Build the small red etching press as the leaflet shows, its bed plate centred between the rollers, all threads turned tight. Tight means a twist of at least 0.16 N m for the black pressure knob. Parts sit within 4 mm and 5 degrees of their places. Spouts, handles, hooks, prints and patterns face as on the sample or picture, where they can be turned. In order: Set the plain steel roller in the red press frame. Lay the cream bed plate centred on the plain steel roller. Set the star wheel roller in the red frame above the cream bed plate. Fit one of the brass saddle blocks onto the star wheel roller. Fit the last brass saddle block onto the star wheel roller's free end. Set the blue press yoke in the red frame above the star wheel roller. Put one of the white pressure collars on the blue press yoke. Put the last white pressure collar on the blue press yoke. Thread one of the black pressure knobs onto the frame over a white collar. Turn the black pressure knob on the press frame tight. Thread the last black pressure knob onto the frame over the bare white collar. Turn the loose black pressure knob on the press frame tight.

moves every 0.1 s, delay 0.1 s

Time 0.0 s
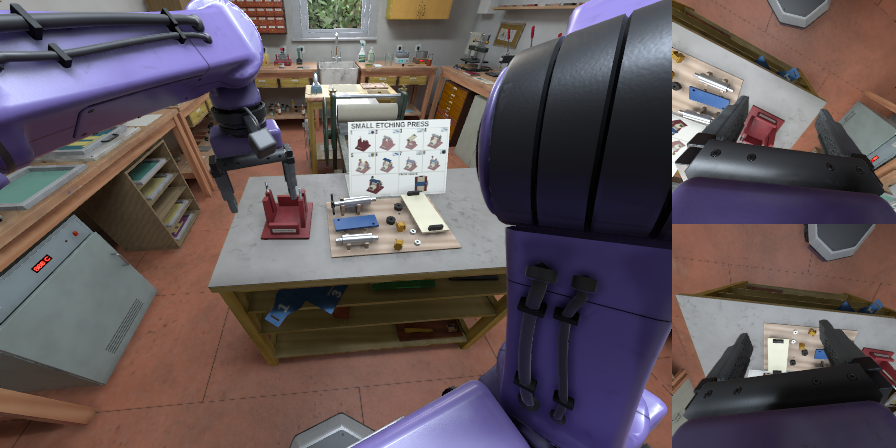C543 R592560337500600500407500463094e535509276 L470562332500600500407500463094e446514251 E479543

hold
B500500503
B500500510
B500500521
L498500500 B500500532
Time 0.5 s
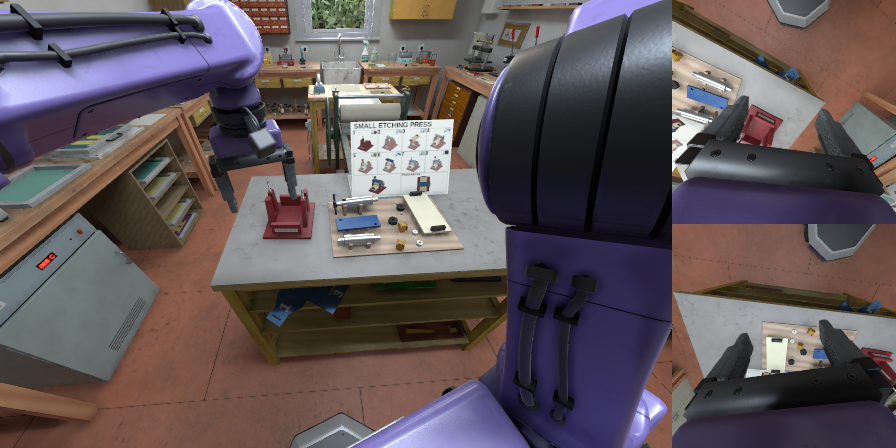C543 R592560337500600501407500463094e535509276 L470562332500600500407500463094e446514252 E479543

R498499500 B500500541
B500500550
R498500500 L499500499 B500500558
L499500499 B500500565
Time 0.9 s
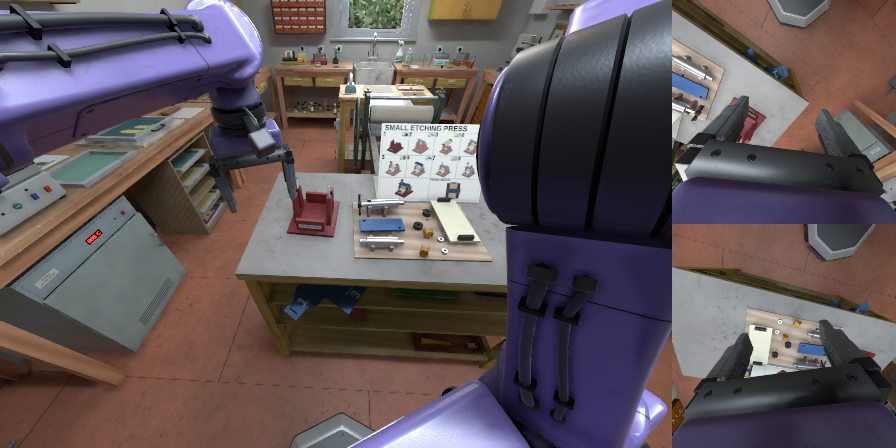C543 R592560337500600500407500463094e536509275 L469562332500600500407500463094e447514253 E479543

R498500500 B500500570
B500500575
R499499500 B500500578
B500500580
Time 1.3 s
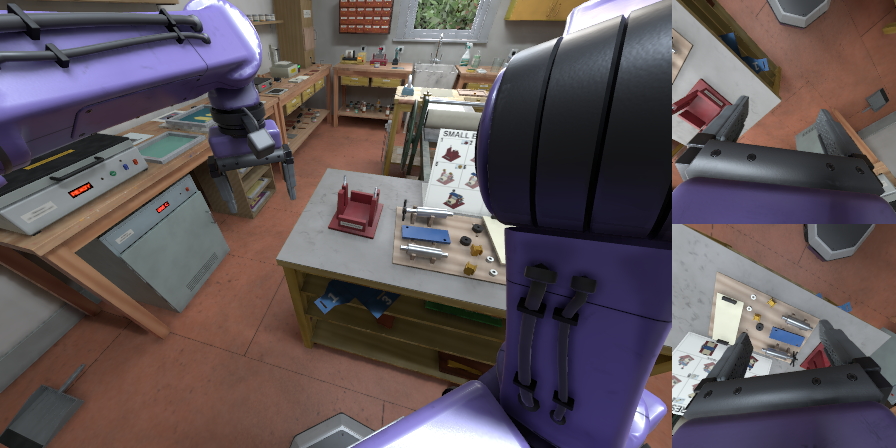C543 R592560338500600500407500463094e536509275 L469562332500600500407500463094e447514253 E479543

B500500581
R500500500 B500500580
B500500578
B500500575
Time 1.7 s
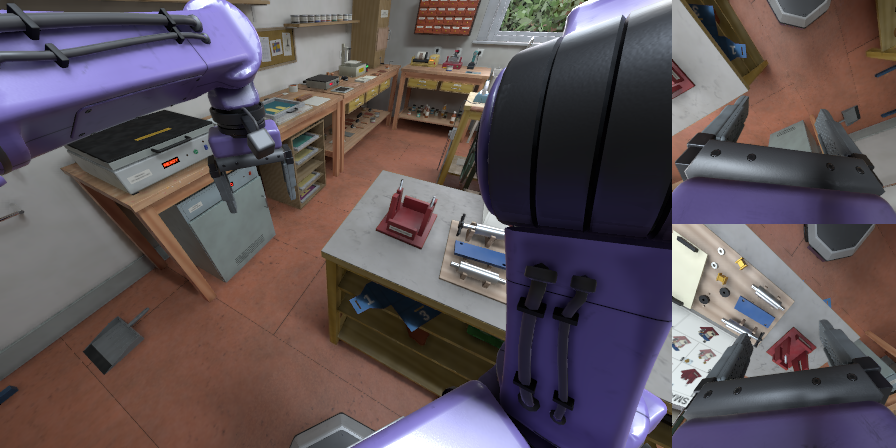C543 R592560338500600500407500463094e536509275 L469562332500600500407500463094e447514253 E479543

B500500570
B500500564
B500500557
R501500499 B500500549
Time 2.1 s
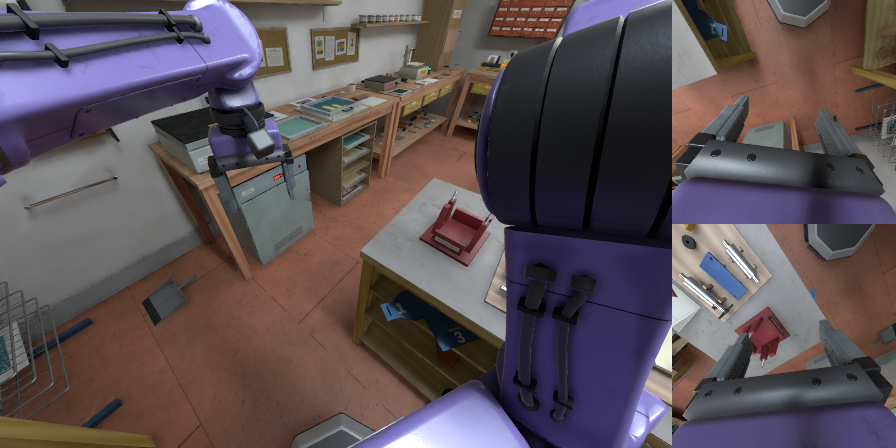C543 R592560338500600500407500463094e536509276 L469562332500600500407500463094e447514253 E479543

B500500539
B500500530
R502500499 B500500520
L502500500 B500500510
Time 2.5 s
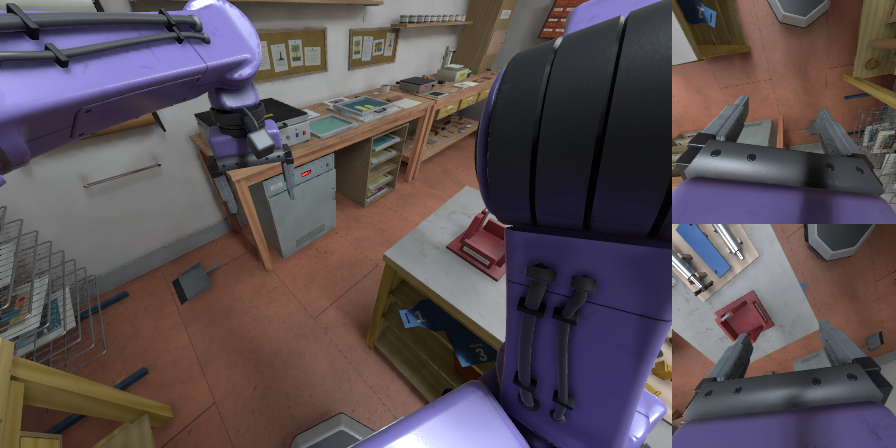C543 R592560338500600500407500463094e535509276 L469562332500600500407500463094e446514252 E479543

R502500499
hold
hold
hold
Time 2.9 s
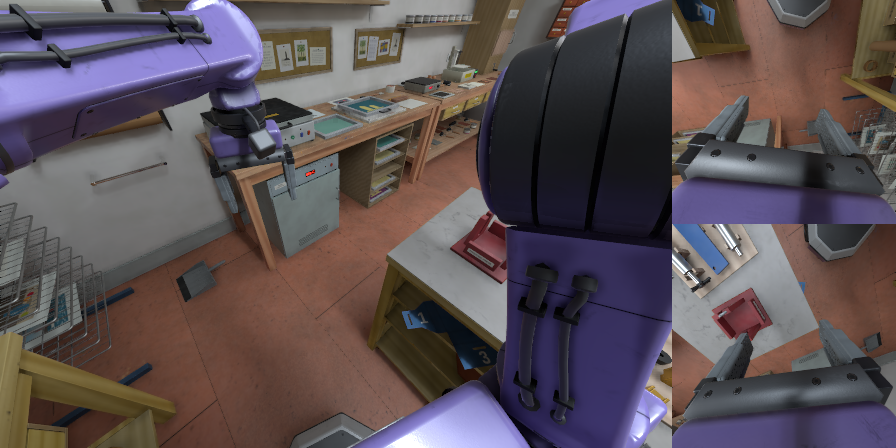C543 R592560337500600500407500463094e534509276 L470562332500600500407500463094e446514251 E479543

hold
E496500
E479498
E449495
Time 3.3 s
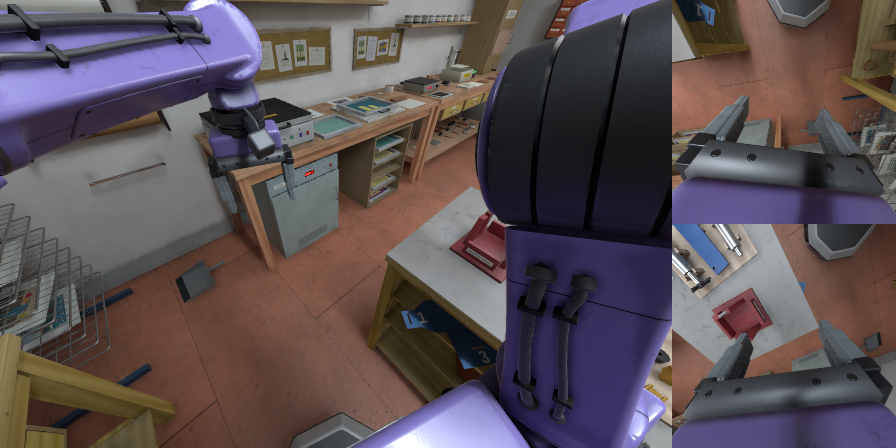C543 R591560338500600500407500463094e534509276 L469562331500600500407500463094e446514251 E478543

E415492
E385489
E367488
E362487
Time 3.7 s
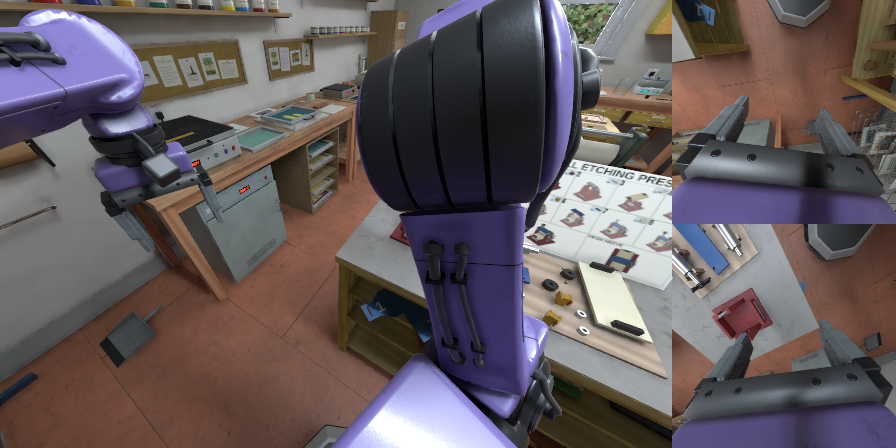C541 R546561362500600500427500432094e515510284 L434563312500600500427500432094e442515229 E457541

E372488
E395490
E429493
hold
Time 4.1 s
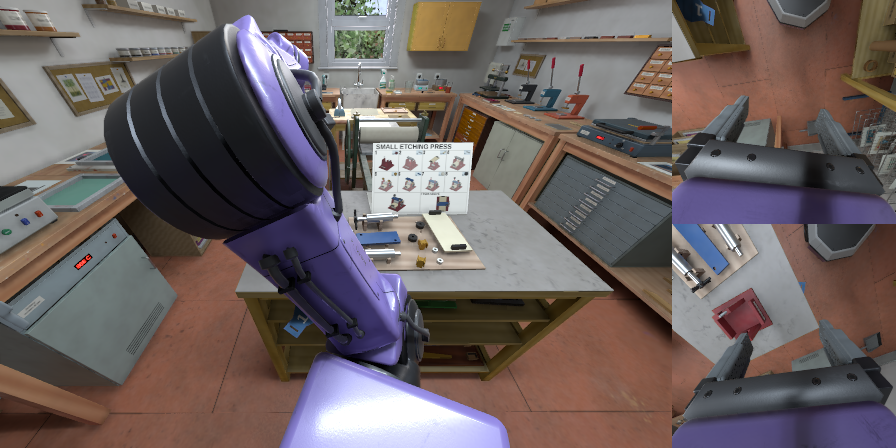C538 R473562365499600500471500404094e486511282 L402564266500600500471500404094e450516197 E427539

hold
hold
hold
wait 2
R501501500500500500460
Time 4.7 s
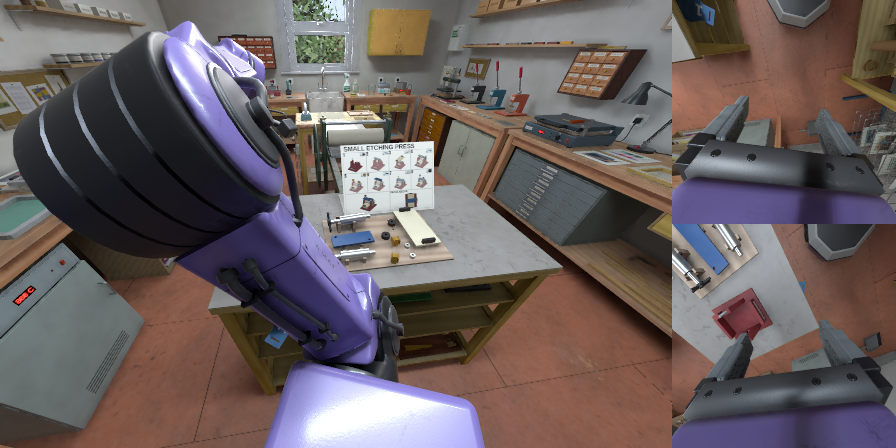C538 R461562362499600500480500402094e481511280 L399564256500600500480500402094e453516193 E422538

R508508503499499500500
R517516507498497500500
R530529513497494500500
R541541518496492500500
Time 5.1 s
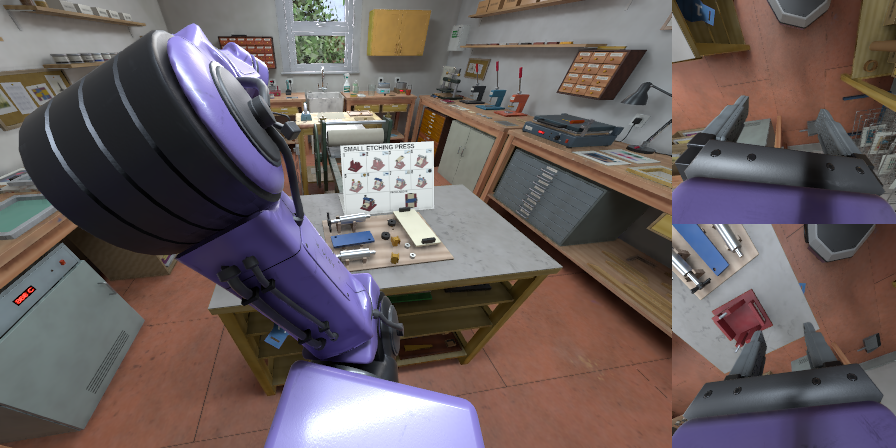C538 R463564363499600499481499402054e481511281 L399564256500600500480500402094e453516193 E422538

R550551522495491500500e495501530
R556556525495490500500e489505538
R559558525494489500500e483510545
R560559526495489500500e490511553
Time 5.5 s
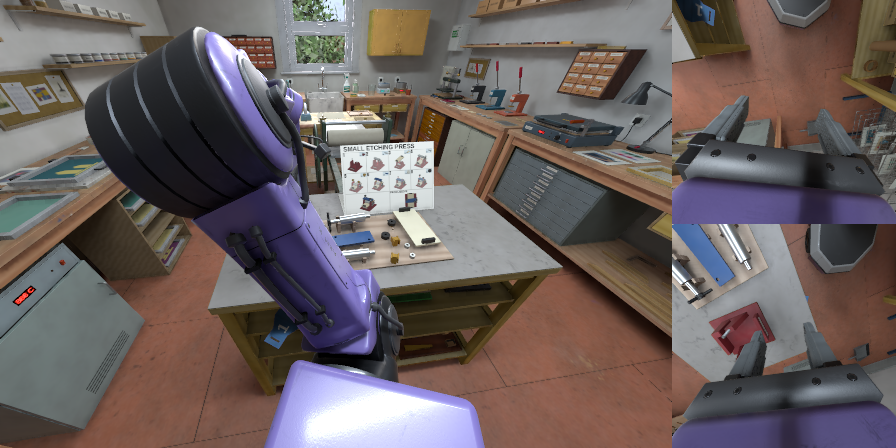C538 R477578369499600494490494401054e481510290 L399564256500600500480500402094e453516193 E422538

R561559526495489499500e499511558
R562560526495489499500e509512562
R561560525495489499500e516515564
R559559525495490499500e520519564
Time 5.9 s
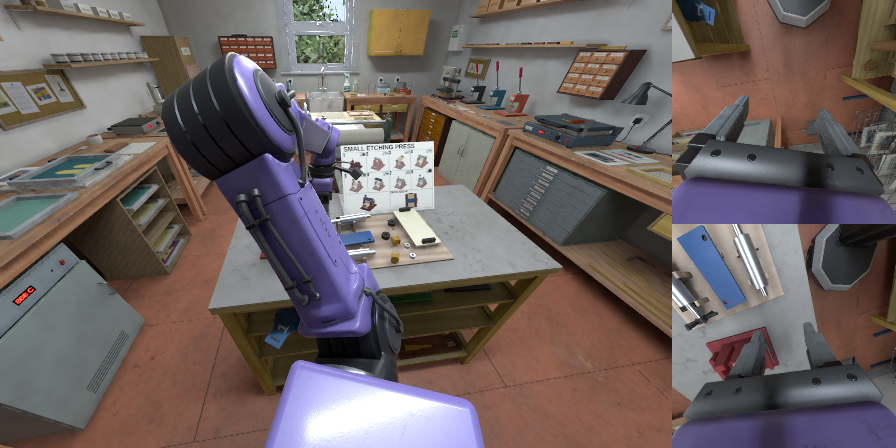C538 R496597378500599487502487401054e480513308 L399564256500600500480500402094e453516193 E422538

R551553522496491500500e520520556
R542545518497493500500
R530534512498494499500
R519524508499496499500
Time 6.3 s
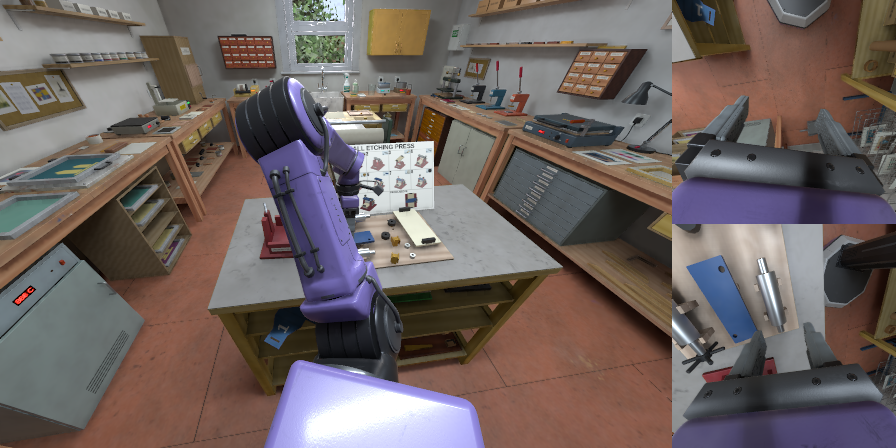C538 R513615385502598481512481403054e486519327 L399564256500600500480500402094e453516192 E422538

R510514504
hold
hold
hold
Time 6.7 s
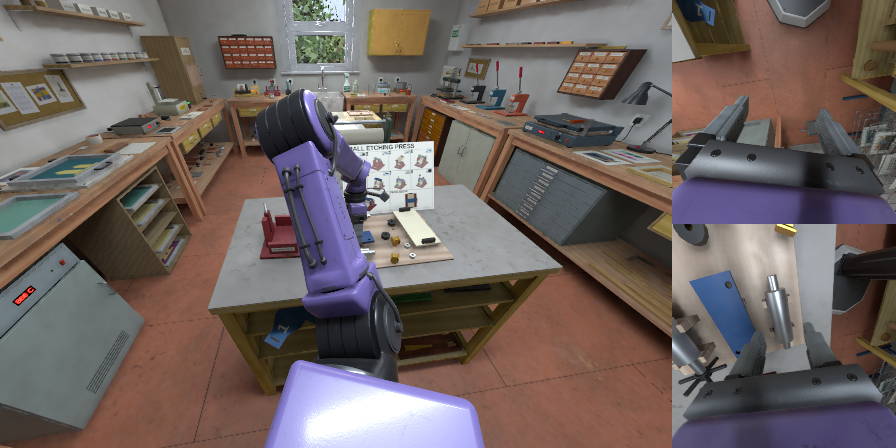C538 R518621387503598480516480403054e489522332 L399564256500600500480500402094e453516193 E422538

hold
R500500500
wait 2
R500510499
R500520498
R501532497
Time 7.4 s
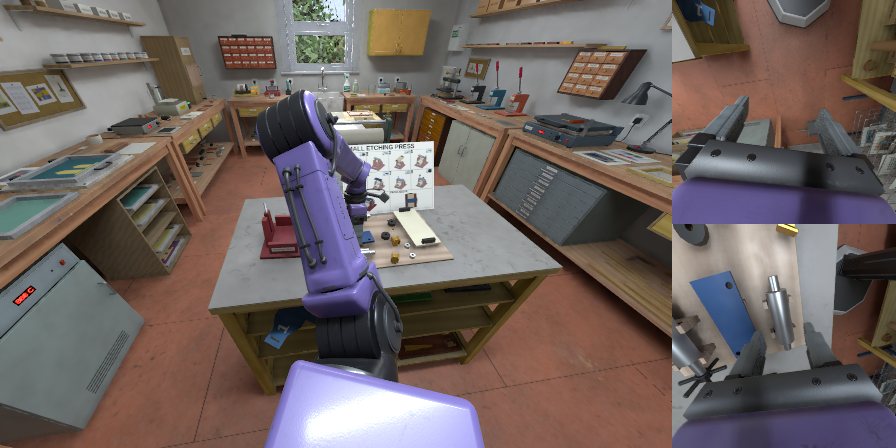C538 R518623387503598481516480403054e489523333 L399564256500600500480500402094e453516193 E422538

R501539497
R500539496e500515516
R501534495e500514514
R500527494e500511510
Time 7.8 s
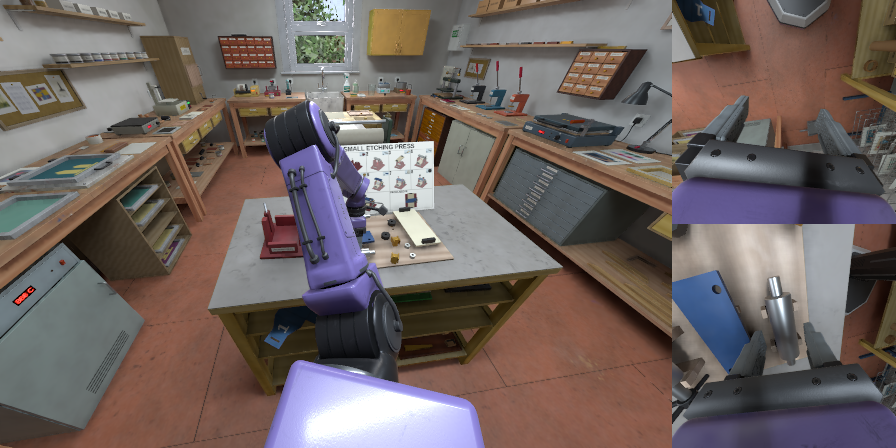C538 R518635386503598480516480403054e489527337 L399564256500600500480500402094e453516192 E422538

R501520495e501508508
R500512497e501505505
R500506498e500503503
hold
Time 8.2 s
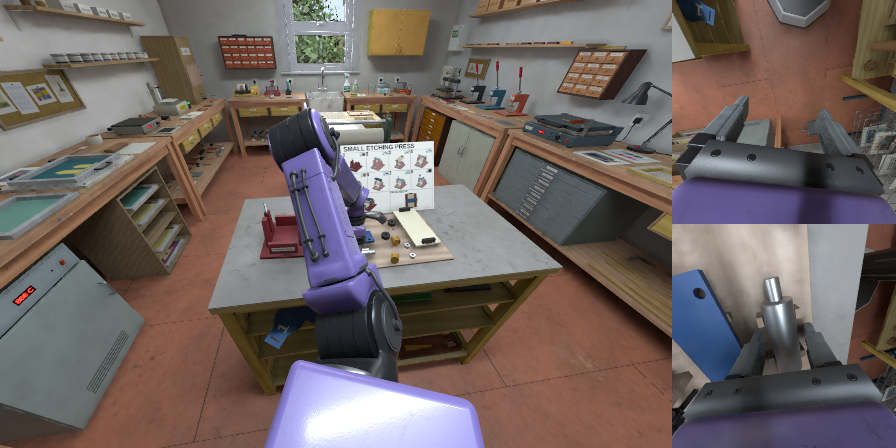C538 R518641385503598480516480403054e489530340 L399564256500600500480500402094e453516193 E422538

hold
hold
R500500500500500500460
R501500500500500500460
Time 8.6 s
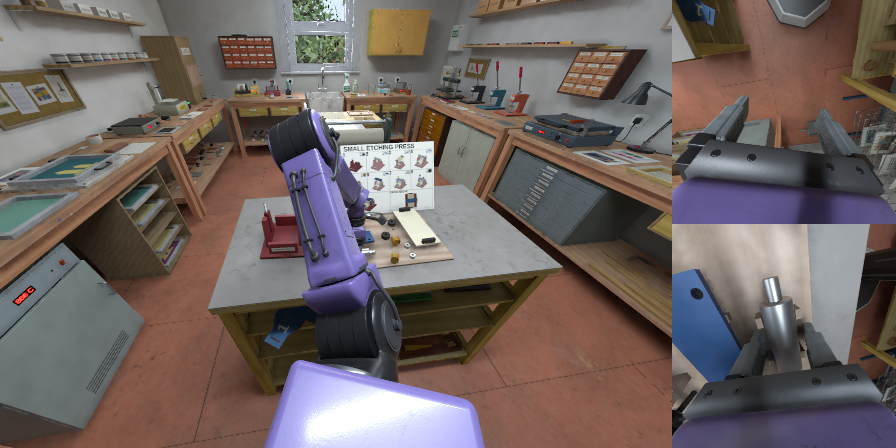C538 R518641385503598480516480403051e489530341 L399564256500600500480500402094e453516193 E422538

R500500500500500500463
hold
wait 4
R500490500
R500478500
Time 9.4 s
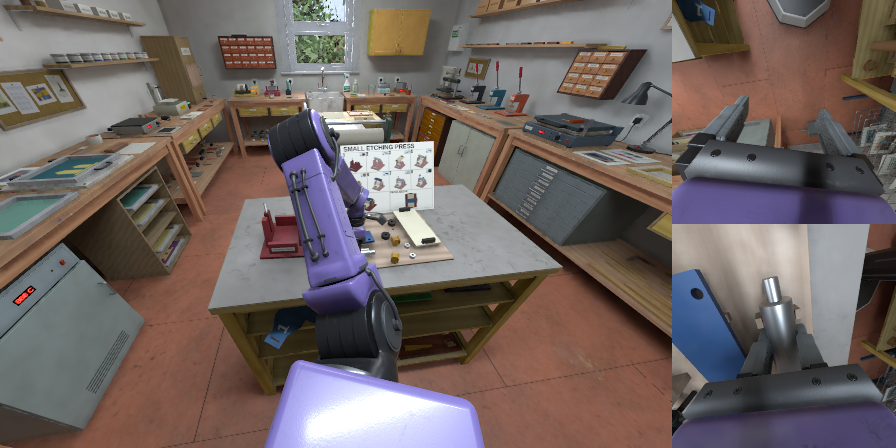C538 R518641385503598480515480403035e489530341 L399564256500600500480500402094e453516193 E422538

R498459500
R493444499
R479434497500501500500e488476466
R463433497e483478462
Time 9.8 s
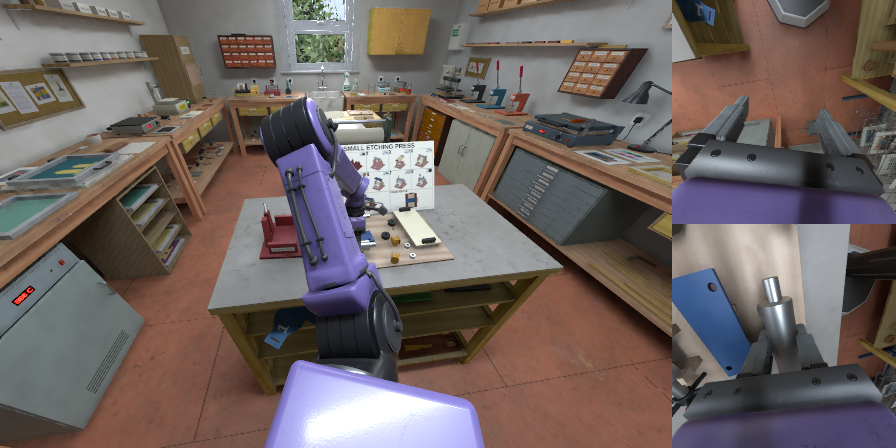C538 R517630384503598480515480403035e489525335 L399564256500600500480500402094e453516192 E422538

R447440500500502500500e480484464
R437449503500502500500e480489470
R431456509500502500500e482496479
R429460514500502500500
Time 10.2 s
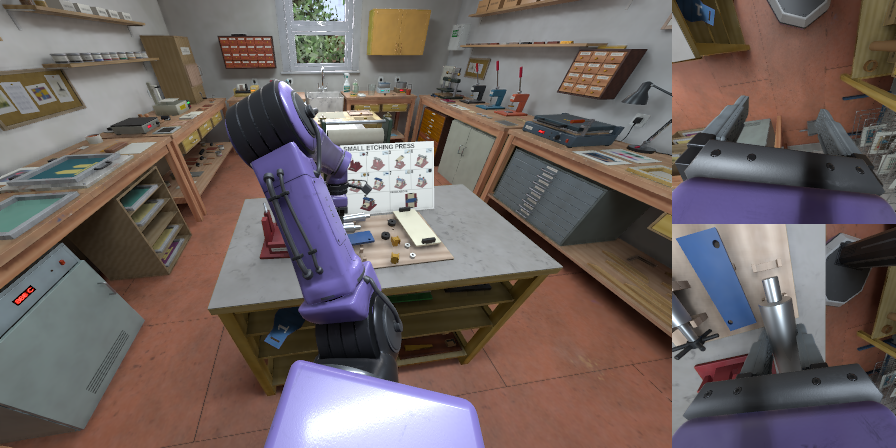C538 R501612385503598480513480403035e483519324 L399564256500600500480500402094e453516192 E422538

R429462520500502500500
R430462526500503500500
R433462533e495515519
R436464539500503501500e497522530
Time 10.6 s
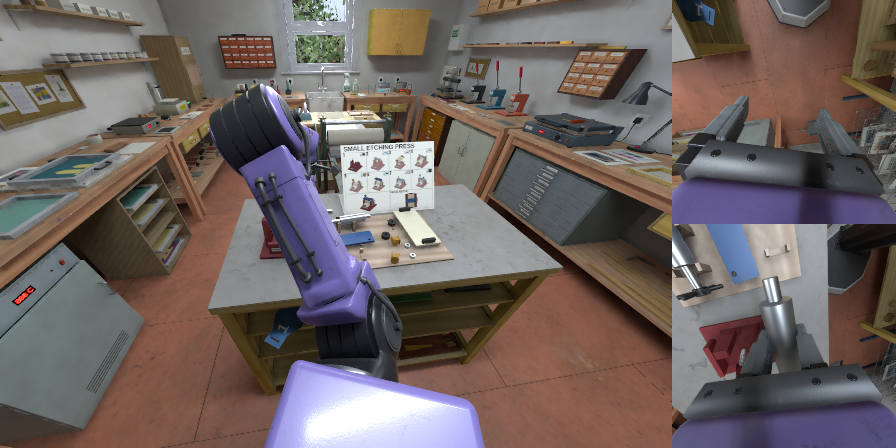C538 R479600392503598480510480403035e479520322 L399564256500600500480500402094e453516192 E422538

R441470545
R446479547501503501500
R459495541
R472509531501502501500
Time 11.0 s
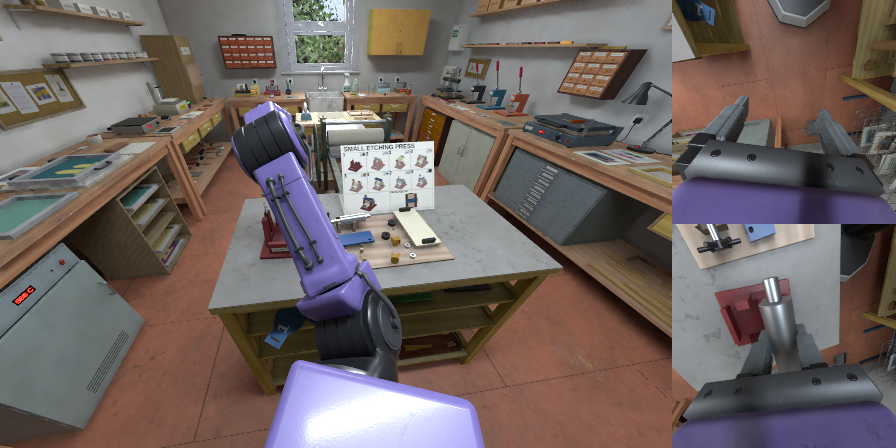C538 R460592406502598479508479402035e478529333 L399564256500600500480500402094e453516192 E422538

R485516518
R493516508
R498510502
hold
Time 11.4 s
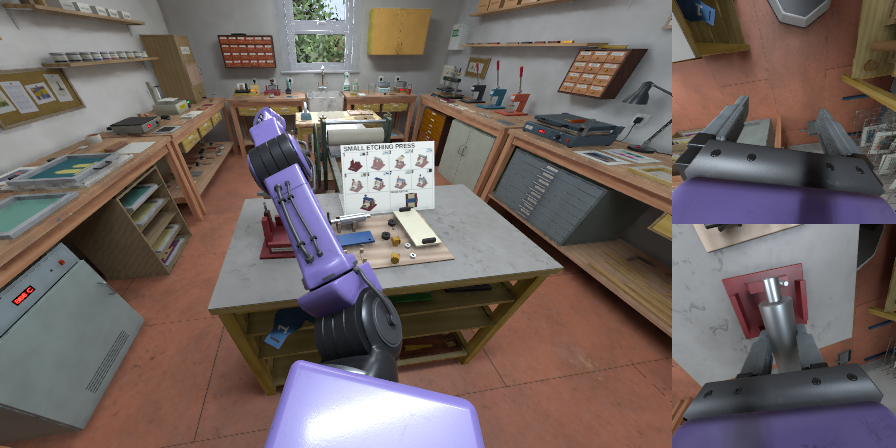C538 R455598412501598480507480402035e478539342 L399564256500600500480500402094e453516192 E422538

hold
hold
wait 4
R500495497
R500494496
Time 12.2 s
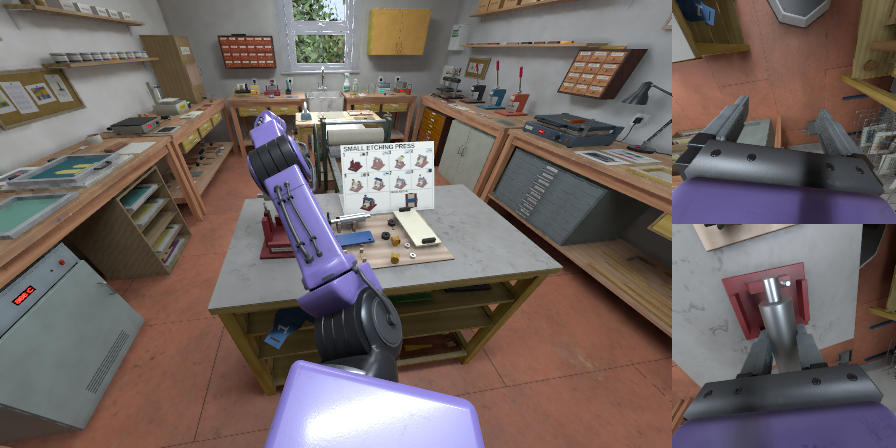C538 R455599412501598480507480402035e478540343 L399564256500600500480500402094e453516192 E422538

hold
hold
hold
hold
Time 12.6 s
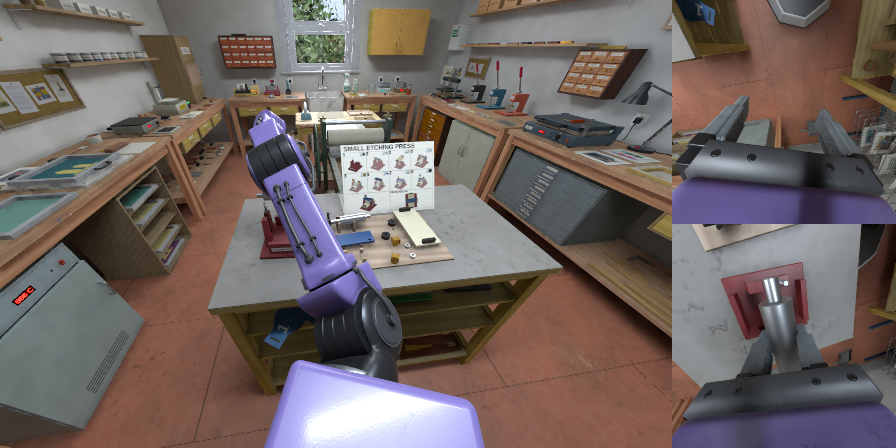C538 R454598412501598480507480402035e478539342 L399564256500600500480500402094e453516192 E422538

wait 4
R501506498
R501517498
R500527498
R500532498e489509499
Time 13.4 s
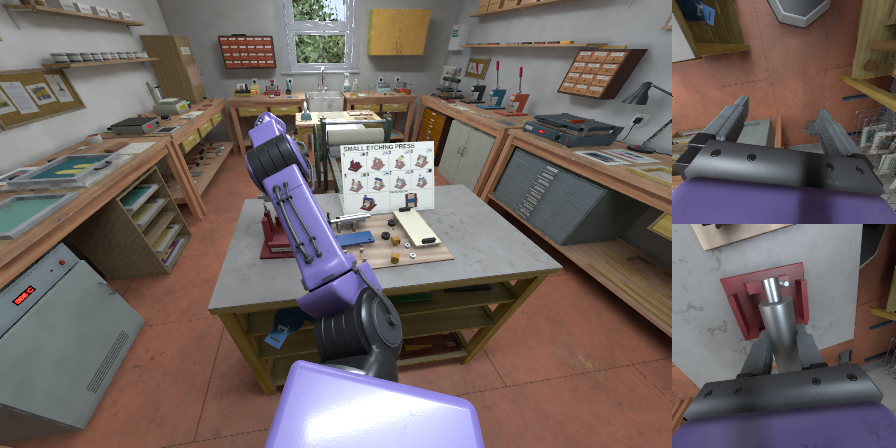C538 R454600412501598480507480402035e477540342 L399564256500600500480500402094e453516192 E422538

R500532498e489511500
R501531497
R501524497500501500500
R501517498
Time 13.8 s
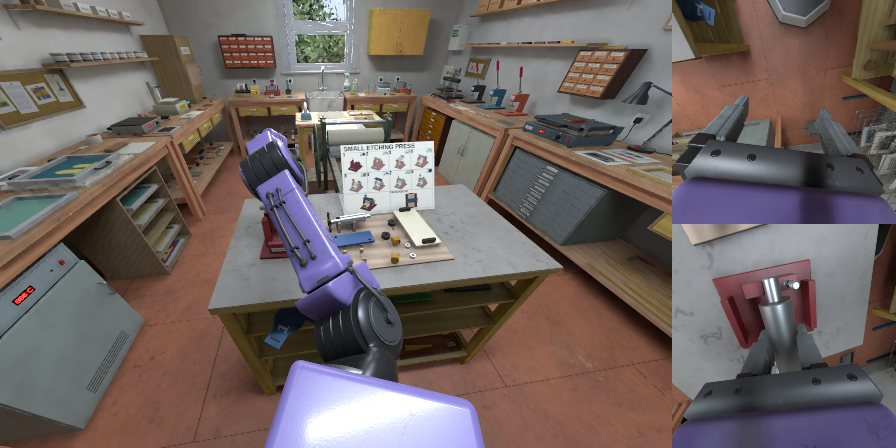C538 R454612411501598480507480402035e474543342 L399564256500600500480500402094e453516192 E422538

R501512498
R501511499
R501517498
R500524499
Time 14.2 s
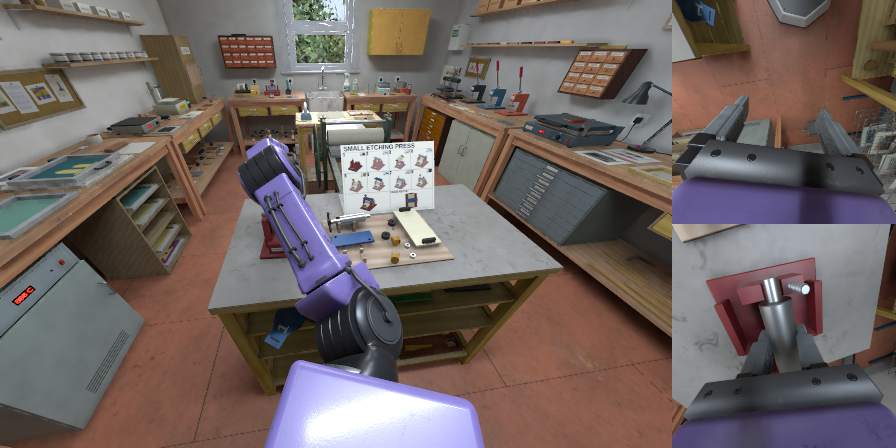C538 R454618411501598480506480402035e473545342 L399564256500600500480500402094e453516192 E422538

R500530498
R500532499
R501531499
R501529499
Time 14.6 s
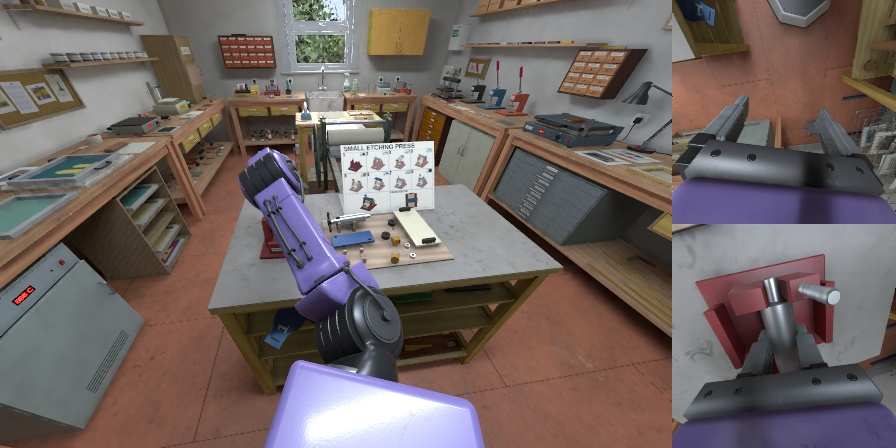C538 R454628411501598480506480402035e472549344 L399564256500600500480500402094e453516192 E422538

R501522498
R501515498
R501507499
hold
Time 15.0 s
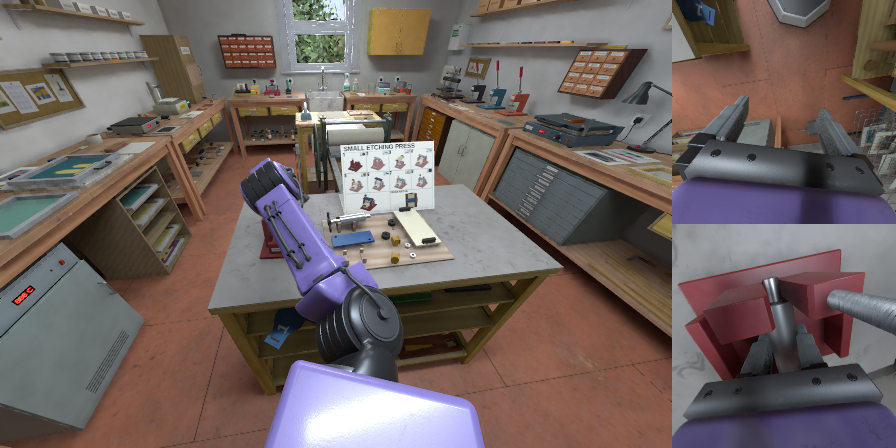C538 R454637411501598480506480402035e471553345 L399564256500600500480500402094e453516192 E422538

R500498499
hold
hold
R500497500
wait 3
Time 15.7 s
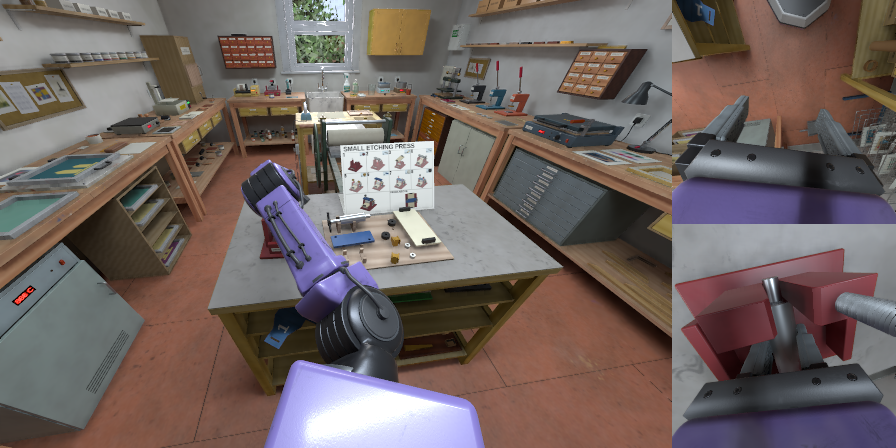C538 R454638411501598480506480402035e471554346 L399564256500600500480500402094e453516192 E422538

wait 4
R500499499500500500517
hold
hold
hold
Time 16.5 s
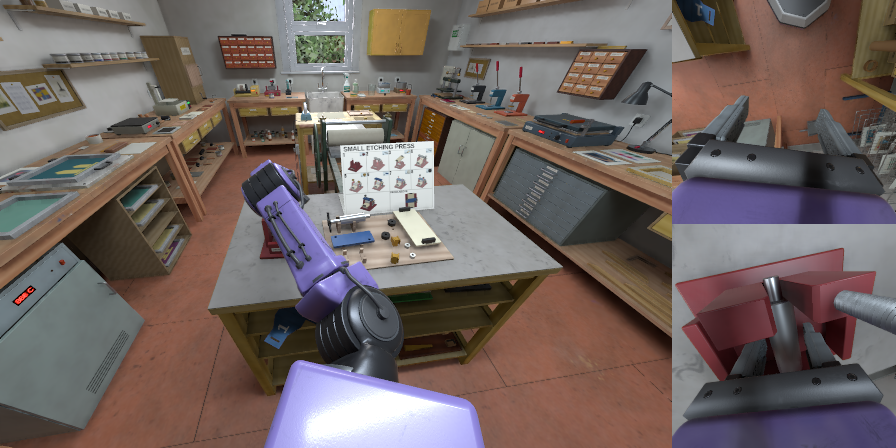C538 R454638412501598480506480402052e471554346 L399564256500600500480500402094e453516193 E422538

R501498500
R500488499
R500474499
R499454498
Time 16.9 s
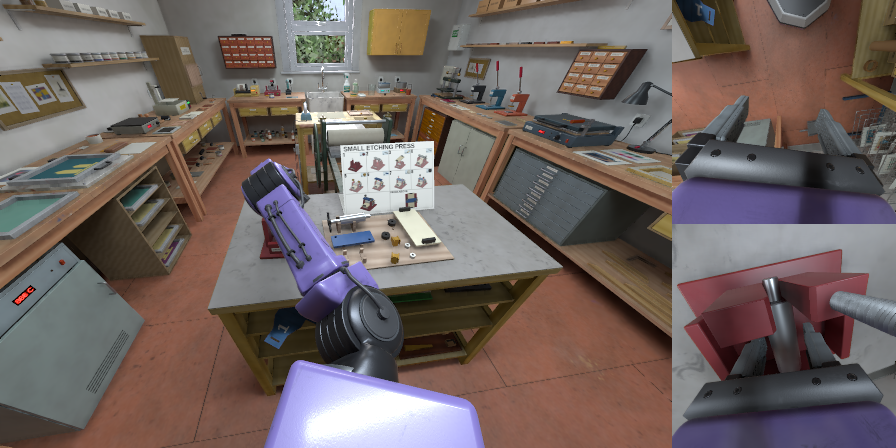C538 R454636411501598480506480402052e471554346 L399564256500600500480500402094e453516192 E422538

R500437499
R500423499e511469490
R503417499500501499500e514470491
R514420498500508499500e517469490
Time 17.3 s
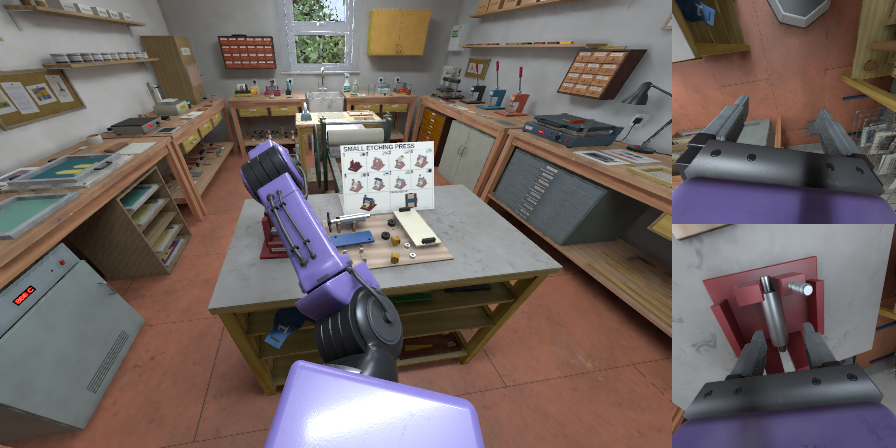C538 R454616411501598480506480402052e474545344 L399564256500600500480500402094e453516193 E422538

R527431497500517498500
R543454496500528497500
R554477494500535496500
R561497494500540496500
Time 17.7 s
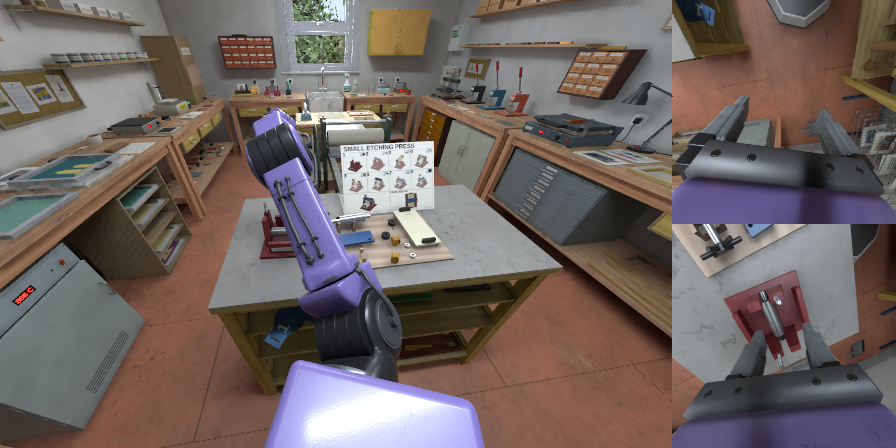C538 R463596411499598481486481403052e480535340 L399564256500600500480500402094e453516193 E422538

R563508494500542495500e509483489
R564513494500543495500e506488492
R565514493500543495500e505492495
R565514493501542495500e506494498
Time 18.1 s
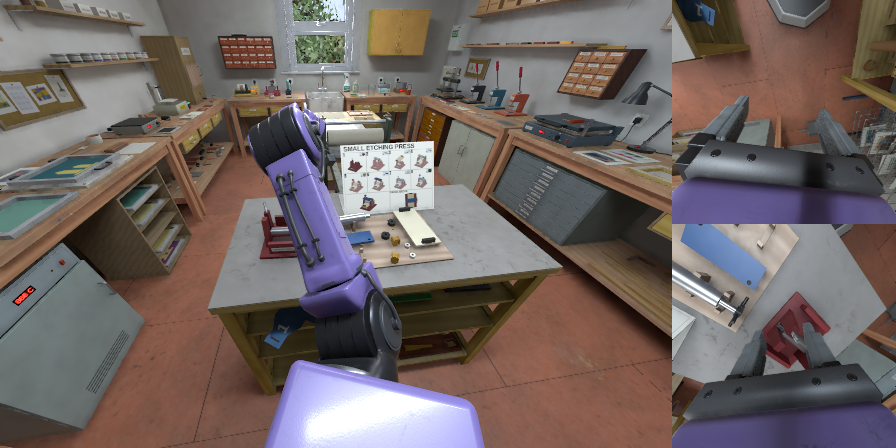C538 R483598409495598482443482420052e484528336 L399564256500600500480500402094e453516193 E422538

R565515494501542495500e508497501
R565515494501542495500e509500504
R565515494501542495500e510502507
R564515494501542495500e511504509
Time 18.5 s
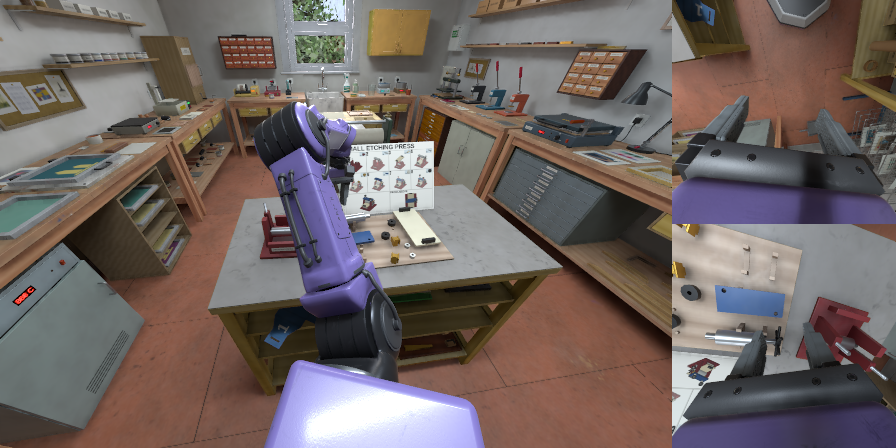C538 R504603407492599486412486455052e486527336 L399564256500600500480500402094e453516193 E422538

R564515494501542495500e512506512
R565515494500542496500e514508514
R565515494501542496500
R566516494501543495500
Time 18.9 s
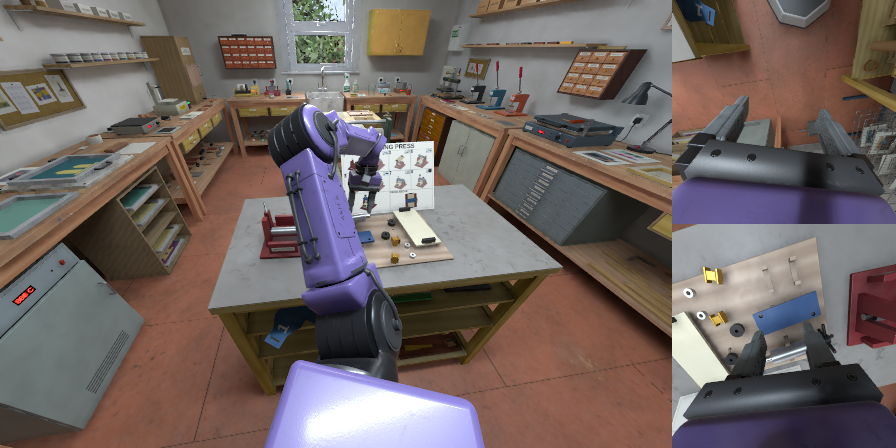C538 R525608405491599490400491500052e490528340 L399564256500600500480500402094e453516193 E422538

R566516494501543495500
R566515494500542495500
R565515494500542495500e524518519
R565515494501542495500e525520519
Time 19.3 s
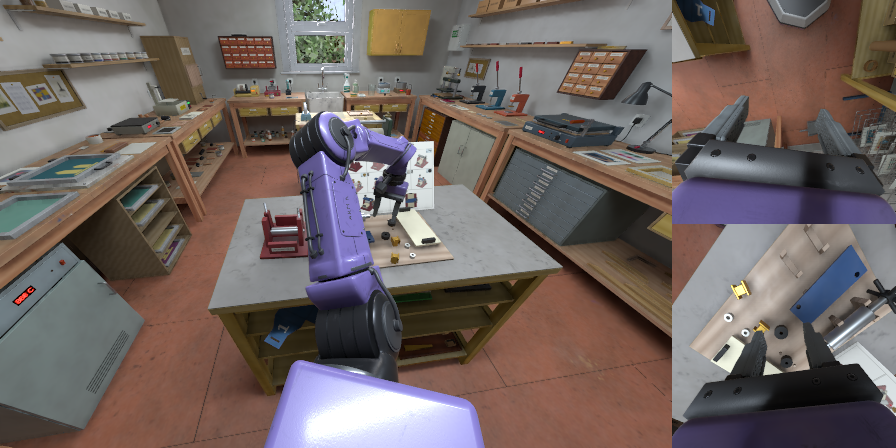C538 R546613404492600495411495546052e497532345 L399564256500600500480500402094e453516193 E422538

R566515494501542495500e526522518
R566515494501542495500
R564515494501541495500e529528518
R559514494501538495500e526531518
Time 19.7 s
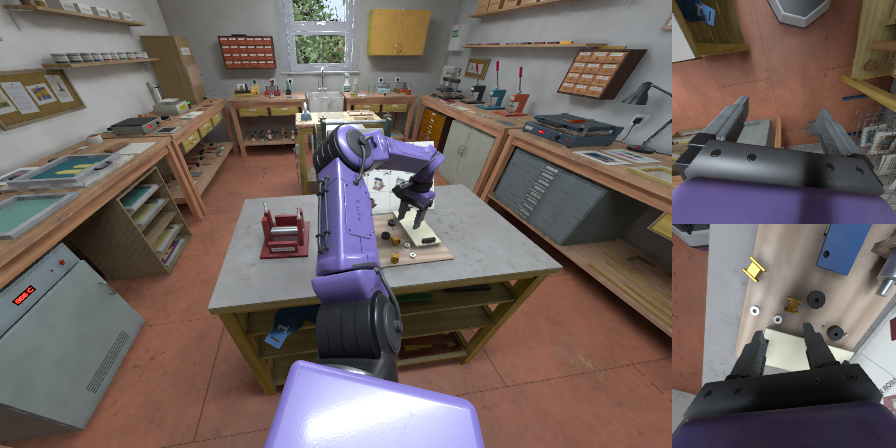C538 R567618402495600498442499582052e506538351 L399564256500600500480500402094e453516193 E422538

R552512495501533496500e522533516
R540509496501526497500e517529513
R528507498501518498500
R516504498500510498500
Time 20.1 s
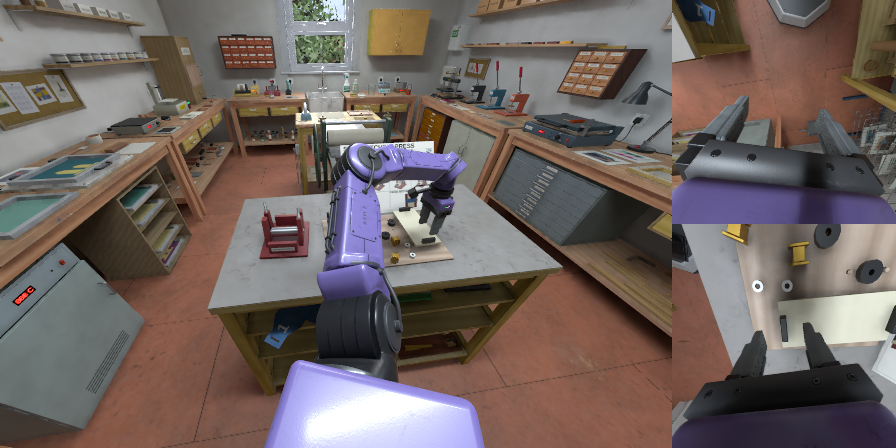C538 R583622400499600500475500597052e514548356 L399564256500600500480500402094e453516192 E422538

R508501499500505499500
hold
hold
R500500500
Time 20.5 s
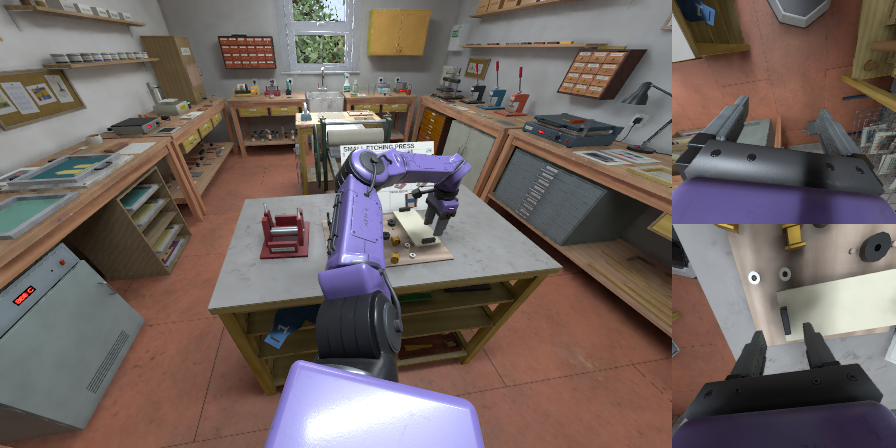C538 R586622400500600500481500598052e516551357 L399564256500600500480500402094e453516193 E422538

hold
hold
hold
R500501501
hold
R500501501
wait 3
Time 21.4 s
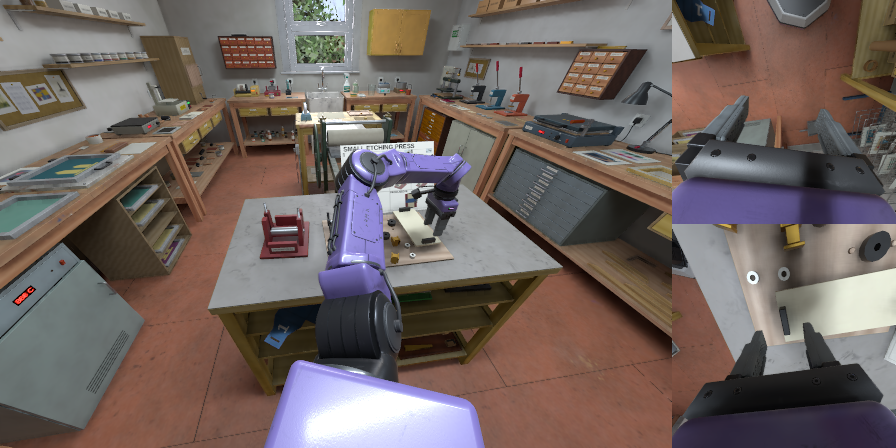C538 R586623401500600500481500598052e516552357 L399564256500600500480500402094e453516193 E422538

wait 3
R501511500500500500484
R501522500
R501532500
R501534500
R501531500
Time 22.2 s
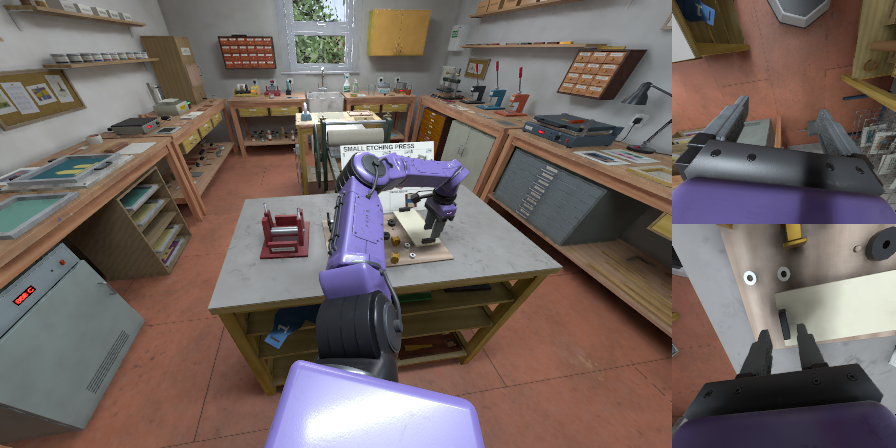C538 R586628401500600500481500598036e517554358 L399564256500600500480500402094e453516193 E422538

R501524500
R500516500
hold
hold
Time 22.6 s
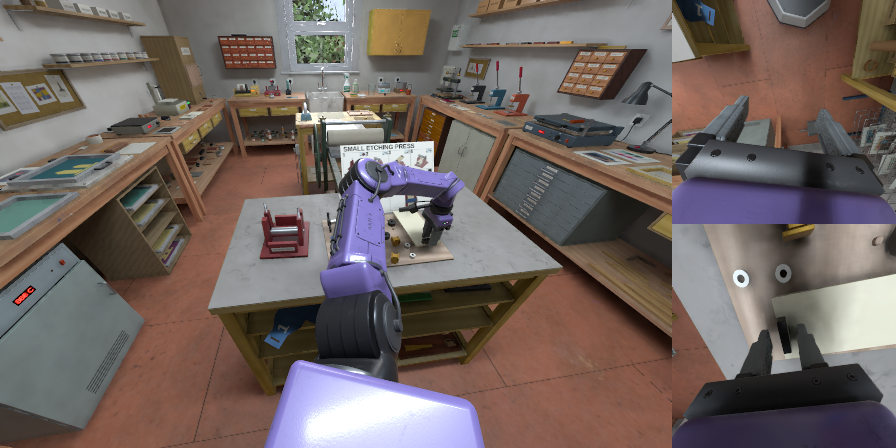C538 R587637401500600500481500598036e518557359 L399564256500600500480500402094e453516193 E422538

hold
hold
R500500499500500500464
hold
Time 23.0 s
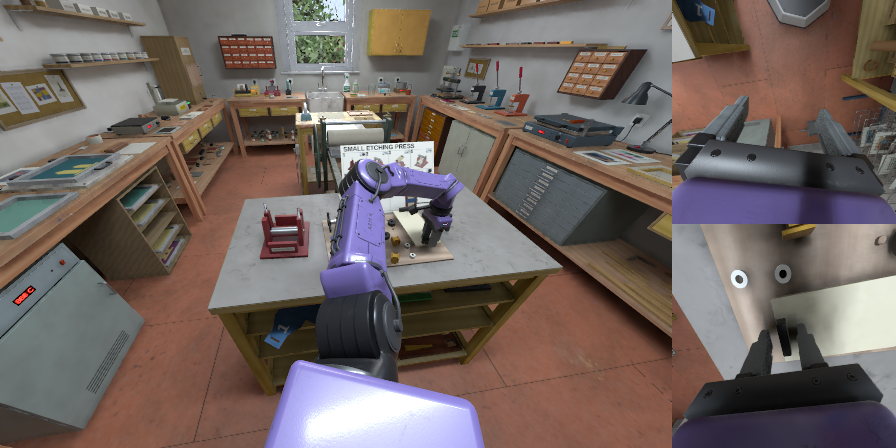C538 R586638401500600500481500598036e518557359 L399564256500600500480500402094e453516193 E422538

hold
hold
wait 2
R500488500
R498475500
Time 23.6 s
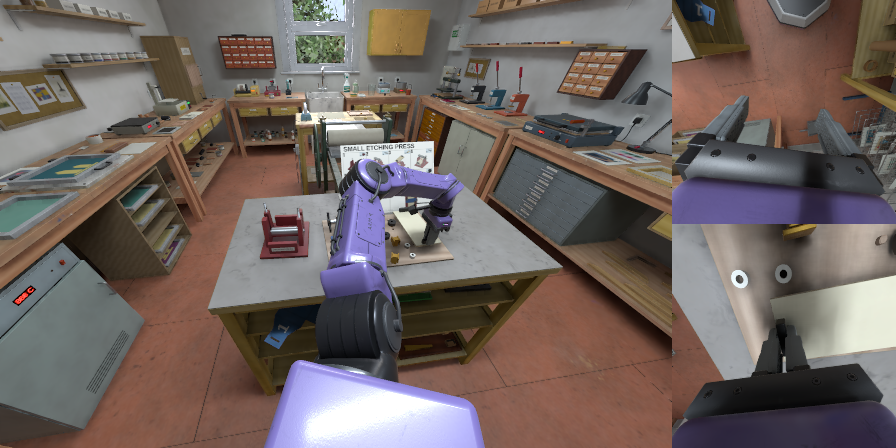C538 R586638401500600500481500598011e518557359 L399564256500600500480500402094e453516193 E422538

R489457499
R477446497501501500500e473470491
R456446494501502500500
R437454493501502500500
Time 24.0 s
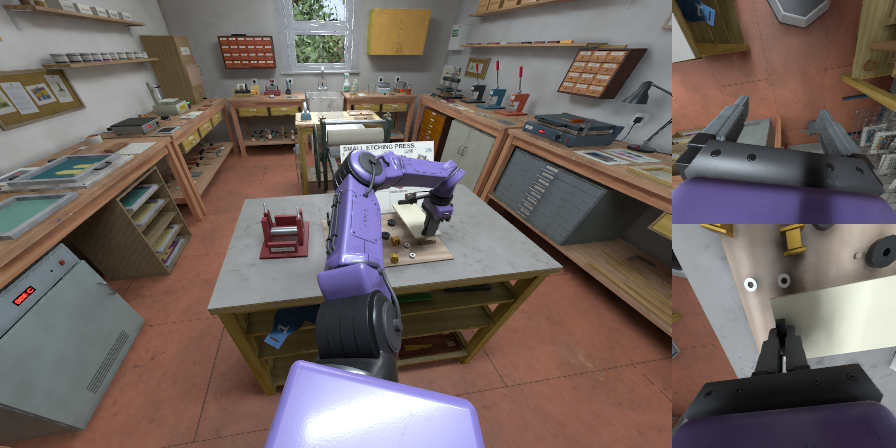C538 R582625400500600499481501598011e514552357 L399564256500600500480500402094e453516192 E422538

R422466492501502500500
R415474492500502500500e433471470
R413479491500502501500e434477466
R412480490500502501500e437481462
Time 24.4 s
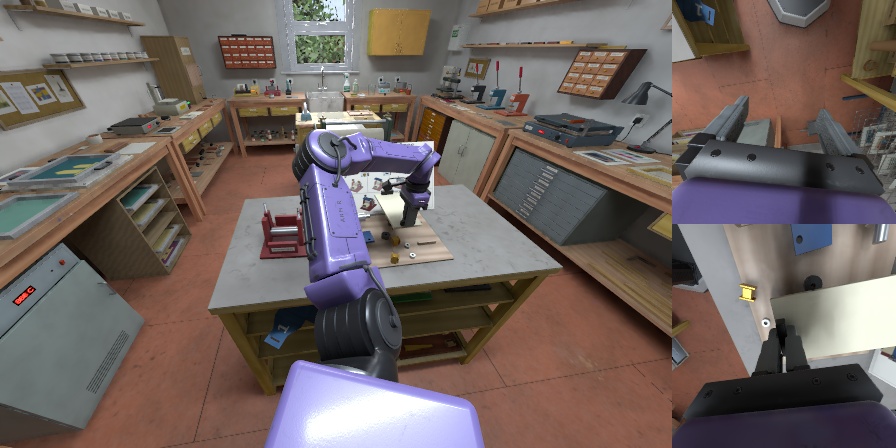C538 R559614398501600500484500599011e496540350 L399564256500600500480500402094e453516192 E422538

R412481489500502501500e442484458
R412481489500502501500e446486454
R412481490501502501500e451489452
R412480490501502501500e456492451
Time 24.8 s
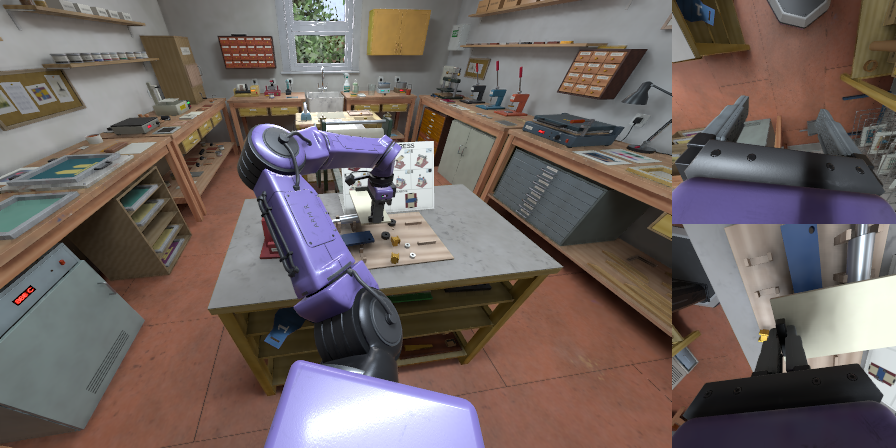C538 R531608395501600499486501599011e476535338 L399564256500600500480500402094e453516193 E422538

R413480490501502501500e462494450
R413481490500502501500e468495451
R413481490501502501500e473496453
R412480490501502501500e478497456
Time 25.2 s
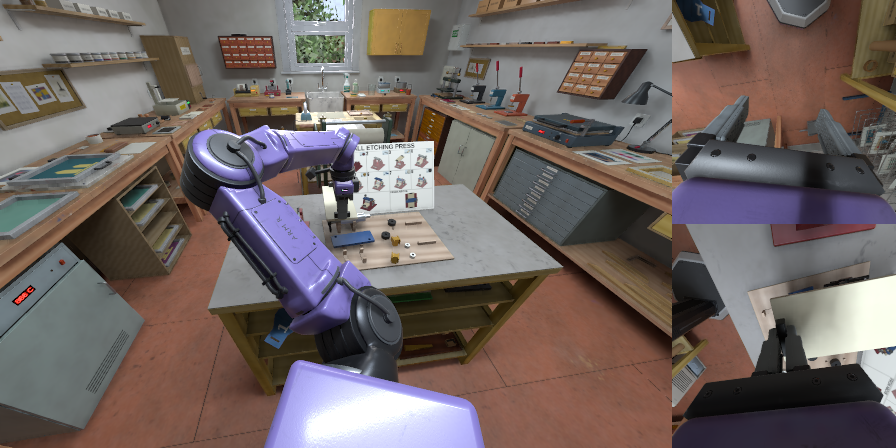C538 R504602392501600499489501599011e463533322 L399564256500600500480500402094e453516193 E422538

R412481490501502501500e482498459
R412483491501502501500e485501465
R414492491501502501500e486505471
R419505491501502501500e486510478
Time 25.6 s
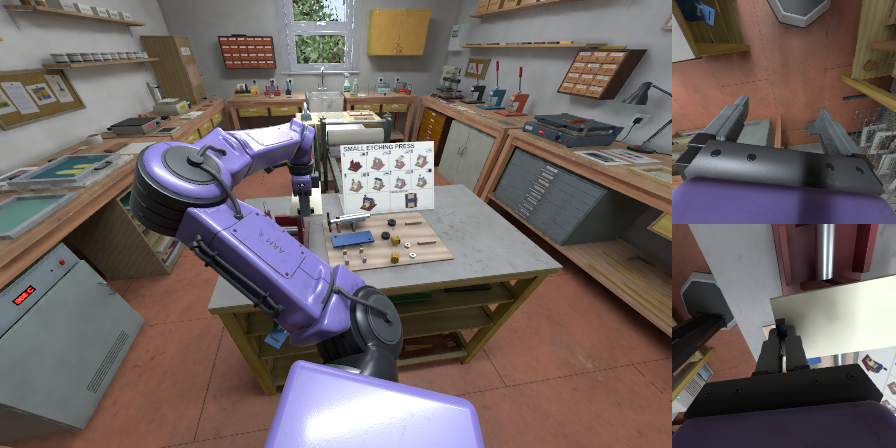C538 R476596389500600500491501600011e456532309 L399564256500600500480500402094e453516193 E422538

R439522493e485515487
R460533495501501501500
R481534498
R492528499
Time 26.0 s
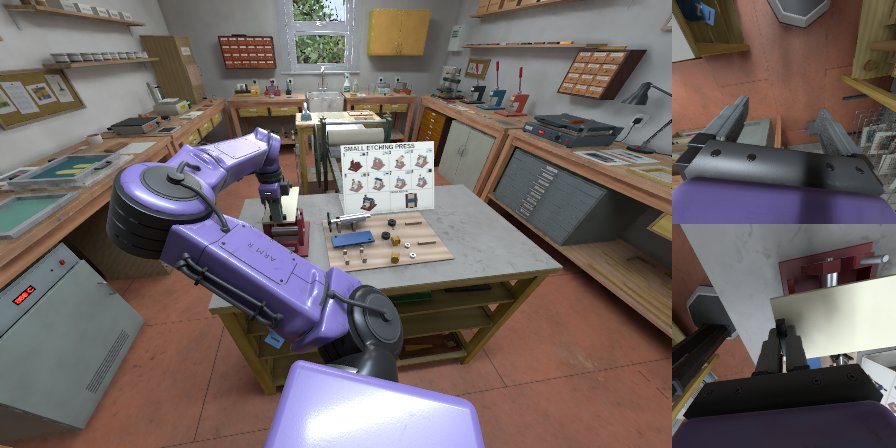C538 R457603387500600499493501600011e452536304 L399564256500600500480500402094e453516193 E422538

R498517500
hold
hold
hold
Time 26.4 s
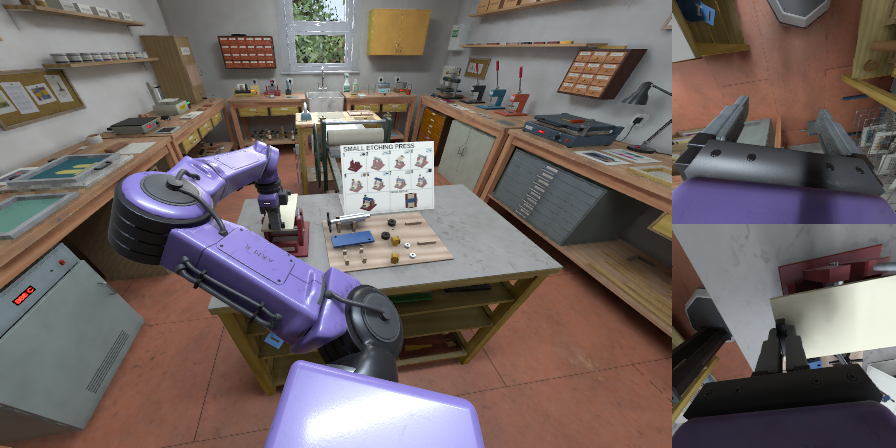C538 R456609387500600499493500600011e450539304 L399564256500600500480500402094e453516192 E422538

hold
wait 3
R501504500502500500500
R501509500503500500500
R501513500
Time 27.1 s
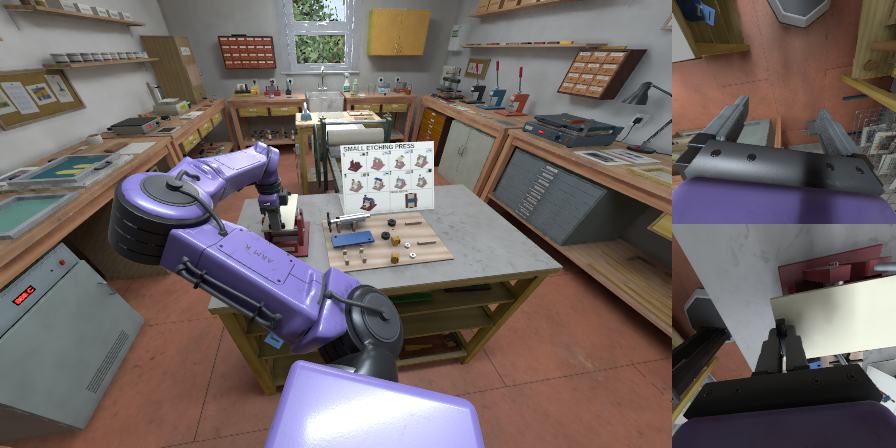C538 R456610387500600500493500600011e450539304 L399564256500600500480500402094e453516193 E422538

R500512500
R500512500
R500514499e495509501
R500520499e494512502
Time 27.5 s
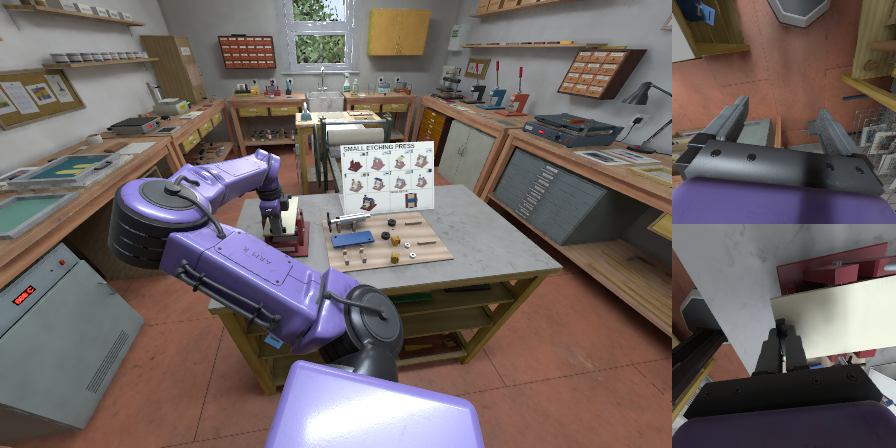C538 R456615387500600501493499600011e449541304 L399564256500600500480500402094e453516192 E422538

R500526500e493515503
R500529500e494515504
R500527500e495513505
R501522500e496510503
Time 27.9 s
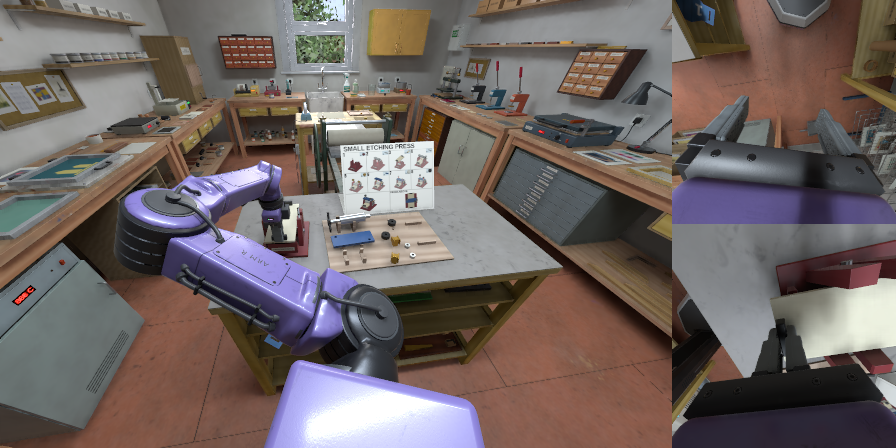C538 R456623387500600501493499600011e447545305 L399564256500600500480500402094e453516192 E422538

R501515500e497508502
R501509499
hold
hold
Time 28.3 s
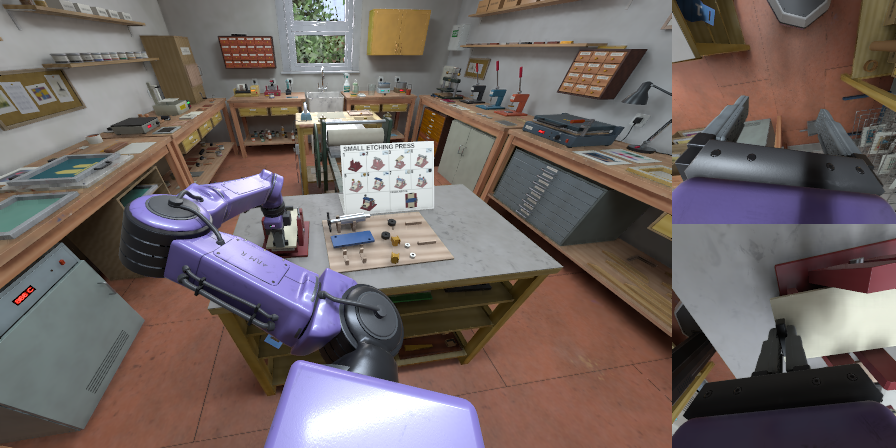C538 R456628387500600501493499600011e446548307 L399564256500600500480500402094e453516193 E422538

hold
hold
R500499500501500500500
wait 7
R500500500500500500540
R500500500500500500540
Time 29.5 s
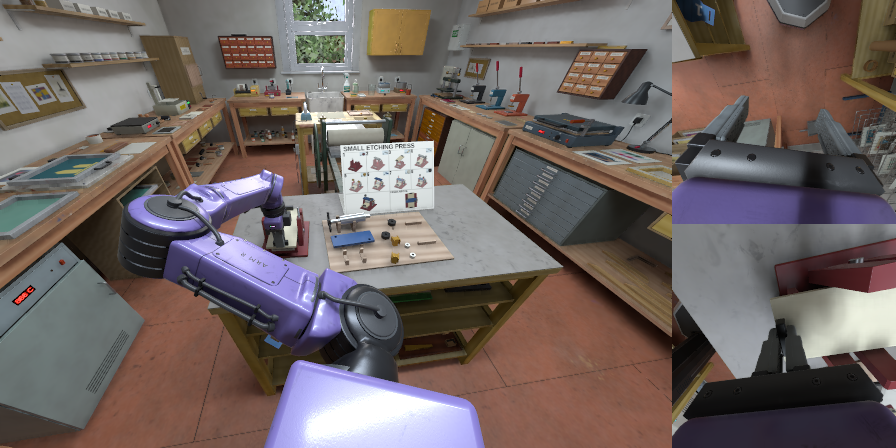C538 R456628387500600502493498600011e446548306 L399564256500600500480500402094e453516193 E422538

R500500499500500500534
hold
R500498500
R500489500
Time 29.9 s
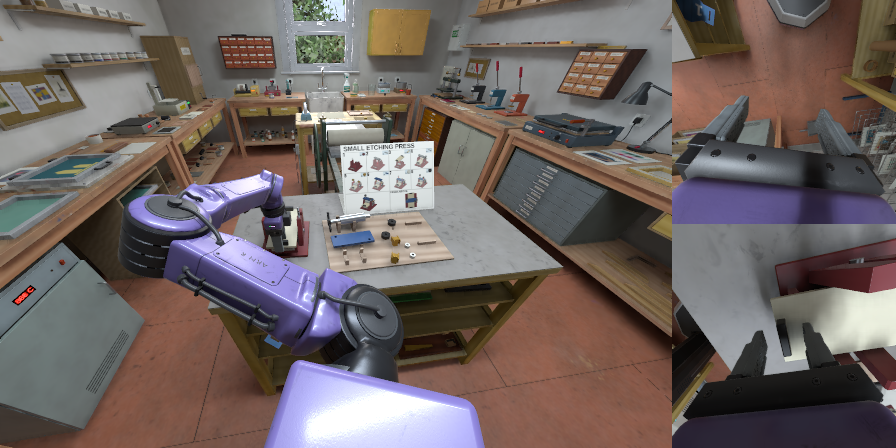C538 R456628387500600502493498600051e446548306 L399564256500600500480500402094e453516193 E422538

R504479499
R520471495e506485494
R538469490e508482494
R558474489499499500500e509483499
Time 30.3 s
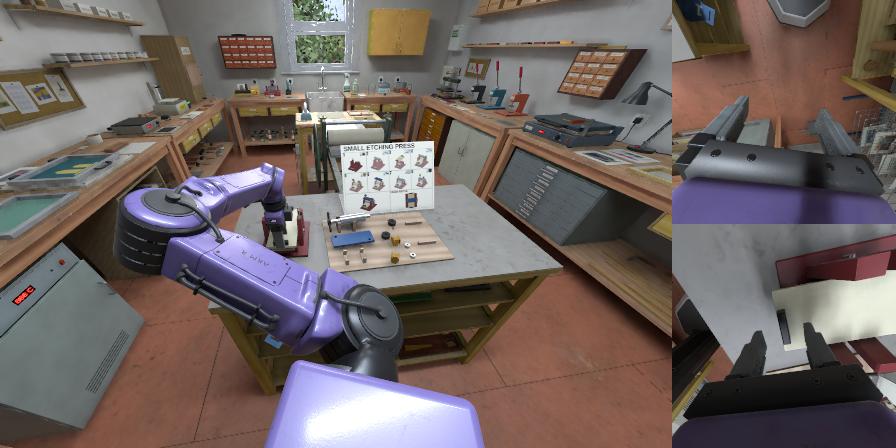C538 R459621386500600502493498600053e447545305 L399564256500600500480500402094e453516193 E422538

R571482490499498500500e510485508
R580491498e513489522
R581496508499498499500e516493535
R578499522499498499500e522498549
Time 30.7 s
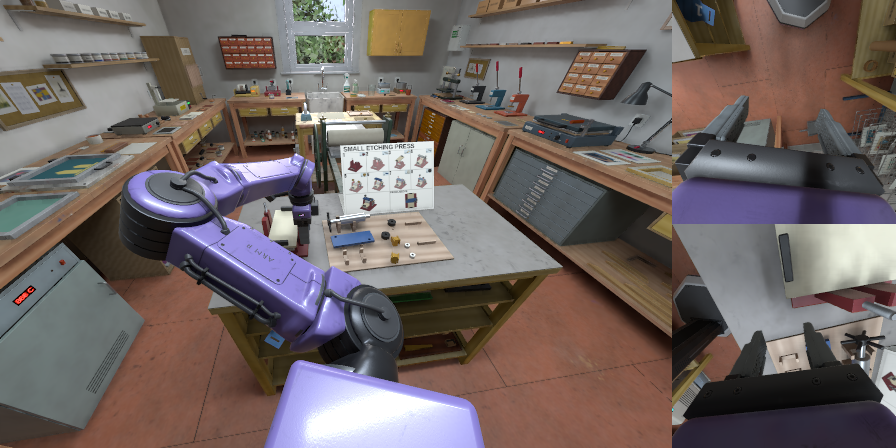C538 R481616384499600501492498600053e450540307 L399564256500600500480500402094e453516193 E422538

R573500535500497499500e529502558
R564500550500497499500e536506564
R554500562500497499500e543510565
R541500571e547515563
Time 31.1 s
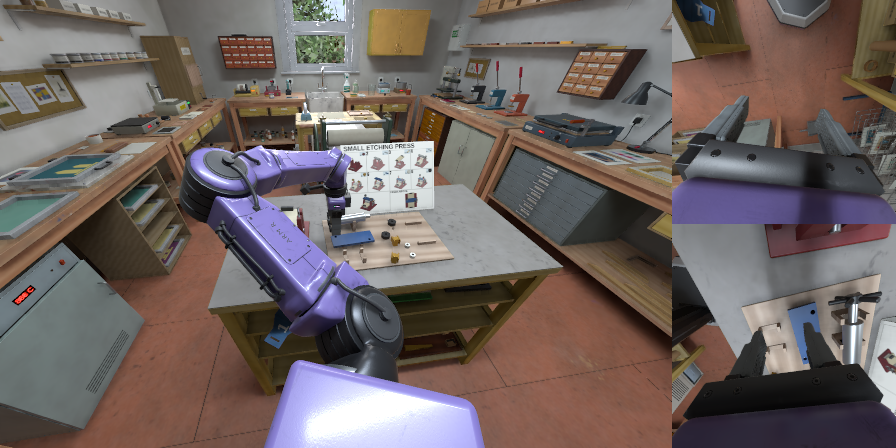C538 R504615396499600500489500599053e459539324 L399564256500600500480500402094e453516193 E422538

R530501573500498500500e549519557
R520501567
R513500556
R507500542501499499500
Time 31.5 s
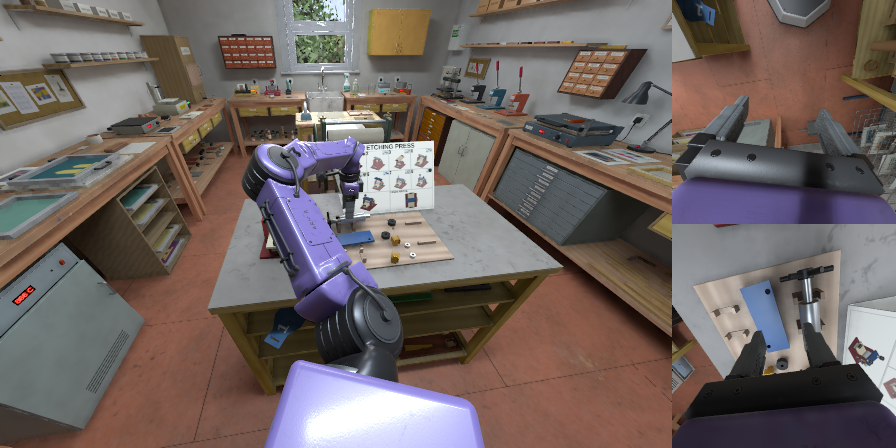C538 R514616417500600499487501599053e474544343 L399564256500600500480500402094e453516192 E422538

R503499529
R500499517
hold
R499500503
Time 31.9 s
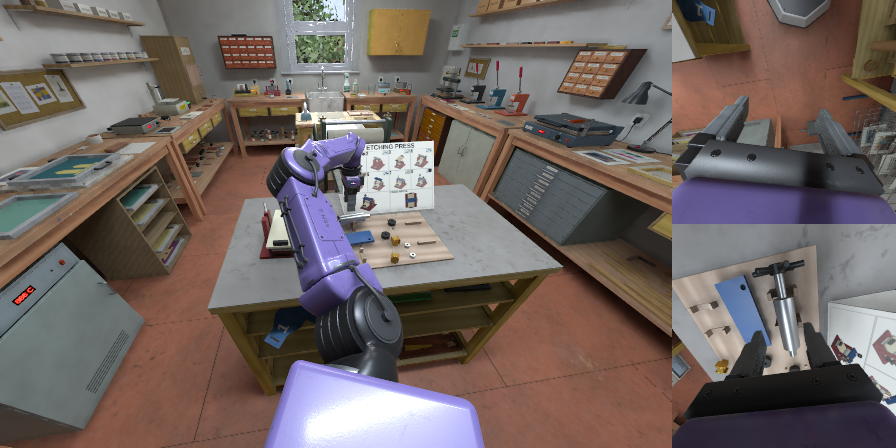C538 R515615427500600499486501599053e483548350 L399564256500600500480500402094e453516193 E422538

hold
hold
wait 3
R499508500
R499518500
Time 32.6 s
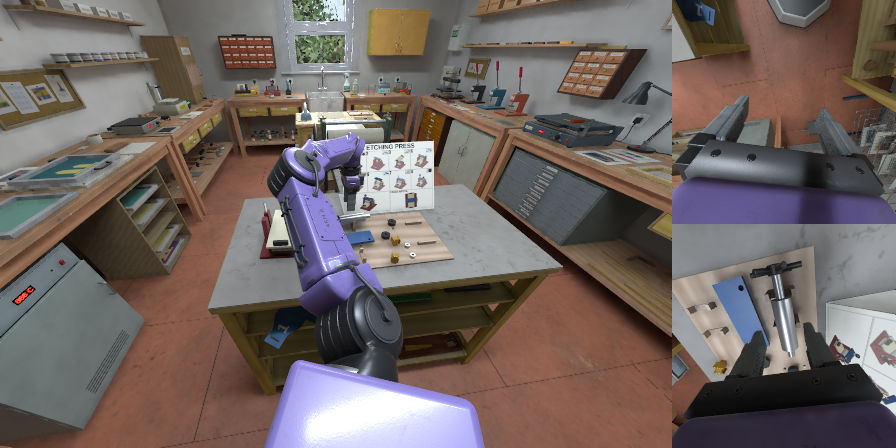C538 R515616427500600500486500599053e483548350 L399564256500600500480500402094e453516193 E422538

R498530500
R498536500e495518505
R498536500501500501500
R499532500
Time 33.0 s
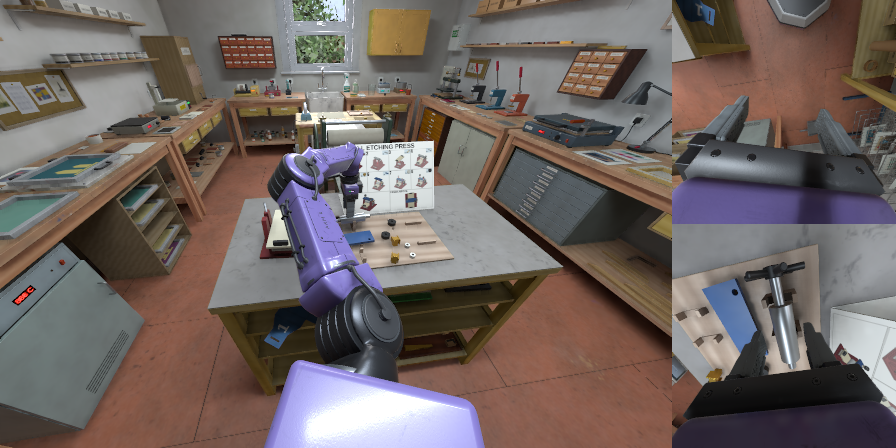C538 R514625427500600500486500599053e482552351 L399564256500600500480500402094e453516193 E422538

R500526499
R500520499
R500513500
R500506500
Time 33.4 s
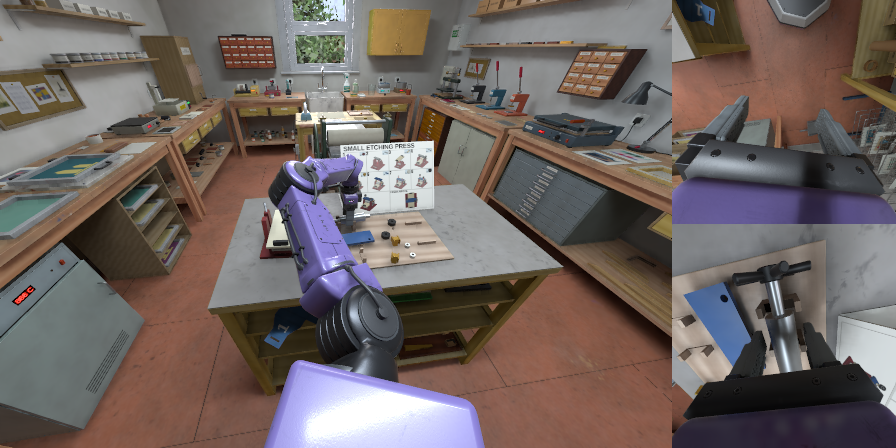C538 R514633427500600501486499599053e482556353 L399564256500600500480500402094e453516193 E422538

hold
hold
hold
R500499500500500500460
R500500500500500500460
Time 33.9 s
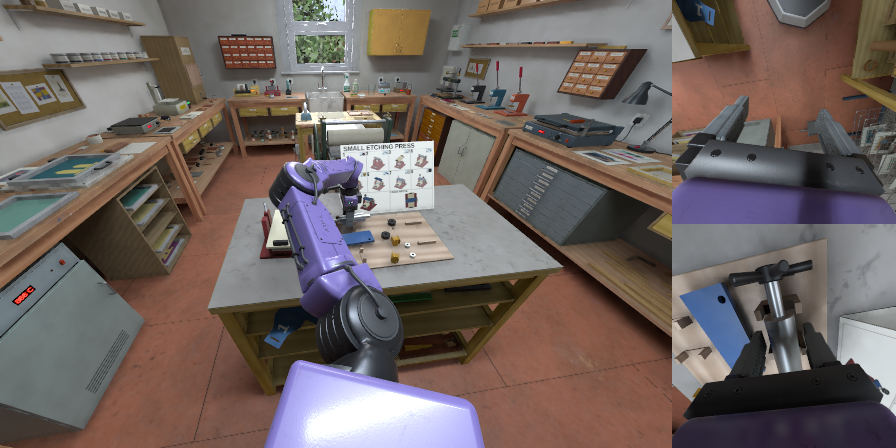C538 R514634427500600501486499599053e482557353 L399564256500600500480500402094e453516193 E422538

R500500500500500500460
R500500500500500500490
R500500500500500500490
R500500500500500500490
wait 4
R500488500
R500476500500499500500
R498458501500494500500
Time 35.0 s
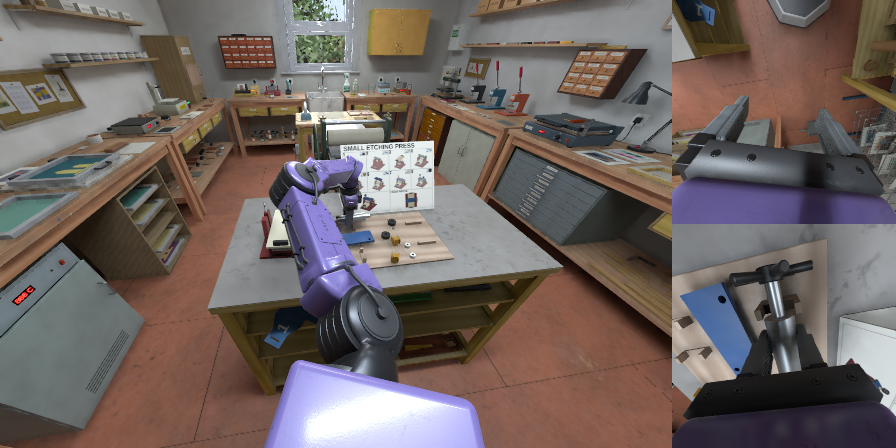C538 R514634427499600500486500599035e482556352 L399564256500600500480500402094e453516192 E422538

R495447500500487499500e500480493
R491446500500479499500e500482493
R488456501499472499500
R486468502499468499500
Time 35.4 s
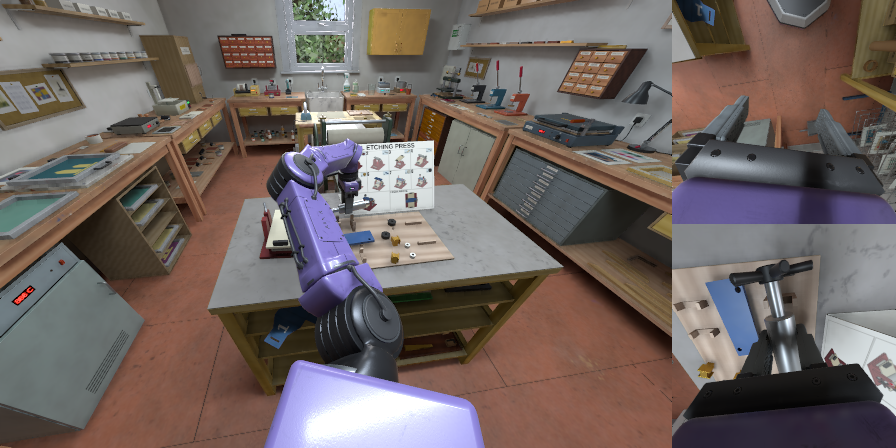C538 R512619428500600500471500596035e482551351 L399564256500600500480500402094e453516193 E422538

R486477503498466500500
R485481503498465500500
R485482502499465500500
R484483501499465500500e499499499
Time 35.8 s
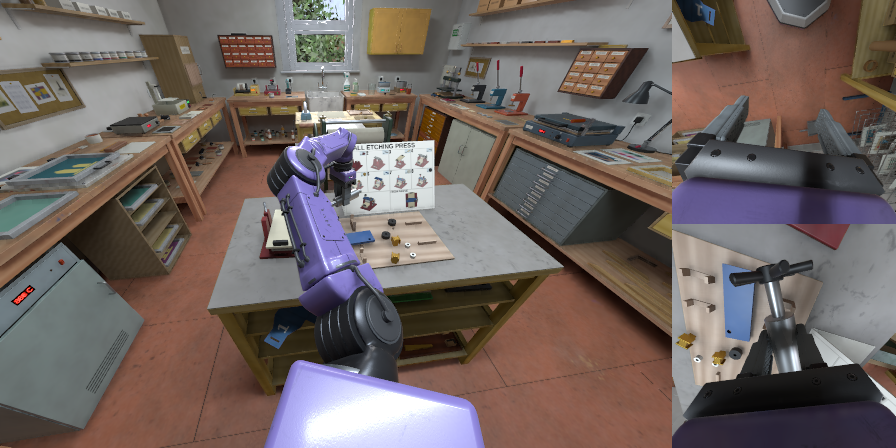C538 R508612429501600498437502578035e483548349 L399564256500600500480500402094e453516192 E422538

R484485501499465500500
R484486501499465499500
R484487502499465500500
R484487501499465500500
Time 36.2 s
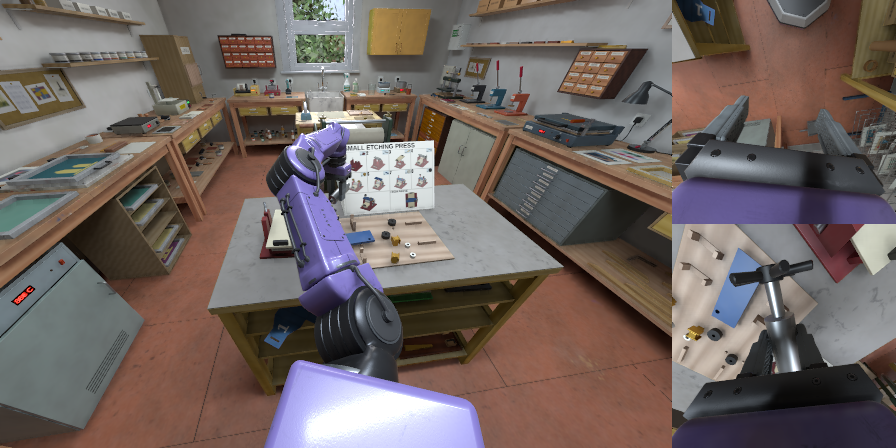C538 R502609430502600497412503547035e483547349 L399564256500600500480500402094e453516192 E422538

R483488500499465500500
R482488499499465500500
R482488499499465499500e495500498
R482488499499465500500
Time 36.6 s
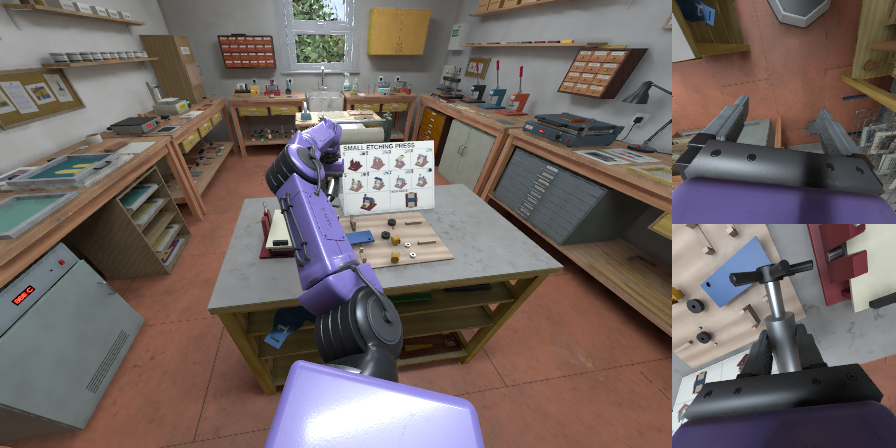C538 R497606431503600497401504510035e483547349 L399564256500600500480500402094e453516192 E422538

R482489498499465500500
R482489497499465500500
R481488496499465500500
R480488495499465499500
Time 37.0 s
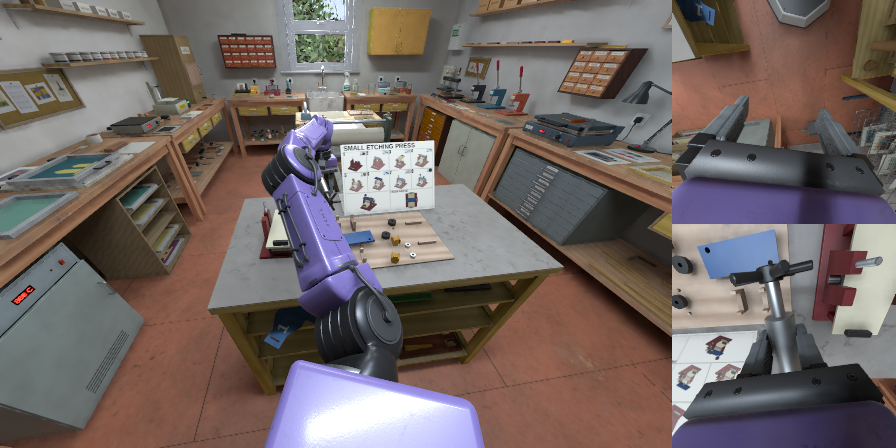C538 R491604430505600497405504470035e481546348 L399564256500600500480500402094e453516192 E422538

R479488495499465499500e491498495
R479488494499465500500
R479488493499465500500
R477487491499465500500
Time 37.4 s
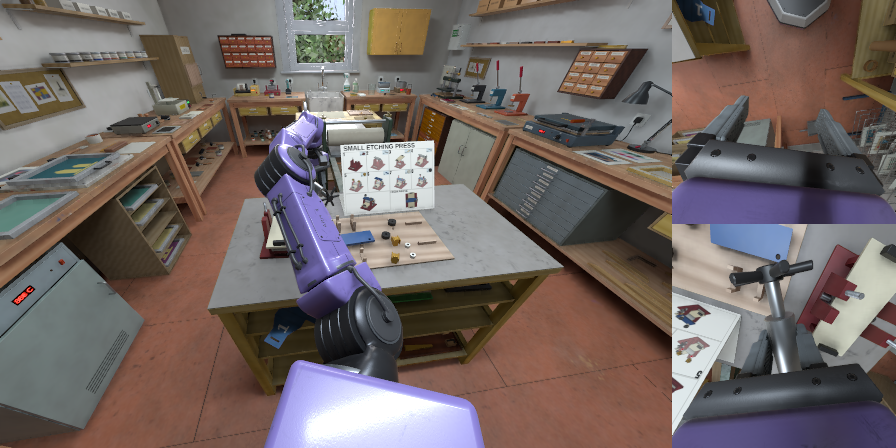C538 R485601429507600498424504436035e479546346 L399564256500600500480500402094e453516192 E422538

R476486489499465500500
R474485487498465500500
R473484485498465500500e486493485
R470485481499465500500e481491481
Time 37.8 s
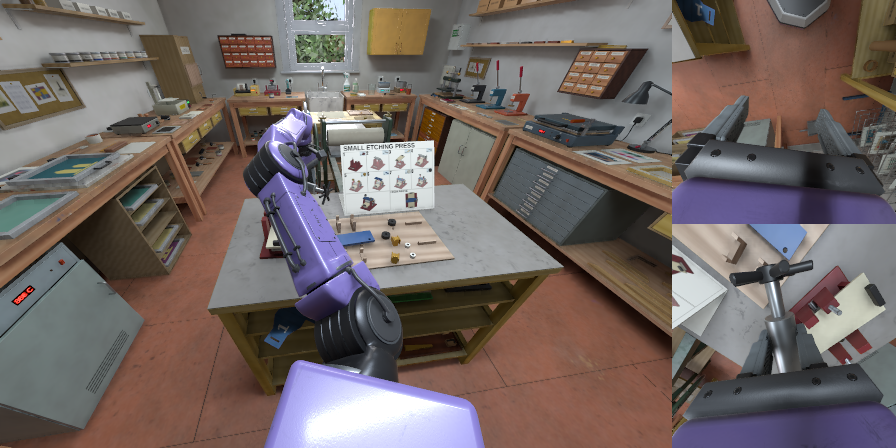C538 R477598426507600499454502411035e476543343 L399564256500600500480500402094e453516192 E422538

R467487476499466499500
R462496468499467499500
R461508463499470499500
R470523468499479500500
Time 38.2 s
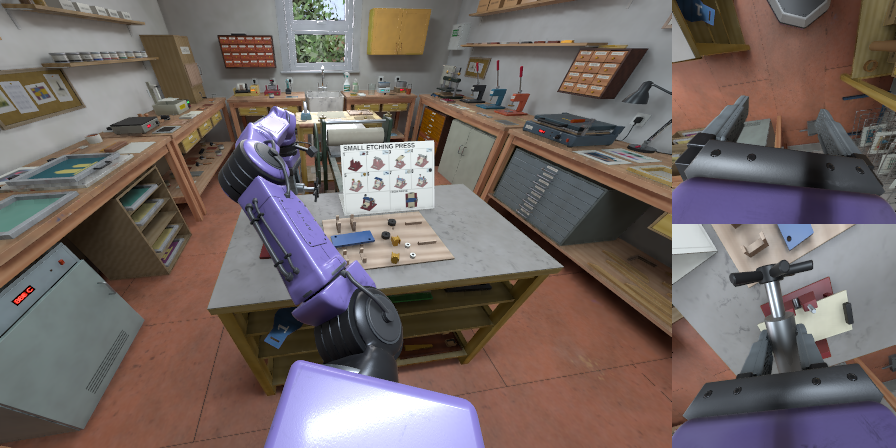C538 R466597419508600501491501400035e469540336 L399564256500600500480500402094e453516192 E422538

R482534479499488500500
R493534490e486512494
R498527496
R500514498
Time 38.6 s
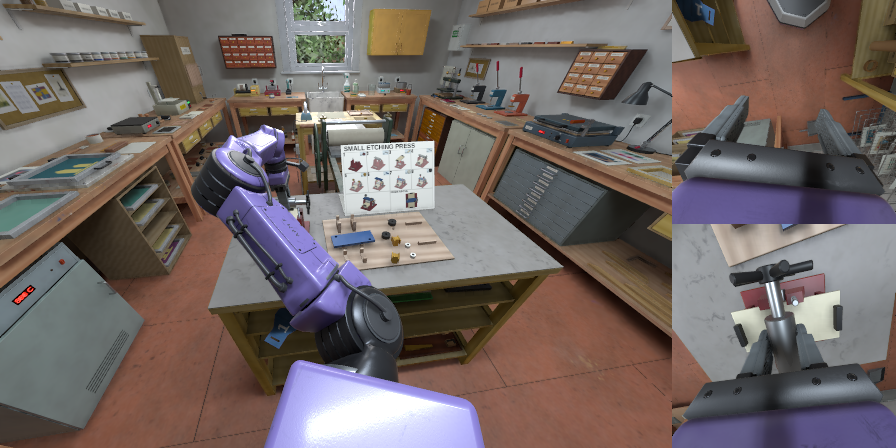C538 R459607413508600501506501400035e461541329 L399564256500600500480500402094e453516192 E422538

R500504498
hold
hold
hold
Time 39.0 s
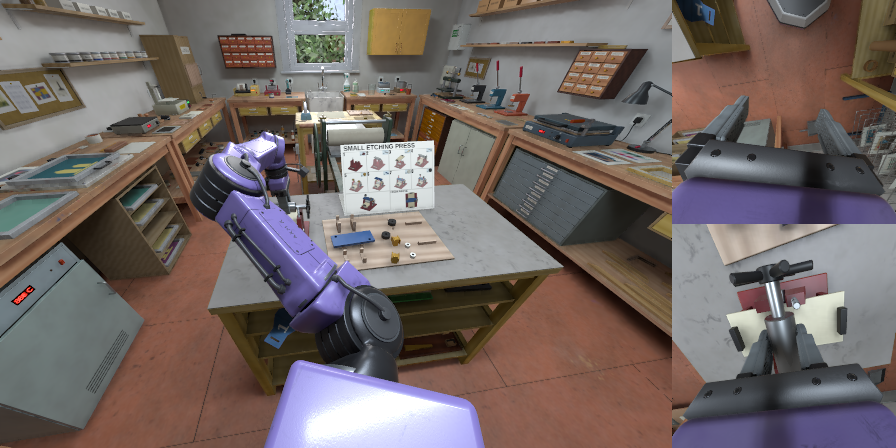C538 R459611413508600501506501400035e460543329 L399564256500600500480500402094e453516192 E422538

hold
hold
R500495498500499500500
R501494497
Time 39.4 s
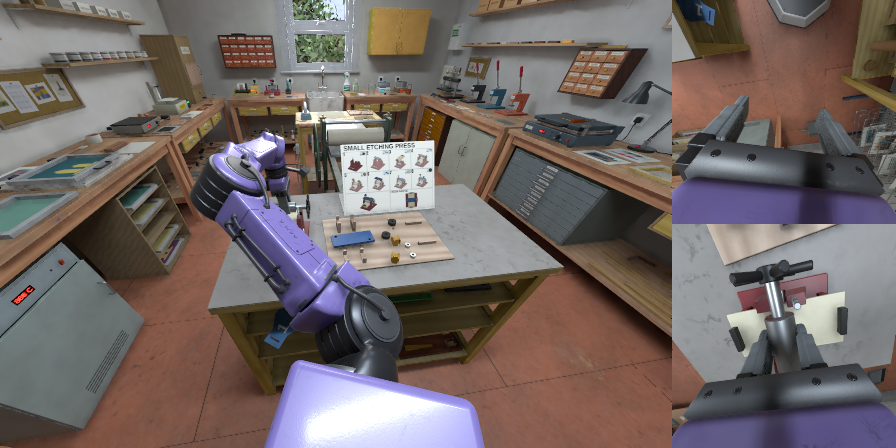C538 R459611413508600501506500400035e460543329 L399564256500600500480500402094e453516192 E422538

R501494497
hold
hold
hold
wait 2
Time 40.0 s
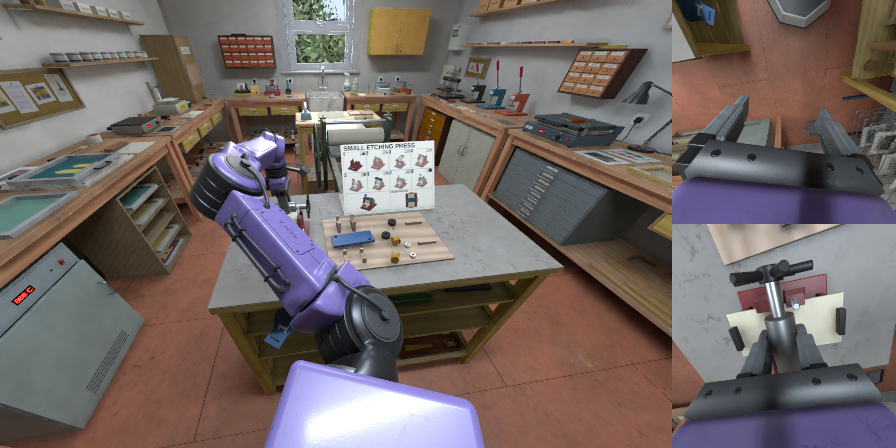C538 R459610412508600501506500400035e460543328 L399564256500600500480500402094e453516192 E422538

hold
R500501498504500501500
R500507498507500501500
R500510498509500500500
R500510499509500500500
R500508499
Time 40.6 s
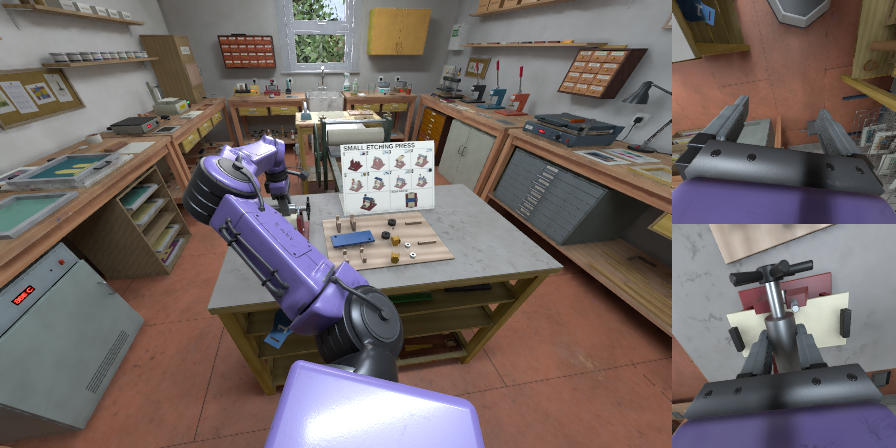C538 R459613412507600506506506400035e457543326 L399564256500600500480500402094e453516192 E422538

R500508499
R501510499
R501513499501500500500
R501517498e494511501
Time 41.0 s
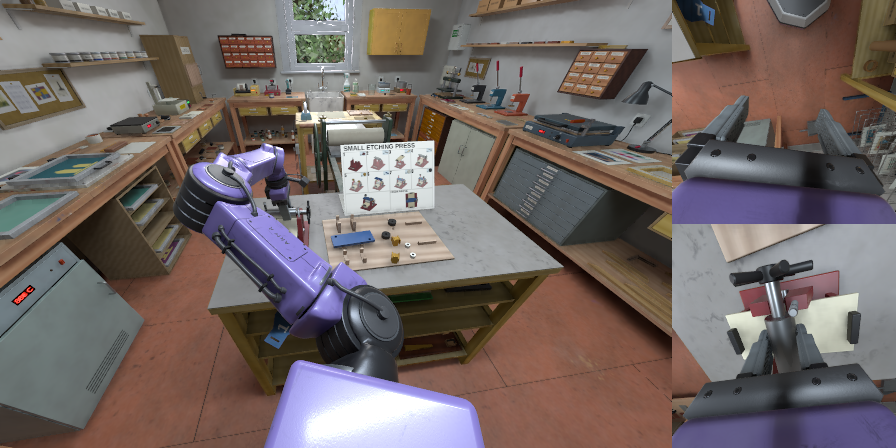C538 R459617413508599511506511401035e455545324 L399564256500600500480500402094e453516192 E422538

R500519498
R500517498
R500513498
hold
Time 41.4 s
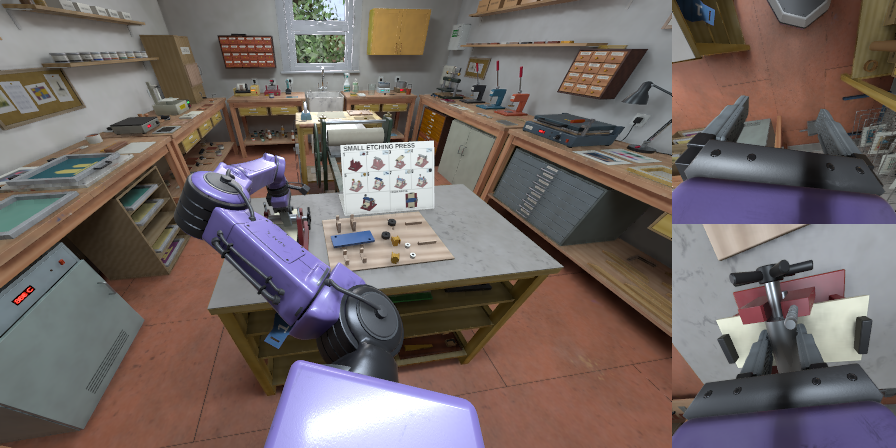C538 R459624412508599512506511401035e454549324 L399564256500600500480500402094e453516192 E422538

hold
hold
hold
hold
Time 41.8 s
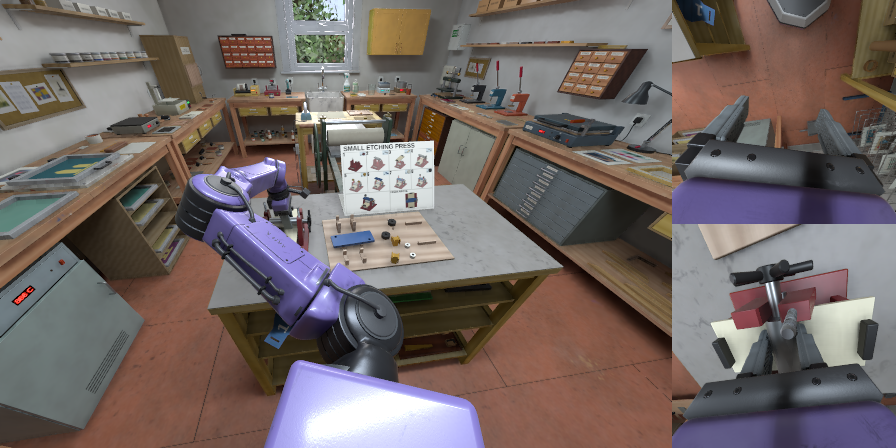C538 R459626413508599512506512401035e453550325 L399564256500600500480500402094e453516192 E422538

R501500499500500500513
hold
hold
hold
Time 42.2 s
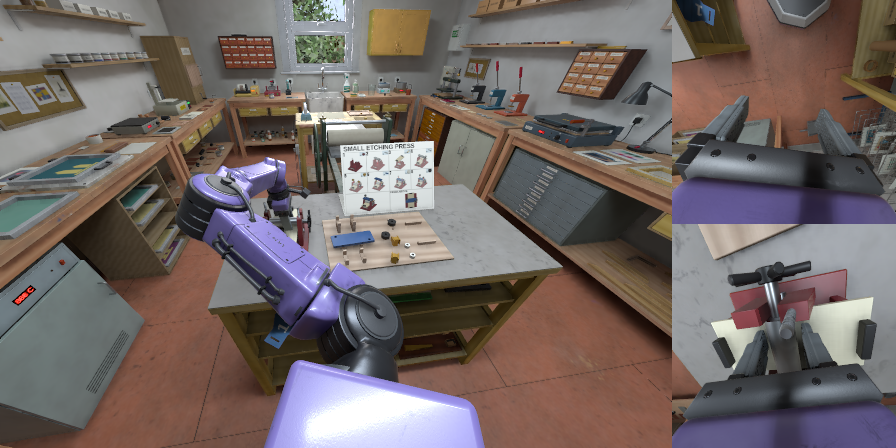C538 R459626413508599512506512401048e453550325 L399564256500600500480500402094e453516193 E422538

R500499500
R500489500
R500475500
R500455499
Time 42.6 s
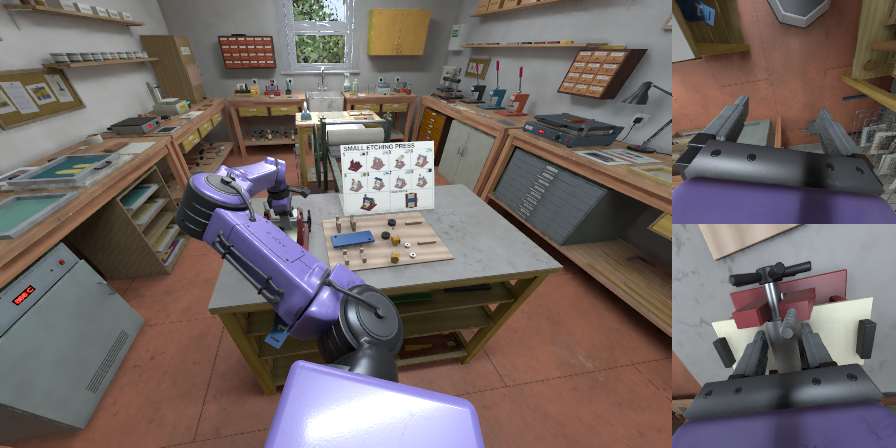C538 R459625413508599512506512401048e453549325 L399564256500600500480500402094e453516192 E422538

R501439499500501500500e510475492
R510429499500504501500e513471492
R523430498500510501500e516471494
R545452496499519502500e517475499
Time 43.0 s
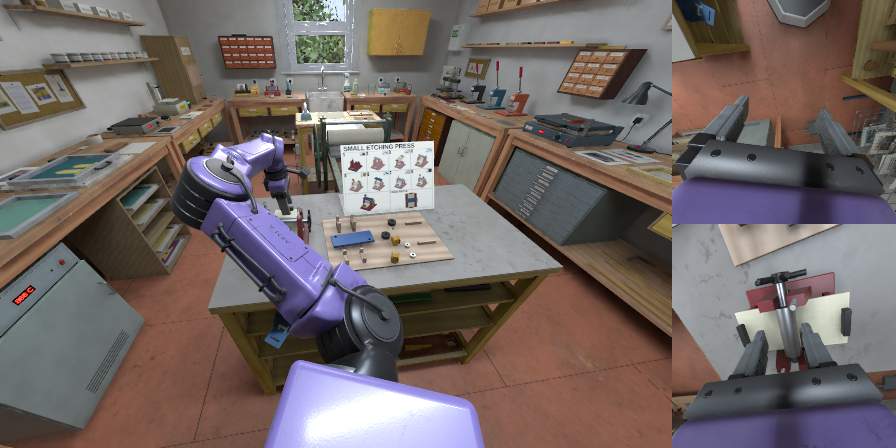C538 R461606413507599512504512401048e456542323 L399564256500600500480500402094e453516193 E422538

R565479495499527503500e516483504
R579504494499533503500e515491510
R584518494499535503500e515497516
R584525493499536503500e516501521
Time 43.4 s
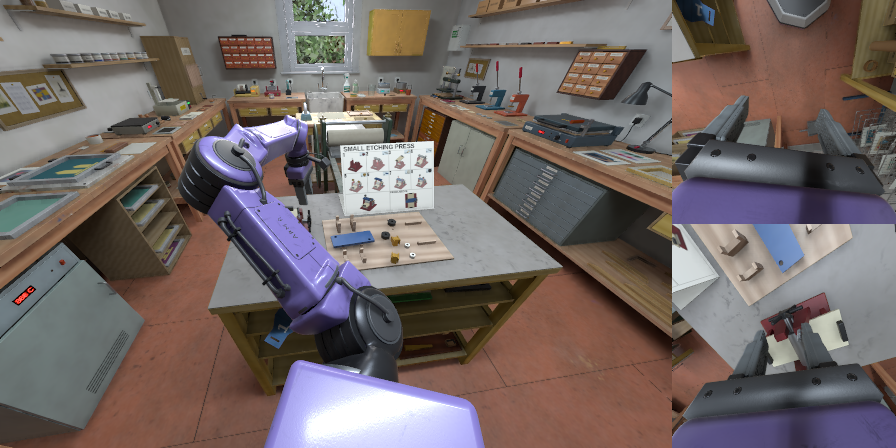C538 R481599411507599509475511404048e461535324 L399564256500600500480500402094e453516193 E422538

R584527493499536504500e519503526
R584527492499535504500e524505530
R584527493499535504500e528507533
R584527493499535503500e533509535
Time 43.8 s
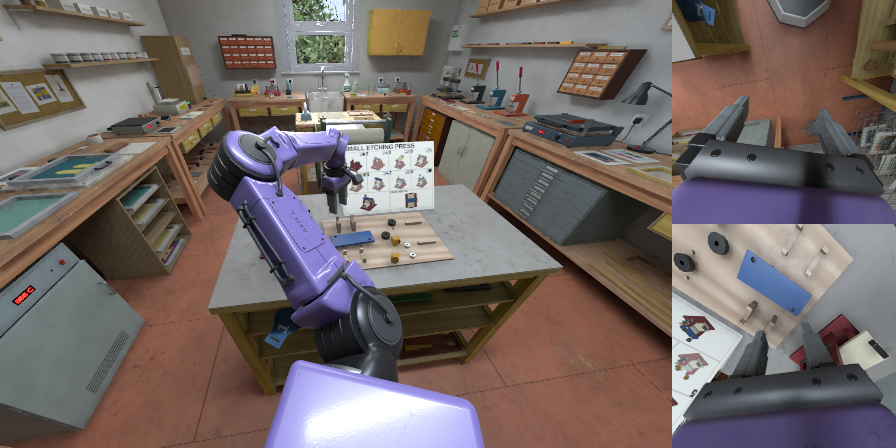C538 R508607409505600505439507421048e468536331 L399564256500600500480500402094e453516193 E422538

R584527493499536503500e537511536
R583527493499535503500e542513536
R581527493499534503500e546515535
R572524494499530502500e544516530
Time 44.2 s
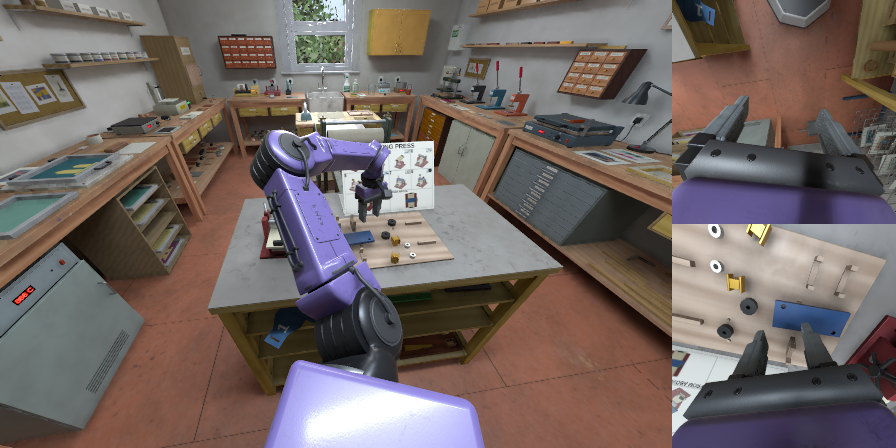C538 R535616407502600502413503451048e479539343 L399564256500600500480500402094e453516193 E422538

R560520495499526502500e539515524
R544514497500519501500
R530510498500513501500
R517505498
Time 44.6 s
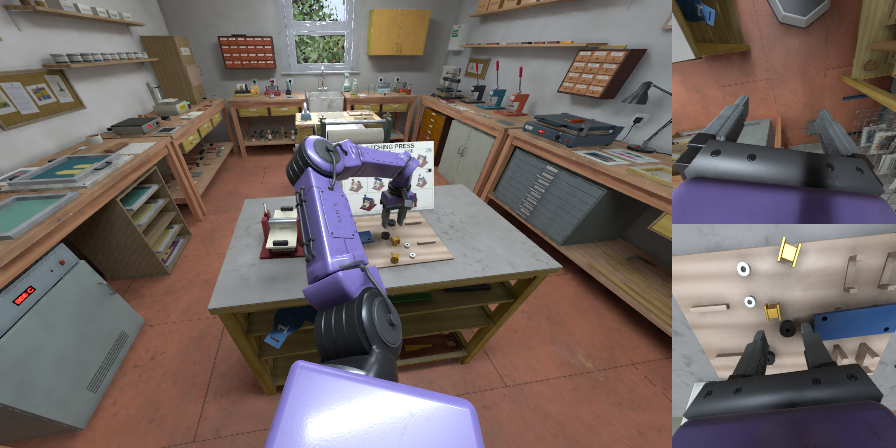C538 R553623406500600500403500477048e492543351 L399564256500600500480500402094e453516192 E422538

hold
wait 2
R500500500
hold
hold
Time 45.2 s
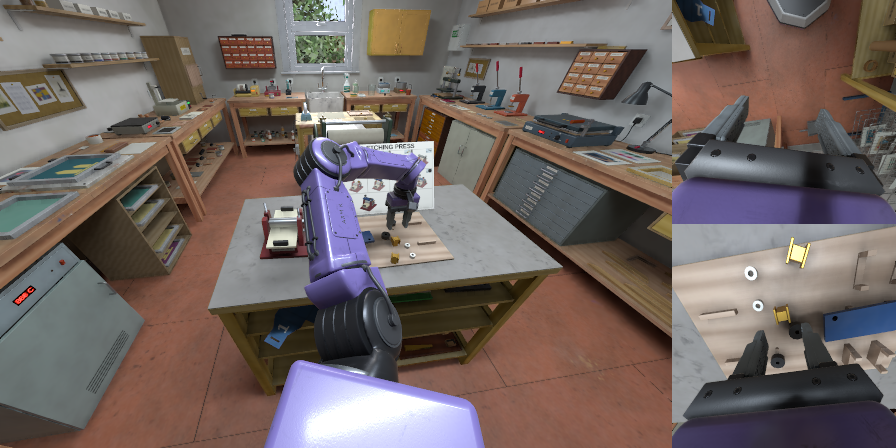C538 R556624406500600500402500481048e496545353 L399564256500600500480500402094e453516193 E422538

hold
R500501501
hold
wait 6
R501507497500500500492
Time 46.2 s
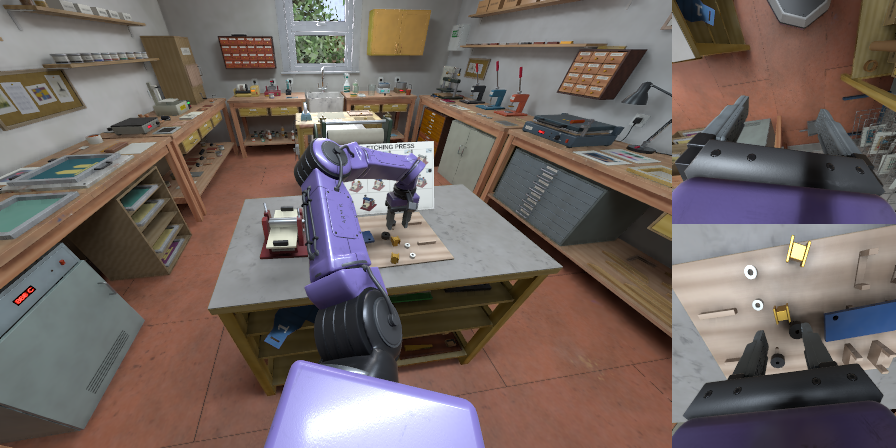C538 R556624406500600500402500480048e496545353 L399564256500600500480500402094e453516193 E422538

R501514494
R502523492
R502527492
R502528494
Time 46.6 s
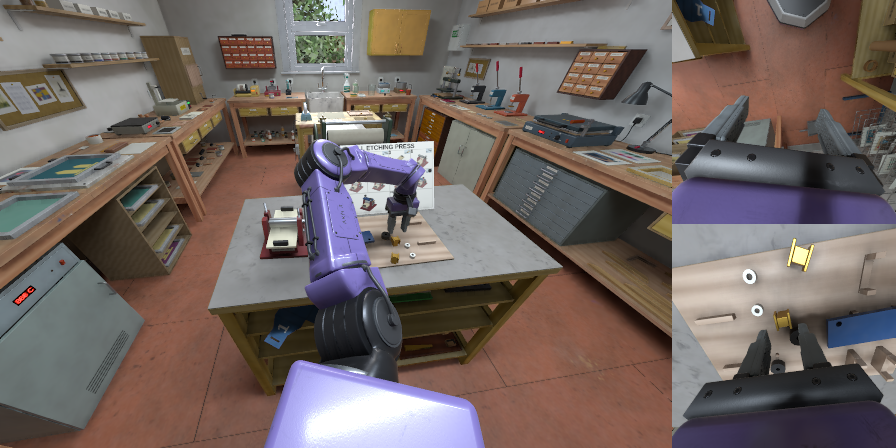C538 R557629404500600500402500481040e496546353 L399564256500600500480500402094e453516193 E422538

R501525497
R500521498
R500517499
hold
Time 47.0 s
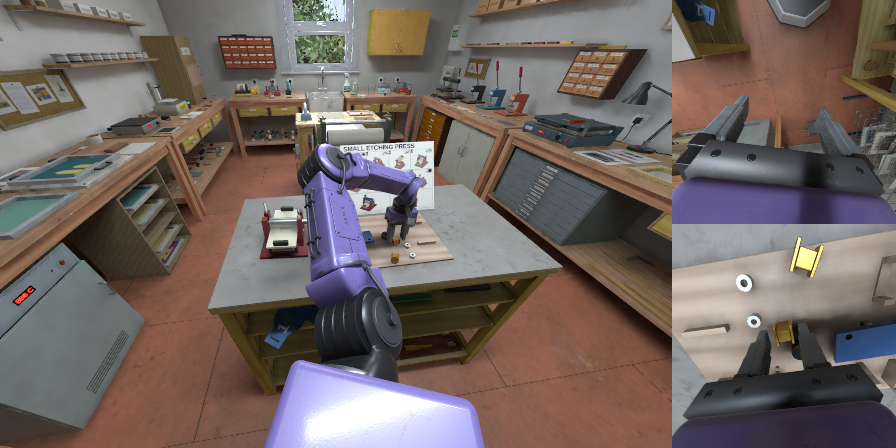C538 R557637403500600500402500481040e497548355 L399564256500600500480500402094e453516193 E422538

R500505500
hold
hold
hold
R500500500500499500477
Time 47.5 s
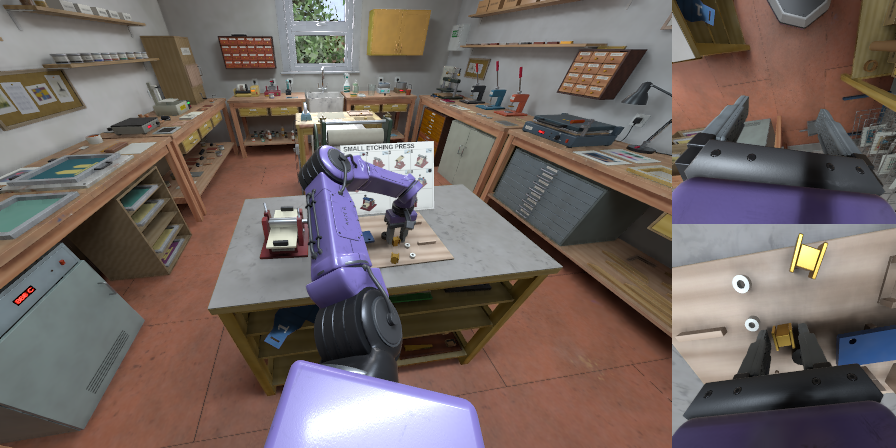C538 R557639403500600500402500480040e498549355 L399564256500600500480500402094e453516193 E422538

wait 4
R500500499500500500491
hold
hold
R498489500e494499498
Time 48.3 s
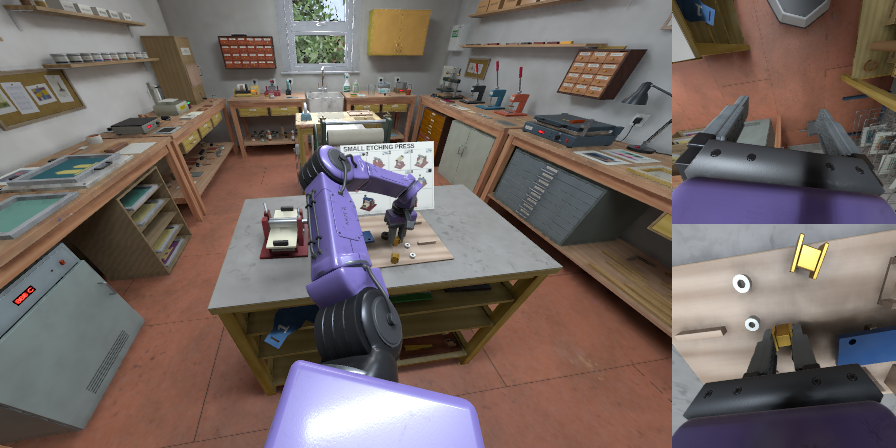C538 R557639403500600500402500480025e498549355 L399564256500600500480500402094e453516193 E422538

R493478501500501500500
R476465503
R458458505500502500500
R440456506500503500500
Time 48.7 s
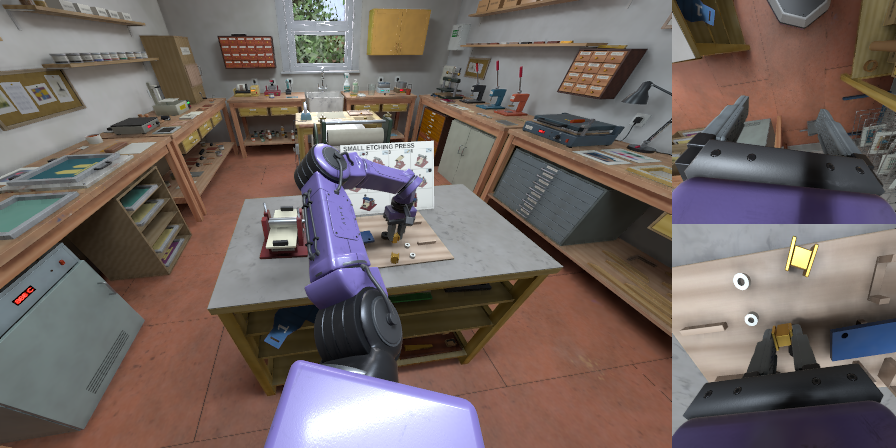C538 R555634403500600500402500480025e494547354 L399564256500600500480500402094e453516192 E422538

R429457507500503500500e458478471
R424459508500504500500e459482469
R421460509e461485468
R420460509499504500500e468486469
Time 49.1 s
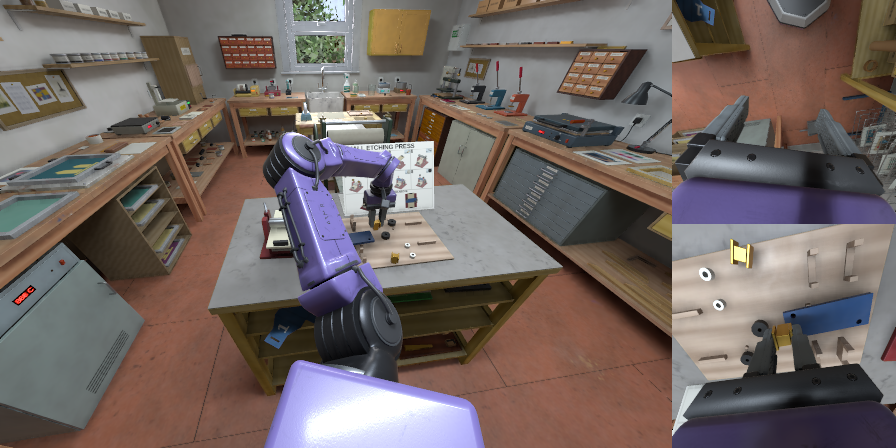C538 R535620406500600501401500484025e482540345 L399564256500600500480500402094e453516193 E422538

R420460509499504500500e473487470
R420460508500504501500e478488473
R420460509500504501500e482490476
R419460509500503501500e486492480
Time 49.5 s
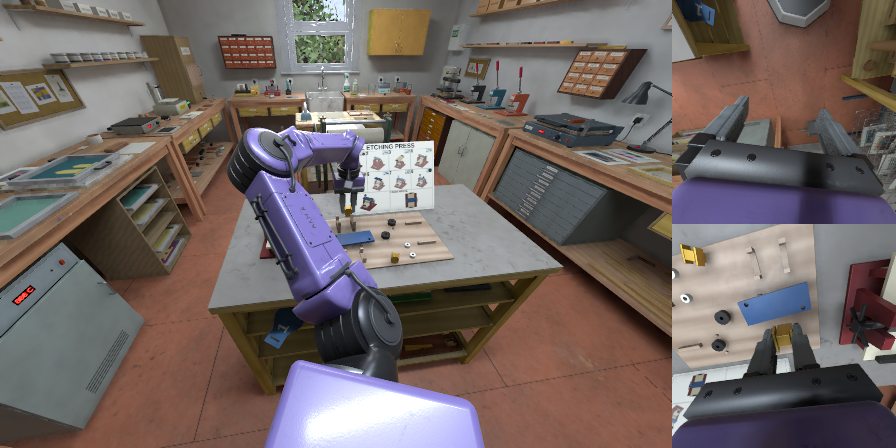C538 R509607409501600500401501488025e472536335 L399564256500600500480500402094e453516193 E422538

R419463509500503500500e489495485
R421476509500503500500e489502491
R425493508500503501500e489509497
R445516506500503501500
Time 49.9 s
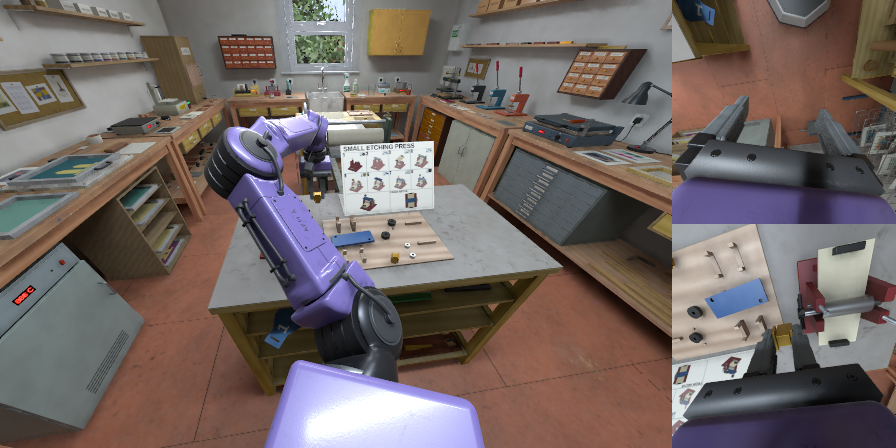C538 R484596412501600500400501491025e467534330 L399564256500600500480500402094e453516193 E422538

R467532504
R486536502
R496530501
R500518500
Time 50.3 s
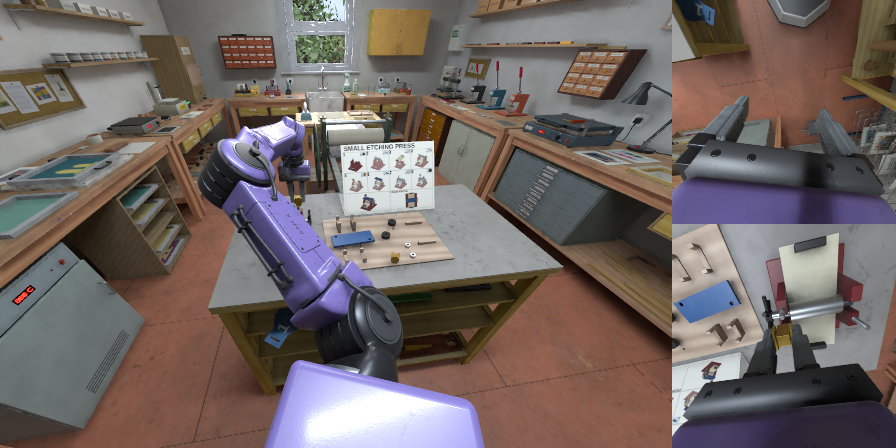C538 R470603414500600500400500494025e464539330 L399564256500600500480500402094e453516193 E422538

hold
R500502499
hold
hold
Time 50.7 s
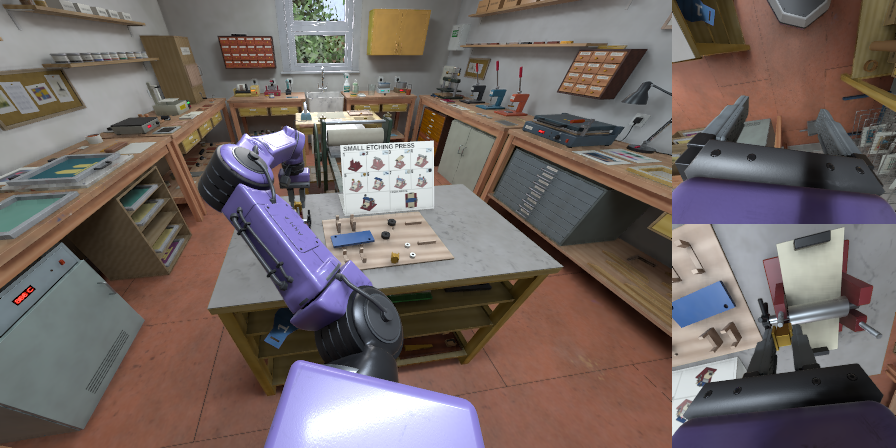C538 R469607414500600500400500494025e463540331 L399564256500600500480500402094e453516193 E422538

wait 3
R500500500
R500503500
R500505500
R501507500
R501507499
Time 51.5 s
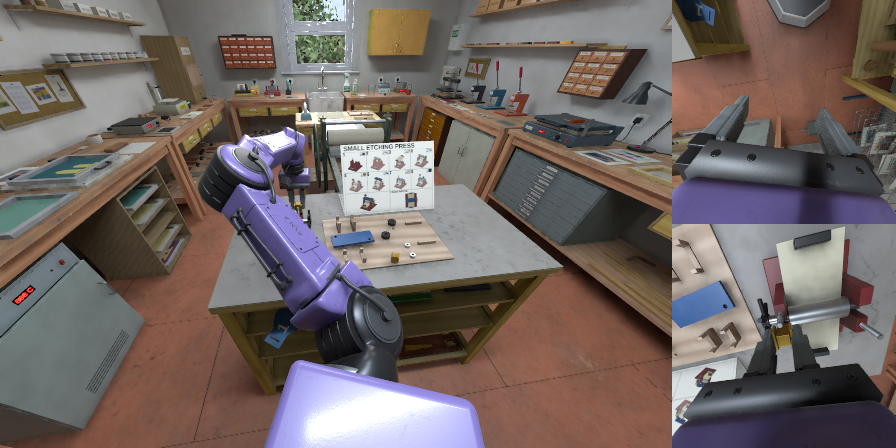C538 R469608414500600500400500494025e463541331 L399564256500600500480500402094e453516193 E422538

R501507499
R500507500
R500507500
R500507500
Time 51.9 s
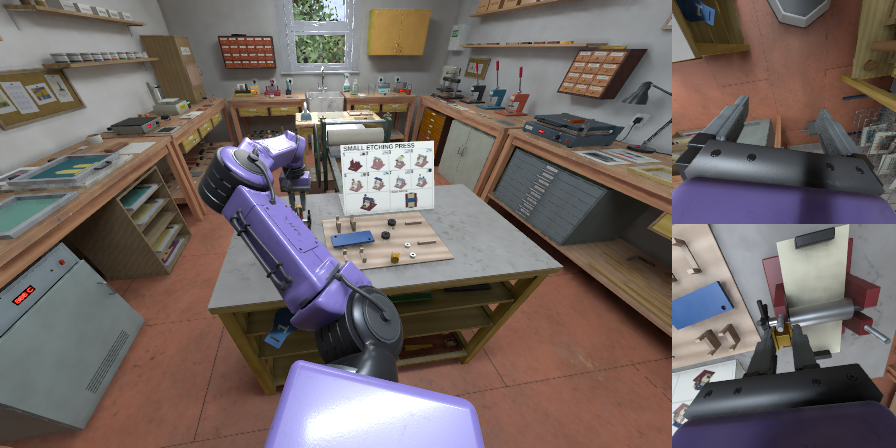C538 R469611414500600500400500494025e463541331 L399564256500600500480500402094e453516193 E422538

R500508500e496506500
R500507500
R500507500
R500507500
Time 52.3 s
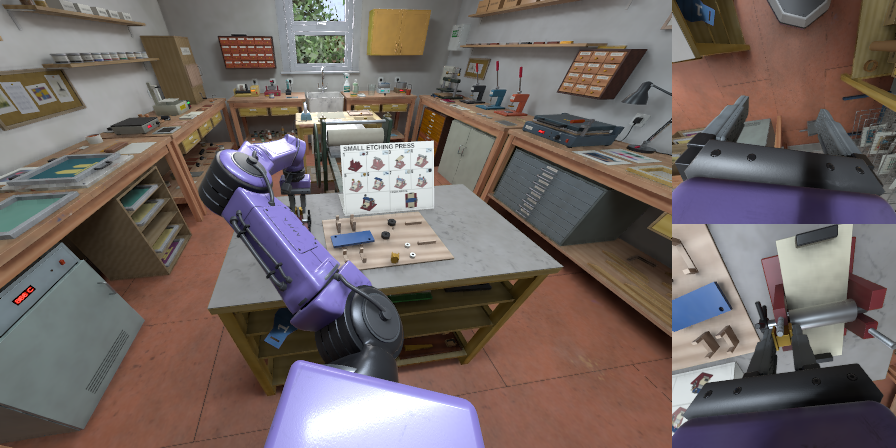C538 R469613414500600500400500494025e462543331 L399564256500600500480500402094e453516193 E422538

R500507500
R500507500
R500507500
R500506500
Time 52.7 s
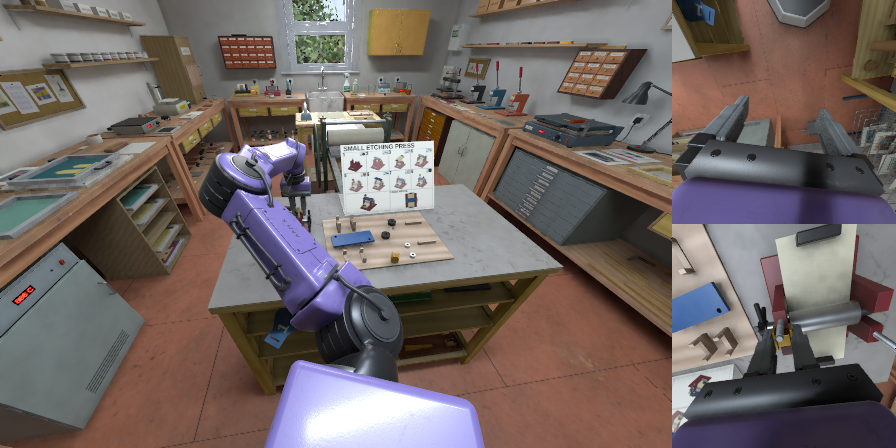C538 R469616414500600500400500494025e461544332 L399564256500600500480500402094e453516193 E422538

R500504500
hold
hold
R500501500500499500510
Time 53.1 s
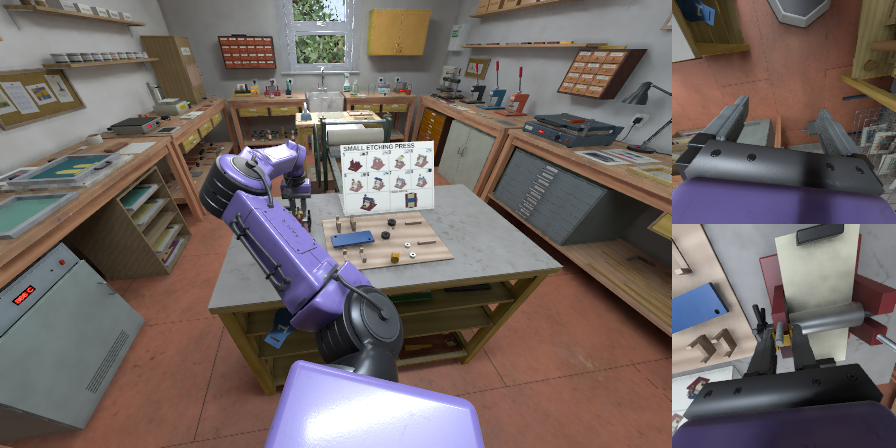C538 R469617414500600500400500494025e461545332 L399564256500600500480500402094e453516193 E422538

R500501500500499500507
hold
hold
R500496500
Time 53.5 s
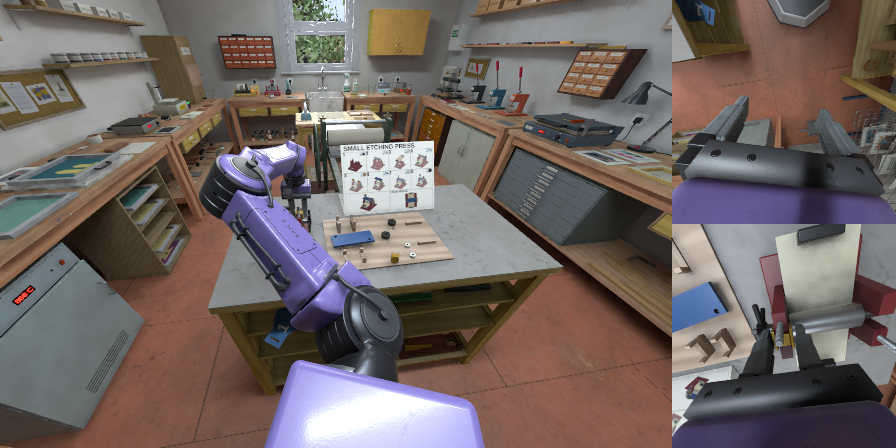C538 R469618414500600500400500493032e461545332 L399564256500600500480500402094e453516193 E422538

R500486500
R501471500
R503453499e508481493
R512446495500502500500e509477491
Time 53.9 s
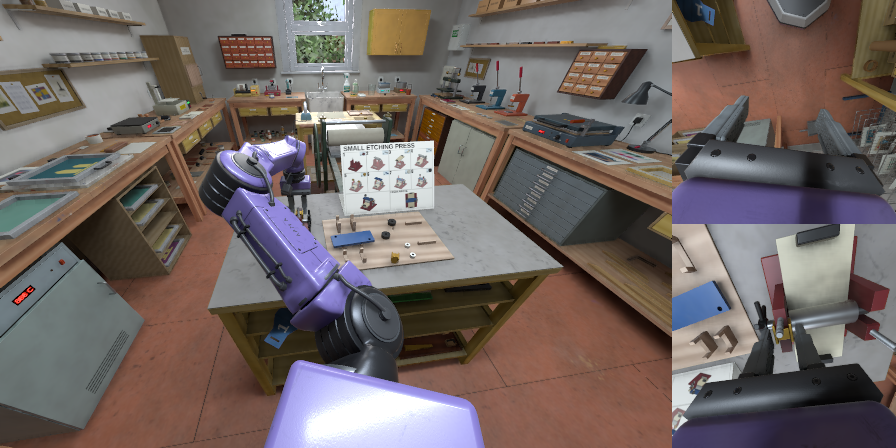C538 R469612414500600500400500493032e462543331 L399564256500600500480500402094e453516192 E422538

R533453488500504500500e509476488
R553472481500506500500e508478488
R568495476500507500500e506485491
R574512474500508500500e505492496
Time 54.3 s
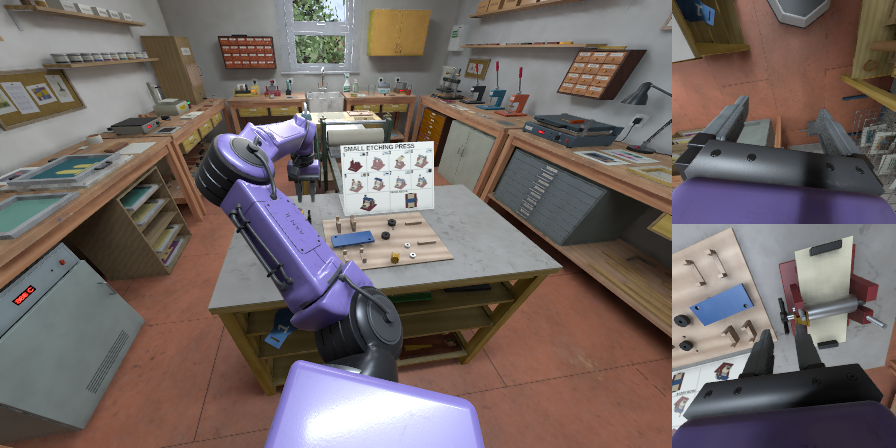C538 R480599410500600501400500497032e465536328 L399564256500600500480500402094e453516193 E422538

R576523473500508500500e505497502
R577527472499508499500e507500508
R577528472499508499500e510502514
R577529472499508499500e514504519
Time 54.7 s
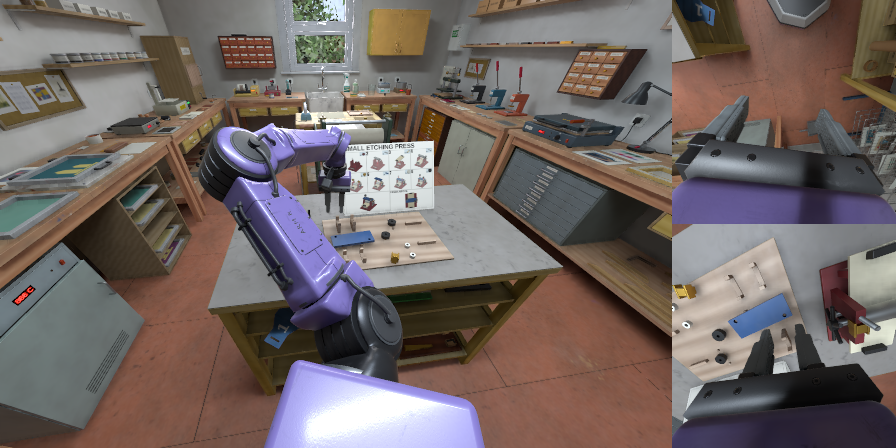C538 R504606402499600501400499506032e467533328 L399564256500600500480500402094e453516193 E422538

R577529472500508499500e518505522
R576529473500508499500e523506525
R575528473500508499500e527508528
R570526475500507499500e529510528
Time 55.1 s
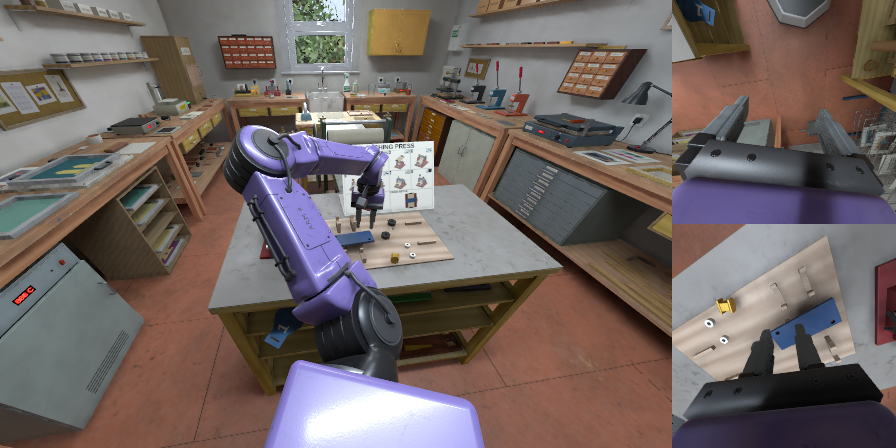C538 R529615393499600500401499515032e472535335 L399564256500600500480500402094e453516193 E422538

R561522477500506499500e528510526
R549518482500505500500e525509521
R536513487500504500500
R524509491
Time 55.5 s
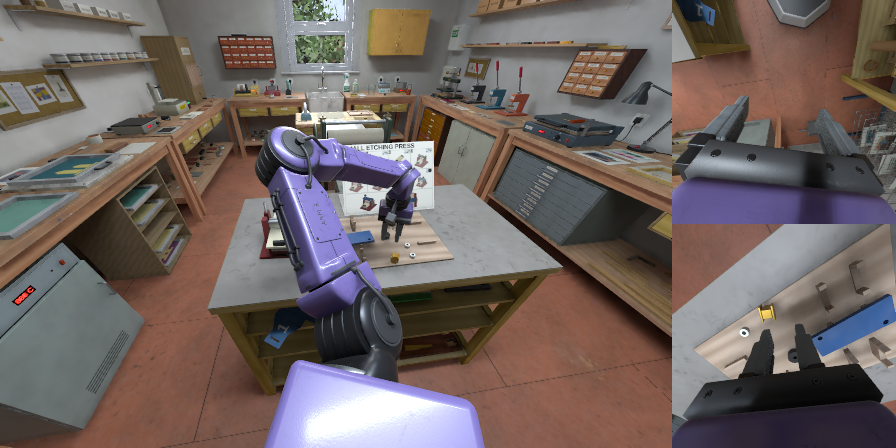C538 R548622386499600500402499522032e481537343 L399564256500600500480500402094e453516193 E422538

R513505495
hold
hold
hold
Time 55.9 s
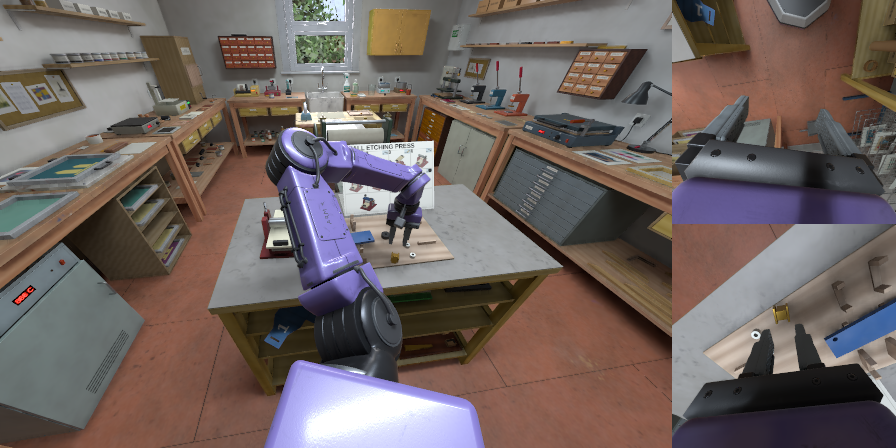C538 R553624385500600500403500523032e485538346 L399564256500600500480500402094e453516193 E422538

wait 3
R500506497500501500508
R500513494
R500522491500502500500
R500528492
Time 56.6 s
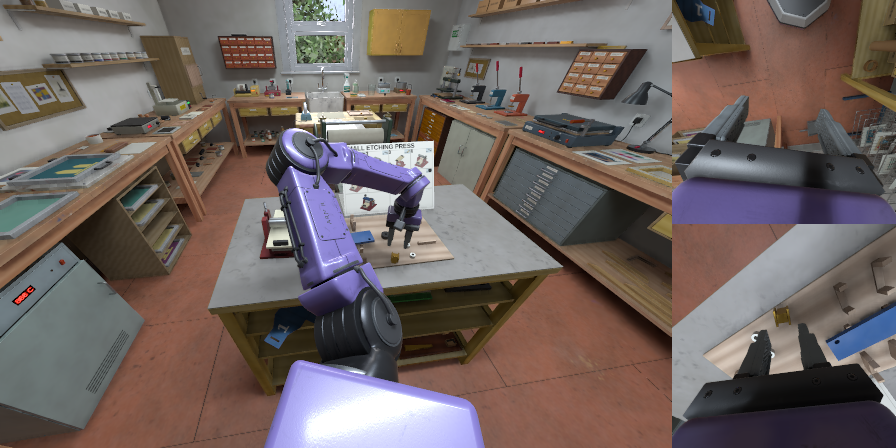C538 R553626384500600500403500524040e485539346 L399564256500600500480500402094e453516193 E422538

R499529494
R500526497500501499500
R500521498
R500516499e501508505
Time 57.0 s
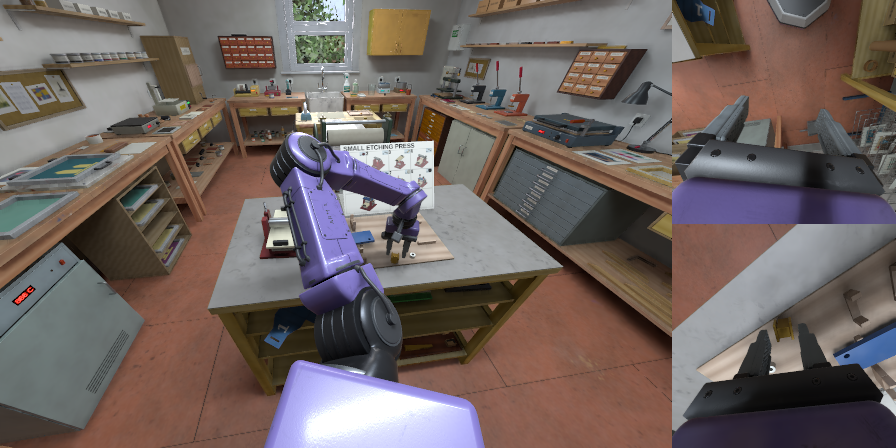C538 R552635382500600500403500525040e486541348 L399564256500600500480500402094e453516193 E422538

R500510499500500500500e500506504
hold
R500502500
hold
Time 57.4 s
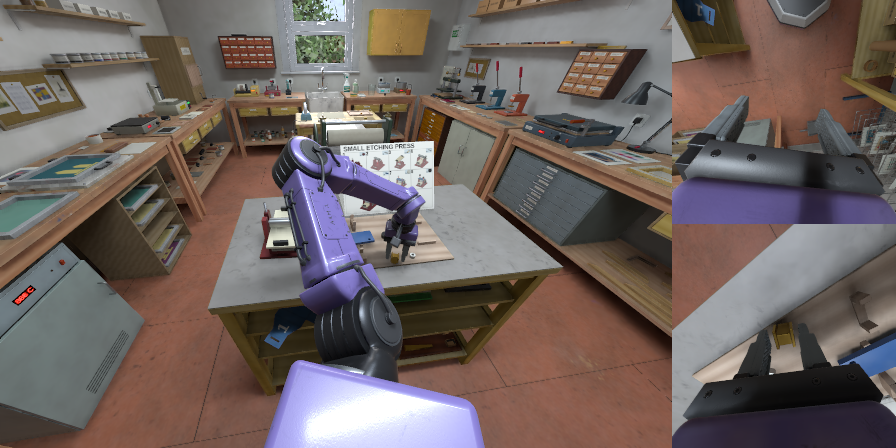C538 R553639382500600500403500526040e486543349 L399564256500600500480500402094e453516193 E422538

hold
hold
R500500500500500500477
hold
hold
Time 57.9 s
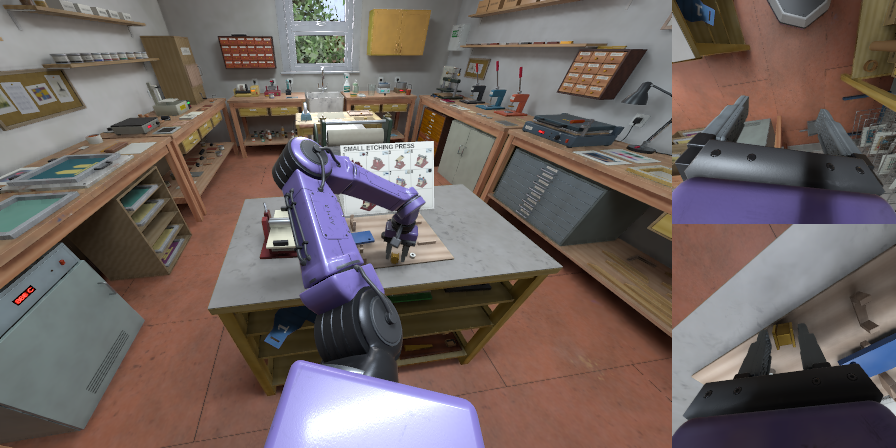C538 R553639382500600500403500526025e487543349 L399564256500600500480500402094e453516193 E422538

hold
R500500499500500500492
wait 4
R499488500
R495476500
R478464499500499500500
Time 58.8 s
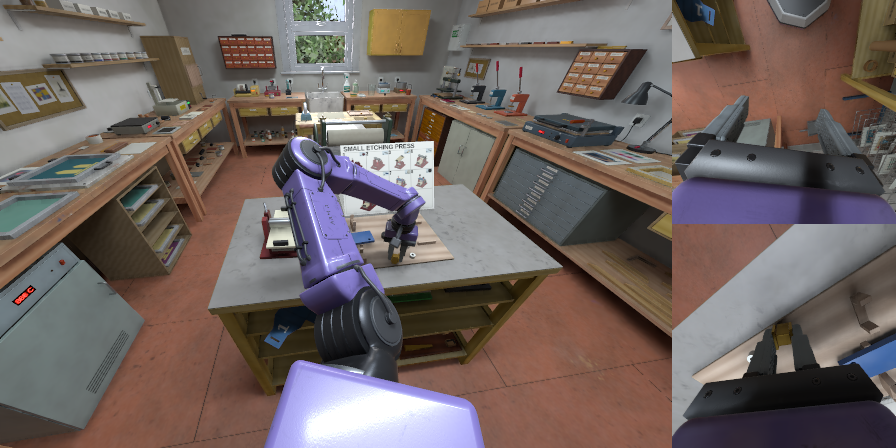C538 R553638382500600500403500526025e486543349 L399564256500600500480500402094e453516193 E422538

R459459498500497500500e465481468
R439460498500495500500e455481458
R426463500500494500500e452484451
R419467503500494500500e455486448
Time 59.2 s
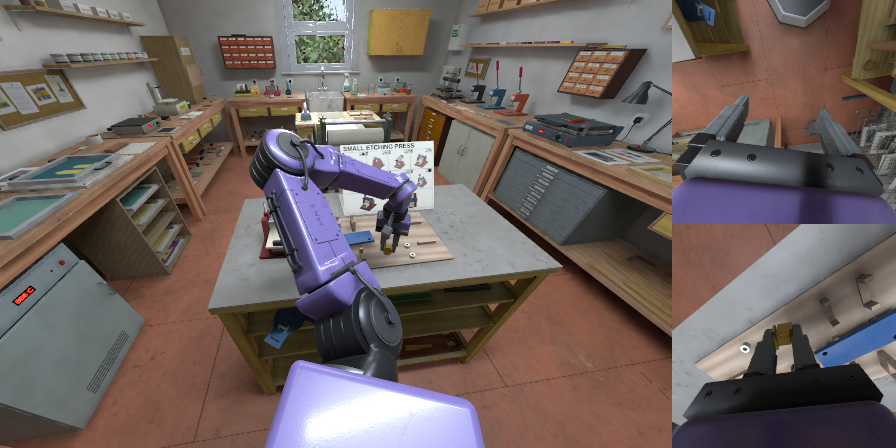C538 R542626382500600501403500523025e477537340 L399564256500600500480500402094e453516193 E422538

R416469505499493501500e461489448
R416470508499493501500e468492451
R416470511499493501500e474494455
R416470515500493500500e481495462
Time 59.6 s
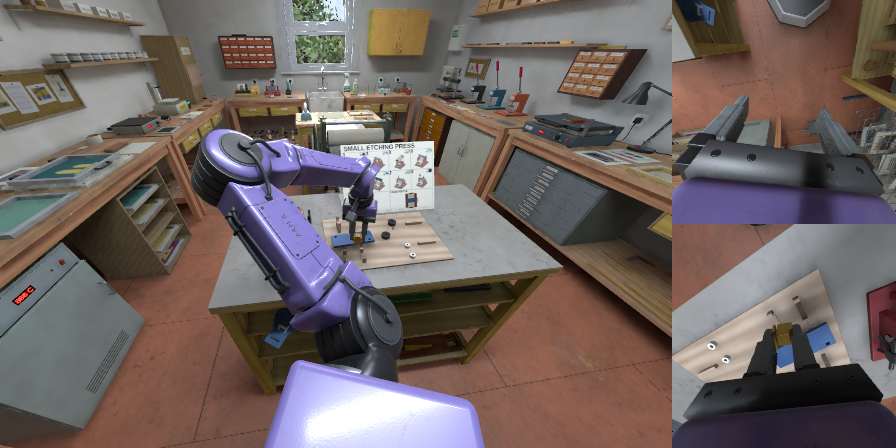C538 R516616383500600500401500516025e463533324 L399564256500600500480500402094e453516193 E422538

R416470518500493500500e487496470
R417470522500493500500e492498480
R418470525500493501500e496499490
R419470528500493501500
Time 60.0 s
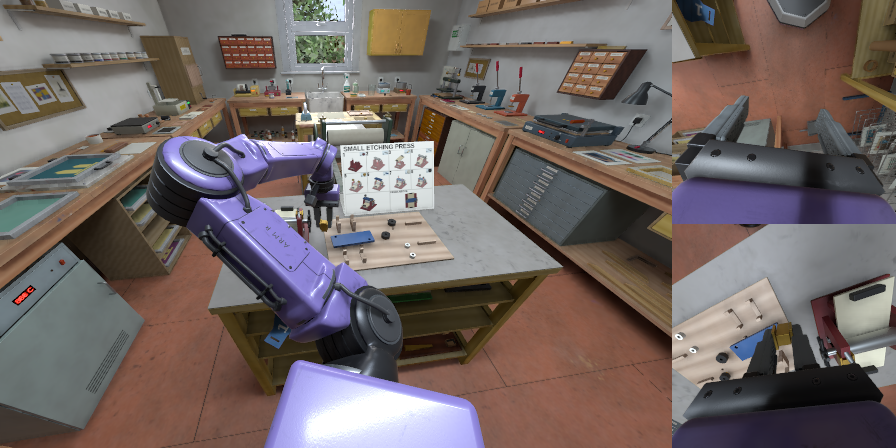C538 R490607389501600500400501509025e458532313 L399564256500600500480500402094e453516193 E422538

R420470531500493501500
R421471534500494501500e506506521
R423474538501494501500e508511531
R426488540501494501500e507521540
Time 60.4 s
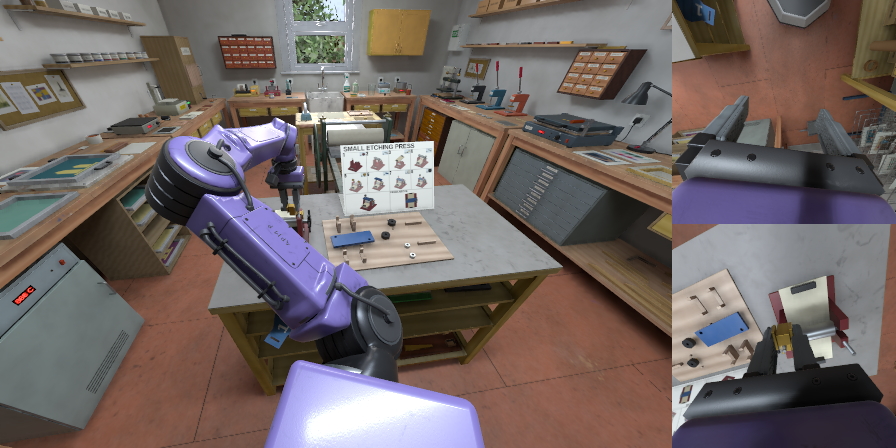C538 R464597398501600500400501501025e459533315 L399564256500600500480500402094e453516193 E422538

R432504539501494501500e508529545
R451524529e502532536
R471537518e497528522
R487537508e493521509
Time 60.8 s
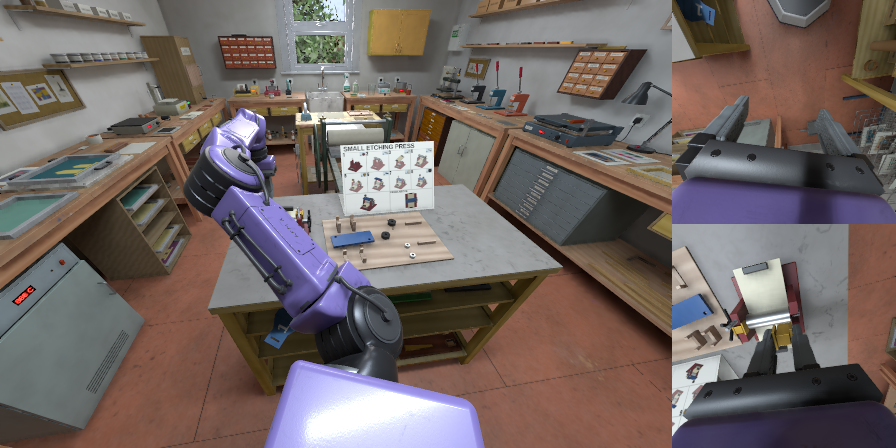C538 R443596410501600500400501495025e461541328 L399564256500600500480500402094e453516192 E422538

R495529502500499501500
R499517500
hold
hold
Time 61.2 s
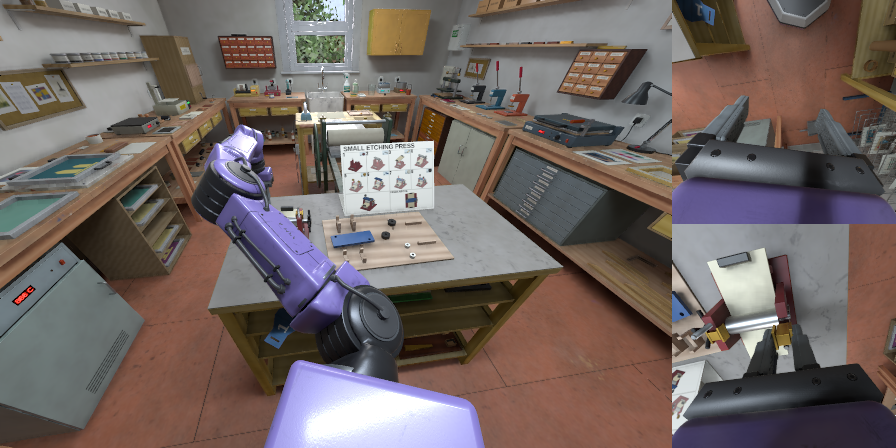C538 R439606412500600500400500494025e459546330 L399564256500600500480500402094e453516193 E422538

hold
hold
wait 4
R500501499
R500503499
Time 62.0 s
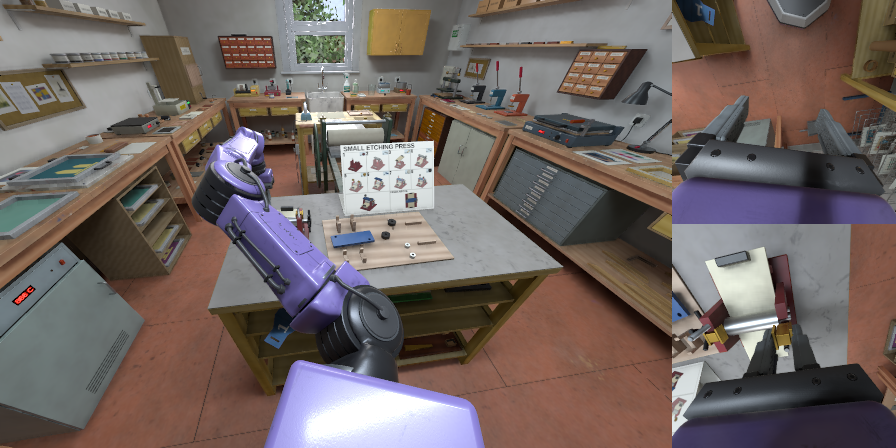C538 R440607412500600500400500494025e459546330 L399564256500600500480500402094e453516193 E422538

R500505499
R500506500
R500507500
R500507500
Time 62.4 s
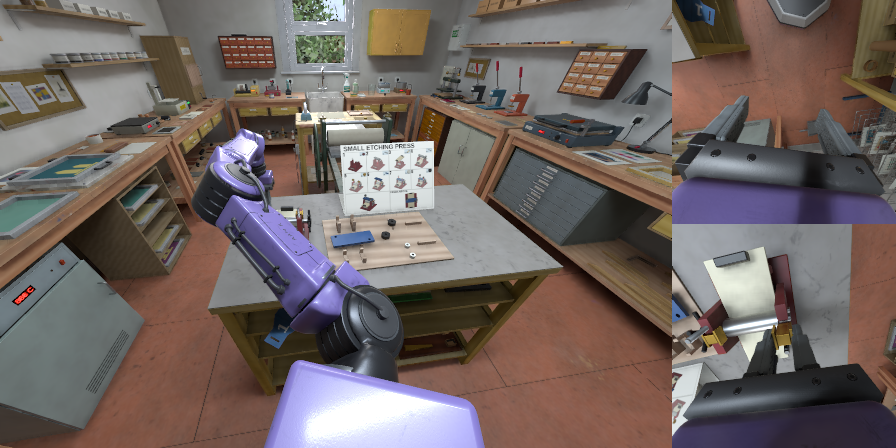C538 R440609412500600500400500494025e458547330 L399564256500600500480500402094e453516193 E422538

R500507500
R500507500501500500500
R500507500
R500507500
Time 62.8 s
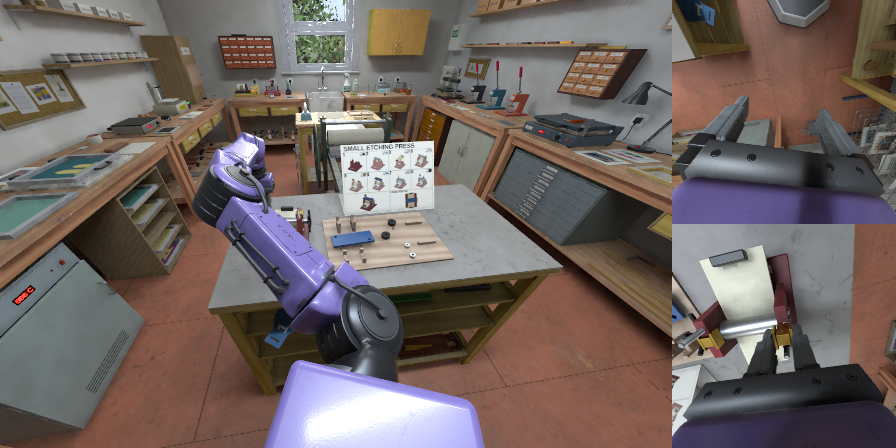C538 R440611412500600500400500494025e458548330 L399564256500600500480500402094e453516193 E422538

R500507500
R500508500
R500508500
R500507500
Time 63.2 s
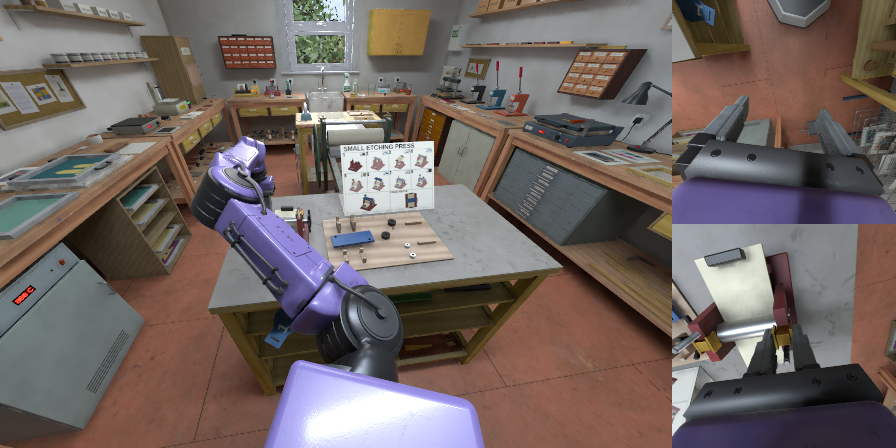C538 R439614412500600501400500494025e457549330 L399564256500600500480500402094e453516193 E422538

R500507500
R500507500
R500506500
hold
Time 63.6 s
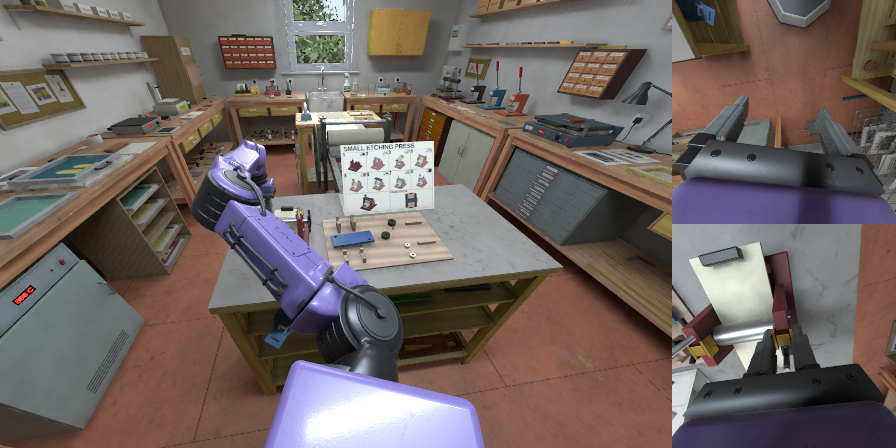C538 R439616412500600501400500494025e457550330 L399564256500600500480500402094e453516193 E422538

hold
hold
R500501500500500500510
R500501500500500500507
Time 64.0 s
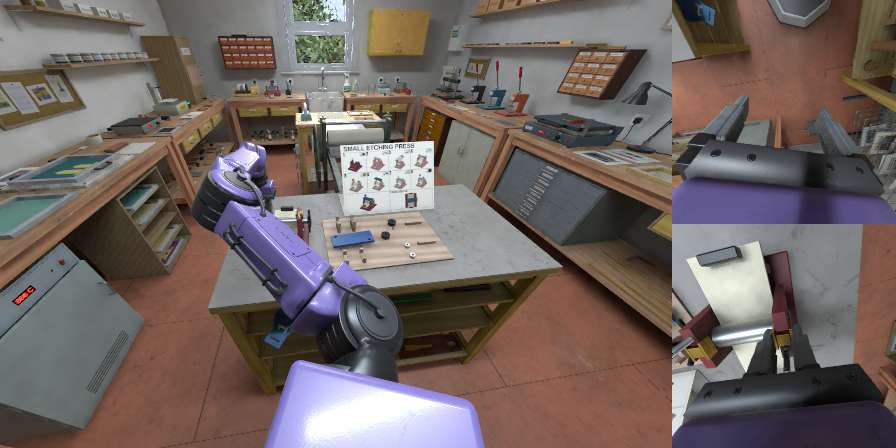C538 R439617412500600501400500494025e457550330 L399564256500600500480500402094e453516193 E422538

hold
R500500500
R500495500
R500484500
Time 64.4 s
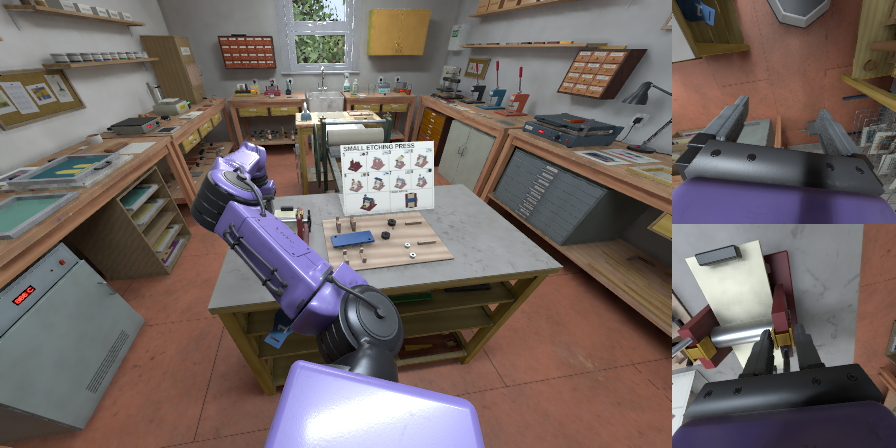C538 R439617412500600501400500494032e457550330 L399564256500600500480500402094e453516193 E422538

R502468500500501500500e506488499
R504449500500502500500e510480498
R516442498500508500500e512475496
R537449496500519500500e512471492
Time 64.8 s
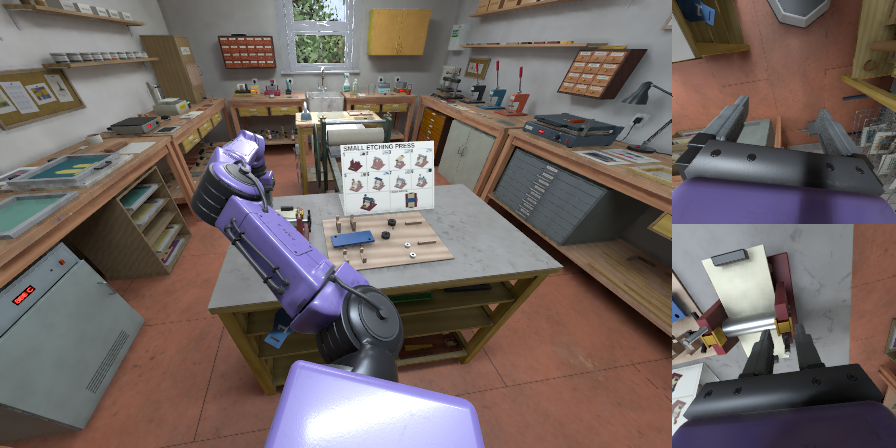C538 R440607412500600501400500495032e458547330 L399564256500600500480500402094e453516192 E422538

R559467495500530500500e510473489
R573487494500538500500e508478490
R579503494499541500500e506486493
R580511494500542500500e505492498
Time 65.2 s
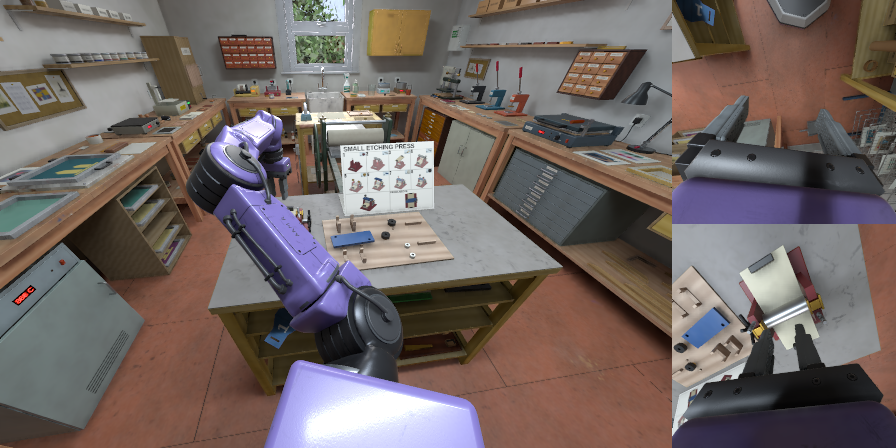C538 R458597411500600501404499527032e462538327 L399564256500600500480500402094e453516193 E422538

R581515494500542500500e506496504
R581515493500542500500e508498508
R582516493500543499500e511501513
R582517493500543499500e514503518
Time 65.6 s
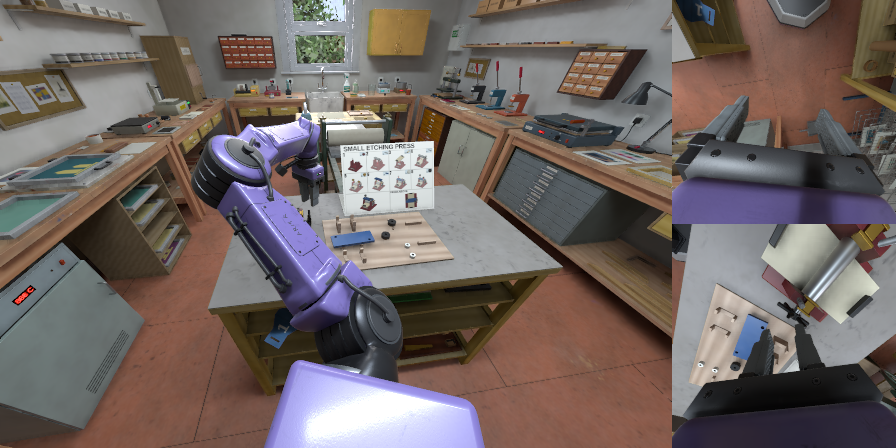C538 R484601409499600501426499567032e464536327 L399564256500600500480500402094e453516193 E422538

R580523493499541499500e516506522
R575532494500539500500e516511526
R562541495500532500500e514516527
R543547496500523499500e509519523
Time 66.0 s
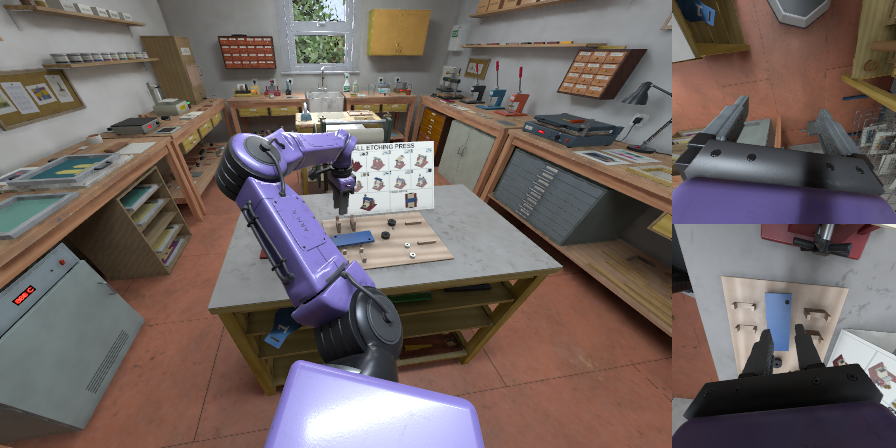C538 R509609407499600500464500593032e469537334 L399564256500600500480500402094e453516193 E422538

R524545498500513499500e505519517
R511536498e501516511
R504524499
R501513499
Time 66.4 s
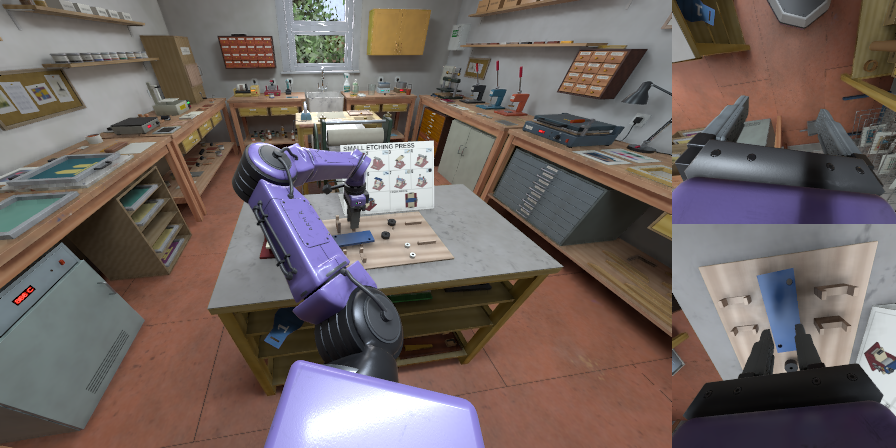C538 R517623406500600500478500598032e471543340 L399564256500600500480500402094e453516192 E422538

hold
hold
hold
hold
R500500500500500500540
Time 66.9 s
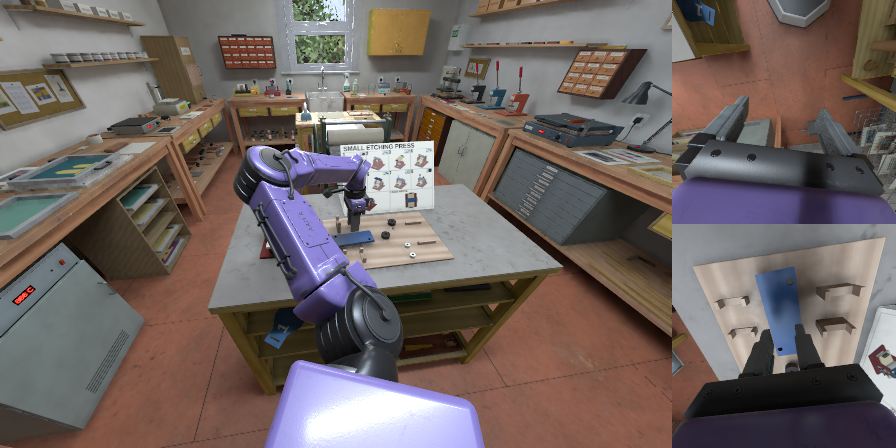C538 R518625406500600500479500598032e471544341 L399564256500600500480500402094e453516193 E422538

R500500500500500500540
R500500500500500500540
hold
hold
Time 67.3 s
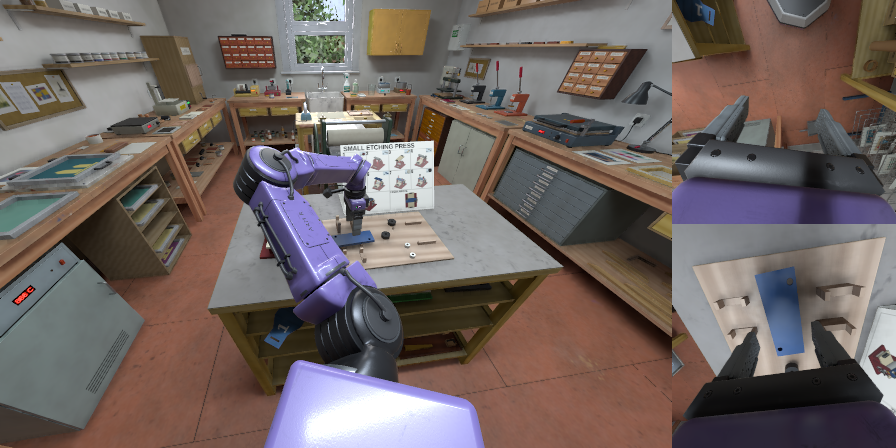C538 R517625406500600500479500598073e471544341 L399564256500600500480500402094e453516193 E422538

hold
R500510500
R501522500
R501531500
R501534500
R500531500e500514508
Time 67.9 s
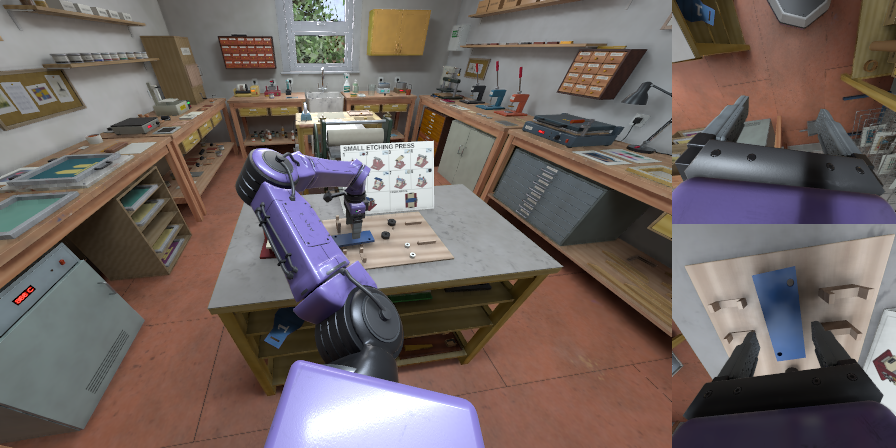C538 R518630407500600500479500598073e471546343 L399564256500600500480500402094e453516193 E422538

R500525500e499513506
R500516499
hold
hold
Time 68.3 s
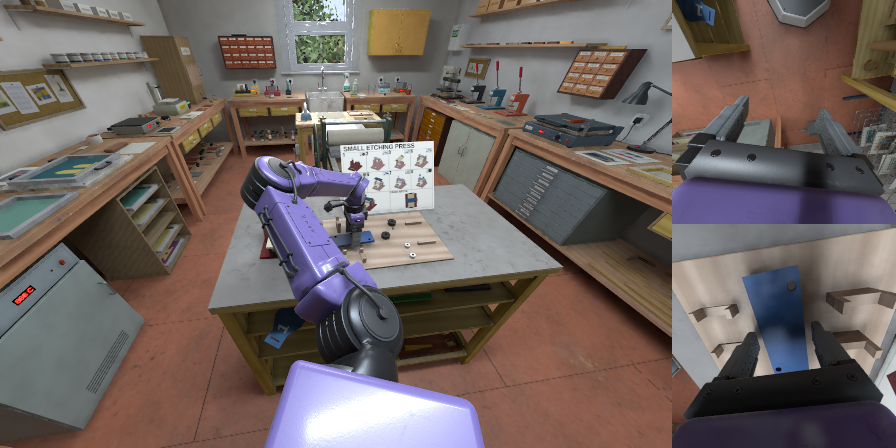C538 R518639407500600500479500598073e472551345 L399564256500600500480500402094e453516193 E422538

R500500500
hold
hold
R500500500500500500460
R500500500500500500460
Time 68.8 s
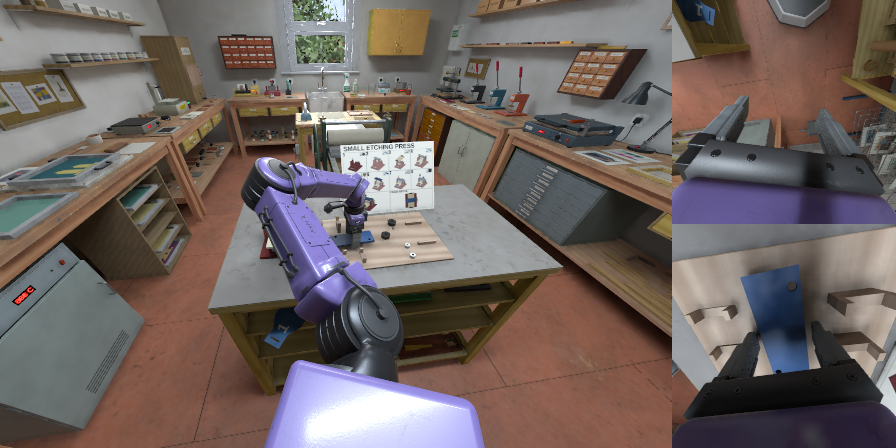C538 R518640407500600500479500598072e472551345 L399564256500600500480500402094e453516193 E422538

R500500500500500500460
R500500500500500500490
R500500500500500500490
R500500500500500500490
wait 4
R500489499
R500475499
R500455500
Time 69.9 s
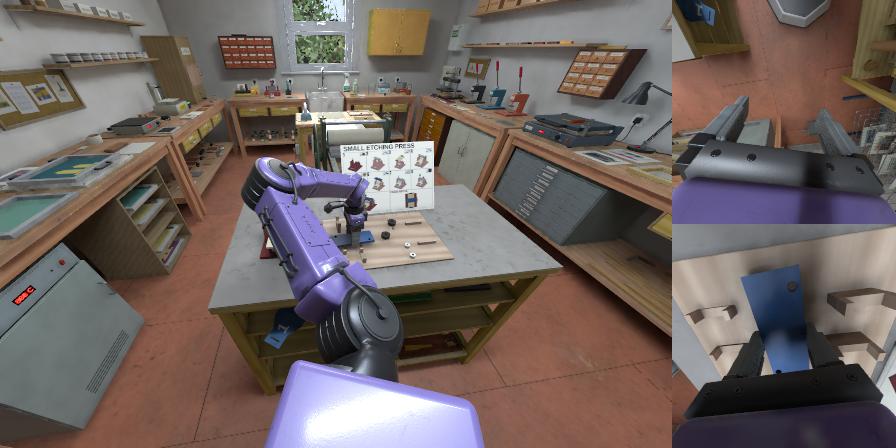C538 R518640407500600500479500598057e472551345 L399564256500600500480500402094e453516193 E422538

R500438499e499475485
R497425499e499472482
R490420500500501500500e499470479
R471429502500502500500e495474476
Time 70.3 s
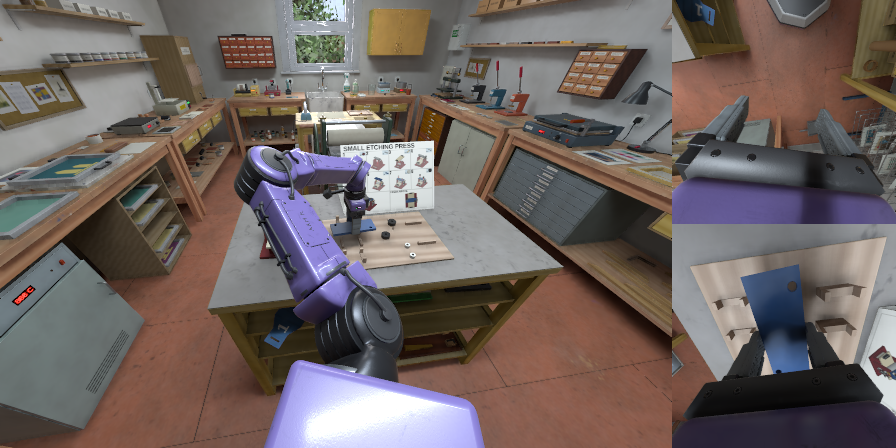C538 R517623407500600500479500598057e471543340 L399564256500600500480500402094e453516193 E422538

R450442505500504500500e490480474
R431460506500505500500e484489475
R420475507500505500500e482496478
R415485507500505500500e482501482
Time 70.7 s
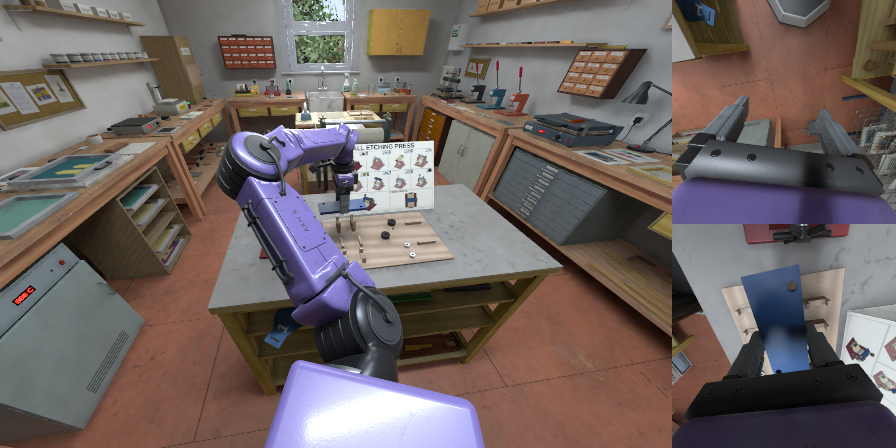C538 R504603408500600500482500598057e468536333 L399564256500600500480500402094e453516193 E422538

R414490508500506500500e484505487
R415492508500506501500e487507492
R418494507500505501500
R429498506501504501500
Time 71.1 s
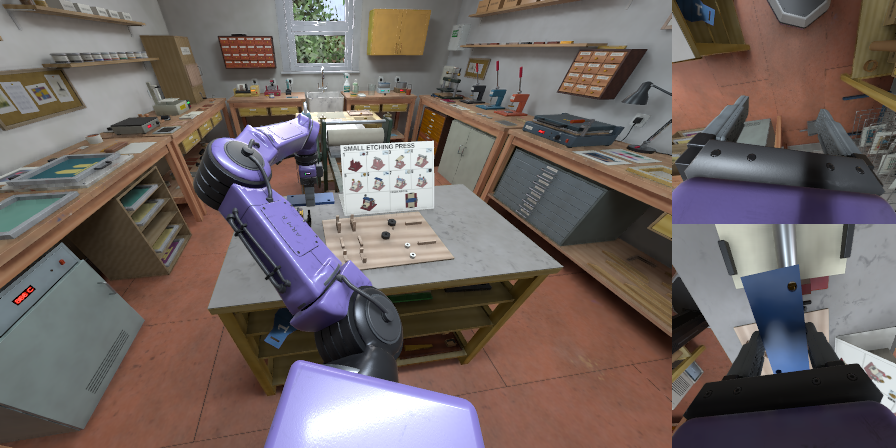C538 R477599410501600500489500599057e463538328 L399564256500600500480500402094e453516193 E422538

R442502504501504501500
R461507503
R477511502500502501500
R490510501
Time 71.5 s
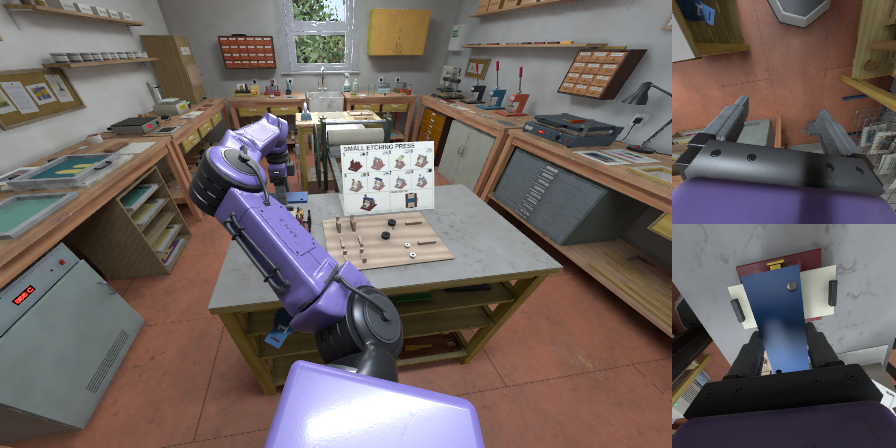C538 R457599412500600500493500600057e461540328 L399564256500600500480500402094e453516193 E422538

hold
hold
hold
hold
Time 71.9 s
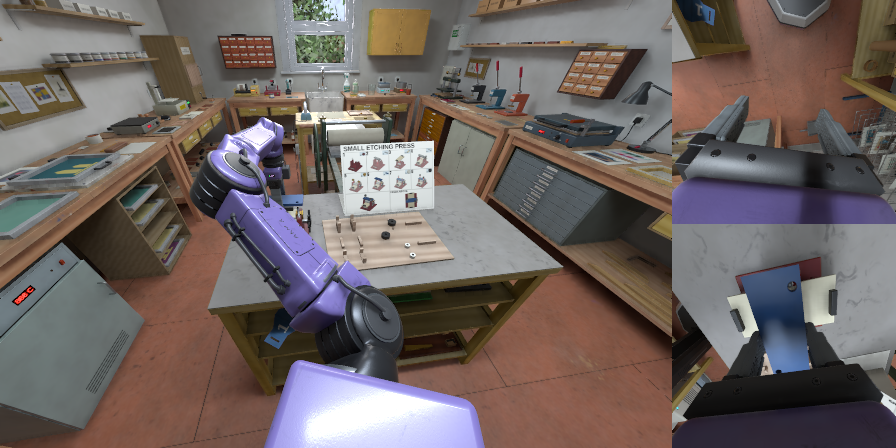C538 R454602412500600500494500600057e460542328 L399564256500600500480500402094e453516192 E422538

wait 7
R500501499
R500503499
R500505499
R500506499
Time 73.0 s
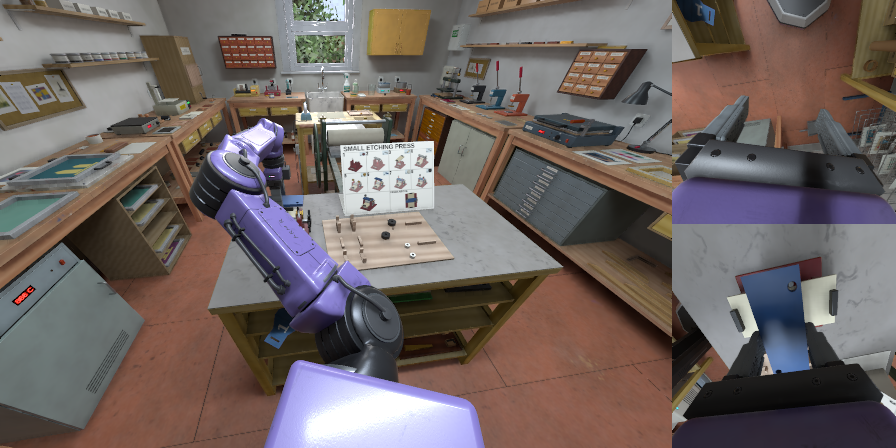C538 R455602412500600500494500600057e460542328 L399564256500600500480500402094e453516193 E422538

R500507500e496507500
R500507500e496507500
R500506500
R500506499
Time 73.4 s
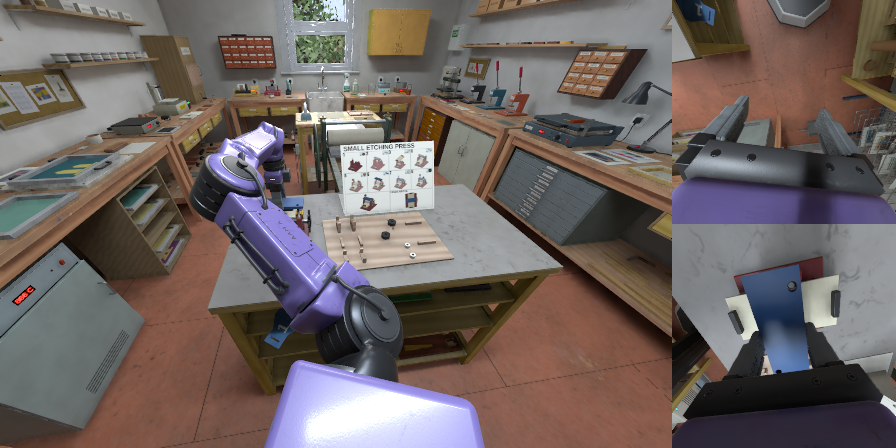C538 R455605412500600500494500600057e459543329 L399564256500600500480500402094e453516193 E422538

R500506499
R500507499
R500507499
R500507499
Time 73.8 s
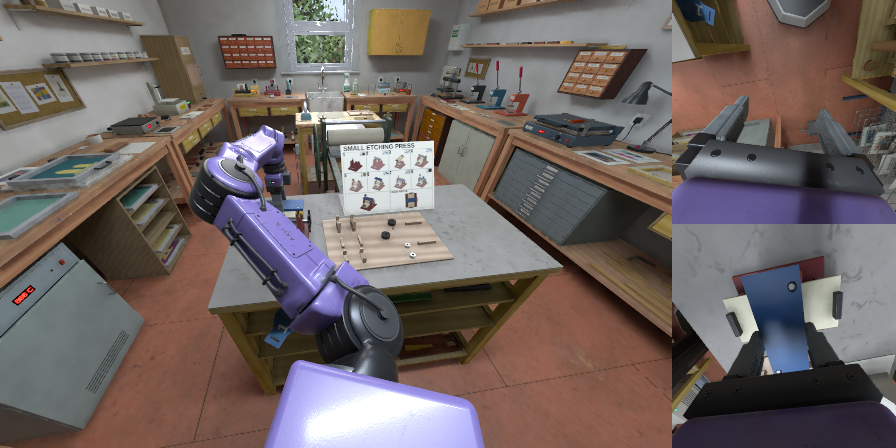C538 R454607412500600500494500600057e459544329 L399564256500600500480500402094e453516193 E422538

R500506500
R500506500
R500506500
R501506499
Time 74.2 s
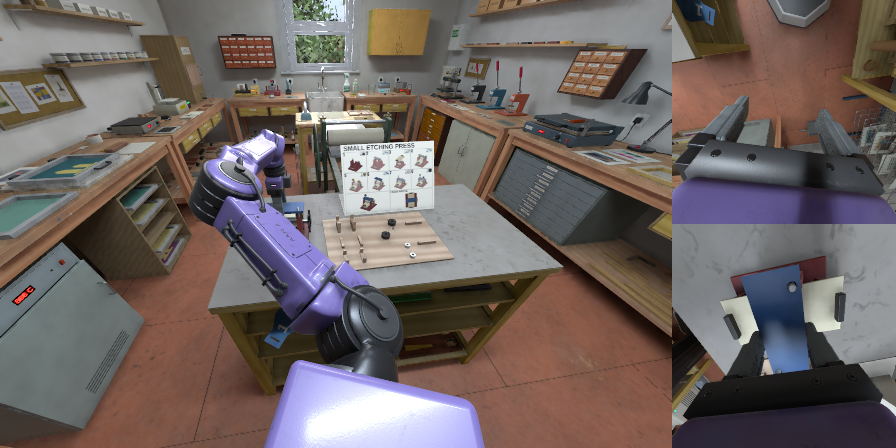C538 R454609412500600500494500600057e458545329 L399564256500600500480500402094e453516193 E422538

R501507499
R500507499
R500505500
hold
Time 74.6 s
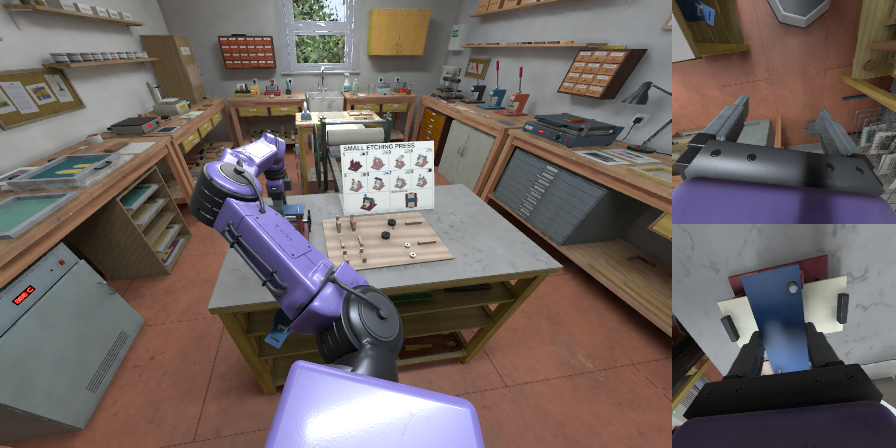C538 R454612412500600500494500600057e458546329 L399564256500600500480500402094e453516193 E422538

hold
R500500499
hold
hold
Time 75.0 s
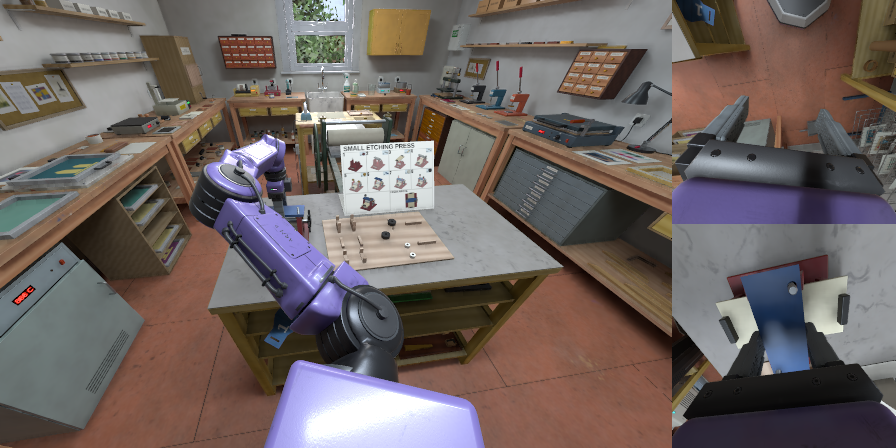C538 R454613413500600500494500600057e458547329 L399564256500600500480500402094e453516193 E422538

hold
R500500499500500500513
hold
hold
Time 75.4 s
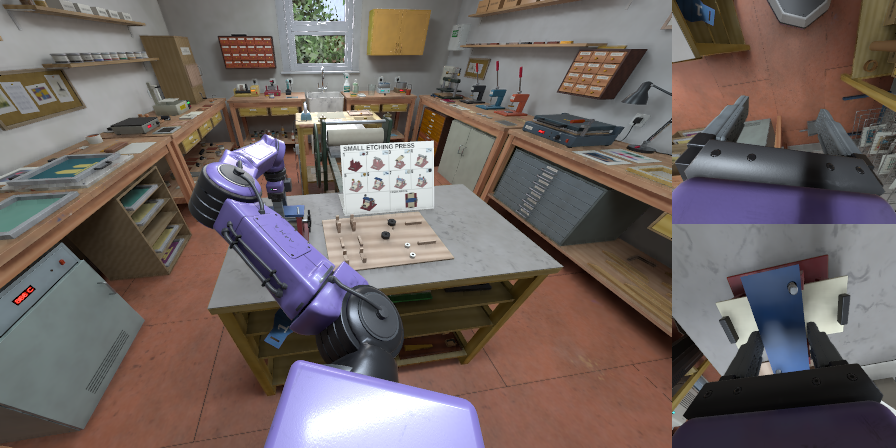C538 R454613412500600500494500600070e457547329 L399564256500600500480500402094e453516193 E422538

R500500500
R500498500
R500490500
R501478500
R507463499500498500500e508484498
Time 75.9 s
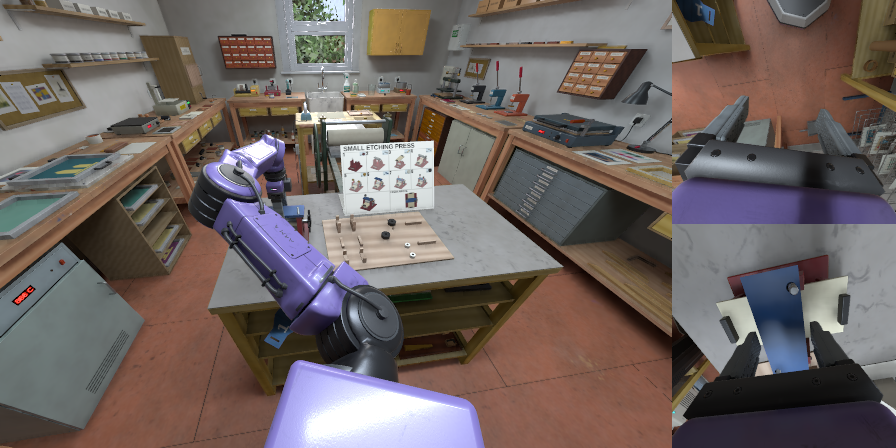C538 R454612412500600500494500600070e458546329 L399564256500600500480500402094e453516193 E422538

R518454498500496500500e511479497
R539462496500492500500e511479496
R559479494500487500500e511481497
R572499493499484500500e509489500
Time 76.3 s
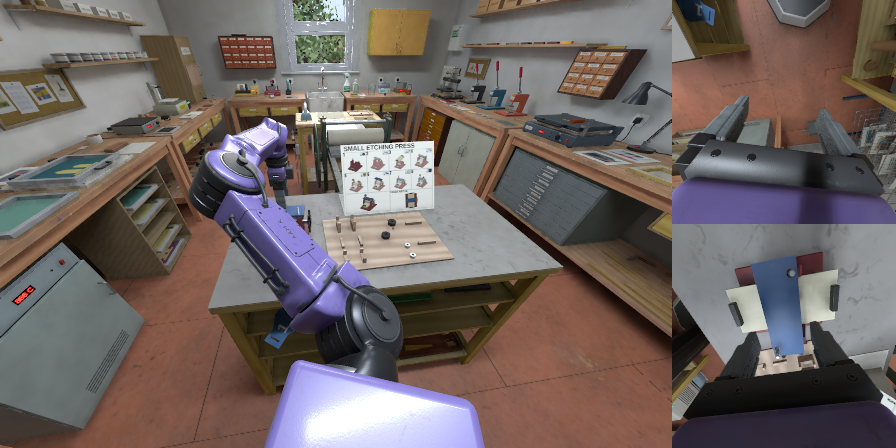C538 R459600412500600501490499599070e461541328 L399564256500600500480500402094e453516193 E422538

R578513493499483500500e509494505
R579520493500483499500e510498510
R580523493500483499500e512501514
R580523492500483499500e515502518
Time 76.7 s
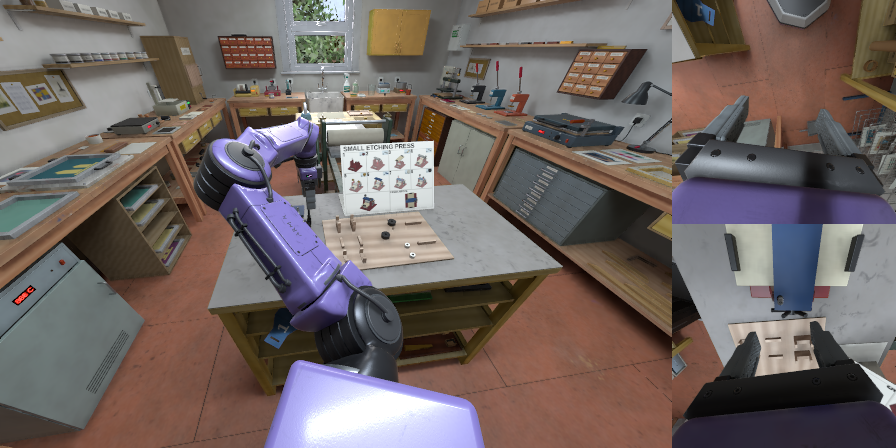C538 R483602410499600500472500596070e464537329 L399564256500600500480500402094e453516193 E422538

R580523492500483500500e519504522
R580523492500482500500e522505525
R580524493500482500500e526507528
R580524493500482499500e530508529
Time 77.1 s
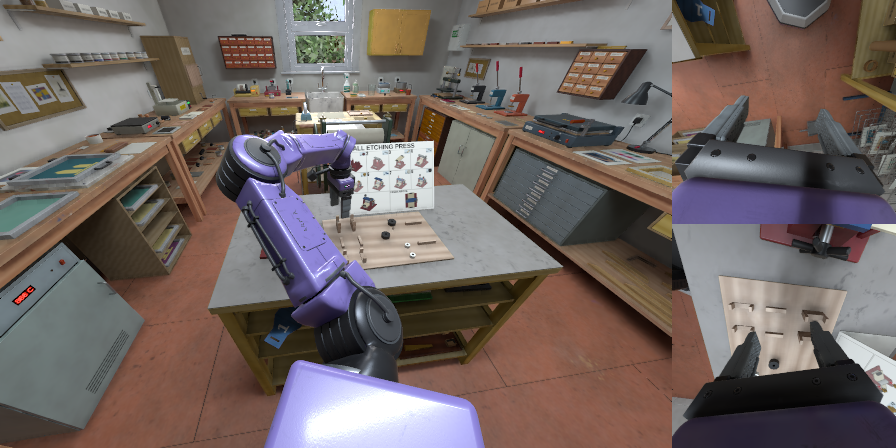C538 R509609408499600500455499589070e470538335 L399564256500600500480500402094e453516193 E422538

R579524493500483499500e535510530
R579524492500483499500e539512530
R579523492500483499500e543514529
R578523493500483499500e545517528
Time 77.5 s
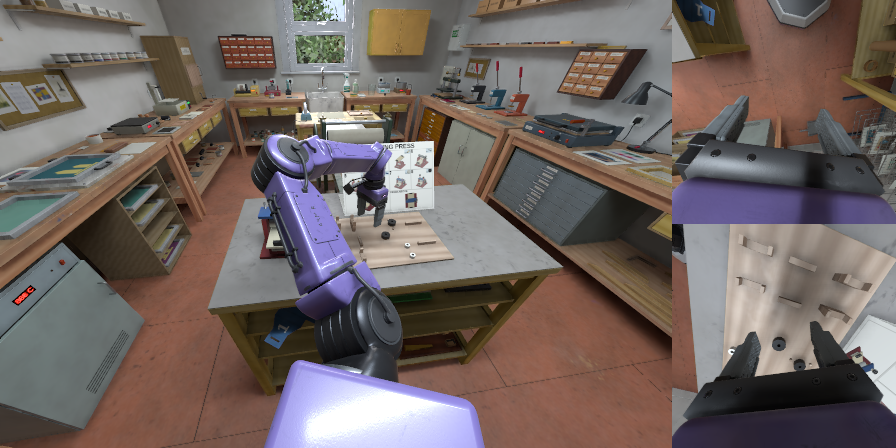C538 R534617406499600500438500579070e480541345 L399564256500600500480500402094e453516193 E422538

R575522493500483500500e547519525
R565520494500485500500
R554516495500488500500
R539512496501491499500
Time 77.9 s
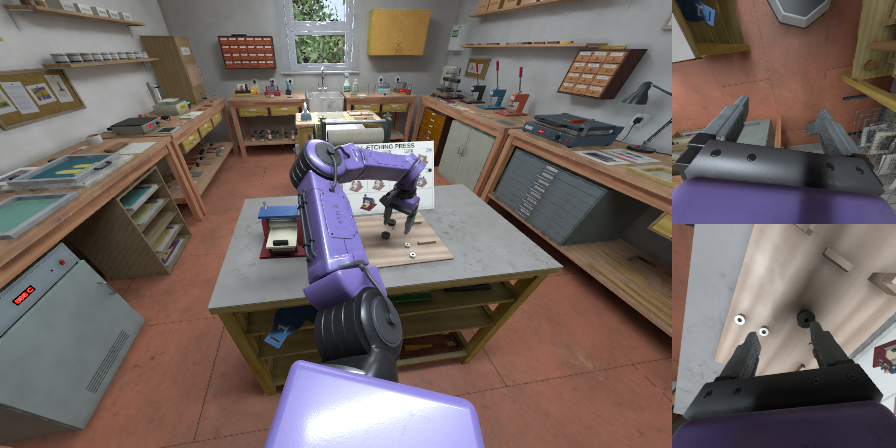C538 R558624404499600500425500566070e495546353 L399564256500600500480500402094e453516193 E422538

R527508497501494499500
R516504498
hold
R503500500500499500500
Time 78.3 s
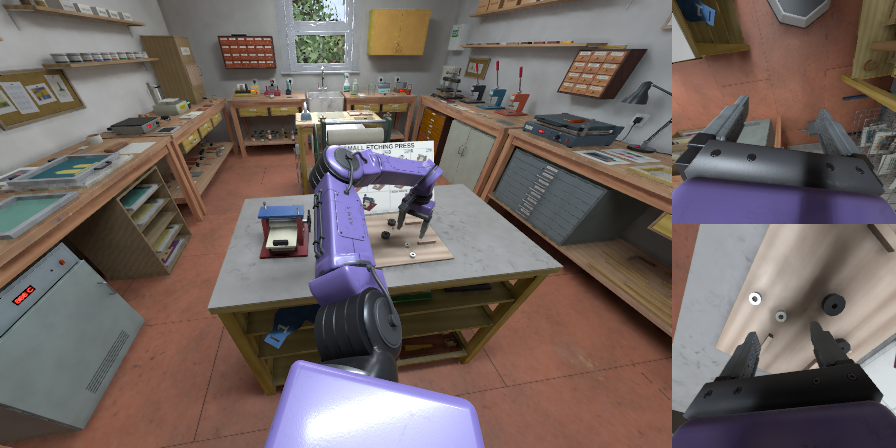C538 R569628402500600500420500560070e503550356 L399564256500600500480500402094e453516193 E422538

hold
hold
hold
R499500500500500500463
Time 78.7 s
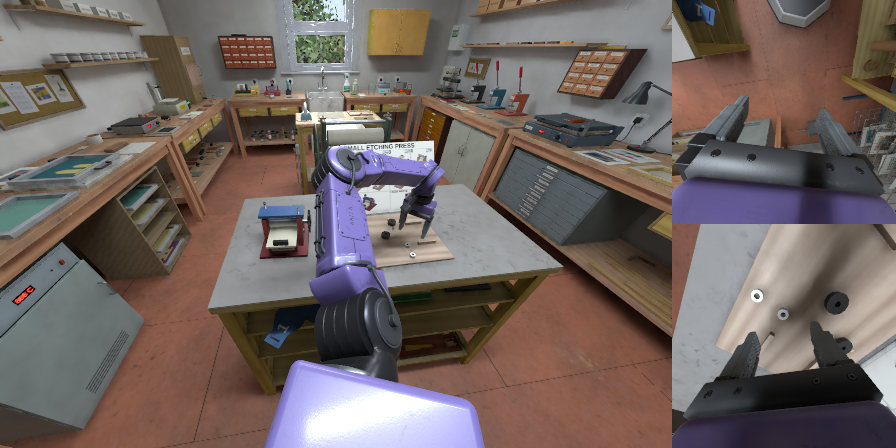C538 R570628403500600500419500559070e504550356 L399564256500600500480500402094e453516193 E422538

hold
hold
hold
hold
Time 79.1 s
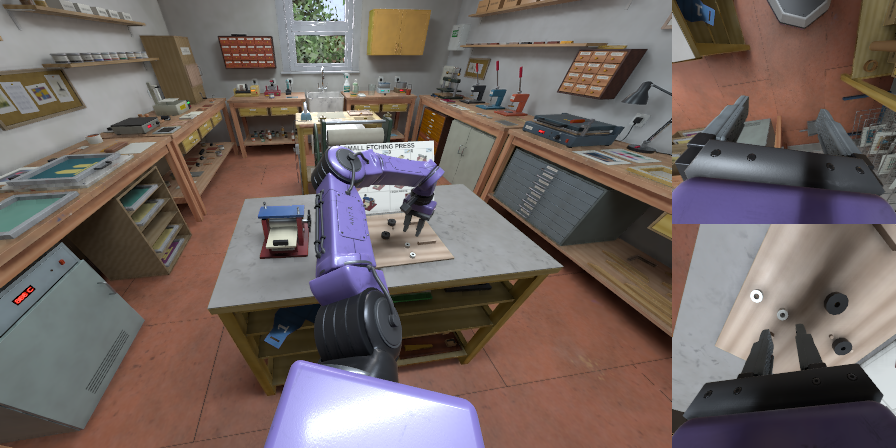C538 R570628403500600500419500559033e503550356 L399564256500600500480500402094e453516193 E422538

hold
R499506497
R497514495
R495522493
R495527493
R497528495
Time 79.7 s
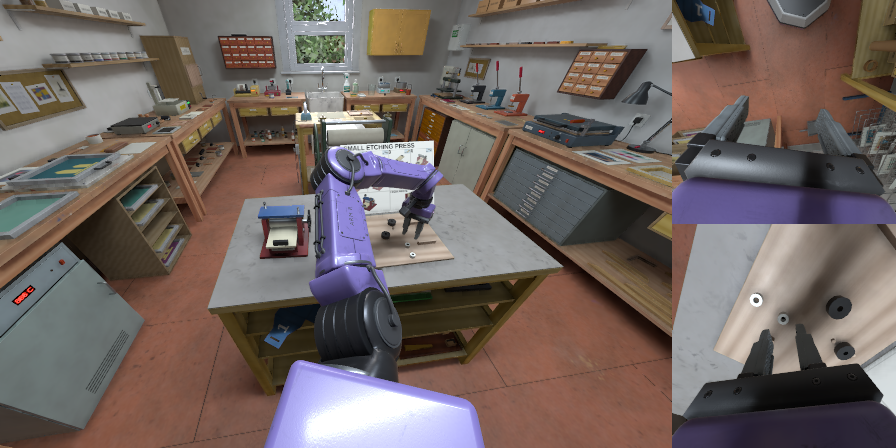C538 R569631402500600500419500559033e503550357 L399564256500600500480500402094e453516193 E422538

R498526497
R500521499
R500517500
R500511500
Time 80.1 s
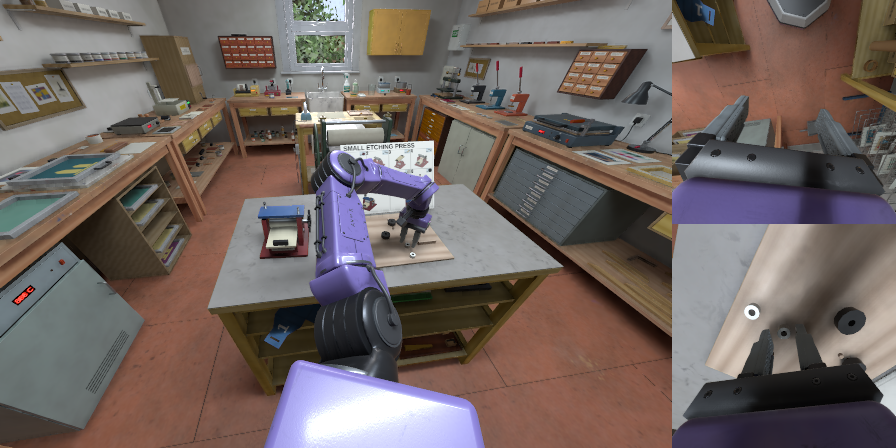C538 R568640400500600500419500559033e503553357 L399564256500600500480500402094e453516193 E422538

hold
hold
hold
hold
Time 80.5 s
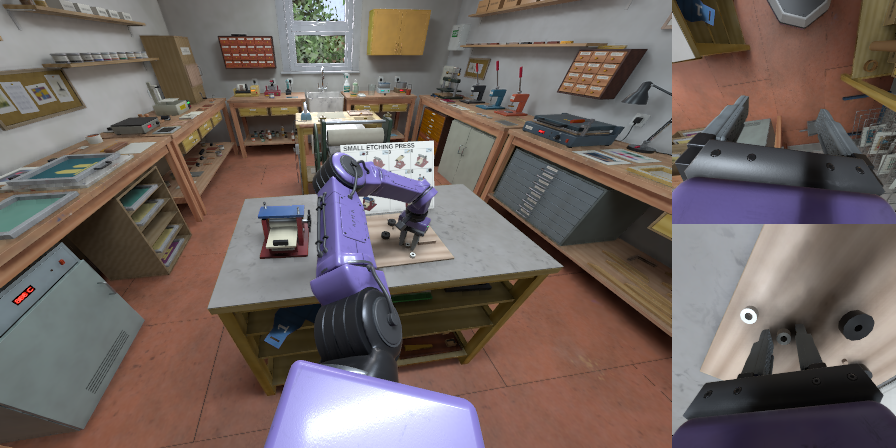C538 R568643400500600500419500559033e504554358 L399564256500600500480500402094e453516193 E422538

R500500500500500500479
hold
hold
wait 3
R499488499
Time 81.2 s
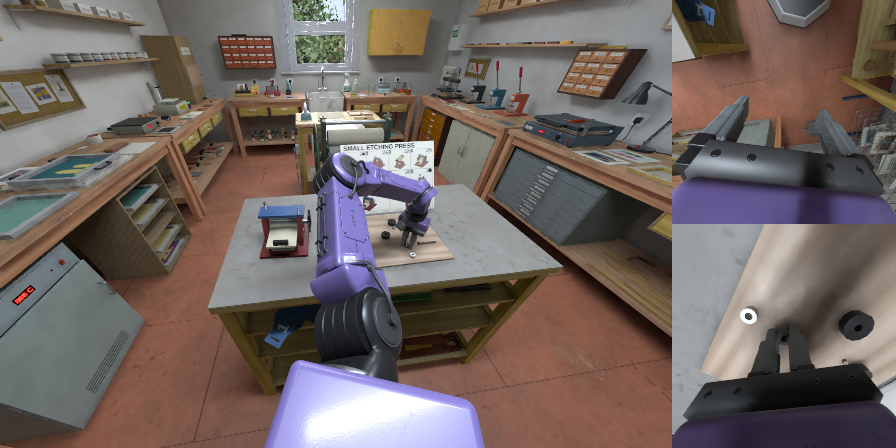C538 R568643400500600500419500559017e504554358 L399564256500600500480500402094e453516193 E422538

R495476500e489492496
R479464501500499499500
R460459502500498500500
R440459505500497500500
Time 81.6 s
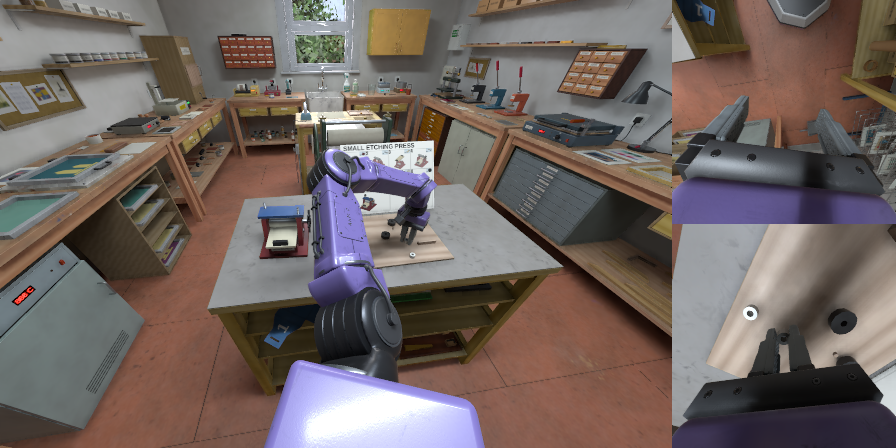C538 R565635401500600500419500559017e501551357 L399564256500600500480500402094e453516193 E422538

R428462506500497500500e450474473
R421466506499496500500e449478470
R417468506499496500500e451481467
R416469506499495501500e456483465
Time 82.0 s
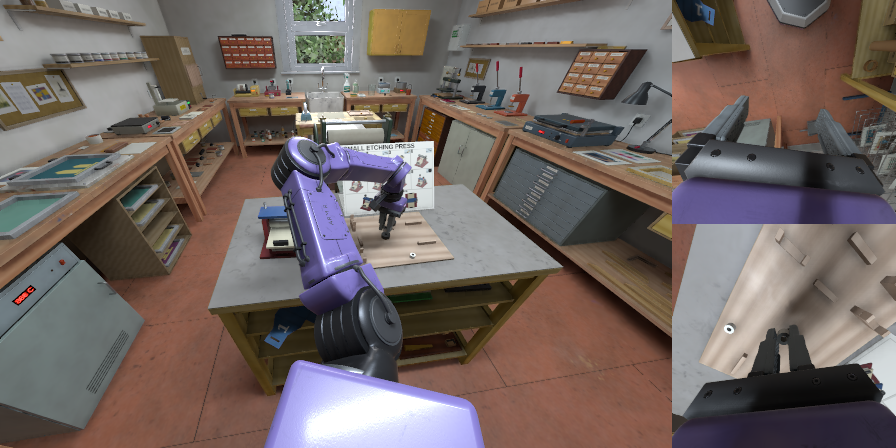C538 R543623403501600501417500555017e486543349 L399564256500600500480500402094e453516193 E422538

R415469506499496501500e461485464
R415469506500496501500e466487465
R415469506500496500500e470489467
R415470507500495500500e475491469
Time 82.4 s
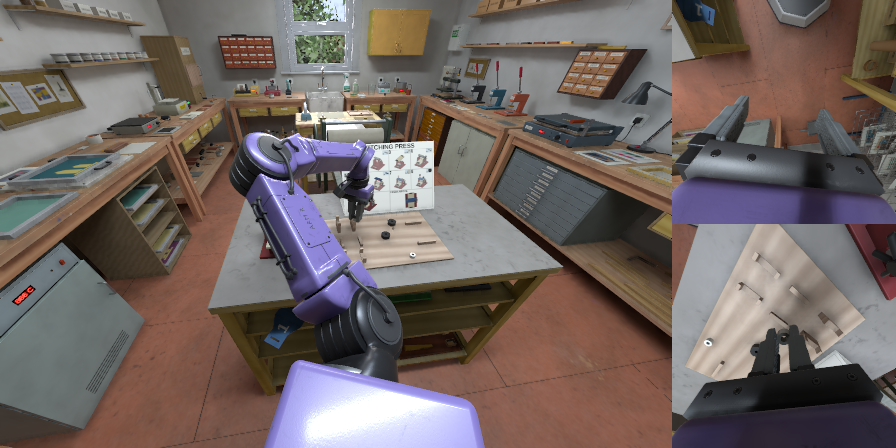C538 R516613405500600500414500552017e472538338 L399564256500600500480500402094e453516193 E422538

R416470507500495500500e480493473
R418471507500496501500e485495478
R422473506500496501500e488497483
R431479505e491499488
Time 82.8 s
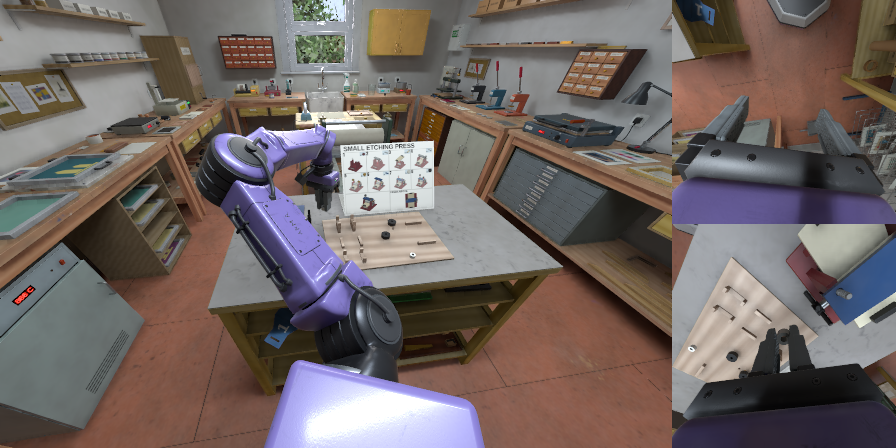C538 R489604407501600500412500547017e465536328 L399564256500600500480500402094e453516193 E422538

R444487504500497501500e494501493
R462498503
R477505502
R488507501
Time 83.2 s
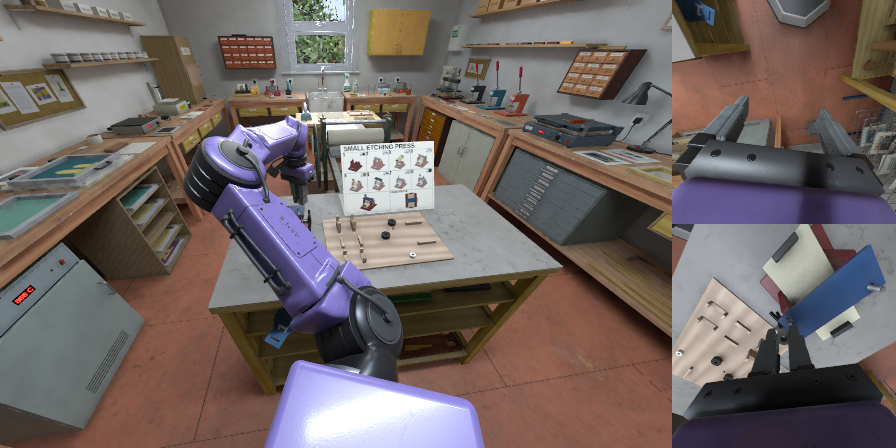C538 R472600408500600500411500545017e462536325 L399564256500600500480500402094e453516193 E422538

hold
hold
hold
hold
hold
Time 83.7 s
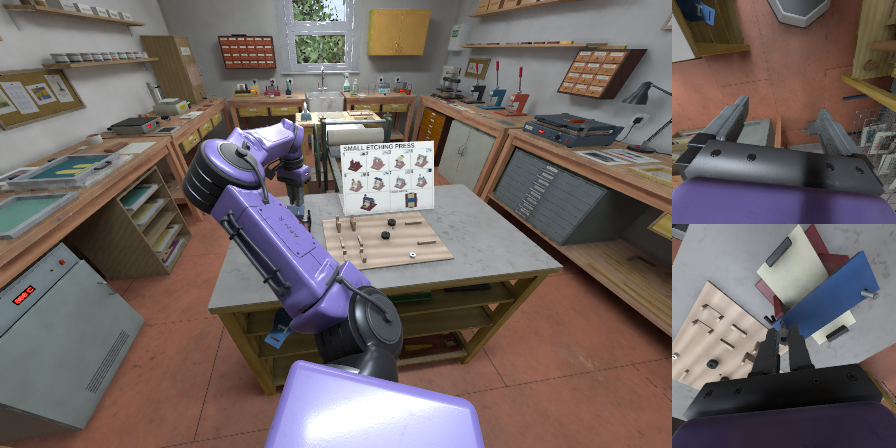C538 R470601408500600500411499545017e462537325 L399564256500600500480500402094e453516193 E422538

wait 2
R501501499
R501503499
R500506500
R500507500
R500508500
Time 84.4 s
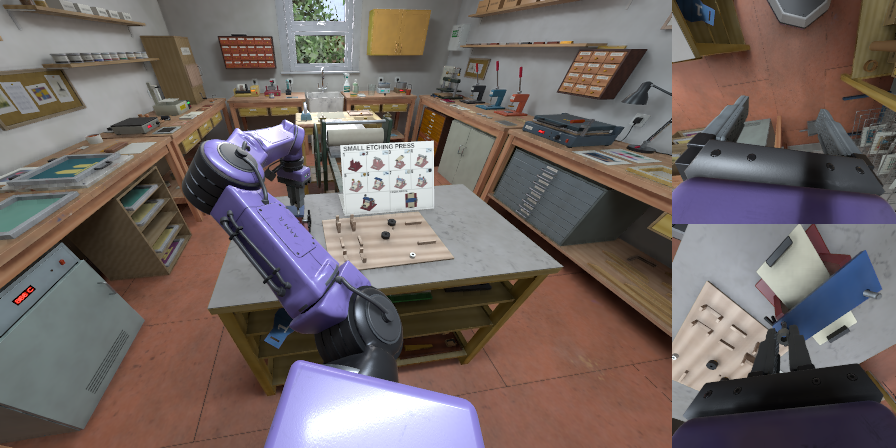C538 R470602408500600501411499545017e461537325 L399564256500600500480500402094e453516193 E422538

R500508500
R500507500
R500507500
R501507499
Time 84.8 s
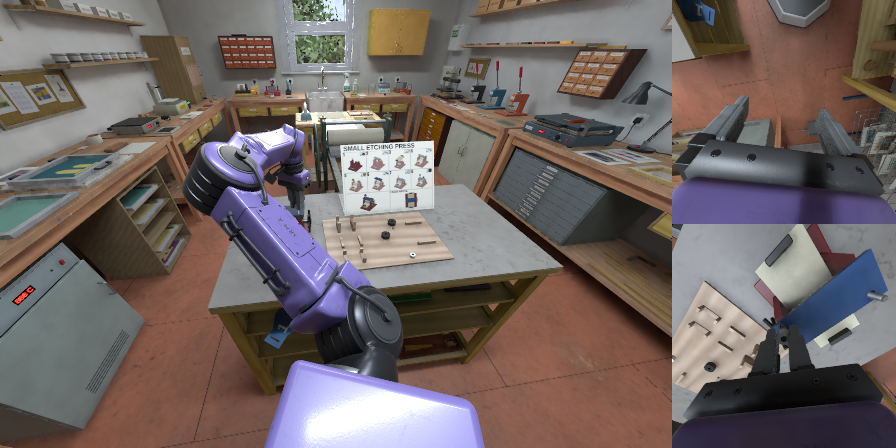C538 R470605408500600500410499545017e461538326 L399564256500600500480500402094e453516193 E422538

R501508499
R500508499
R500507500
R500507500
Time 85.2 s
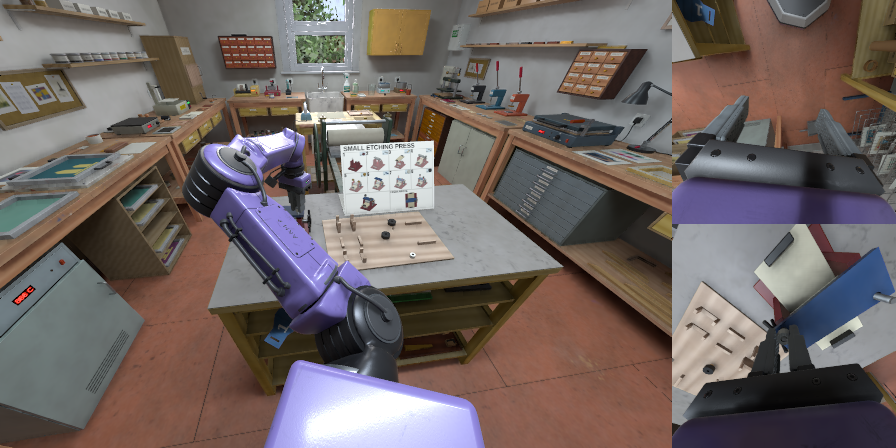C538 R470608408500600500411500545017e460539326 L399564256500600500480500402094e453516193 E422538

R500507500
R500508500
hold
hold
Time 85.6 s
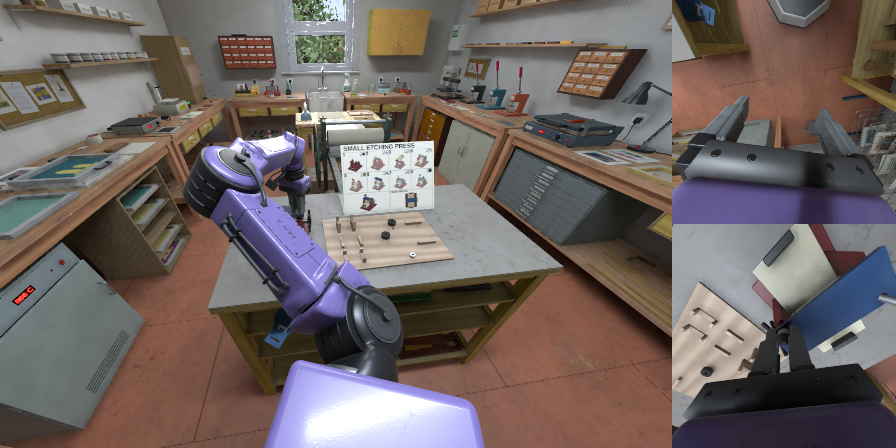C538 R470610408500600500411499545017e460539326 L399564256500600500480500402094e453516193 E422538

hold
hold
R500501500499500500523
hold
hold
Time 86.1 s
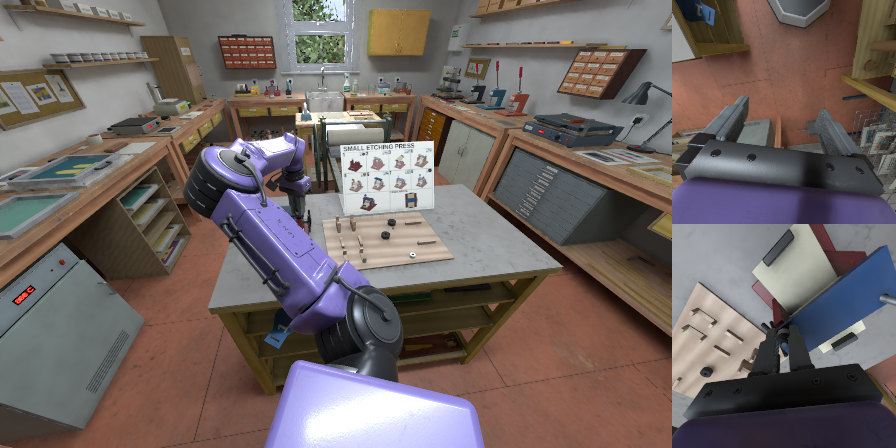C538 R470610409500600501411499545019e460540326 L399564256500600500480500402094e453516193 E422538

hold
R500498499
R500489499e499499498
R502479499
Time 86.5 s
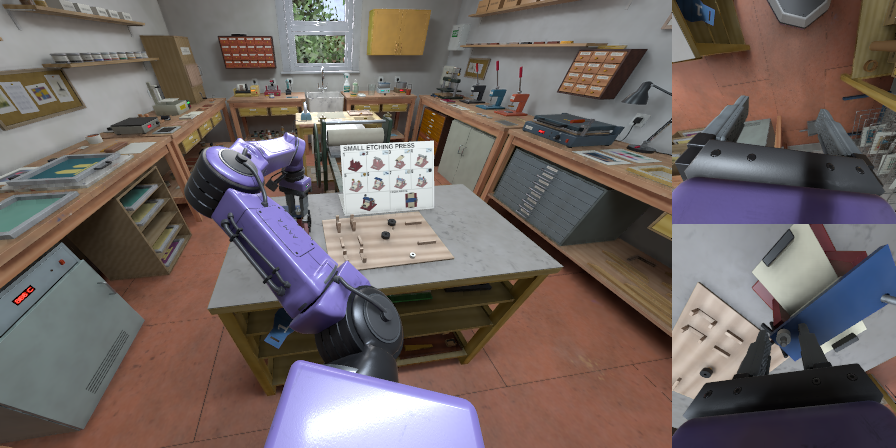C538 R470611408500600500411500545040e460540327 L399564256500600500480500402094e453516193 E422538

R515470497500496500500
R533469494500492500500
R554481490500487500500e511484498
R570498487500483500500e511490502
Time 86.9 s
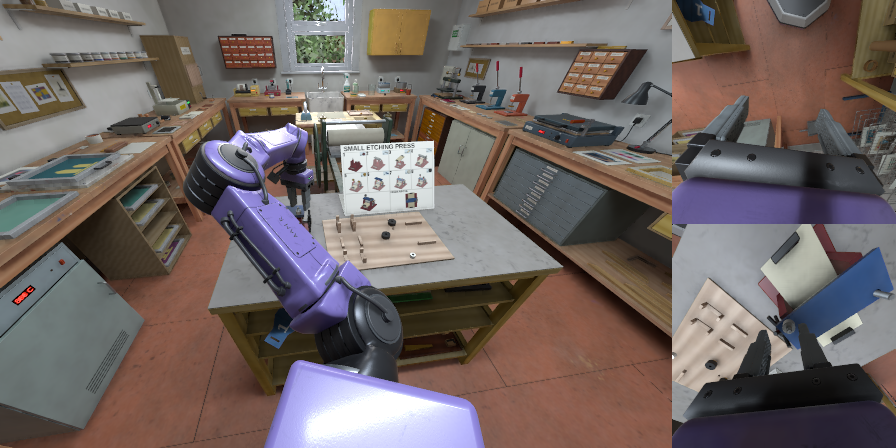C538 R474603408500600500409500542040e462536325 L399564256500600500480500402094e453516193 E422538

R578514485500481500500e511495508
R581522485500480500500e514498514
R582525484500479499500e517500519
R583526484500479499500e521502524
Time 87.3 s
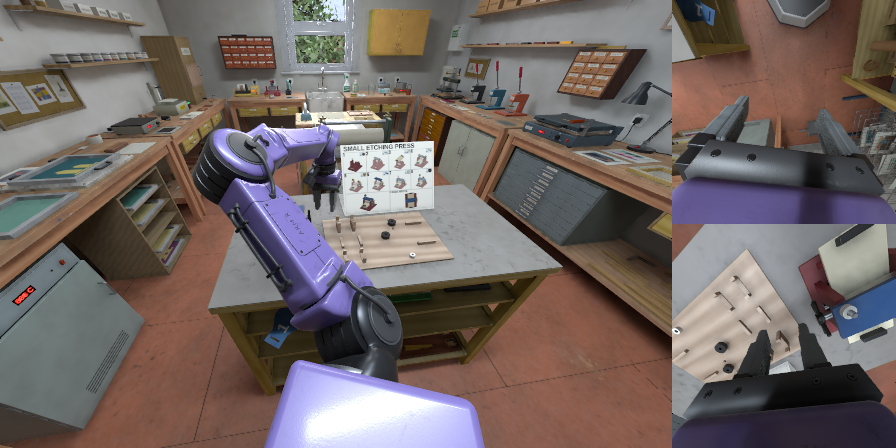C538 R497604404499600500403499523040e466534327 L399564256500600500480500402094e453516193 E422538

R583526484500479499500e526503527
R583527484500479499500e530505530
R583527484500479499500e535507531
R583527484500479499500e539510532
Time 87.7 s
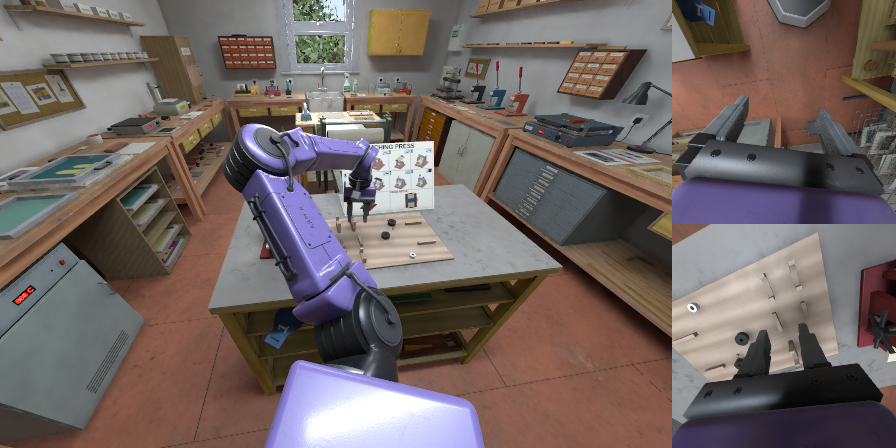C538 R523613399499600500400499500040e474534336 L399564256500600500480500402094e453516193 E422538

R582526484500480499500e543512532
R580526485500480499500e546514531
R571523486500482499500e544515527
R560520489500485499500e539515521
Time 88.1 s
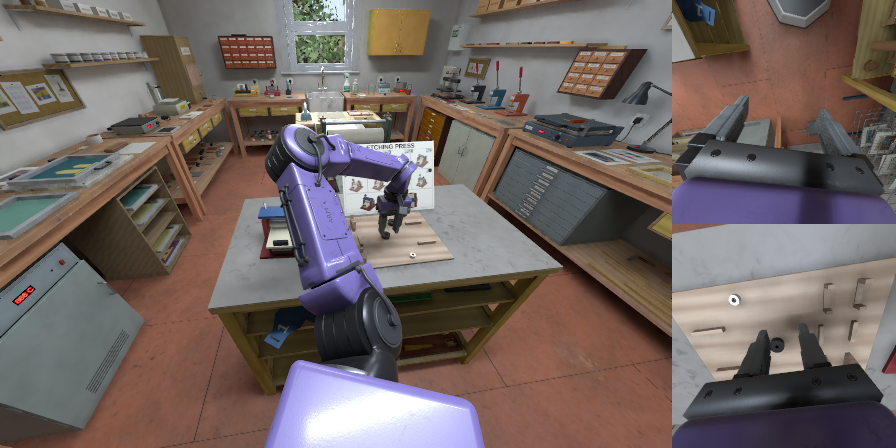C538 R550621394499600500403499478040e487537346 L399564256500600500480500402094e453516193 E422538

R545515492500489499500e530513515
R531510494500492499500e521510510
R518505497e512507506
R509502498
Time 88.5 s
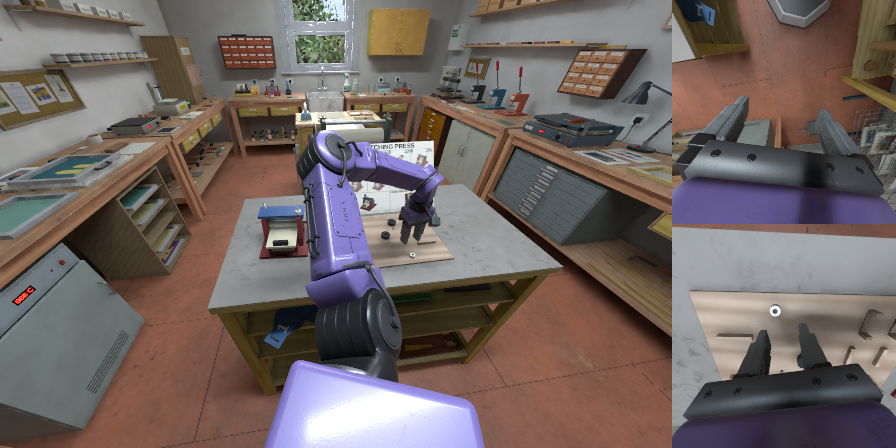C538 R566627391500600500407500464040e498541352 L399564256500600500480500402094e453516193 E422538

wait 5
R500500500
hold
hold
R501507497500500500493
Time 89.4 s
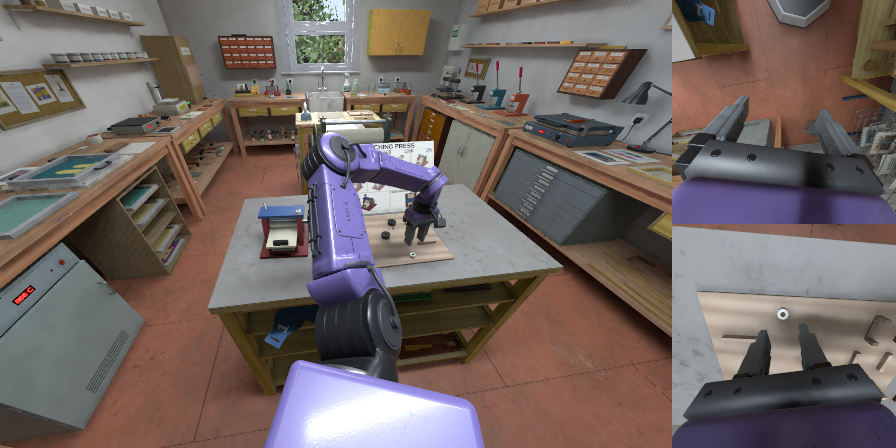C538 R569628391501600500407500462040e500542352 L399564256500600500480500402094e453516193 E422538

R503514494
R504523491
R503528491
R502528494501500501500
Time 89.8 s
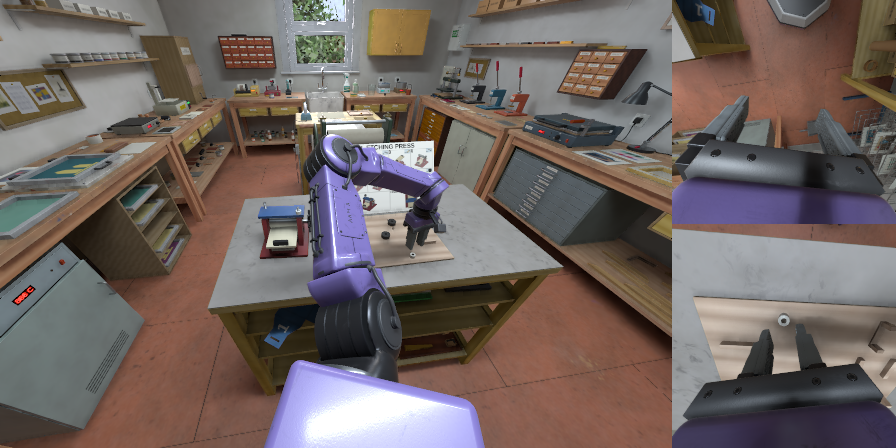C538 R569632389501600500407500462033e501543353 L399564256500600500480500402094e453516193 E422538

R501526497
R500521499
R500517499500500500500
R500511500
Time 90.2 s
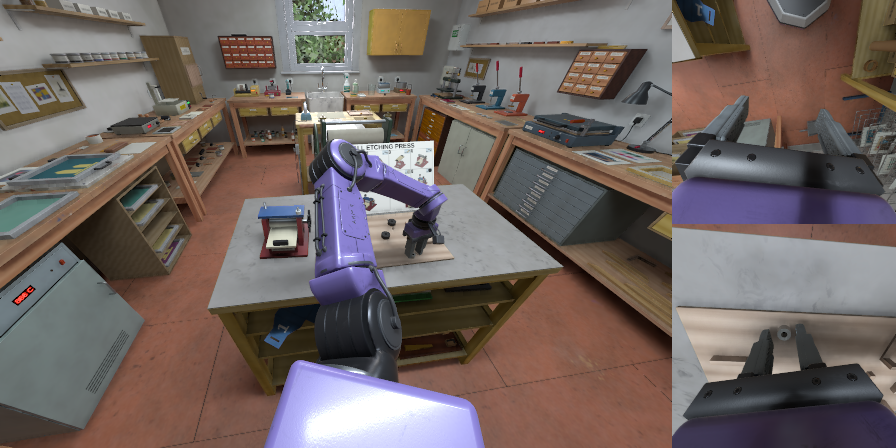C538 R570641388500600500407500462033e503546355 L399564256500600500480500402094e453516193 E422538

hold
hold
hold
hold
R501499499500500500479
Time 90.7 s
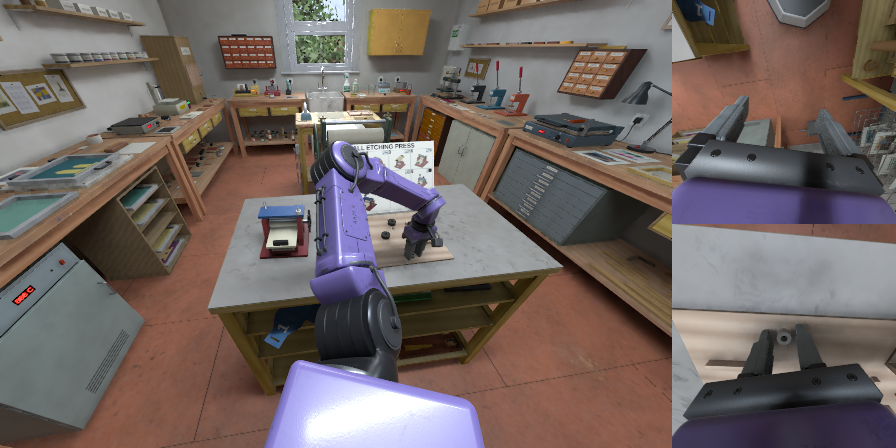C538 R570643388500600500407500462033e504547355 L399564256500600500480500402094e453516193 E422538

hold
hold
R500500500
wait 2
R497489500
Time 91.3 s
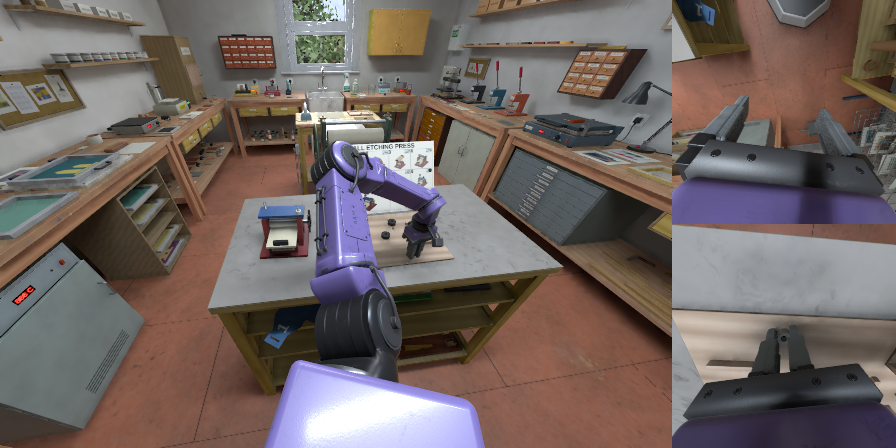C538 R570643388500600500407500462017e504547355 L399564256500600500480500402094e453516193 E422538

R492479499
R475469498500499500500e473482487
R456465497500498500500
R437465498500497500500
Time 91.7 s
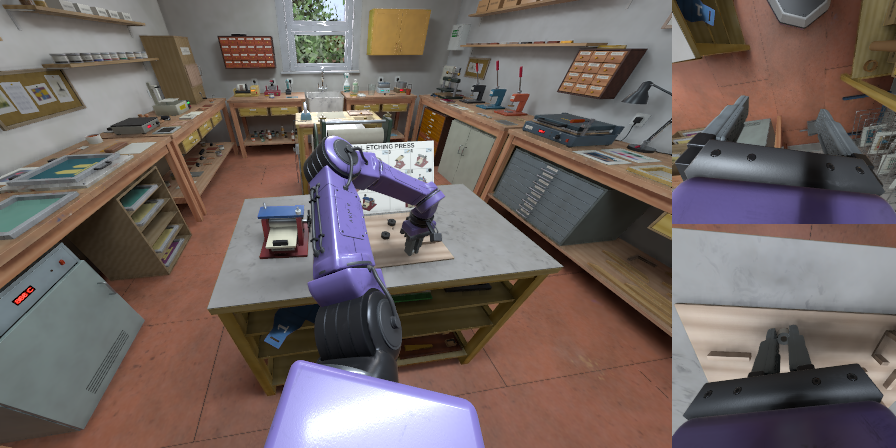C538 R566636387500600500408500462017e500544353 L399564256500600500480500402094e453516193 E422538

R425466499500496500500
R419468501e445477459
R418470502499496501500e447482457
R417470504499496501500e452487456
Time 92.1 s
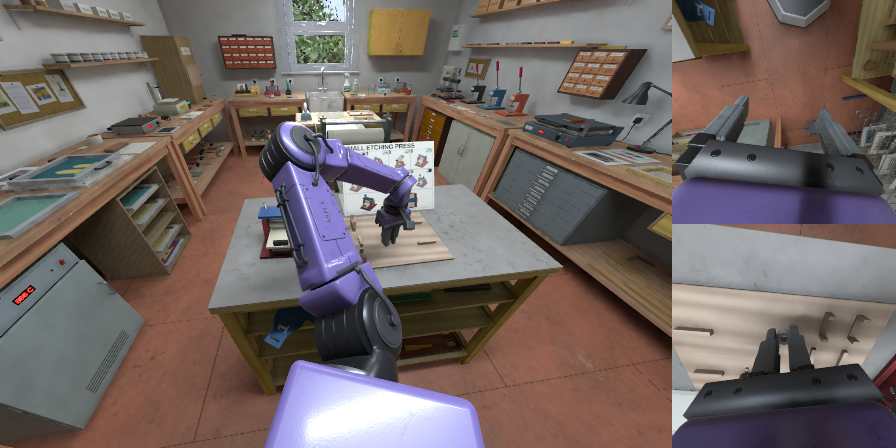C538 R543625388501600501409501459017e484535343 L399564256500600500480500402094e453516193 E422538

R417471507499496501500e459489456
R417470510499497500500e466491458
R417470512499497500500e472493462
R418469515500496501500e478495467
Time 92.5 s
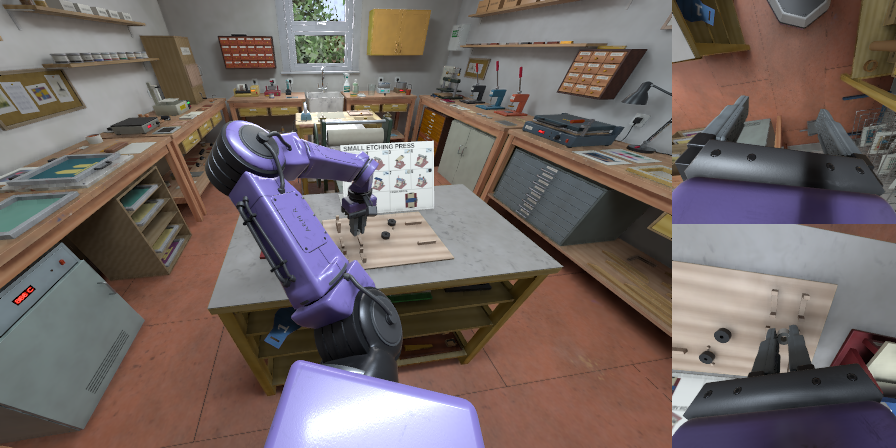C538 R516616390501600500411501455017e469532329 L399564256500600500480500402094e453516193 E422538

R418470517500496501500e483497473
R419470520500496501500e488499480
R419470522e492500488
R420469525500497501500e496502497
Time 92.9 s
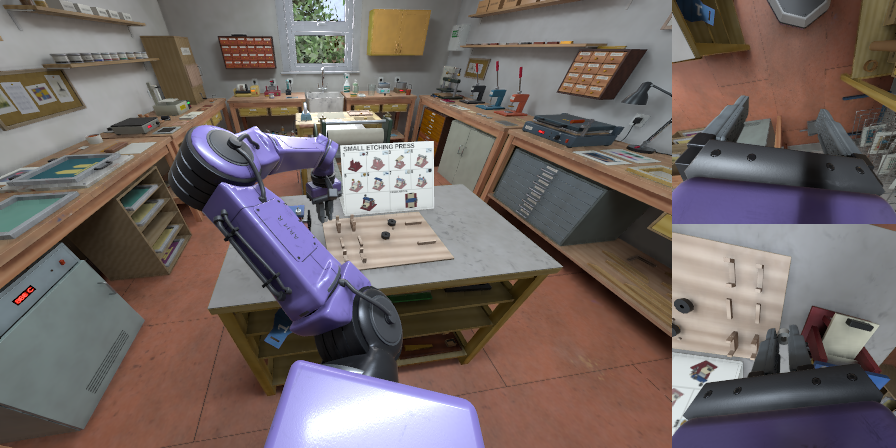C538 R490606396500600500413500451017e463531319 L399564256500600500480500402094e453516193 E422538

R420469527500496501500e500504506
R421470529500496501500e503507515
R422471532500496501500e507511524
R424477534501497501500e509518535
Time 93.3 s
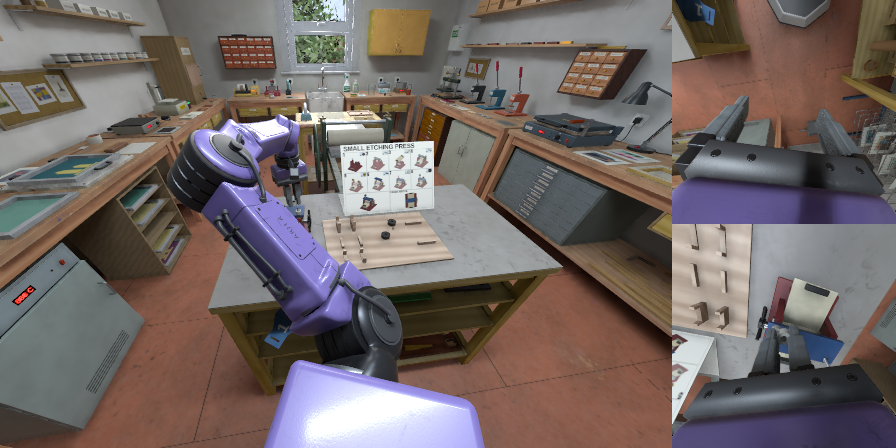C538 R465597404500600500415500448017e462532320 L399564256500600500480500402094e453516193 E422538

R427487535501497501500e511528543
R442505529
R460520521501498501500
R478527512
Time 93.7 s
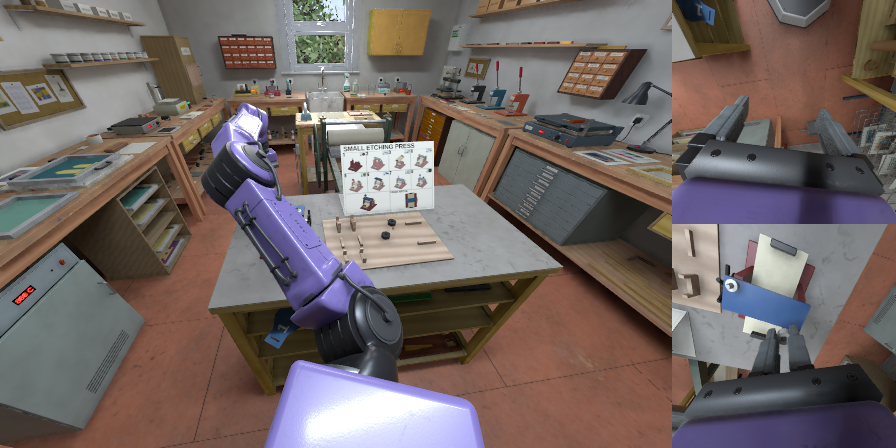C538 R443594414501600500416501445017e465540332 L399564256500600500480500402094e453516193 E422538

R490524506
R497516502
R499508501
hold
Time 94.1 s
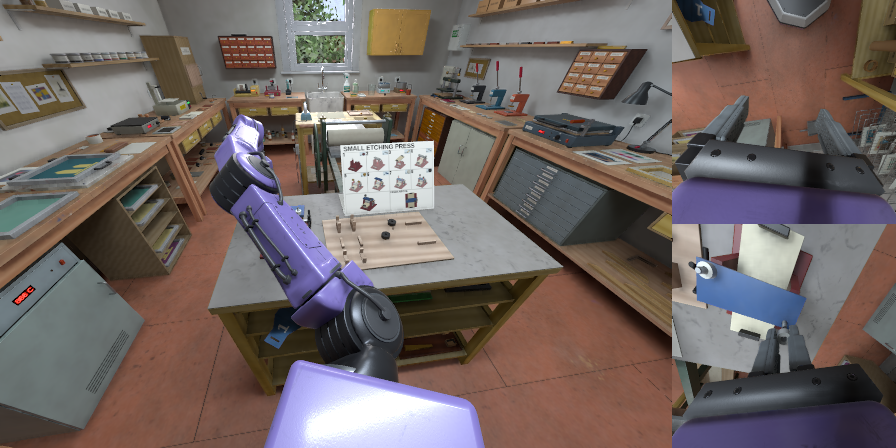C538 R439601416500600500417500444017e464545336 L399564256500600500480500402094e453516193 E422538

hold
hold
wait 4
R500501500
R500503500
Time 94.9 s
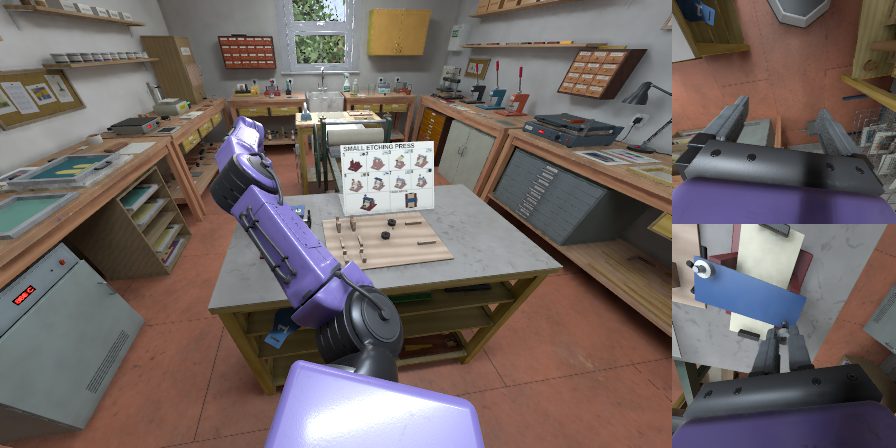C538 R439601416500600501417500444017e464546336 L399564256500600500480500402094e453516193 E422538

R500505499
R501507499
R500507499
R500508500
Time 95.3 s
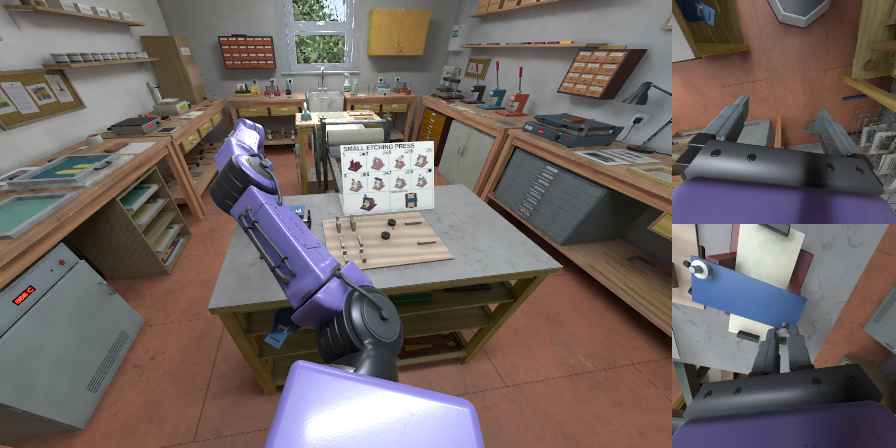C538 R439603416500600501417500444017e464546336 L399564256500600500480500402094e453516193 E422538

R500508500
R500508500
R500507500
R500507500
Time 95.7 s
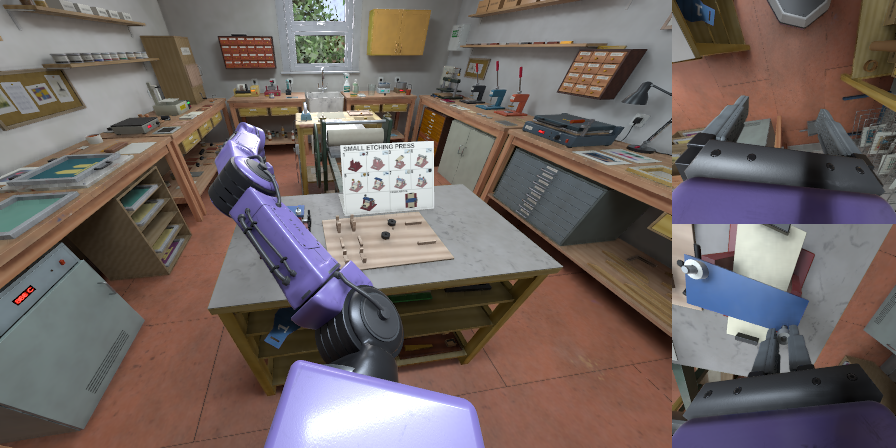C538 R439606416500600500417500444017e463547335 L399564256500600500480500402094e453516193 E422538

R500507499
R500508499
R500508499
R500507500
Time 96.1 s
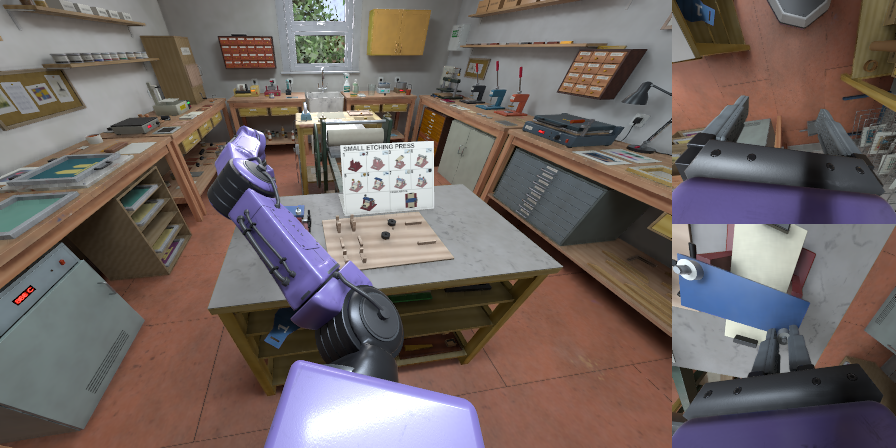C538 R439608416500600501417500444017e462548335 L399564256500600500480500402094e453516193 E422538

R500507500
hold
hold
hold
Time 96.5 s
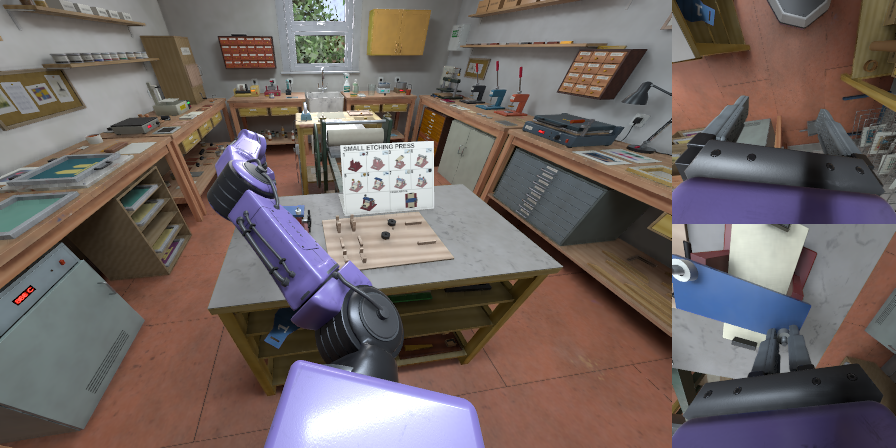C538 R439610416500600501417500444017e462548335 L399564256500600500480500402094e453516193 E422538

R500501500500500500523
hold
hold
hold
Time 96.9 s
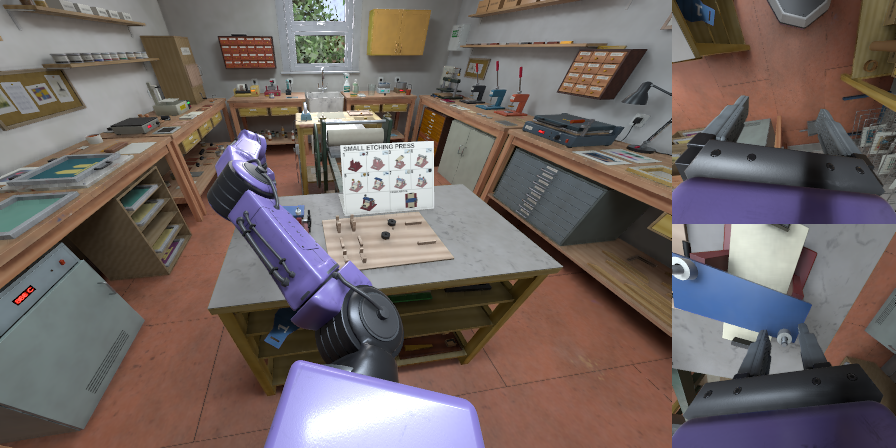C538 R439610416500600501417500444040e462548335 L399564256500600500480500402094e453516193 E422538

R500497499
R500487499e501497500
R503475499500499500500e504492500
R515462499500497500500e508483498
R531457499500493500500e512475495
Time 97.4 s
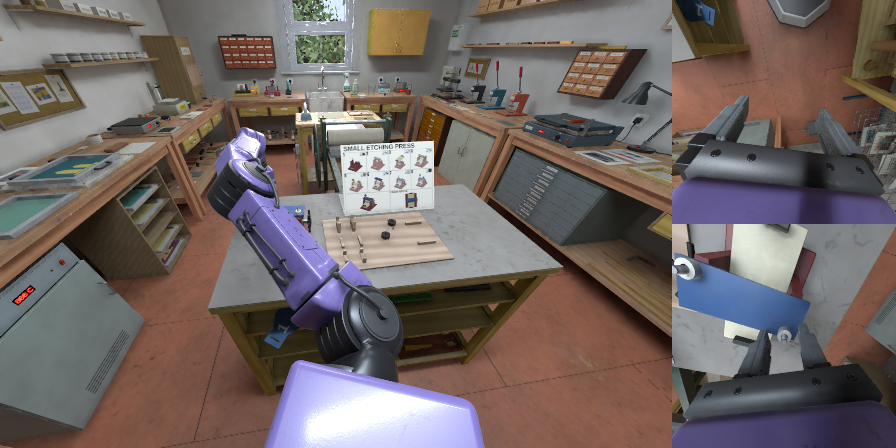C538 R439607416500600500417500444040e462548335 L399564256500600500480500402094e453516193 E422538

R553469498499488500500e512472491
R571485497499484500500e511473489
R582502496499482500500e510478491
R586511496500481500500e511483495
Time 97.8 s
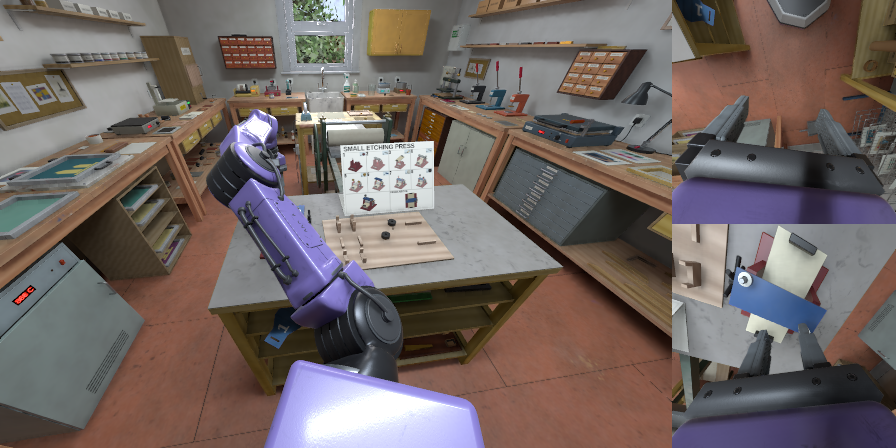C538 R453597416500600500424500435040e466539333 L399564256500600500480500402094e453516193 E422538

R587515496500481500500e513488501
R588516496500480499500e516491506
R588516495500480499500e519493511
R588517495500480499500e523496515
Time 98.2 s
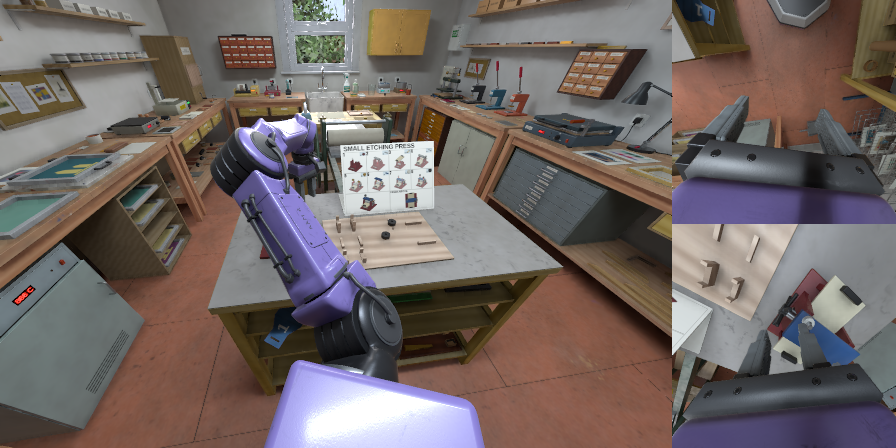C538 R481601415499600500439499421040e470534332 L399564256500600500480500402094e453516193 E422538

R588517496500480499500e527498518
R588517496500480499500e531500521
R588517496500480499500e534502523
R587518496500481499500e537505524
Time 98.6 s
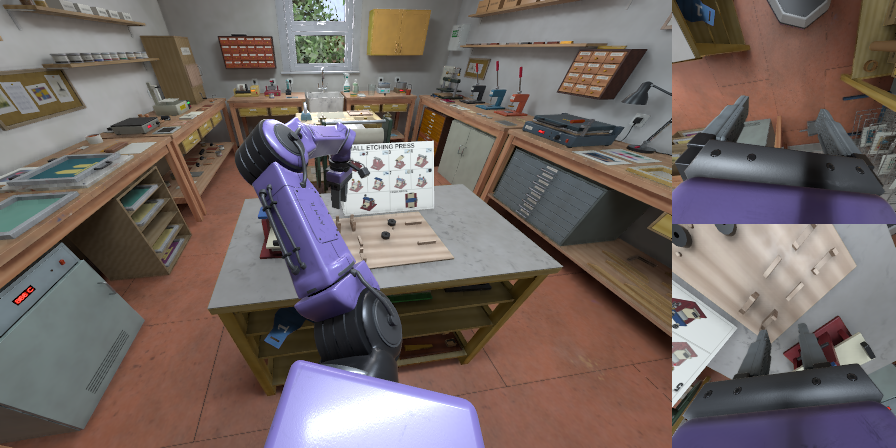C538 R509606414499600500458500409040e478533338 L399564256500600500480500402094e453516193 E422538

R584523496500481500500e539510525
R578529496500483500500
R561535497500486499500
R543538498500490499500
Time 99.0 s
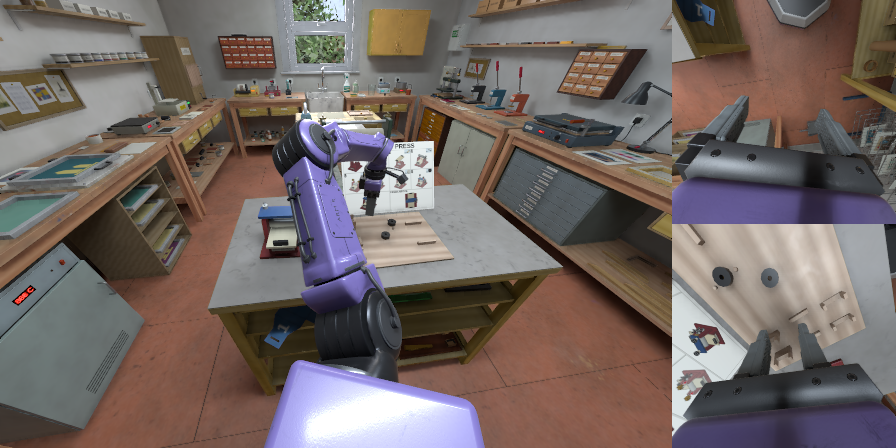C538 R536613413499600500478499403040e491535346 L399564256500600500480500402094e453516193 E422538

R523534499
R511526500
R503515500
hold
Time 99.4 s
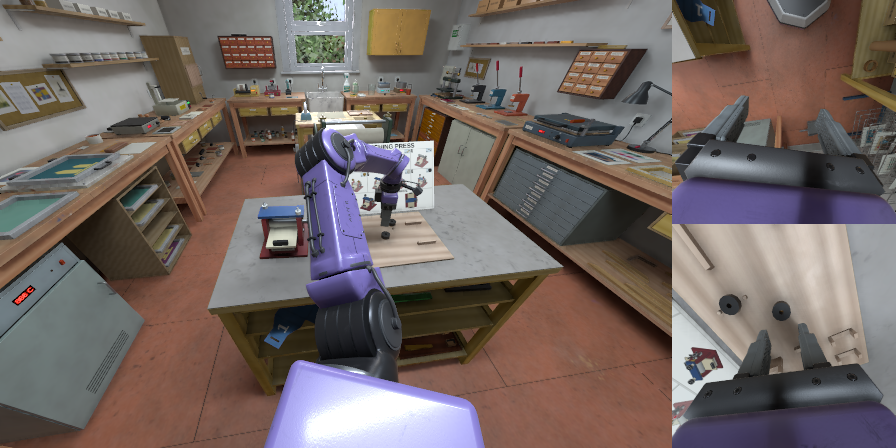C538 R547624412499600499486499401040e498540351 L399564256500600500480500402094e453516192 E422538

R500503500
R500501500
hold
hold
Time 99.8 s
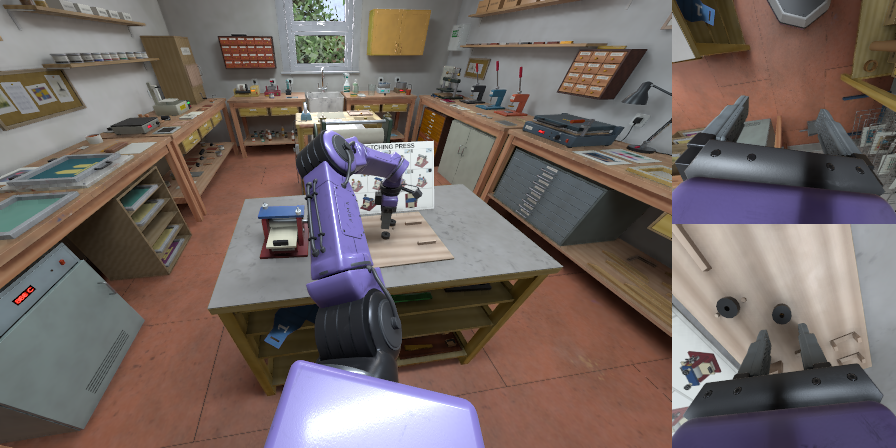C538 R547626412500600499486499401040e498541351 L399564256500600500480500402094e453516193 E422538

hold
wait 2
R503506500501500500507
R507514500
R509523499
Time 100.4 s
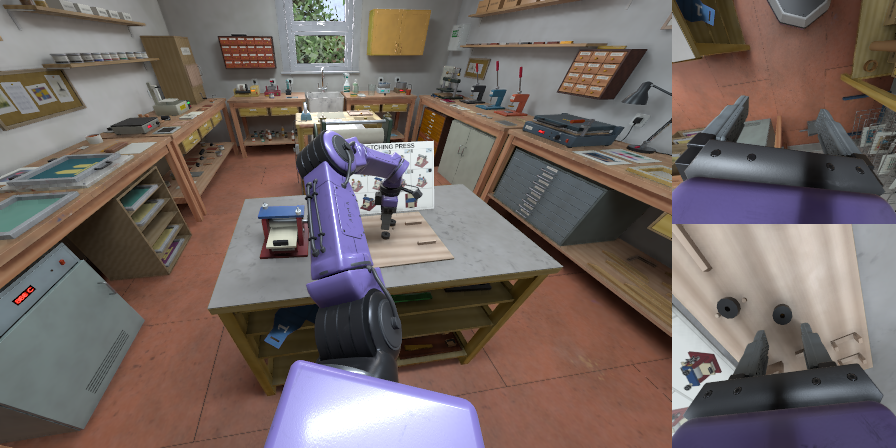C538 R547627412500600500486500401047e498541351 L399564256500600500480500402094e453516193 E422538

R508528499e506515509
R506528500
R503526500
R501521500
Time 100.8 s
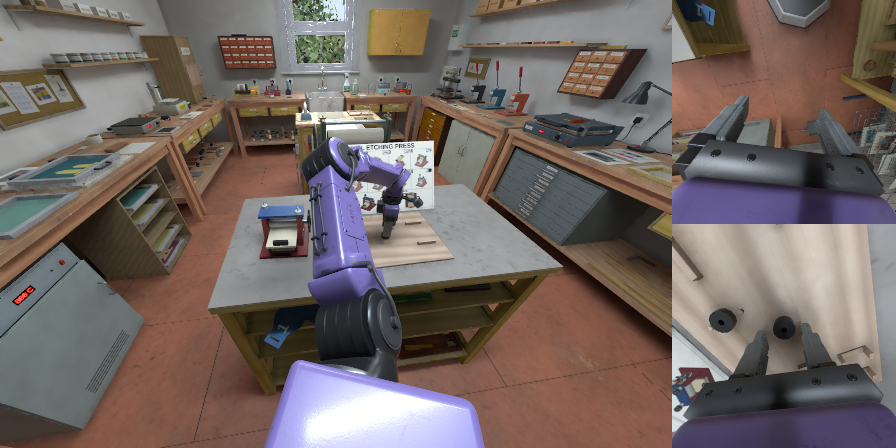C538 R550635412500600500486500401047e500545354 L399564256500600500480500402094e453516193 E422538

R500516499
R500510499
hold
hold
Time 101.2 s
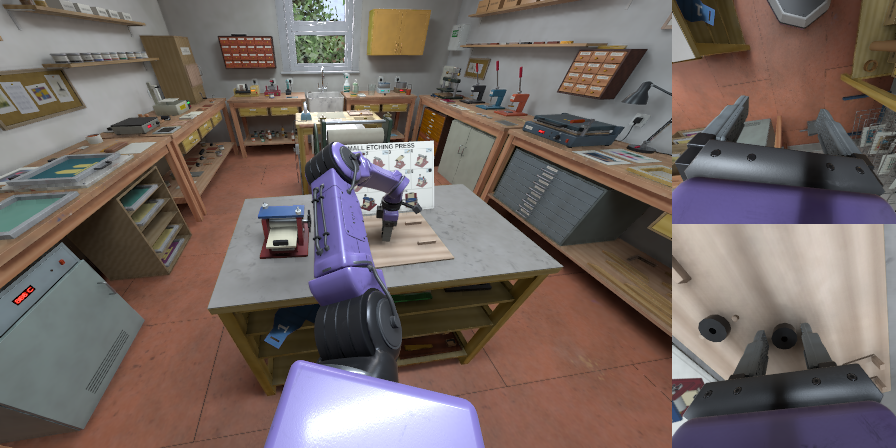C538 R550640412500600500486500401047e501547355 L399564256500600500480500402094e453516193 E422538

hold
hold
R500500500500500500478
hold
hold
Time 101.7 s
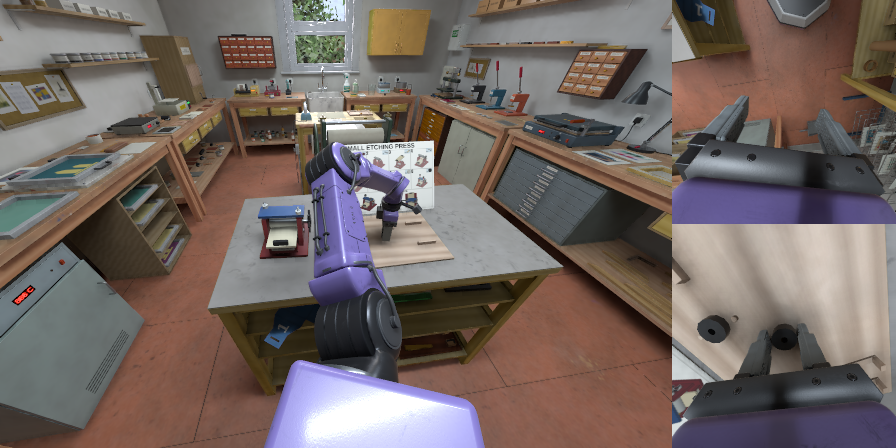C538 R550641412500600500486500401033e501548355 L399564256500600500480500402094e453516193 E422538

hold
hold
R500500500500500500492
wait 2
R498489500500499500500
R493478499500497500500
R477466498500490500500
R459459497500482500500
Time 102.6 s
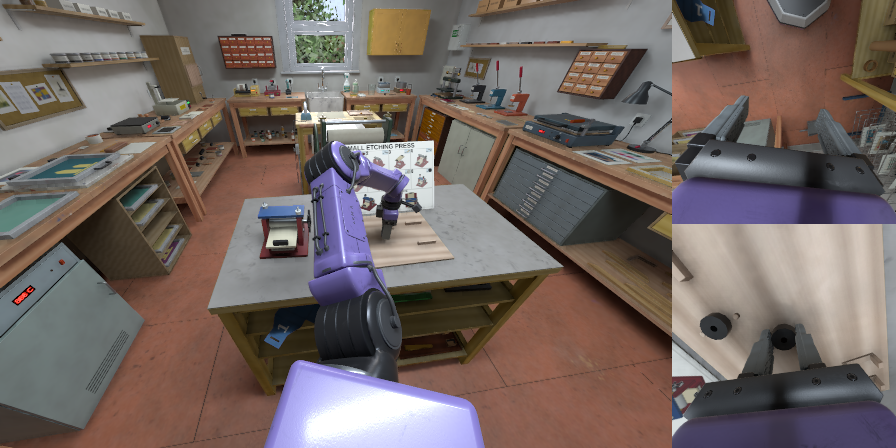C538 R549638412500600500487500401033e500546354 L399564256500600500480500402094e453516192 E422538

R442456496500474500500e464471474
R431457496500469500500e461472470
R424458496499466500500e462474467
R422459496499465500500e466476466
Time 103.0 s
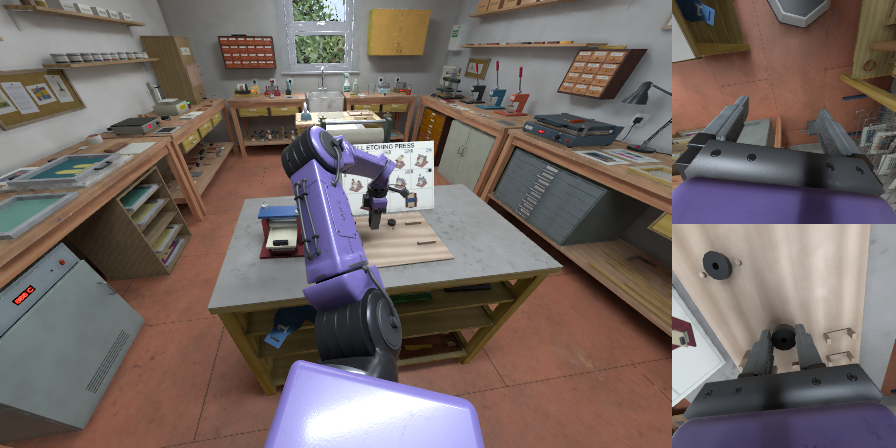C538 R534625412500600501511501401033e490537347 L399564256500600500480500402094e453516193 E422538

R422459495499465500500e470478466
R421460495499465500500e475481467
R421460495500465500500e479483469
R421460495500465501500e483486472
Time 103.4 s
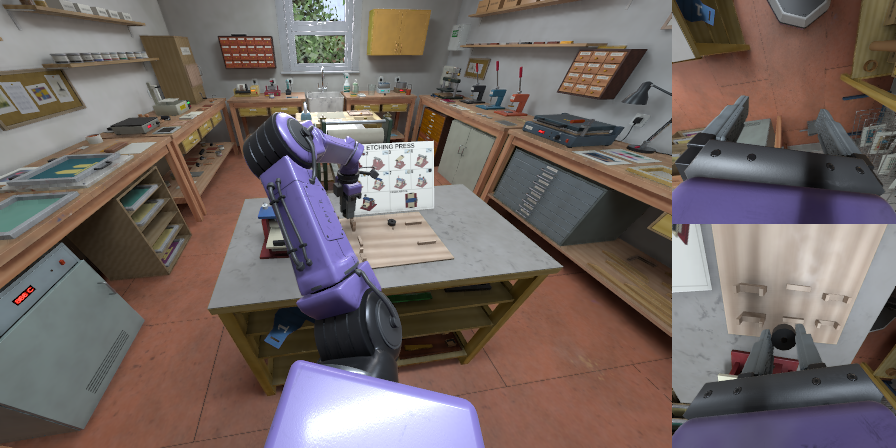C538 R509612410500600500548500412033e480530336 L399564256500600500480500402094e453516193 E422538

R423462496500465501500e486489476
R427466496499467500500e489493481
R436476497499471500500e491497488
R448487497500477500500e492501493
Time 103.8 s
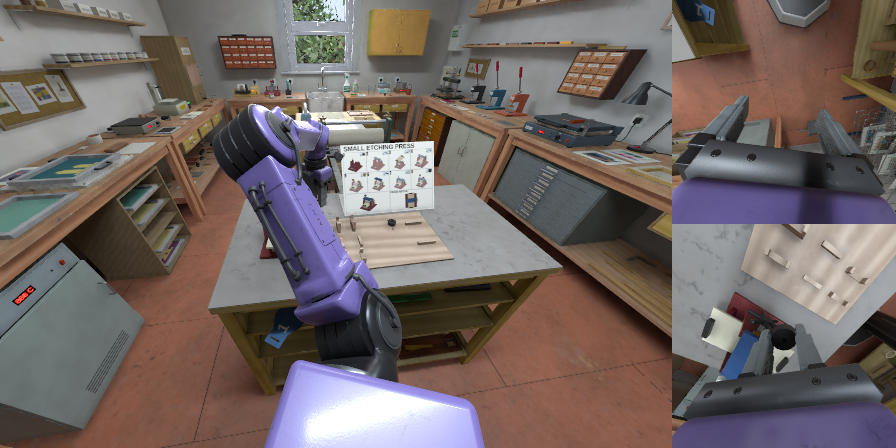C538 R484600409500600501578500437033e475526327 L399564256500600500480500402094e453516193 E422538

R465500498500484501500e493503497
R481509499
R492510499
hold
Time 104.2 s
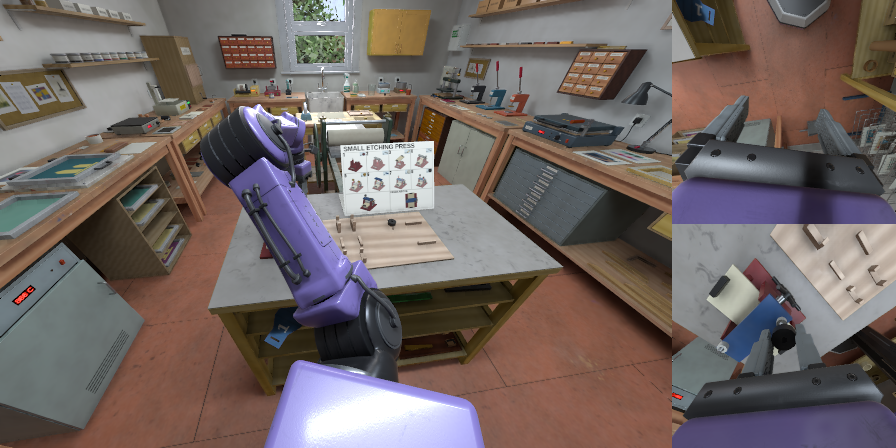C538 R471598408500600500589500455033e472527326 L399564256500600500480500402094e453516193 E422538

hold
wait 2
R500500500
hold
hold
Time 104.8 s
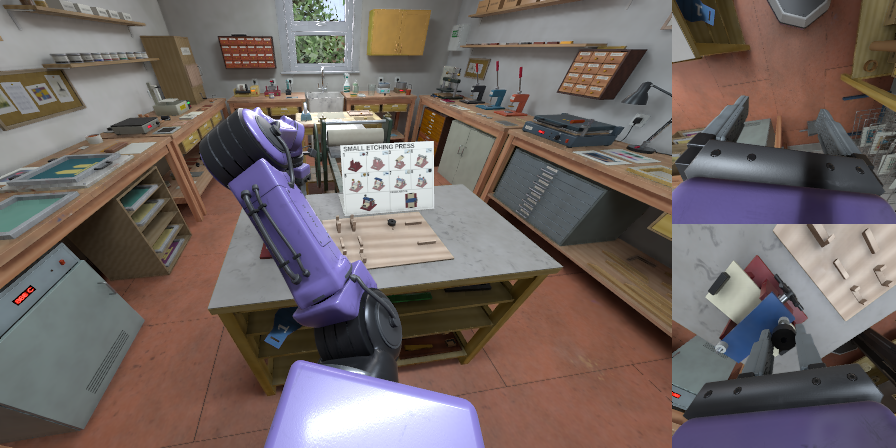C538 R470600408500600500590501456033e472527326 L399564256500600500480500402094e453516193 E422538

R500501500
R500503500
R500505500
R500507500
R500508500
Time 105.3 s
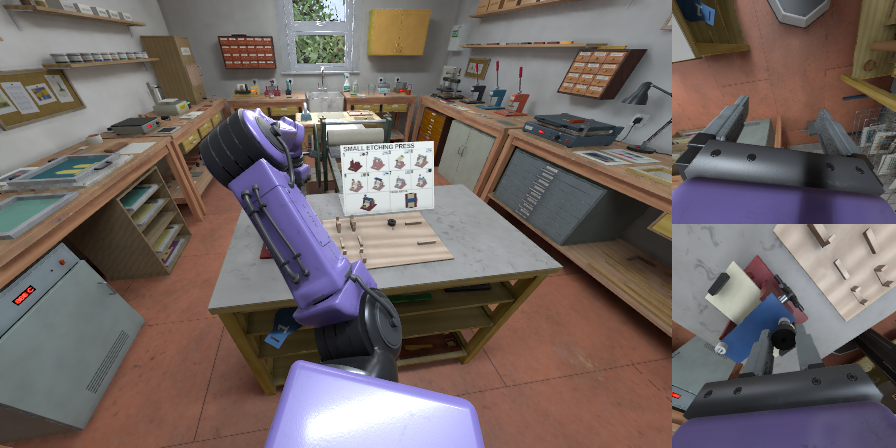C538 R470600408500600500590501456033e472528326 L399564256500600500480500402094e453516193 E422538

R500508500
R500507500
R500506499
R500504499
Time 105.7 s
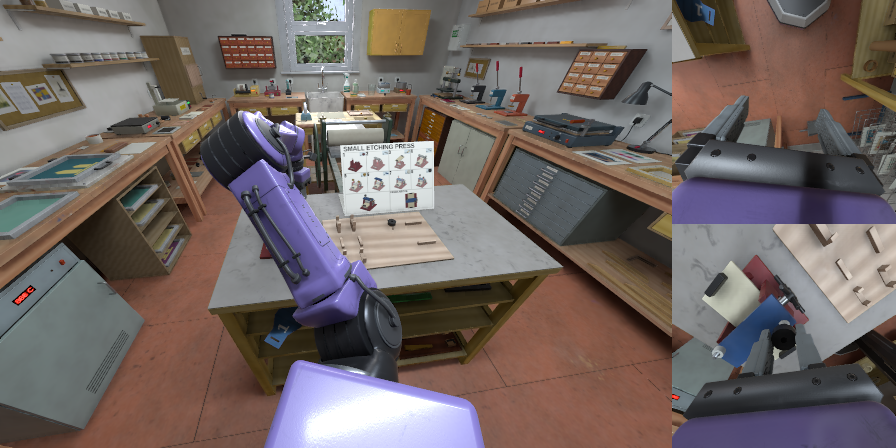C538 R470603408500600500590500455033e471528327 L399564256500600500480500402094e453516193 E422538

hold
hold
R500501500500508500500
R500501500500518500500
R500501500500536500500e492506499
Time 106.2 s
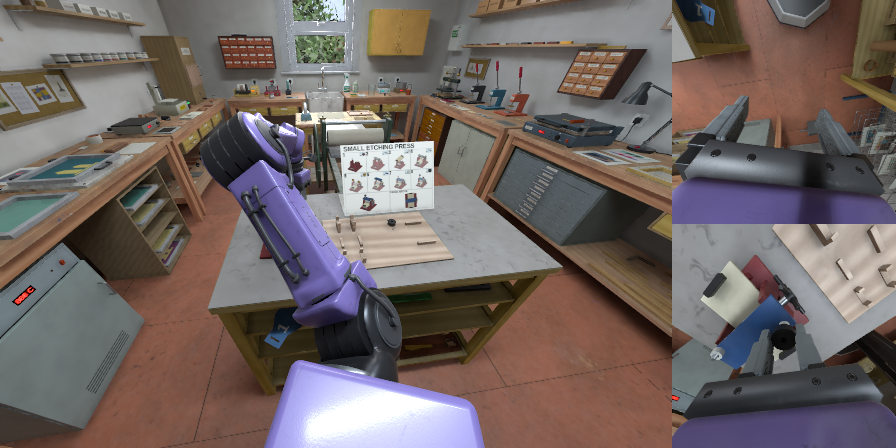C538 R470604408500600500589500454033e471529327 L399564256500600500480500402094e453516193 E422538

R500502500500552500500
R500502500500564500500
R500502500500569500500e489509498
R500502500500571500500
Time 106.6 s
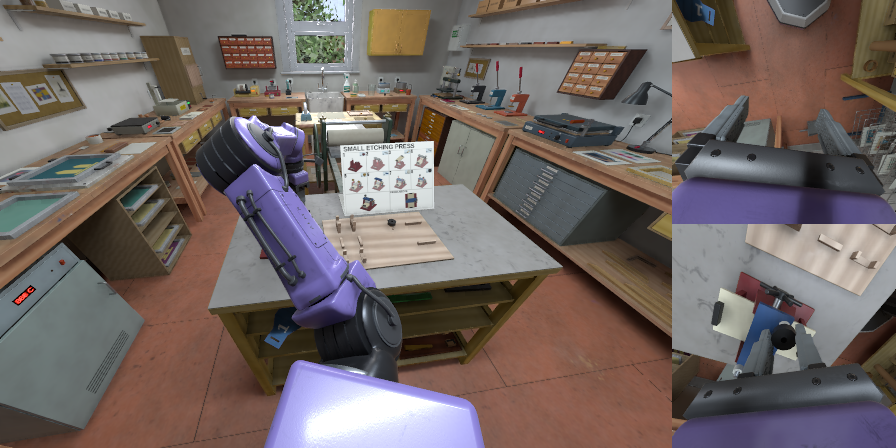C538 R470604408500600500558500418033e469530327 L399564256500600500480500402094e453516193 E422538

R499502500500572500500e489510498
R499502500500572500500
R499502500500572500500e490509498
R500502500500572500500
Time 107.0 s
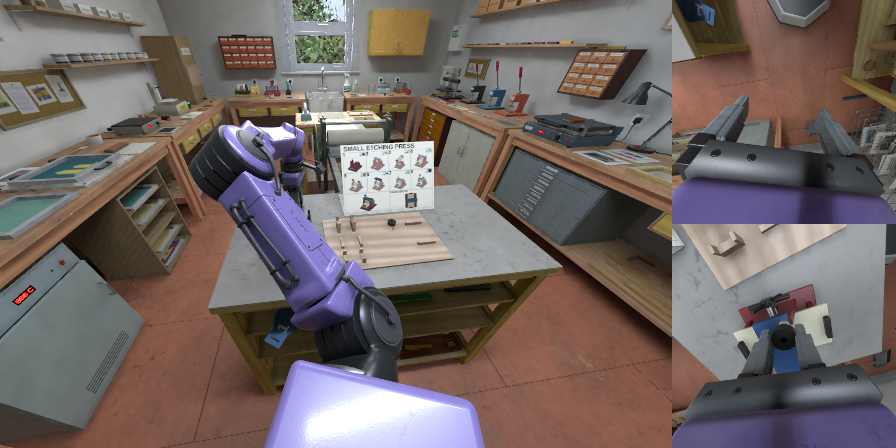C538 R470604408500600500483500401033e466533326 L399564256500600500480500402094e453516193 E422538

R500502500500573500500
R500502500500573500500e493508499
R500502500500572500500
R500502500500572500500
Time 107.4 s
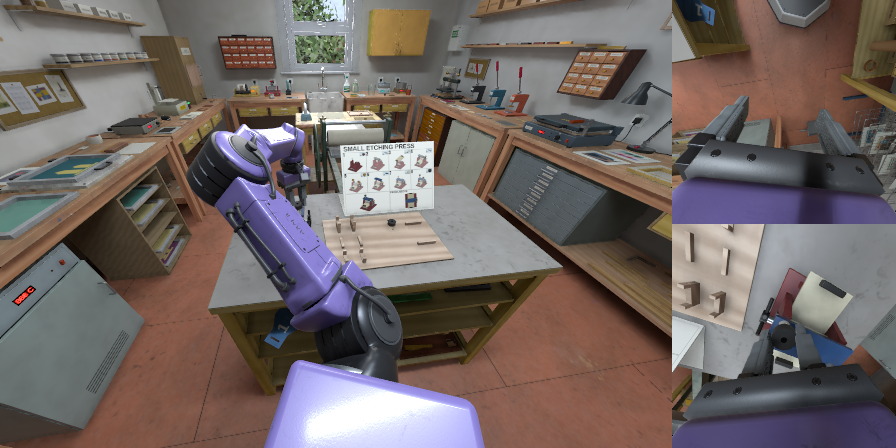C538 R470604408500600500418500443033e464535326 L399564256500600500480500402094e453516193 E422538

R500502500500572500500e493507499
R500502500500573500500
R500502500500573499500
R500502500500572499500e495506499
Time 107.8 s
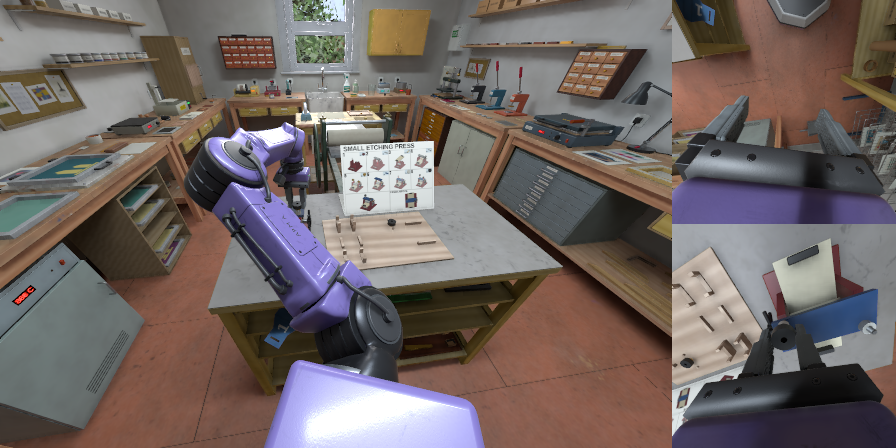C538 R470604408499600500402499519033e462537326 L399564256500600500480500402094e453516193 E422538

R500502500500572500500
R500502500500572500500e494507499
R500502500500572500500
R500502500500572500500
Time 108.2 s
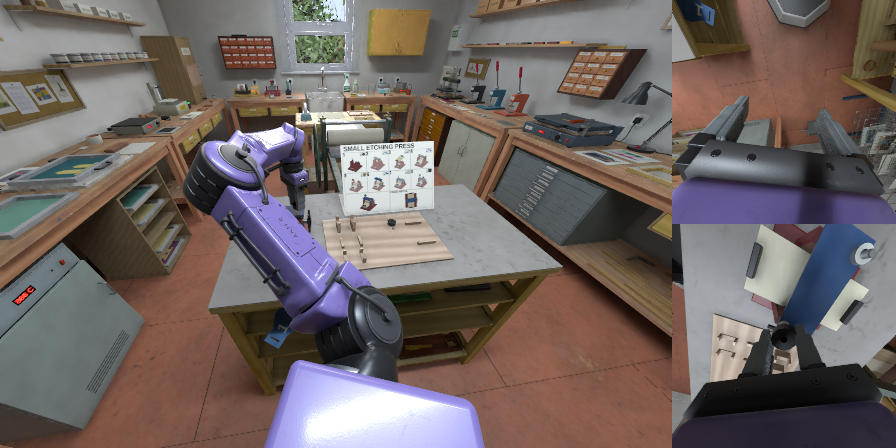C538 R470604408499600500444499583033e461538326 L399564256500600500480500402094e453516193 E422538

R500502500500572500500e496505500
R500502500500573500500
R500502500500573500500e496506500
R500502500500573500500
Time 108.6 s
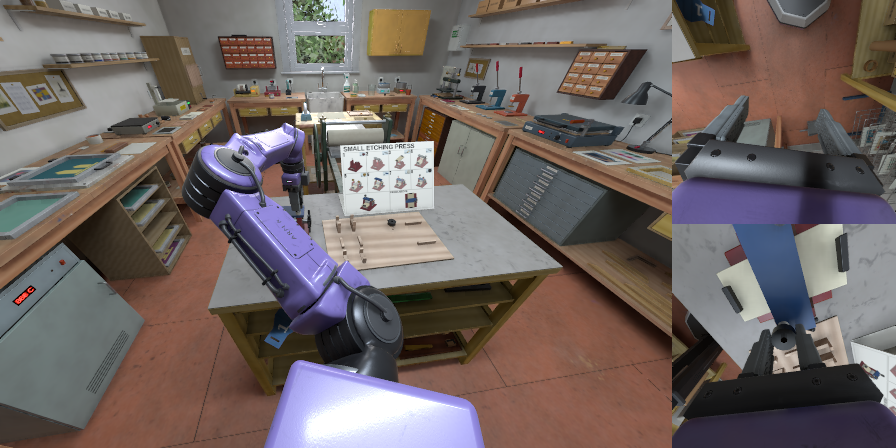C538 R470604408500600500520500598033e460539326 L399564256500600500480500402094e453516193 E422538

R500502500500569500500
R500502500500550500500e497503500
R500502500500529500500
hold
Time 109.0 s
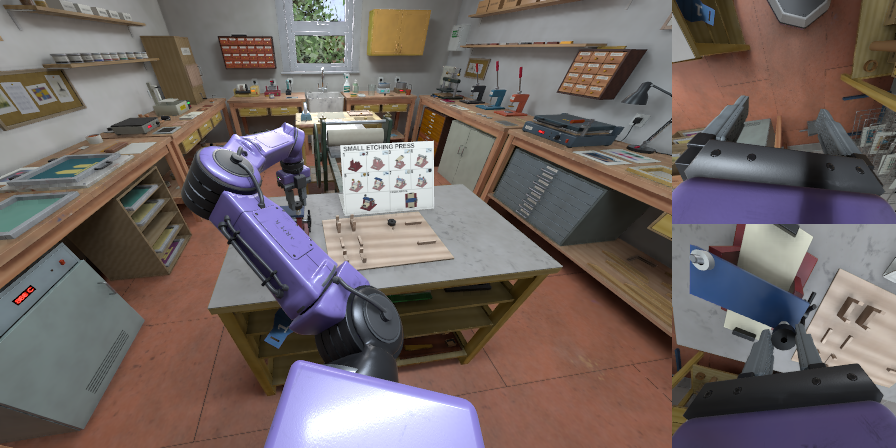C538 R470604409500600500581500559033e460539326 L399564256500600500480500402094e453516193 E422538

hold
hold
hold
R500500500
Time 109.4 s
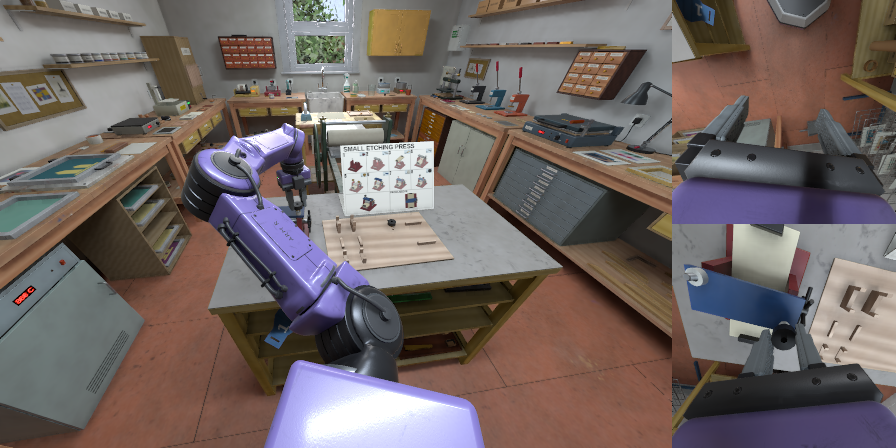C538 R470604409500600500587500550033e459540326 L399564256500600500480500402094e453516193 E422538

hold
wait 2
R500500500500500500510
hold
R500500500500499500500
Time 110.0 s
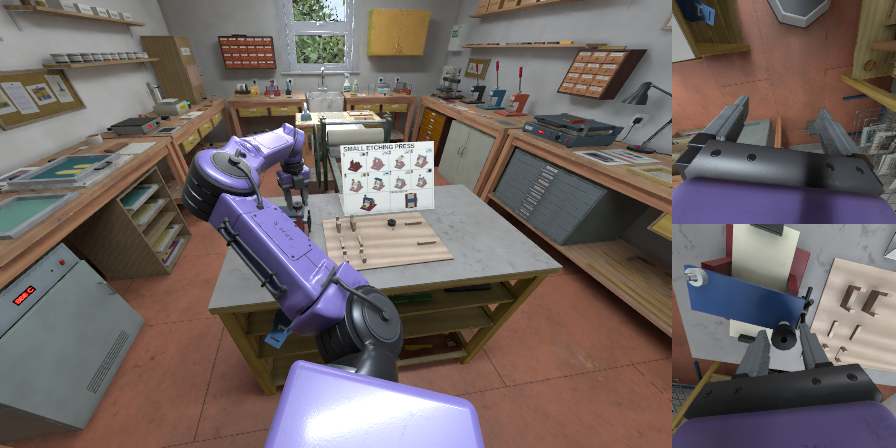C538 R470604408500600500587500550043e459540325 L399564256500600500480500402094e453516193 E422538

R500500500500489500500
R500501499500475500500
R500501499500457500500e500499500
R500501499500442500500
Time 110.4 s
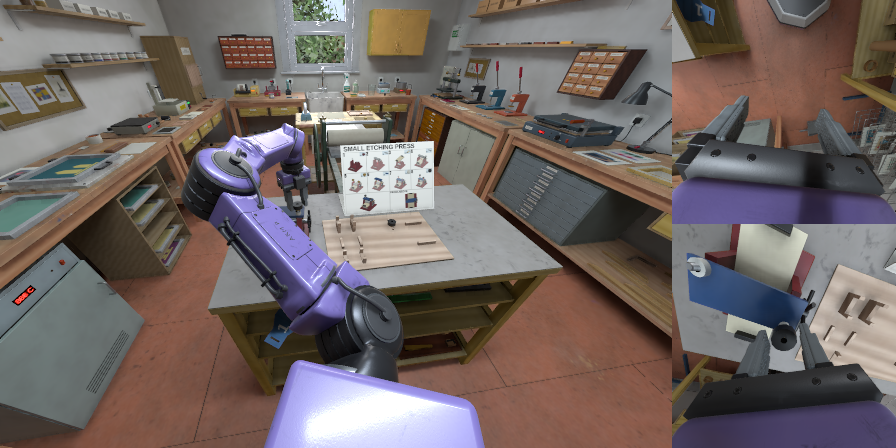C538 R470605408500600500578500563043e459540325 L399564256500600500480500402094e453516193 E422538

R500500500500433500500e501499500
R500500500500428500500
R500500500500427500500e502498500
R500500500500426500500
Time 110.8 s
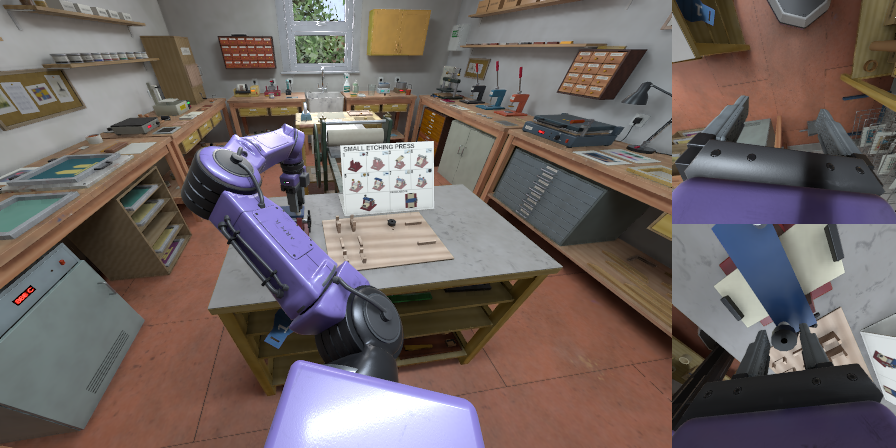C538 R470605408500600500516500599043e460539325 L399564256500600500480500402094e453516193 E422538

R500500499500426500500e502497500
R500500499500426500500
R500500500500427500500e502498500
R500499500500427500500
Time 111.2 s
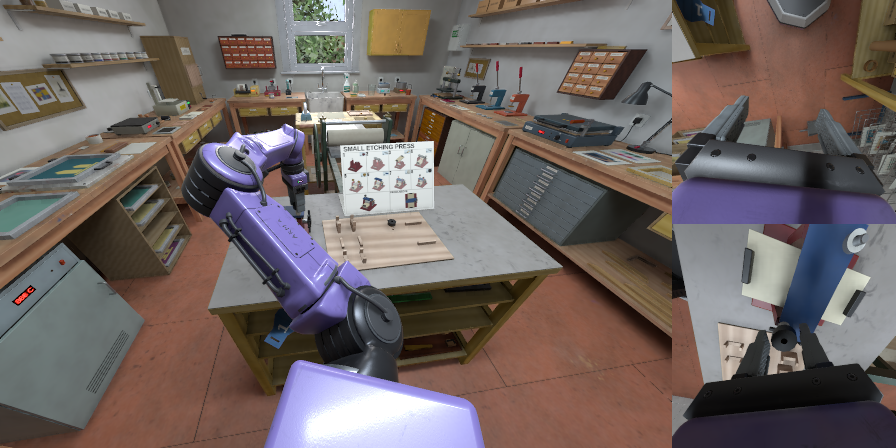C538 R470605408499600500439499579043e461538325 L399564256500600500480500402094e453516193 E422538

R500499500500426499500e502498501
R500499500500426499500
R500500500500426500500e503496501
R500500499499426500500
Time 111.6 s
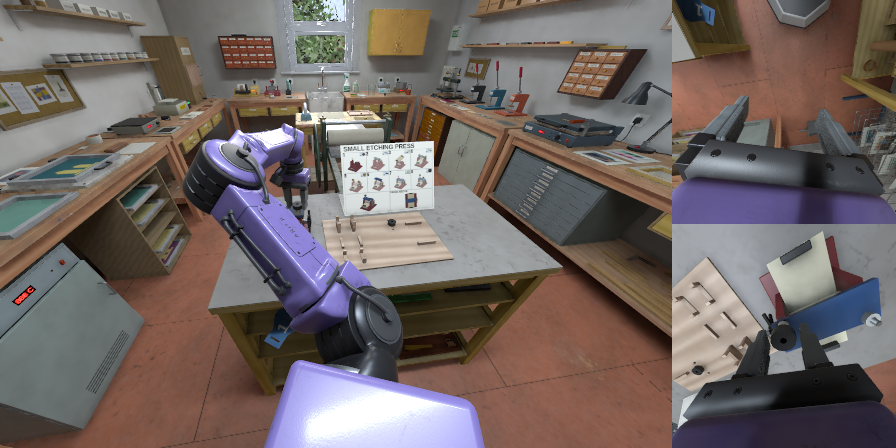C538 R470605408500600501400500510043e461537325 L399564256500600500480500402094e453516193 E422538

R500500499499426500500e505495501
R500500500500426500500
R501500500500427500500e505495500
R500500500500427500500
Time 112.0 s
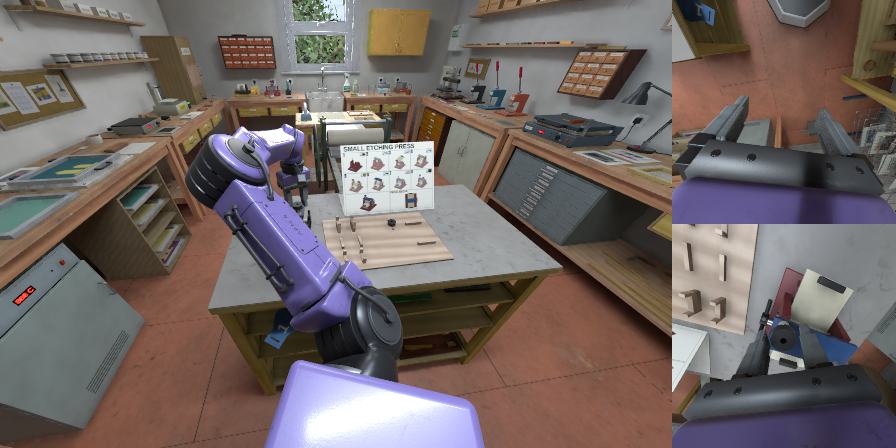C538 R470605408500600500425500434043e463535326 L399564256500600500480500402094e453516193 E422538

R500500500500427500500e505495500
R500500500500426500500
R500499500500426500500e507494500
R500499499500426500500
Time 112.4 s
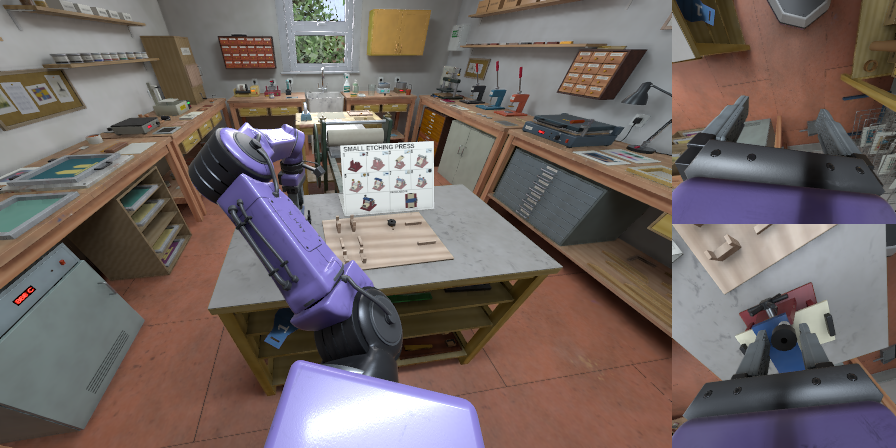C538 R470605408500600500497500400043e465533326 L399564256500600500480500402094e453516193 E422538

R500499500500426500500e508493501
R500499500500428500500
R500500500500445500500
R500500500500467500500
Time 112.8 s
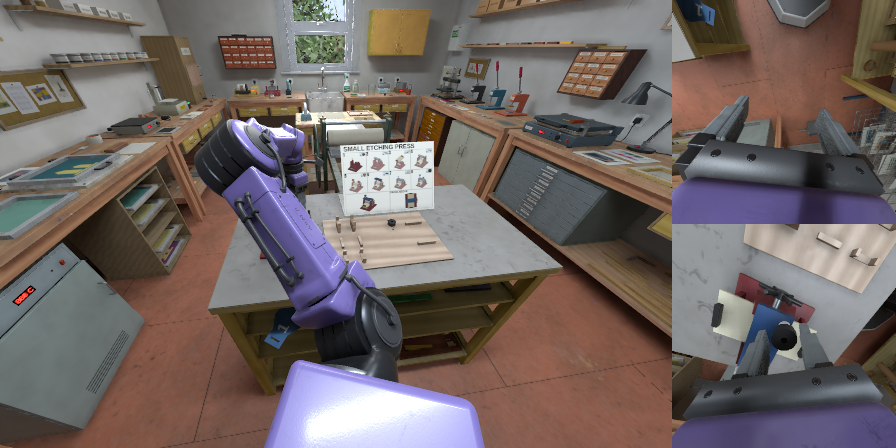C538 R470605408500600500570500429043e468531327 L399564256500600500480500402094e453516193 E422538

hold
hold
hold
hold
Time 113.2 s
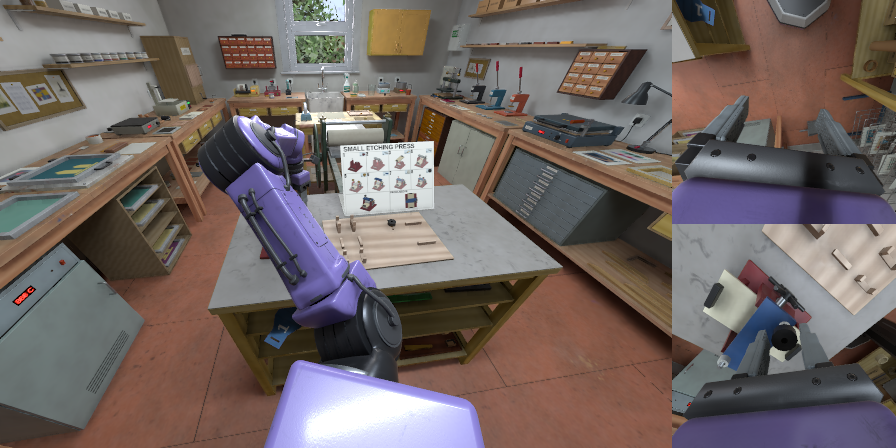C538 R470605408500600500583500444043e470530327 L399564256500600500480500402094e453516193 E422538

R500500499500500500482
hold
hold
hold
R500500500500505500500
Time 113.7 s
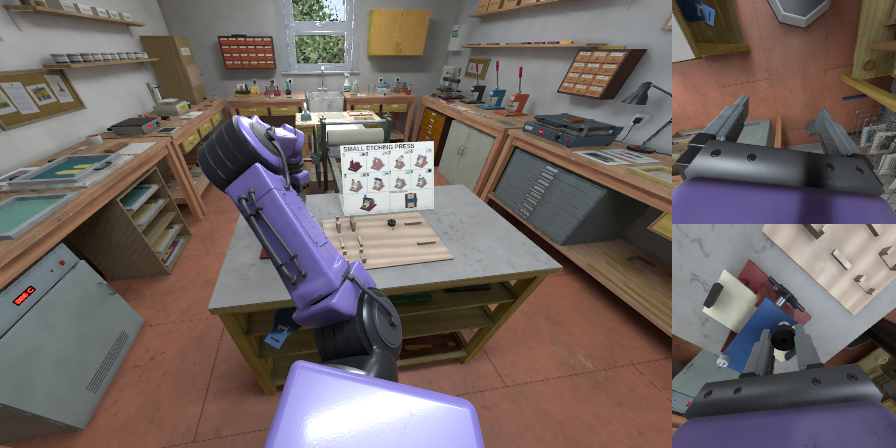C538 R470605408500600500583500444031e470530327 L399564256500600500480500402094e453516193 E422538

R500500500500518500500
R500500500500534500500e493506499
R500500500500551500500
R500500500500563500500
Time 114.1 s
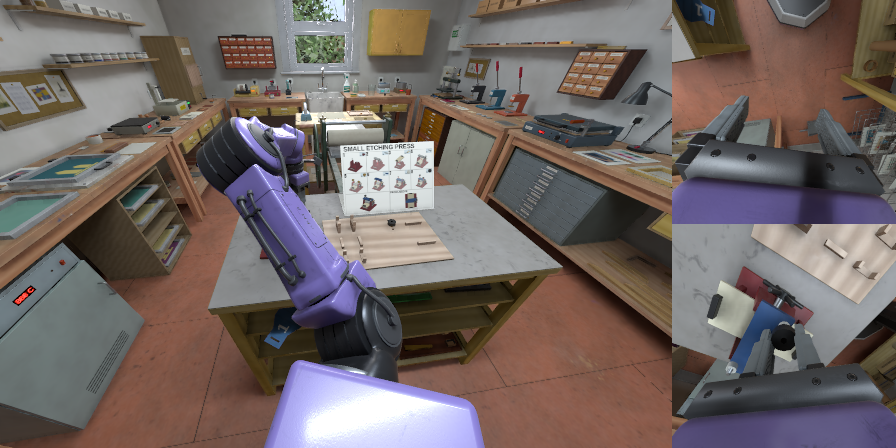C538 R470605408500600500568500427031e469530327 L399564256500600500480500402094e453516193 E422538

R500500500501569500500e489509498
R500500500501572500500
R500500500500573500500
R500500500500574500500e491508499
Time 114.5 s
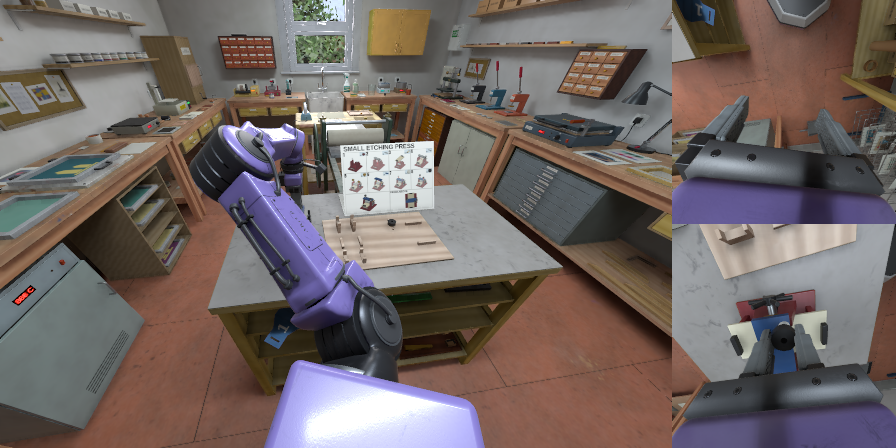C538 R470605408500600500499500400031e466533326 L399564256500600500480500402094e453516193 E422538

R500500500500574500500
R500500500500574499500
R500500500500573499500e493507499
R500500499500573499500
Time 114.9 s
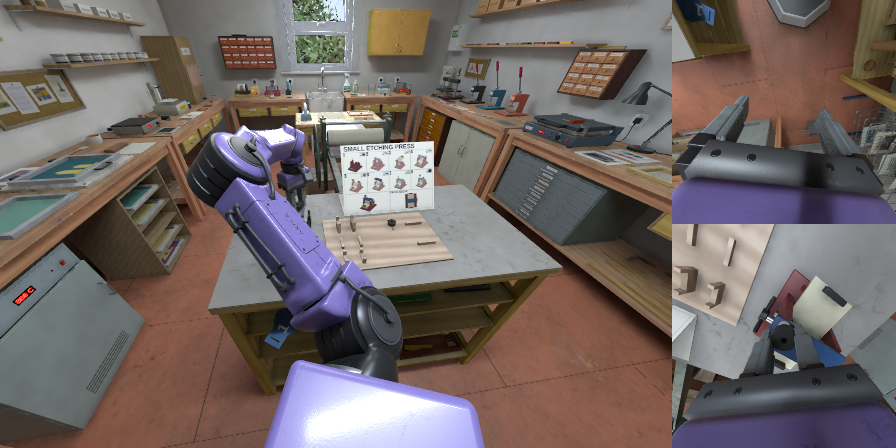C538 R470605408500600500426500432031e464535326 L399564256500600500480500402094e453516193 E422538

R500500499501573500500e493507498
R500500499501574500500
R500500499501574500500e494507499
R500500499500574499500
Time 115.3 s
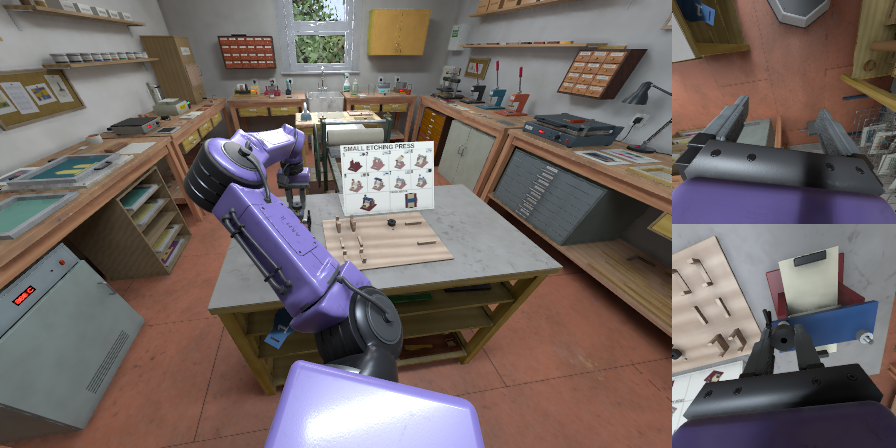C538 R470605408499600500400499507031e462536325 L399564256500600500480500402094e453516192 E422538

R500500499500574499500e495506500
R500500499500574499500
R500500499500574499500e495506500
R500500499500573499500
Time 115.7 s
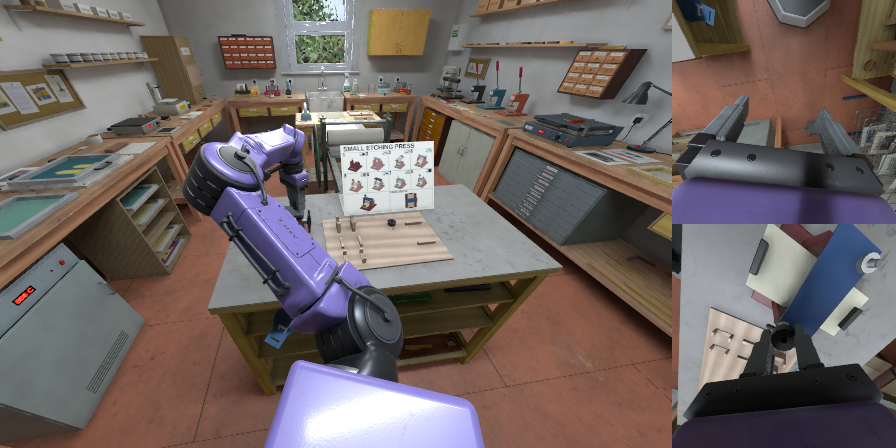C538 R470605408499600500437500578031e461538325 L399564256500600500480500402094e453516193 E422538

R500500499500573499500e496505500
R500500500500573499500
R500500500500574500500e497505500
R500500500500574500500
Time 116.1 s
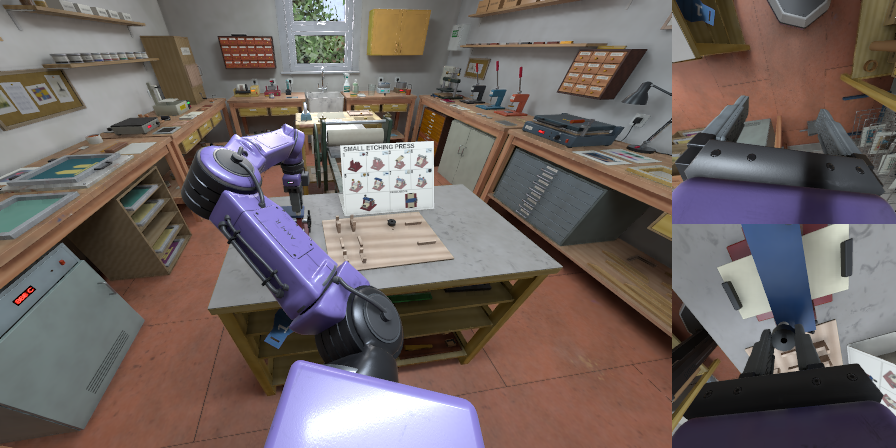C538 R470605408500600500513500599031e460539325 L399564256500600500480500402094e453516193 E422538

R500500500500574500500e497504500
R500500500500565500500
R500500500500544500500
R500500500500523500500
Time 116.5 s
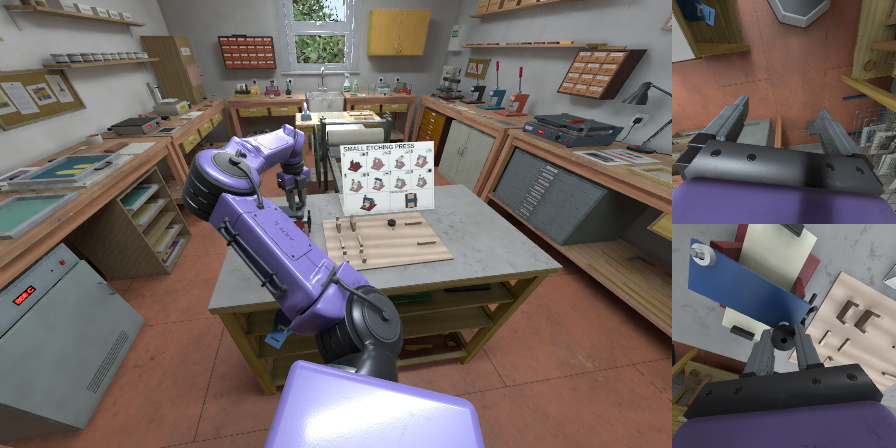C538 R470605408500600500579500562031e459540326 L399564256500600500480500402094e453516193 E422538

hold
hold
hold
R500500500500500500512
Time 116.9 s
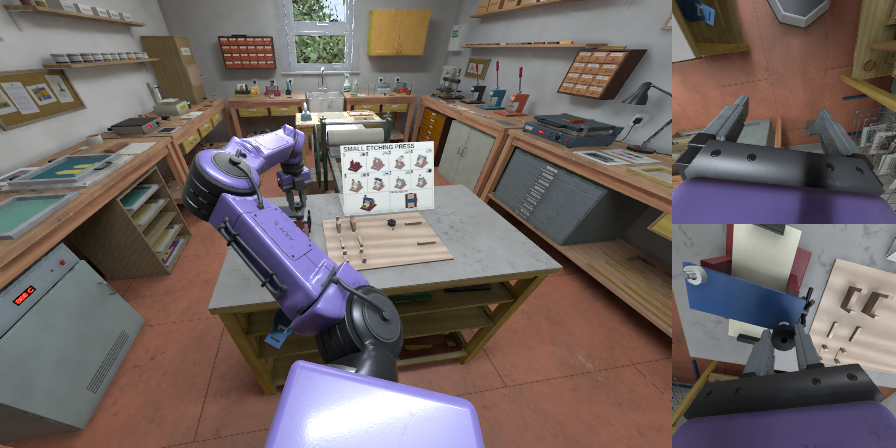C538 R470605408500600500586500551031e459540326 L399564256500600500480500402094e453516193 E422538

hold
hold
hold
hold
R500500499500489500500
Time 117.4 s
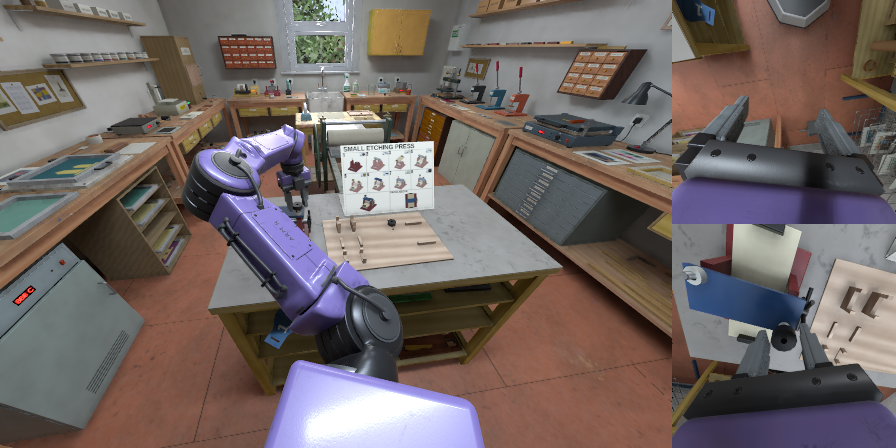C538 R470605408500600500586500551043e459540326 L399564256500600500480500402094e453516193 E422538

R500500499500475500500e499501499
R500500499500457500500
R500499500500442500500e500500500
R500499500500433500500
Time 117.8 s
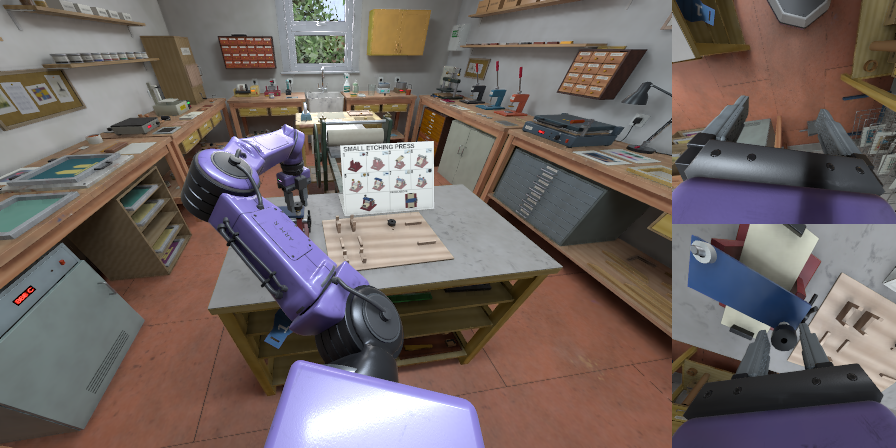C538 R470605408500600500567500574043e459540325 L399564256500600500480500402094e453516193 E422538

R500499500500428500500
R500500500500427500500e502497500
R500500500500426500500
R500500500500426500500e501499500
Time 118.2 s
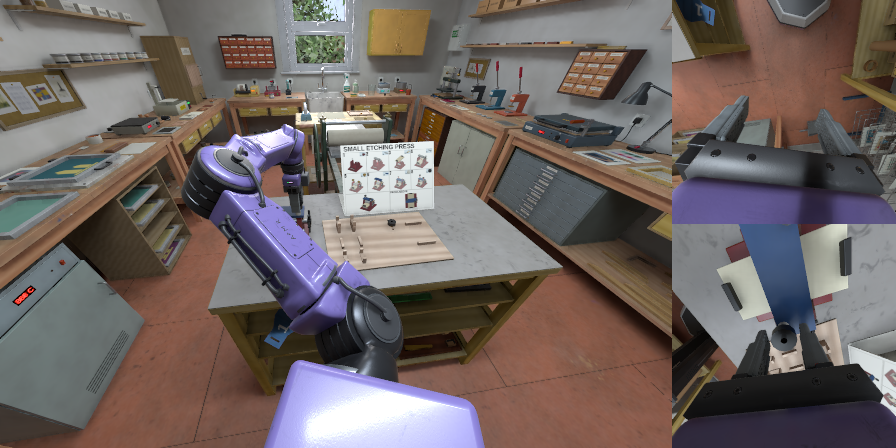C538 R470605408500600500495500600043e460539325 L399564256500600500480500402094e453516193 E422538

R500500499500426500500
R500500499499426500500e502498500
R500500499499426500500
R500499500500426500500
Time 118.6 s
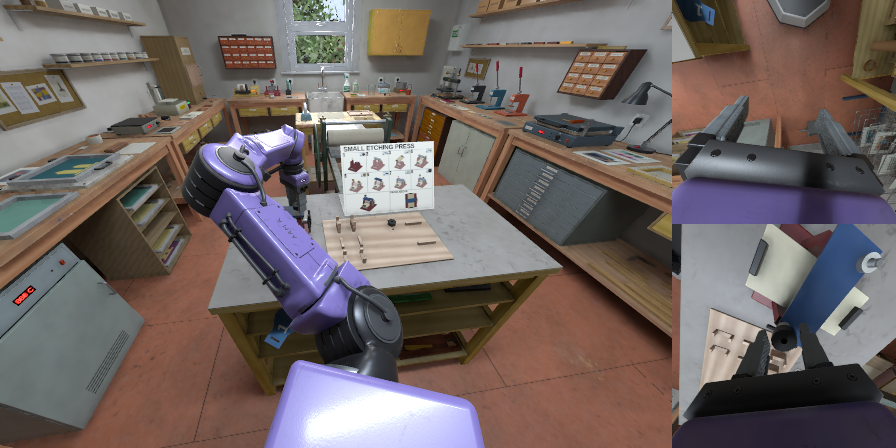C538 R470605408500600500423500564043e460538325 L399564256500600500480500402094e453516193 E422538

R500499500500426500500e504496500
R500500500500426500500
R500500500500426500500e503497500
R500500500500427500500
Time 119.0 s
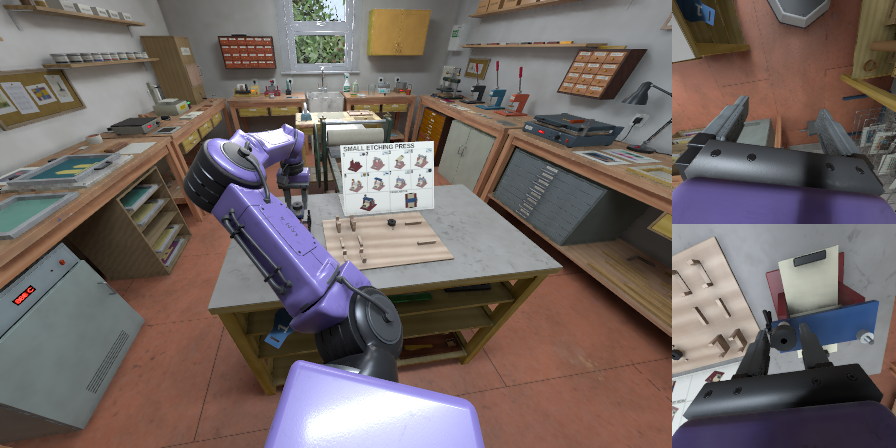C538 R470605408500600500401500487043e462537326 L399564256500600500480500402094e453516193 E422538

R500500500500427500500e504495500
R501500500500426500500
R500500500500426500500e505495501
R500499500500426500500
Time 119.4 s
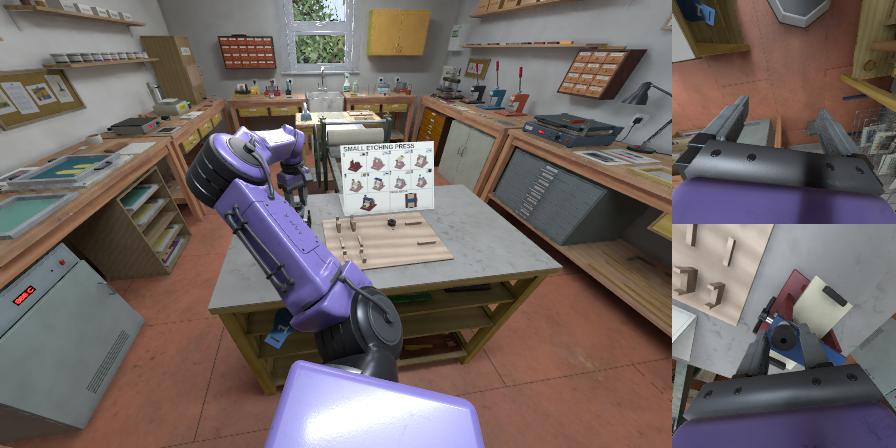C538 R470605408500600500441500419043e464535326 L399564256500600500480500402094e453516193 E422538

R500499500500426500500e505495500
R500499500500426500500
R500500499500426500500
R500500499500426500500e508493500
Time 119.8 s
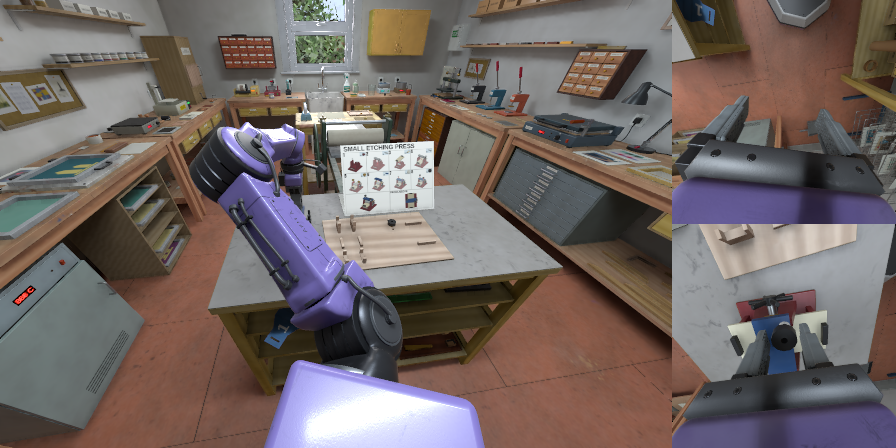C538 R470605408500600500519500402043e466533326 L399564256500600500480500402094e453516193 E422538

R500500500500428500500
R500500500500445500500
R500499500500467500500
hold
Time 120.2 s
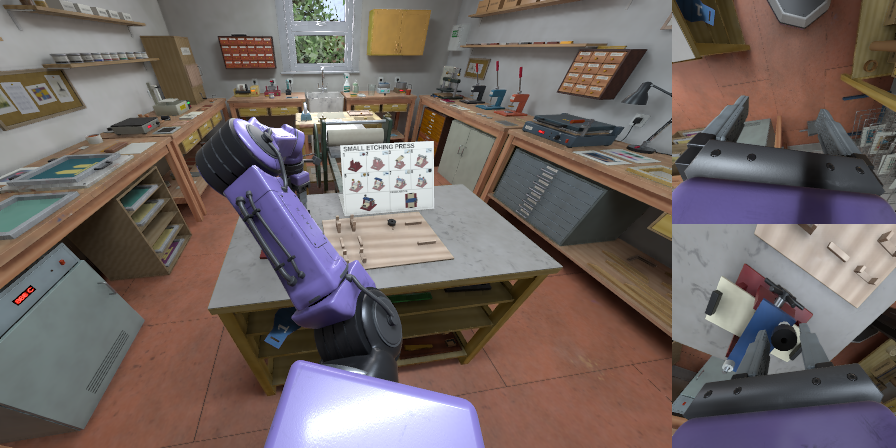C538 R470605408500600500580500439043e469531327 L399564256500600500480500402094e453516193 E422538

hold
hold
hold
R500500500500500500482
hold
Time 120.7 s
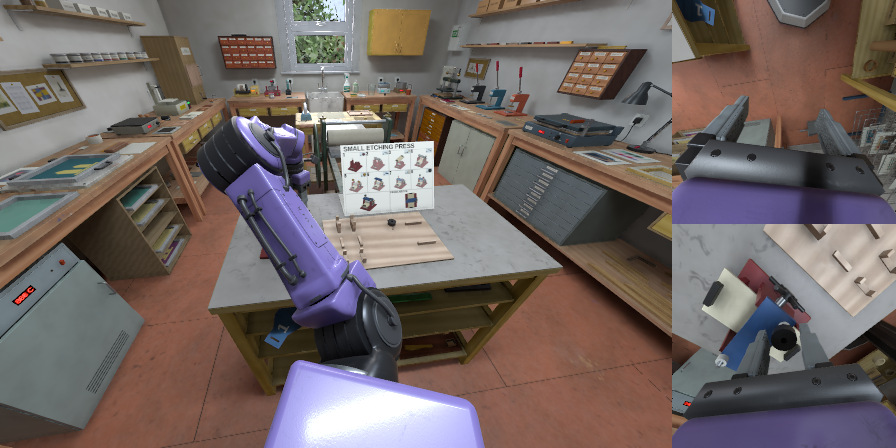C538 R470605408500600500584500446043e469530327 L399564256500600500480500402094e453516193 E422538

hold
hold
R500500500500505500500
R500500500500518500500
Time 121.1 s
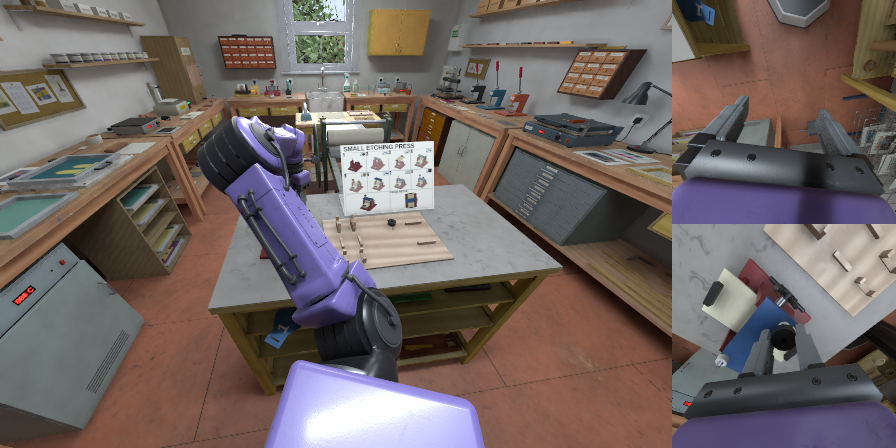C538 R470605408500600500584500445033e469530327 L399564256500600500480500402094e453516193 E422538

R500500500501534500500e492505498
R500500500501551500500
R500500500500563500500e489509498
R500500500500570500500
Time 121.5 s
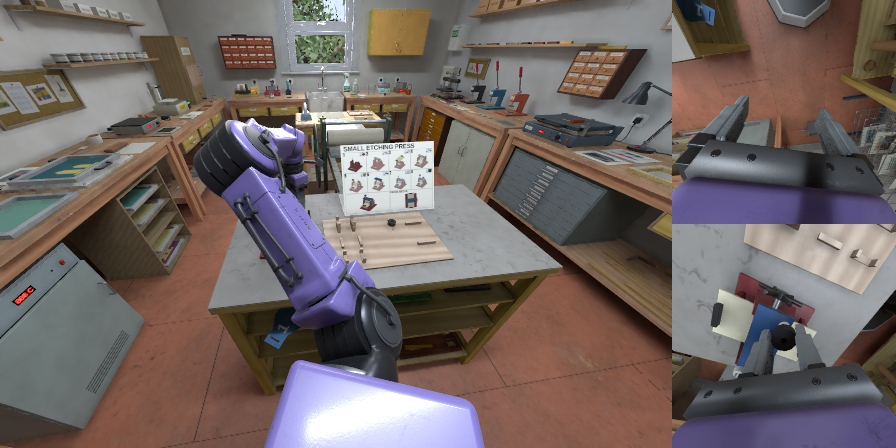C538 R470605408500600500557500418033e468531326 L399564256500600500480500402094e453516193 E422538

R500500500500573500500
R500500500501574500500e491508498
R500500500500574499500
R500500500500574499500e490509498
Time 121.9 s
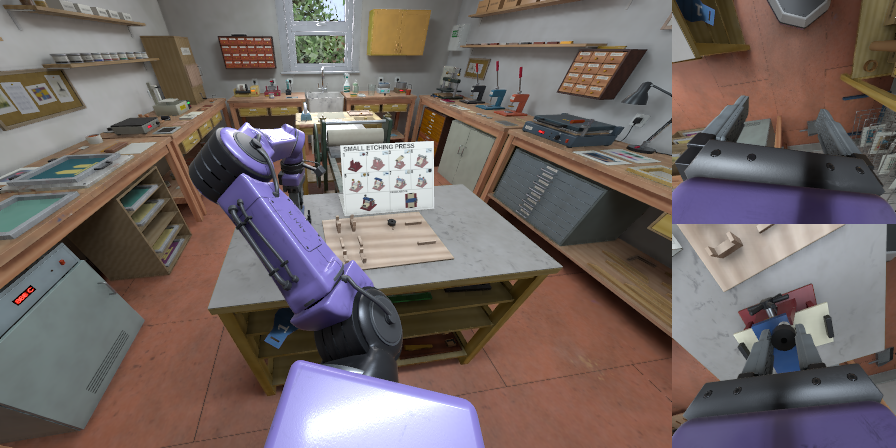C538 R470605408499600500480500402032e465533326 L399564256500600500480500402094e453516193 E422538

R500500500500575499500
R500500500500575499500
R500500500501575499500e493507499
R500500500501574500500
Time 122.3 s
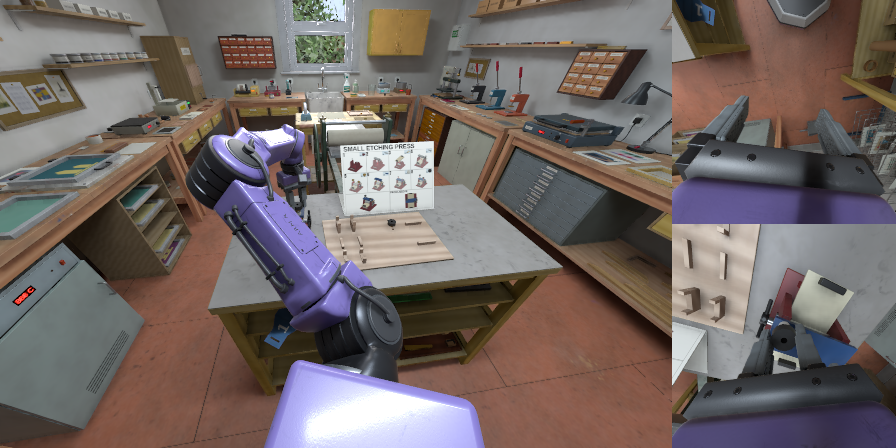C538 R470605408500600500414499448033e463536326 L399564256500600500480500402094e453516193 E422538

R500500500501574499500e493507498
R500500500500574499500
R500500500500575499500e494507499
R500500500500575499500
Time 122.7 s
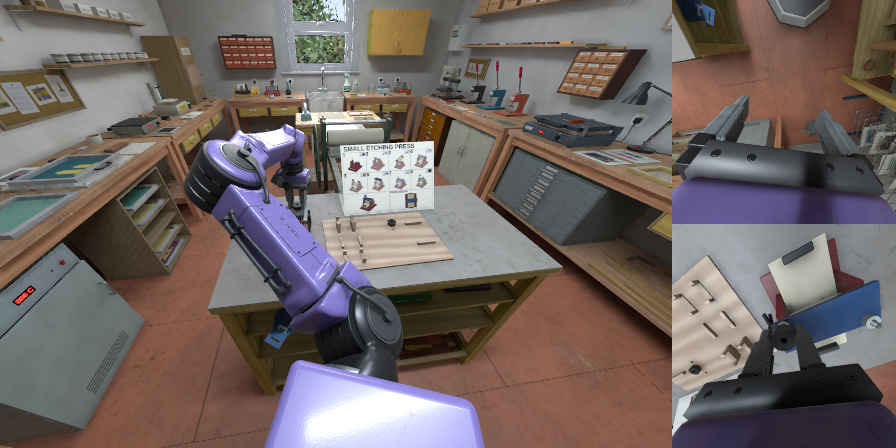C538 R470605408499600500404499527032e462537326 L399564256500600500480500402094e453516193 E422538

R500500500500574499500e495506499
R500500500500574499500
R500500500500574499500e496505499
R500500500500574500500
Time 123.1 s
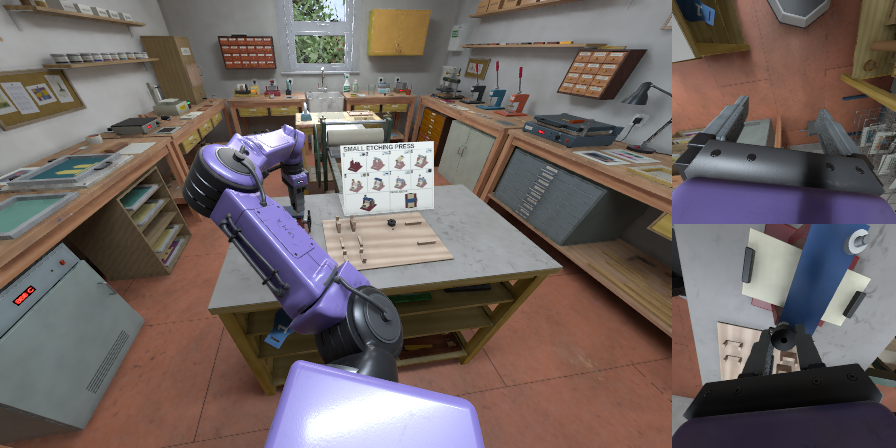C538 R470605408500600500455500589032e460539326 L399564256500600500480500402094e453516193 E422538

R500500500500575500500e496505499
R500500500500575500500
R500500500500575500500
R500500500500574500500e497504500
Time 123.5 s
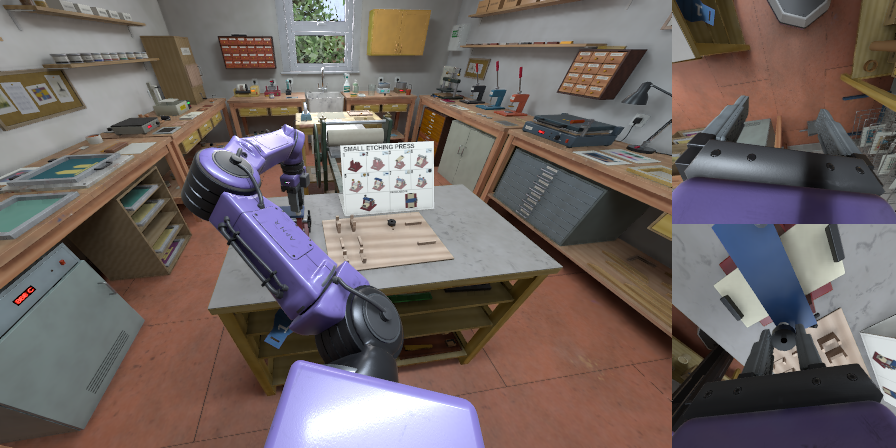C538 R470605408500600500535500594032e459540326 L399564256500600500480500402094e453516193 E422538

R500500500500566500500
R500500500500545500500
hold
hold
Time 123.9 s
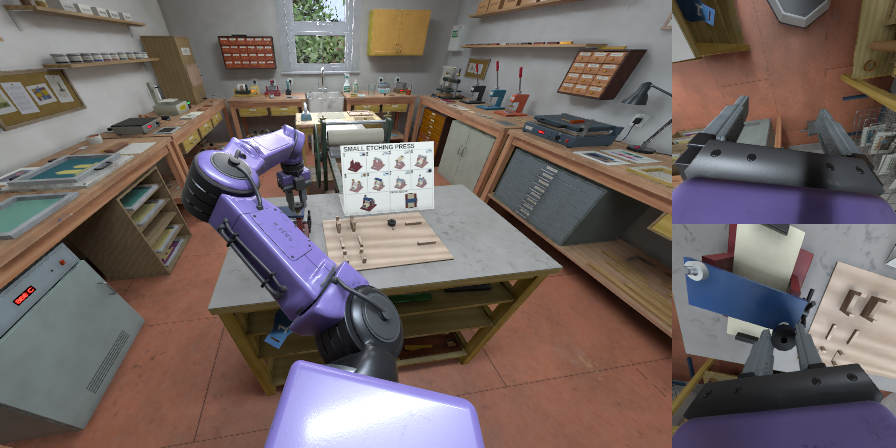C538 R470605408500600500585500552032e459541326 L399564256500600500480500402094e453516193 E422538

hold
hold
R500500500500500500510
hold
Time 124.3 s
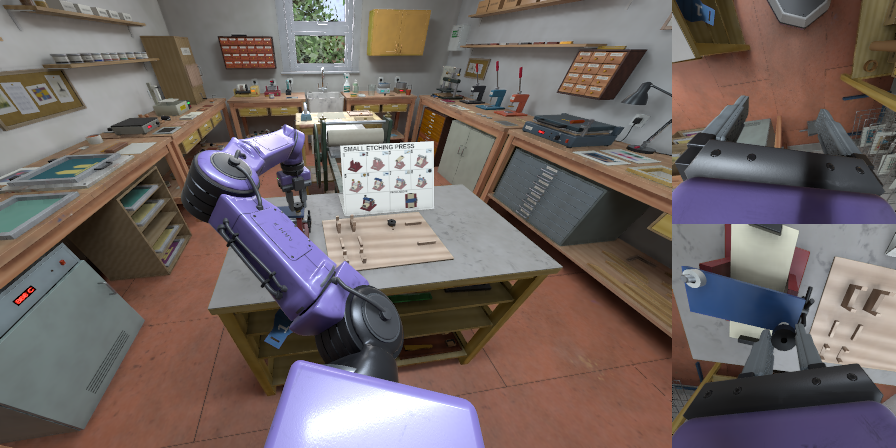C538 R470605408500600500587500549032e459541326 L399564256500600500480500402094e453516193 E422538

hold
hold
R500500499500499500500
R500500499500489500500
R500500499500475500500
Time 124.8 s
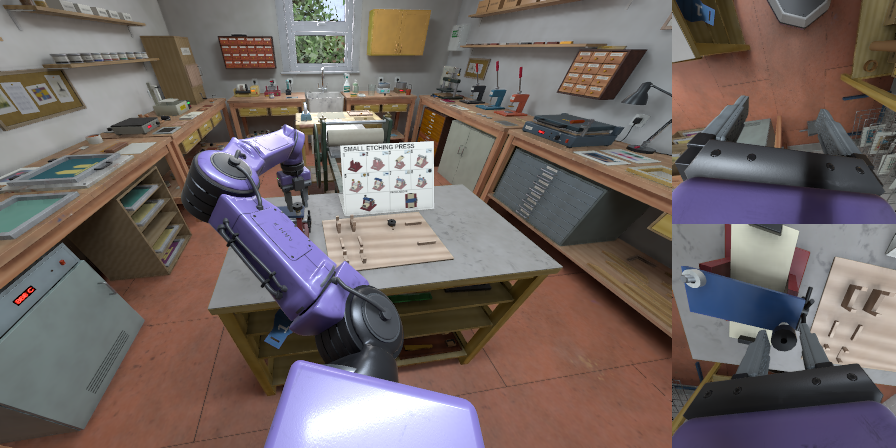C538 R470605408500600500587500549042e459541326 L399564256500600500480500402094e453516193 E422538

R500500500500457500500e500500500
R500500500500442500500
R500499500500433500500e501500500
R500499500500429500500
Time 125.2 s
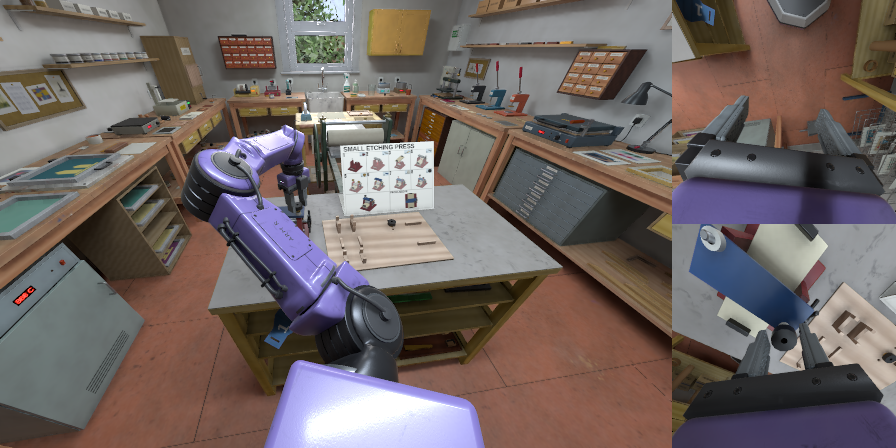C538 R470605408500600500555500584042e459540325 L399564256500600500480500402094e453516193 E422538

R500499500500427500500e502498500
R500500500500426500500
R500500500500426500500e501498500
R500500499500426500500
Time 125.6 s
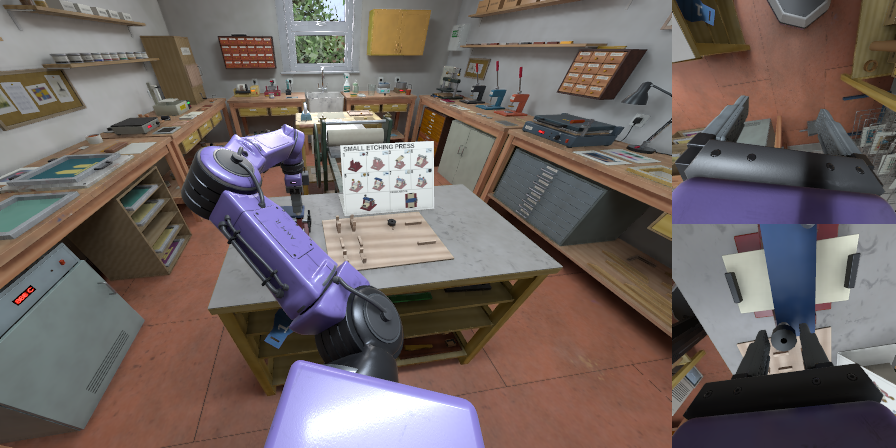C538 R470605408500600500477499597042e460539326 L399564256500600500480500402094e453516193 E422538

R500500499500427500500e502497500
R500500499500427500500
R500500500500427500500e503497501
R500500500500426499500
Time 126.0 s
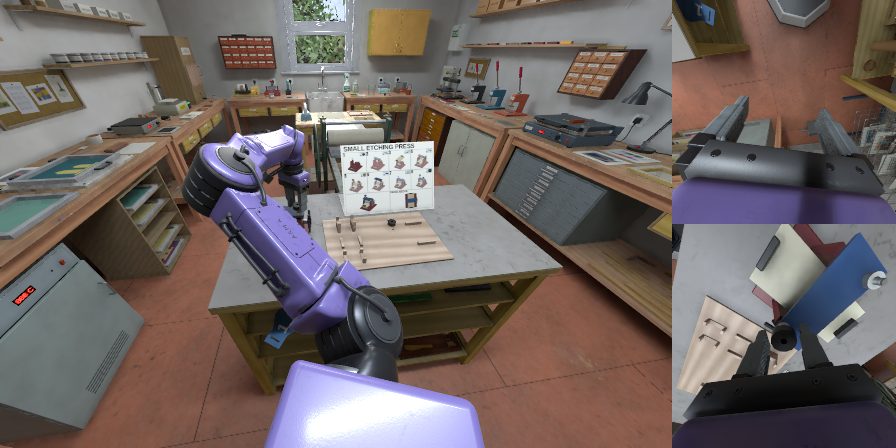C538 R470605408499600500414499550042e461538325 L399564256500600500480500402094e453516193 E422538

R500500500500426499500e503497501
R500499500500426500500
R500499500499426500500e504496501
R500499500499426500500
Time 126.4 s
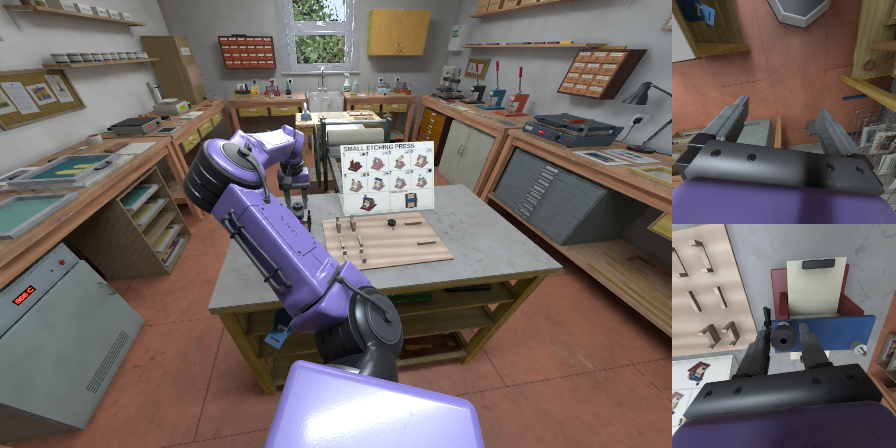C538 R470605408500600500404500471042e462537325 L399564256500600500480500402094e453516193 E422538

R501500500500426500500e504496501
R500500500500427500500
R500500499500427500500e505495500
R500500499500427500500
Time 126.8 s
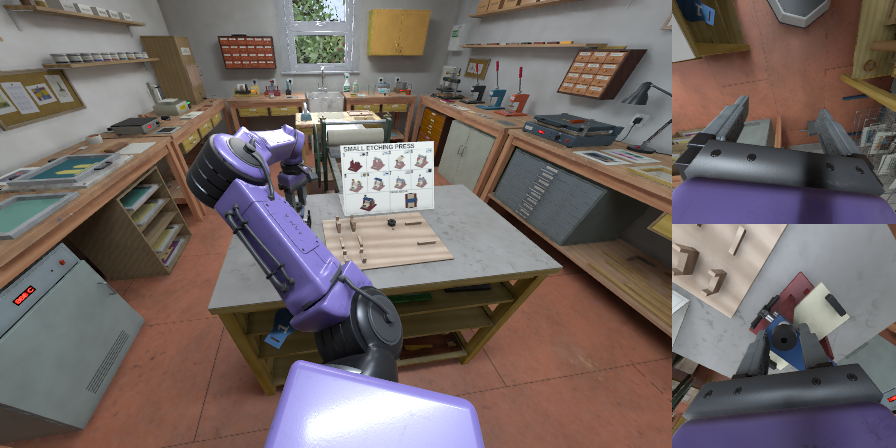C538 R470605408500600500456500410042e463535326 L399564256500600500480500402094e453516193 E422538

R500500499500426500500e506494500
R500499500500426500500
R500499500500426500500e507493501
R500499500500428500500
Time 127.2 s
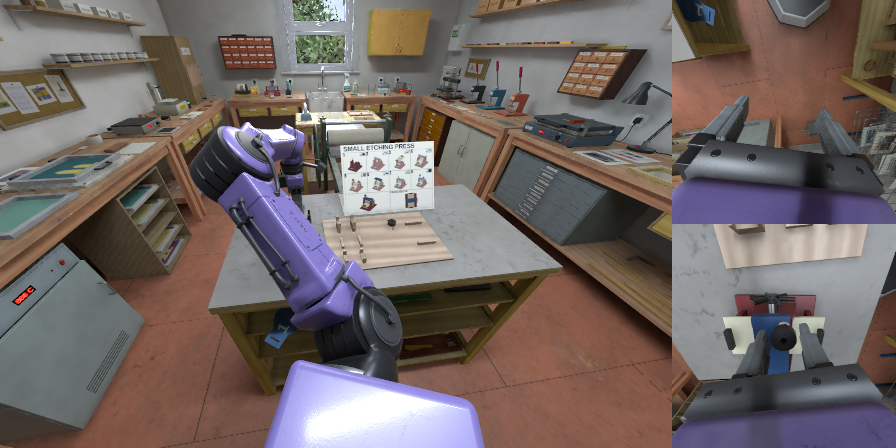C538 R470605408500600500535500406042e466533326 L399564256500600500480500402094e453516193 E422538

R500500500500445500500
R500500500500467500500
R500500500
hold
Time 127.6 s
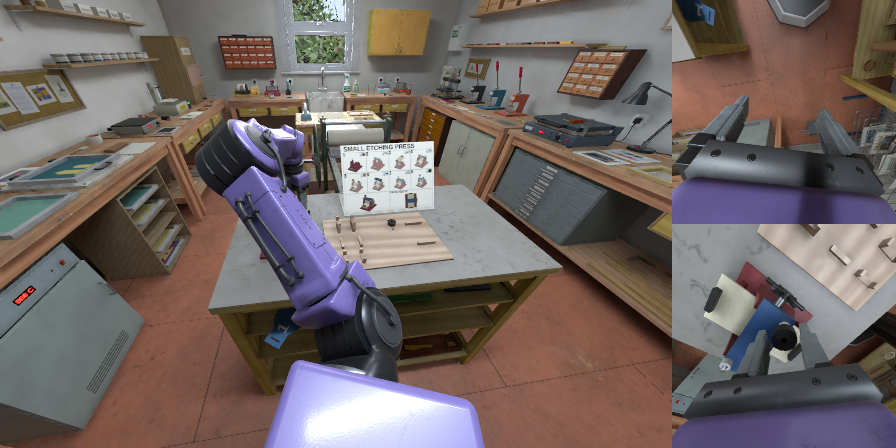C538 R470605408500600500580500440042e468531327 L399564256500600500480500402094e453516193 E422538

hold
hold
R500500499500500500482
hold
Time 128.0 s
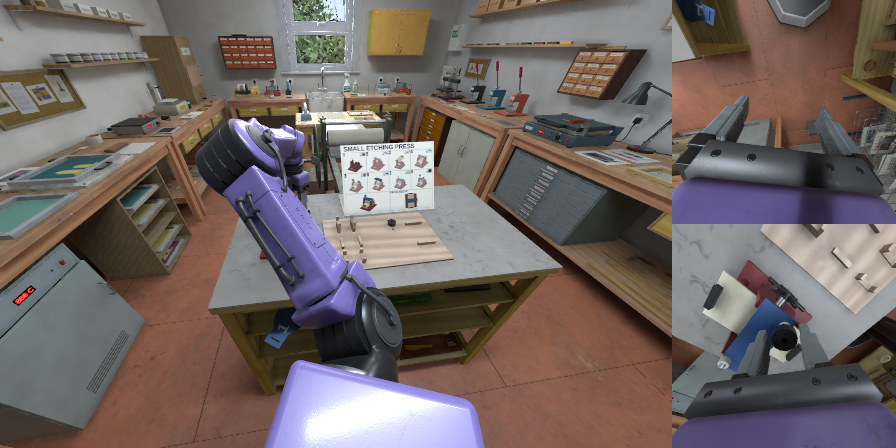C538 R470605408500600500581500442040e469531327 L399564256500600500480500402094e453516193 E422538

R500500500
hold
R500500500500505500500
R500500500500518500500e495504499
R500500500500534500500
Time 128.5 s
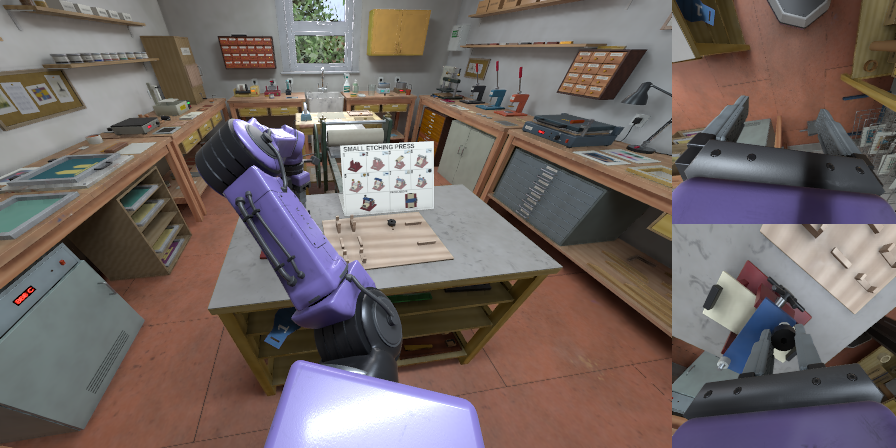C538 R470605408500600500581500441032e468531327 L399564256500600500480500402094e453516193 E422538

R500500500501551500500
R500500500501563500500e491508498
R500500500500569500500
R500500500500572500500e491509498
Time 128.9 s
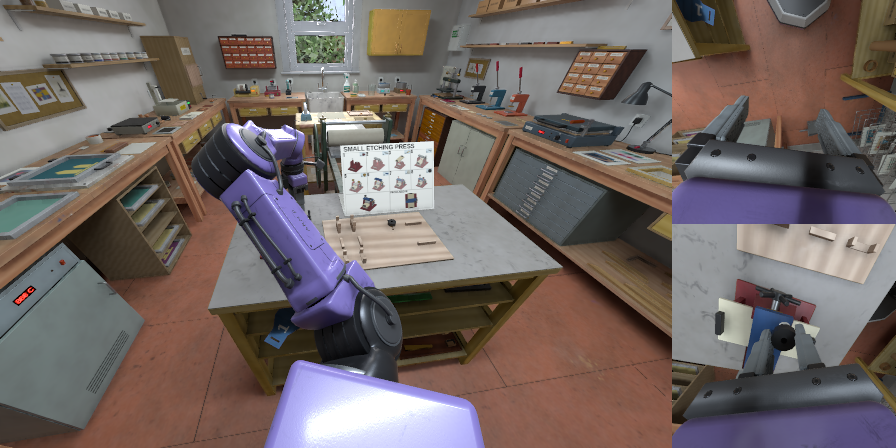C538 R470605408500600500545500411032e466532326 L399564256500600500480500402094e453516193 E422538

R500500500500573500500
R500500500501574500500e491508498
R500500500501574500500
R500500500500574500500e493507499
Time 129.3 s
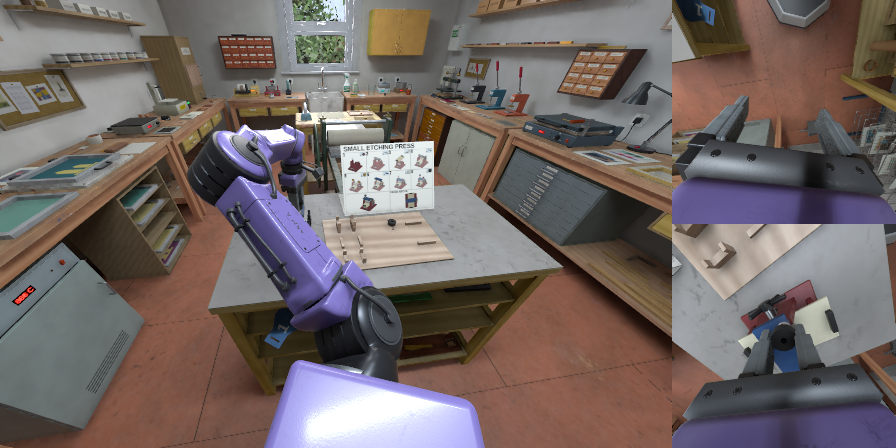C538 R470605408500600500467500406032e464535326 L399564256500600500480500402094e453516193 E422538

R500500499500573500500
R500500499500573499500
R500500499500573499500e494506499
R500500499500574499500
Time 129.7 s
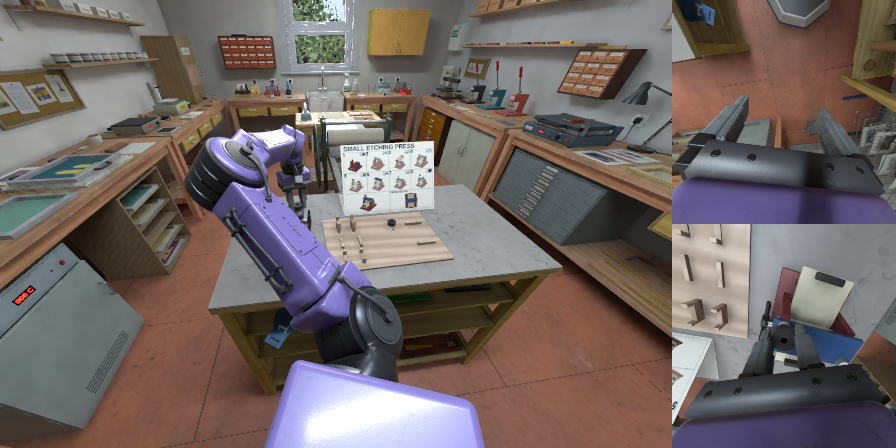C538 R470605408500600500409500459032e462536326 L399564256500600500480500402094e453516192 E422538

R500500499501574500500e494507499
R500500499501574499500
R500500499500574499500e495506499
R500500499500574500500
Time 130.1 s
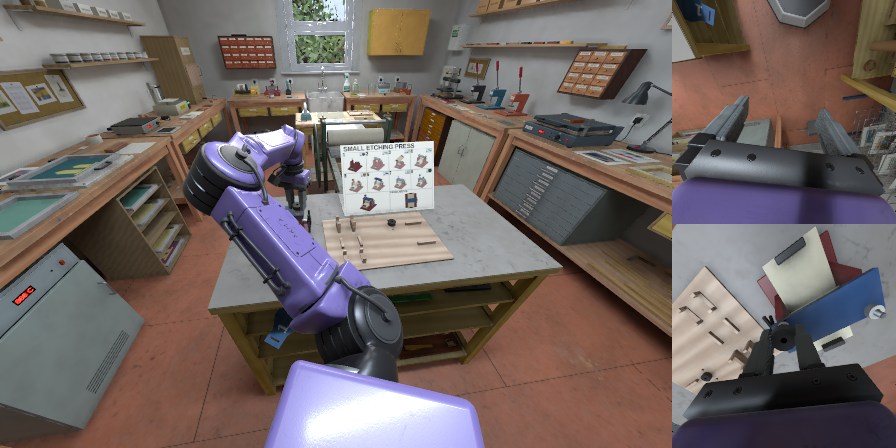C538 R470605408500600500408500539032e461538325 L399564256500600500480500402094e453516192 E422538

R500500499500573500500e496505500
R500500499500573500504
R500500500500573500500e497505500
R500500500500574500500
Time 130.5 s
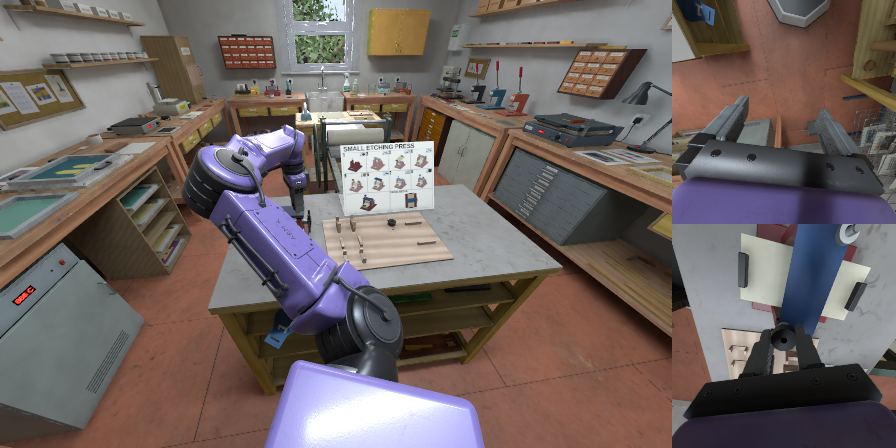C538 R470605408500600500465500594031e460539325 L399564256500600500480500402094e453516193 E422538

R500500500500574500500e497504500
R500500500500574500500
R500500500500574500500e497503500
R500500500500565500500
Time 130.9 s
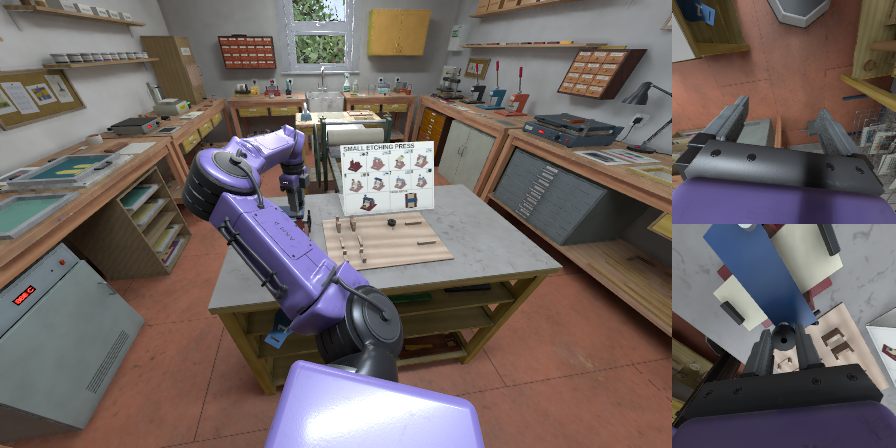C538 R470605408500600500544500590032e459540326 L399564256500600500480500402094e453516193 E422538

R500500500500544500500
R500500500500523500500
hold
hold
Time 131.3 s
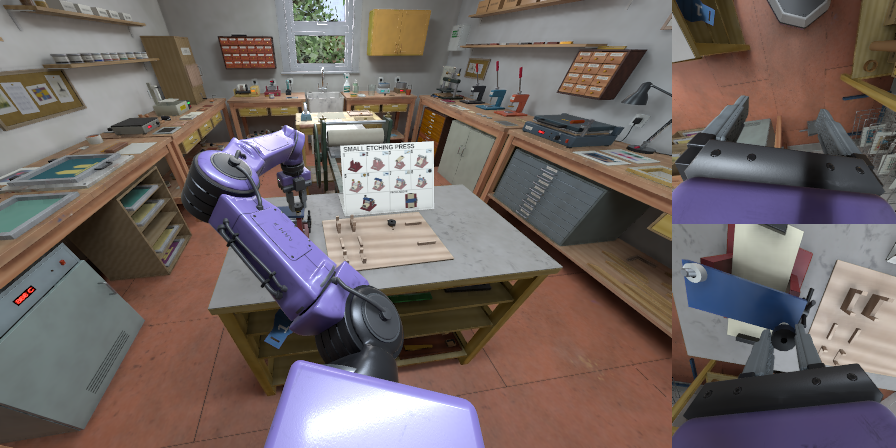C538 R470606408500600500586500552032e459541326 L399564256500600500480500402094e453516193 E422538

hold
R500500500500500500511
hold
hold
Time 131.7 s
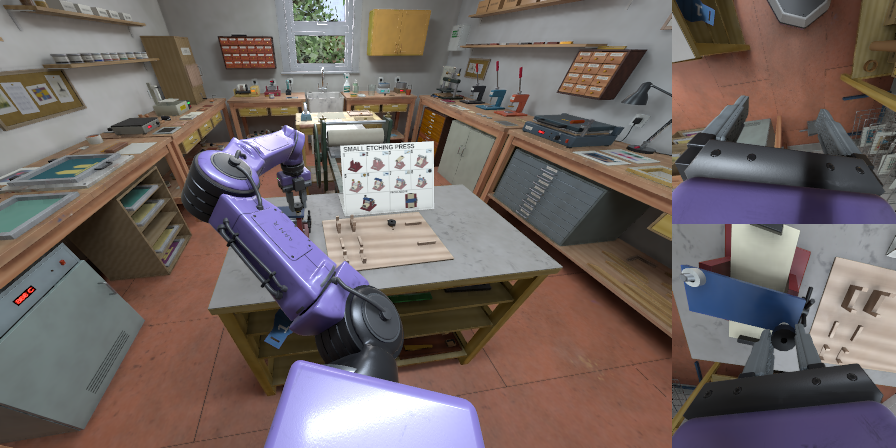C538 R470606408500600500587500550040e459541326 L399564256500600500480500402094e453516193 E422538

hold
hold
R500499499500489500500
R500499499500475500500e499501499
R500500499500457500500
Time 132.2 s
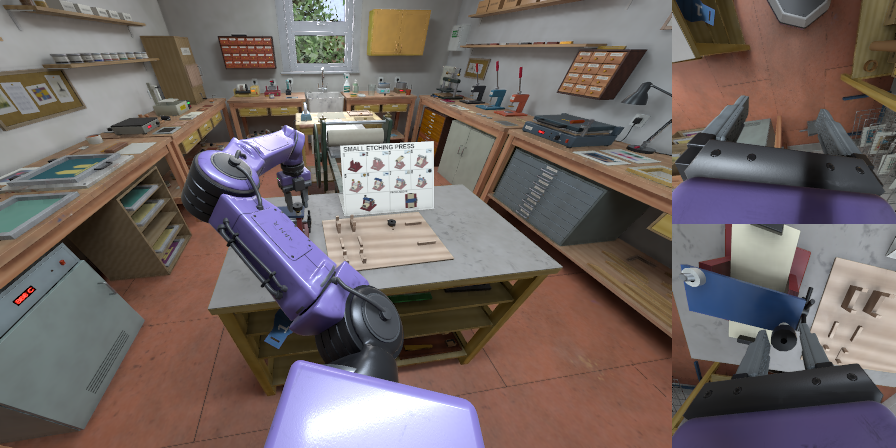C538 R470606408500600500586500552043e459541326 L399564256500600500480500402094e453516193 E422538

R500500500500442500500
R500500500500433500500e501499500
R500499500500428500500
R500499500500427500500e501499500
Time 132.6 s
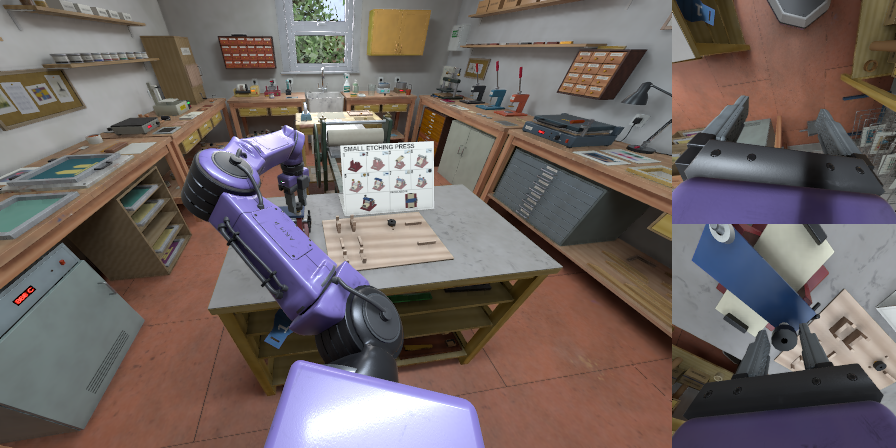C538 R470606408500600500546500589043e459540326 L399564256500600500480500402094e453516193 E422538

R500500500500426500500
R500500500500426500500e502498500
R500500500500426500500
R500500499500426500500e502497500
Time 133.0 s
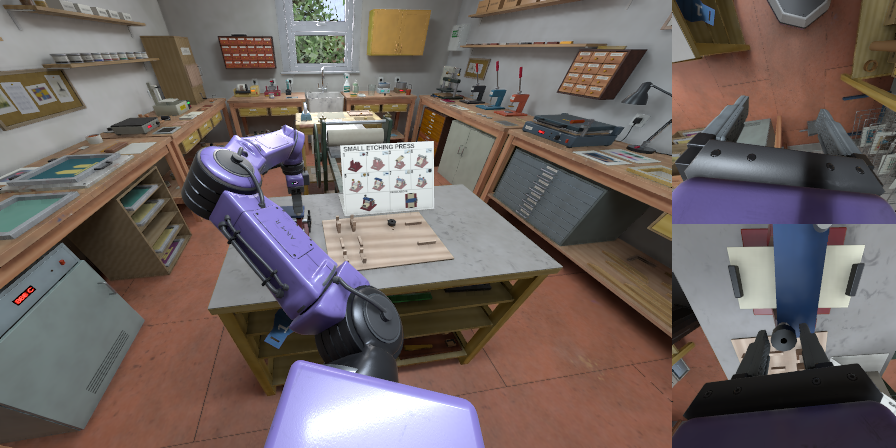C538 R470605408500600500466500594043e460539326 L399564256500600500480500402094e453516193 E422538

R500500499500426500500
R500500500500426500500e502497500
R500499500500426500500
R500499500500426499500e503497501
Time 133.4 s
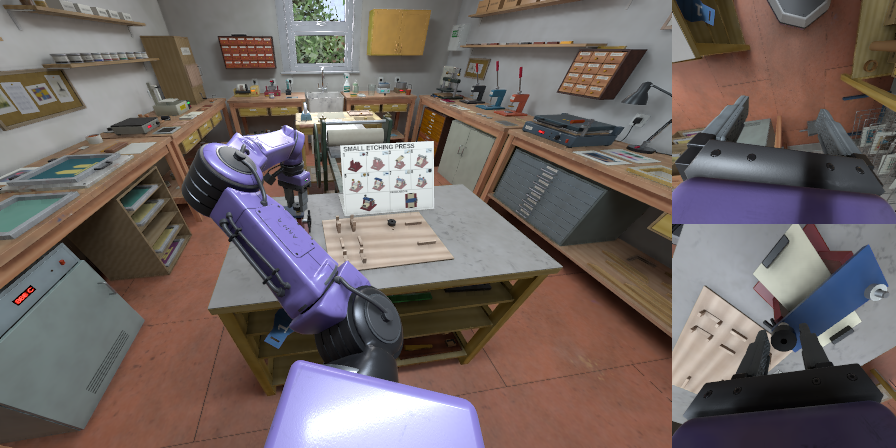C538 R470606408499600500408499540043e461538325 L399564256500600500480500402094e453516193 E422538

R500500500500426499500
R500500499500426500500e503497501
R500500499499426500500
R500500500499426500500
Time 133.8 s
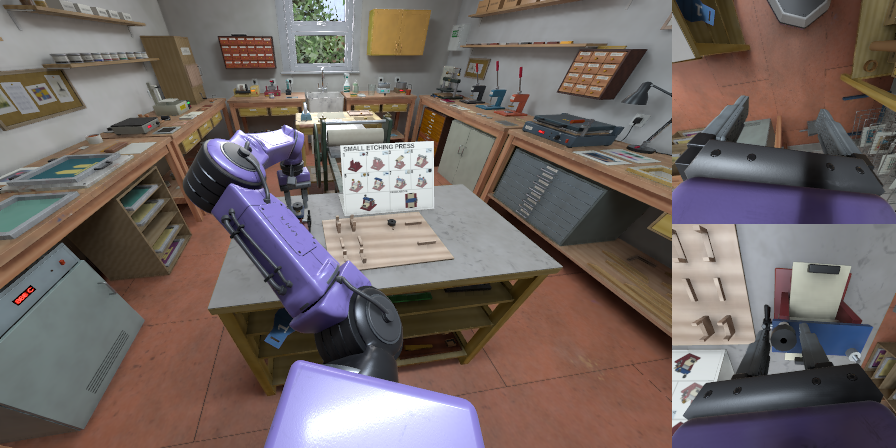C538 R470605408500600500409500460043e462537326 L399564256500600500480500402094e453516193 E422538

R500500500500426500500e505495501
R500500500500426500500
R500499500500426500500e504495500
R500499500500426500500
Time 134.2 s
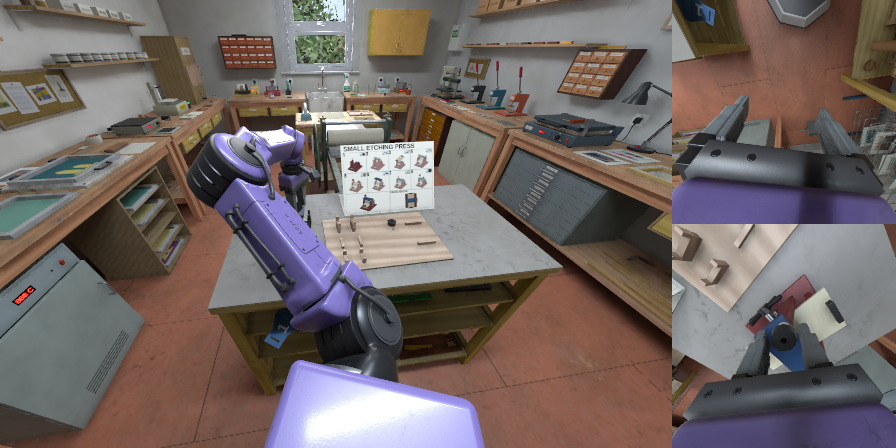C538 R470605408500600500467500405043e464535326 L399564256500600500480500402094e453516193 E422538

R500499500500426500500e506494500
R500500500500426500500
R500500499500428500500e507493500
R500500500500445500500
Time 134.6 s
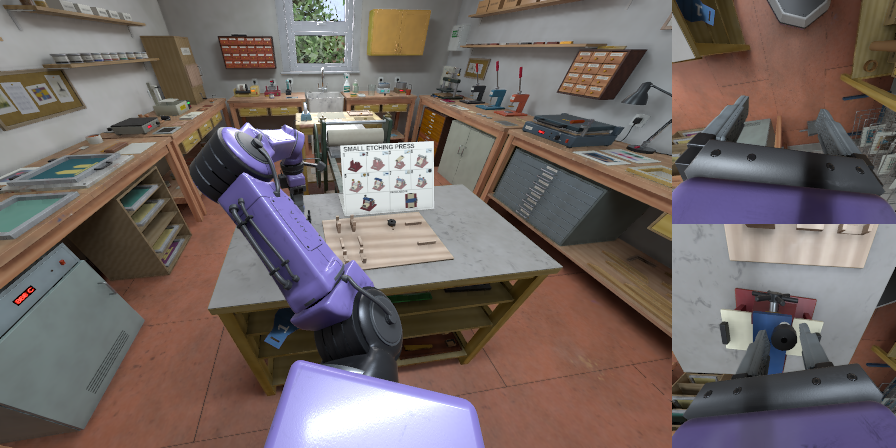C538 R470605408500600500547500412043e466533326 L399564256500600500480500402094e453516193 E422538

R500500499500467500500
R500500500
hold
hold
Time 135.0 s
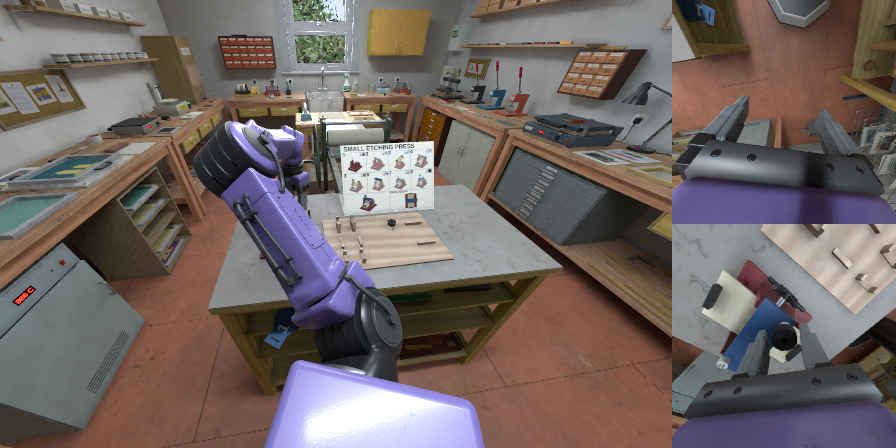C538 R470606408500600500582500443043e468531327 L399564256500600500480500402094e453516193 E422538

hold
R500499499500500500482
hold
hold
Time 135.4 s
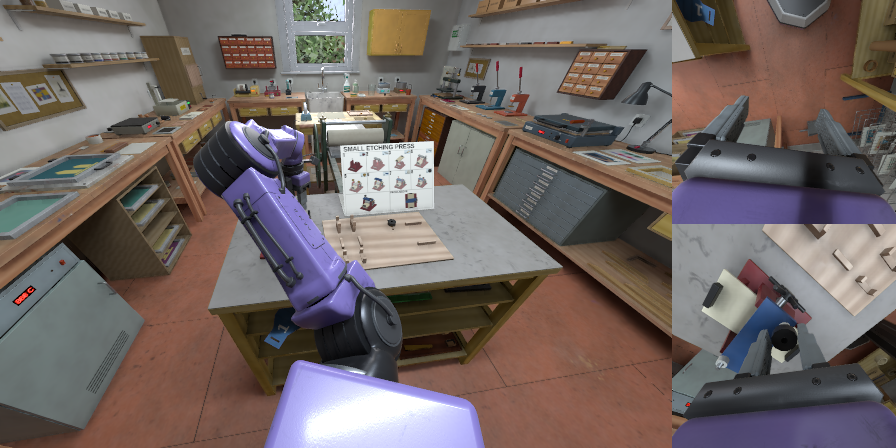C538 R470606408500600500583500444032e468531327 L399564256500600500480500402094e453516193 E422538

R500500500
R500500500500505500500
R500500500500518500500
R500500500500534500500e495505499
R500500500500549500500
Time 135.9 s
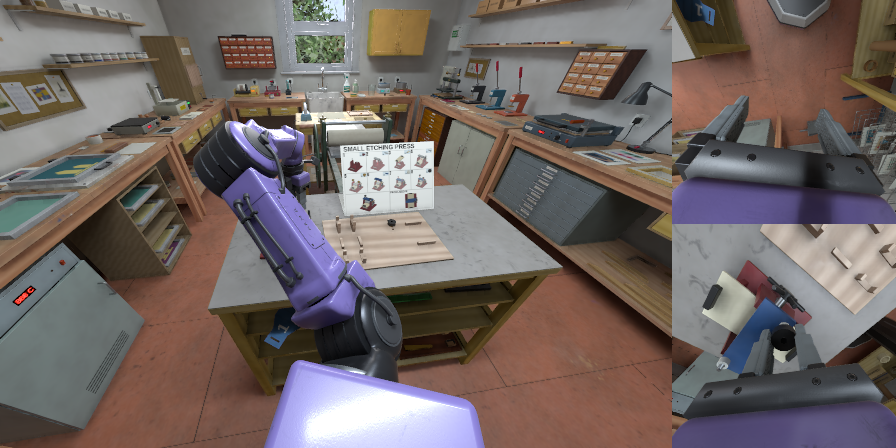C538 R470606408500600500580500440032e468531327 L399564256500600500480500402094e453516193 E422538

R500500500501560500500
R500500500501565500500e491507498
R500500500500568500500
R500500500500569500500e491508498
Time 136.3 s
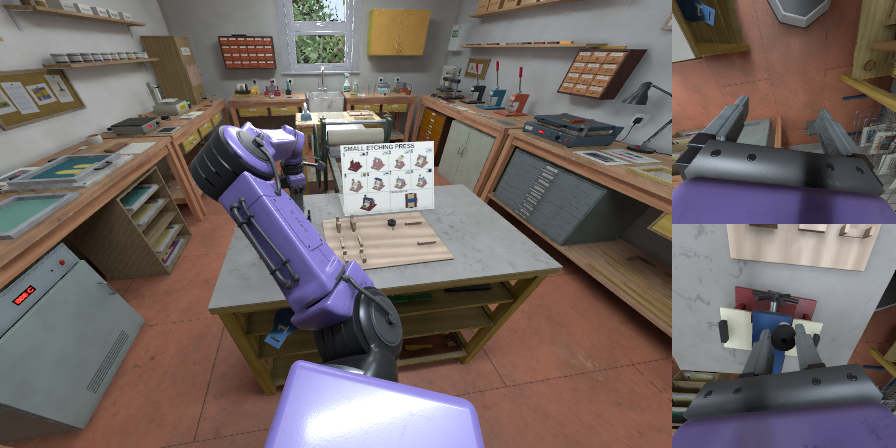C538 R470605408500600500532500405032e466533326 L399564256500600500480500402094e453516193 E422538

R500500500501569500500
R500500500501569500500
R500500500500569500500e494507499
R500500499500569499500
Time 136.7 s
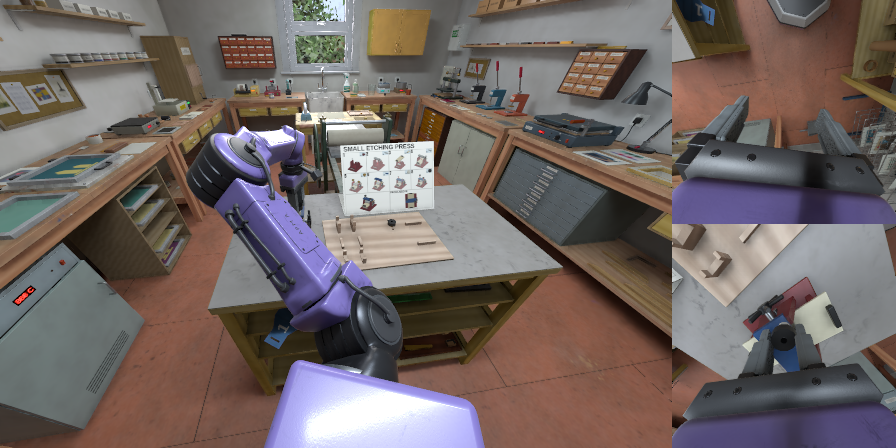C538 R470606408500600500458500409032e463535326 L399564256500600500480500402094e453516193 E422538

R500500499500569499500
R500500499500569499500e494506499
R500500499500569499500
R500500499500569499500e494506499
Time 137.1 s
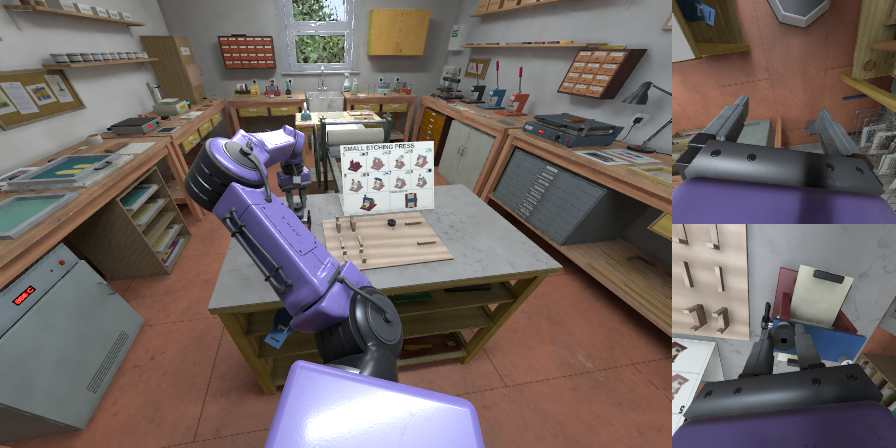C538 R470606408499600500407499464032e462537326 L399564256500600500480500402094e453516192 E422538

R500500499500569499500
R500500499500569499500e495506499
R500500499500568499500
R500500499500568499500e496505499
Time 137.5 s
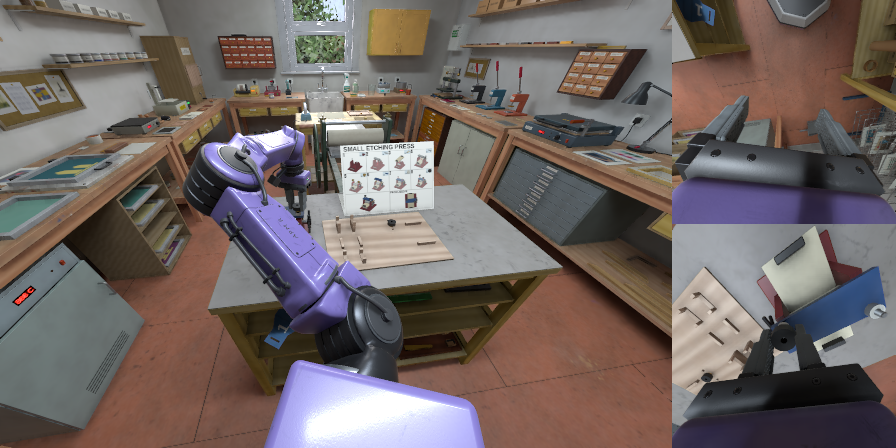C538 R470606408499600500408499539032e460538326 L399564256500600500480500402094e453516192 E422538

R500500499500569499500
R500500499500569500500e497505500
R500500499500565500500
R500500499500554500500
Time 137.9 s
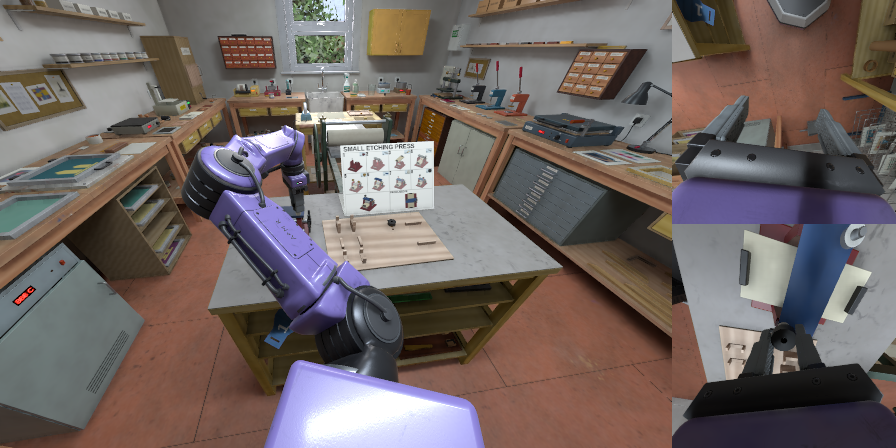C538 R470606408500600500460500592032e460539325 L399564256500600500480500402094e453516193 E422538

R499500499500544500500
R499500500500537500500e498503500
R499500500500534500500
R499500500500533500500
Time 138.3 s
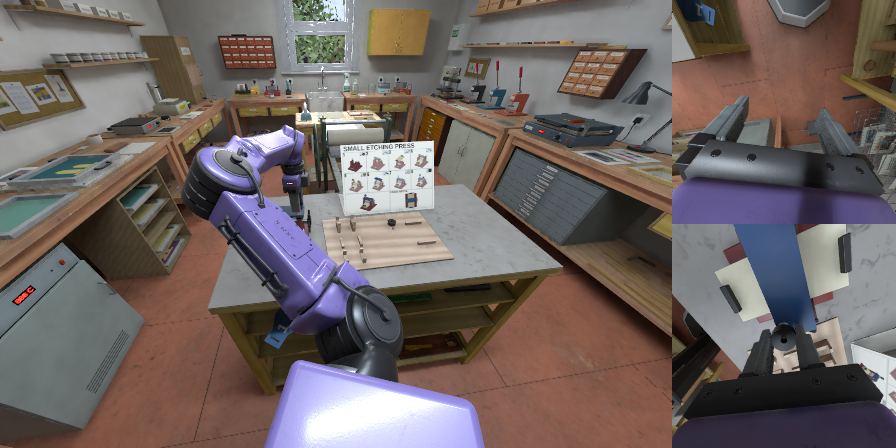C538 R470605408500600500513500599032e459540325 L399564256500600500480500402094e453516193 E422538

R499500500500531500500
R500500500500525500500
R500500499500492500500e500500500
hold
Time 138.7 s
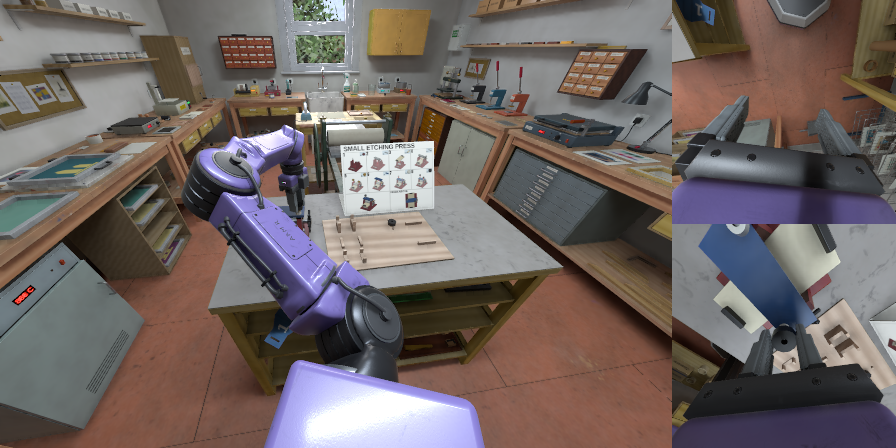C538 R470606408500600500544500590033e459540325 L399564256500600500480500402094e453516193 E422538

hold
R500500499500492500500
hold
R501500499500501500500
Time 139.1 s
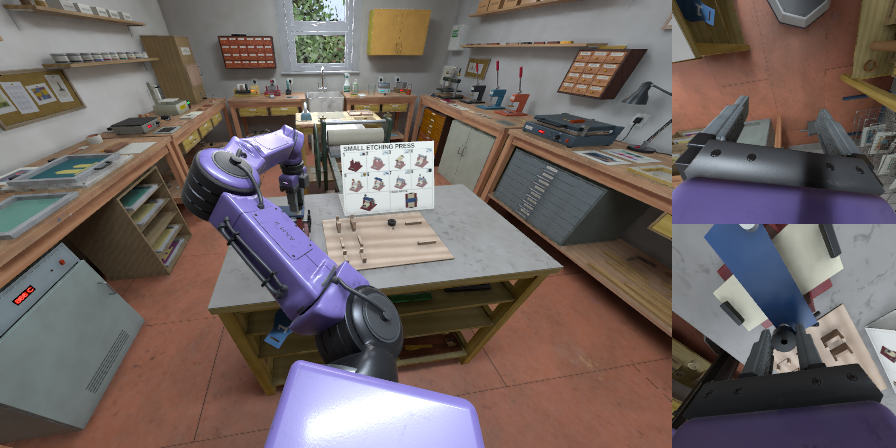C538 R469605408500600500533500594033e459540325 L399564256500600500480500402094e453516193 E422538

R501500499500508500500
R501500499500511500500
R501500499500510500500
hold
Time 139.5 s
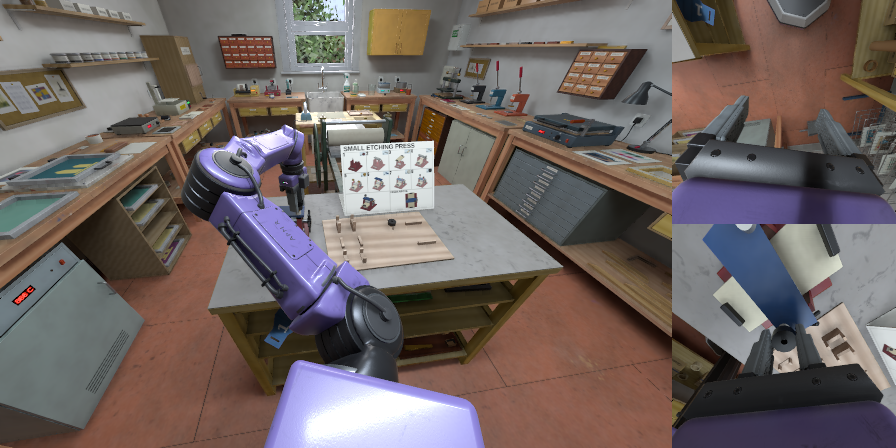C538 R469605408500600500537500593033e459540325 L399564256500600500480500402094e453516193 E422538

hold
hold
hold
R501500499500501500513
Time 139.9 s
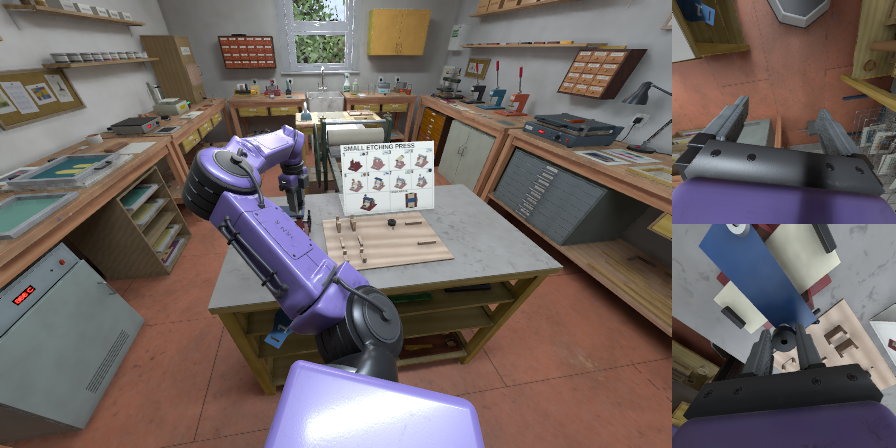C538 R469605408500600500541500591033e460540325 L399564256500600500480500402094e453516193 E422538

hold
hold
hold
R500494500
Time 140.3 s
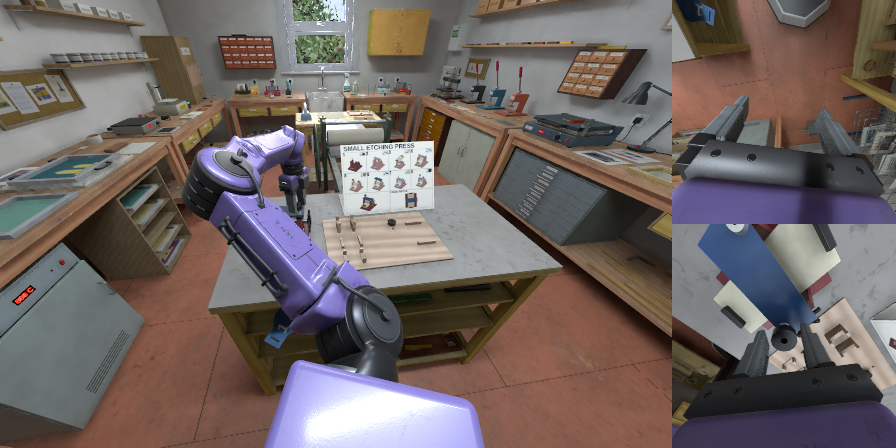C538 R470606408500600500542500591046e459540326 L399564256500600500480500402094e453516193 E422538

R500483500
R507475503500494500500
R521474507500484500500e512491507
R536483511500474500500
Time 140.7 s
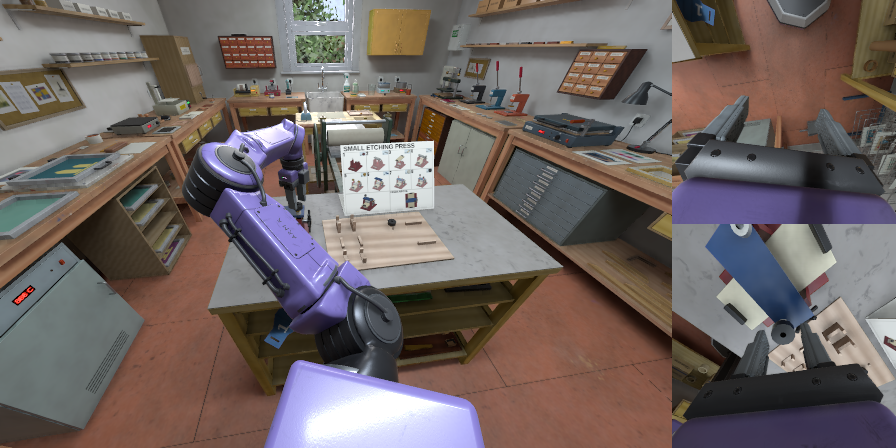C538 R471600409500600500539500592046e461538325 L399564256500600500480500402094e453516193 E422538

R547496515500466500500
R553508518500461500500
R556515519500459500500e522506527
R557519518500458500500e523509528
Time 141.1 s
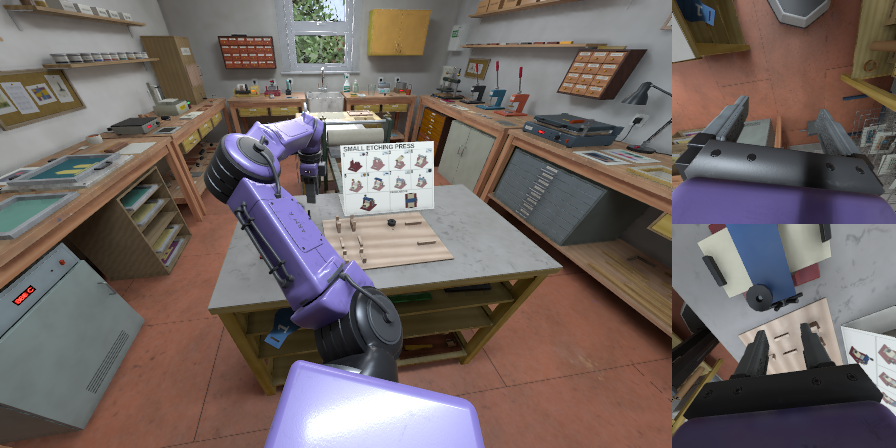C538 R485599414499600500503500600046e466536331 L399564256500600500480500402094e453516193 E422538

R557520518500458500500e525510528
R556520518500458500500e528511528
R556521518500458499500e530512528
R557521518501458499500e532513528
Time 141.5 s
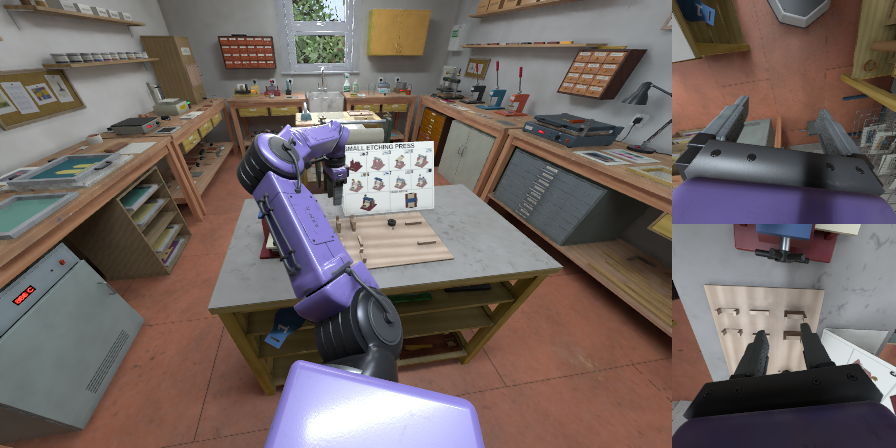C538 R503605420499600500458500591046e475539340 L399564256500600500480500402094e453516193 E422538

R557521518501458500500e535514527
R556520518500458500500
R556520518500458500500
R556521518500458500500
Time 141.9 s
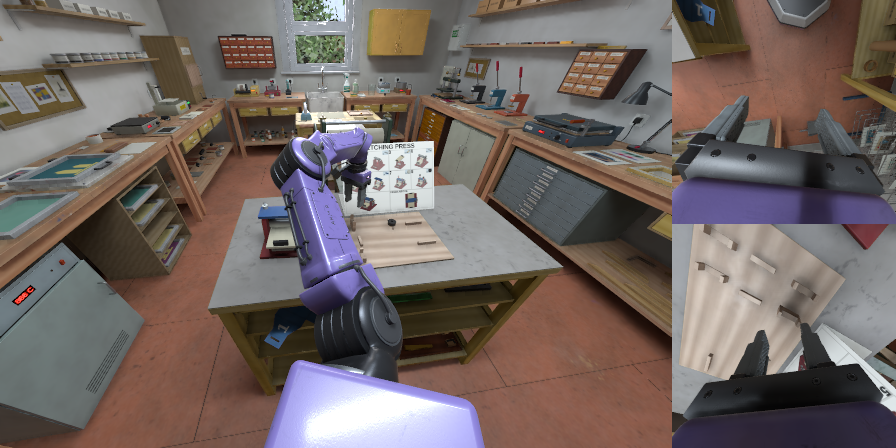C538 R521612426500600500422500562046e486544349 L399564256500600500480500402094e453516193 E422538

R557521519501458500500
R556521519501459500500
R557520519501459499500
R554519518501460499500
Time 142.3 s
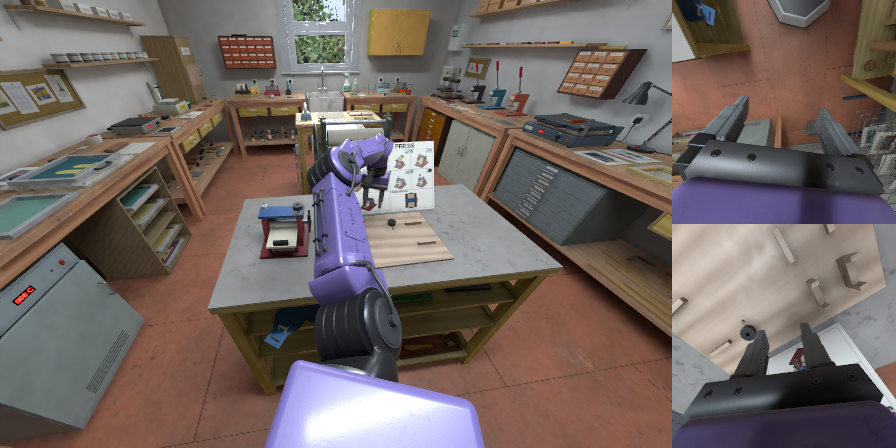C538 R539619432499600500402499521046e502550356 L399564256500600500480500402094e453516193 E422538

R550518516501464499500
R544513514501471500500
R533510510501478500500
R516510506500484500500e535535499
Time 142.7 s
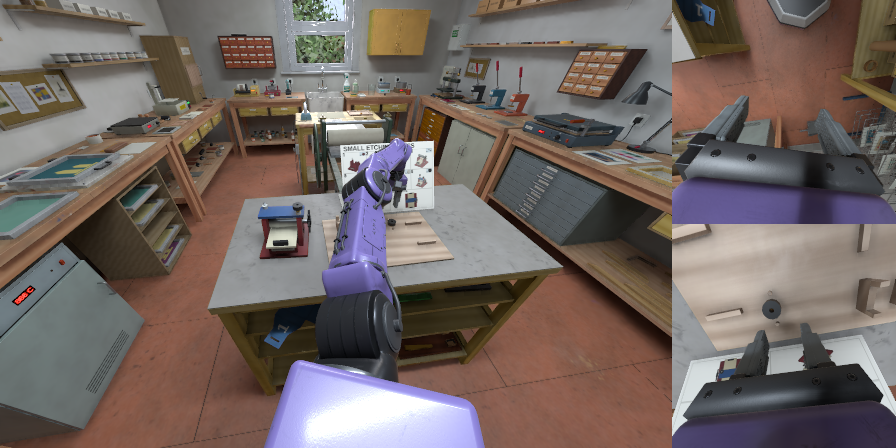C538 R556624437500600501401500483046e520563360 L399564256500600500480500402094e453516192 E422538

R504508503499490499500e518522498
Re508513499
hold
hold
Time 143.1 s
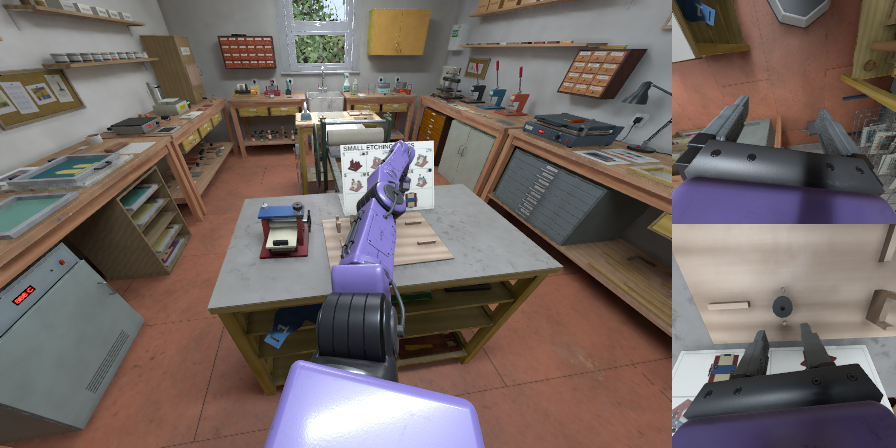C538 R558626438500600500404500472046e529571359 L399564256500600500480500402094e453516193 E422538

hold
hold
hold
hold
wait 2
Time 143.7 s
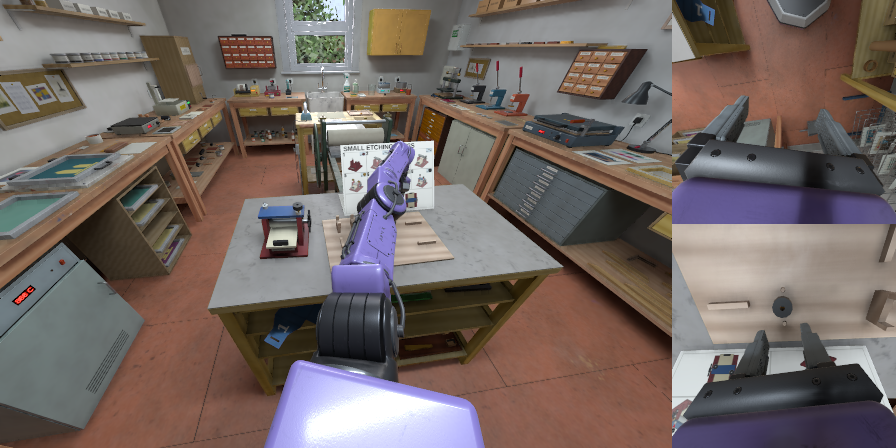C538 R558626438501600500404500472046e529572359 L399564256500600500480500402094e453516193 E422538

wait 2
R503502496501501501500e487490503
R503507492e477484505
R503515487500502500500
R501523485499502500500
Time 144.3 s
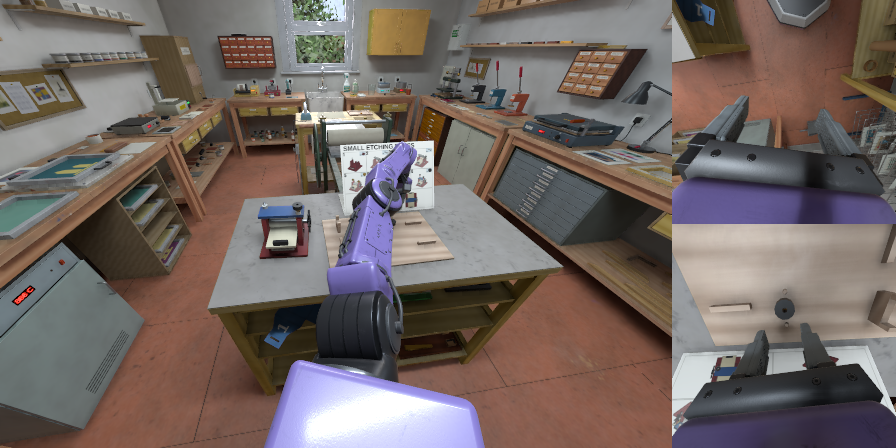C538 R559627437500600501404500473046e526569360 L399564256500600500480500402094e453516193 E422538

R501529485499502500500
R501529489
R501526494
R501521497
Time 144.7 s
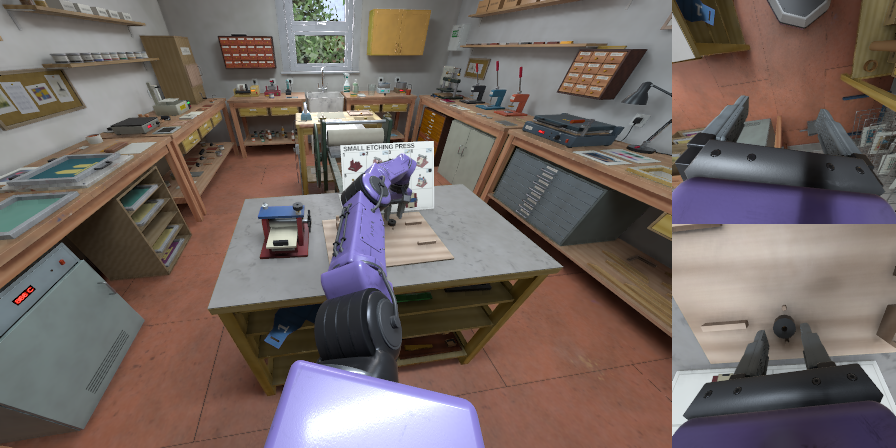C538 R560636433500600500403500475046e520566361 L399564256500600500480500402094e453516193 E422538

R501516499
hold
R500504500
hold
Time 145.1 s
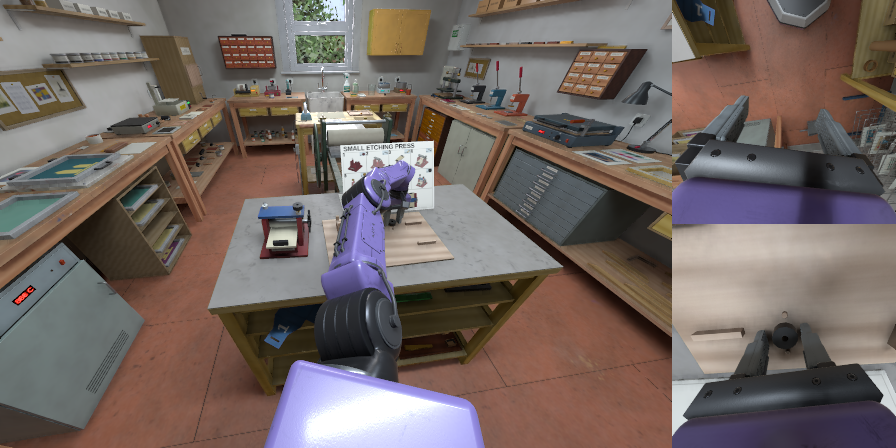C538 R560641433500600500403500475046e520568361 L399564256500600500480500402094e453516193 E422538

hold
R500500499500501500479
hold
hold
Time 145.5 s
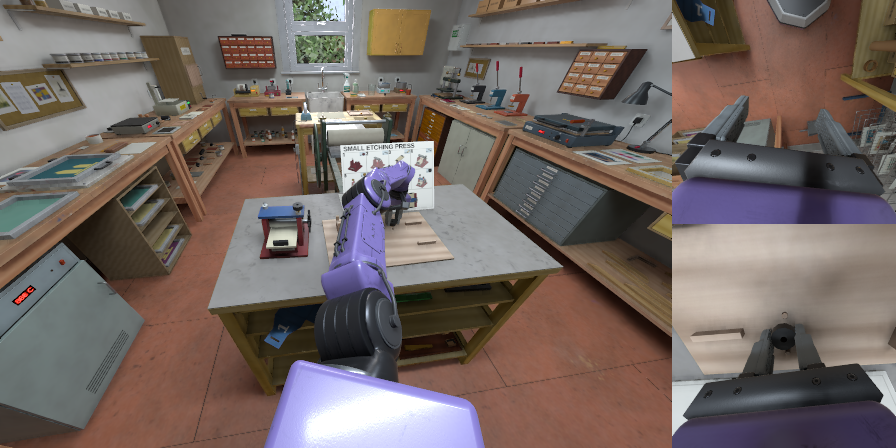C538 R560641433500600500403500475031e520568361 L399564256500600500480500402094e453516193 E422538

R500500500500500500500
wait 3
R500489500
R498477500500499500500
R488461502500494500500
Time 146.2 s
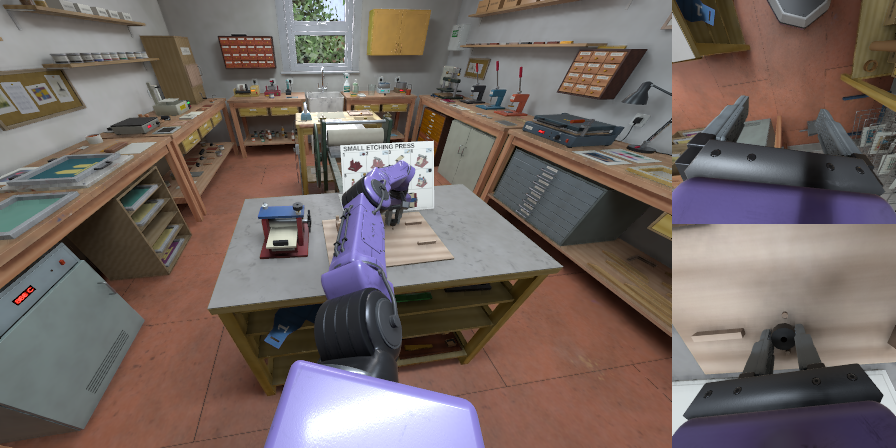C538 R560640433500600500403500476031e520568361 L399564256500600500480500402094e453516192 E422538

R475452503500487500500
R458451506500476500500
R443456507500468500500
R433464507500463500500
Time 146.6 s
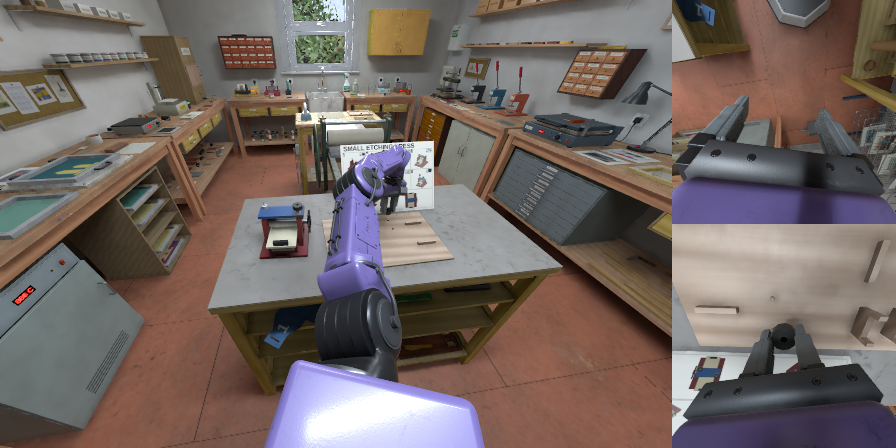C538 R551625434500600500408500460031e515561360 L399564256500600500480500402094e453516193 E422538

R429471505500461500500e460478492
R428474503499460500500
R428476501499459500500
R428476499499459500500
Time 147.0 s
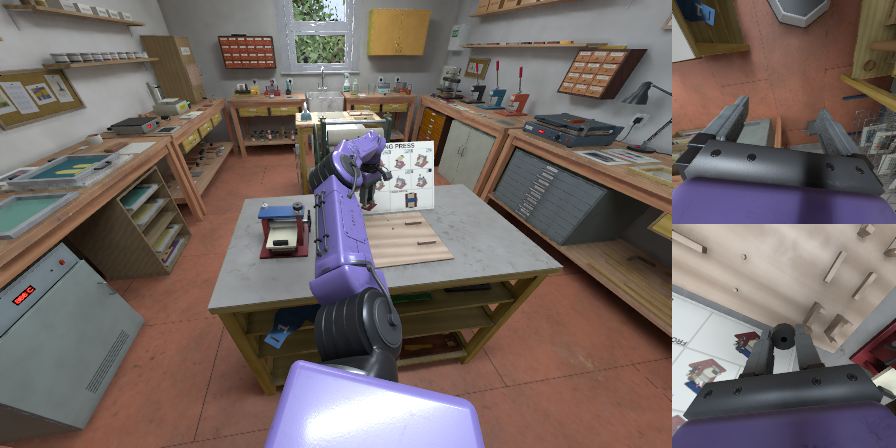C538 R529616436500600500434500425031e502553357 L399564256500600500480500402094e453516193 E422538

R429476497500459501500
R429475495500459501500e469486486
R429475493500459501500
R430475491500460500500
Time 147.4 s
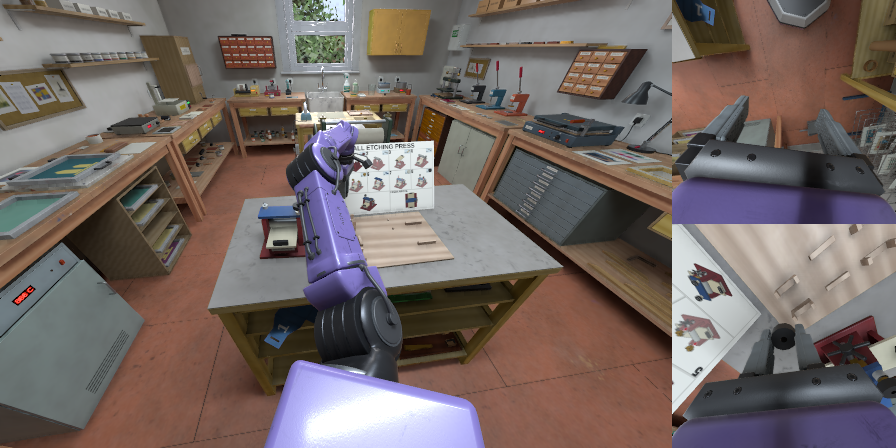C538 R506608435500600500474500403031e492547353 L399564256500600500480500402094e453516193 E422538

R430476489500460500500
R431476487500460500500
R431476485500459500500e477492484
R431475482500459500500e477493485
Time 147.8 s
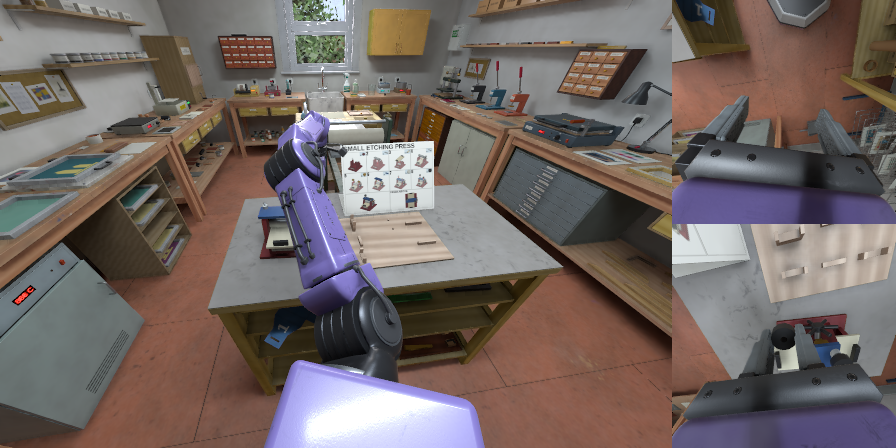C538 R484600432500600500519500402031e483544348 L399564256500600500480500402094e453516193 E422538

R431475480500460500500e479494486
R431476478499460500500e482496486
R432478476499460501500e483497487
R434485474499460501500e481499486
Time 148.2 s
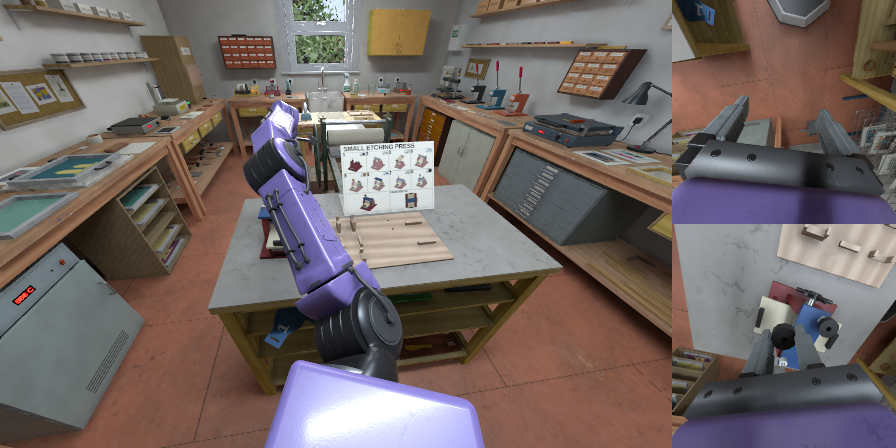C538 R461592425500600500560500420031e476542343 L399564256500600500480500402094e453516193 E422538

R438495474500462501500e479502486
R451511478500470500500e479505486
R465524484500479500500
R481528491
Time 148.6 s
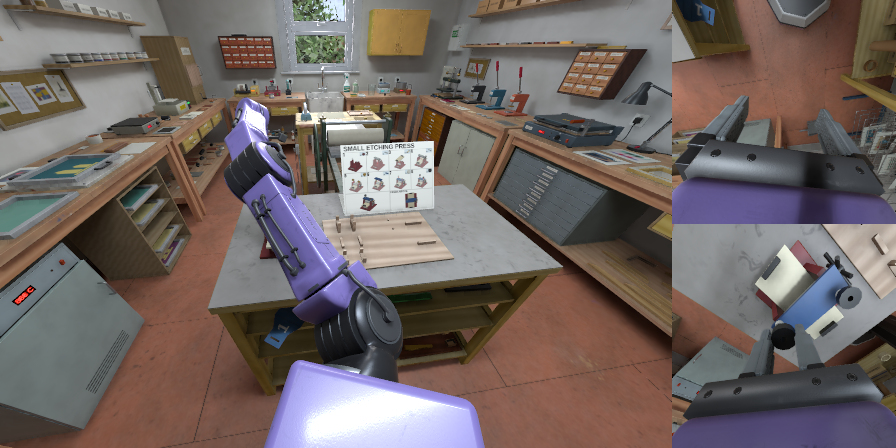C538 R443592418500600500587500450031e470542339 L399564256500600500480500402094e453516193 E422538

R492525496
R498515499
hold
R500502499
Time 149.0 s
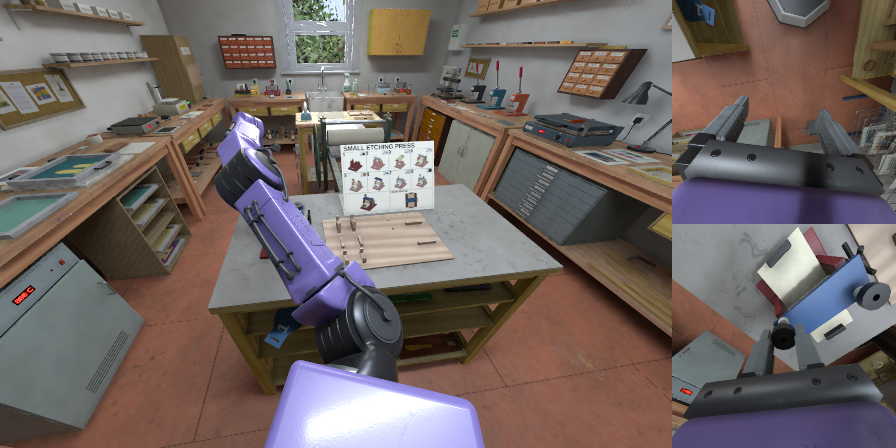C538 R439599416500600500590500456031e466544336 L399564256500600500480500402094e453516192 E422538

hold
hold
hold
hold
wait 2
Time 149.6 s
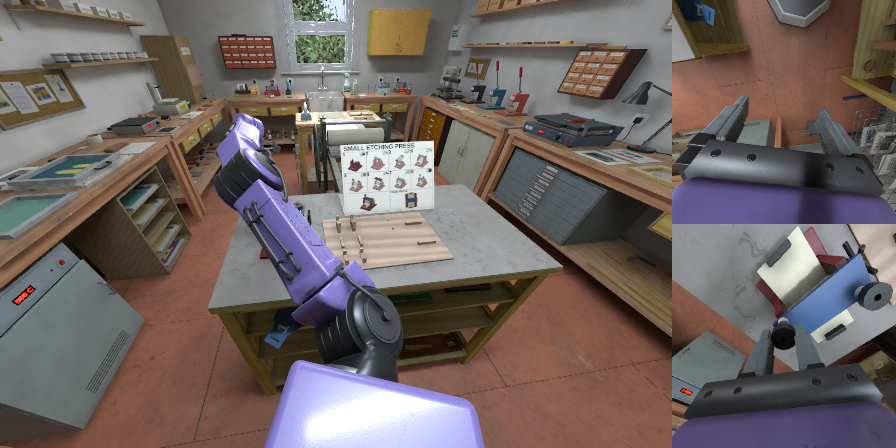C538 R439599416500600500590500456031e466544336 L399564256500600500480500402094e453516193 E422538

R500501500
R500503500
R499506500
R499507499
R499507499
R499507499
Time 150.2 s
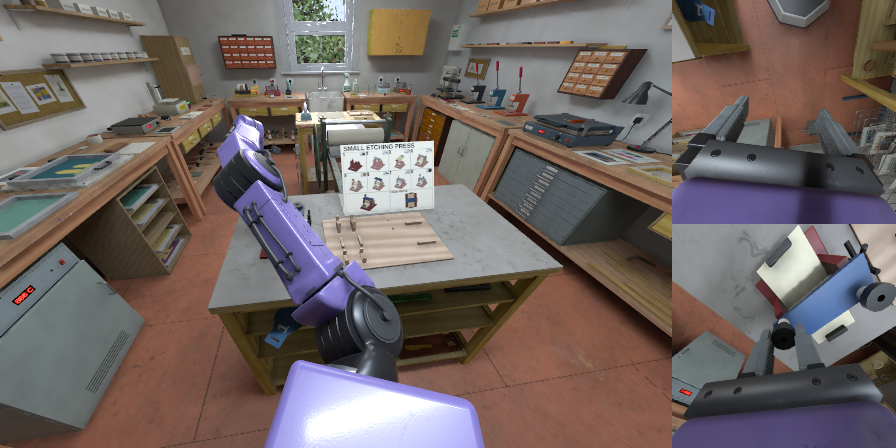C538 R439601416500600500590500456031e465544336 L399564256500600500480500402094e453516193 E422538

R500507500
R500507500
hold
hold
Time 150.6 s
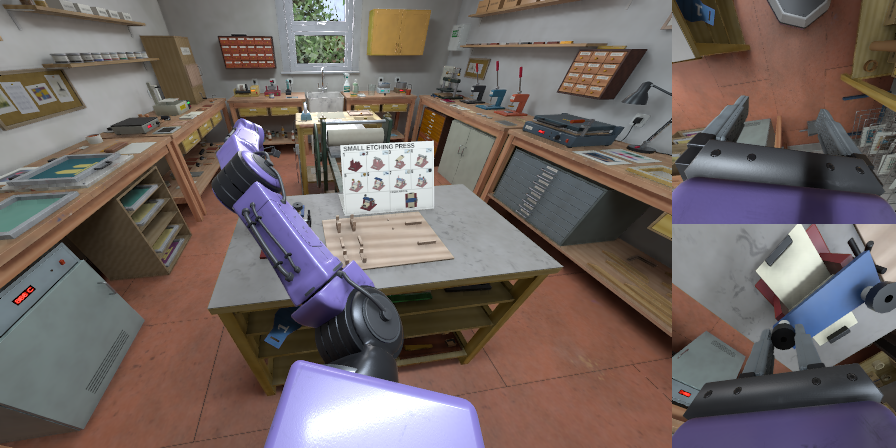C538 R439603416500600500590500455031e465545336 L399564256500600500480500402094e453516193 E422538

R500501500
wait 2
R500501500500507501500
R500501500500517501500
R500501500500535501500
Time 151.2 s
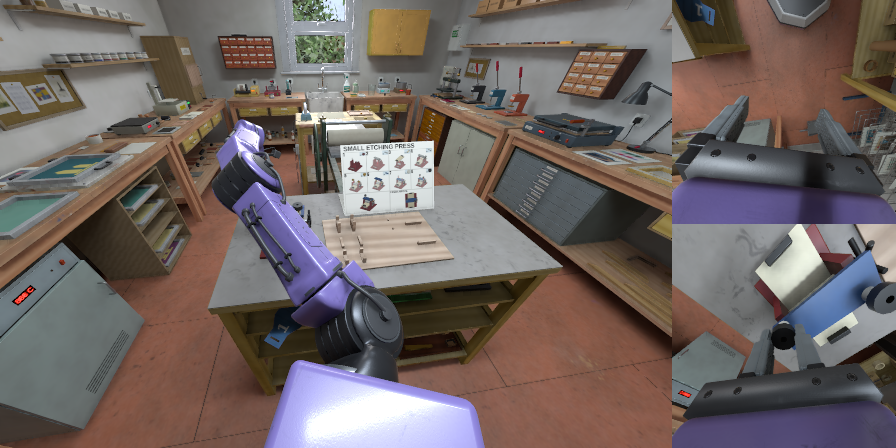C538 R439604416500600500589500454031e465545336 L399564256500600500480500402094e453516193 E422538

R499501500500552500500e496504499
R499501500500563500500
R499501500500568500500
R500501501500570500500
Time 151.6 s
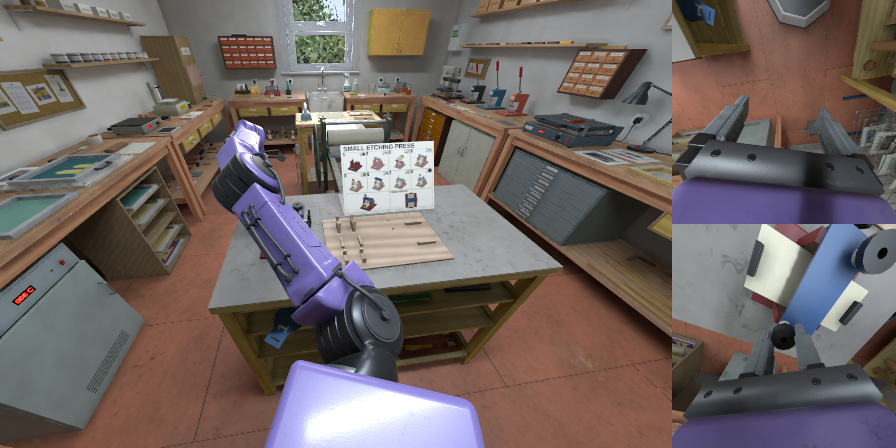C538 R439604416500600500558500419031e464546336 L399564256500600500480500402094e453516193 E422538

R500501501500570500500e497504500
R500501501500571500500
R500501501500571500500
R500501501500570500500
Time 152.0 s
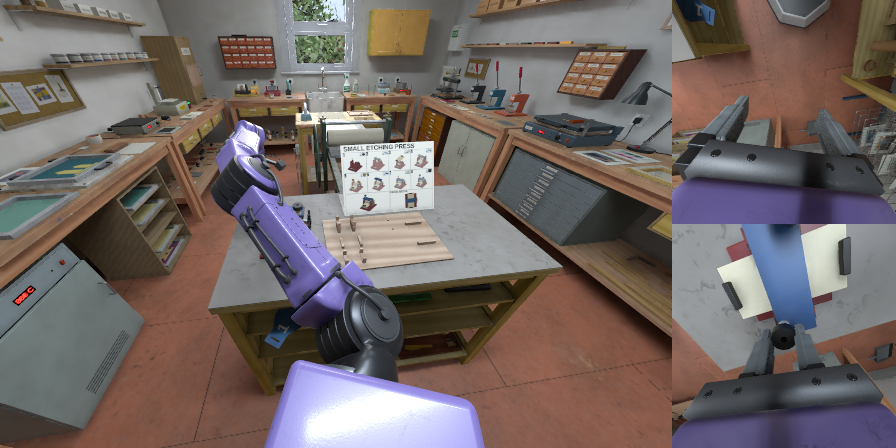C538 R439604416499600500485500401031e464547336 L399564256500600500480500402094e453516193 E422538

R500501501500570500500e497505499
R500501500500570500500
R500501500500570500500
R500501500500570500500
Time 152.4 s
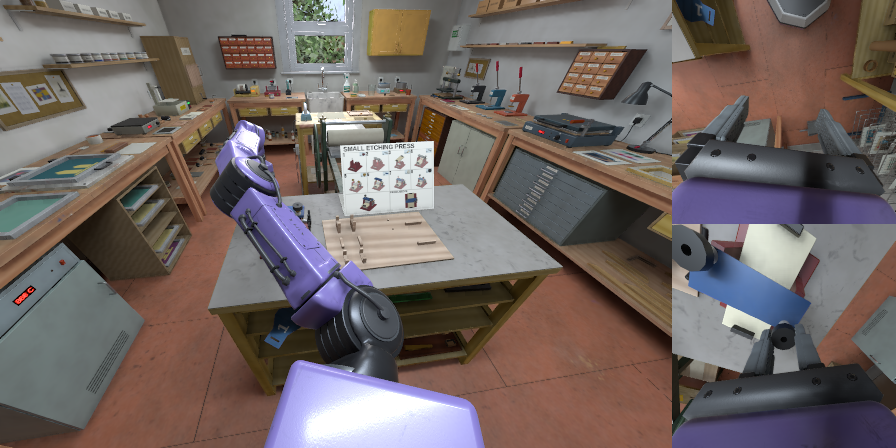C538 R439604417500600500420500440031e463547336 L399564256500600500480500402094e453516193 E422538

R500501500500570500500
R501501500500570500500e498503500
R501501500500570500500
R501501500500570500500
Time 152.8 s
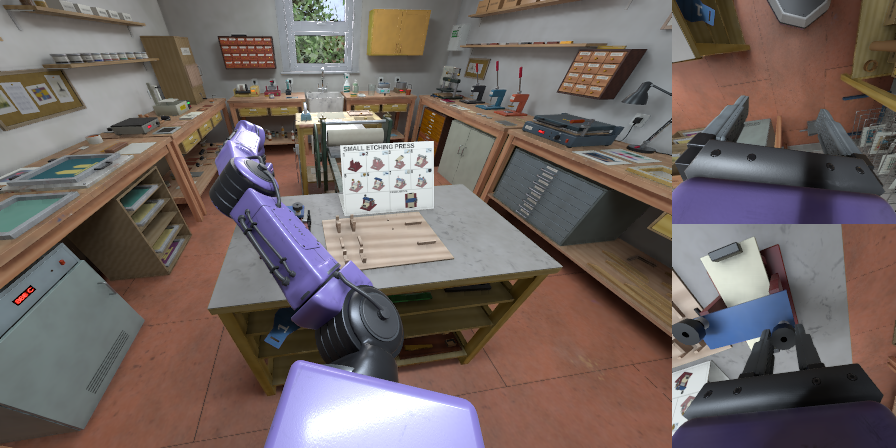C538 R439604417499600500401499513031e463547336 L399564256500600500480500402094e453516193 E422538

R501501500500570500500
R500501500500570500500e497502499
R500501500500570500500
R500501499500570500500
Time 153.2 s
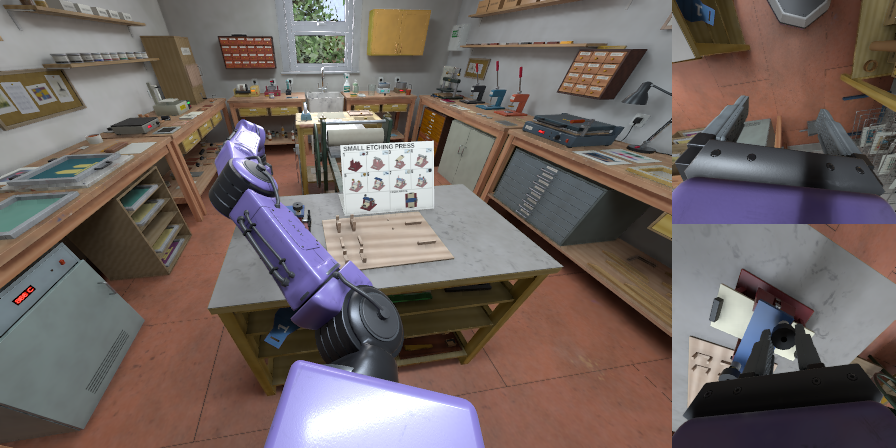C538 R439604417499600500438499579031e462548336 L399564256500600500480500402094e453516193 E422538

R500501499500570500500e497502499
R500501499500570500500
R500501499500567500500
R500501499500549500500
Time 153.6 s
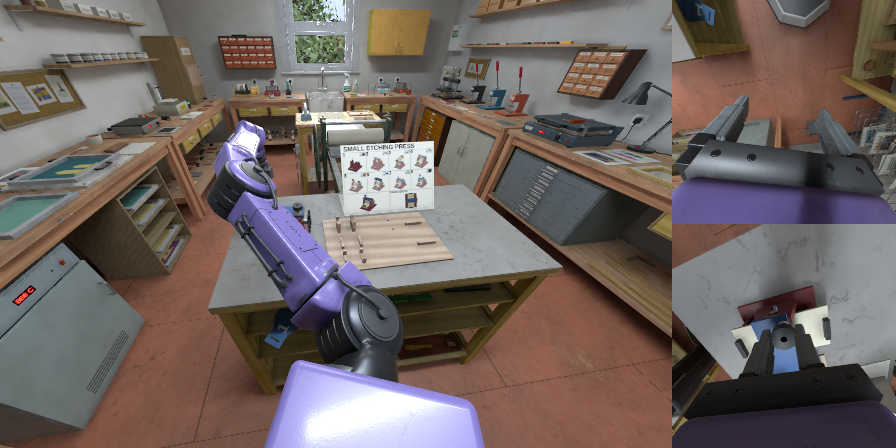C538 R439604416500600500511500599031e462548335 L399564256500600500480500402094e453516193 E422538

hold
R500501500
hold
R500501500500501500500
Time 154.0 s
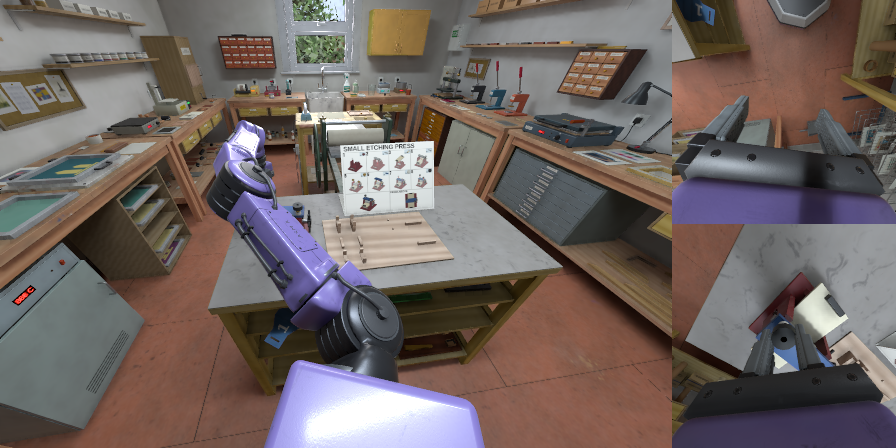C538 R439604416500600500551500586031e462548335 L399564256500600500480500402094e453516193 E422538

hold
hold
R500501500500500500512
hold
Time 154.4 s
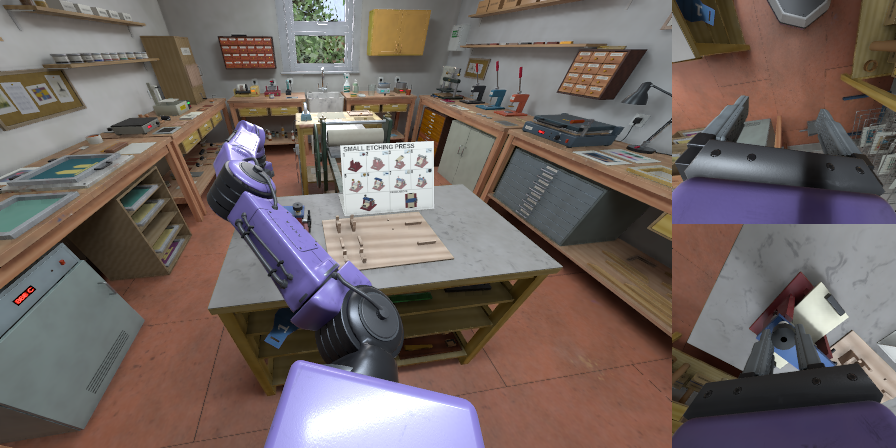C538 R439604416500600500552500585031e462548335 L399564256500600500480500402094e453516193 E422538

hold
hold
R500499500500492500500
R499499500500479500500e499502500
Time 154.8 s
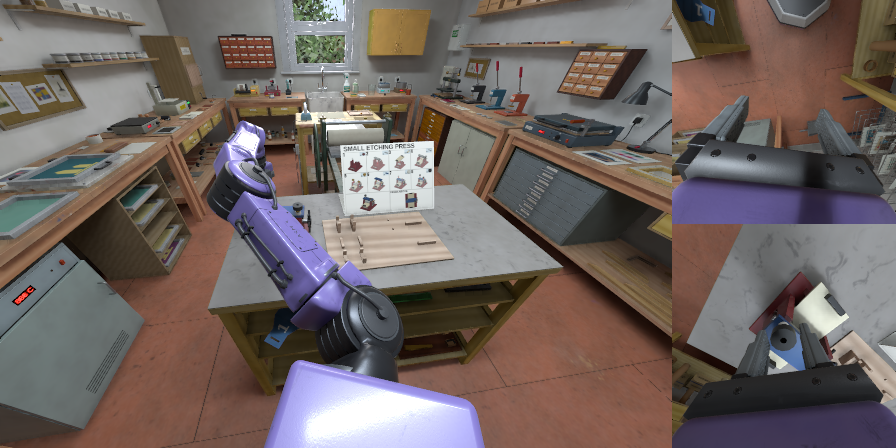C538 R439605416500600500552500585043e462548335 L399564256500600500480500402094e453516193 E422538

R499500500500462500500
R499500500500448500500
R500500500500438500500e500500500
R500499500500433500500
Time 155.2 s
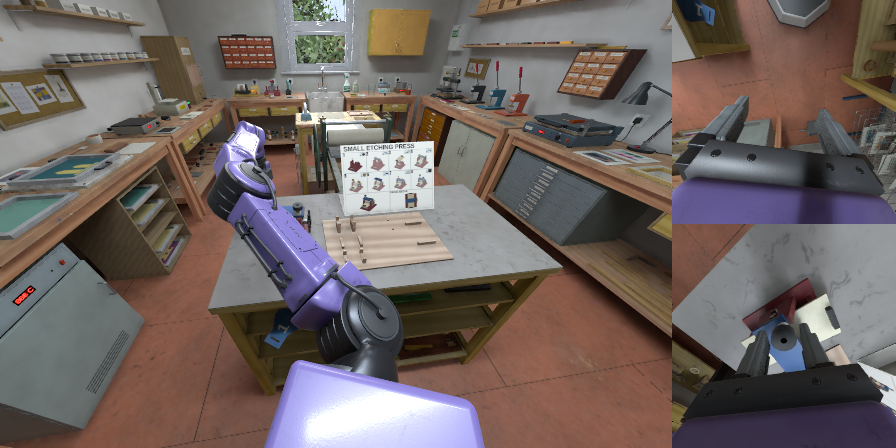C538 R439605416500600500521500598043e462549335 L399564256500600500480500402094e453516193 E422538

R501500500500431500500
R500500500500431500500e501500500
R500500500500431500500
R500500499500430500500
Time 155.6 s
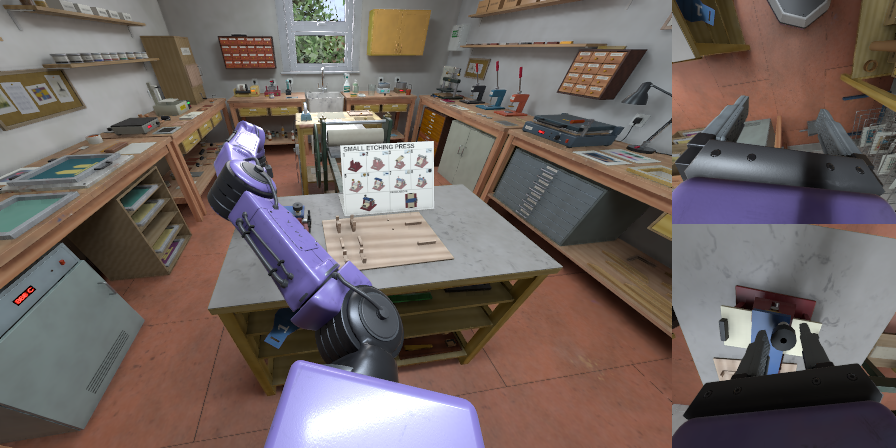C538 R439604416500600500449499586043e462548335 L399564256500600500480500402094e453516193 E422538

R500500499500430500500e500499500
R500500499500430500500
R500499500500431500500
R500499500500431500500e501500501
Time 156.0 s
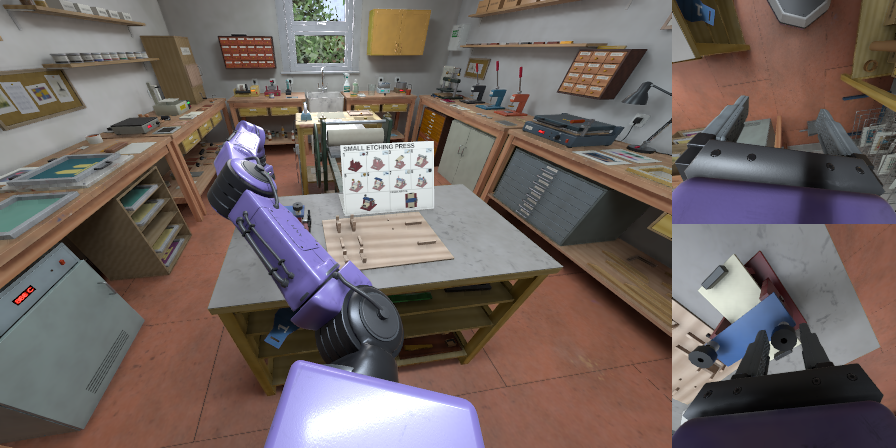C538 R439604416499600500403499526043e462548335 L399564256500600500480500402094e453516193 E422538

R500499500500430500500
R500500500500430500500
R500500500500430500500
R500500500500431500500e501499500
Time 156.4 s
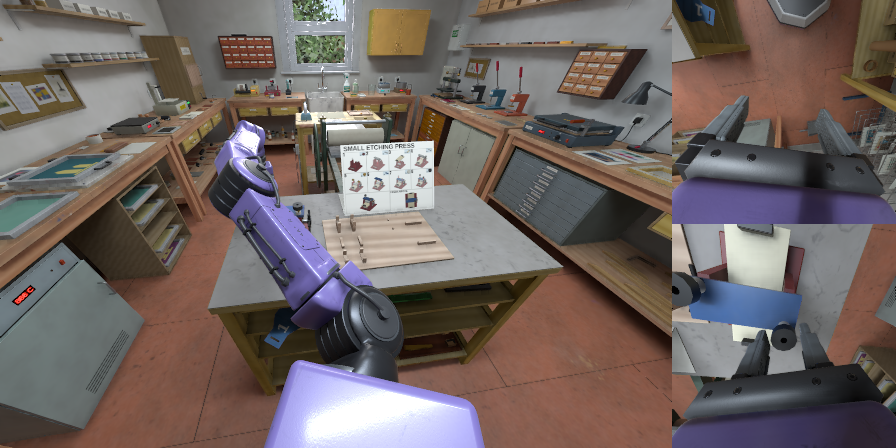C538 R439604416499600500413499451043e463547336 L399564256500600500480500402094e453516193 E422538

R501500499500431500500
R501500499500431500500
R500500499500430500500e501499500
R500500500501430500500
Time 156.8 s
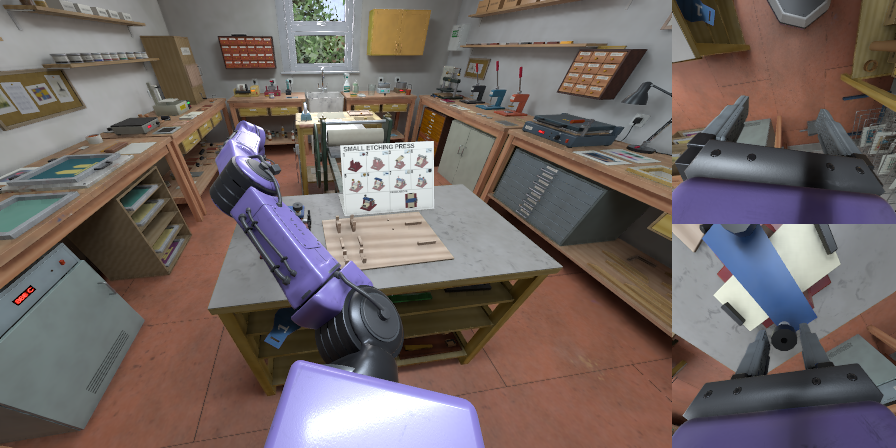C538 R439605416499600500471500404043e463547336 L399564256500600500480500402094e453516193 E422538

R500500500501430500500
R500499500500430500500e502499500
R500499500500431500500
R500499500500431500500
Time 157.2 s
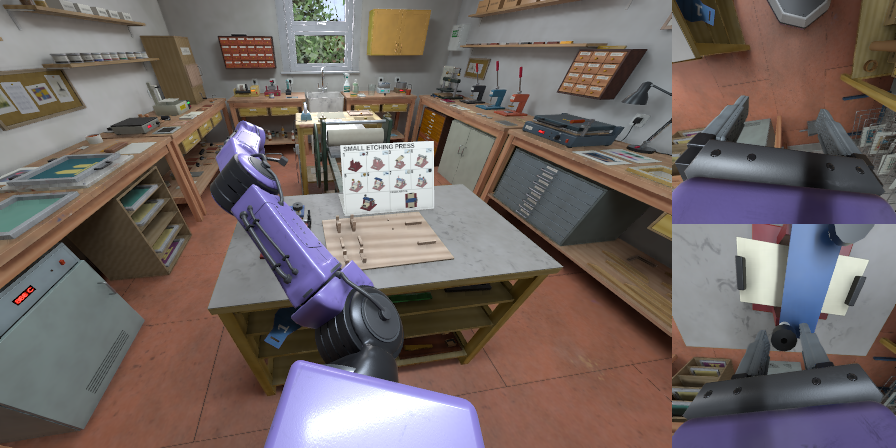C538 R439604416499600500547500412043e464546336 L399564256500600500480500402094e453516193 E422538

R500500500500431500500
R500500500500430500500e502499500
R500500500500442500500
R500500500500462500500
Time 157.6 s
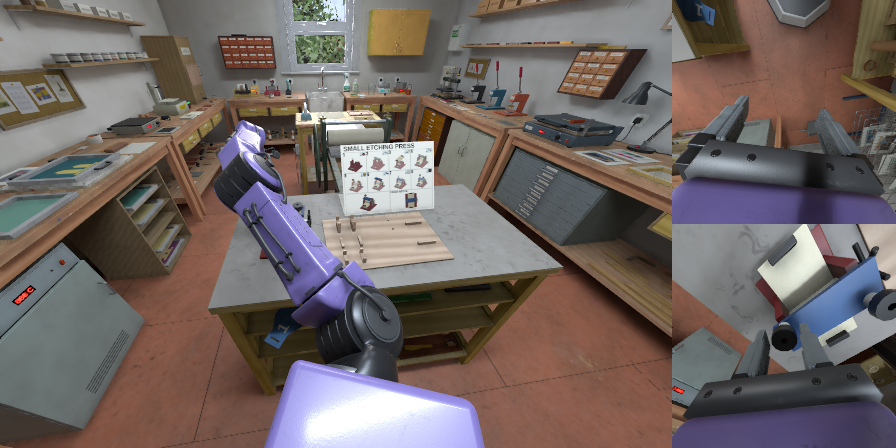C538 R439604416500600500595500469043e465545337 L399564256500600500480500402094e453516193 E422538

hold
hold
hold
R500499499
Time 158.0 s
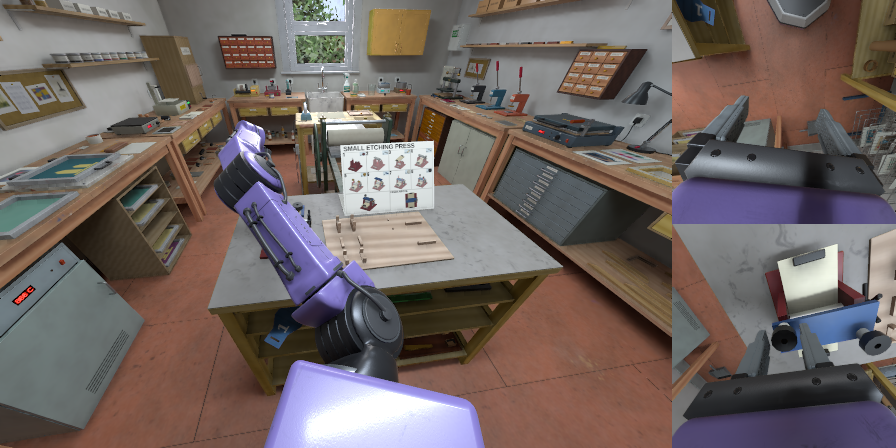C538 R439604416500600500600500502043e465545337 L399564256500600500480500402094e453516193 E422538

hold
R500499499501500500481
hold
hold
R500500500500500500500
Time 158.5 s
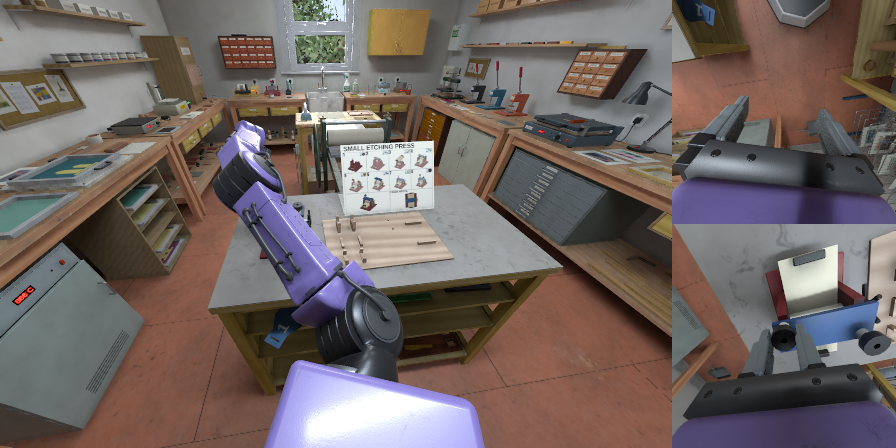C538 R439604416500600500600500502033e465545336 L399564256500600500480500402094e453516193 E422538

R500500500500502500500
R500500500500514500500
R500500500500529500500
R500500500500546500500
R500500500500558500500e496503499
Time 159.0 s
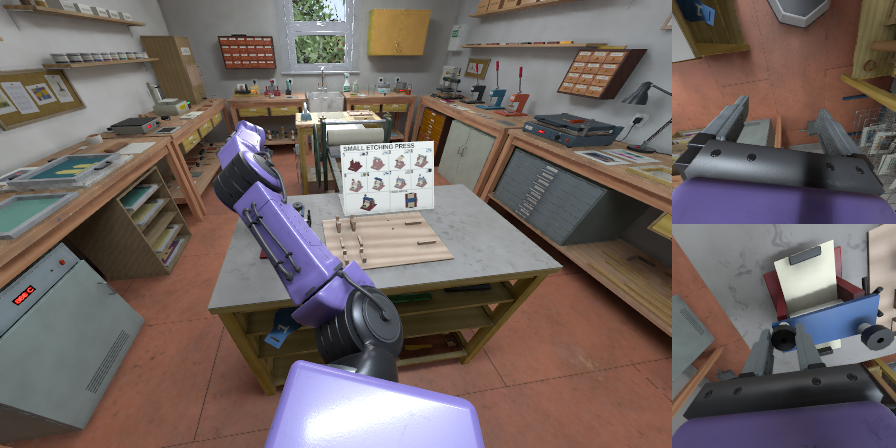C538 R439604416500600500599500490032e465545337 L399564256500600500480500402094e453516193 E422538

R500500500500565500500
R500500500500568500500
R500500500500569500500
R500500500500570500500e497503499
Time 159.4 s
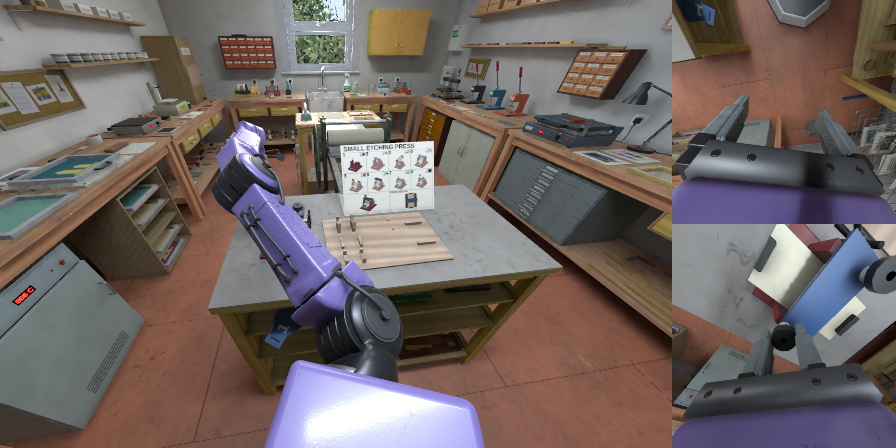C538 R439605416500600500571500430032e464546336 L399564256500600500480500402094e453516193 E422538

R500500500500570500500
R500500500500570500500
R500500500500570500500e498504499
R500500500500570500500
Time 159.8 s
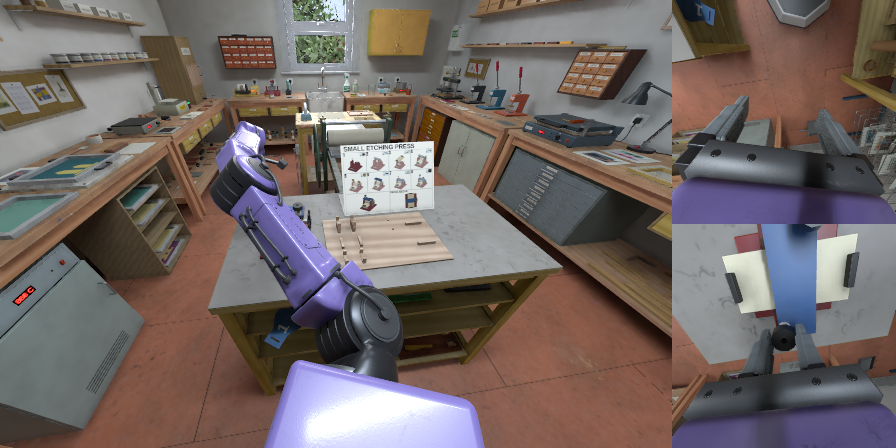C538 R439605416500600500502500400032e464547336 L399564256500600500480500402094e453516193 E422538

R500500500500570500500
R500500500500570500500
R500500500500570500500e497503499
R500500500500570500500
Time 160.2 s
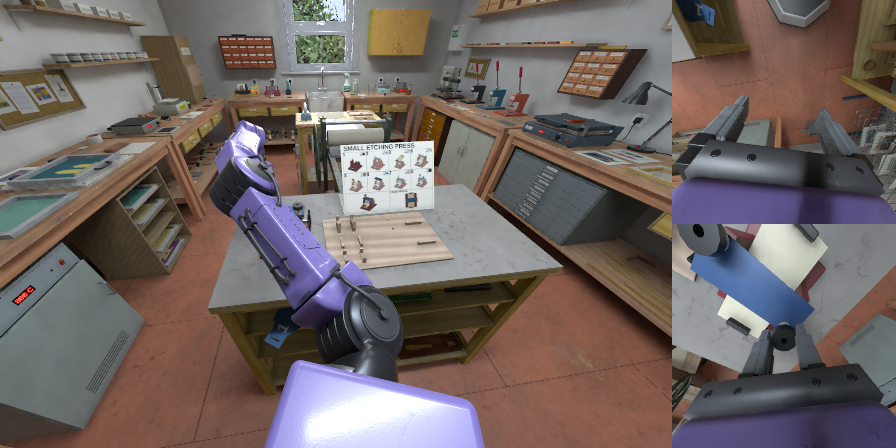C538 R439604416500600500431500427032e463547336 L399564256500600500480500402094e453516193 E422538

R500500500500570500500
R500500500500570500500
R500500500500570500500e498503500
R500500500500570500500
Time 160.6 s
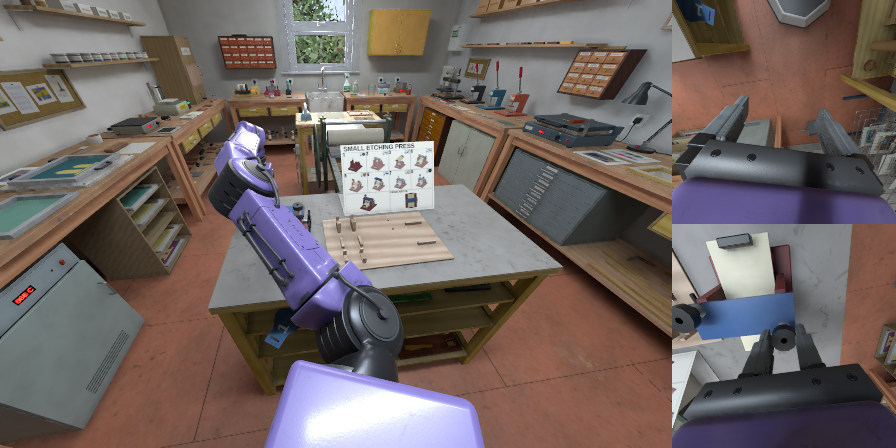C538 R439605416500600500400500496032e463548336 L399564256500600500480500402094e453516193 E422538

R500500500500570500500
R500500500500570500500
R500500500500570500500e498502500
R500500500500570500500
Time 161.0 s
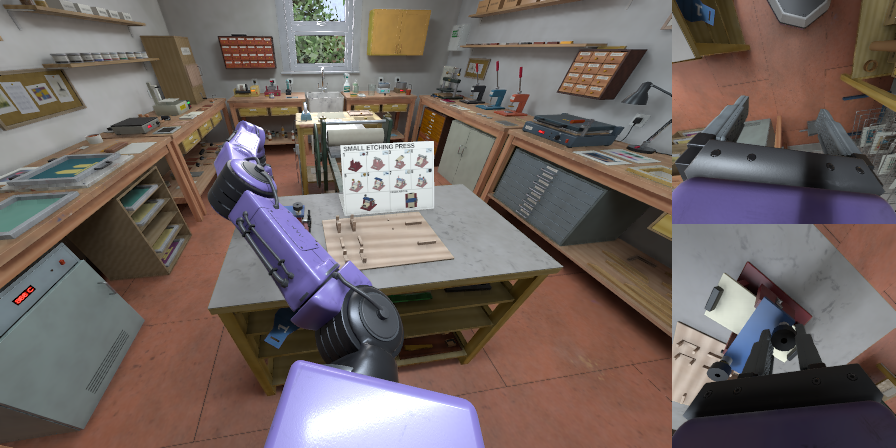C538 R439604416500600500426500567032e462548335 L399564256500600500480500402094e453516193 E422538

R500500500500570500500
R500500500500570500500e499502500
R500500500500570500500
R500500500500567500500
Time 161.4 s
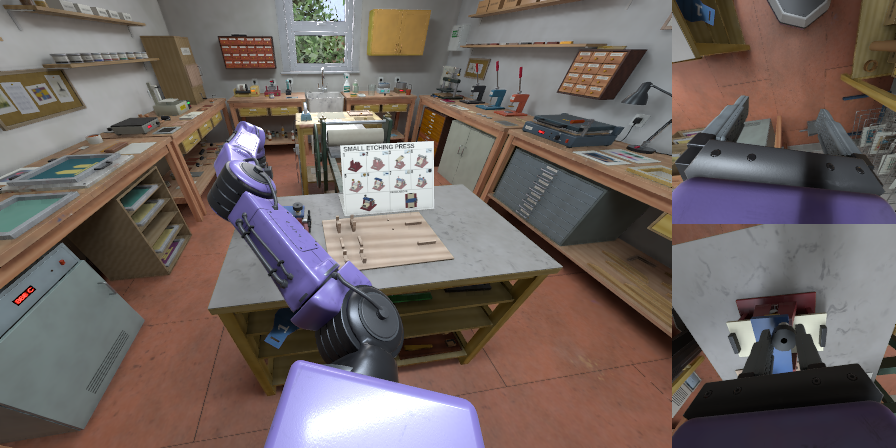C538 R439605416499600500494500600032e462549335 L399564256500600500480500402094e453516193 E422538

R500500500500549500500
hold
hold
hold
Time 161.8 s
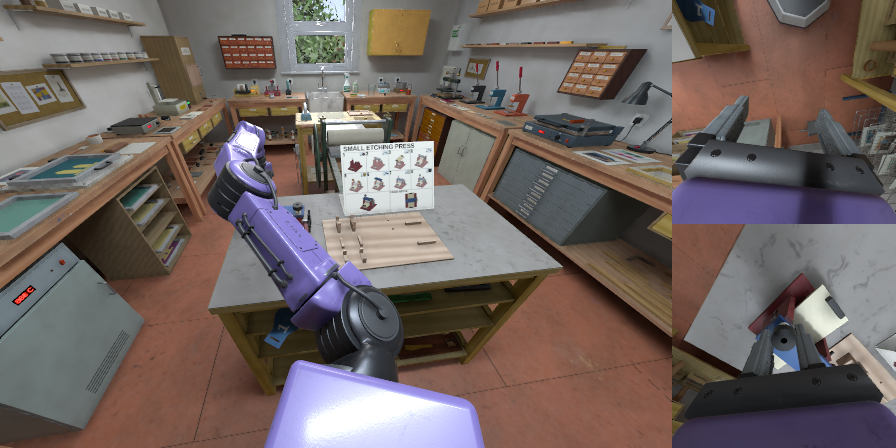C538 R439605416500600500551500586032e462549335 L399564256500600500480500402094e453516193 E422538

R500500500500501500500
hold
hold
R500500500500500500510
hold
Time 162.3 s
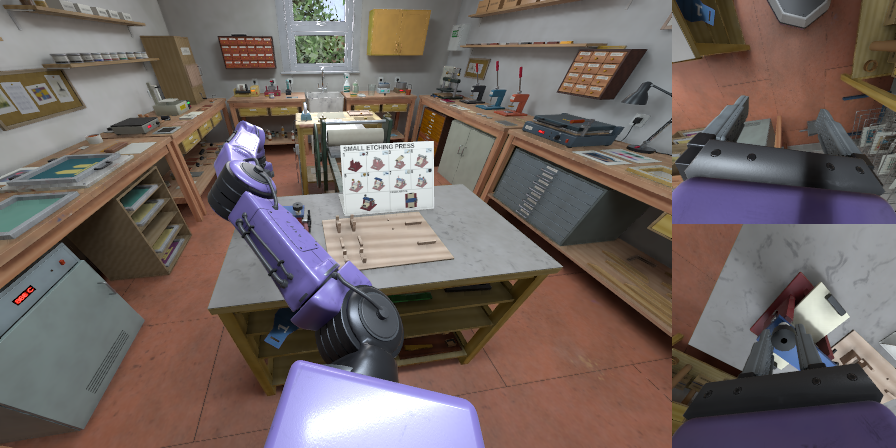C538 R439605416500600500554500584032e462549335 L399564256500600500480500402094e453516193 E422538

hold
hold
R500500499500493500500
R500499499500480500500e498502499
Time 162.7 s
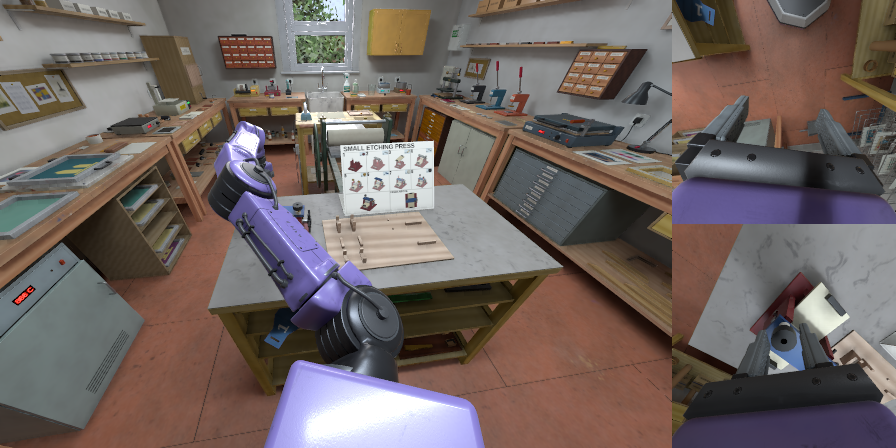C538 R439605416500600500554500584042e462549335 L399564256500600500480500402094e453516193 E422538

R500499500500463500500
R500500500500448500500
R500500500500438500500
R500500500500433500500e500499499
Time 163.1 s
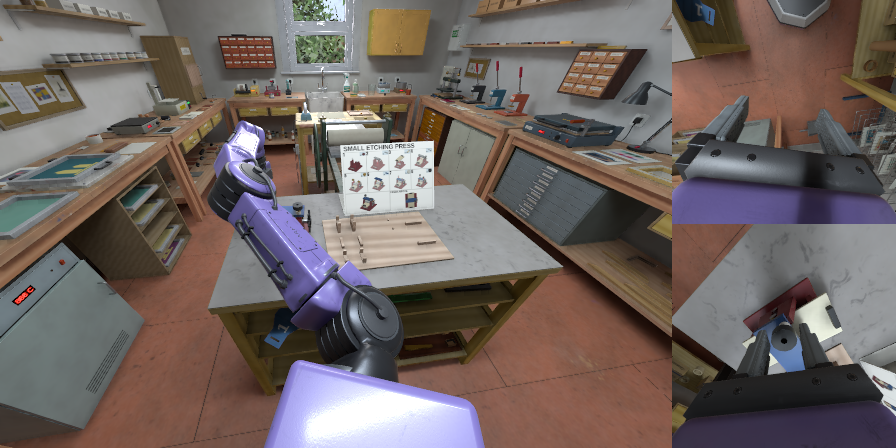C538 R439605416500600500524500597042e462549335 L399564256500600500480500402094e453516193 E422538

R501499500500431500500
R501500499500430500500
R500500499500430500500e500500500
R500500500500430500500
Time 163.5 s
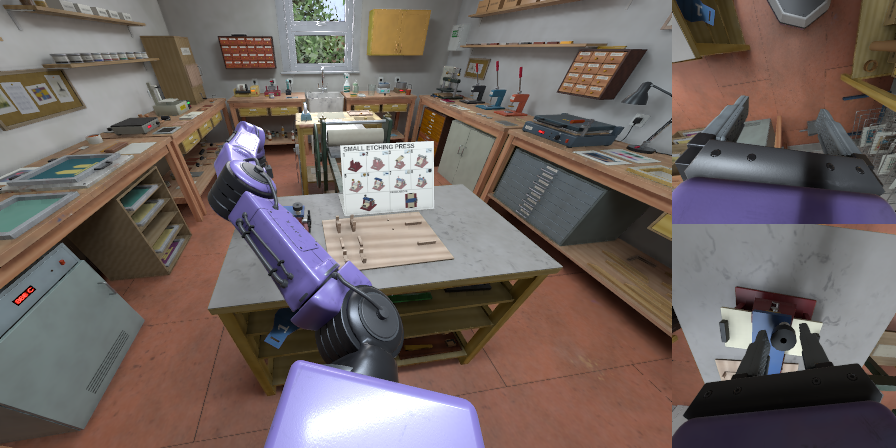C538 R439605416500600500451500587042e462548335 L399564256500600500480500402094e453516193 E422538

R499500500500430500500
R500499500500431500500e500500500
R500499500500431500500
R501499500500431500500
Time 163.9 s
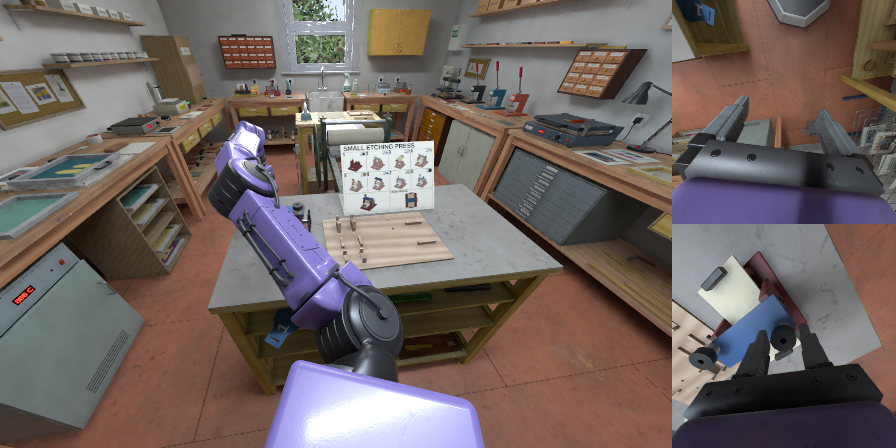C538 R439605416499600500404499528042e462548335 L399564256500600500480500402094e453516193 E422538

R500500499500430500500
R500500499500430500500e500499500
R500500500500430500500
R500500500500430500500
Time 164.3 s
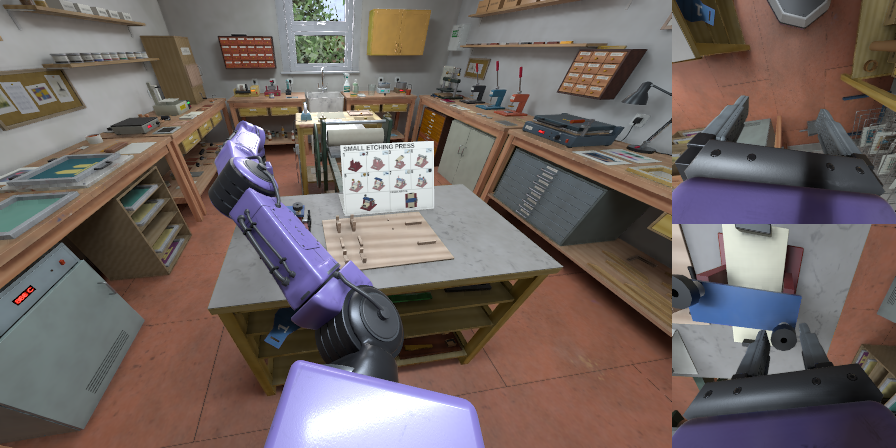C538 R439605416499600500412499453042e463547336 L399564256500600500480500402094e453516193 E422538

R500500500500430500500
R500500500500430500500e501499500
R501500500500430500500
R501500499500430500500
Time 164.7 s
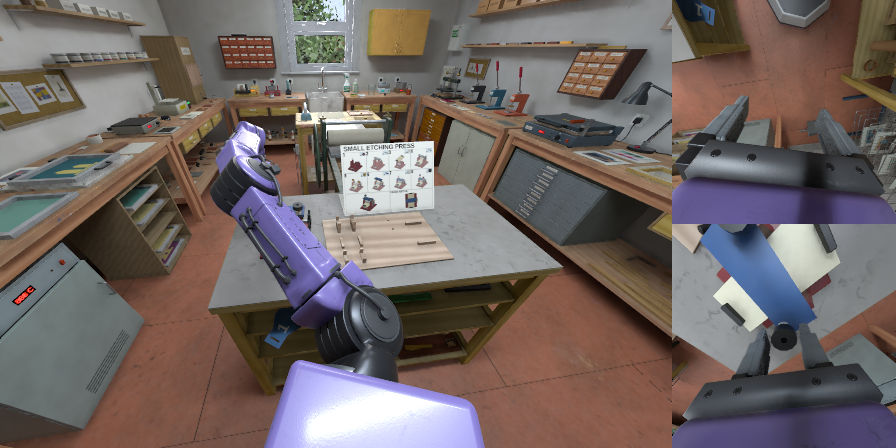C538 R439605416499600500470500405042e464547336 L399564256500600500480500402094e453516193 E422538

R500500499500431500500e501499500
R500499499500431500500
R500499500501430500500
R500499500501430500500e501497500
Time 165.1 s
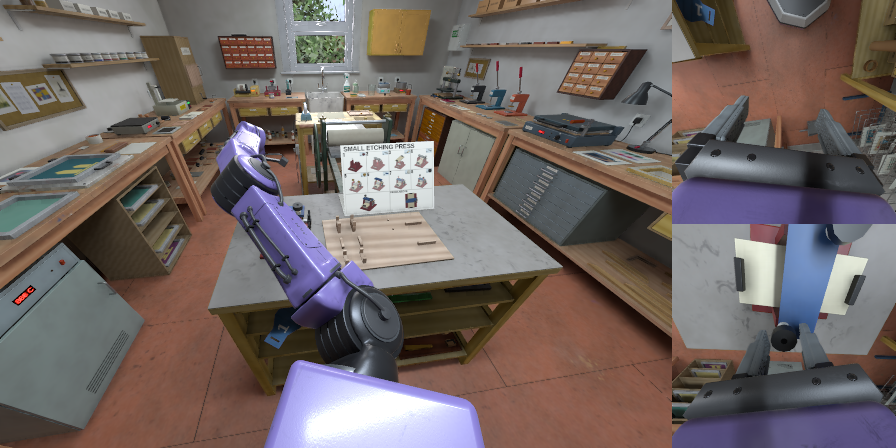C538 R439605416500600500545500411042e464546336 L399564256500600500480500402094e453516193 E422538

R500500500500430500500
R500500500500430500500
R500500500500442500500e502499501
R500499500500463500500
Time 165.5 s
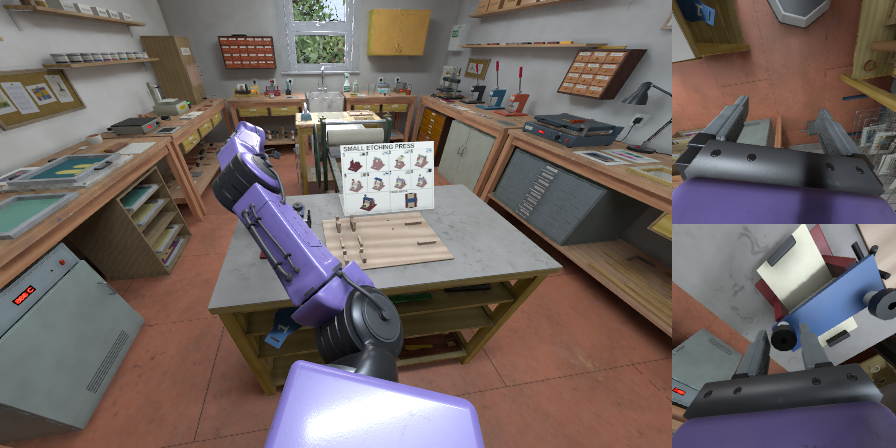C538 R439605416500600500595500468042e465546337 L399564256500600500480500402094e453516193 E422538

R500499499500482500500
hold
hold
R500500500
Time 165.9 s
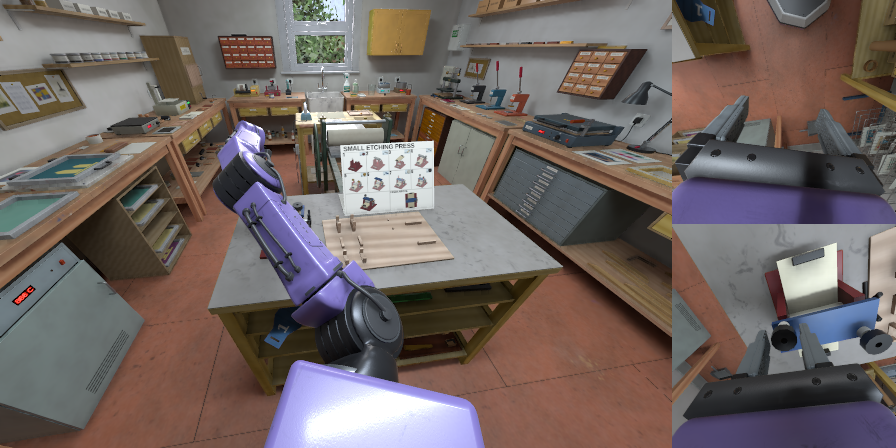C538 R439605416500600500600500500042e465545336 L399564256500600500480500402094e453516193 E422538

R500500500500500500482
hold
hold
hold
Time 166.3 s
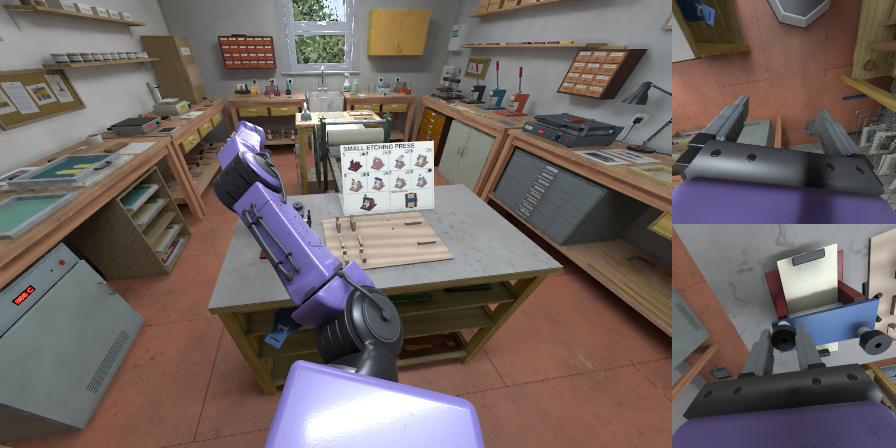C538 R439605416500600500600500501032e465545336 L399564256500600500480500402094e453516193 E422538

R500500500500502500500
R500500500500514500500
R500500500500529500500
R500500500500546500500
R500500500500558500500e497502498
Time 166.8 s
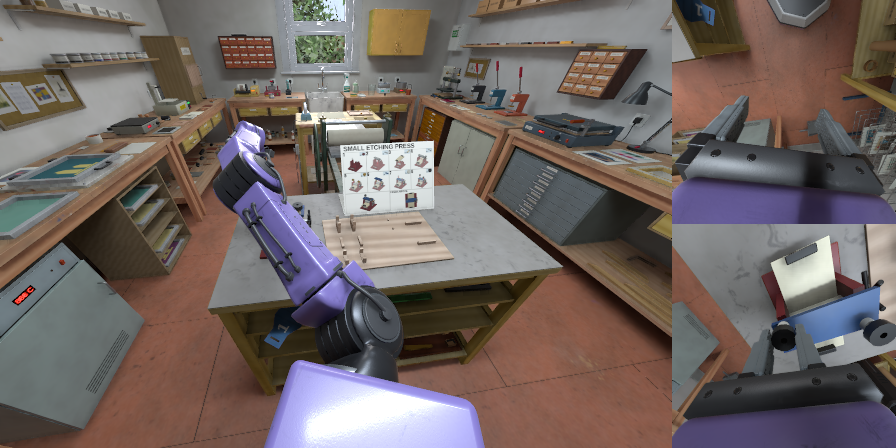C538 R439605416500600500598500482032e465545337 L399564256500600500480500402094e453516193 E422538

R500500500500565500500
R500500500500568500500
R500500500500569500500e496504498
R500500500500570500500
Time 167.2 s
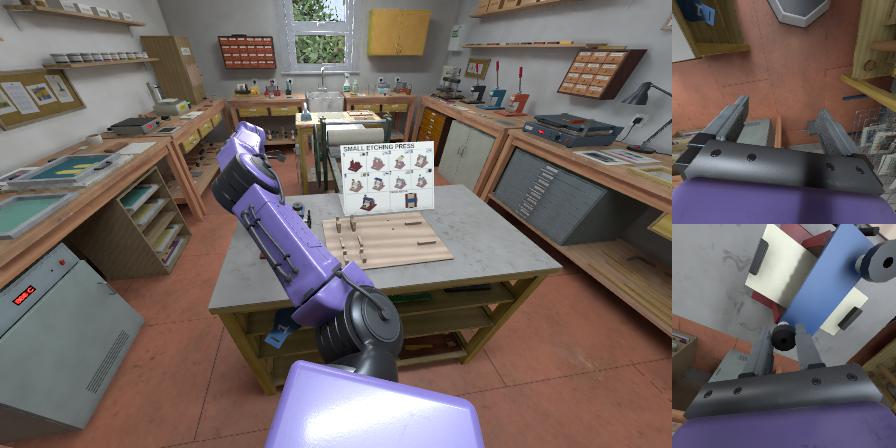C538 R439605416499600500563500423032e464546336 L399564256500600500480500402094e453516193 E422538

R500500500500570500500
R500500500500570500500
R500500500500570500500e497503499
R500500500500570500500
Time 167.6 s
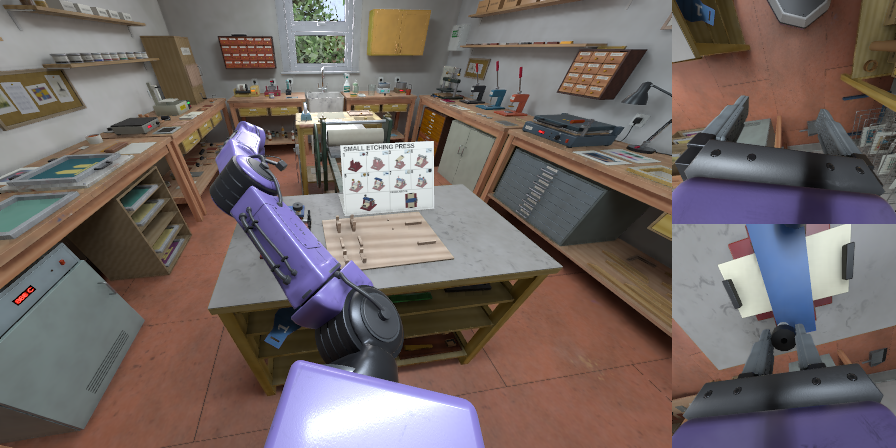C538 R439605416499600500491500400032e463547336 L399564256500600500480500402094e453516193 E422538

R500500500500570500500
R500500500500570500500
R500500500500570500500e498503500
R500500500500570500500
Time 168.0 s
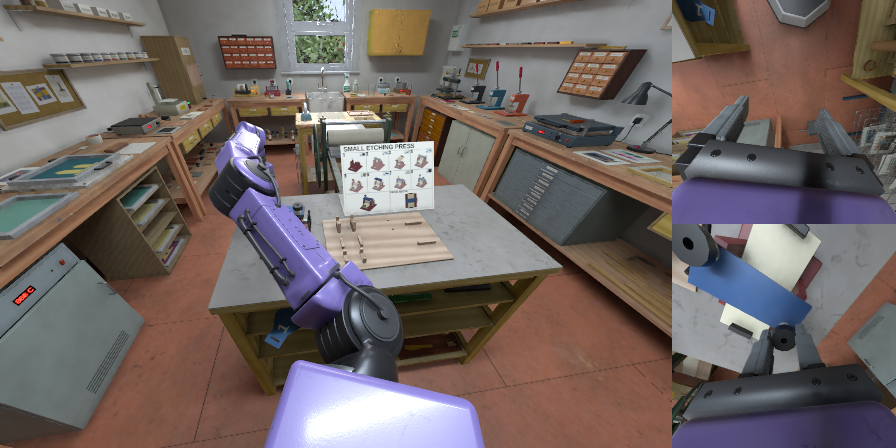C538 R439605416499600500424500435032e463547336 L399564256500600500480500402094e453516193 E422538

R500500500500570500500
R500500500500570500500
R500500500500570500500e498503500
R500500500500570500500
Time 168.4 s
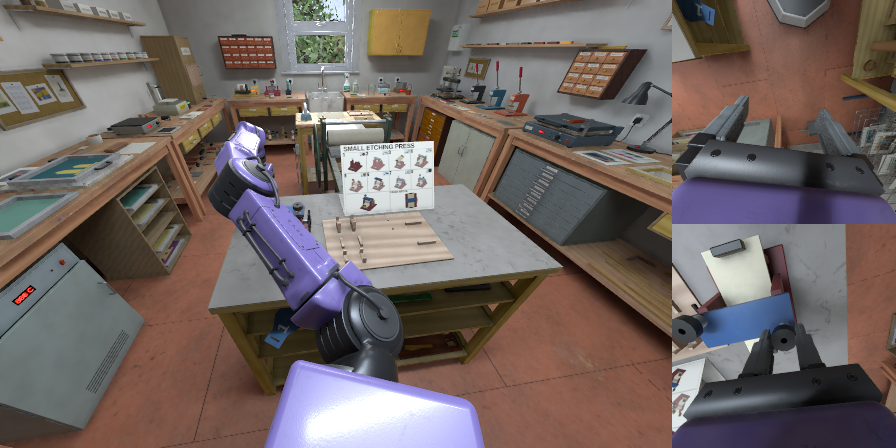C538 R439605416500600500400500507032e462548335 L399564256500600500480500402094e453516193 E422538

R500500500500570500500
R500500500500570500500e498503500
R500500500500570500500
R500500500500570500500
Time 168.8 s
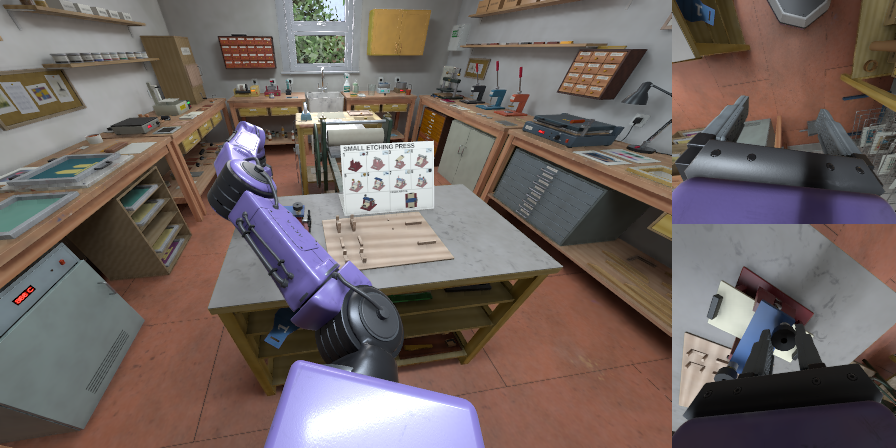C538 R439605416500600500434500575032e462548335 L399564256500600500480500402094e453516193 E422538

R500500500500570500500
R500500500500570500500e498502500
R500500500500570500500
R500500500500567500500
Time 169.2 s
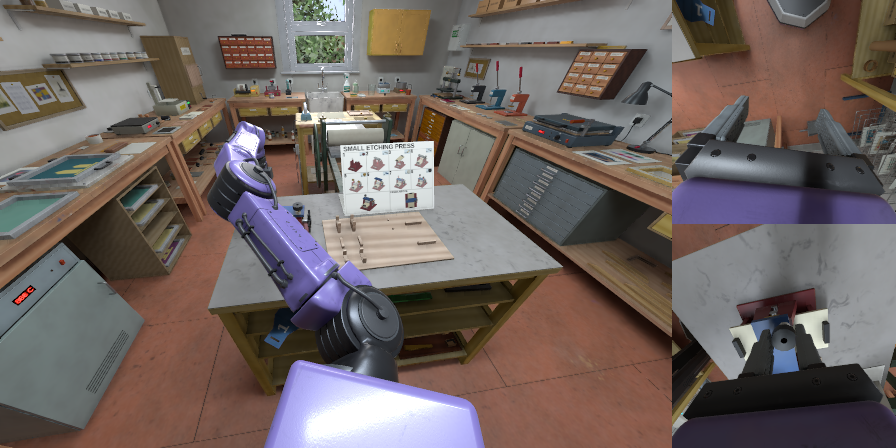C538 R439605416500600500505500600032e462549335 L399564256500600500480500402094e453516193 E422538

R500500500500549500500
hold
hold
hold
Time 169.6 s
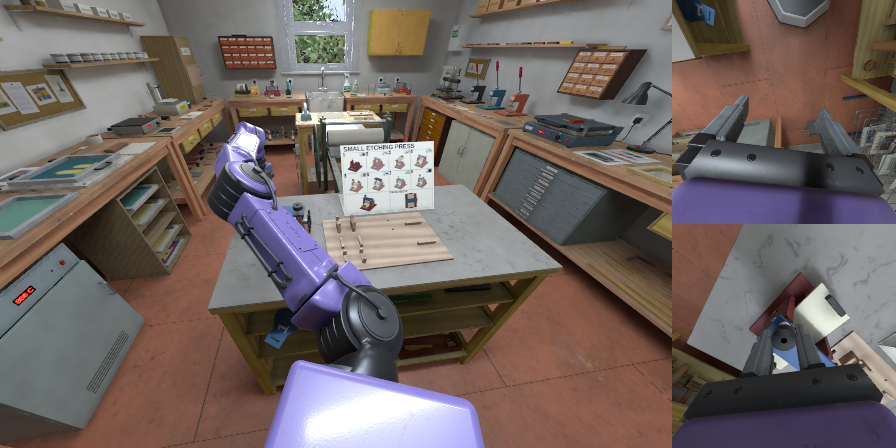C538 R439605416500600500554500584032e462549335 L399564256500600500480500402094e453516193 E422538

hold
hold
R500500500500500500510
hold
hold
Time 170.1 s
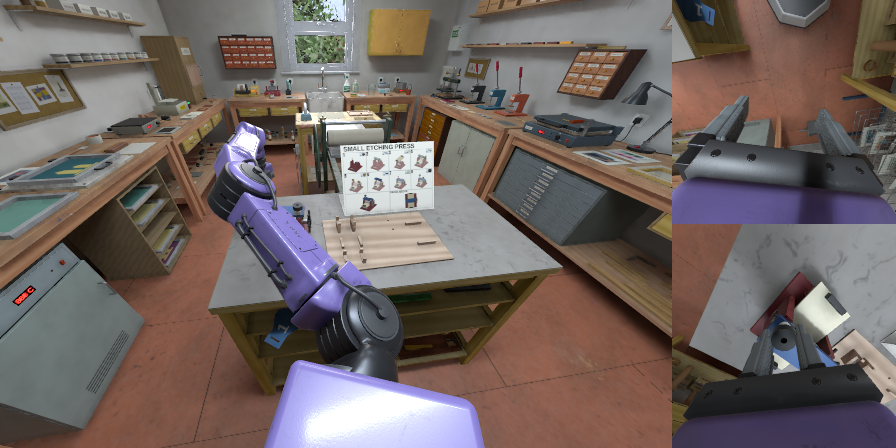C538 R439605416500600500555500584037e462549335 L399564256500600500480500402094e453516193 E422538

hold
R500500500500493500500
R500500499500480500500e499502499
R500500500500463500500
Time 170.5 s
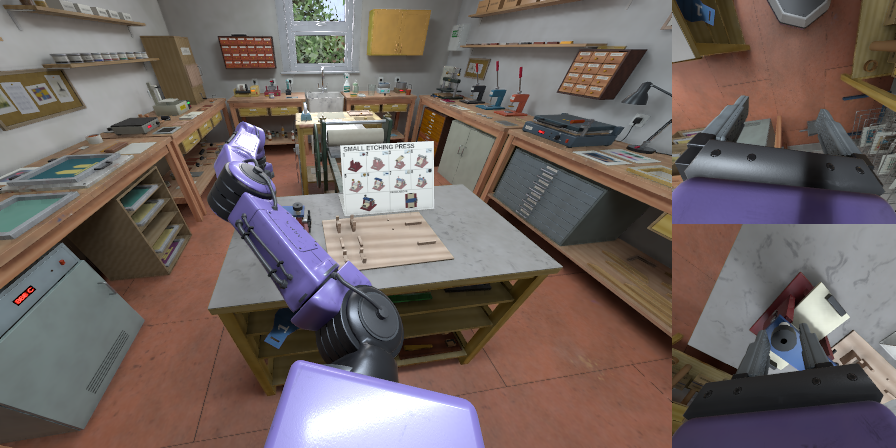C538 R439605416500600500552500586042e462549335 L399564256500600500480500402094e453516193 E422538

R500500500500448500500
R500499500500438500500e500500500
R500499499500433500500
R501499499500431500500
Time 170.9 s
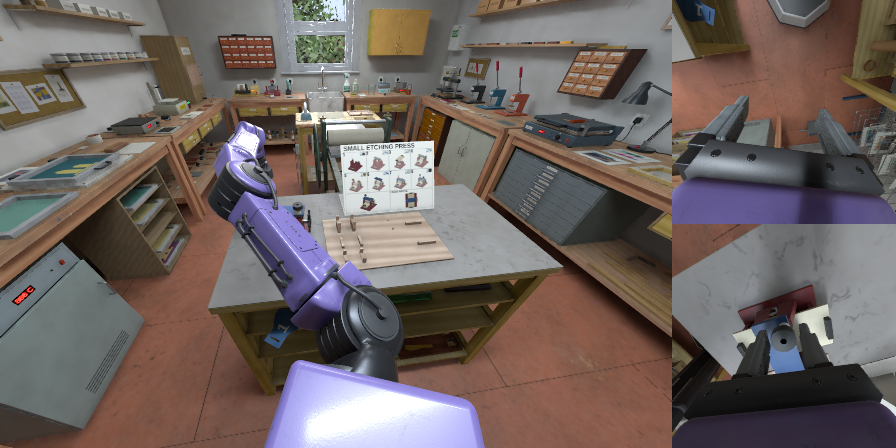C538 R439605416500600500498500600042e462549335 L399564256500600500480500402094e453516193 E422538

R500500499500431500500e500499500
R500500500500431500500
R500500500500430500500
R500500500500430500500e500500501
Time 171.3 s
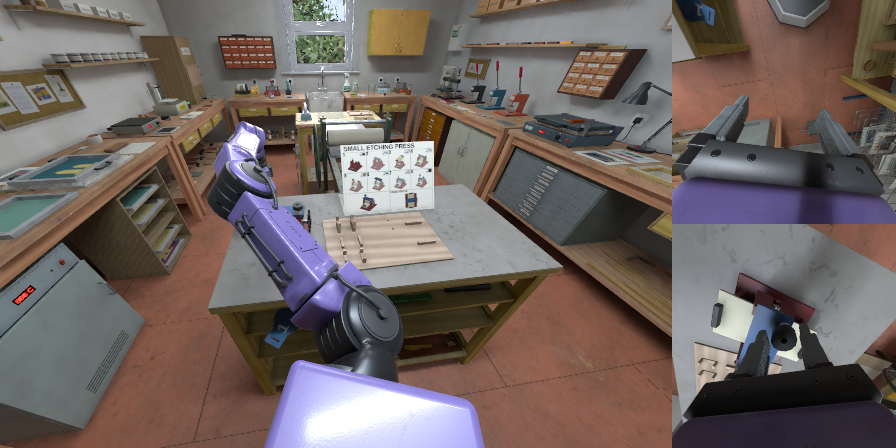C538 R439605416500600500429500571042e462548335 L399564256500600500480500402094e453516193 E422538

R500500500500430500500
R500500500500430500500
R500500499500430500500
R500499500500431500500e501499500
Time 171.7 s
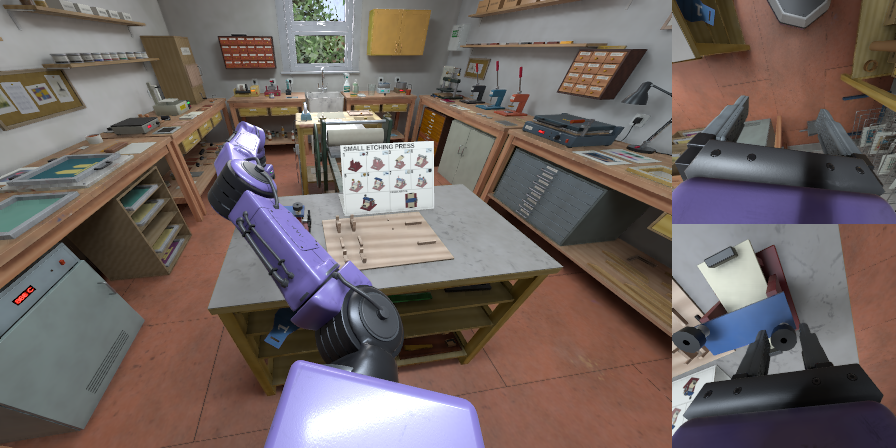C538 R439605416499600500400499501042e462548335 L399564256500600500480500402094e453516193 E422538

R501499500500431500500
R500499500500431500500
R500500499500430500500e501499500
R500500499500430500500
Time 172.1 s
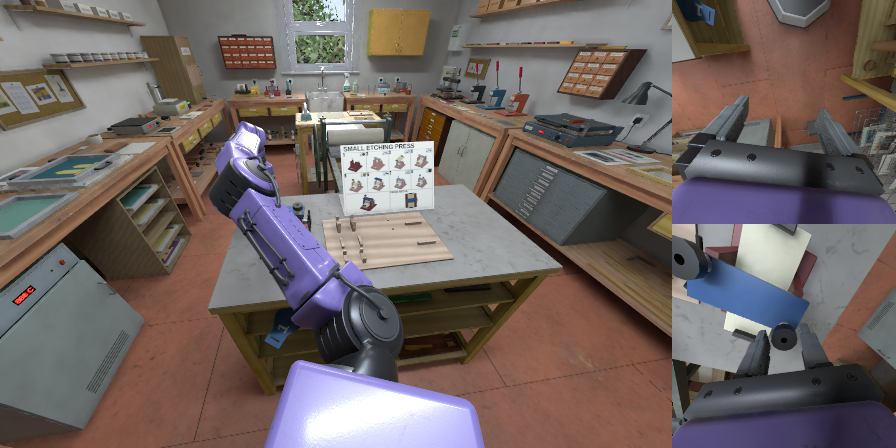C538 R439605416499600500428500431042e463547336 L399564256500600500480500402094e453516193 E422538

R501500499500430500500
R500500500500430500500e501499500
R500500500500430500500
R500500500501430500500
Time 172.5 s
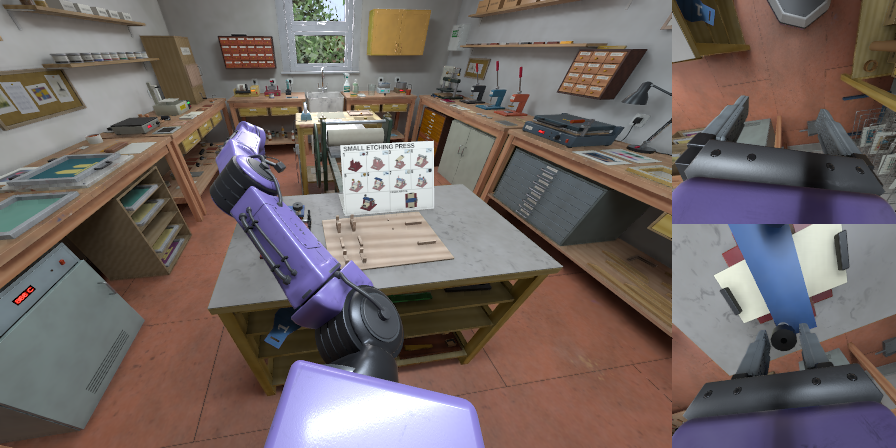C538 R439605416499600500497500400042e463547336 L399564256500600500480500402094e453516193 E422538

R500500500500431500500e502499500
R500499500500431500500
R500499500500431500500
R500499500500430500500e502499500
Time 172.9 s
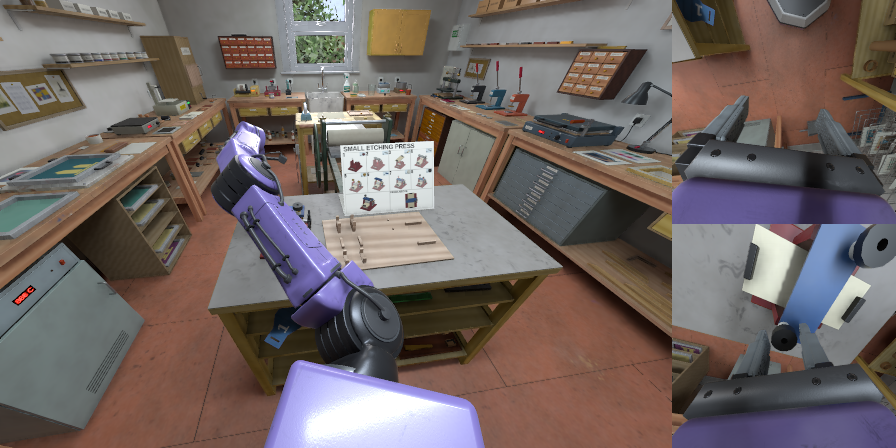C538 R439605416500600500568500426042e464546336 L399564256500600500480500402094e453516193 E422538

R500500500500430500500
R500500499501442500500
R500500499500463500500
R500500499500482500500
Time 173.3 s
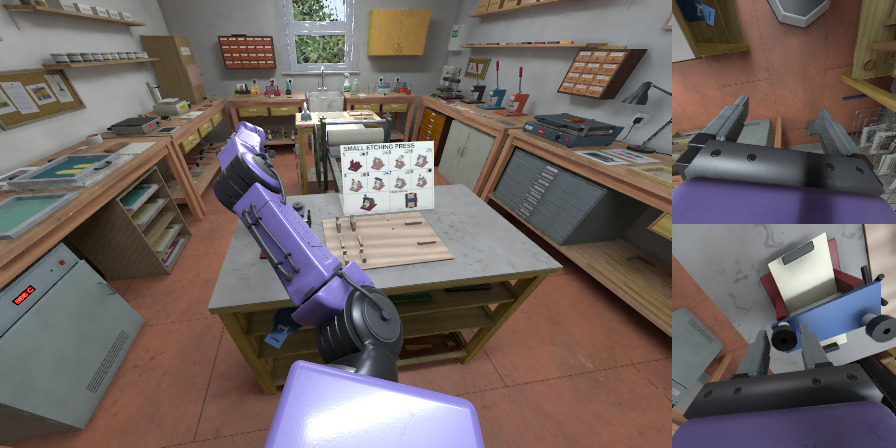C538 R439605416500600500599500489042e465546336 L399564256500600500480500402094e453516193 E422538

hold
hold
hold
R500499500500500500482
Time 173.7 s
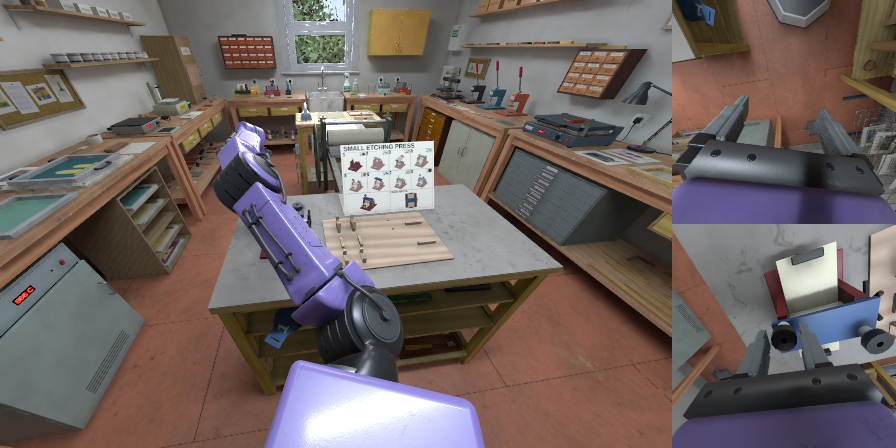C538 R439605416500600500600500499042e465545336 L399564256500600500480500402094e453516193 E422538

hold
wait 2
R500499500500502500500
R500499500500514500500
R500499500500529500500
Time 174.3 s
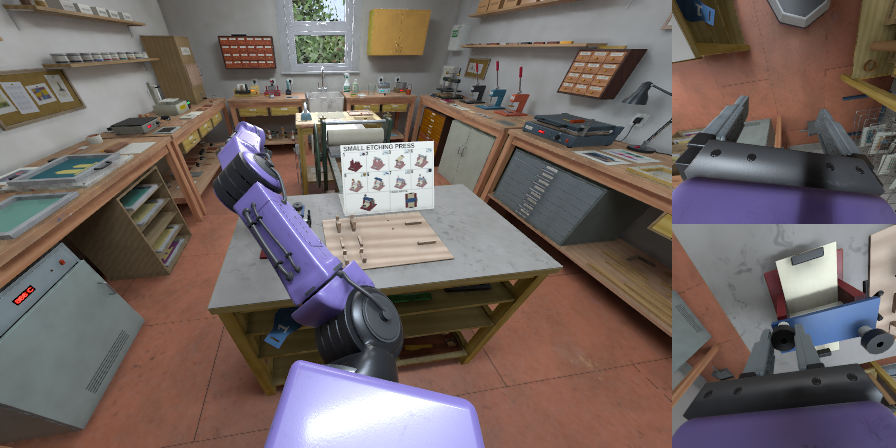C538 R439605416500600500600500498031e465545337 L399564256500600500480500402094e453516193 E422538

R500499500500546500500e497503498
R500499500501557500500
R500499500501565500500
R500499500501568500500
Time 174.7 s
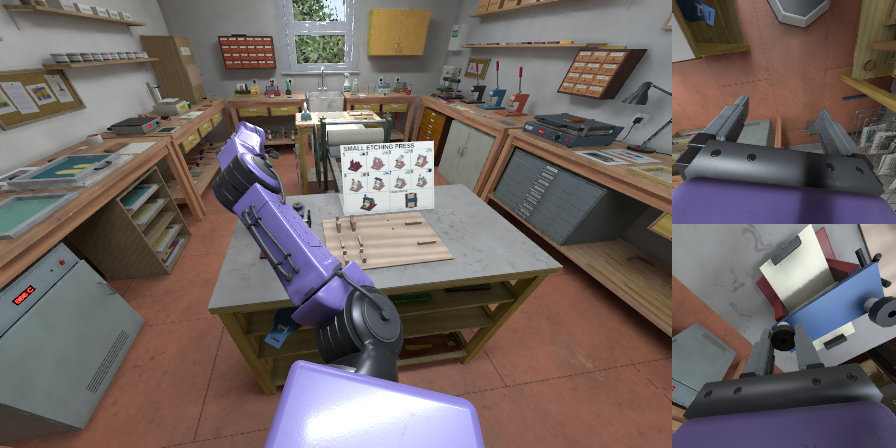C538 R439605416500600500591500458031e464546336 L399564256500600500480500402094e453516193 E422538

R500499500500570500500e497503499
R500499500500570500500
R500499500500570500500
R500499500500570500500
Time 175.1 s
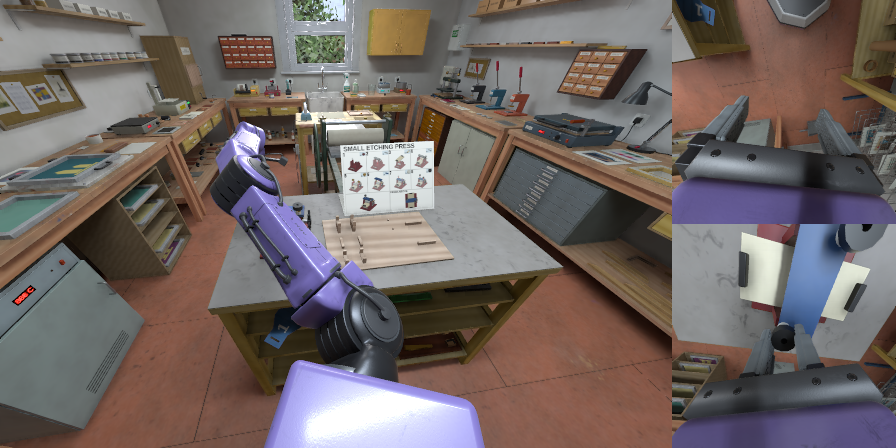C538 R439605416500600500537500407031e463547336 L399564256500600500480500402094e453516193 E422538

R500499500500570500500e498503499
R500499500500570500500
R500499500500570500500
R500499500500570500500e498503499
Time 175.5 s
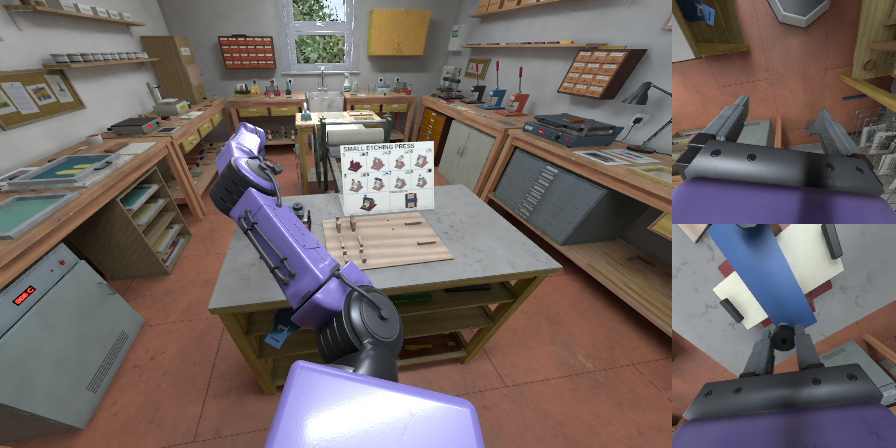C538 R439605416500600500461500408031e463547336 L399564256500600500480500402094e453516193 E422538

R500499500500570500500
R500499500500570500500
R500499500500570500500
R500499500500570500500e498503499
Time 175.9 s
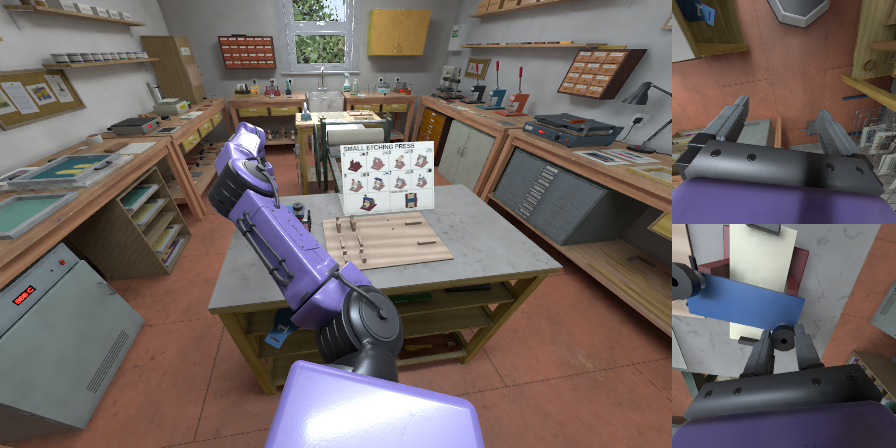C538 R439605416499600500408500462031e462548335 L399564256500600500480500402094e453516193 E422538

R500499500500570500500
R500499500500570500500
R500499500500570500500
R500499500500570500500e498502500
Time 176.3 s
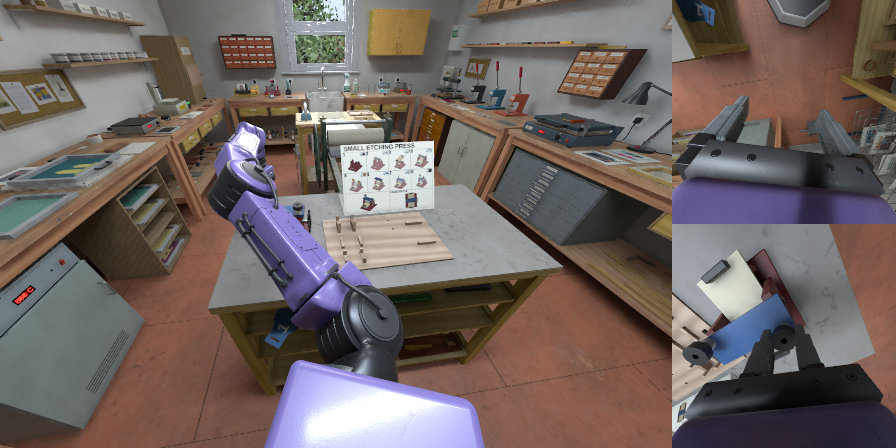C538 R439605416499600500407500537031e462548335 L399564256500600500480500402094e453516193 E422538

R500499500500570500500
R500499500500570500500
R500499500500570500500
R500499500500570500500e499503500
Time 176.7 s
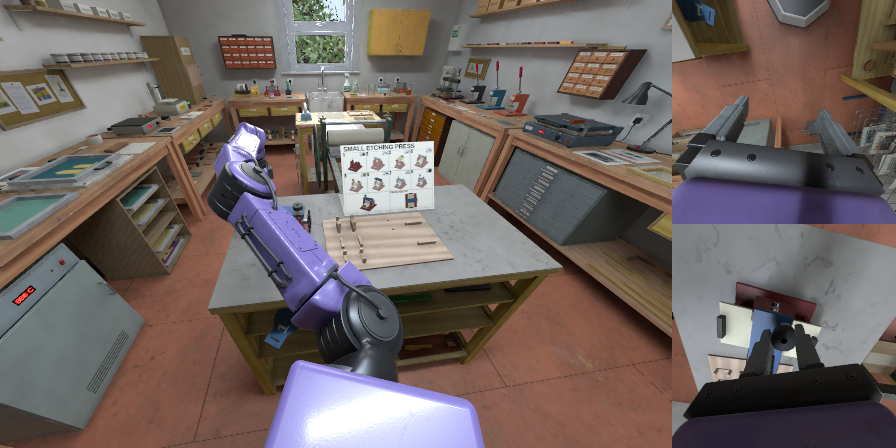C538 R439605416499600500460500592031e462549335 L399564256500600500480500402094e453516193 E422538

R500499500500570500500
R500499500500567500500
R500499500500549500500
hold
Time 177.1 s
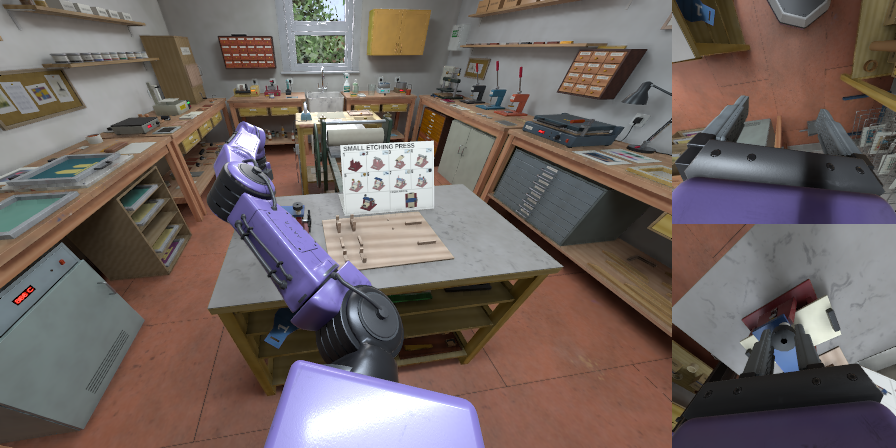C538 R439605416499600500535500594031e461549335 L399564256500600500480500402094e453516193 E422538

hold
hold
hold
hold
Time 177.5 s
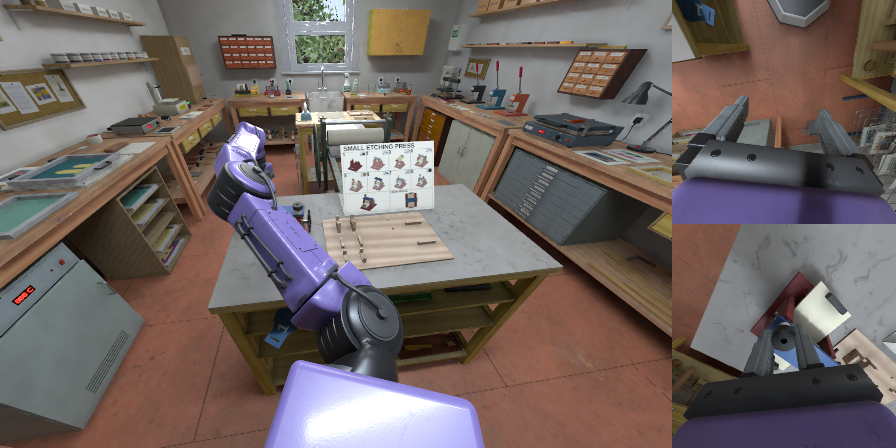C538 R439605416499600500556500583031e461549335 L399564256500600500480500402094e453516193 E422538

R500499500500500500512
hold
hold
hold
R500500499500493500500
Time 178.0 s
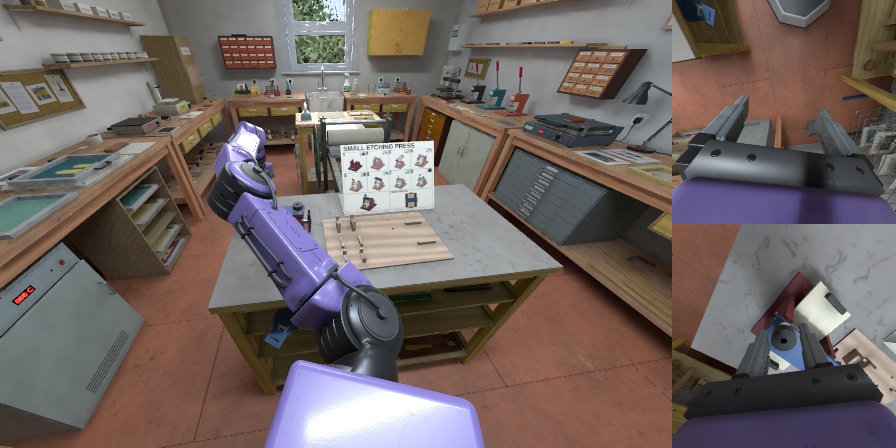C538 R439605416499600500556500583043e462549335 L399564256500600500480500402094e453516193 E422538

R500500499500480500500
R500500500500463500500e499501500
R500500500500448500500
R500500500500438500500
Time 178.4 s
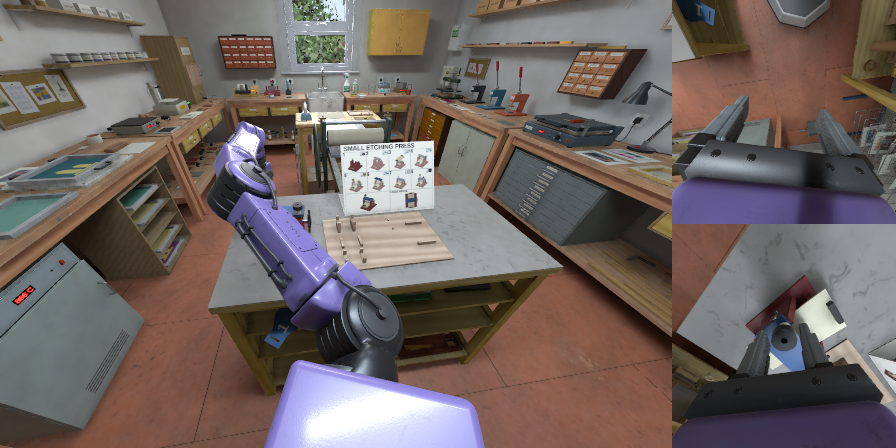C538 R439605416499600500534500594043e462549335 L399564256500600500480500402094e453516193 E422538

R500500500500433500500e500500500
R500500500500431500500
R501500500500431500500
R500500499500431500500e500500500
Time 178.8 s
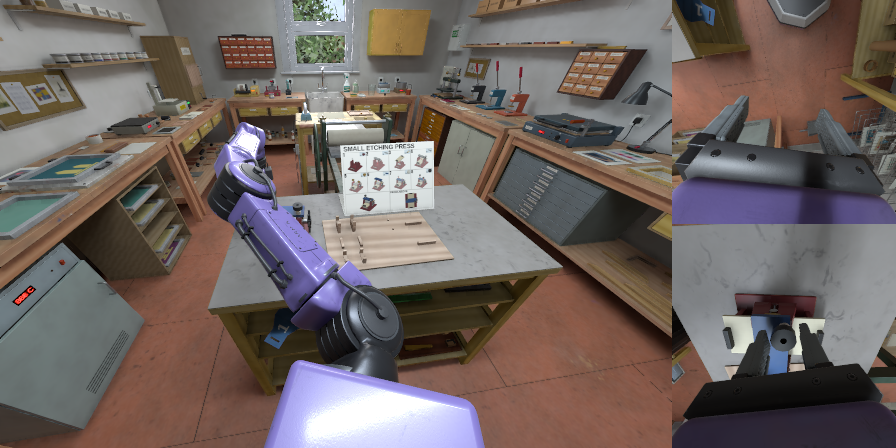C538 R439605416499600500463500593043e462549335 L399564256500600500480500402094e453516193 E422538

R500499499500431500500
R500499499500431500500
R500499500500430500500e501499500
R500500500500430500500
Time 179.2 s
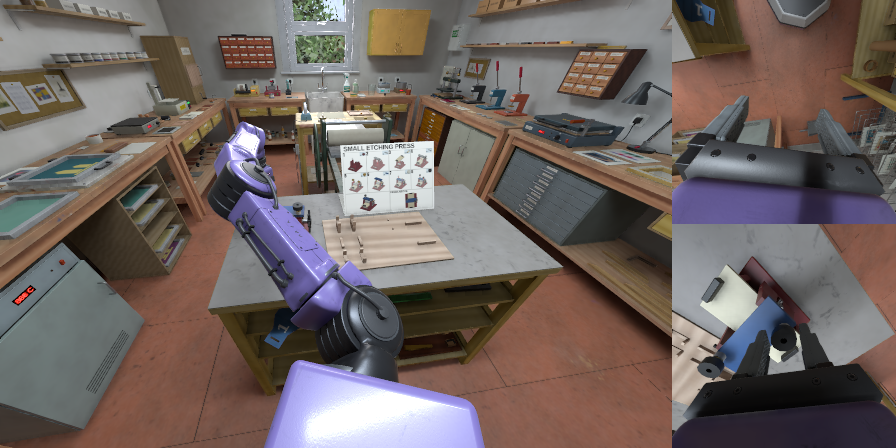C538 R439605416499600500409500541043e462548335 L399564256500600500480500402094e453516193 E422538

R500500500500430500500
R500500500500431500500e501500500
R501500500500431500500
R501500500500431500500
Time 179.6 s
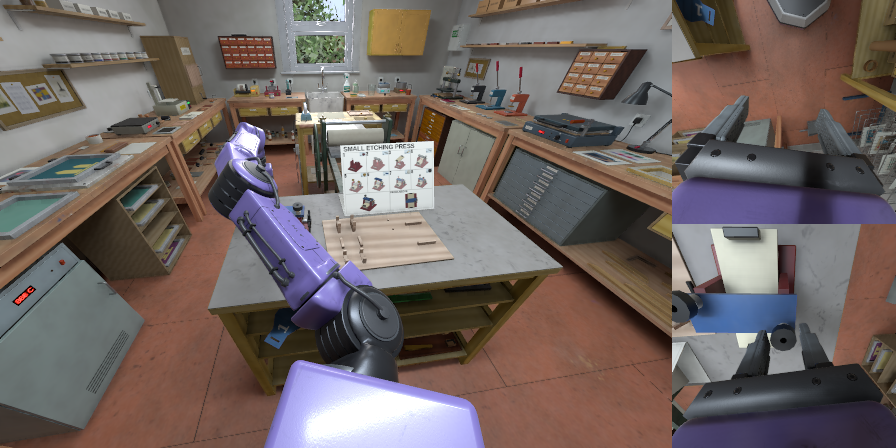C538 R439605416499600500406499465043e462548336 L399564256500600500480500402094e453516193 E422538

R500500500500430500500e501499500
R500499499500430500500
R500500499500430500500
R500500499500431500500e501499499
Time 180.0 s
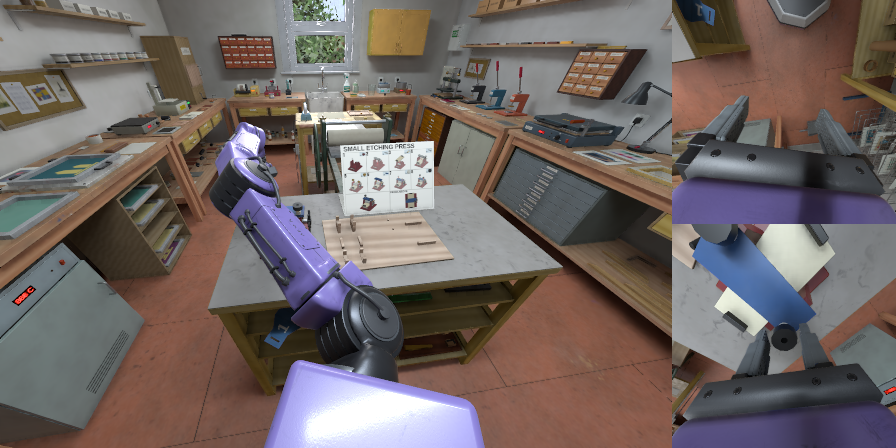C538 R439605416499600500457500410043e463548336 L399564256500600500480500402094e453516193 E422538

R500500500500431500500
R500499500500431500500
R500499500500430500500e502498500
R500500500500430500500
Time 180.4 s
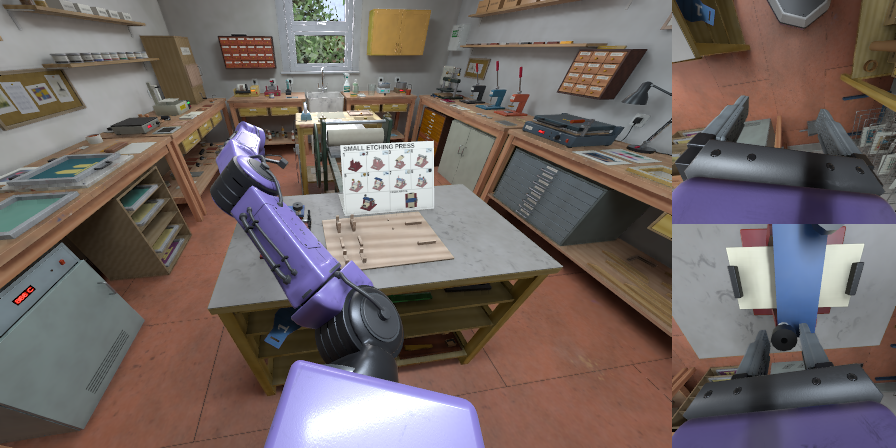C538 R439605416500600500532500405043e464547336 L399564256500600500480500402094e453516193 E422538

R500500500500431500500
R500500500500431500500e502498499
R500499500500431501500
R500499499500442500500
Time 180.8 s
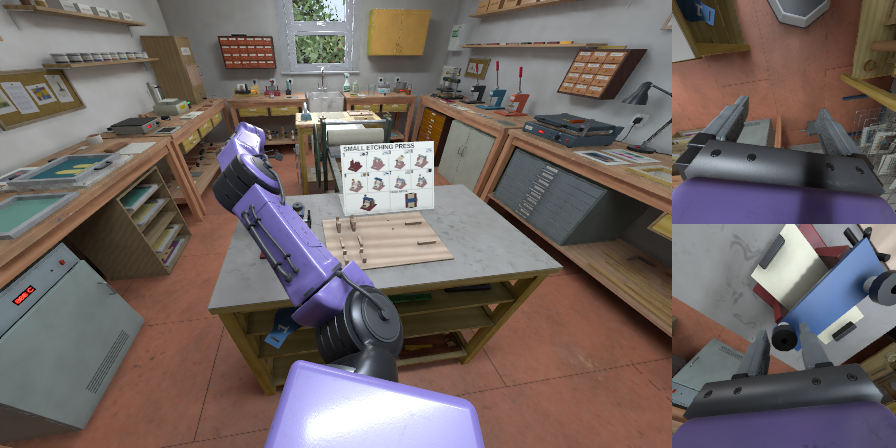C538 R439605416500600500589500454043e464546337 L399564256500600500480500402094e453516193 E422538

R500499499500462500500
hold
R500500500
hold
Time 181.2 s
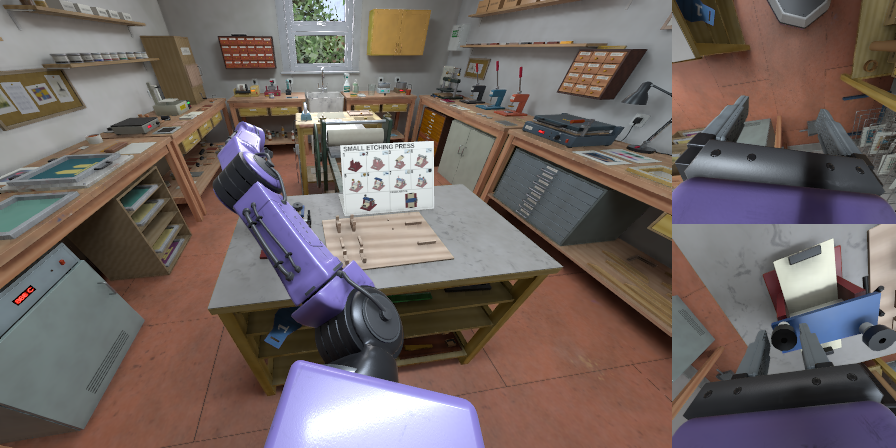C538 R439605416500600500600500495043e465545337 L399564256500600500480500402094e453516193 E422538

hold
R500500500500500500482
hold
hold
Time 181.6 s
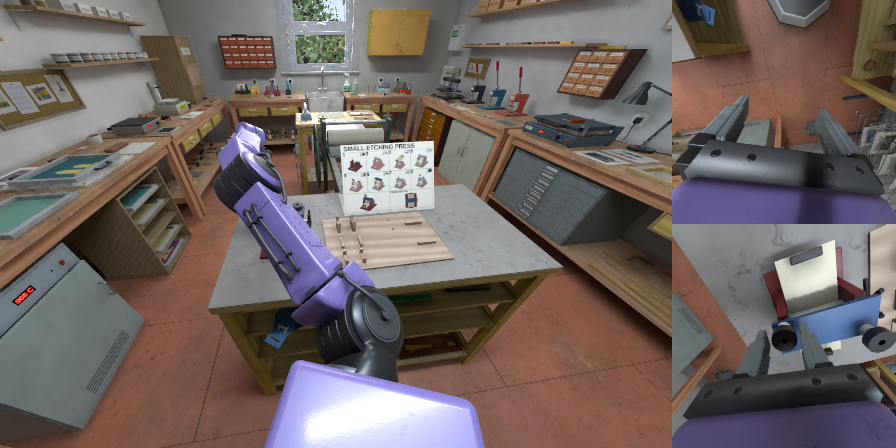C538 R439605416500600500600500496032e465545337 L399564256500600500480500402094e453516193 E422538

hold
R500500500500503500500
R500500500500514500500e498502498
R500500500500529500500
R500500500500546500500
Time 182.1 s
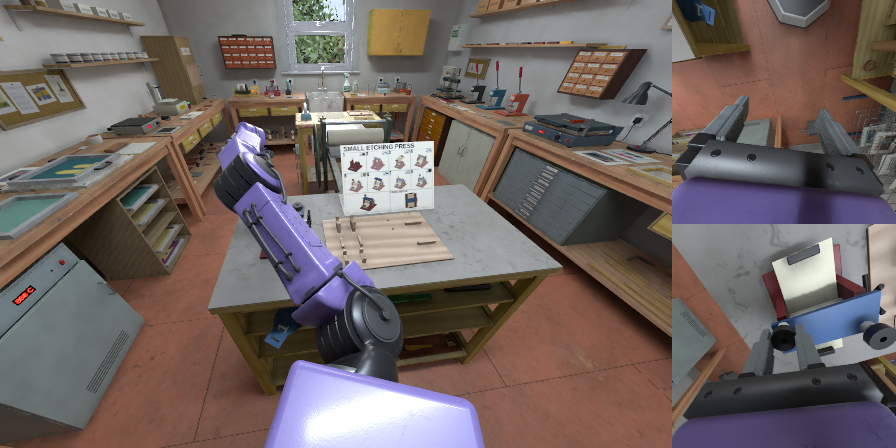C538 R439605416500600500599500488032e465546337 L399564256500600500480500402094e453516193 E422538

R500500500501558500500e496502497
R500500500501565500500
R500500500500569500500
R500500500500570500500e497504498
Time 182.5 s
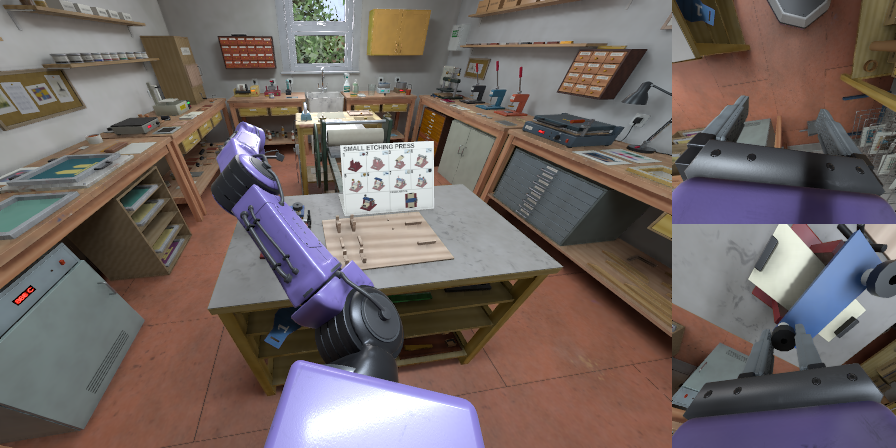C538 R439605416500600500573500432032e464546336 L399564256500600500480500402094e453516193 E422538

R500500500500571500500
R500500500501570500500
R499500500501571500500
R499500500500571500500e498502499
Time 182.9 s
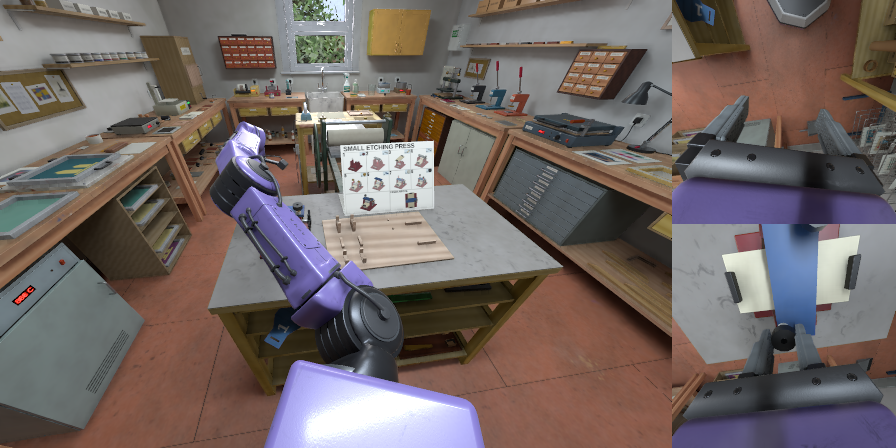C538 R439605416500600500504500400032e463547336 L399564256500600500480500402094e453516193 E422538

R499500500500571500500
R500500500500570500500
R500500500500570500500e497503499
R500500500500570500500
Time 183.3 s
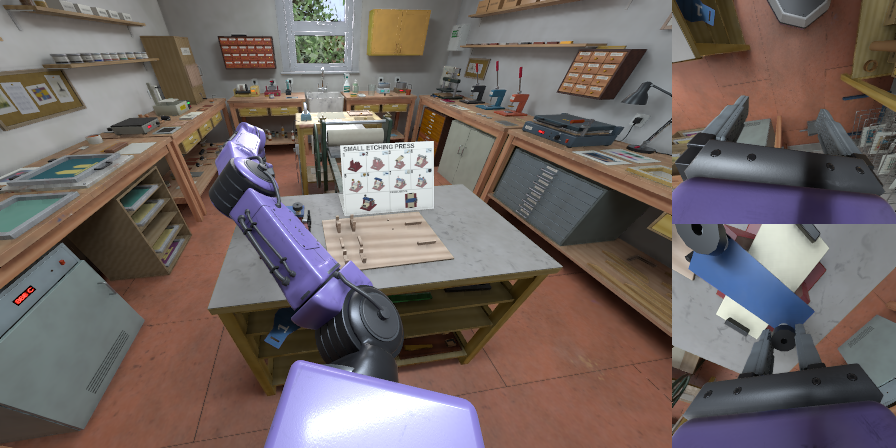C538 R439605416499600500433499426032e463547336 L399564256500600500480500402094e453516193 E422538

R500500500500571500500
R500500500500571500500
R500500500500571500500e498502500
R500500500500571500500
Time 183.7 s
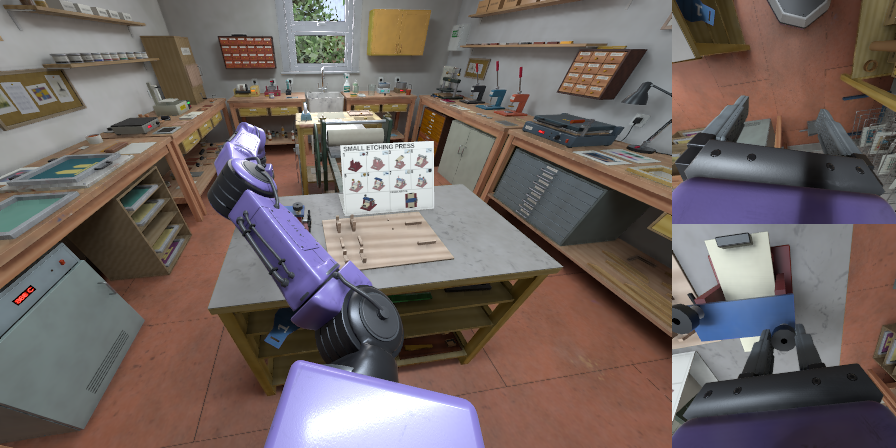C538 R439605416499600500400499495032e462548335 L399564256500600500480500402094e453516193 E422538

R500500500500571500500
R500500500500571500500e498503500
R500500500500568500500
R500500500500558500500
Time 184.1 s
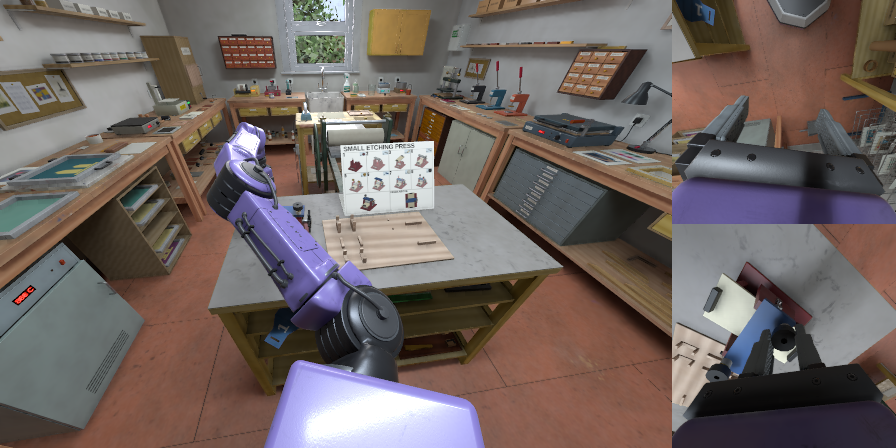C538 R439605416499600500426499567032e462548335 L399564256500600500480500402094e453516193 E422538

R500500500500547500500
R500500500500539500500
R500500500500535500500
R500500500500534500500e498502501
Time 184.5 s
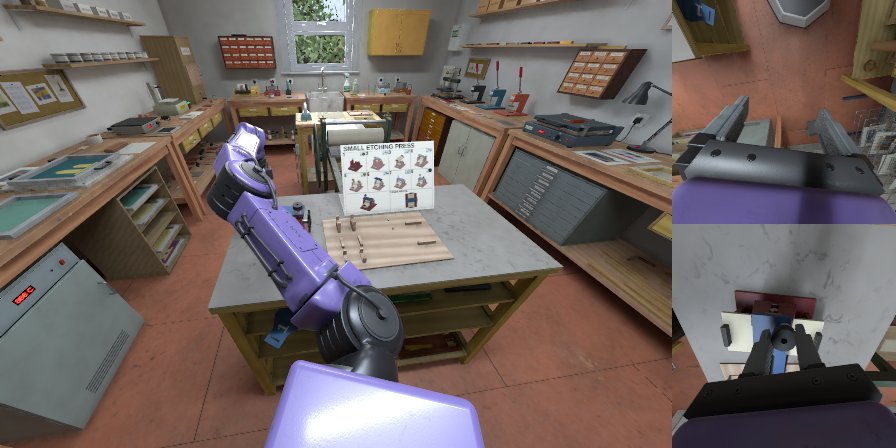C538 R439605416499600500470499595032e462548335 L399564256500600500480500402094e453516193 E422538

R500500500500533500500
R500500500500499500500
hold
hold
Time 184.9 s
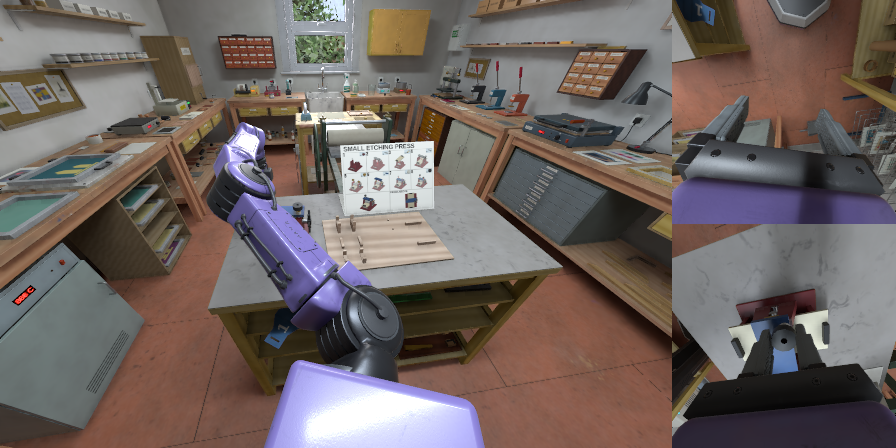C538 R439606416500600500491500600033e461549335 L399564256500600500480500402094e453516193 E422538

hold
hold
R500500500500506500500
R500500500500512500500
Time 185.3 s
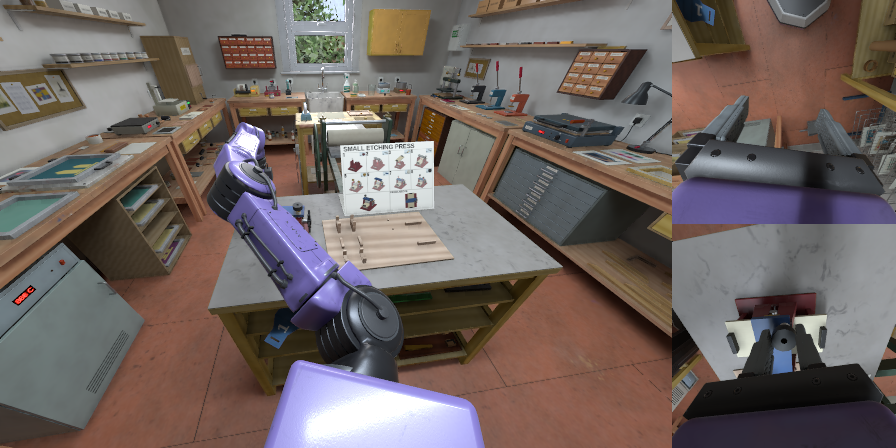C538 R439606416500600500482500598033e462549335 L399564256500600500480500402094e453516193 E422538

R500500500500512500500
hold
R500500500500504500500
hold
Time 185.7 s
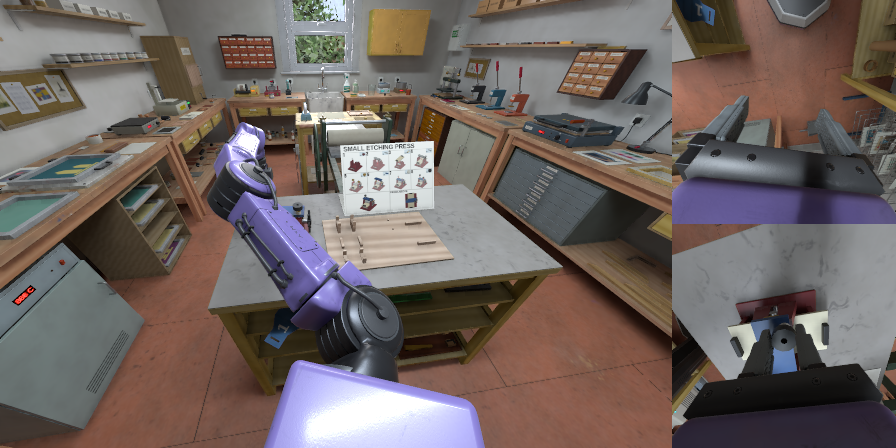C538 R439606416500600500492500600033e462549335 L399564256500600500480500402094e453516193 E422538

hold
hold
R500500500500501500527
hold
hold
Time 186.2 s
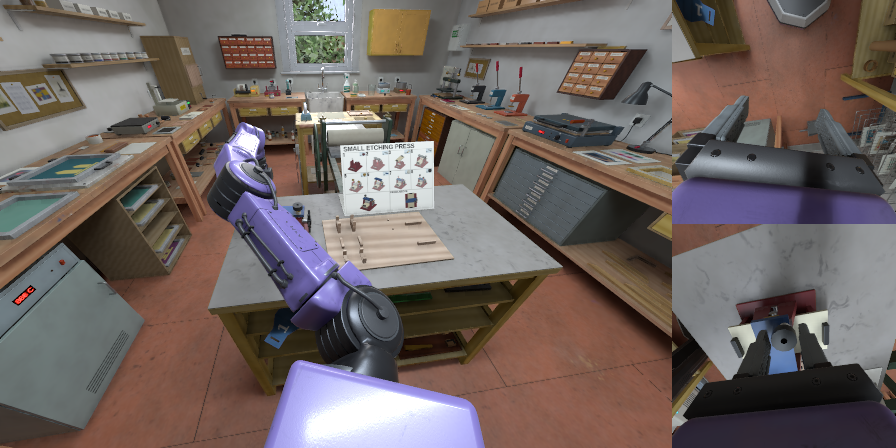C538 R439606416500600500493500600056e462549335 L399564256500600500480500402094e453516193 E422538

hold
R500493499
R500483499
R502467499
R507453499
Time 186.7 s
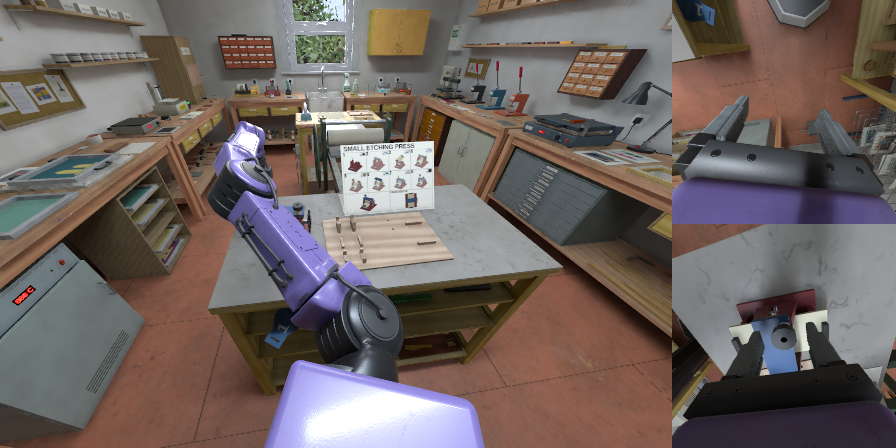C538 R439604416500600500494500600060e462548335 L399564256500600500480500402094e453516193 E422538

R519447500
R538452499e516475495
R555464499e513474490
R565476498e511475488
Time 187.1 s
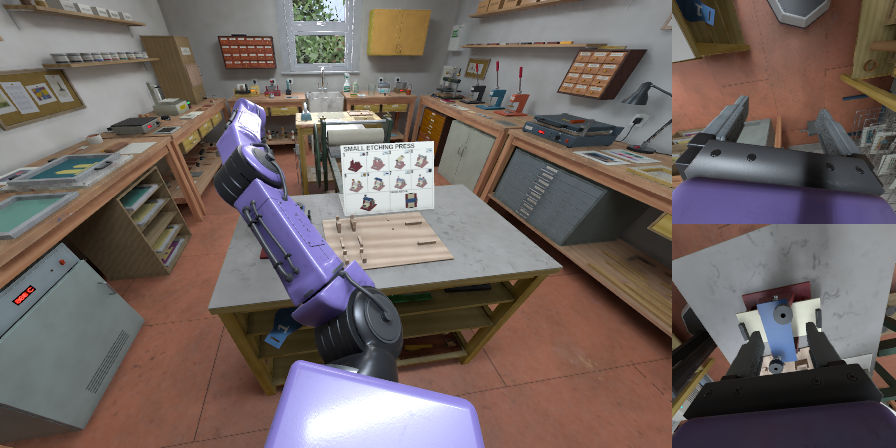C538 R444589416500600500494500600060e467541336 L399564256500600500480500402094e453516193 E422538

R569484499e512478490
R569489499e512482493
R563492499
R551494498
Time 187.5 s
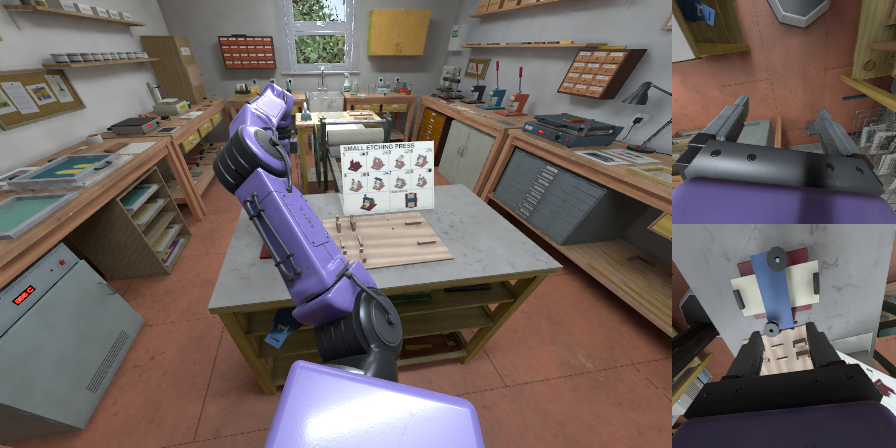C538 R465582416499600500494499600060e471533332 L399564256500600500480500402094e453516193 E422538

R535496498
hold
hold
R502500500
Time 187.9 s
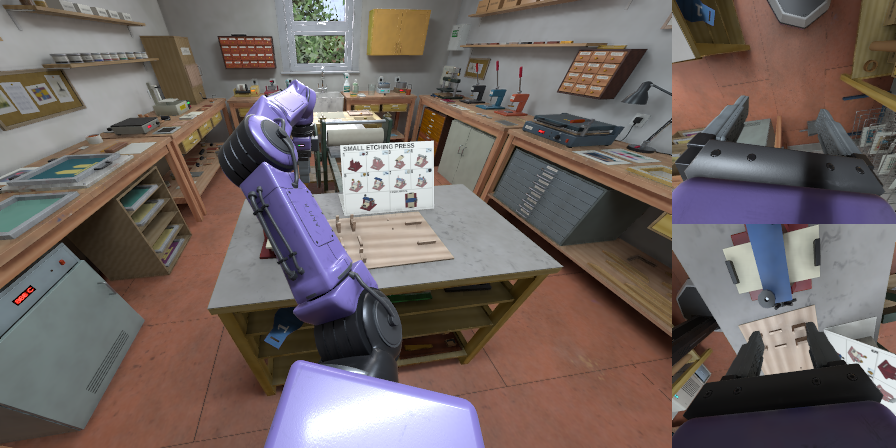C538 R478580416499600500494500600060e474530332 L399564256500600500480500402094e453516193 E422538

hold
hold
hold
hold
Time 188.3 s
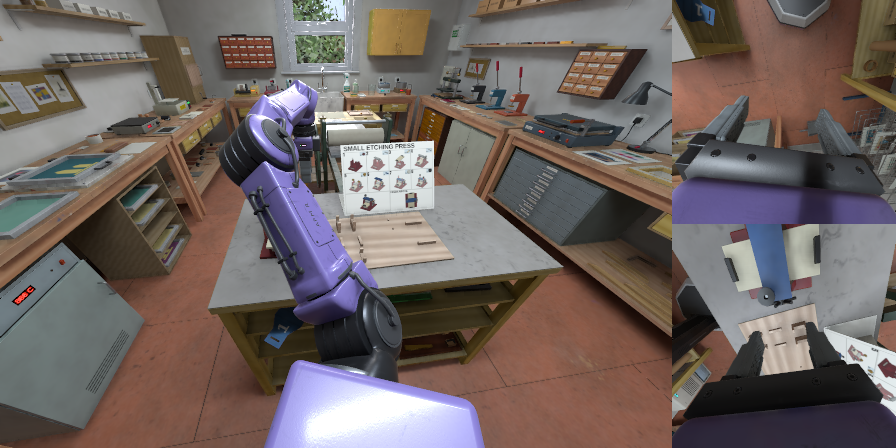C538 R479580416500600500494500600060e474530332 L399564256500600500480500402094e453516193 E422538

hold
hold
hold
hold
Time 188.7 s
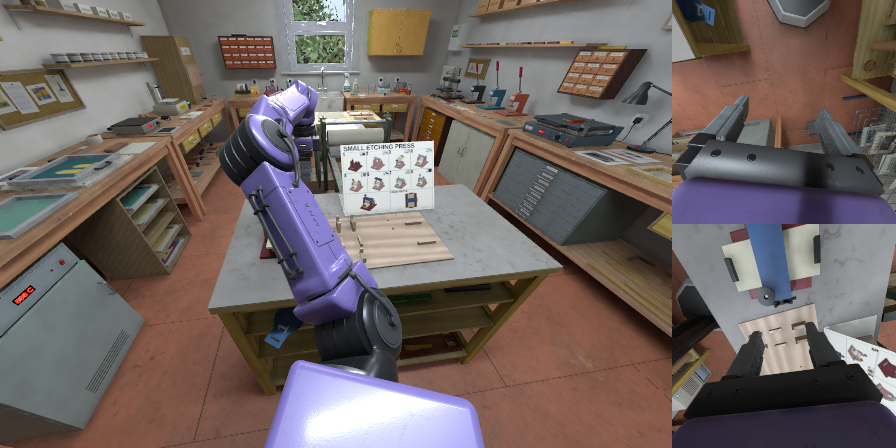C538 R479580416500600500494500600060e474530332 L399564256500600500480500402094e453516193 E422538

done
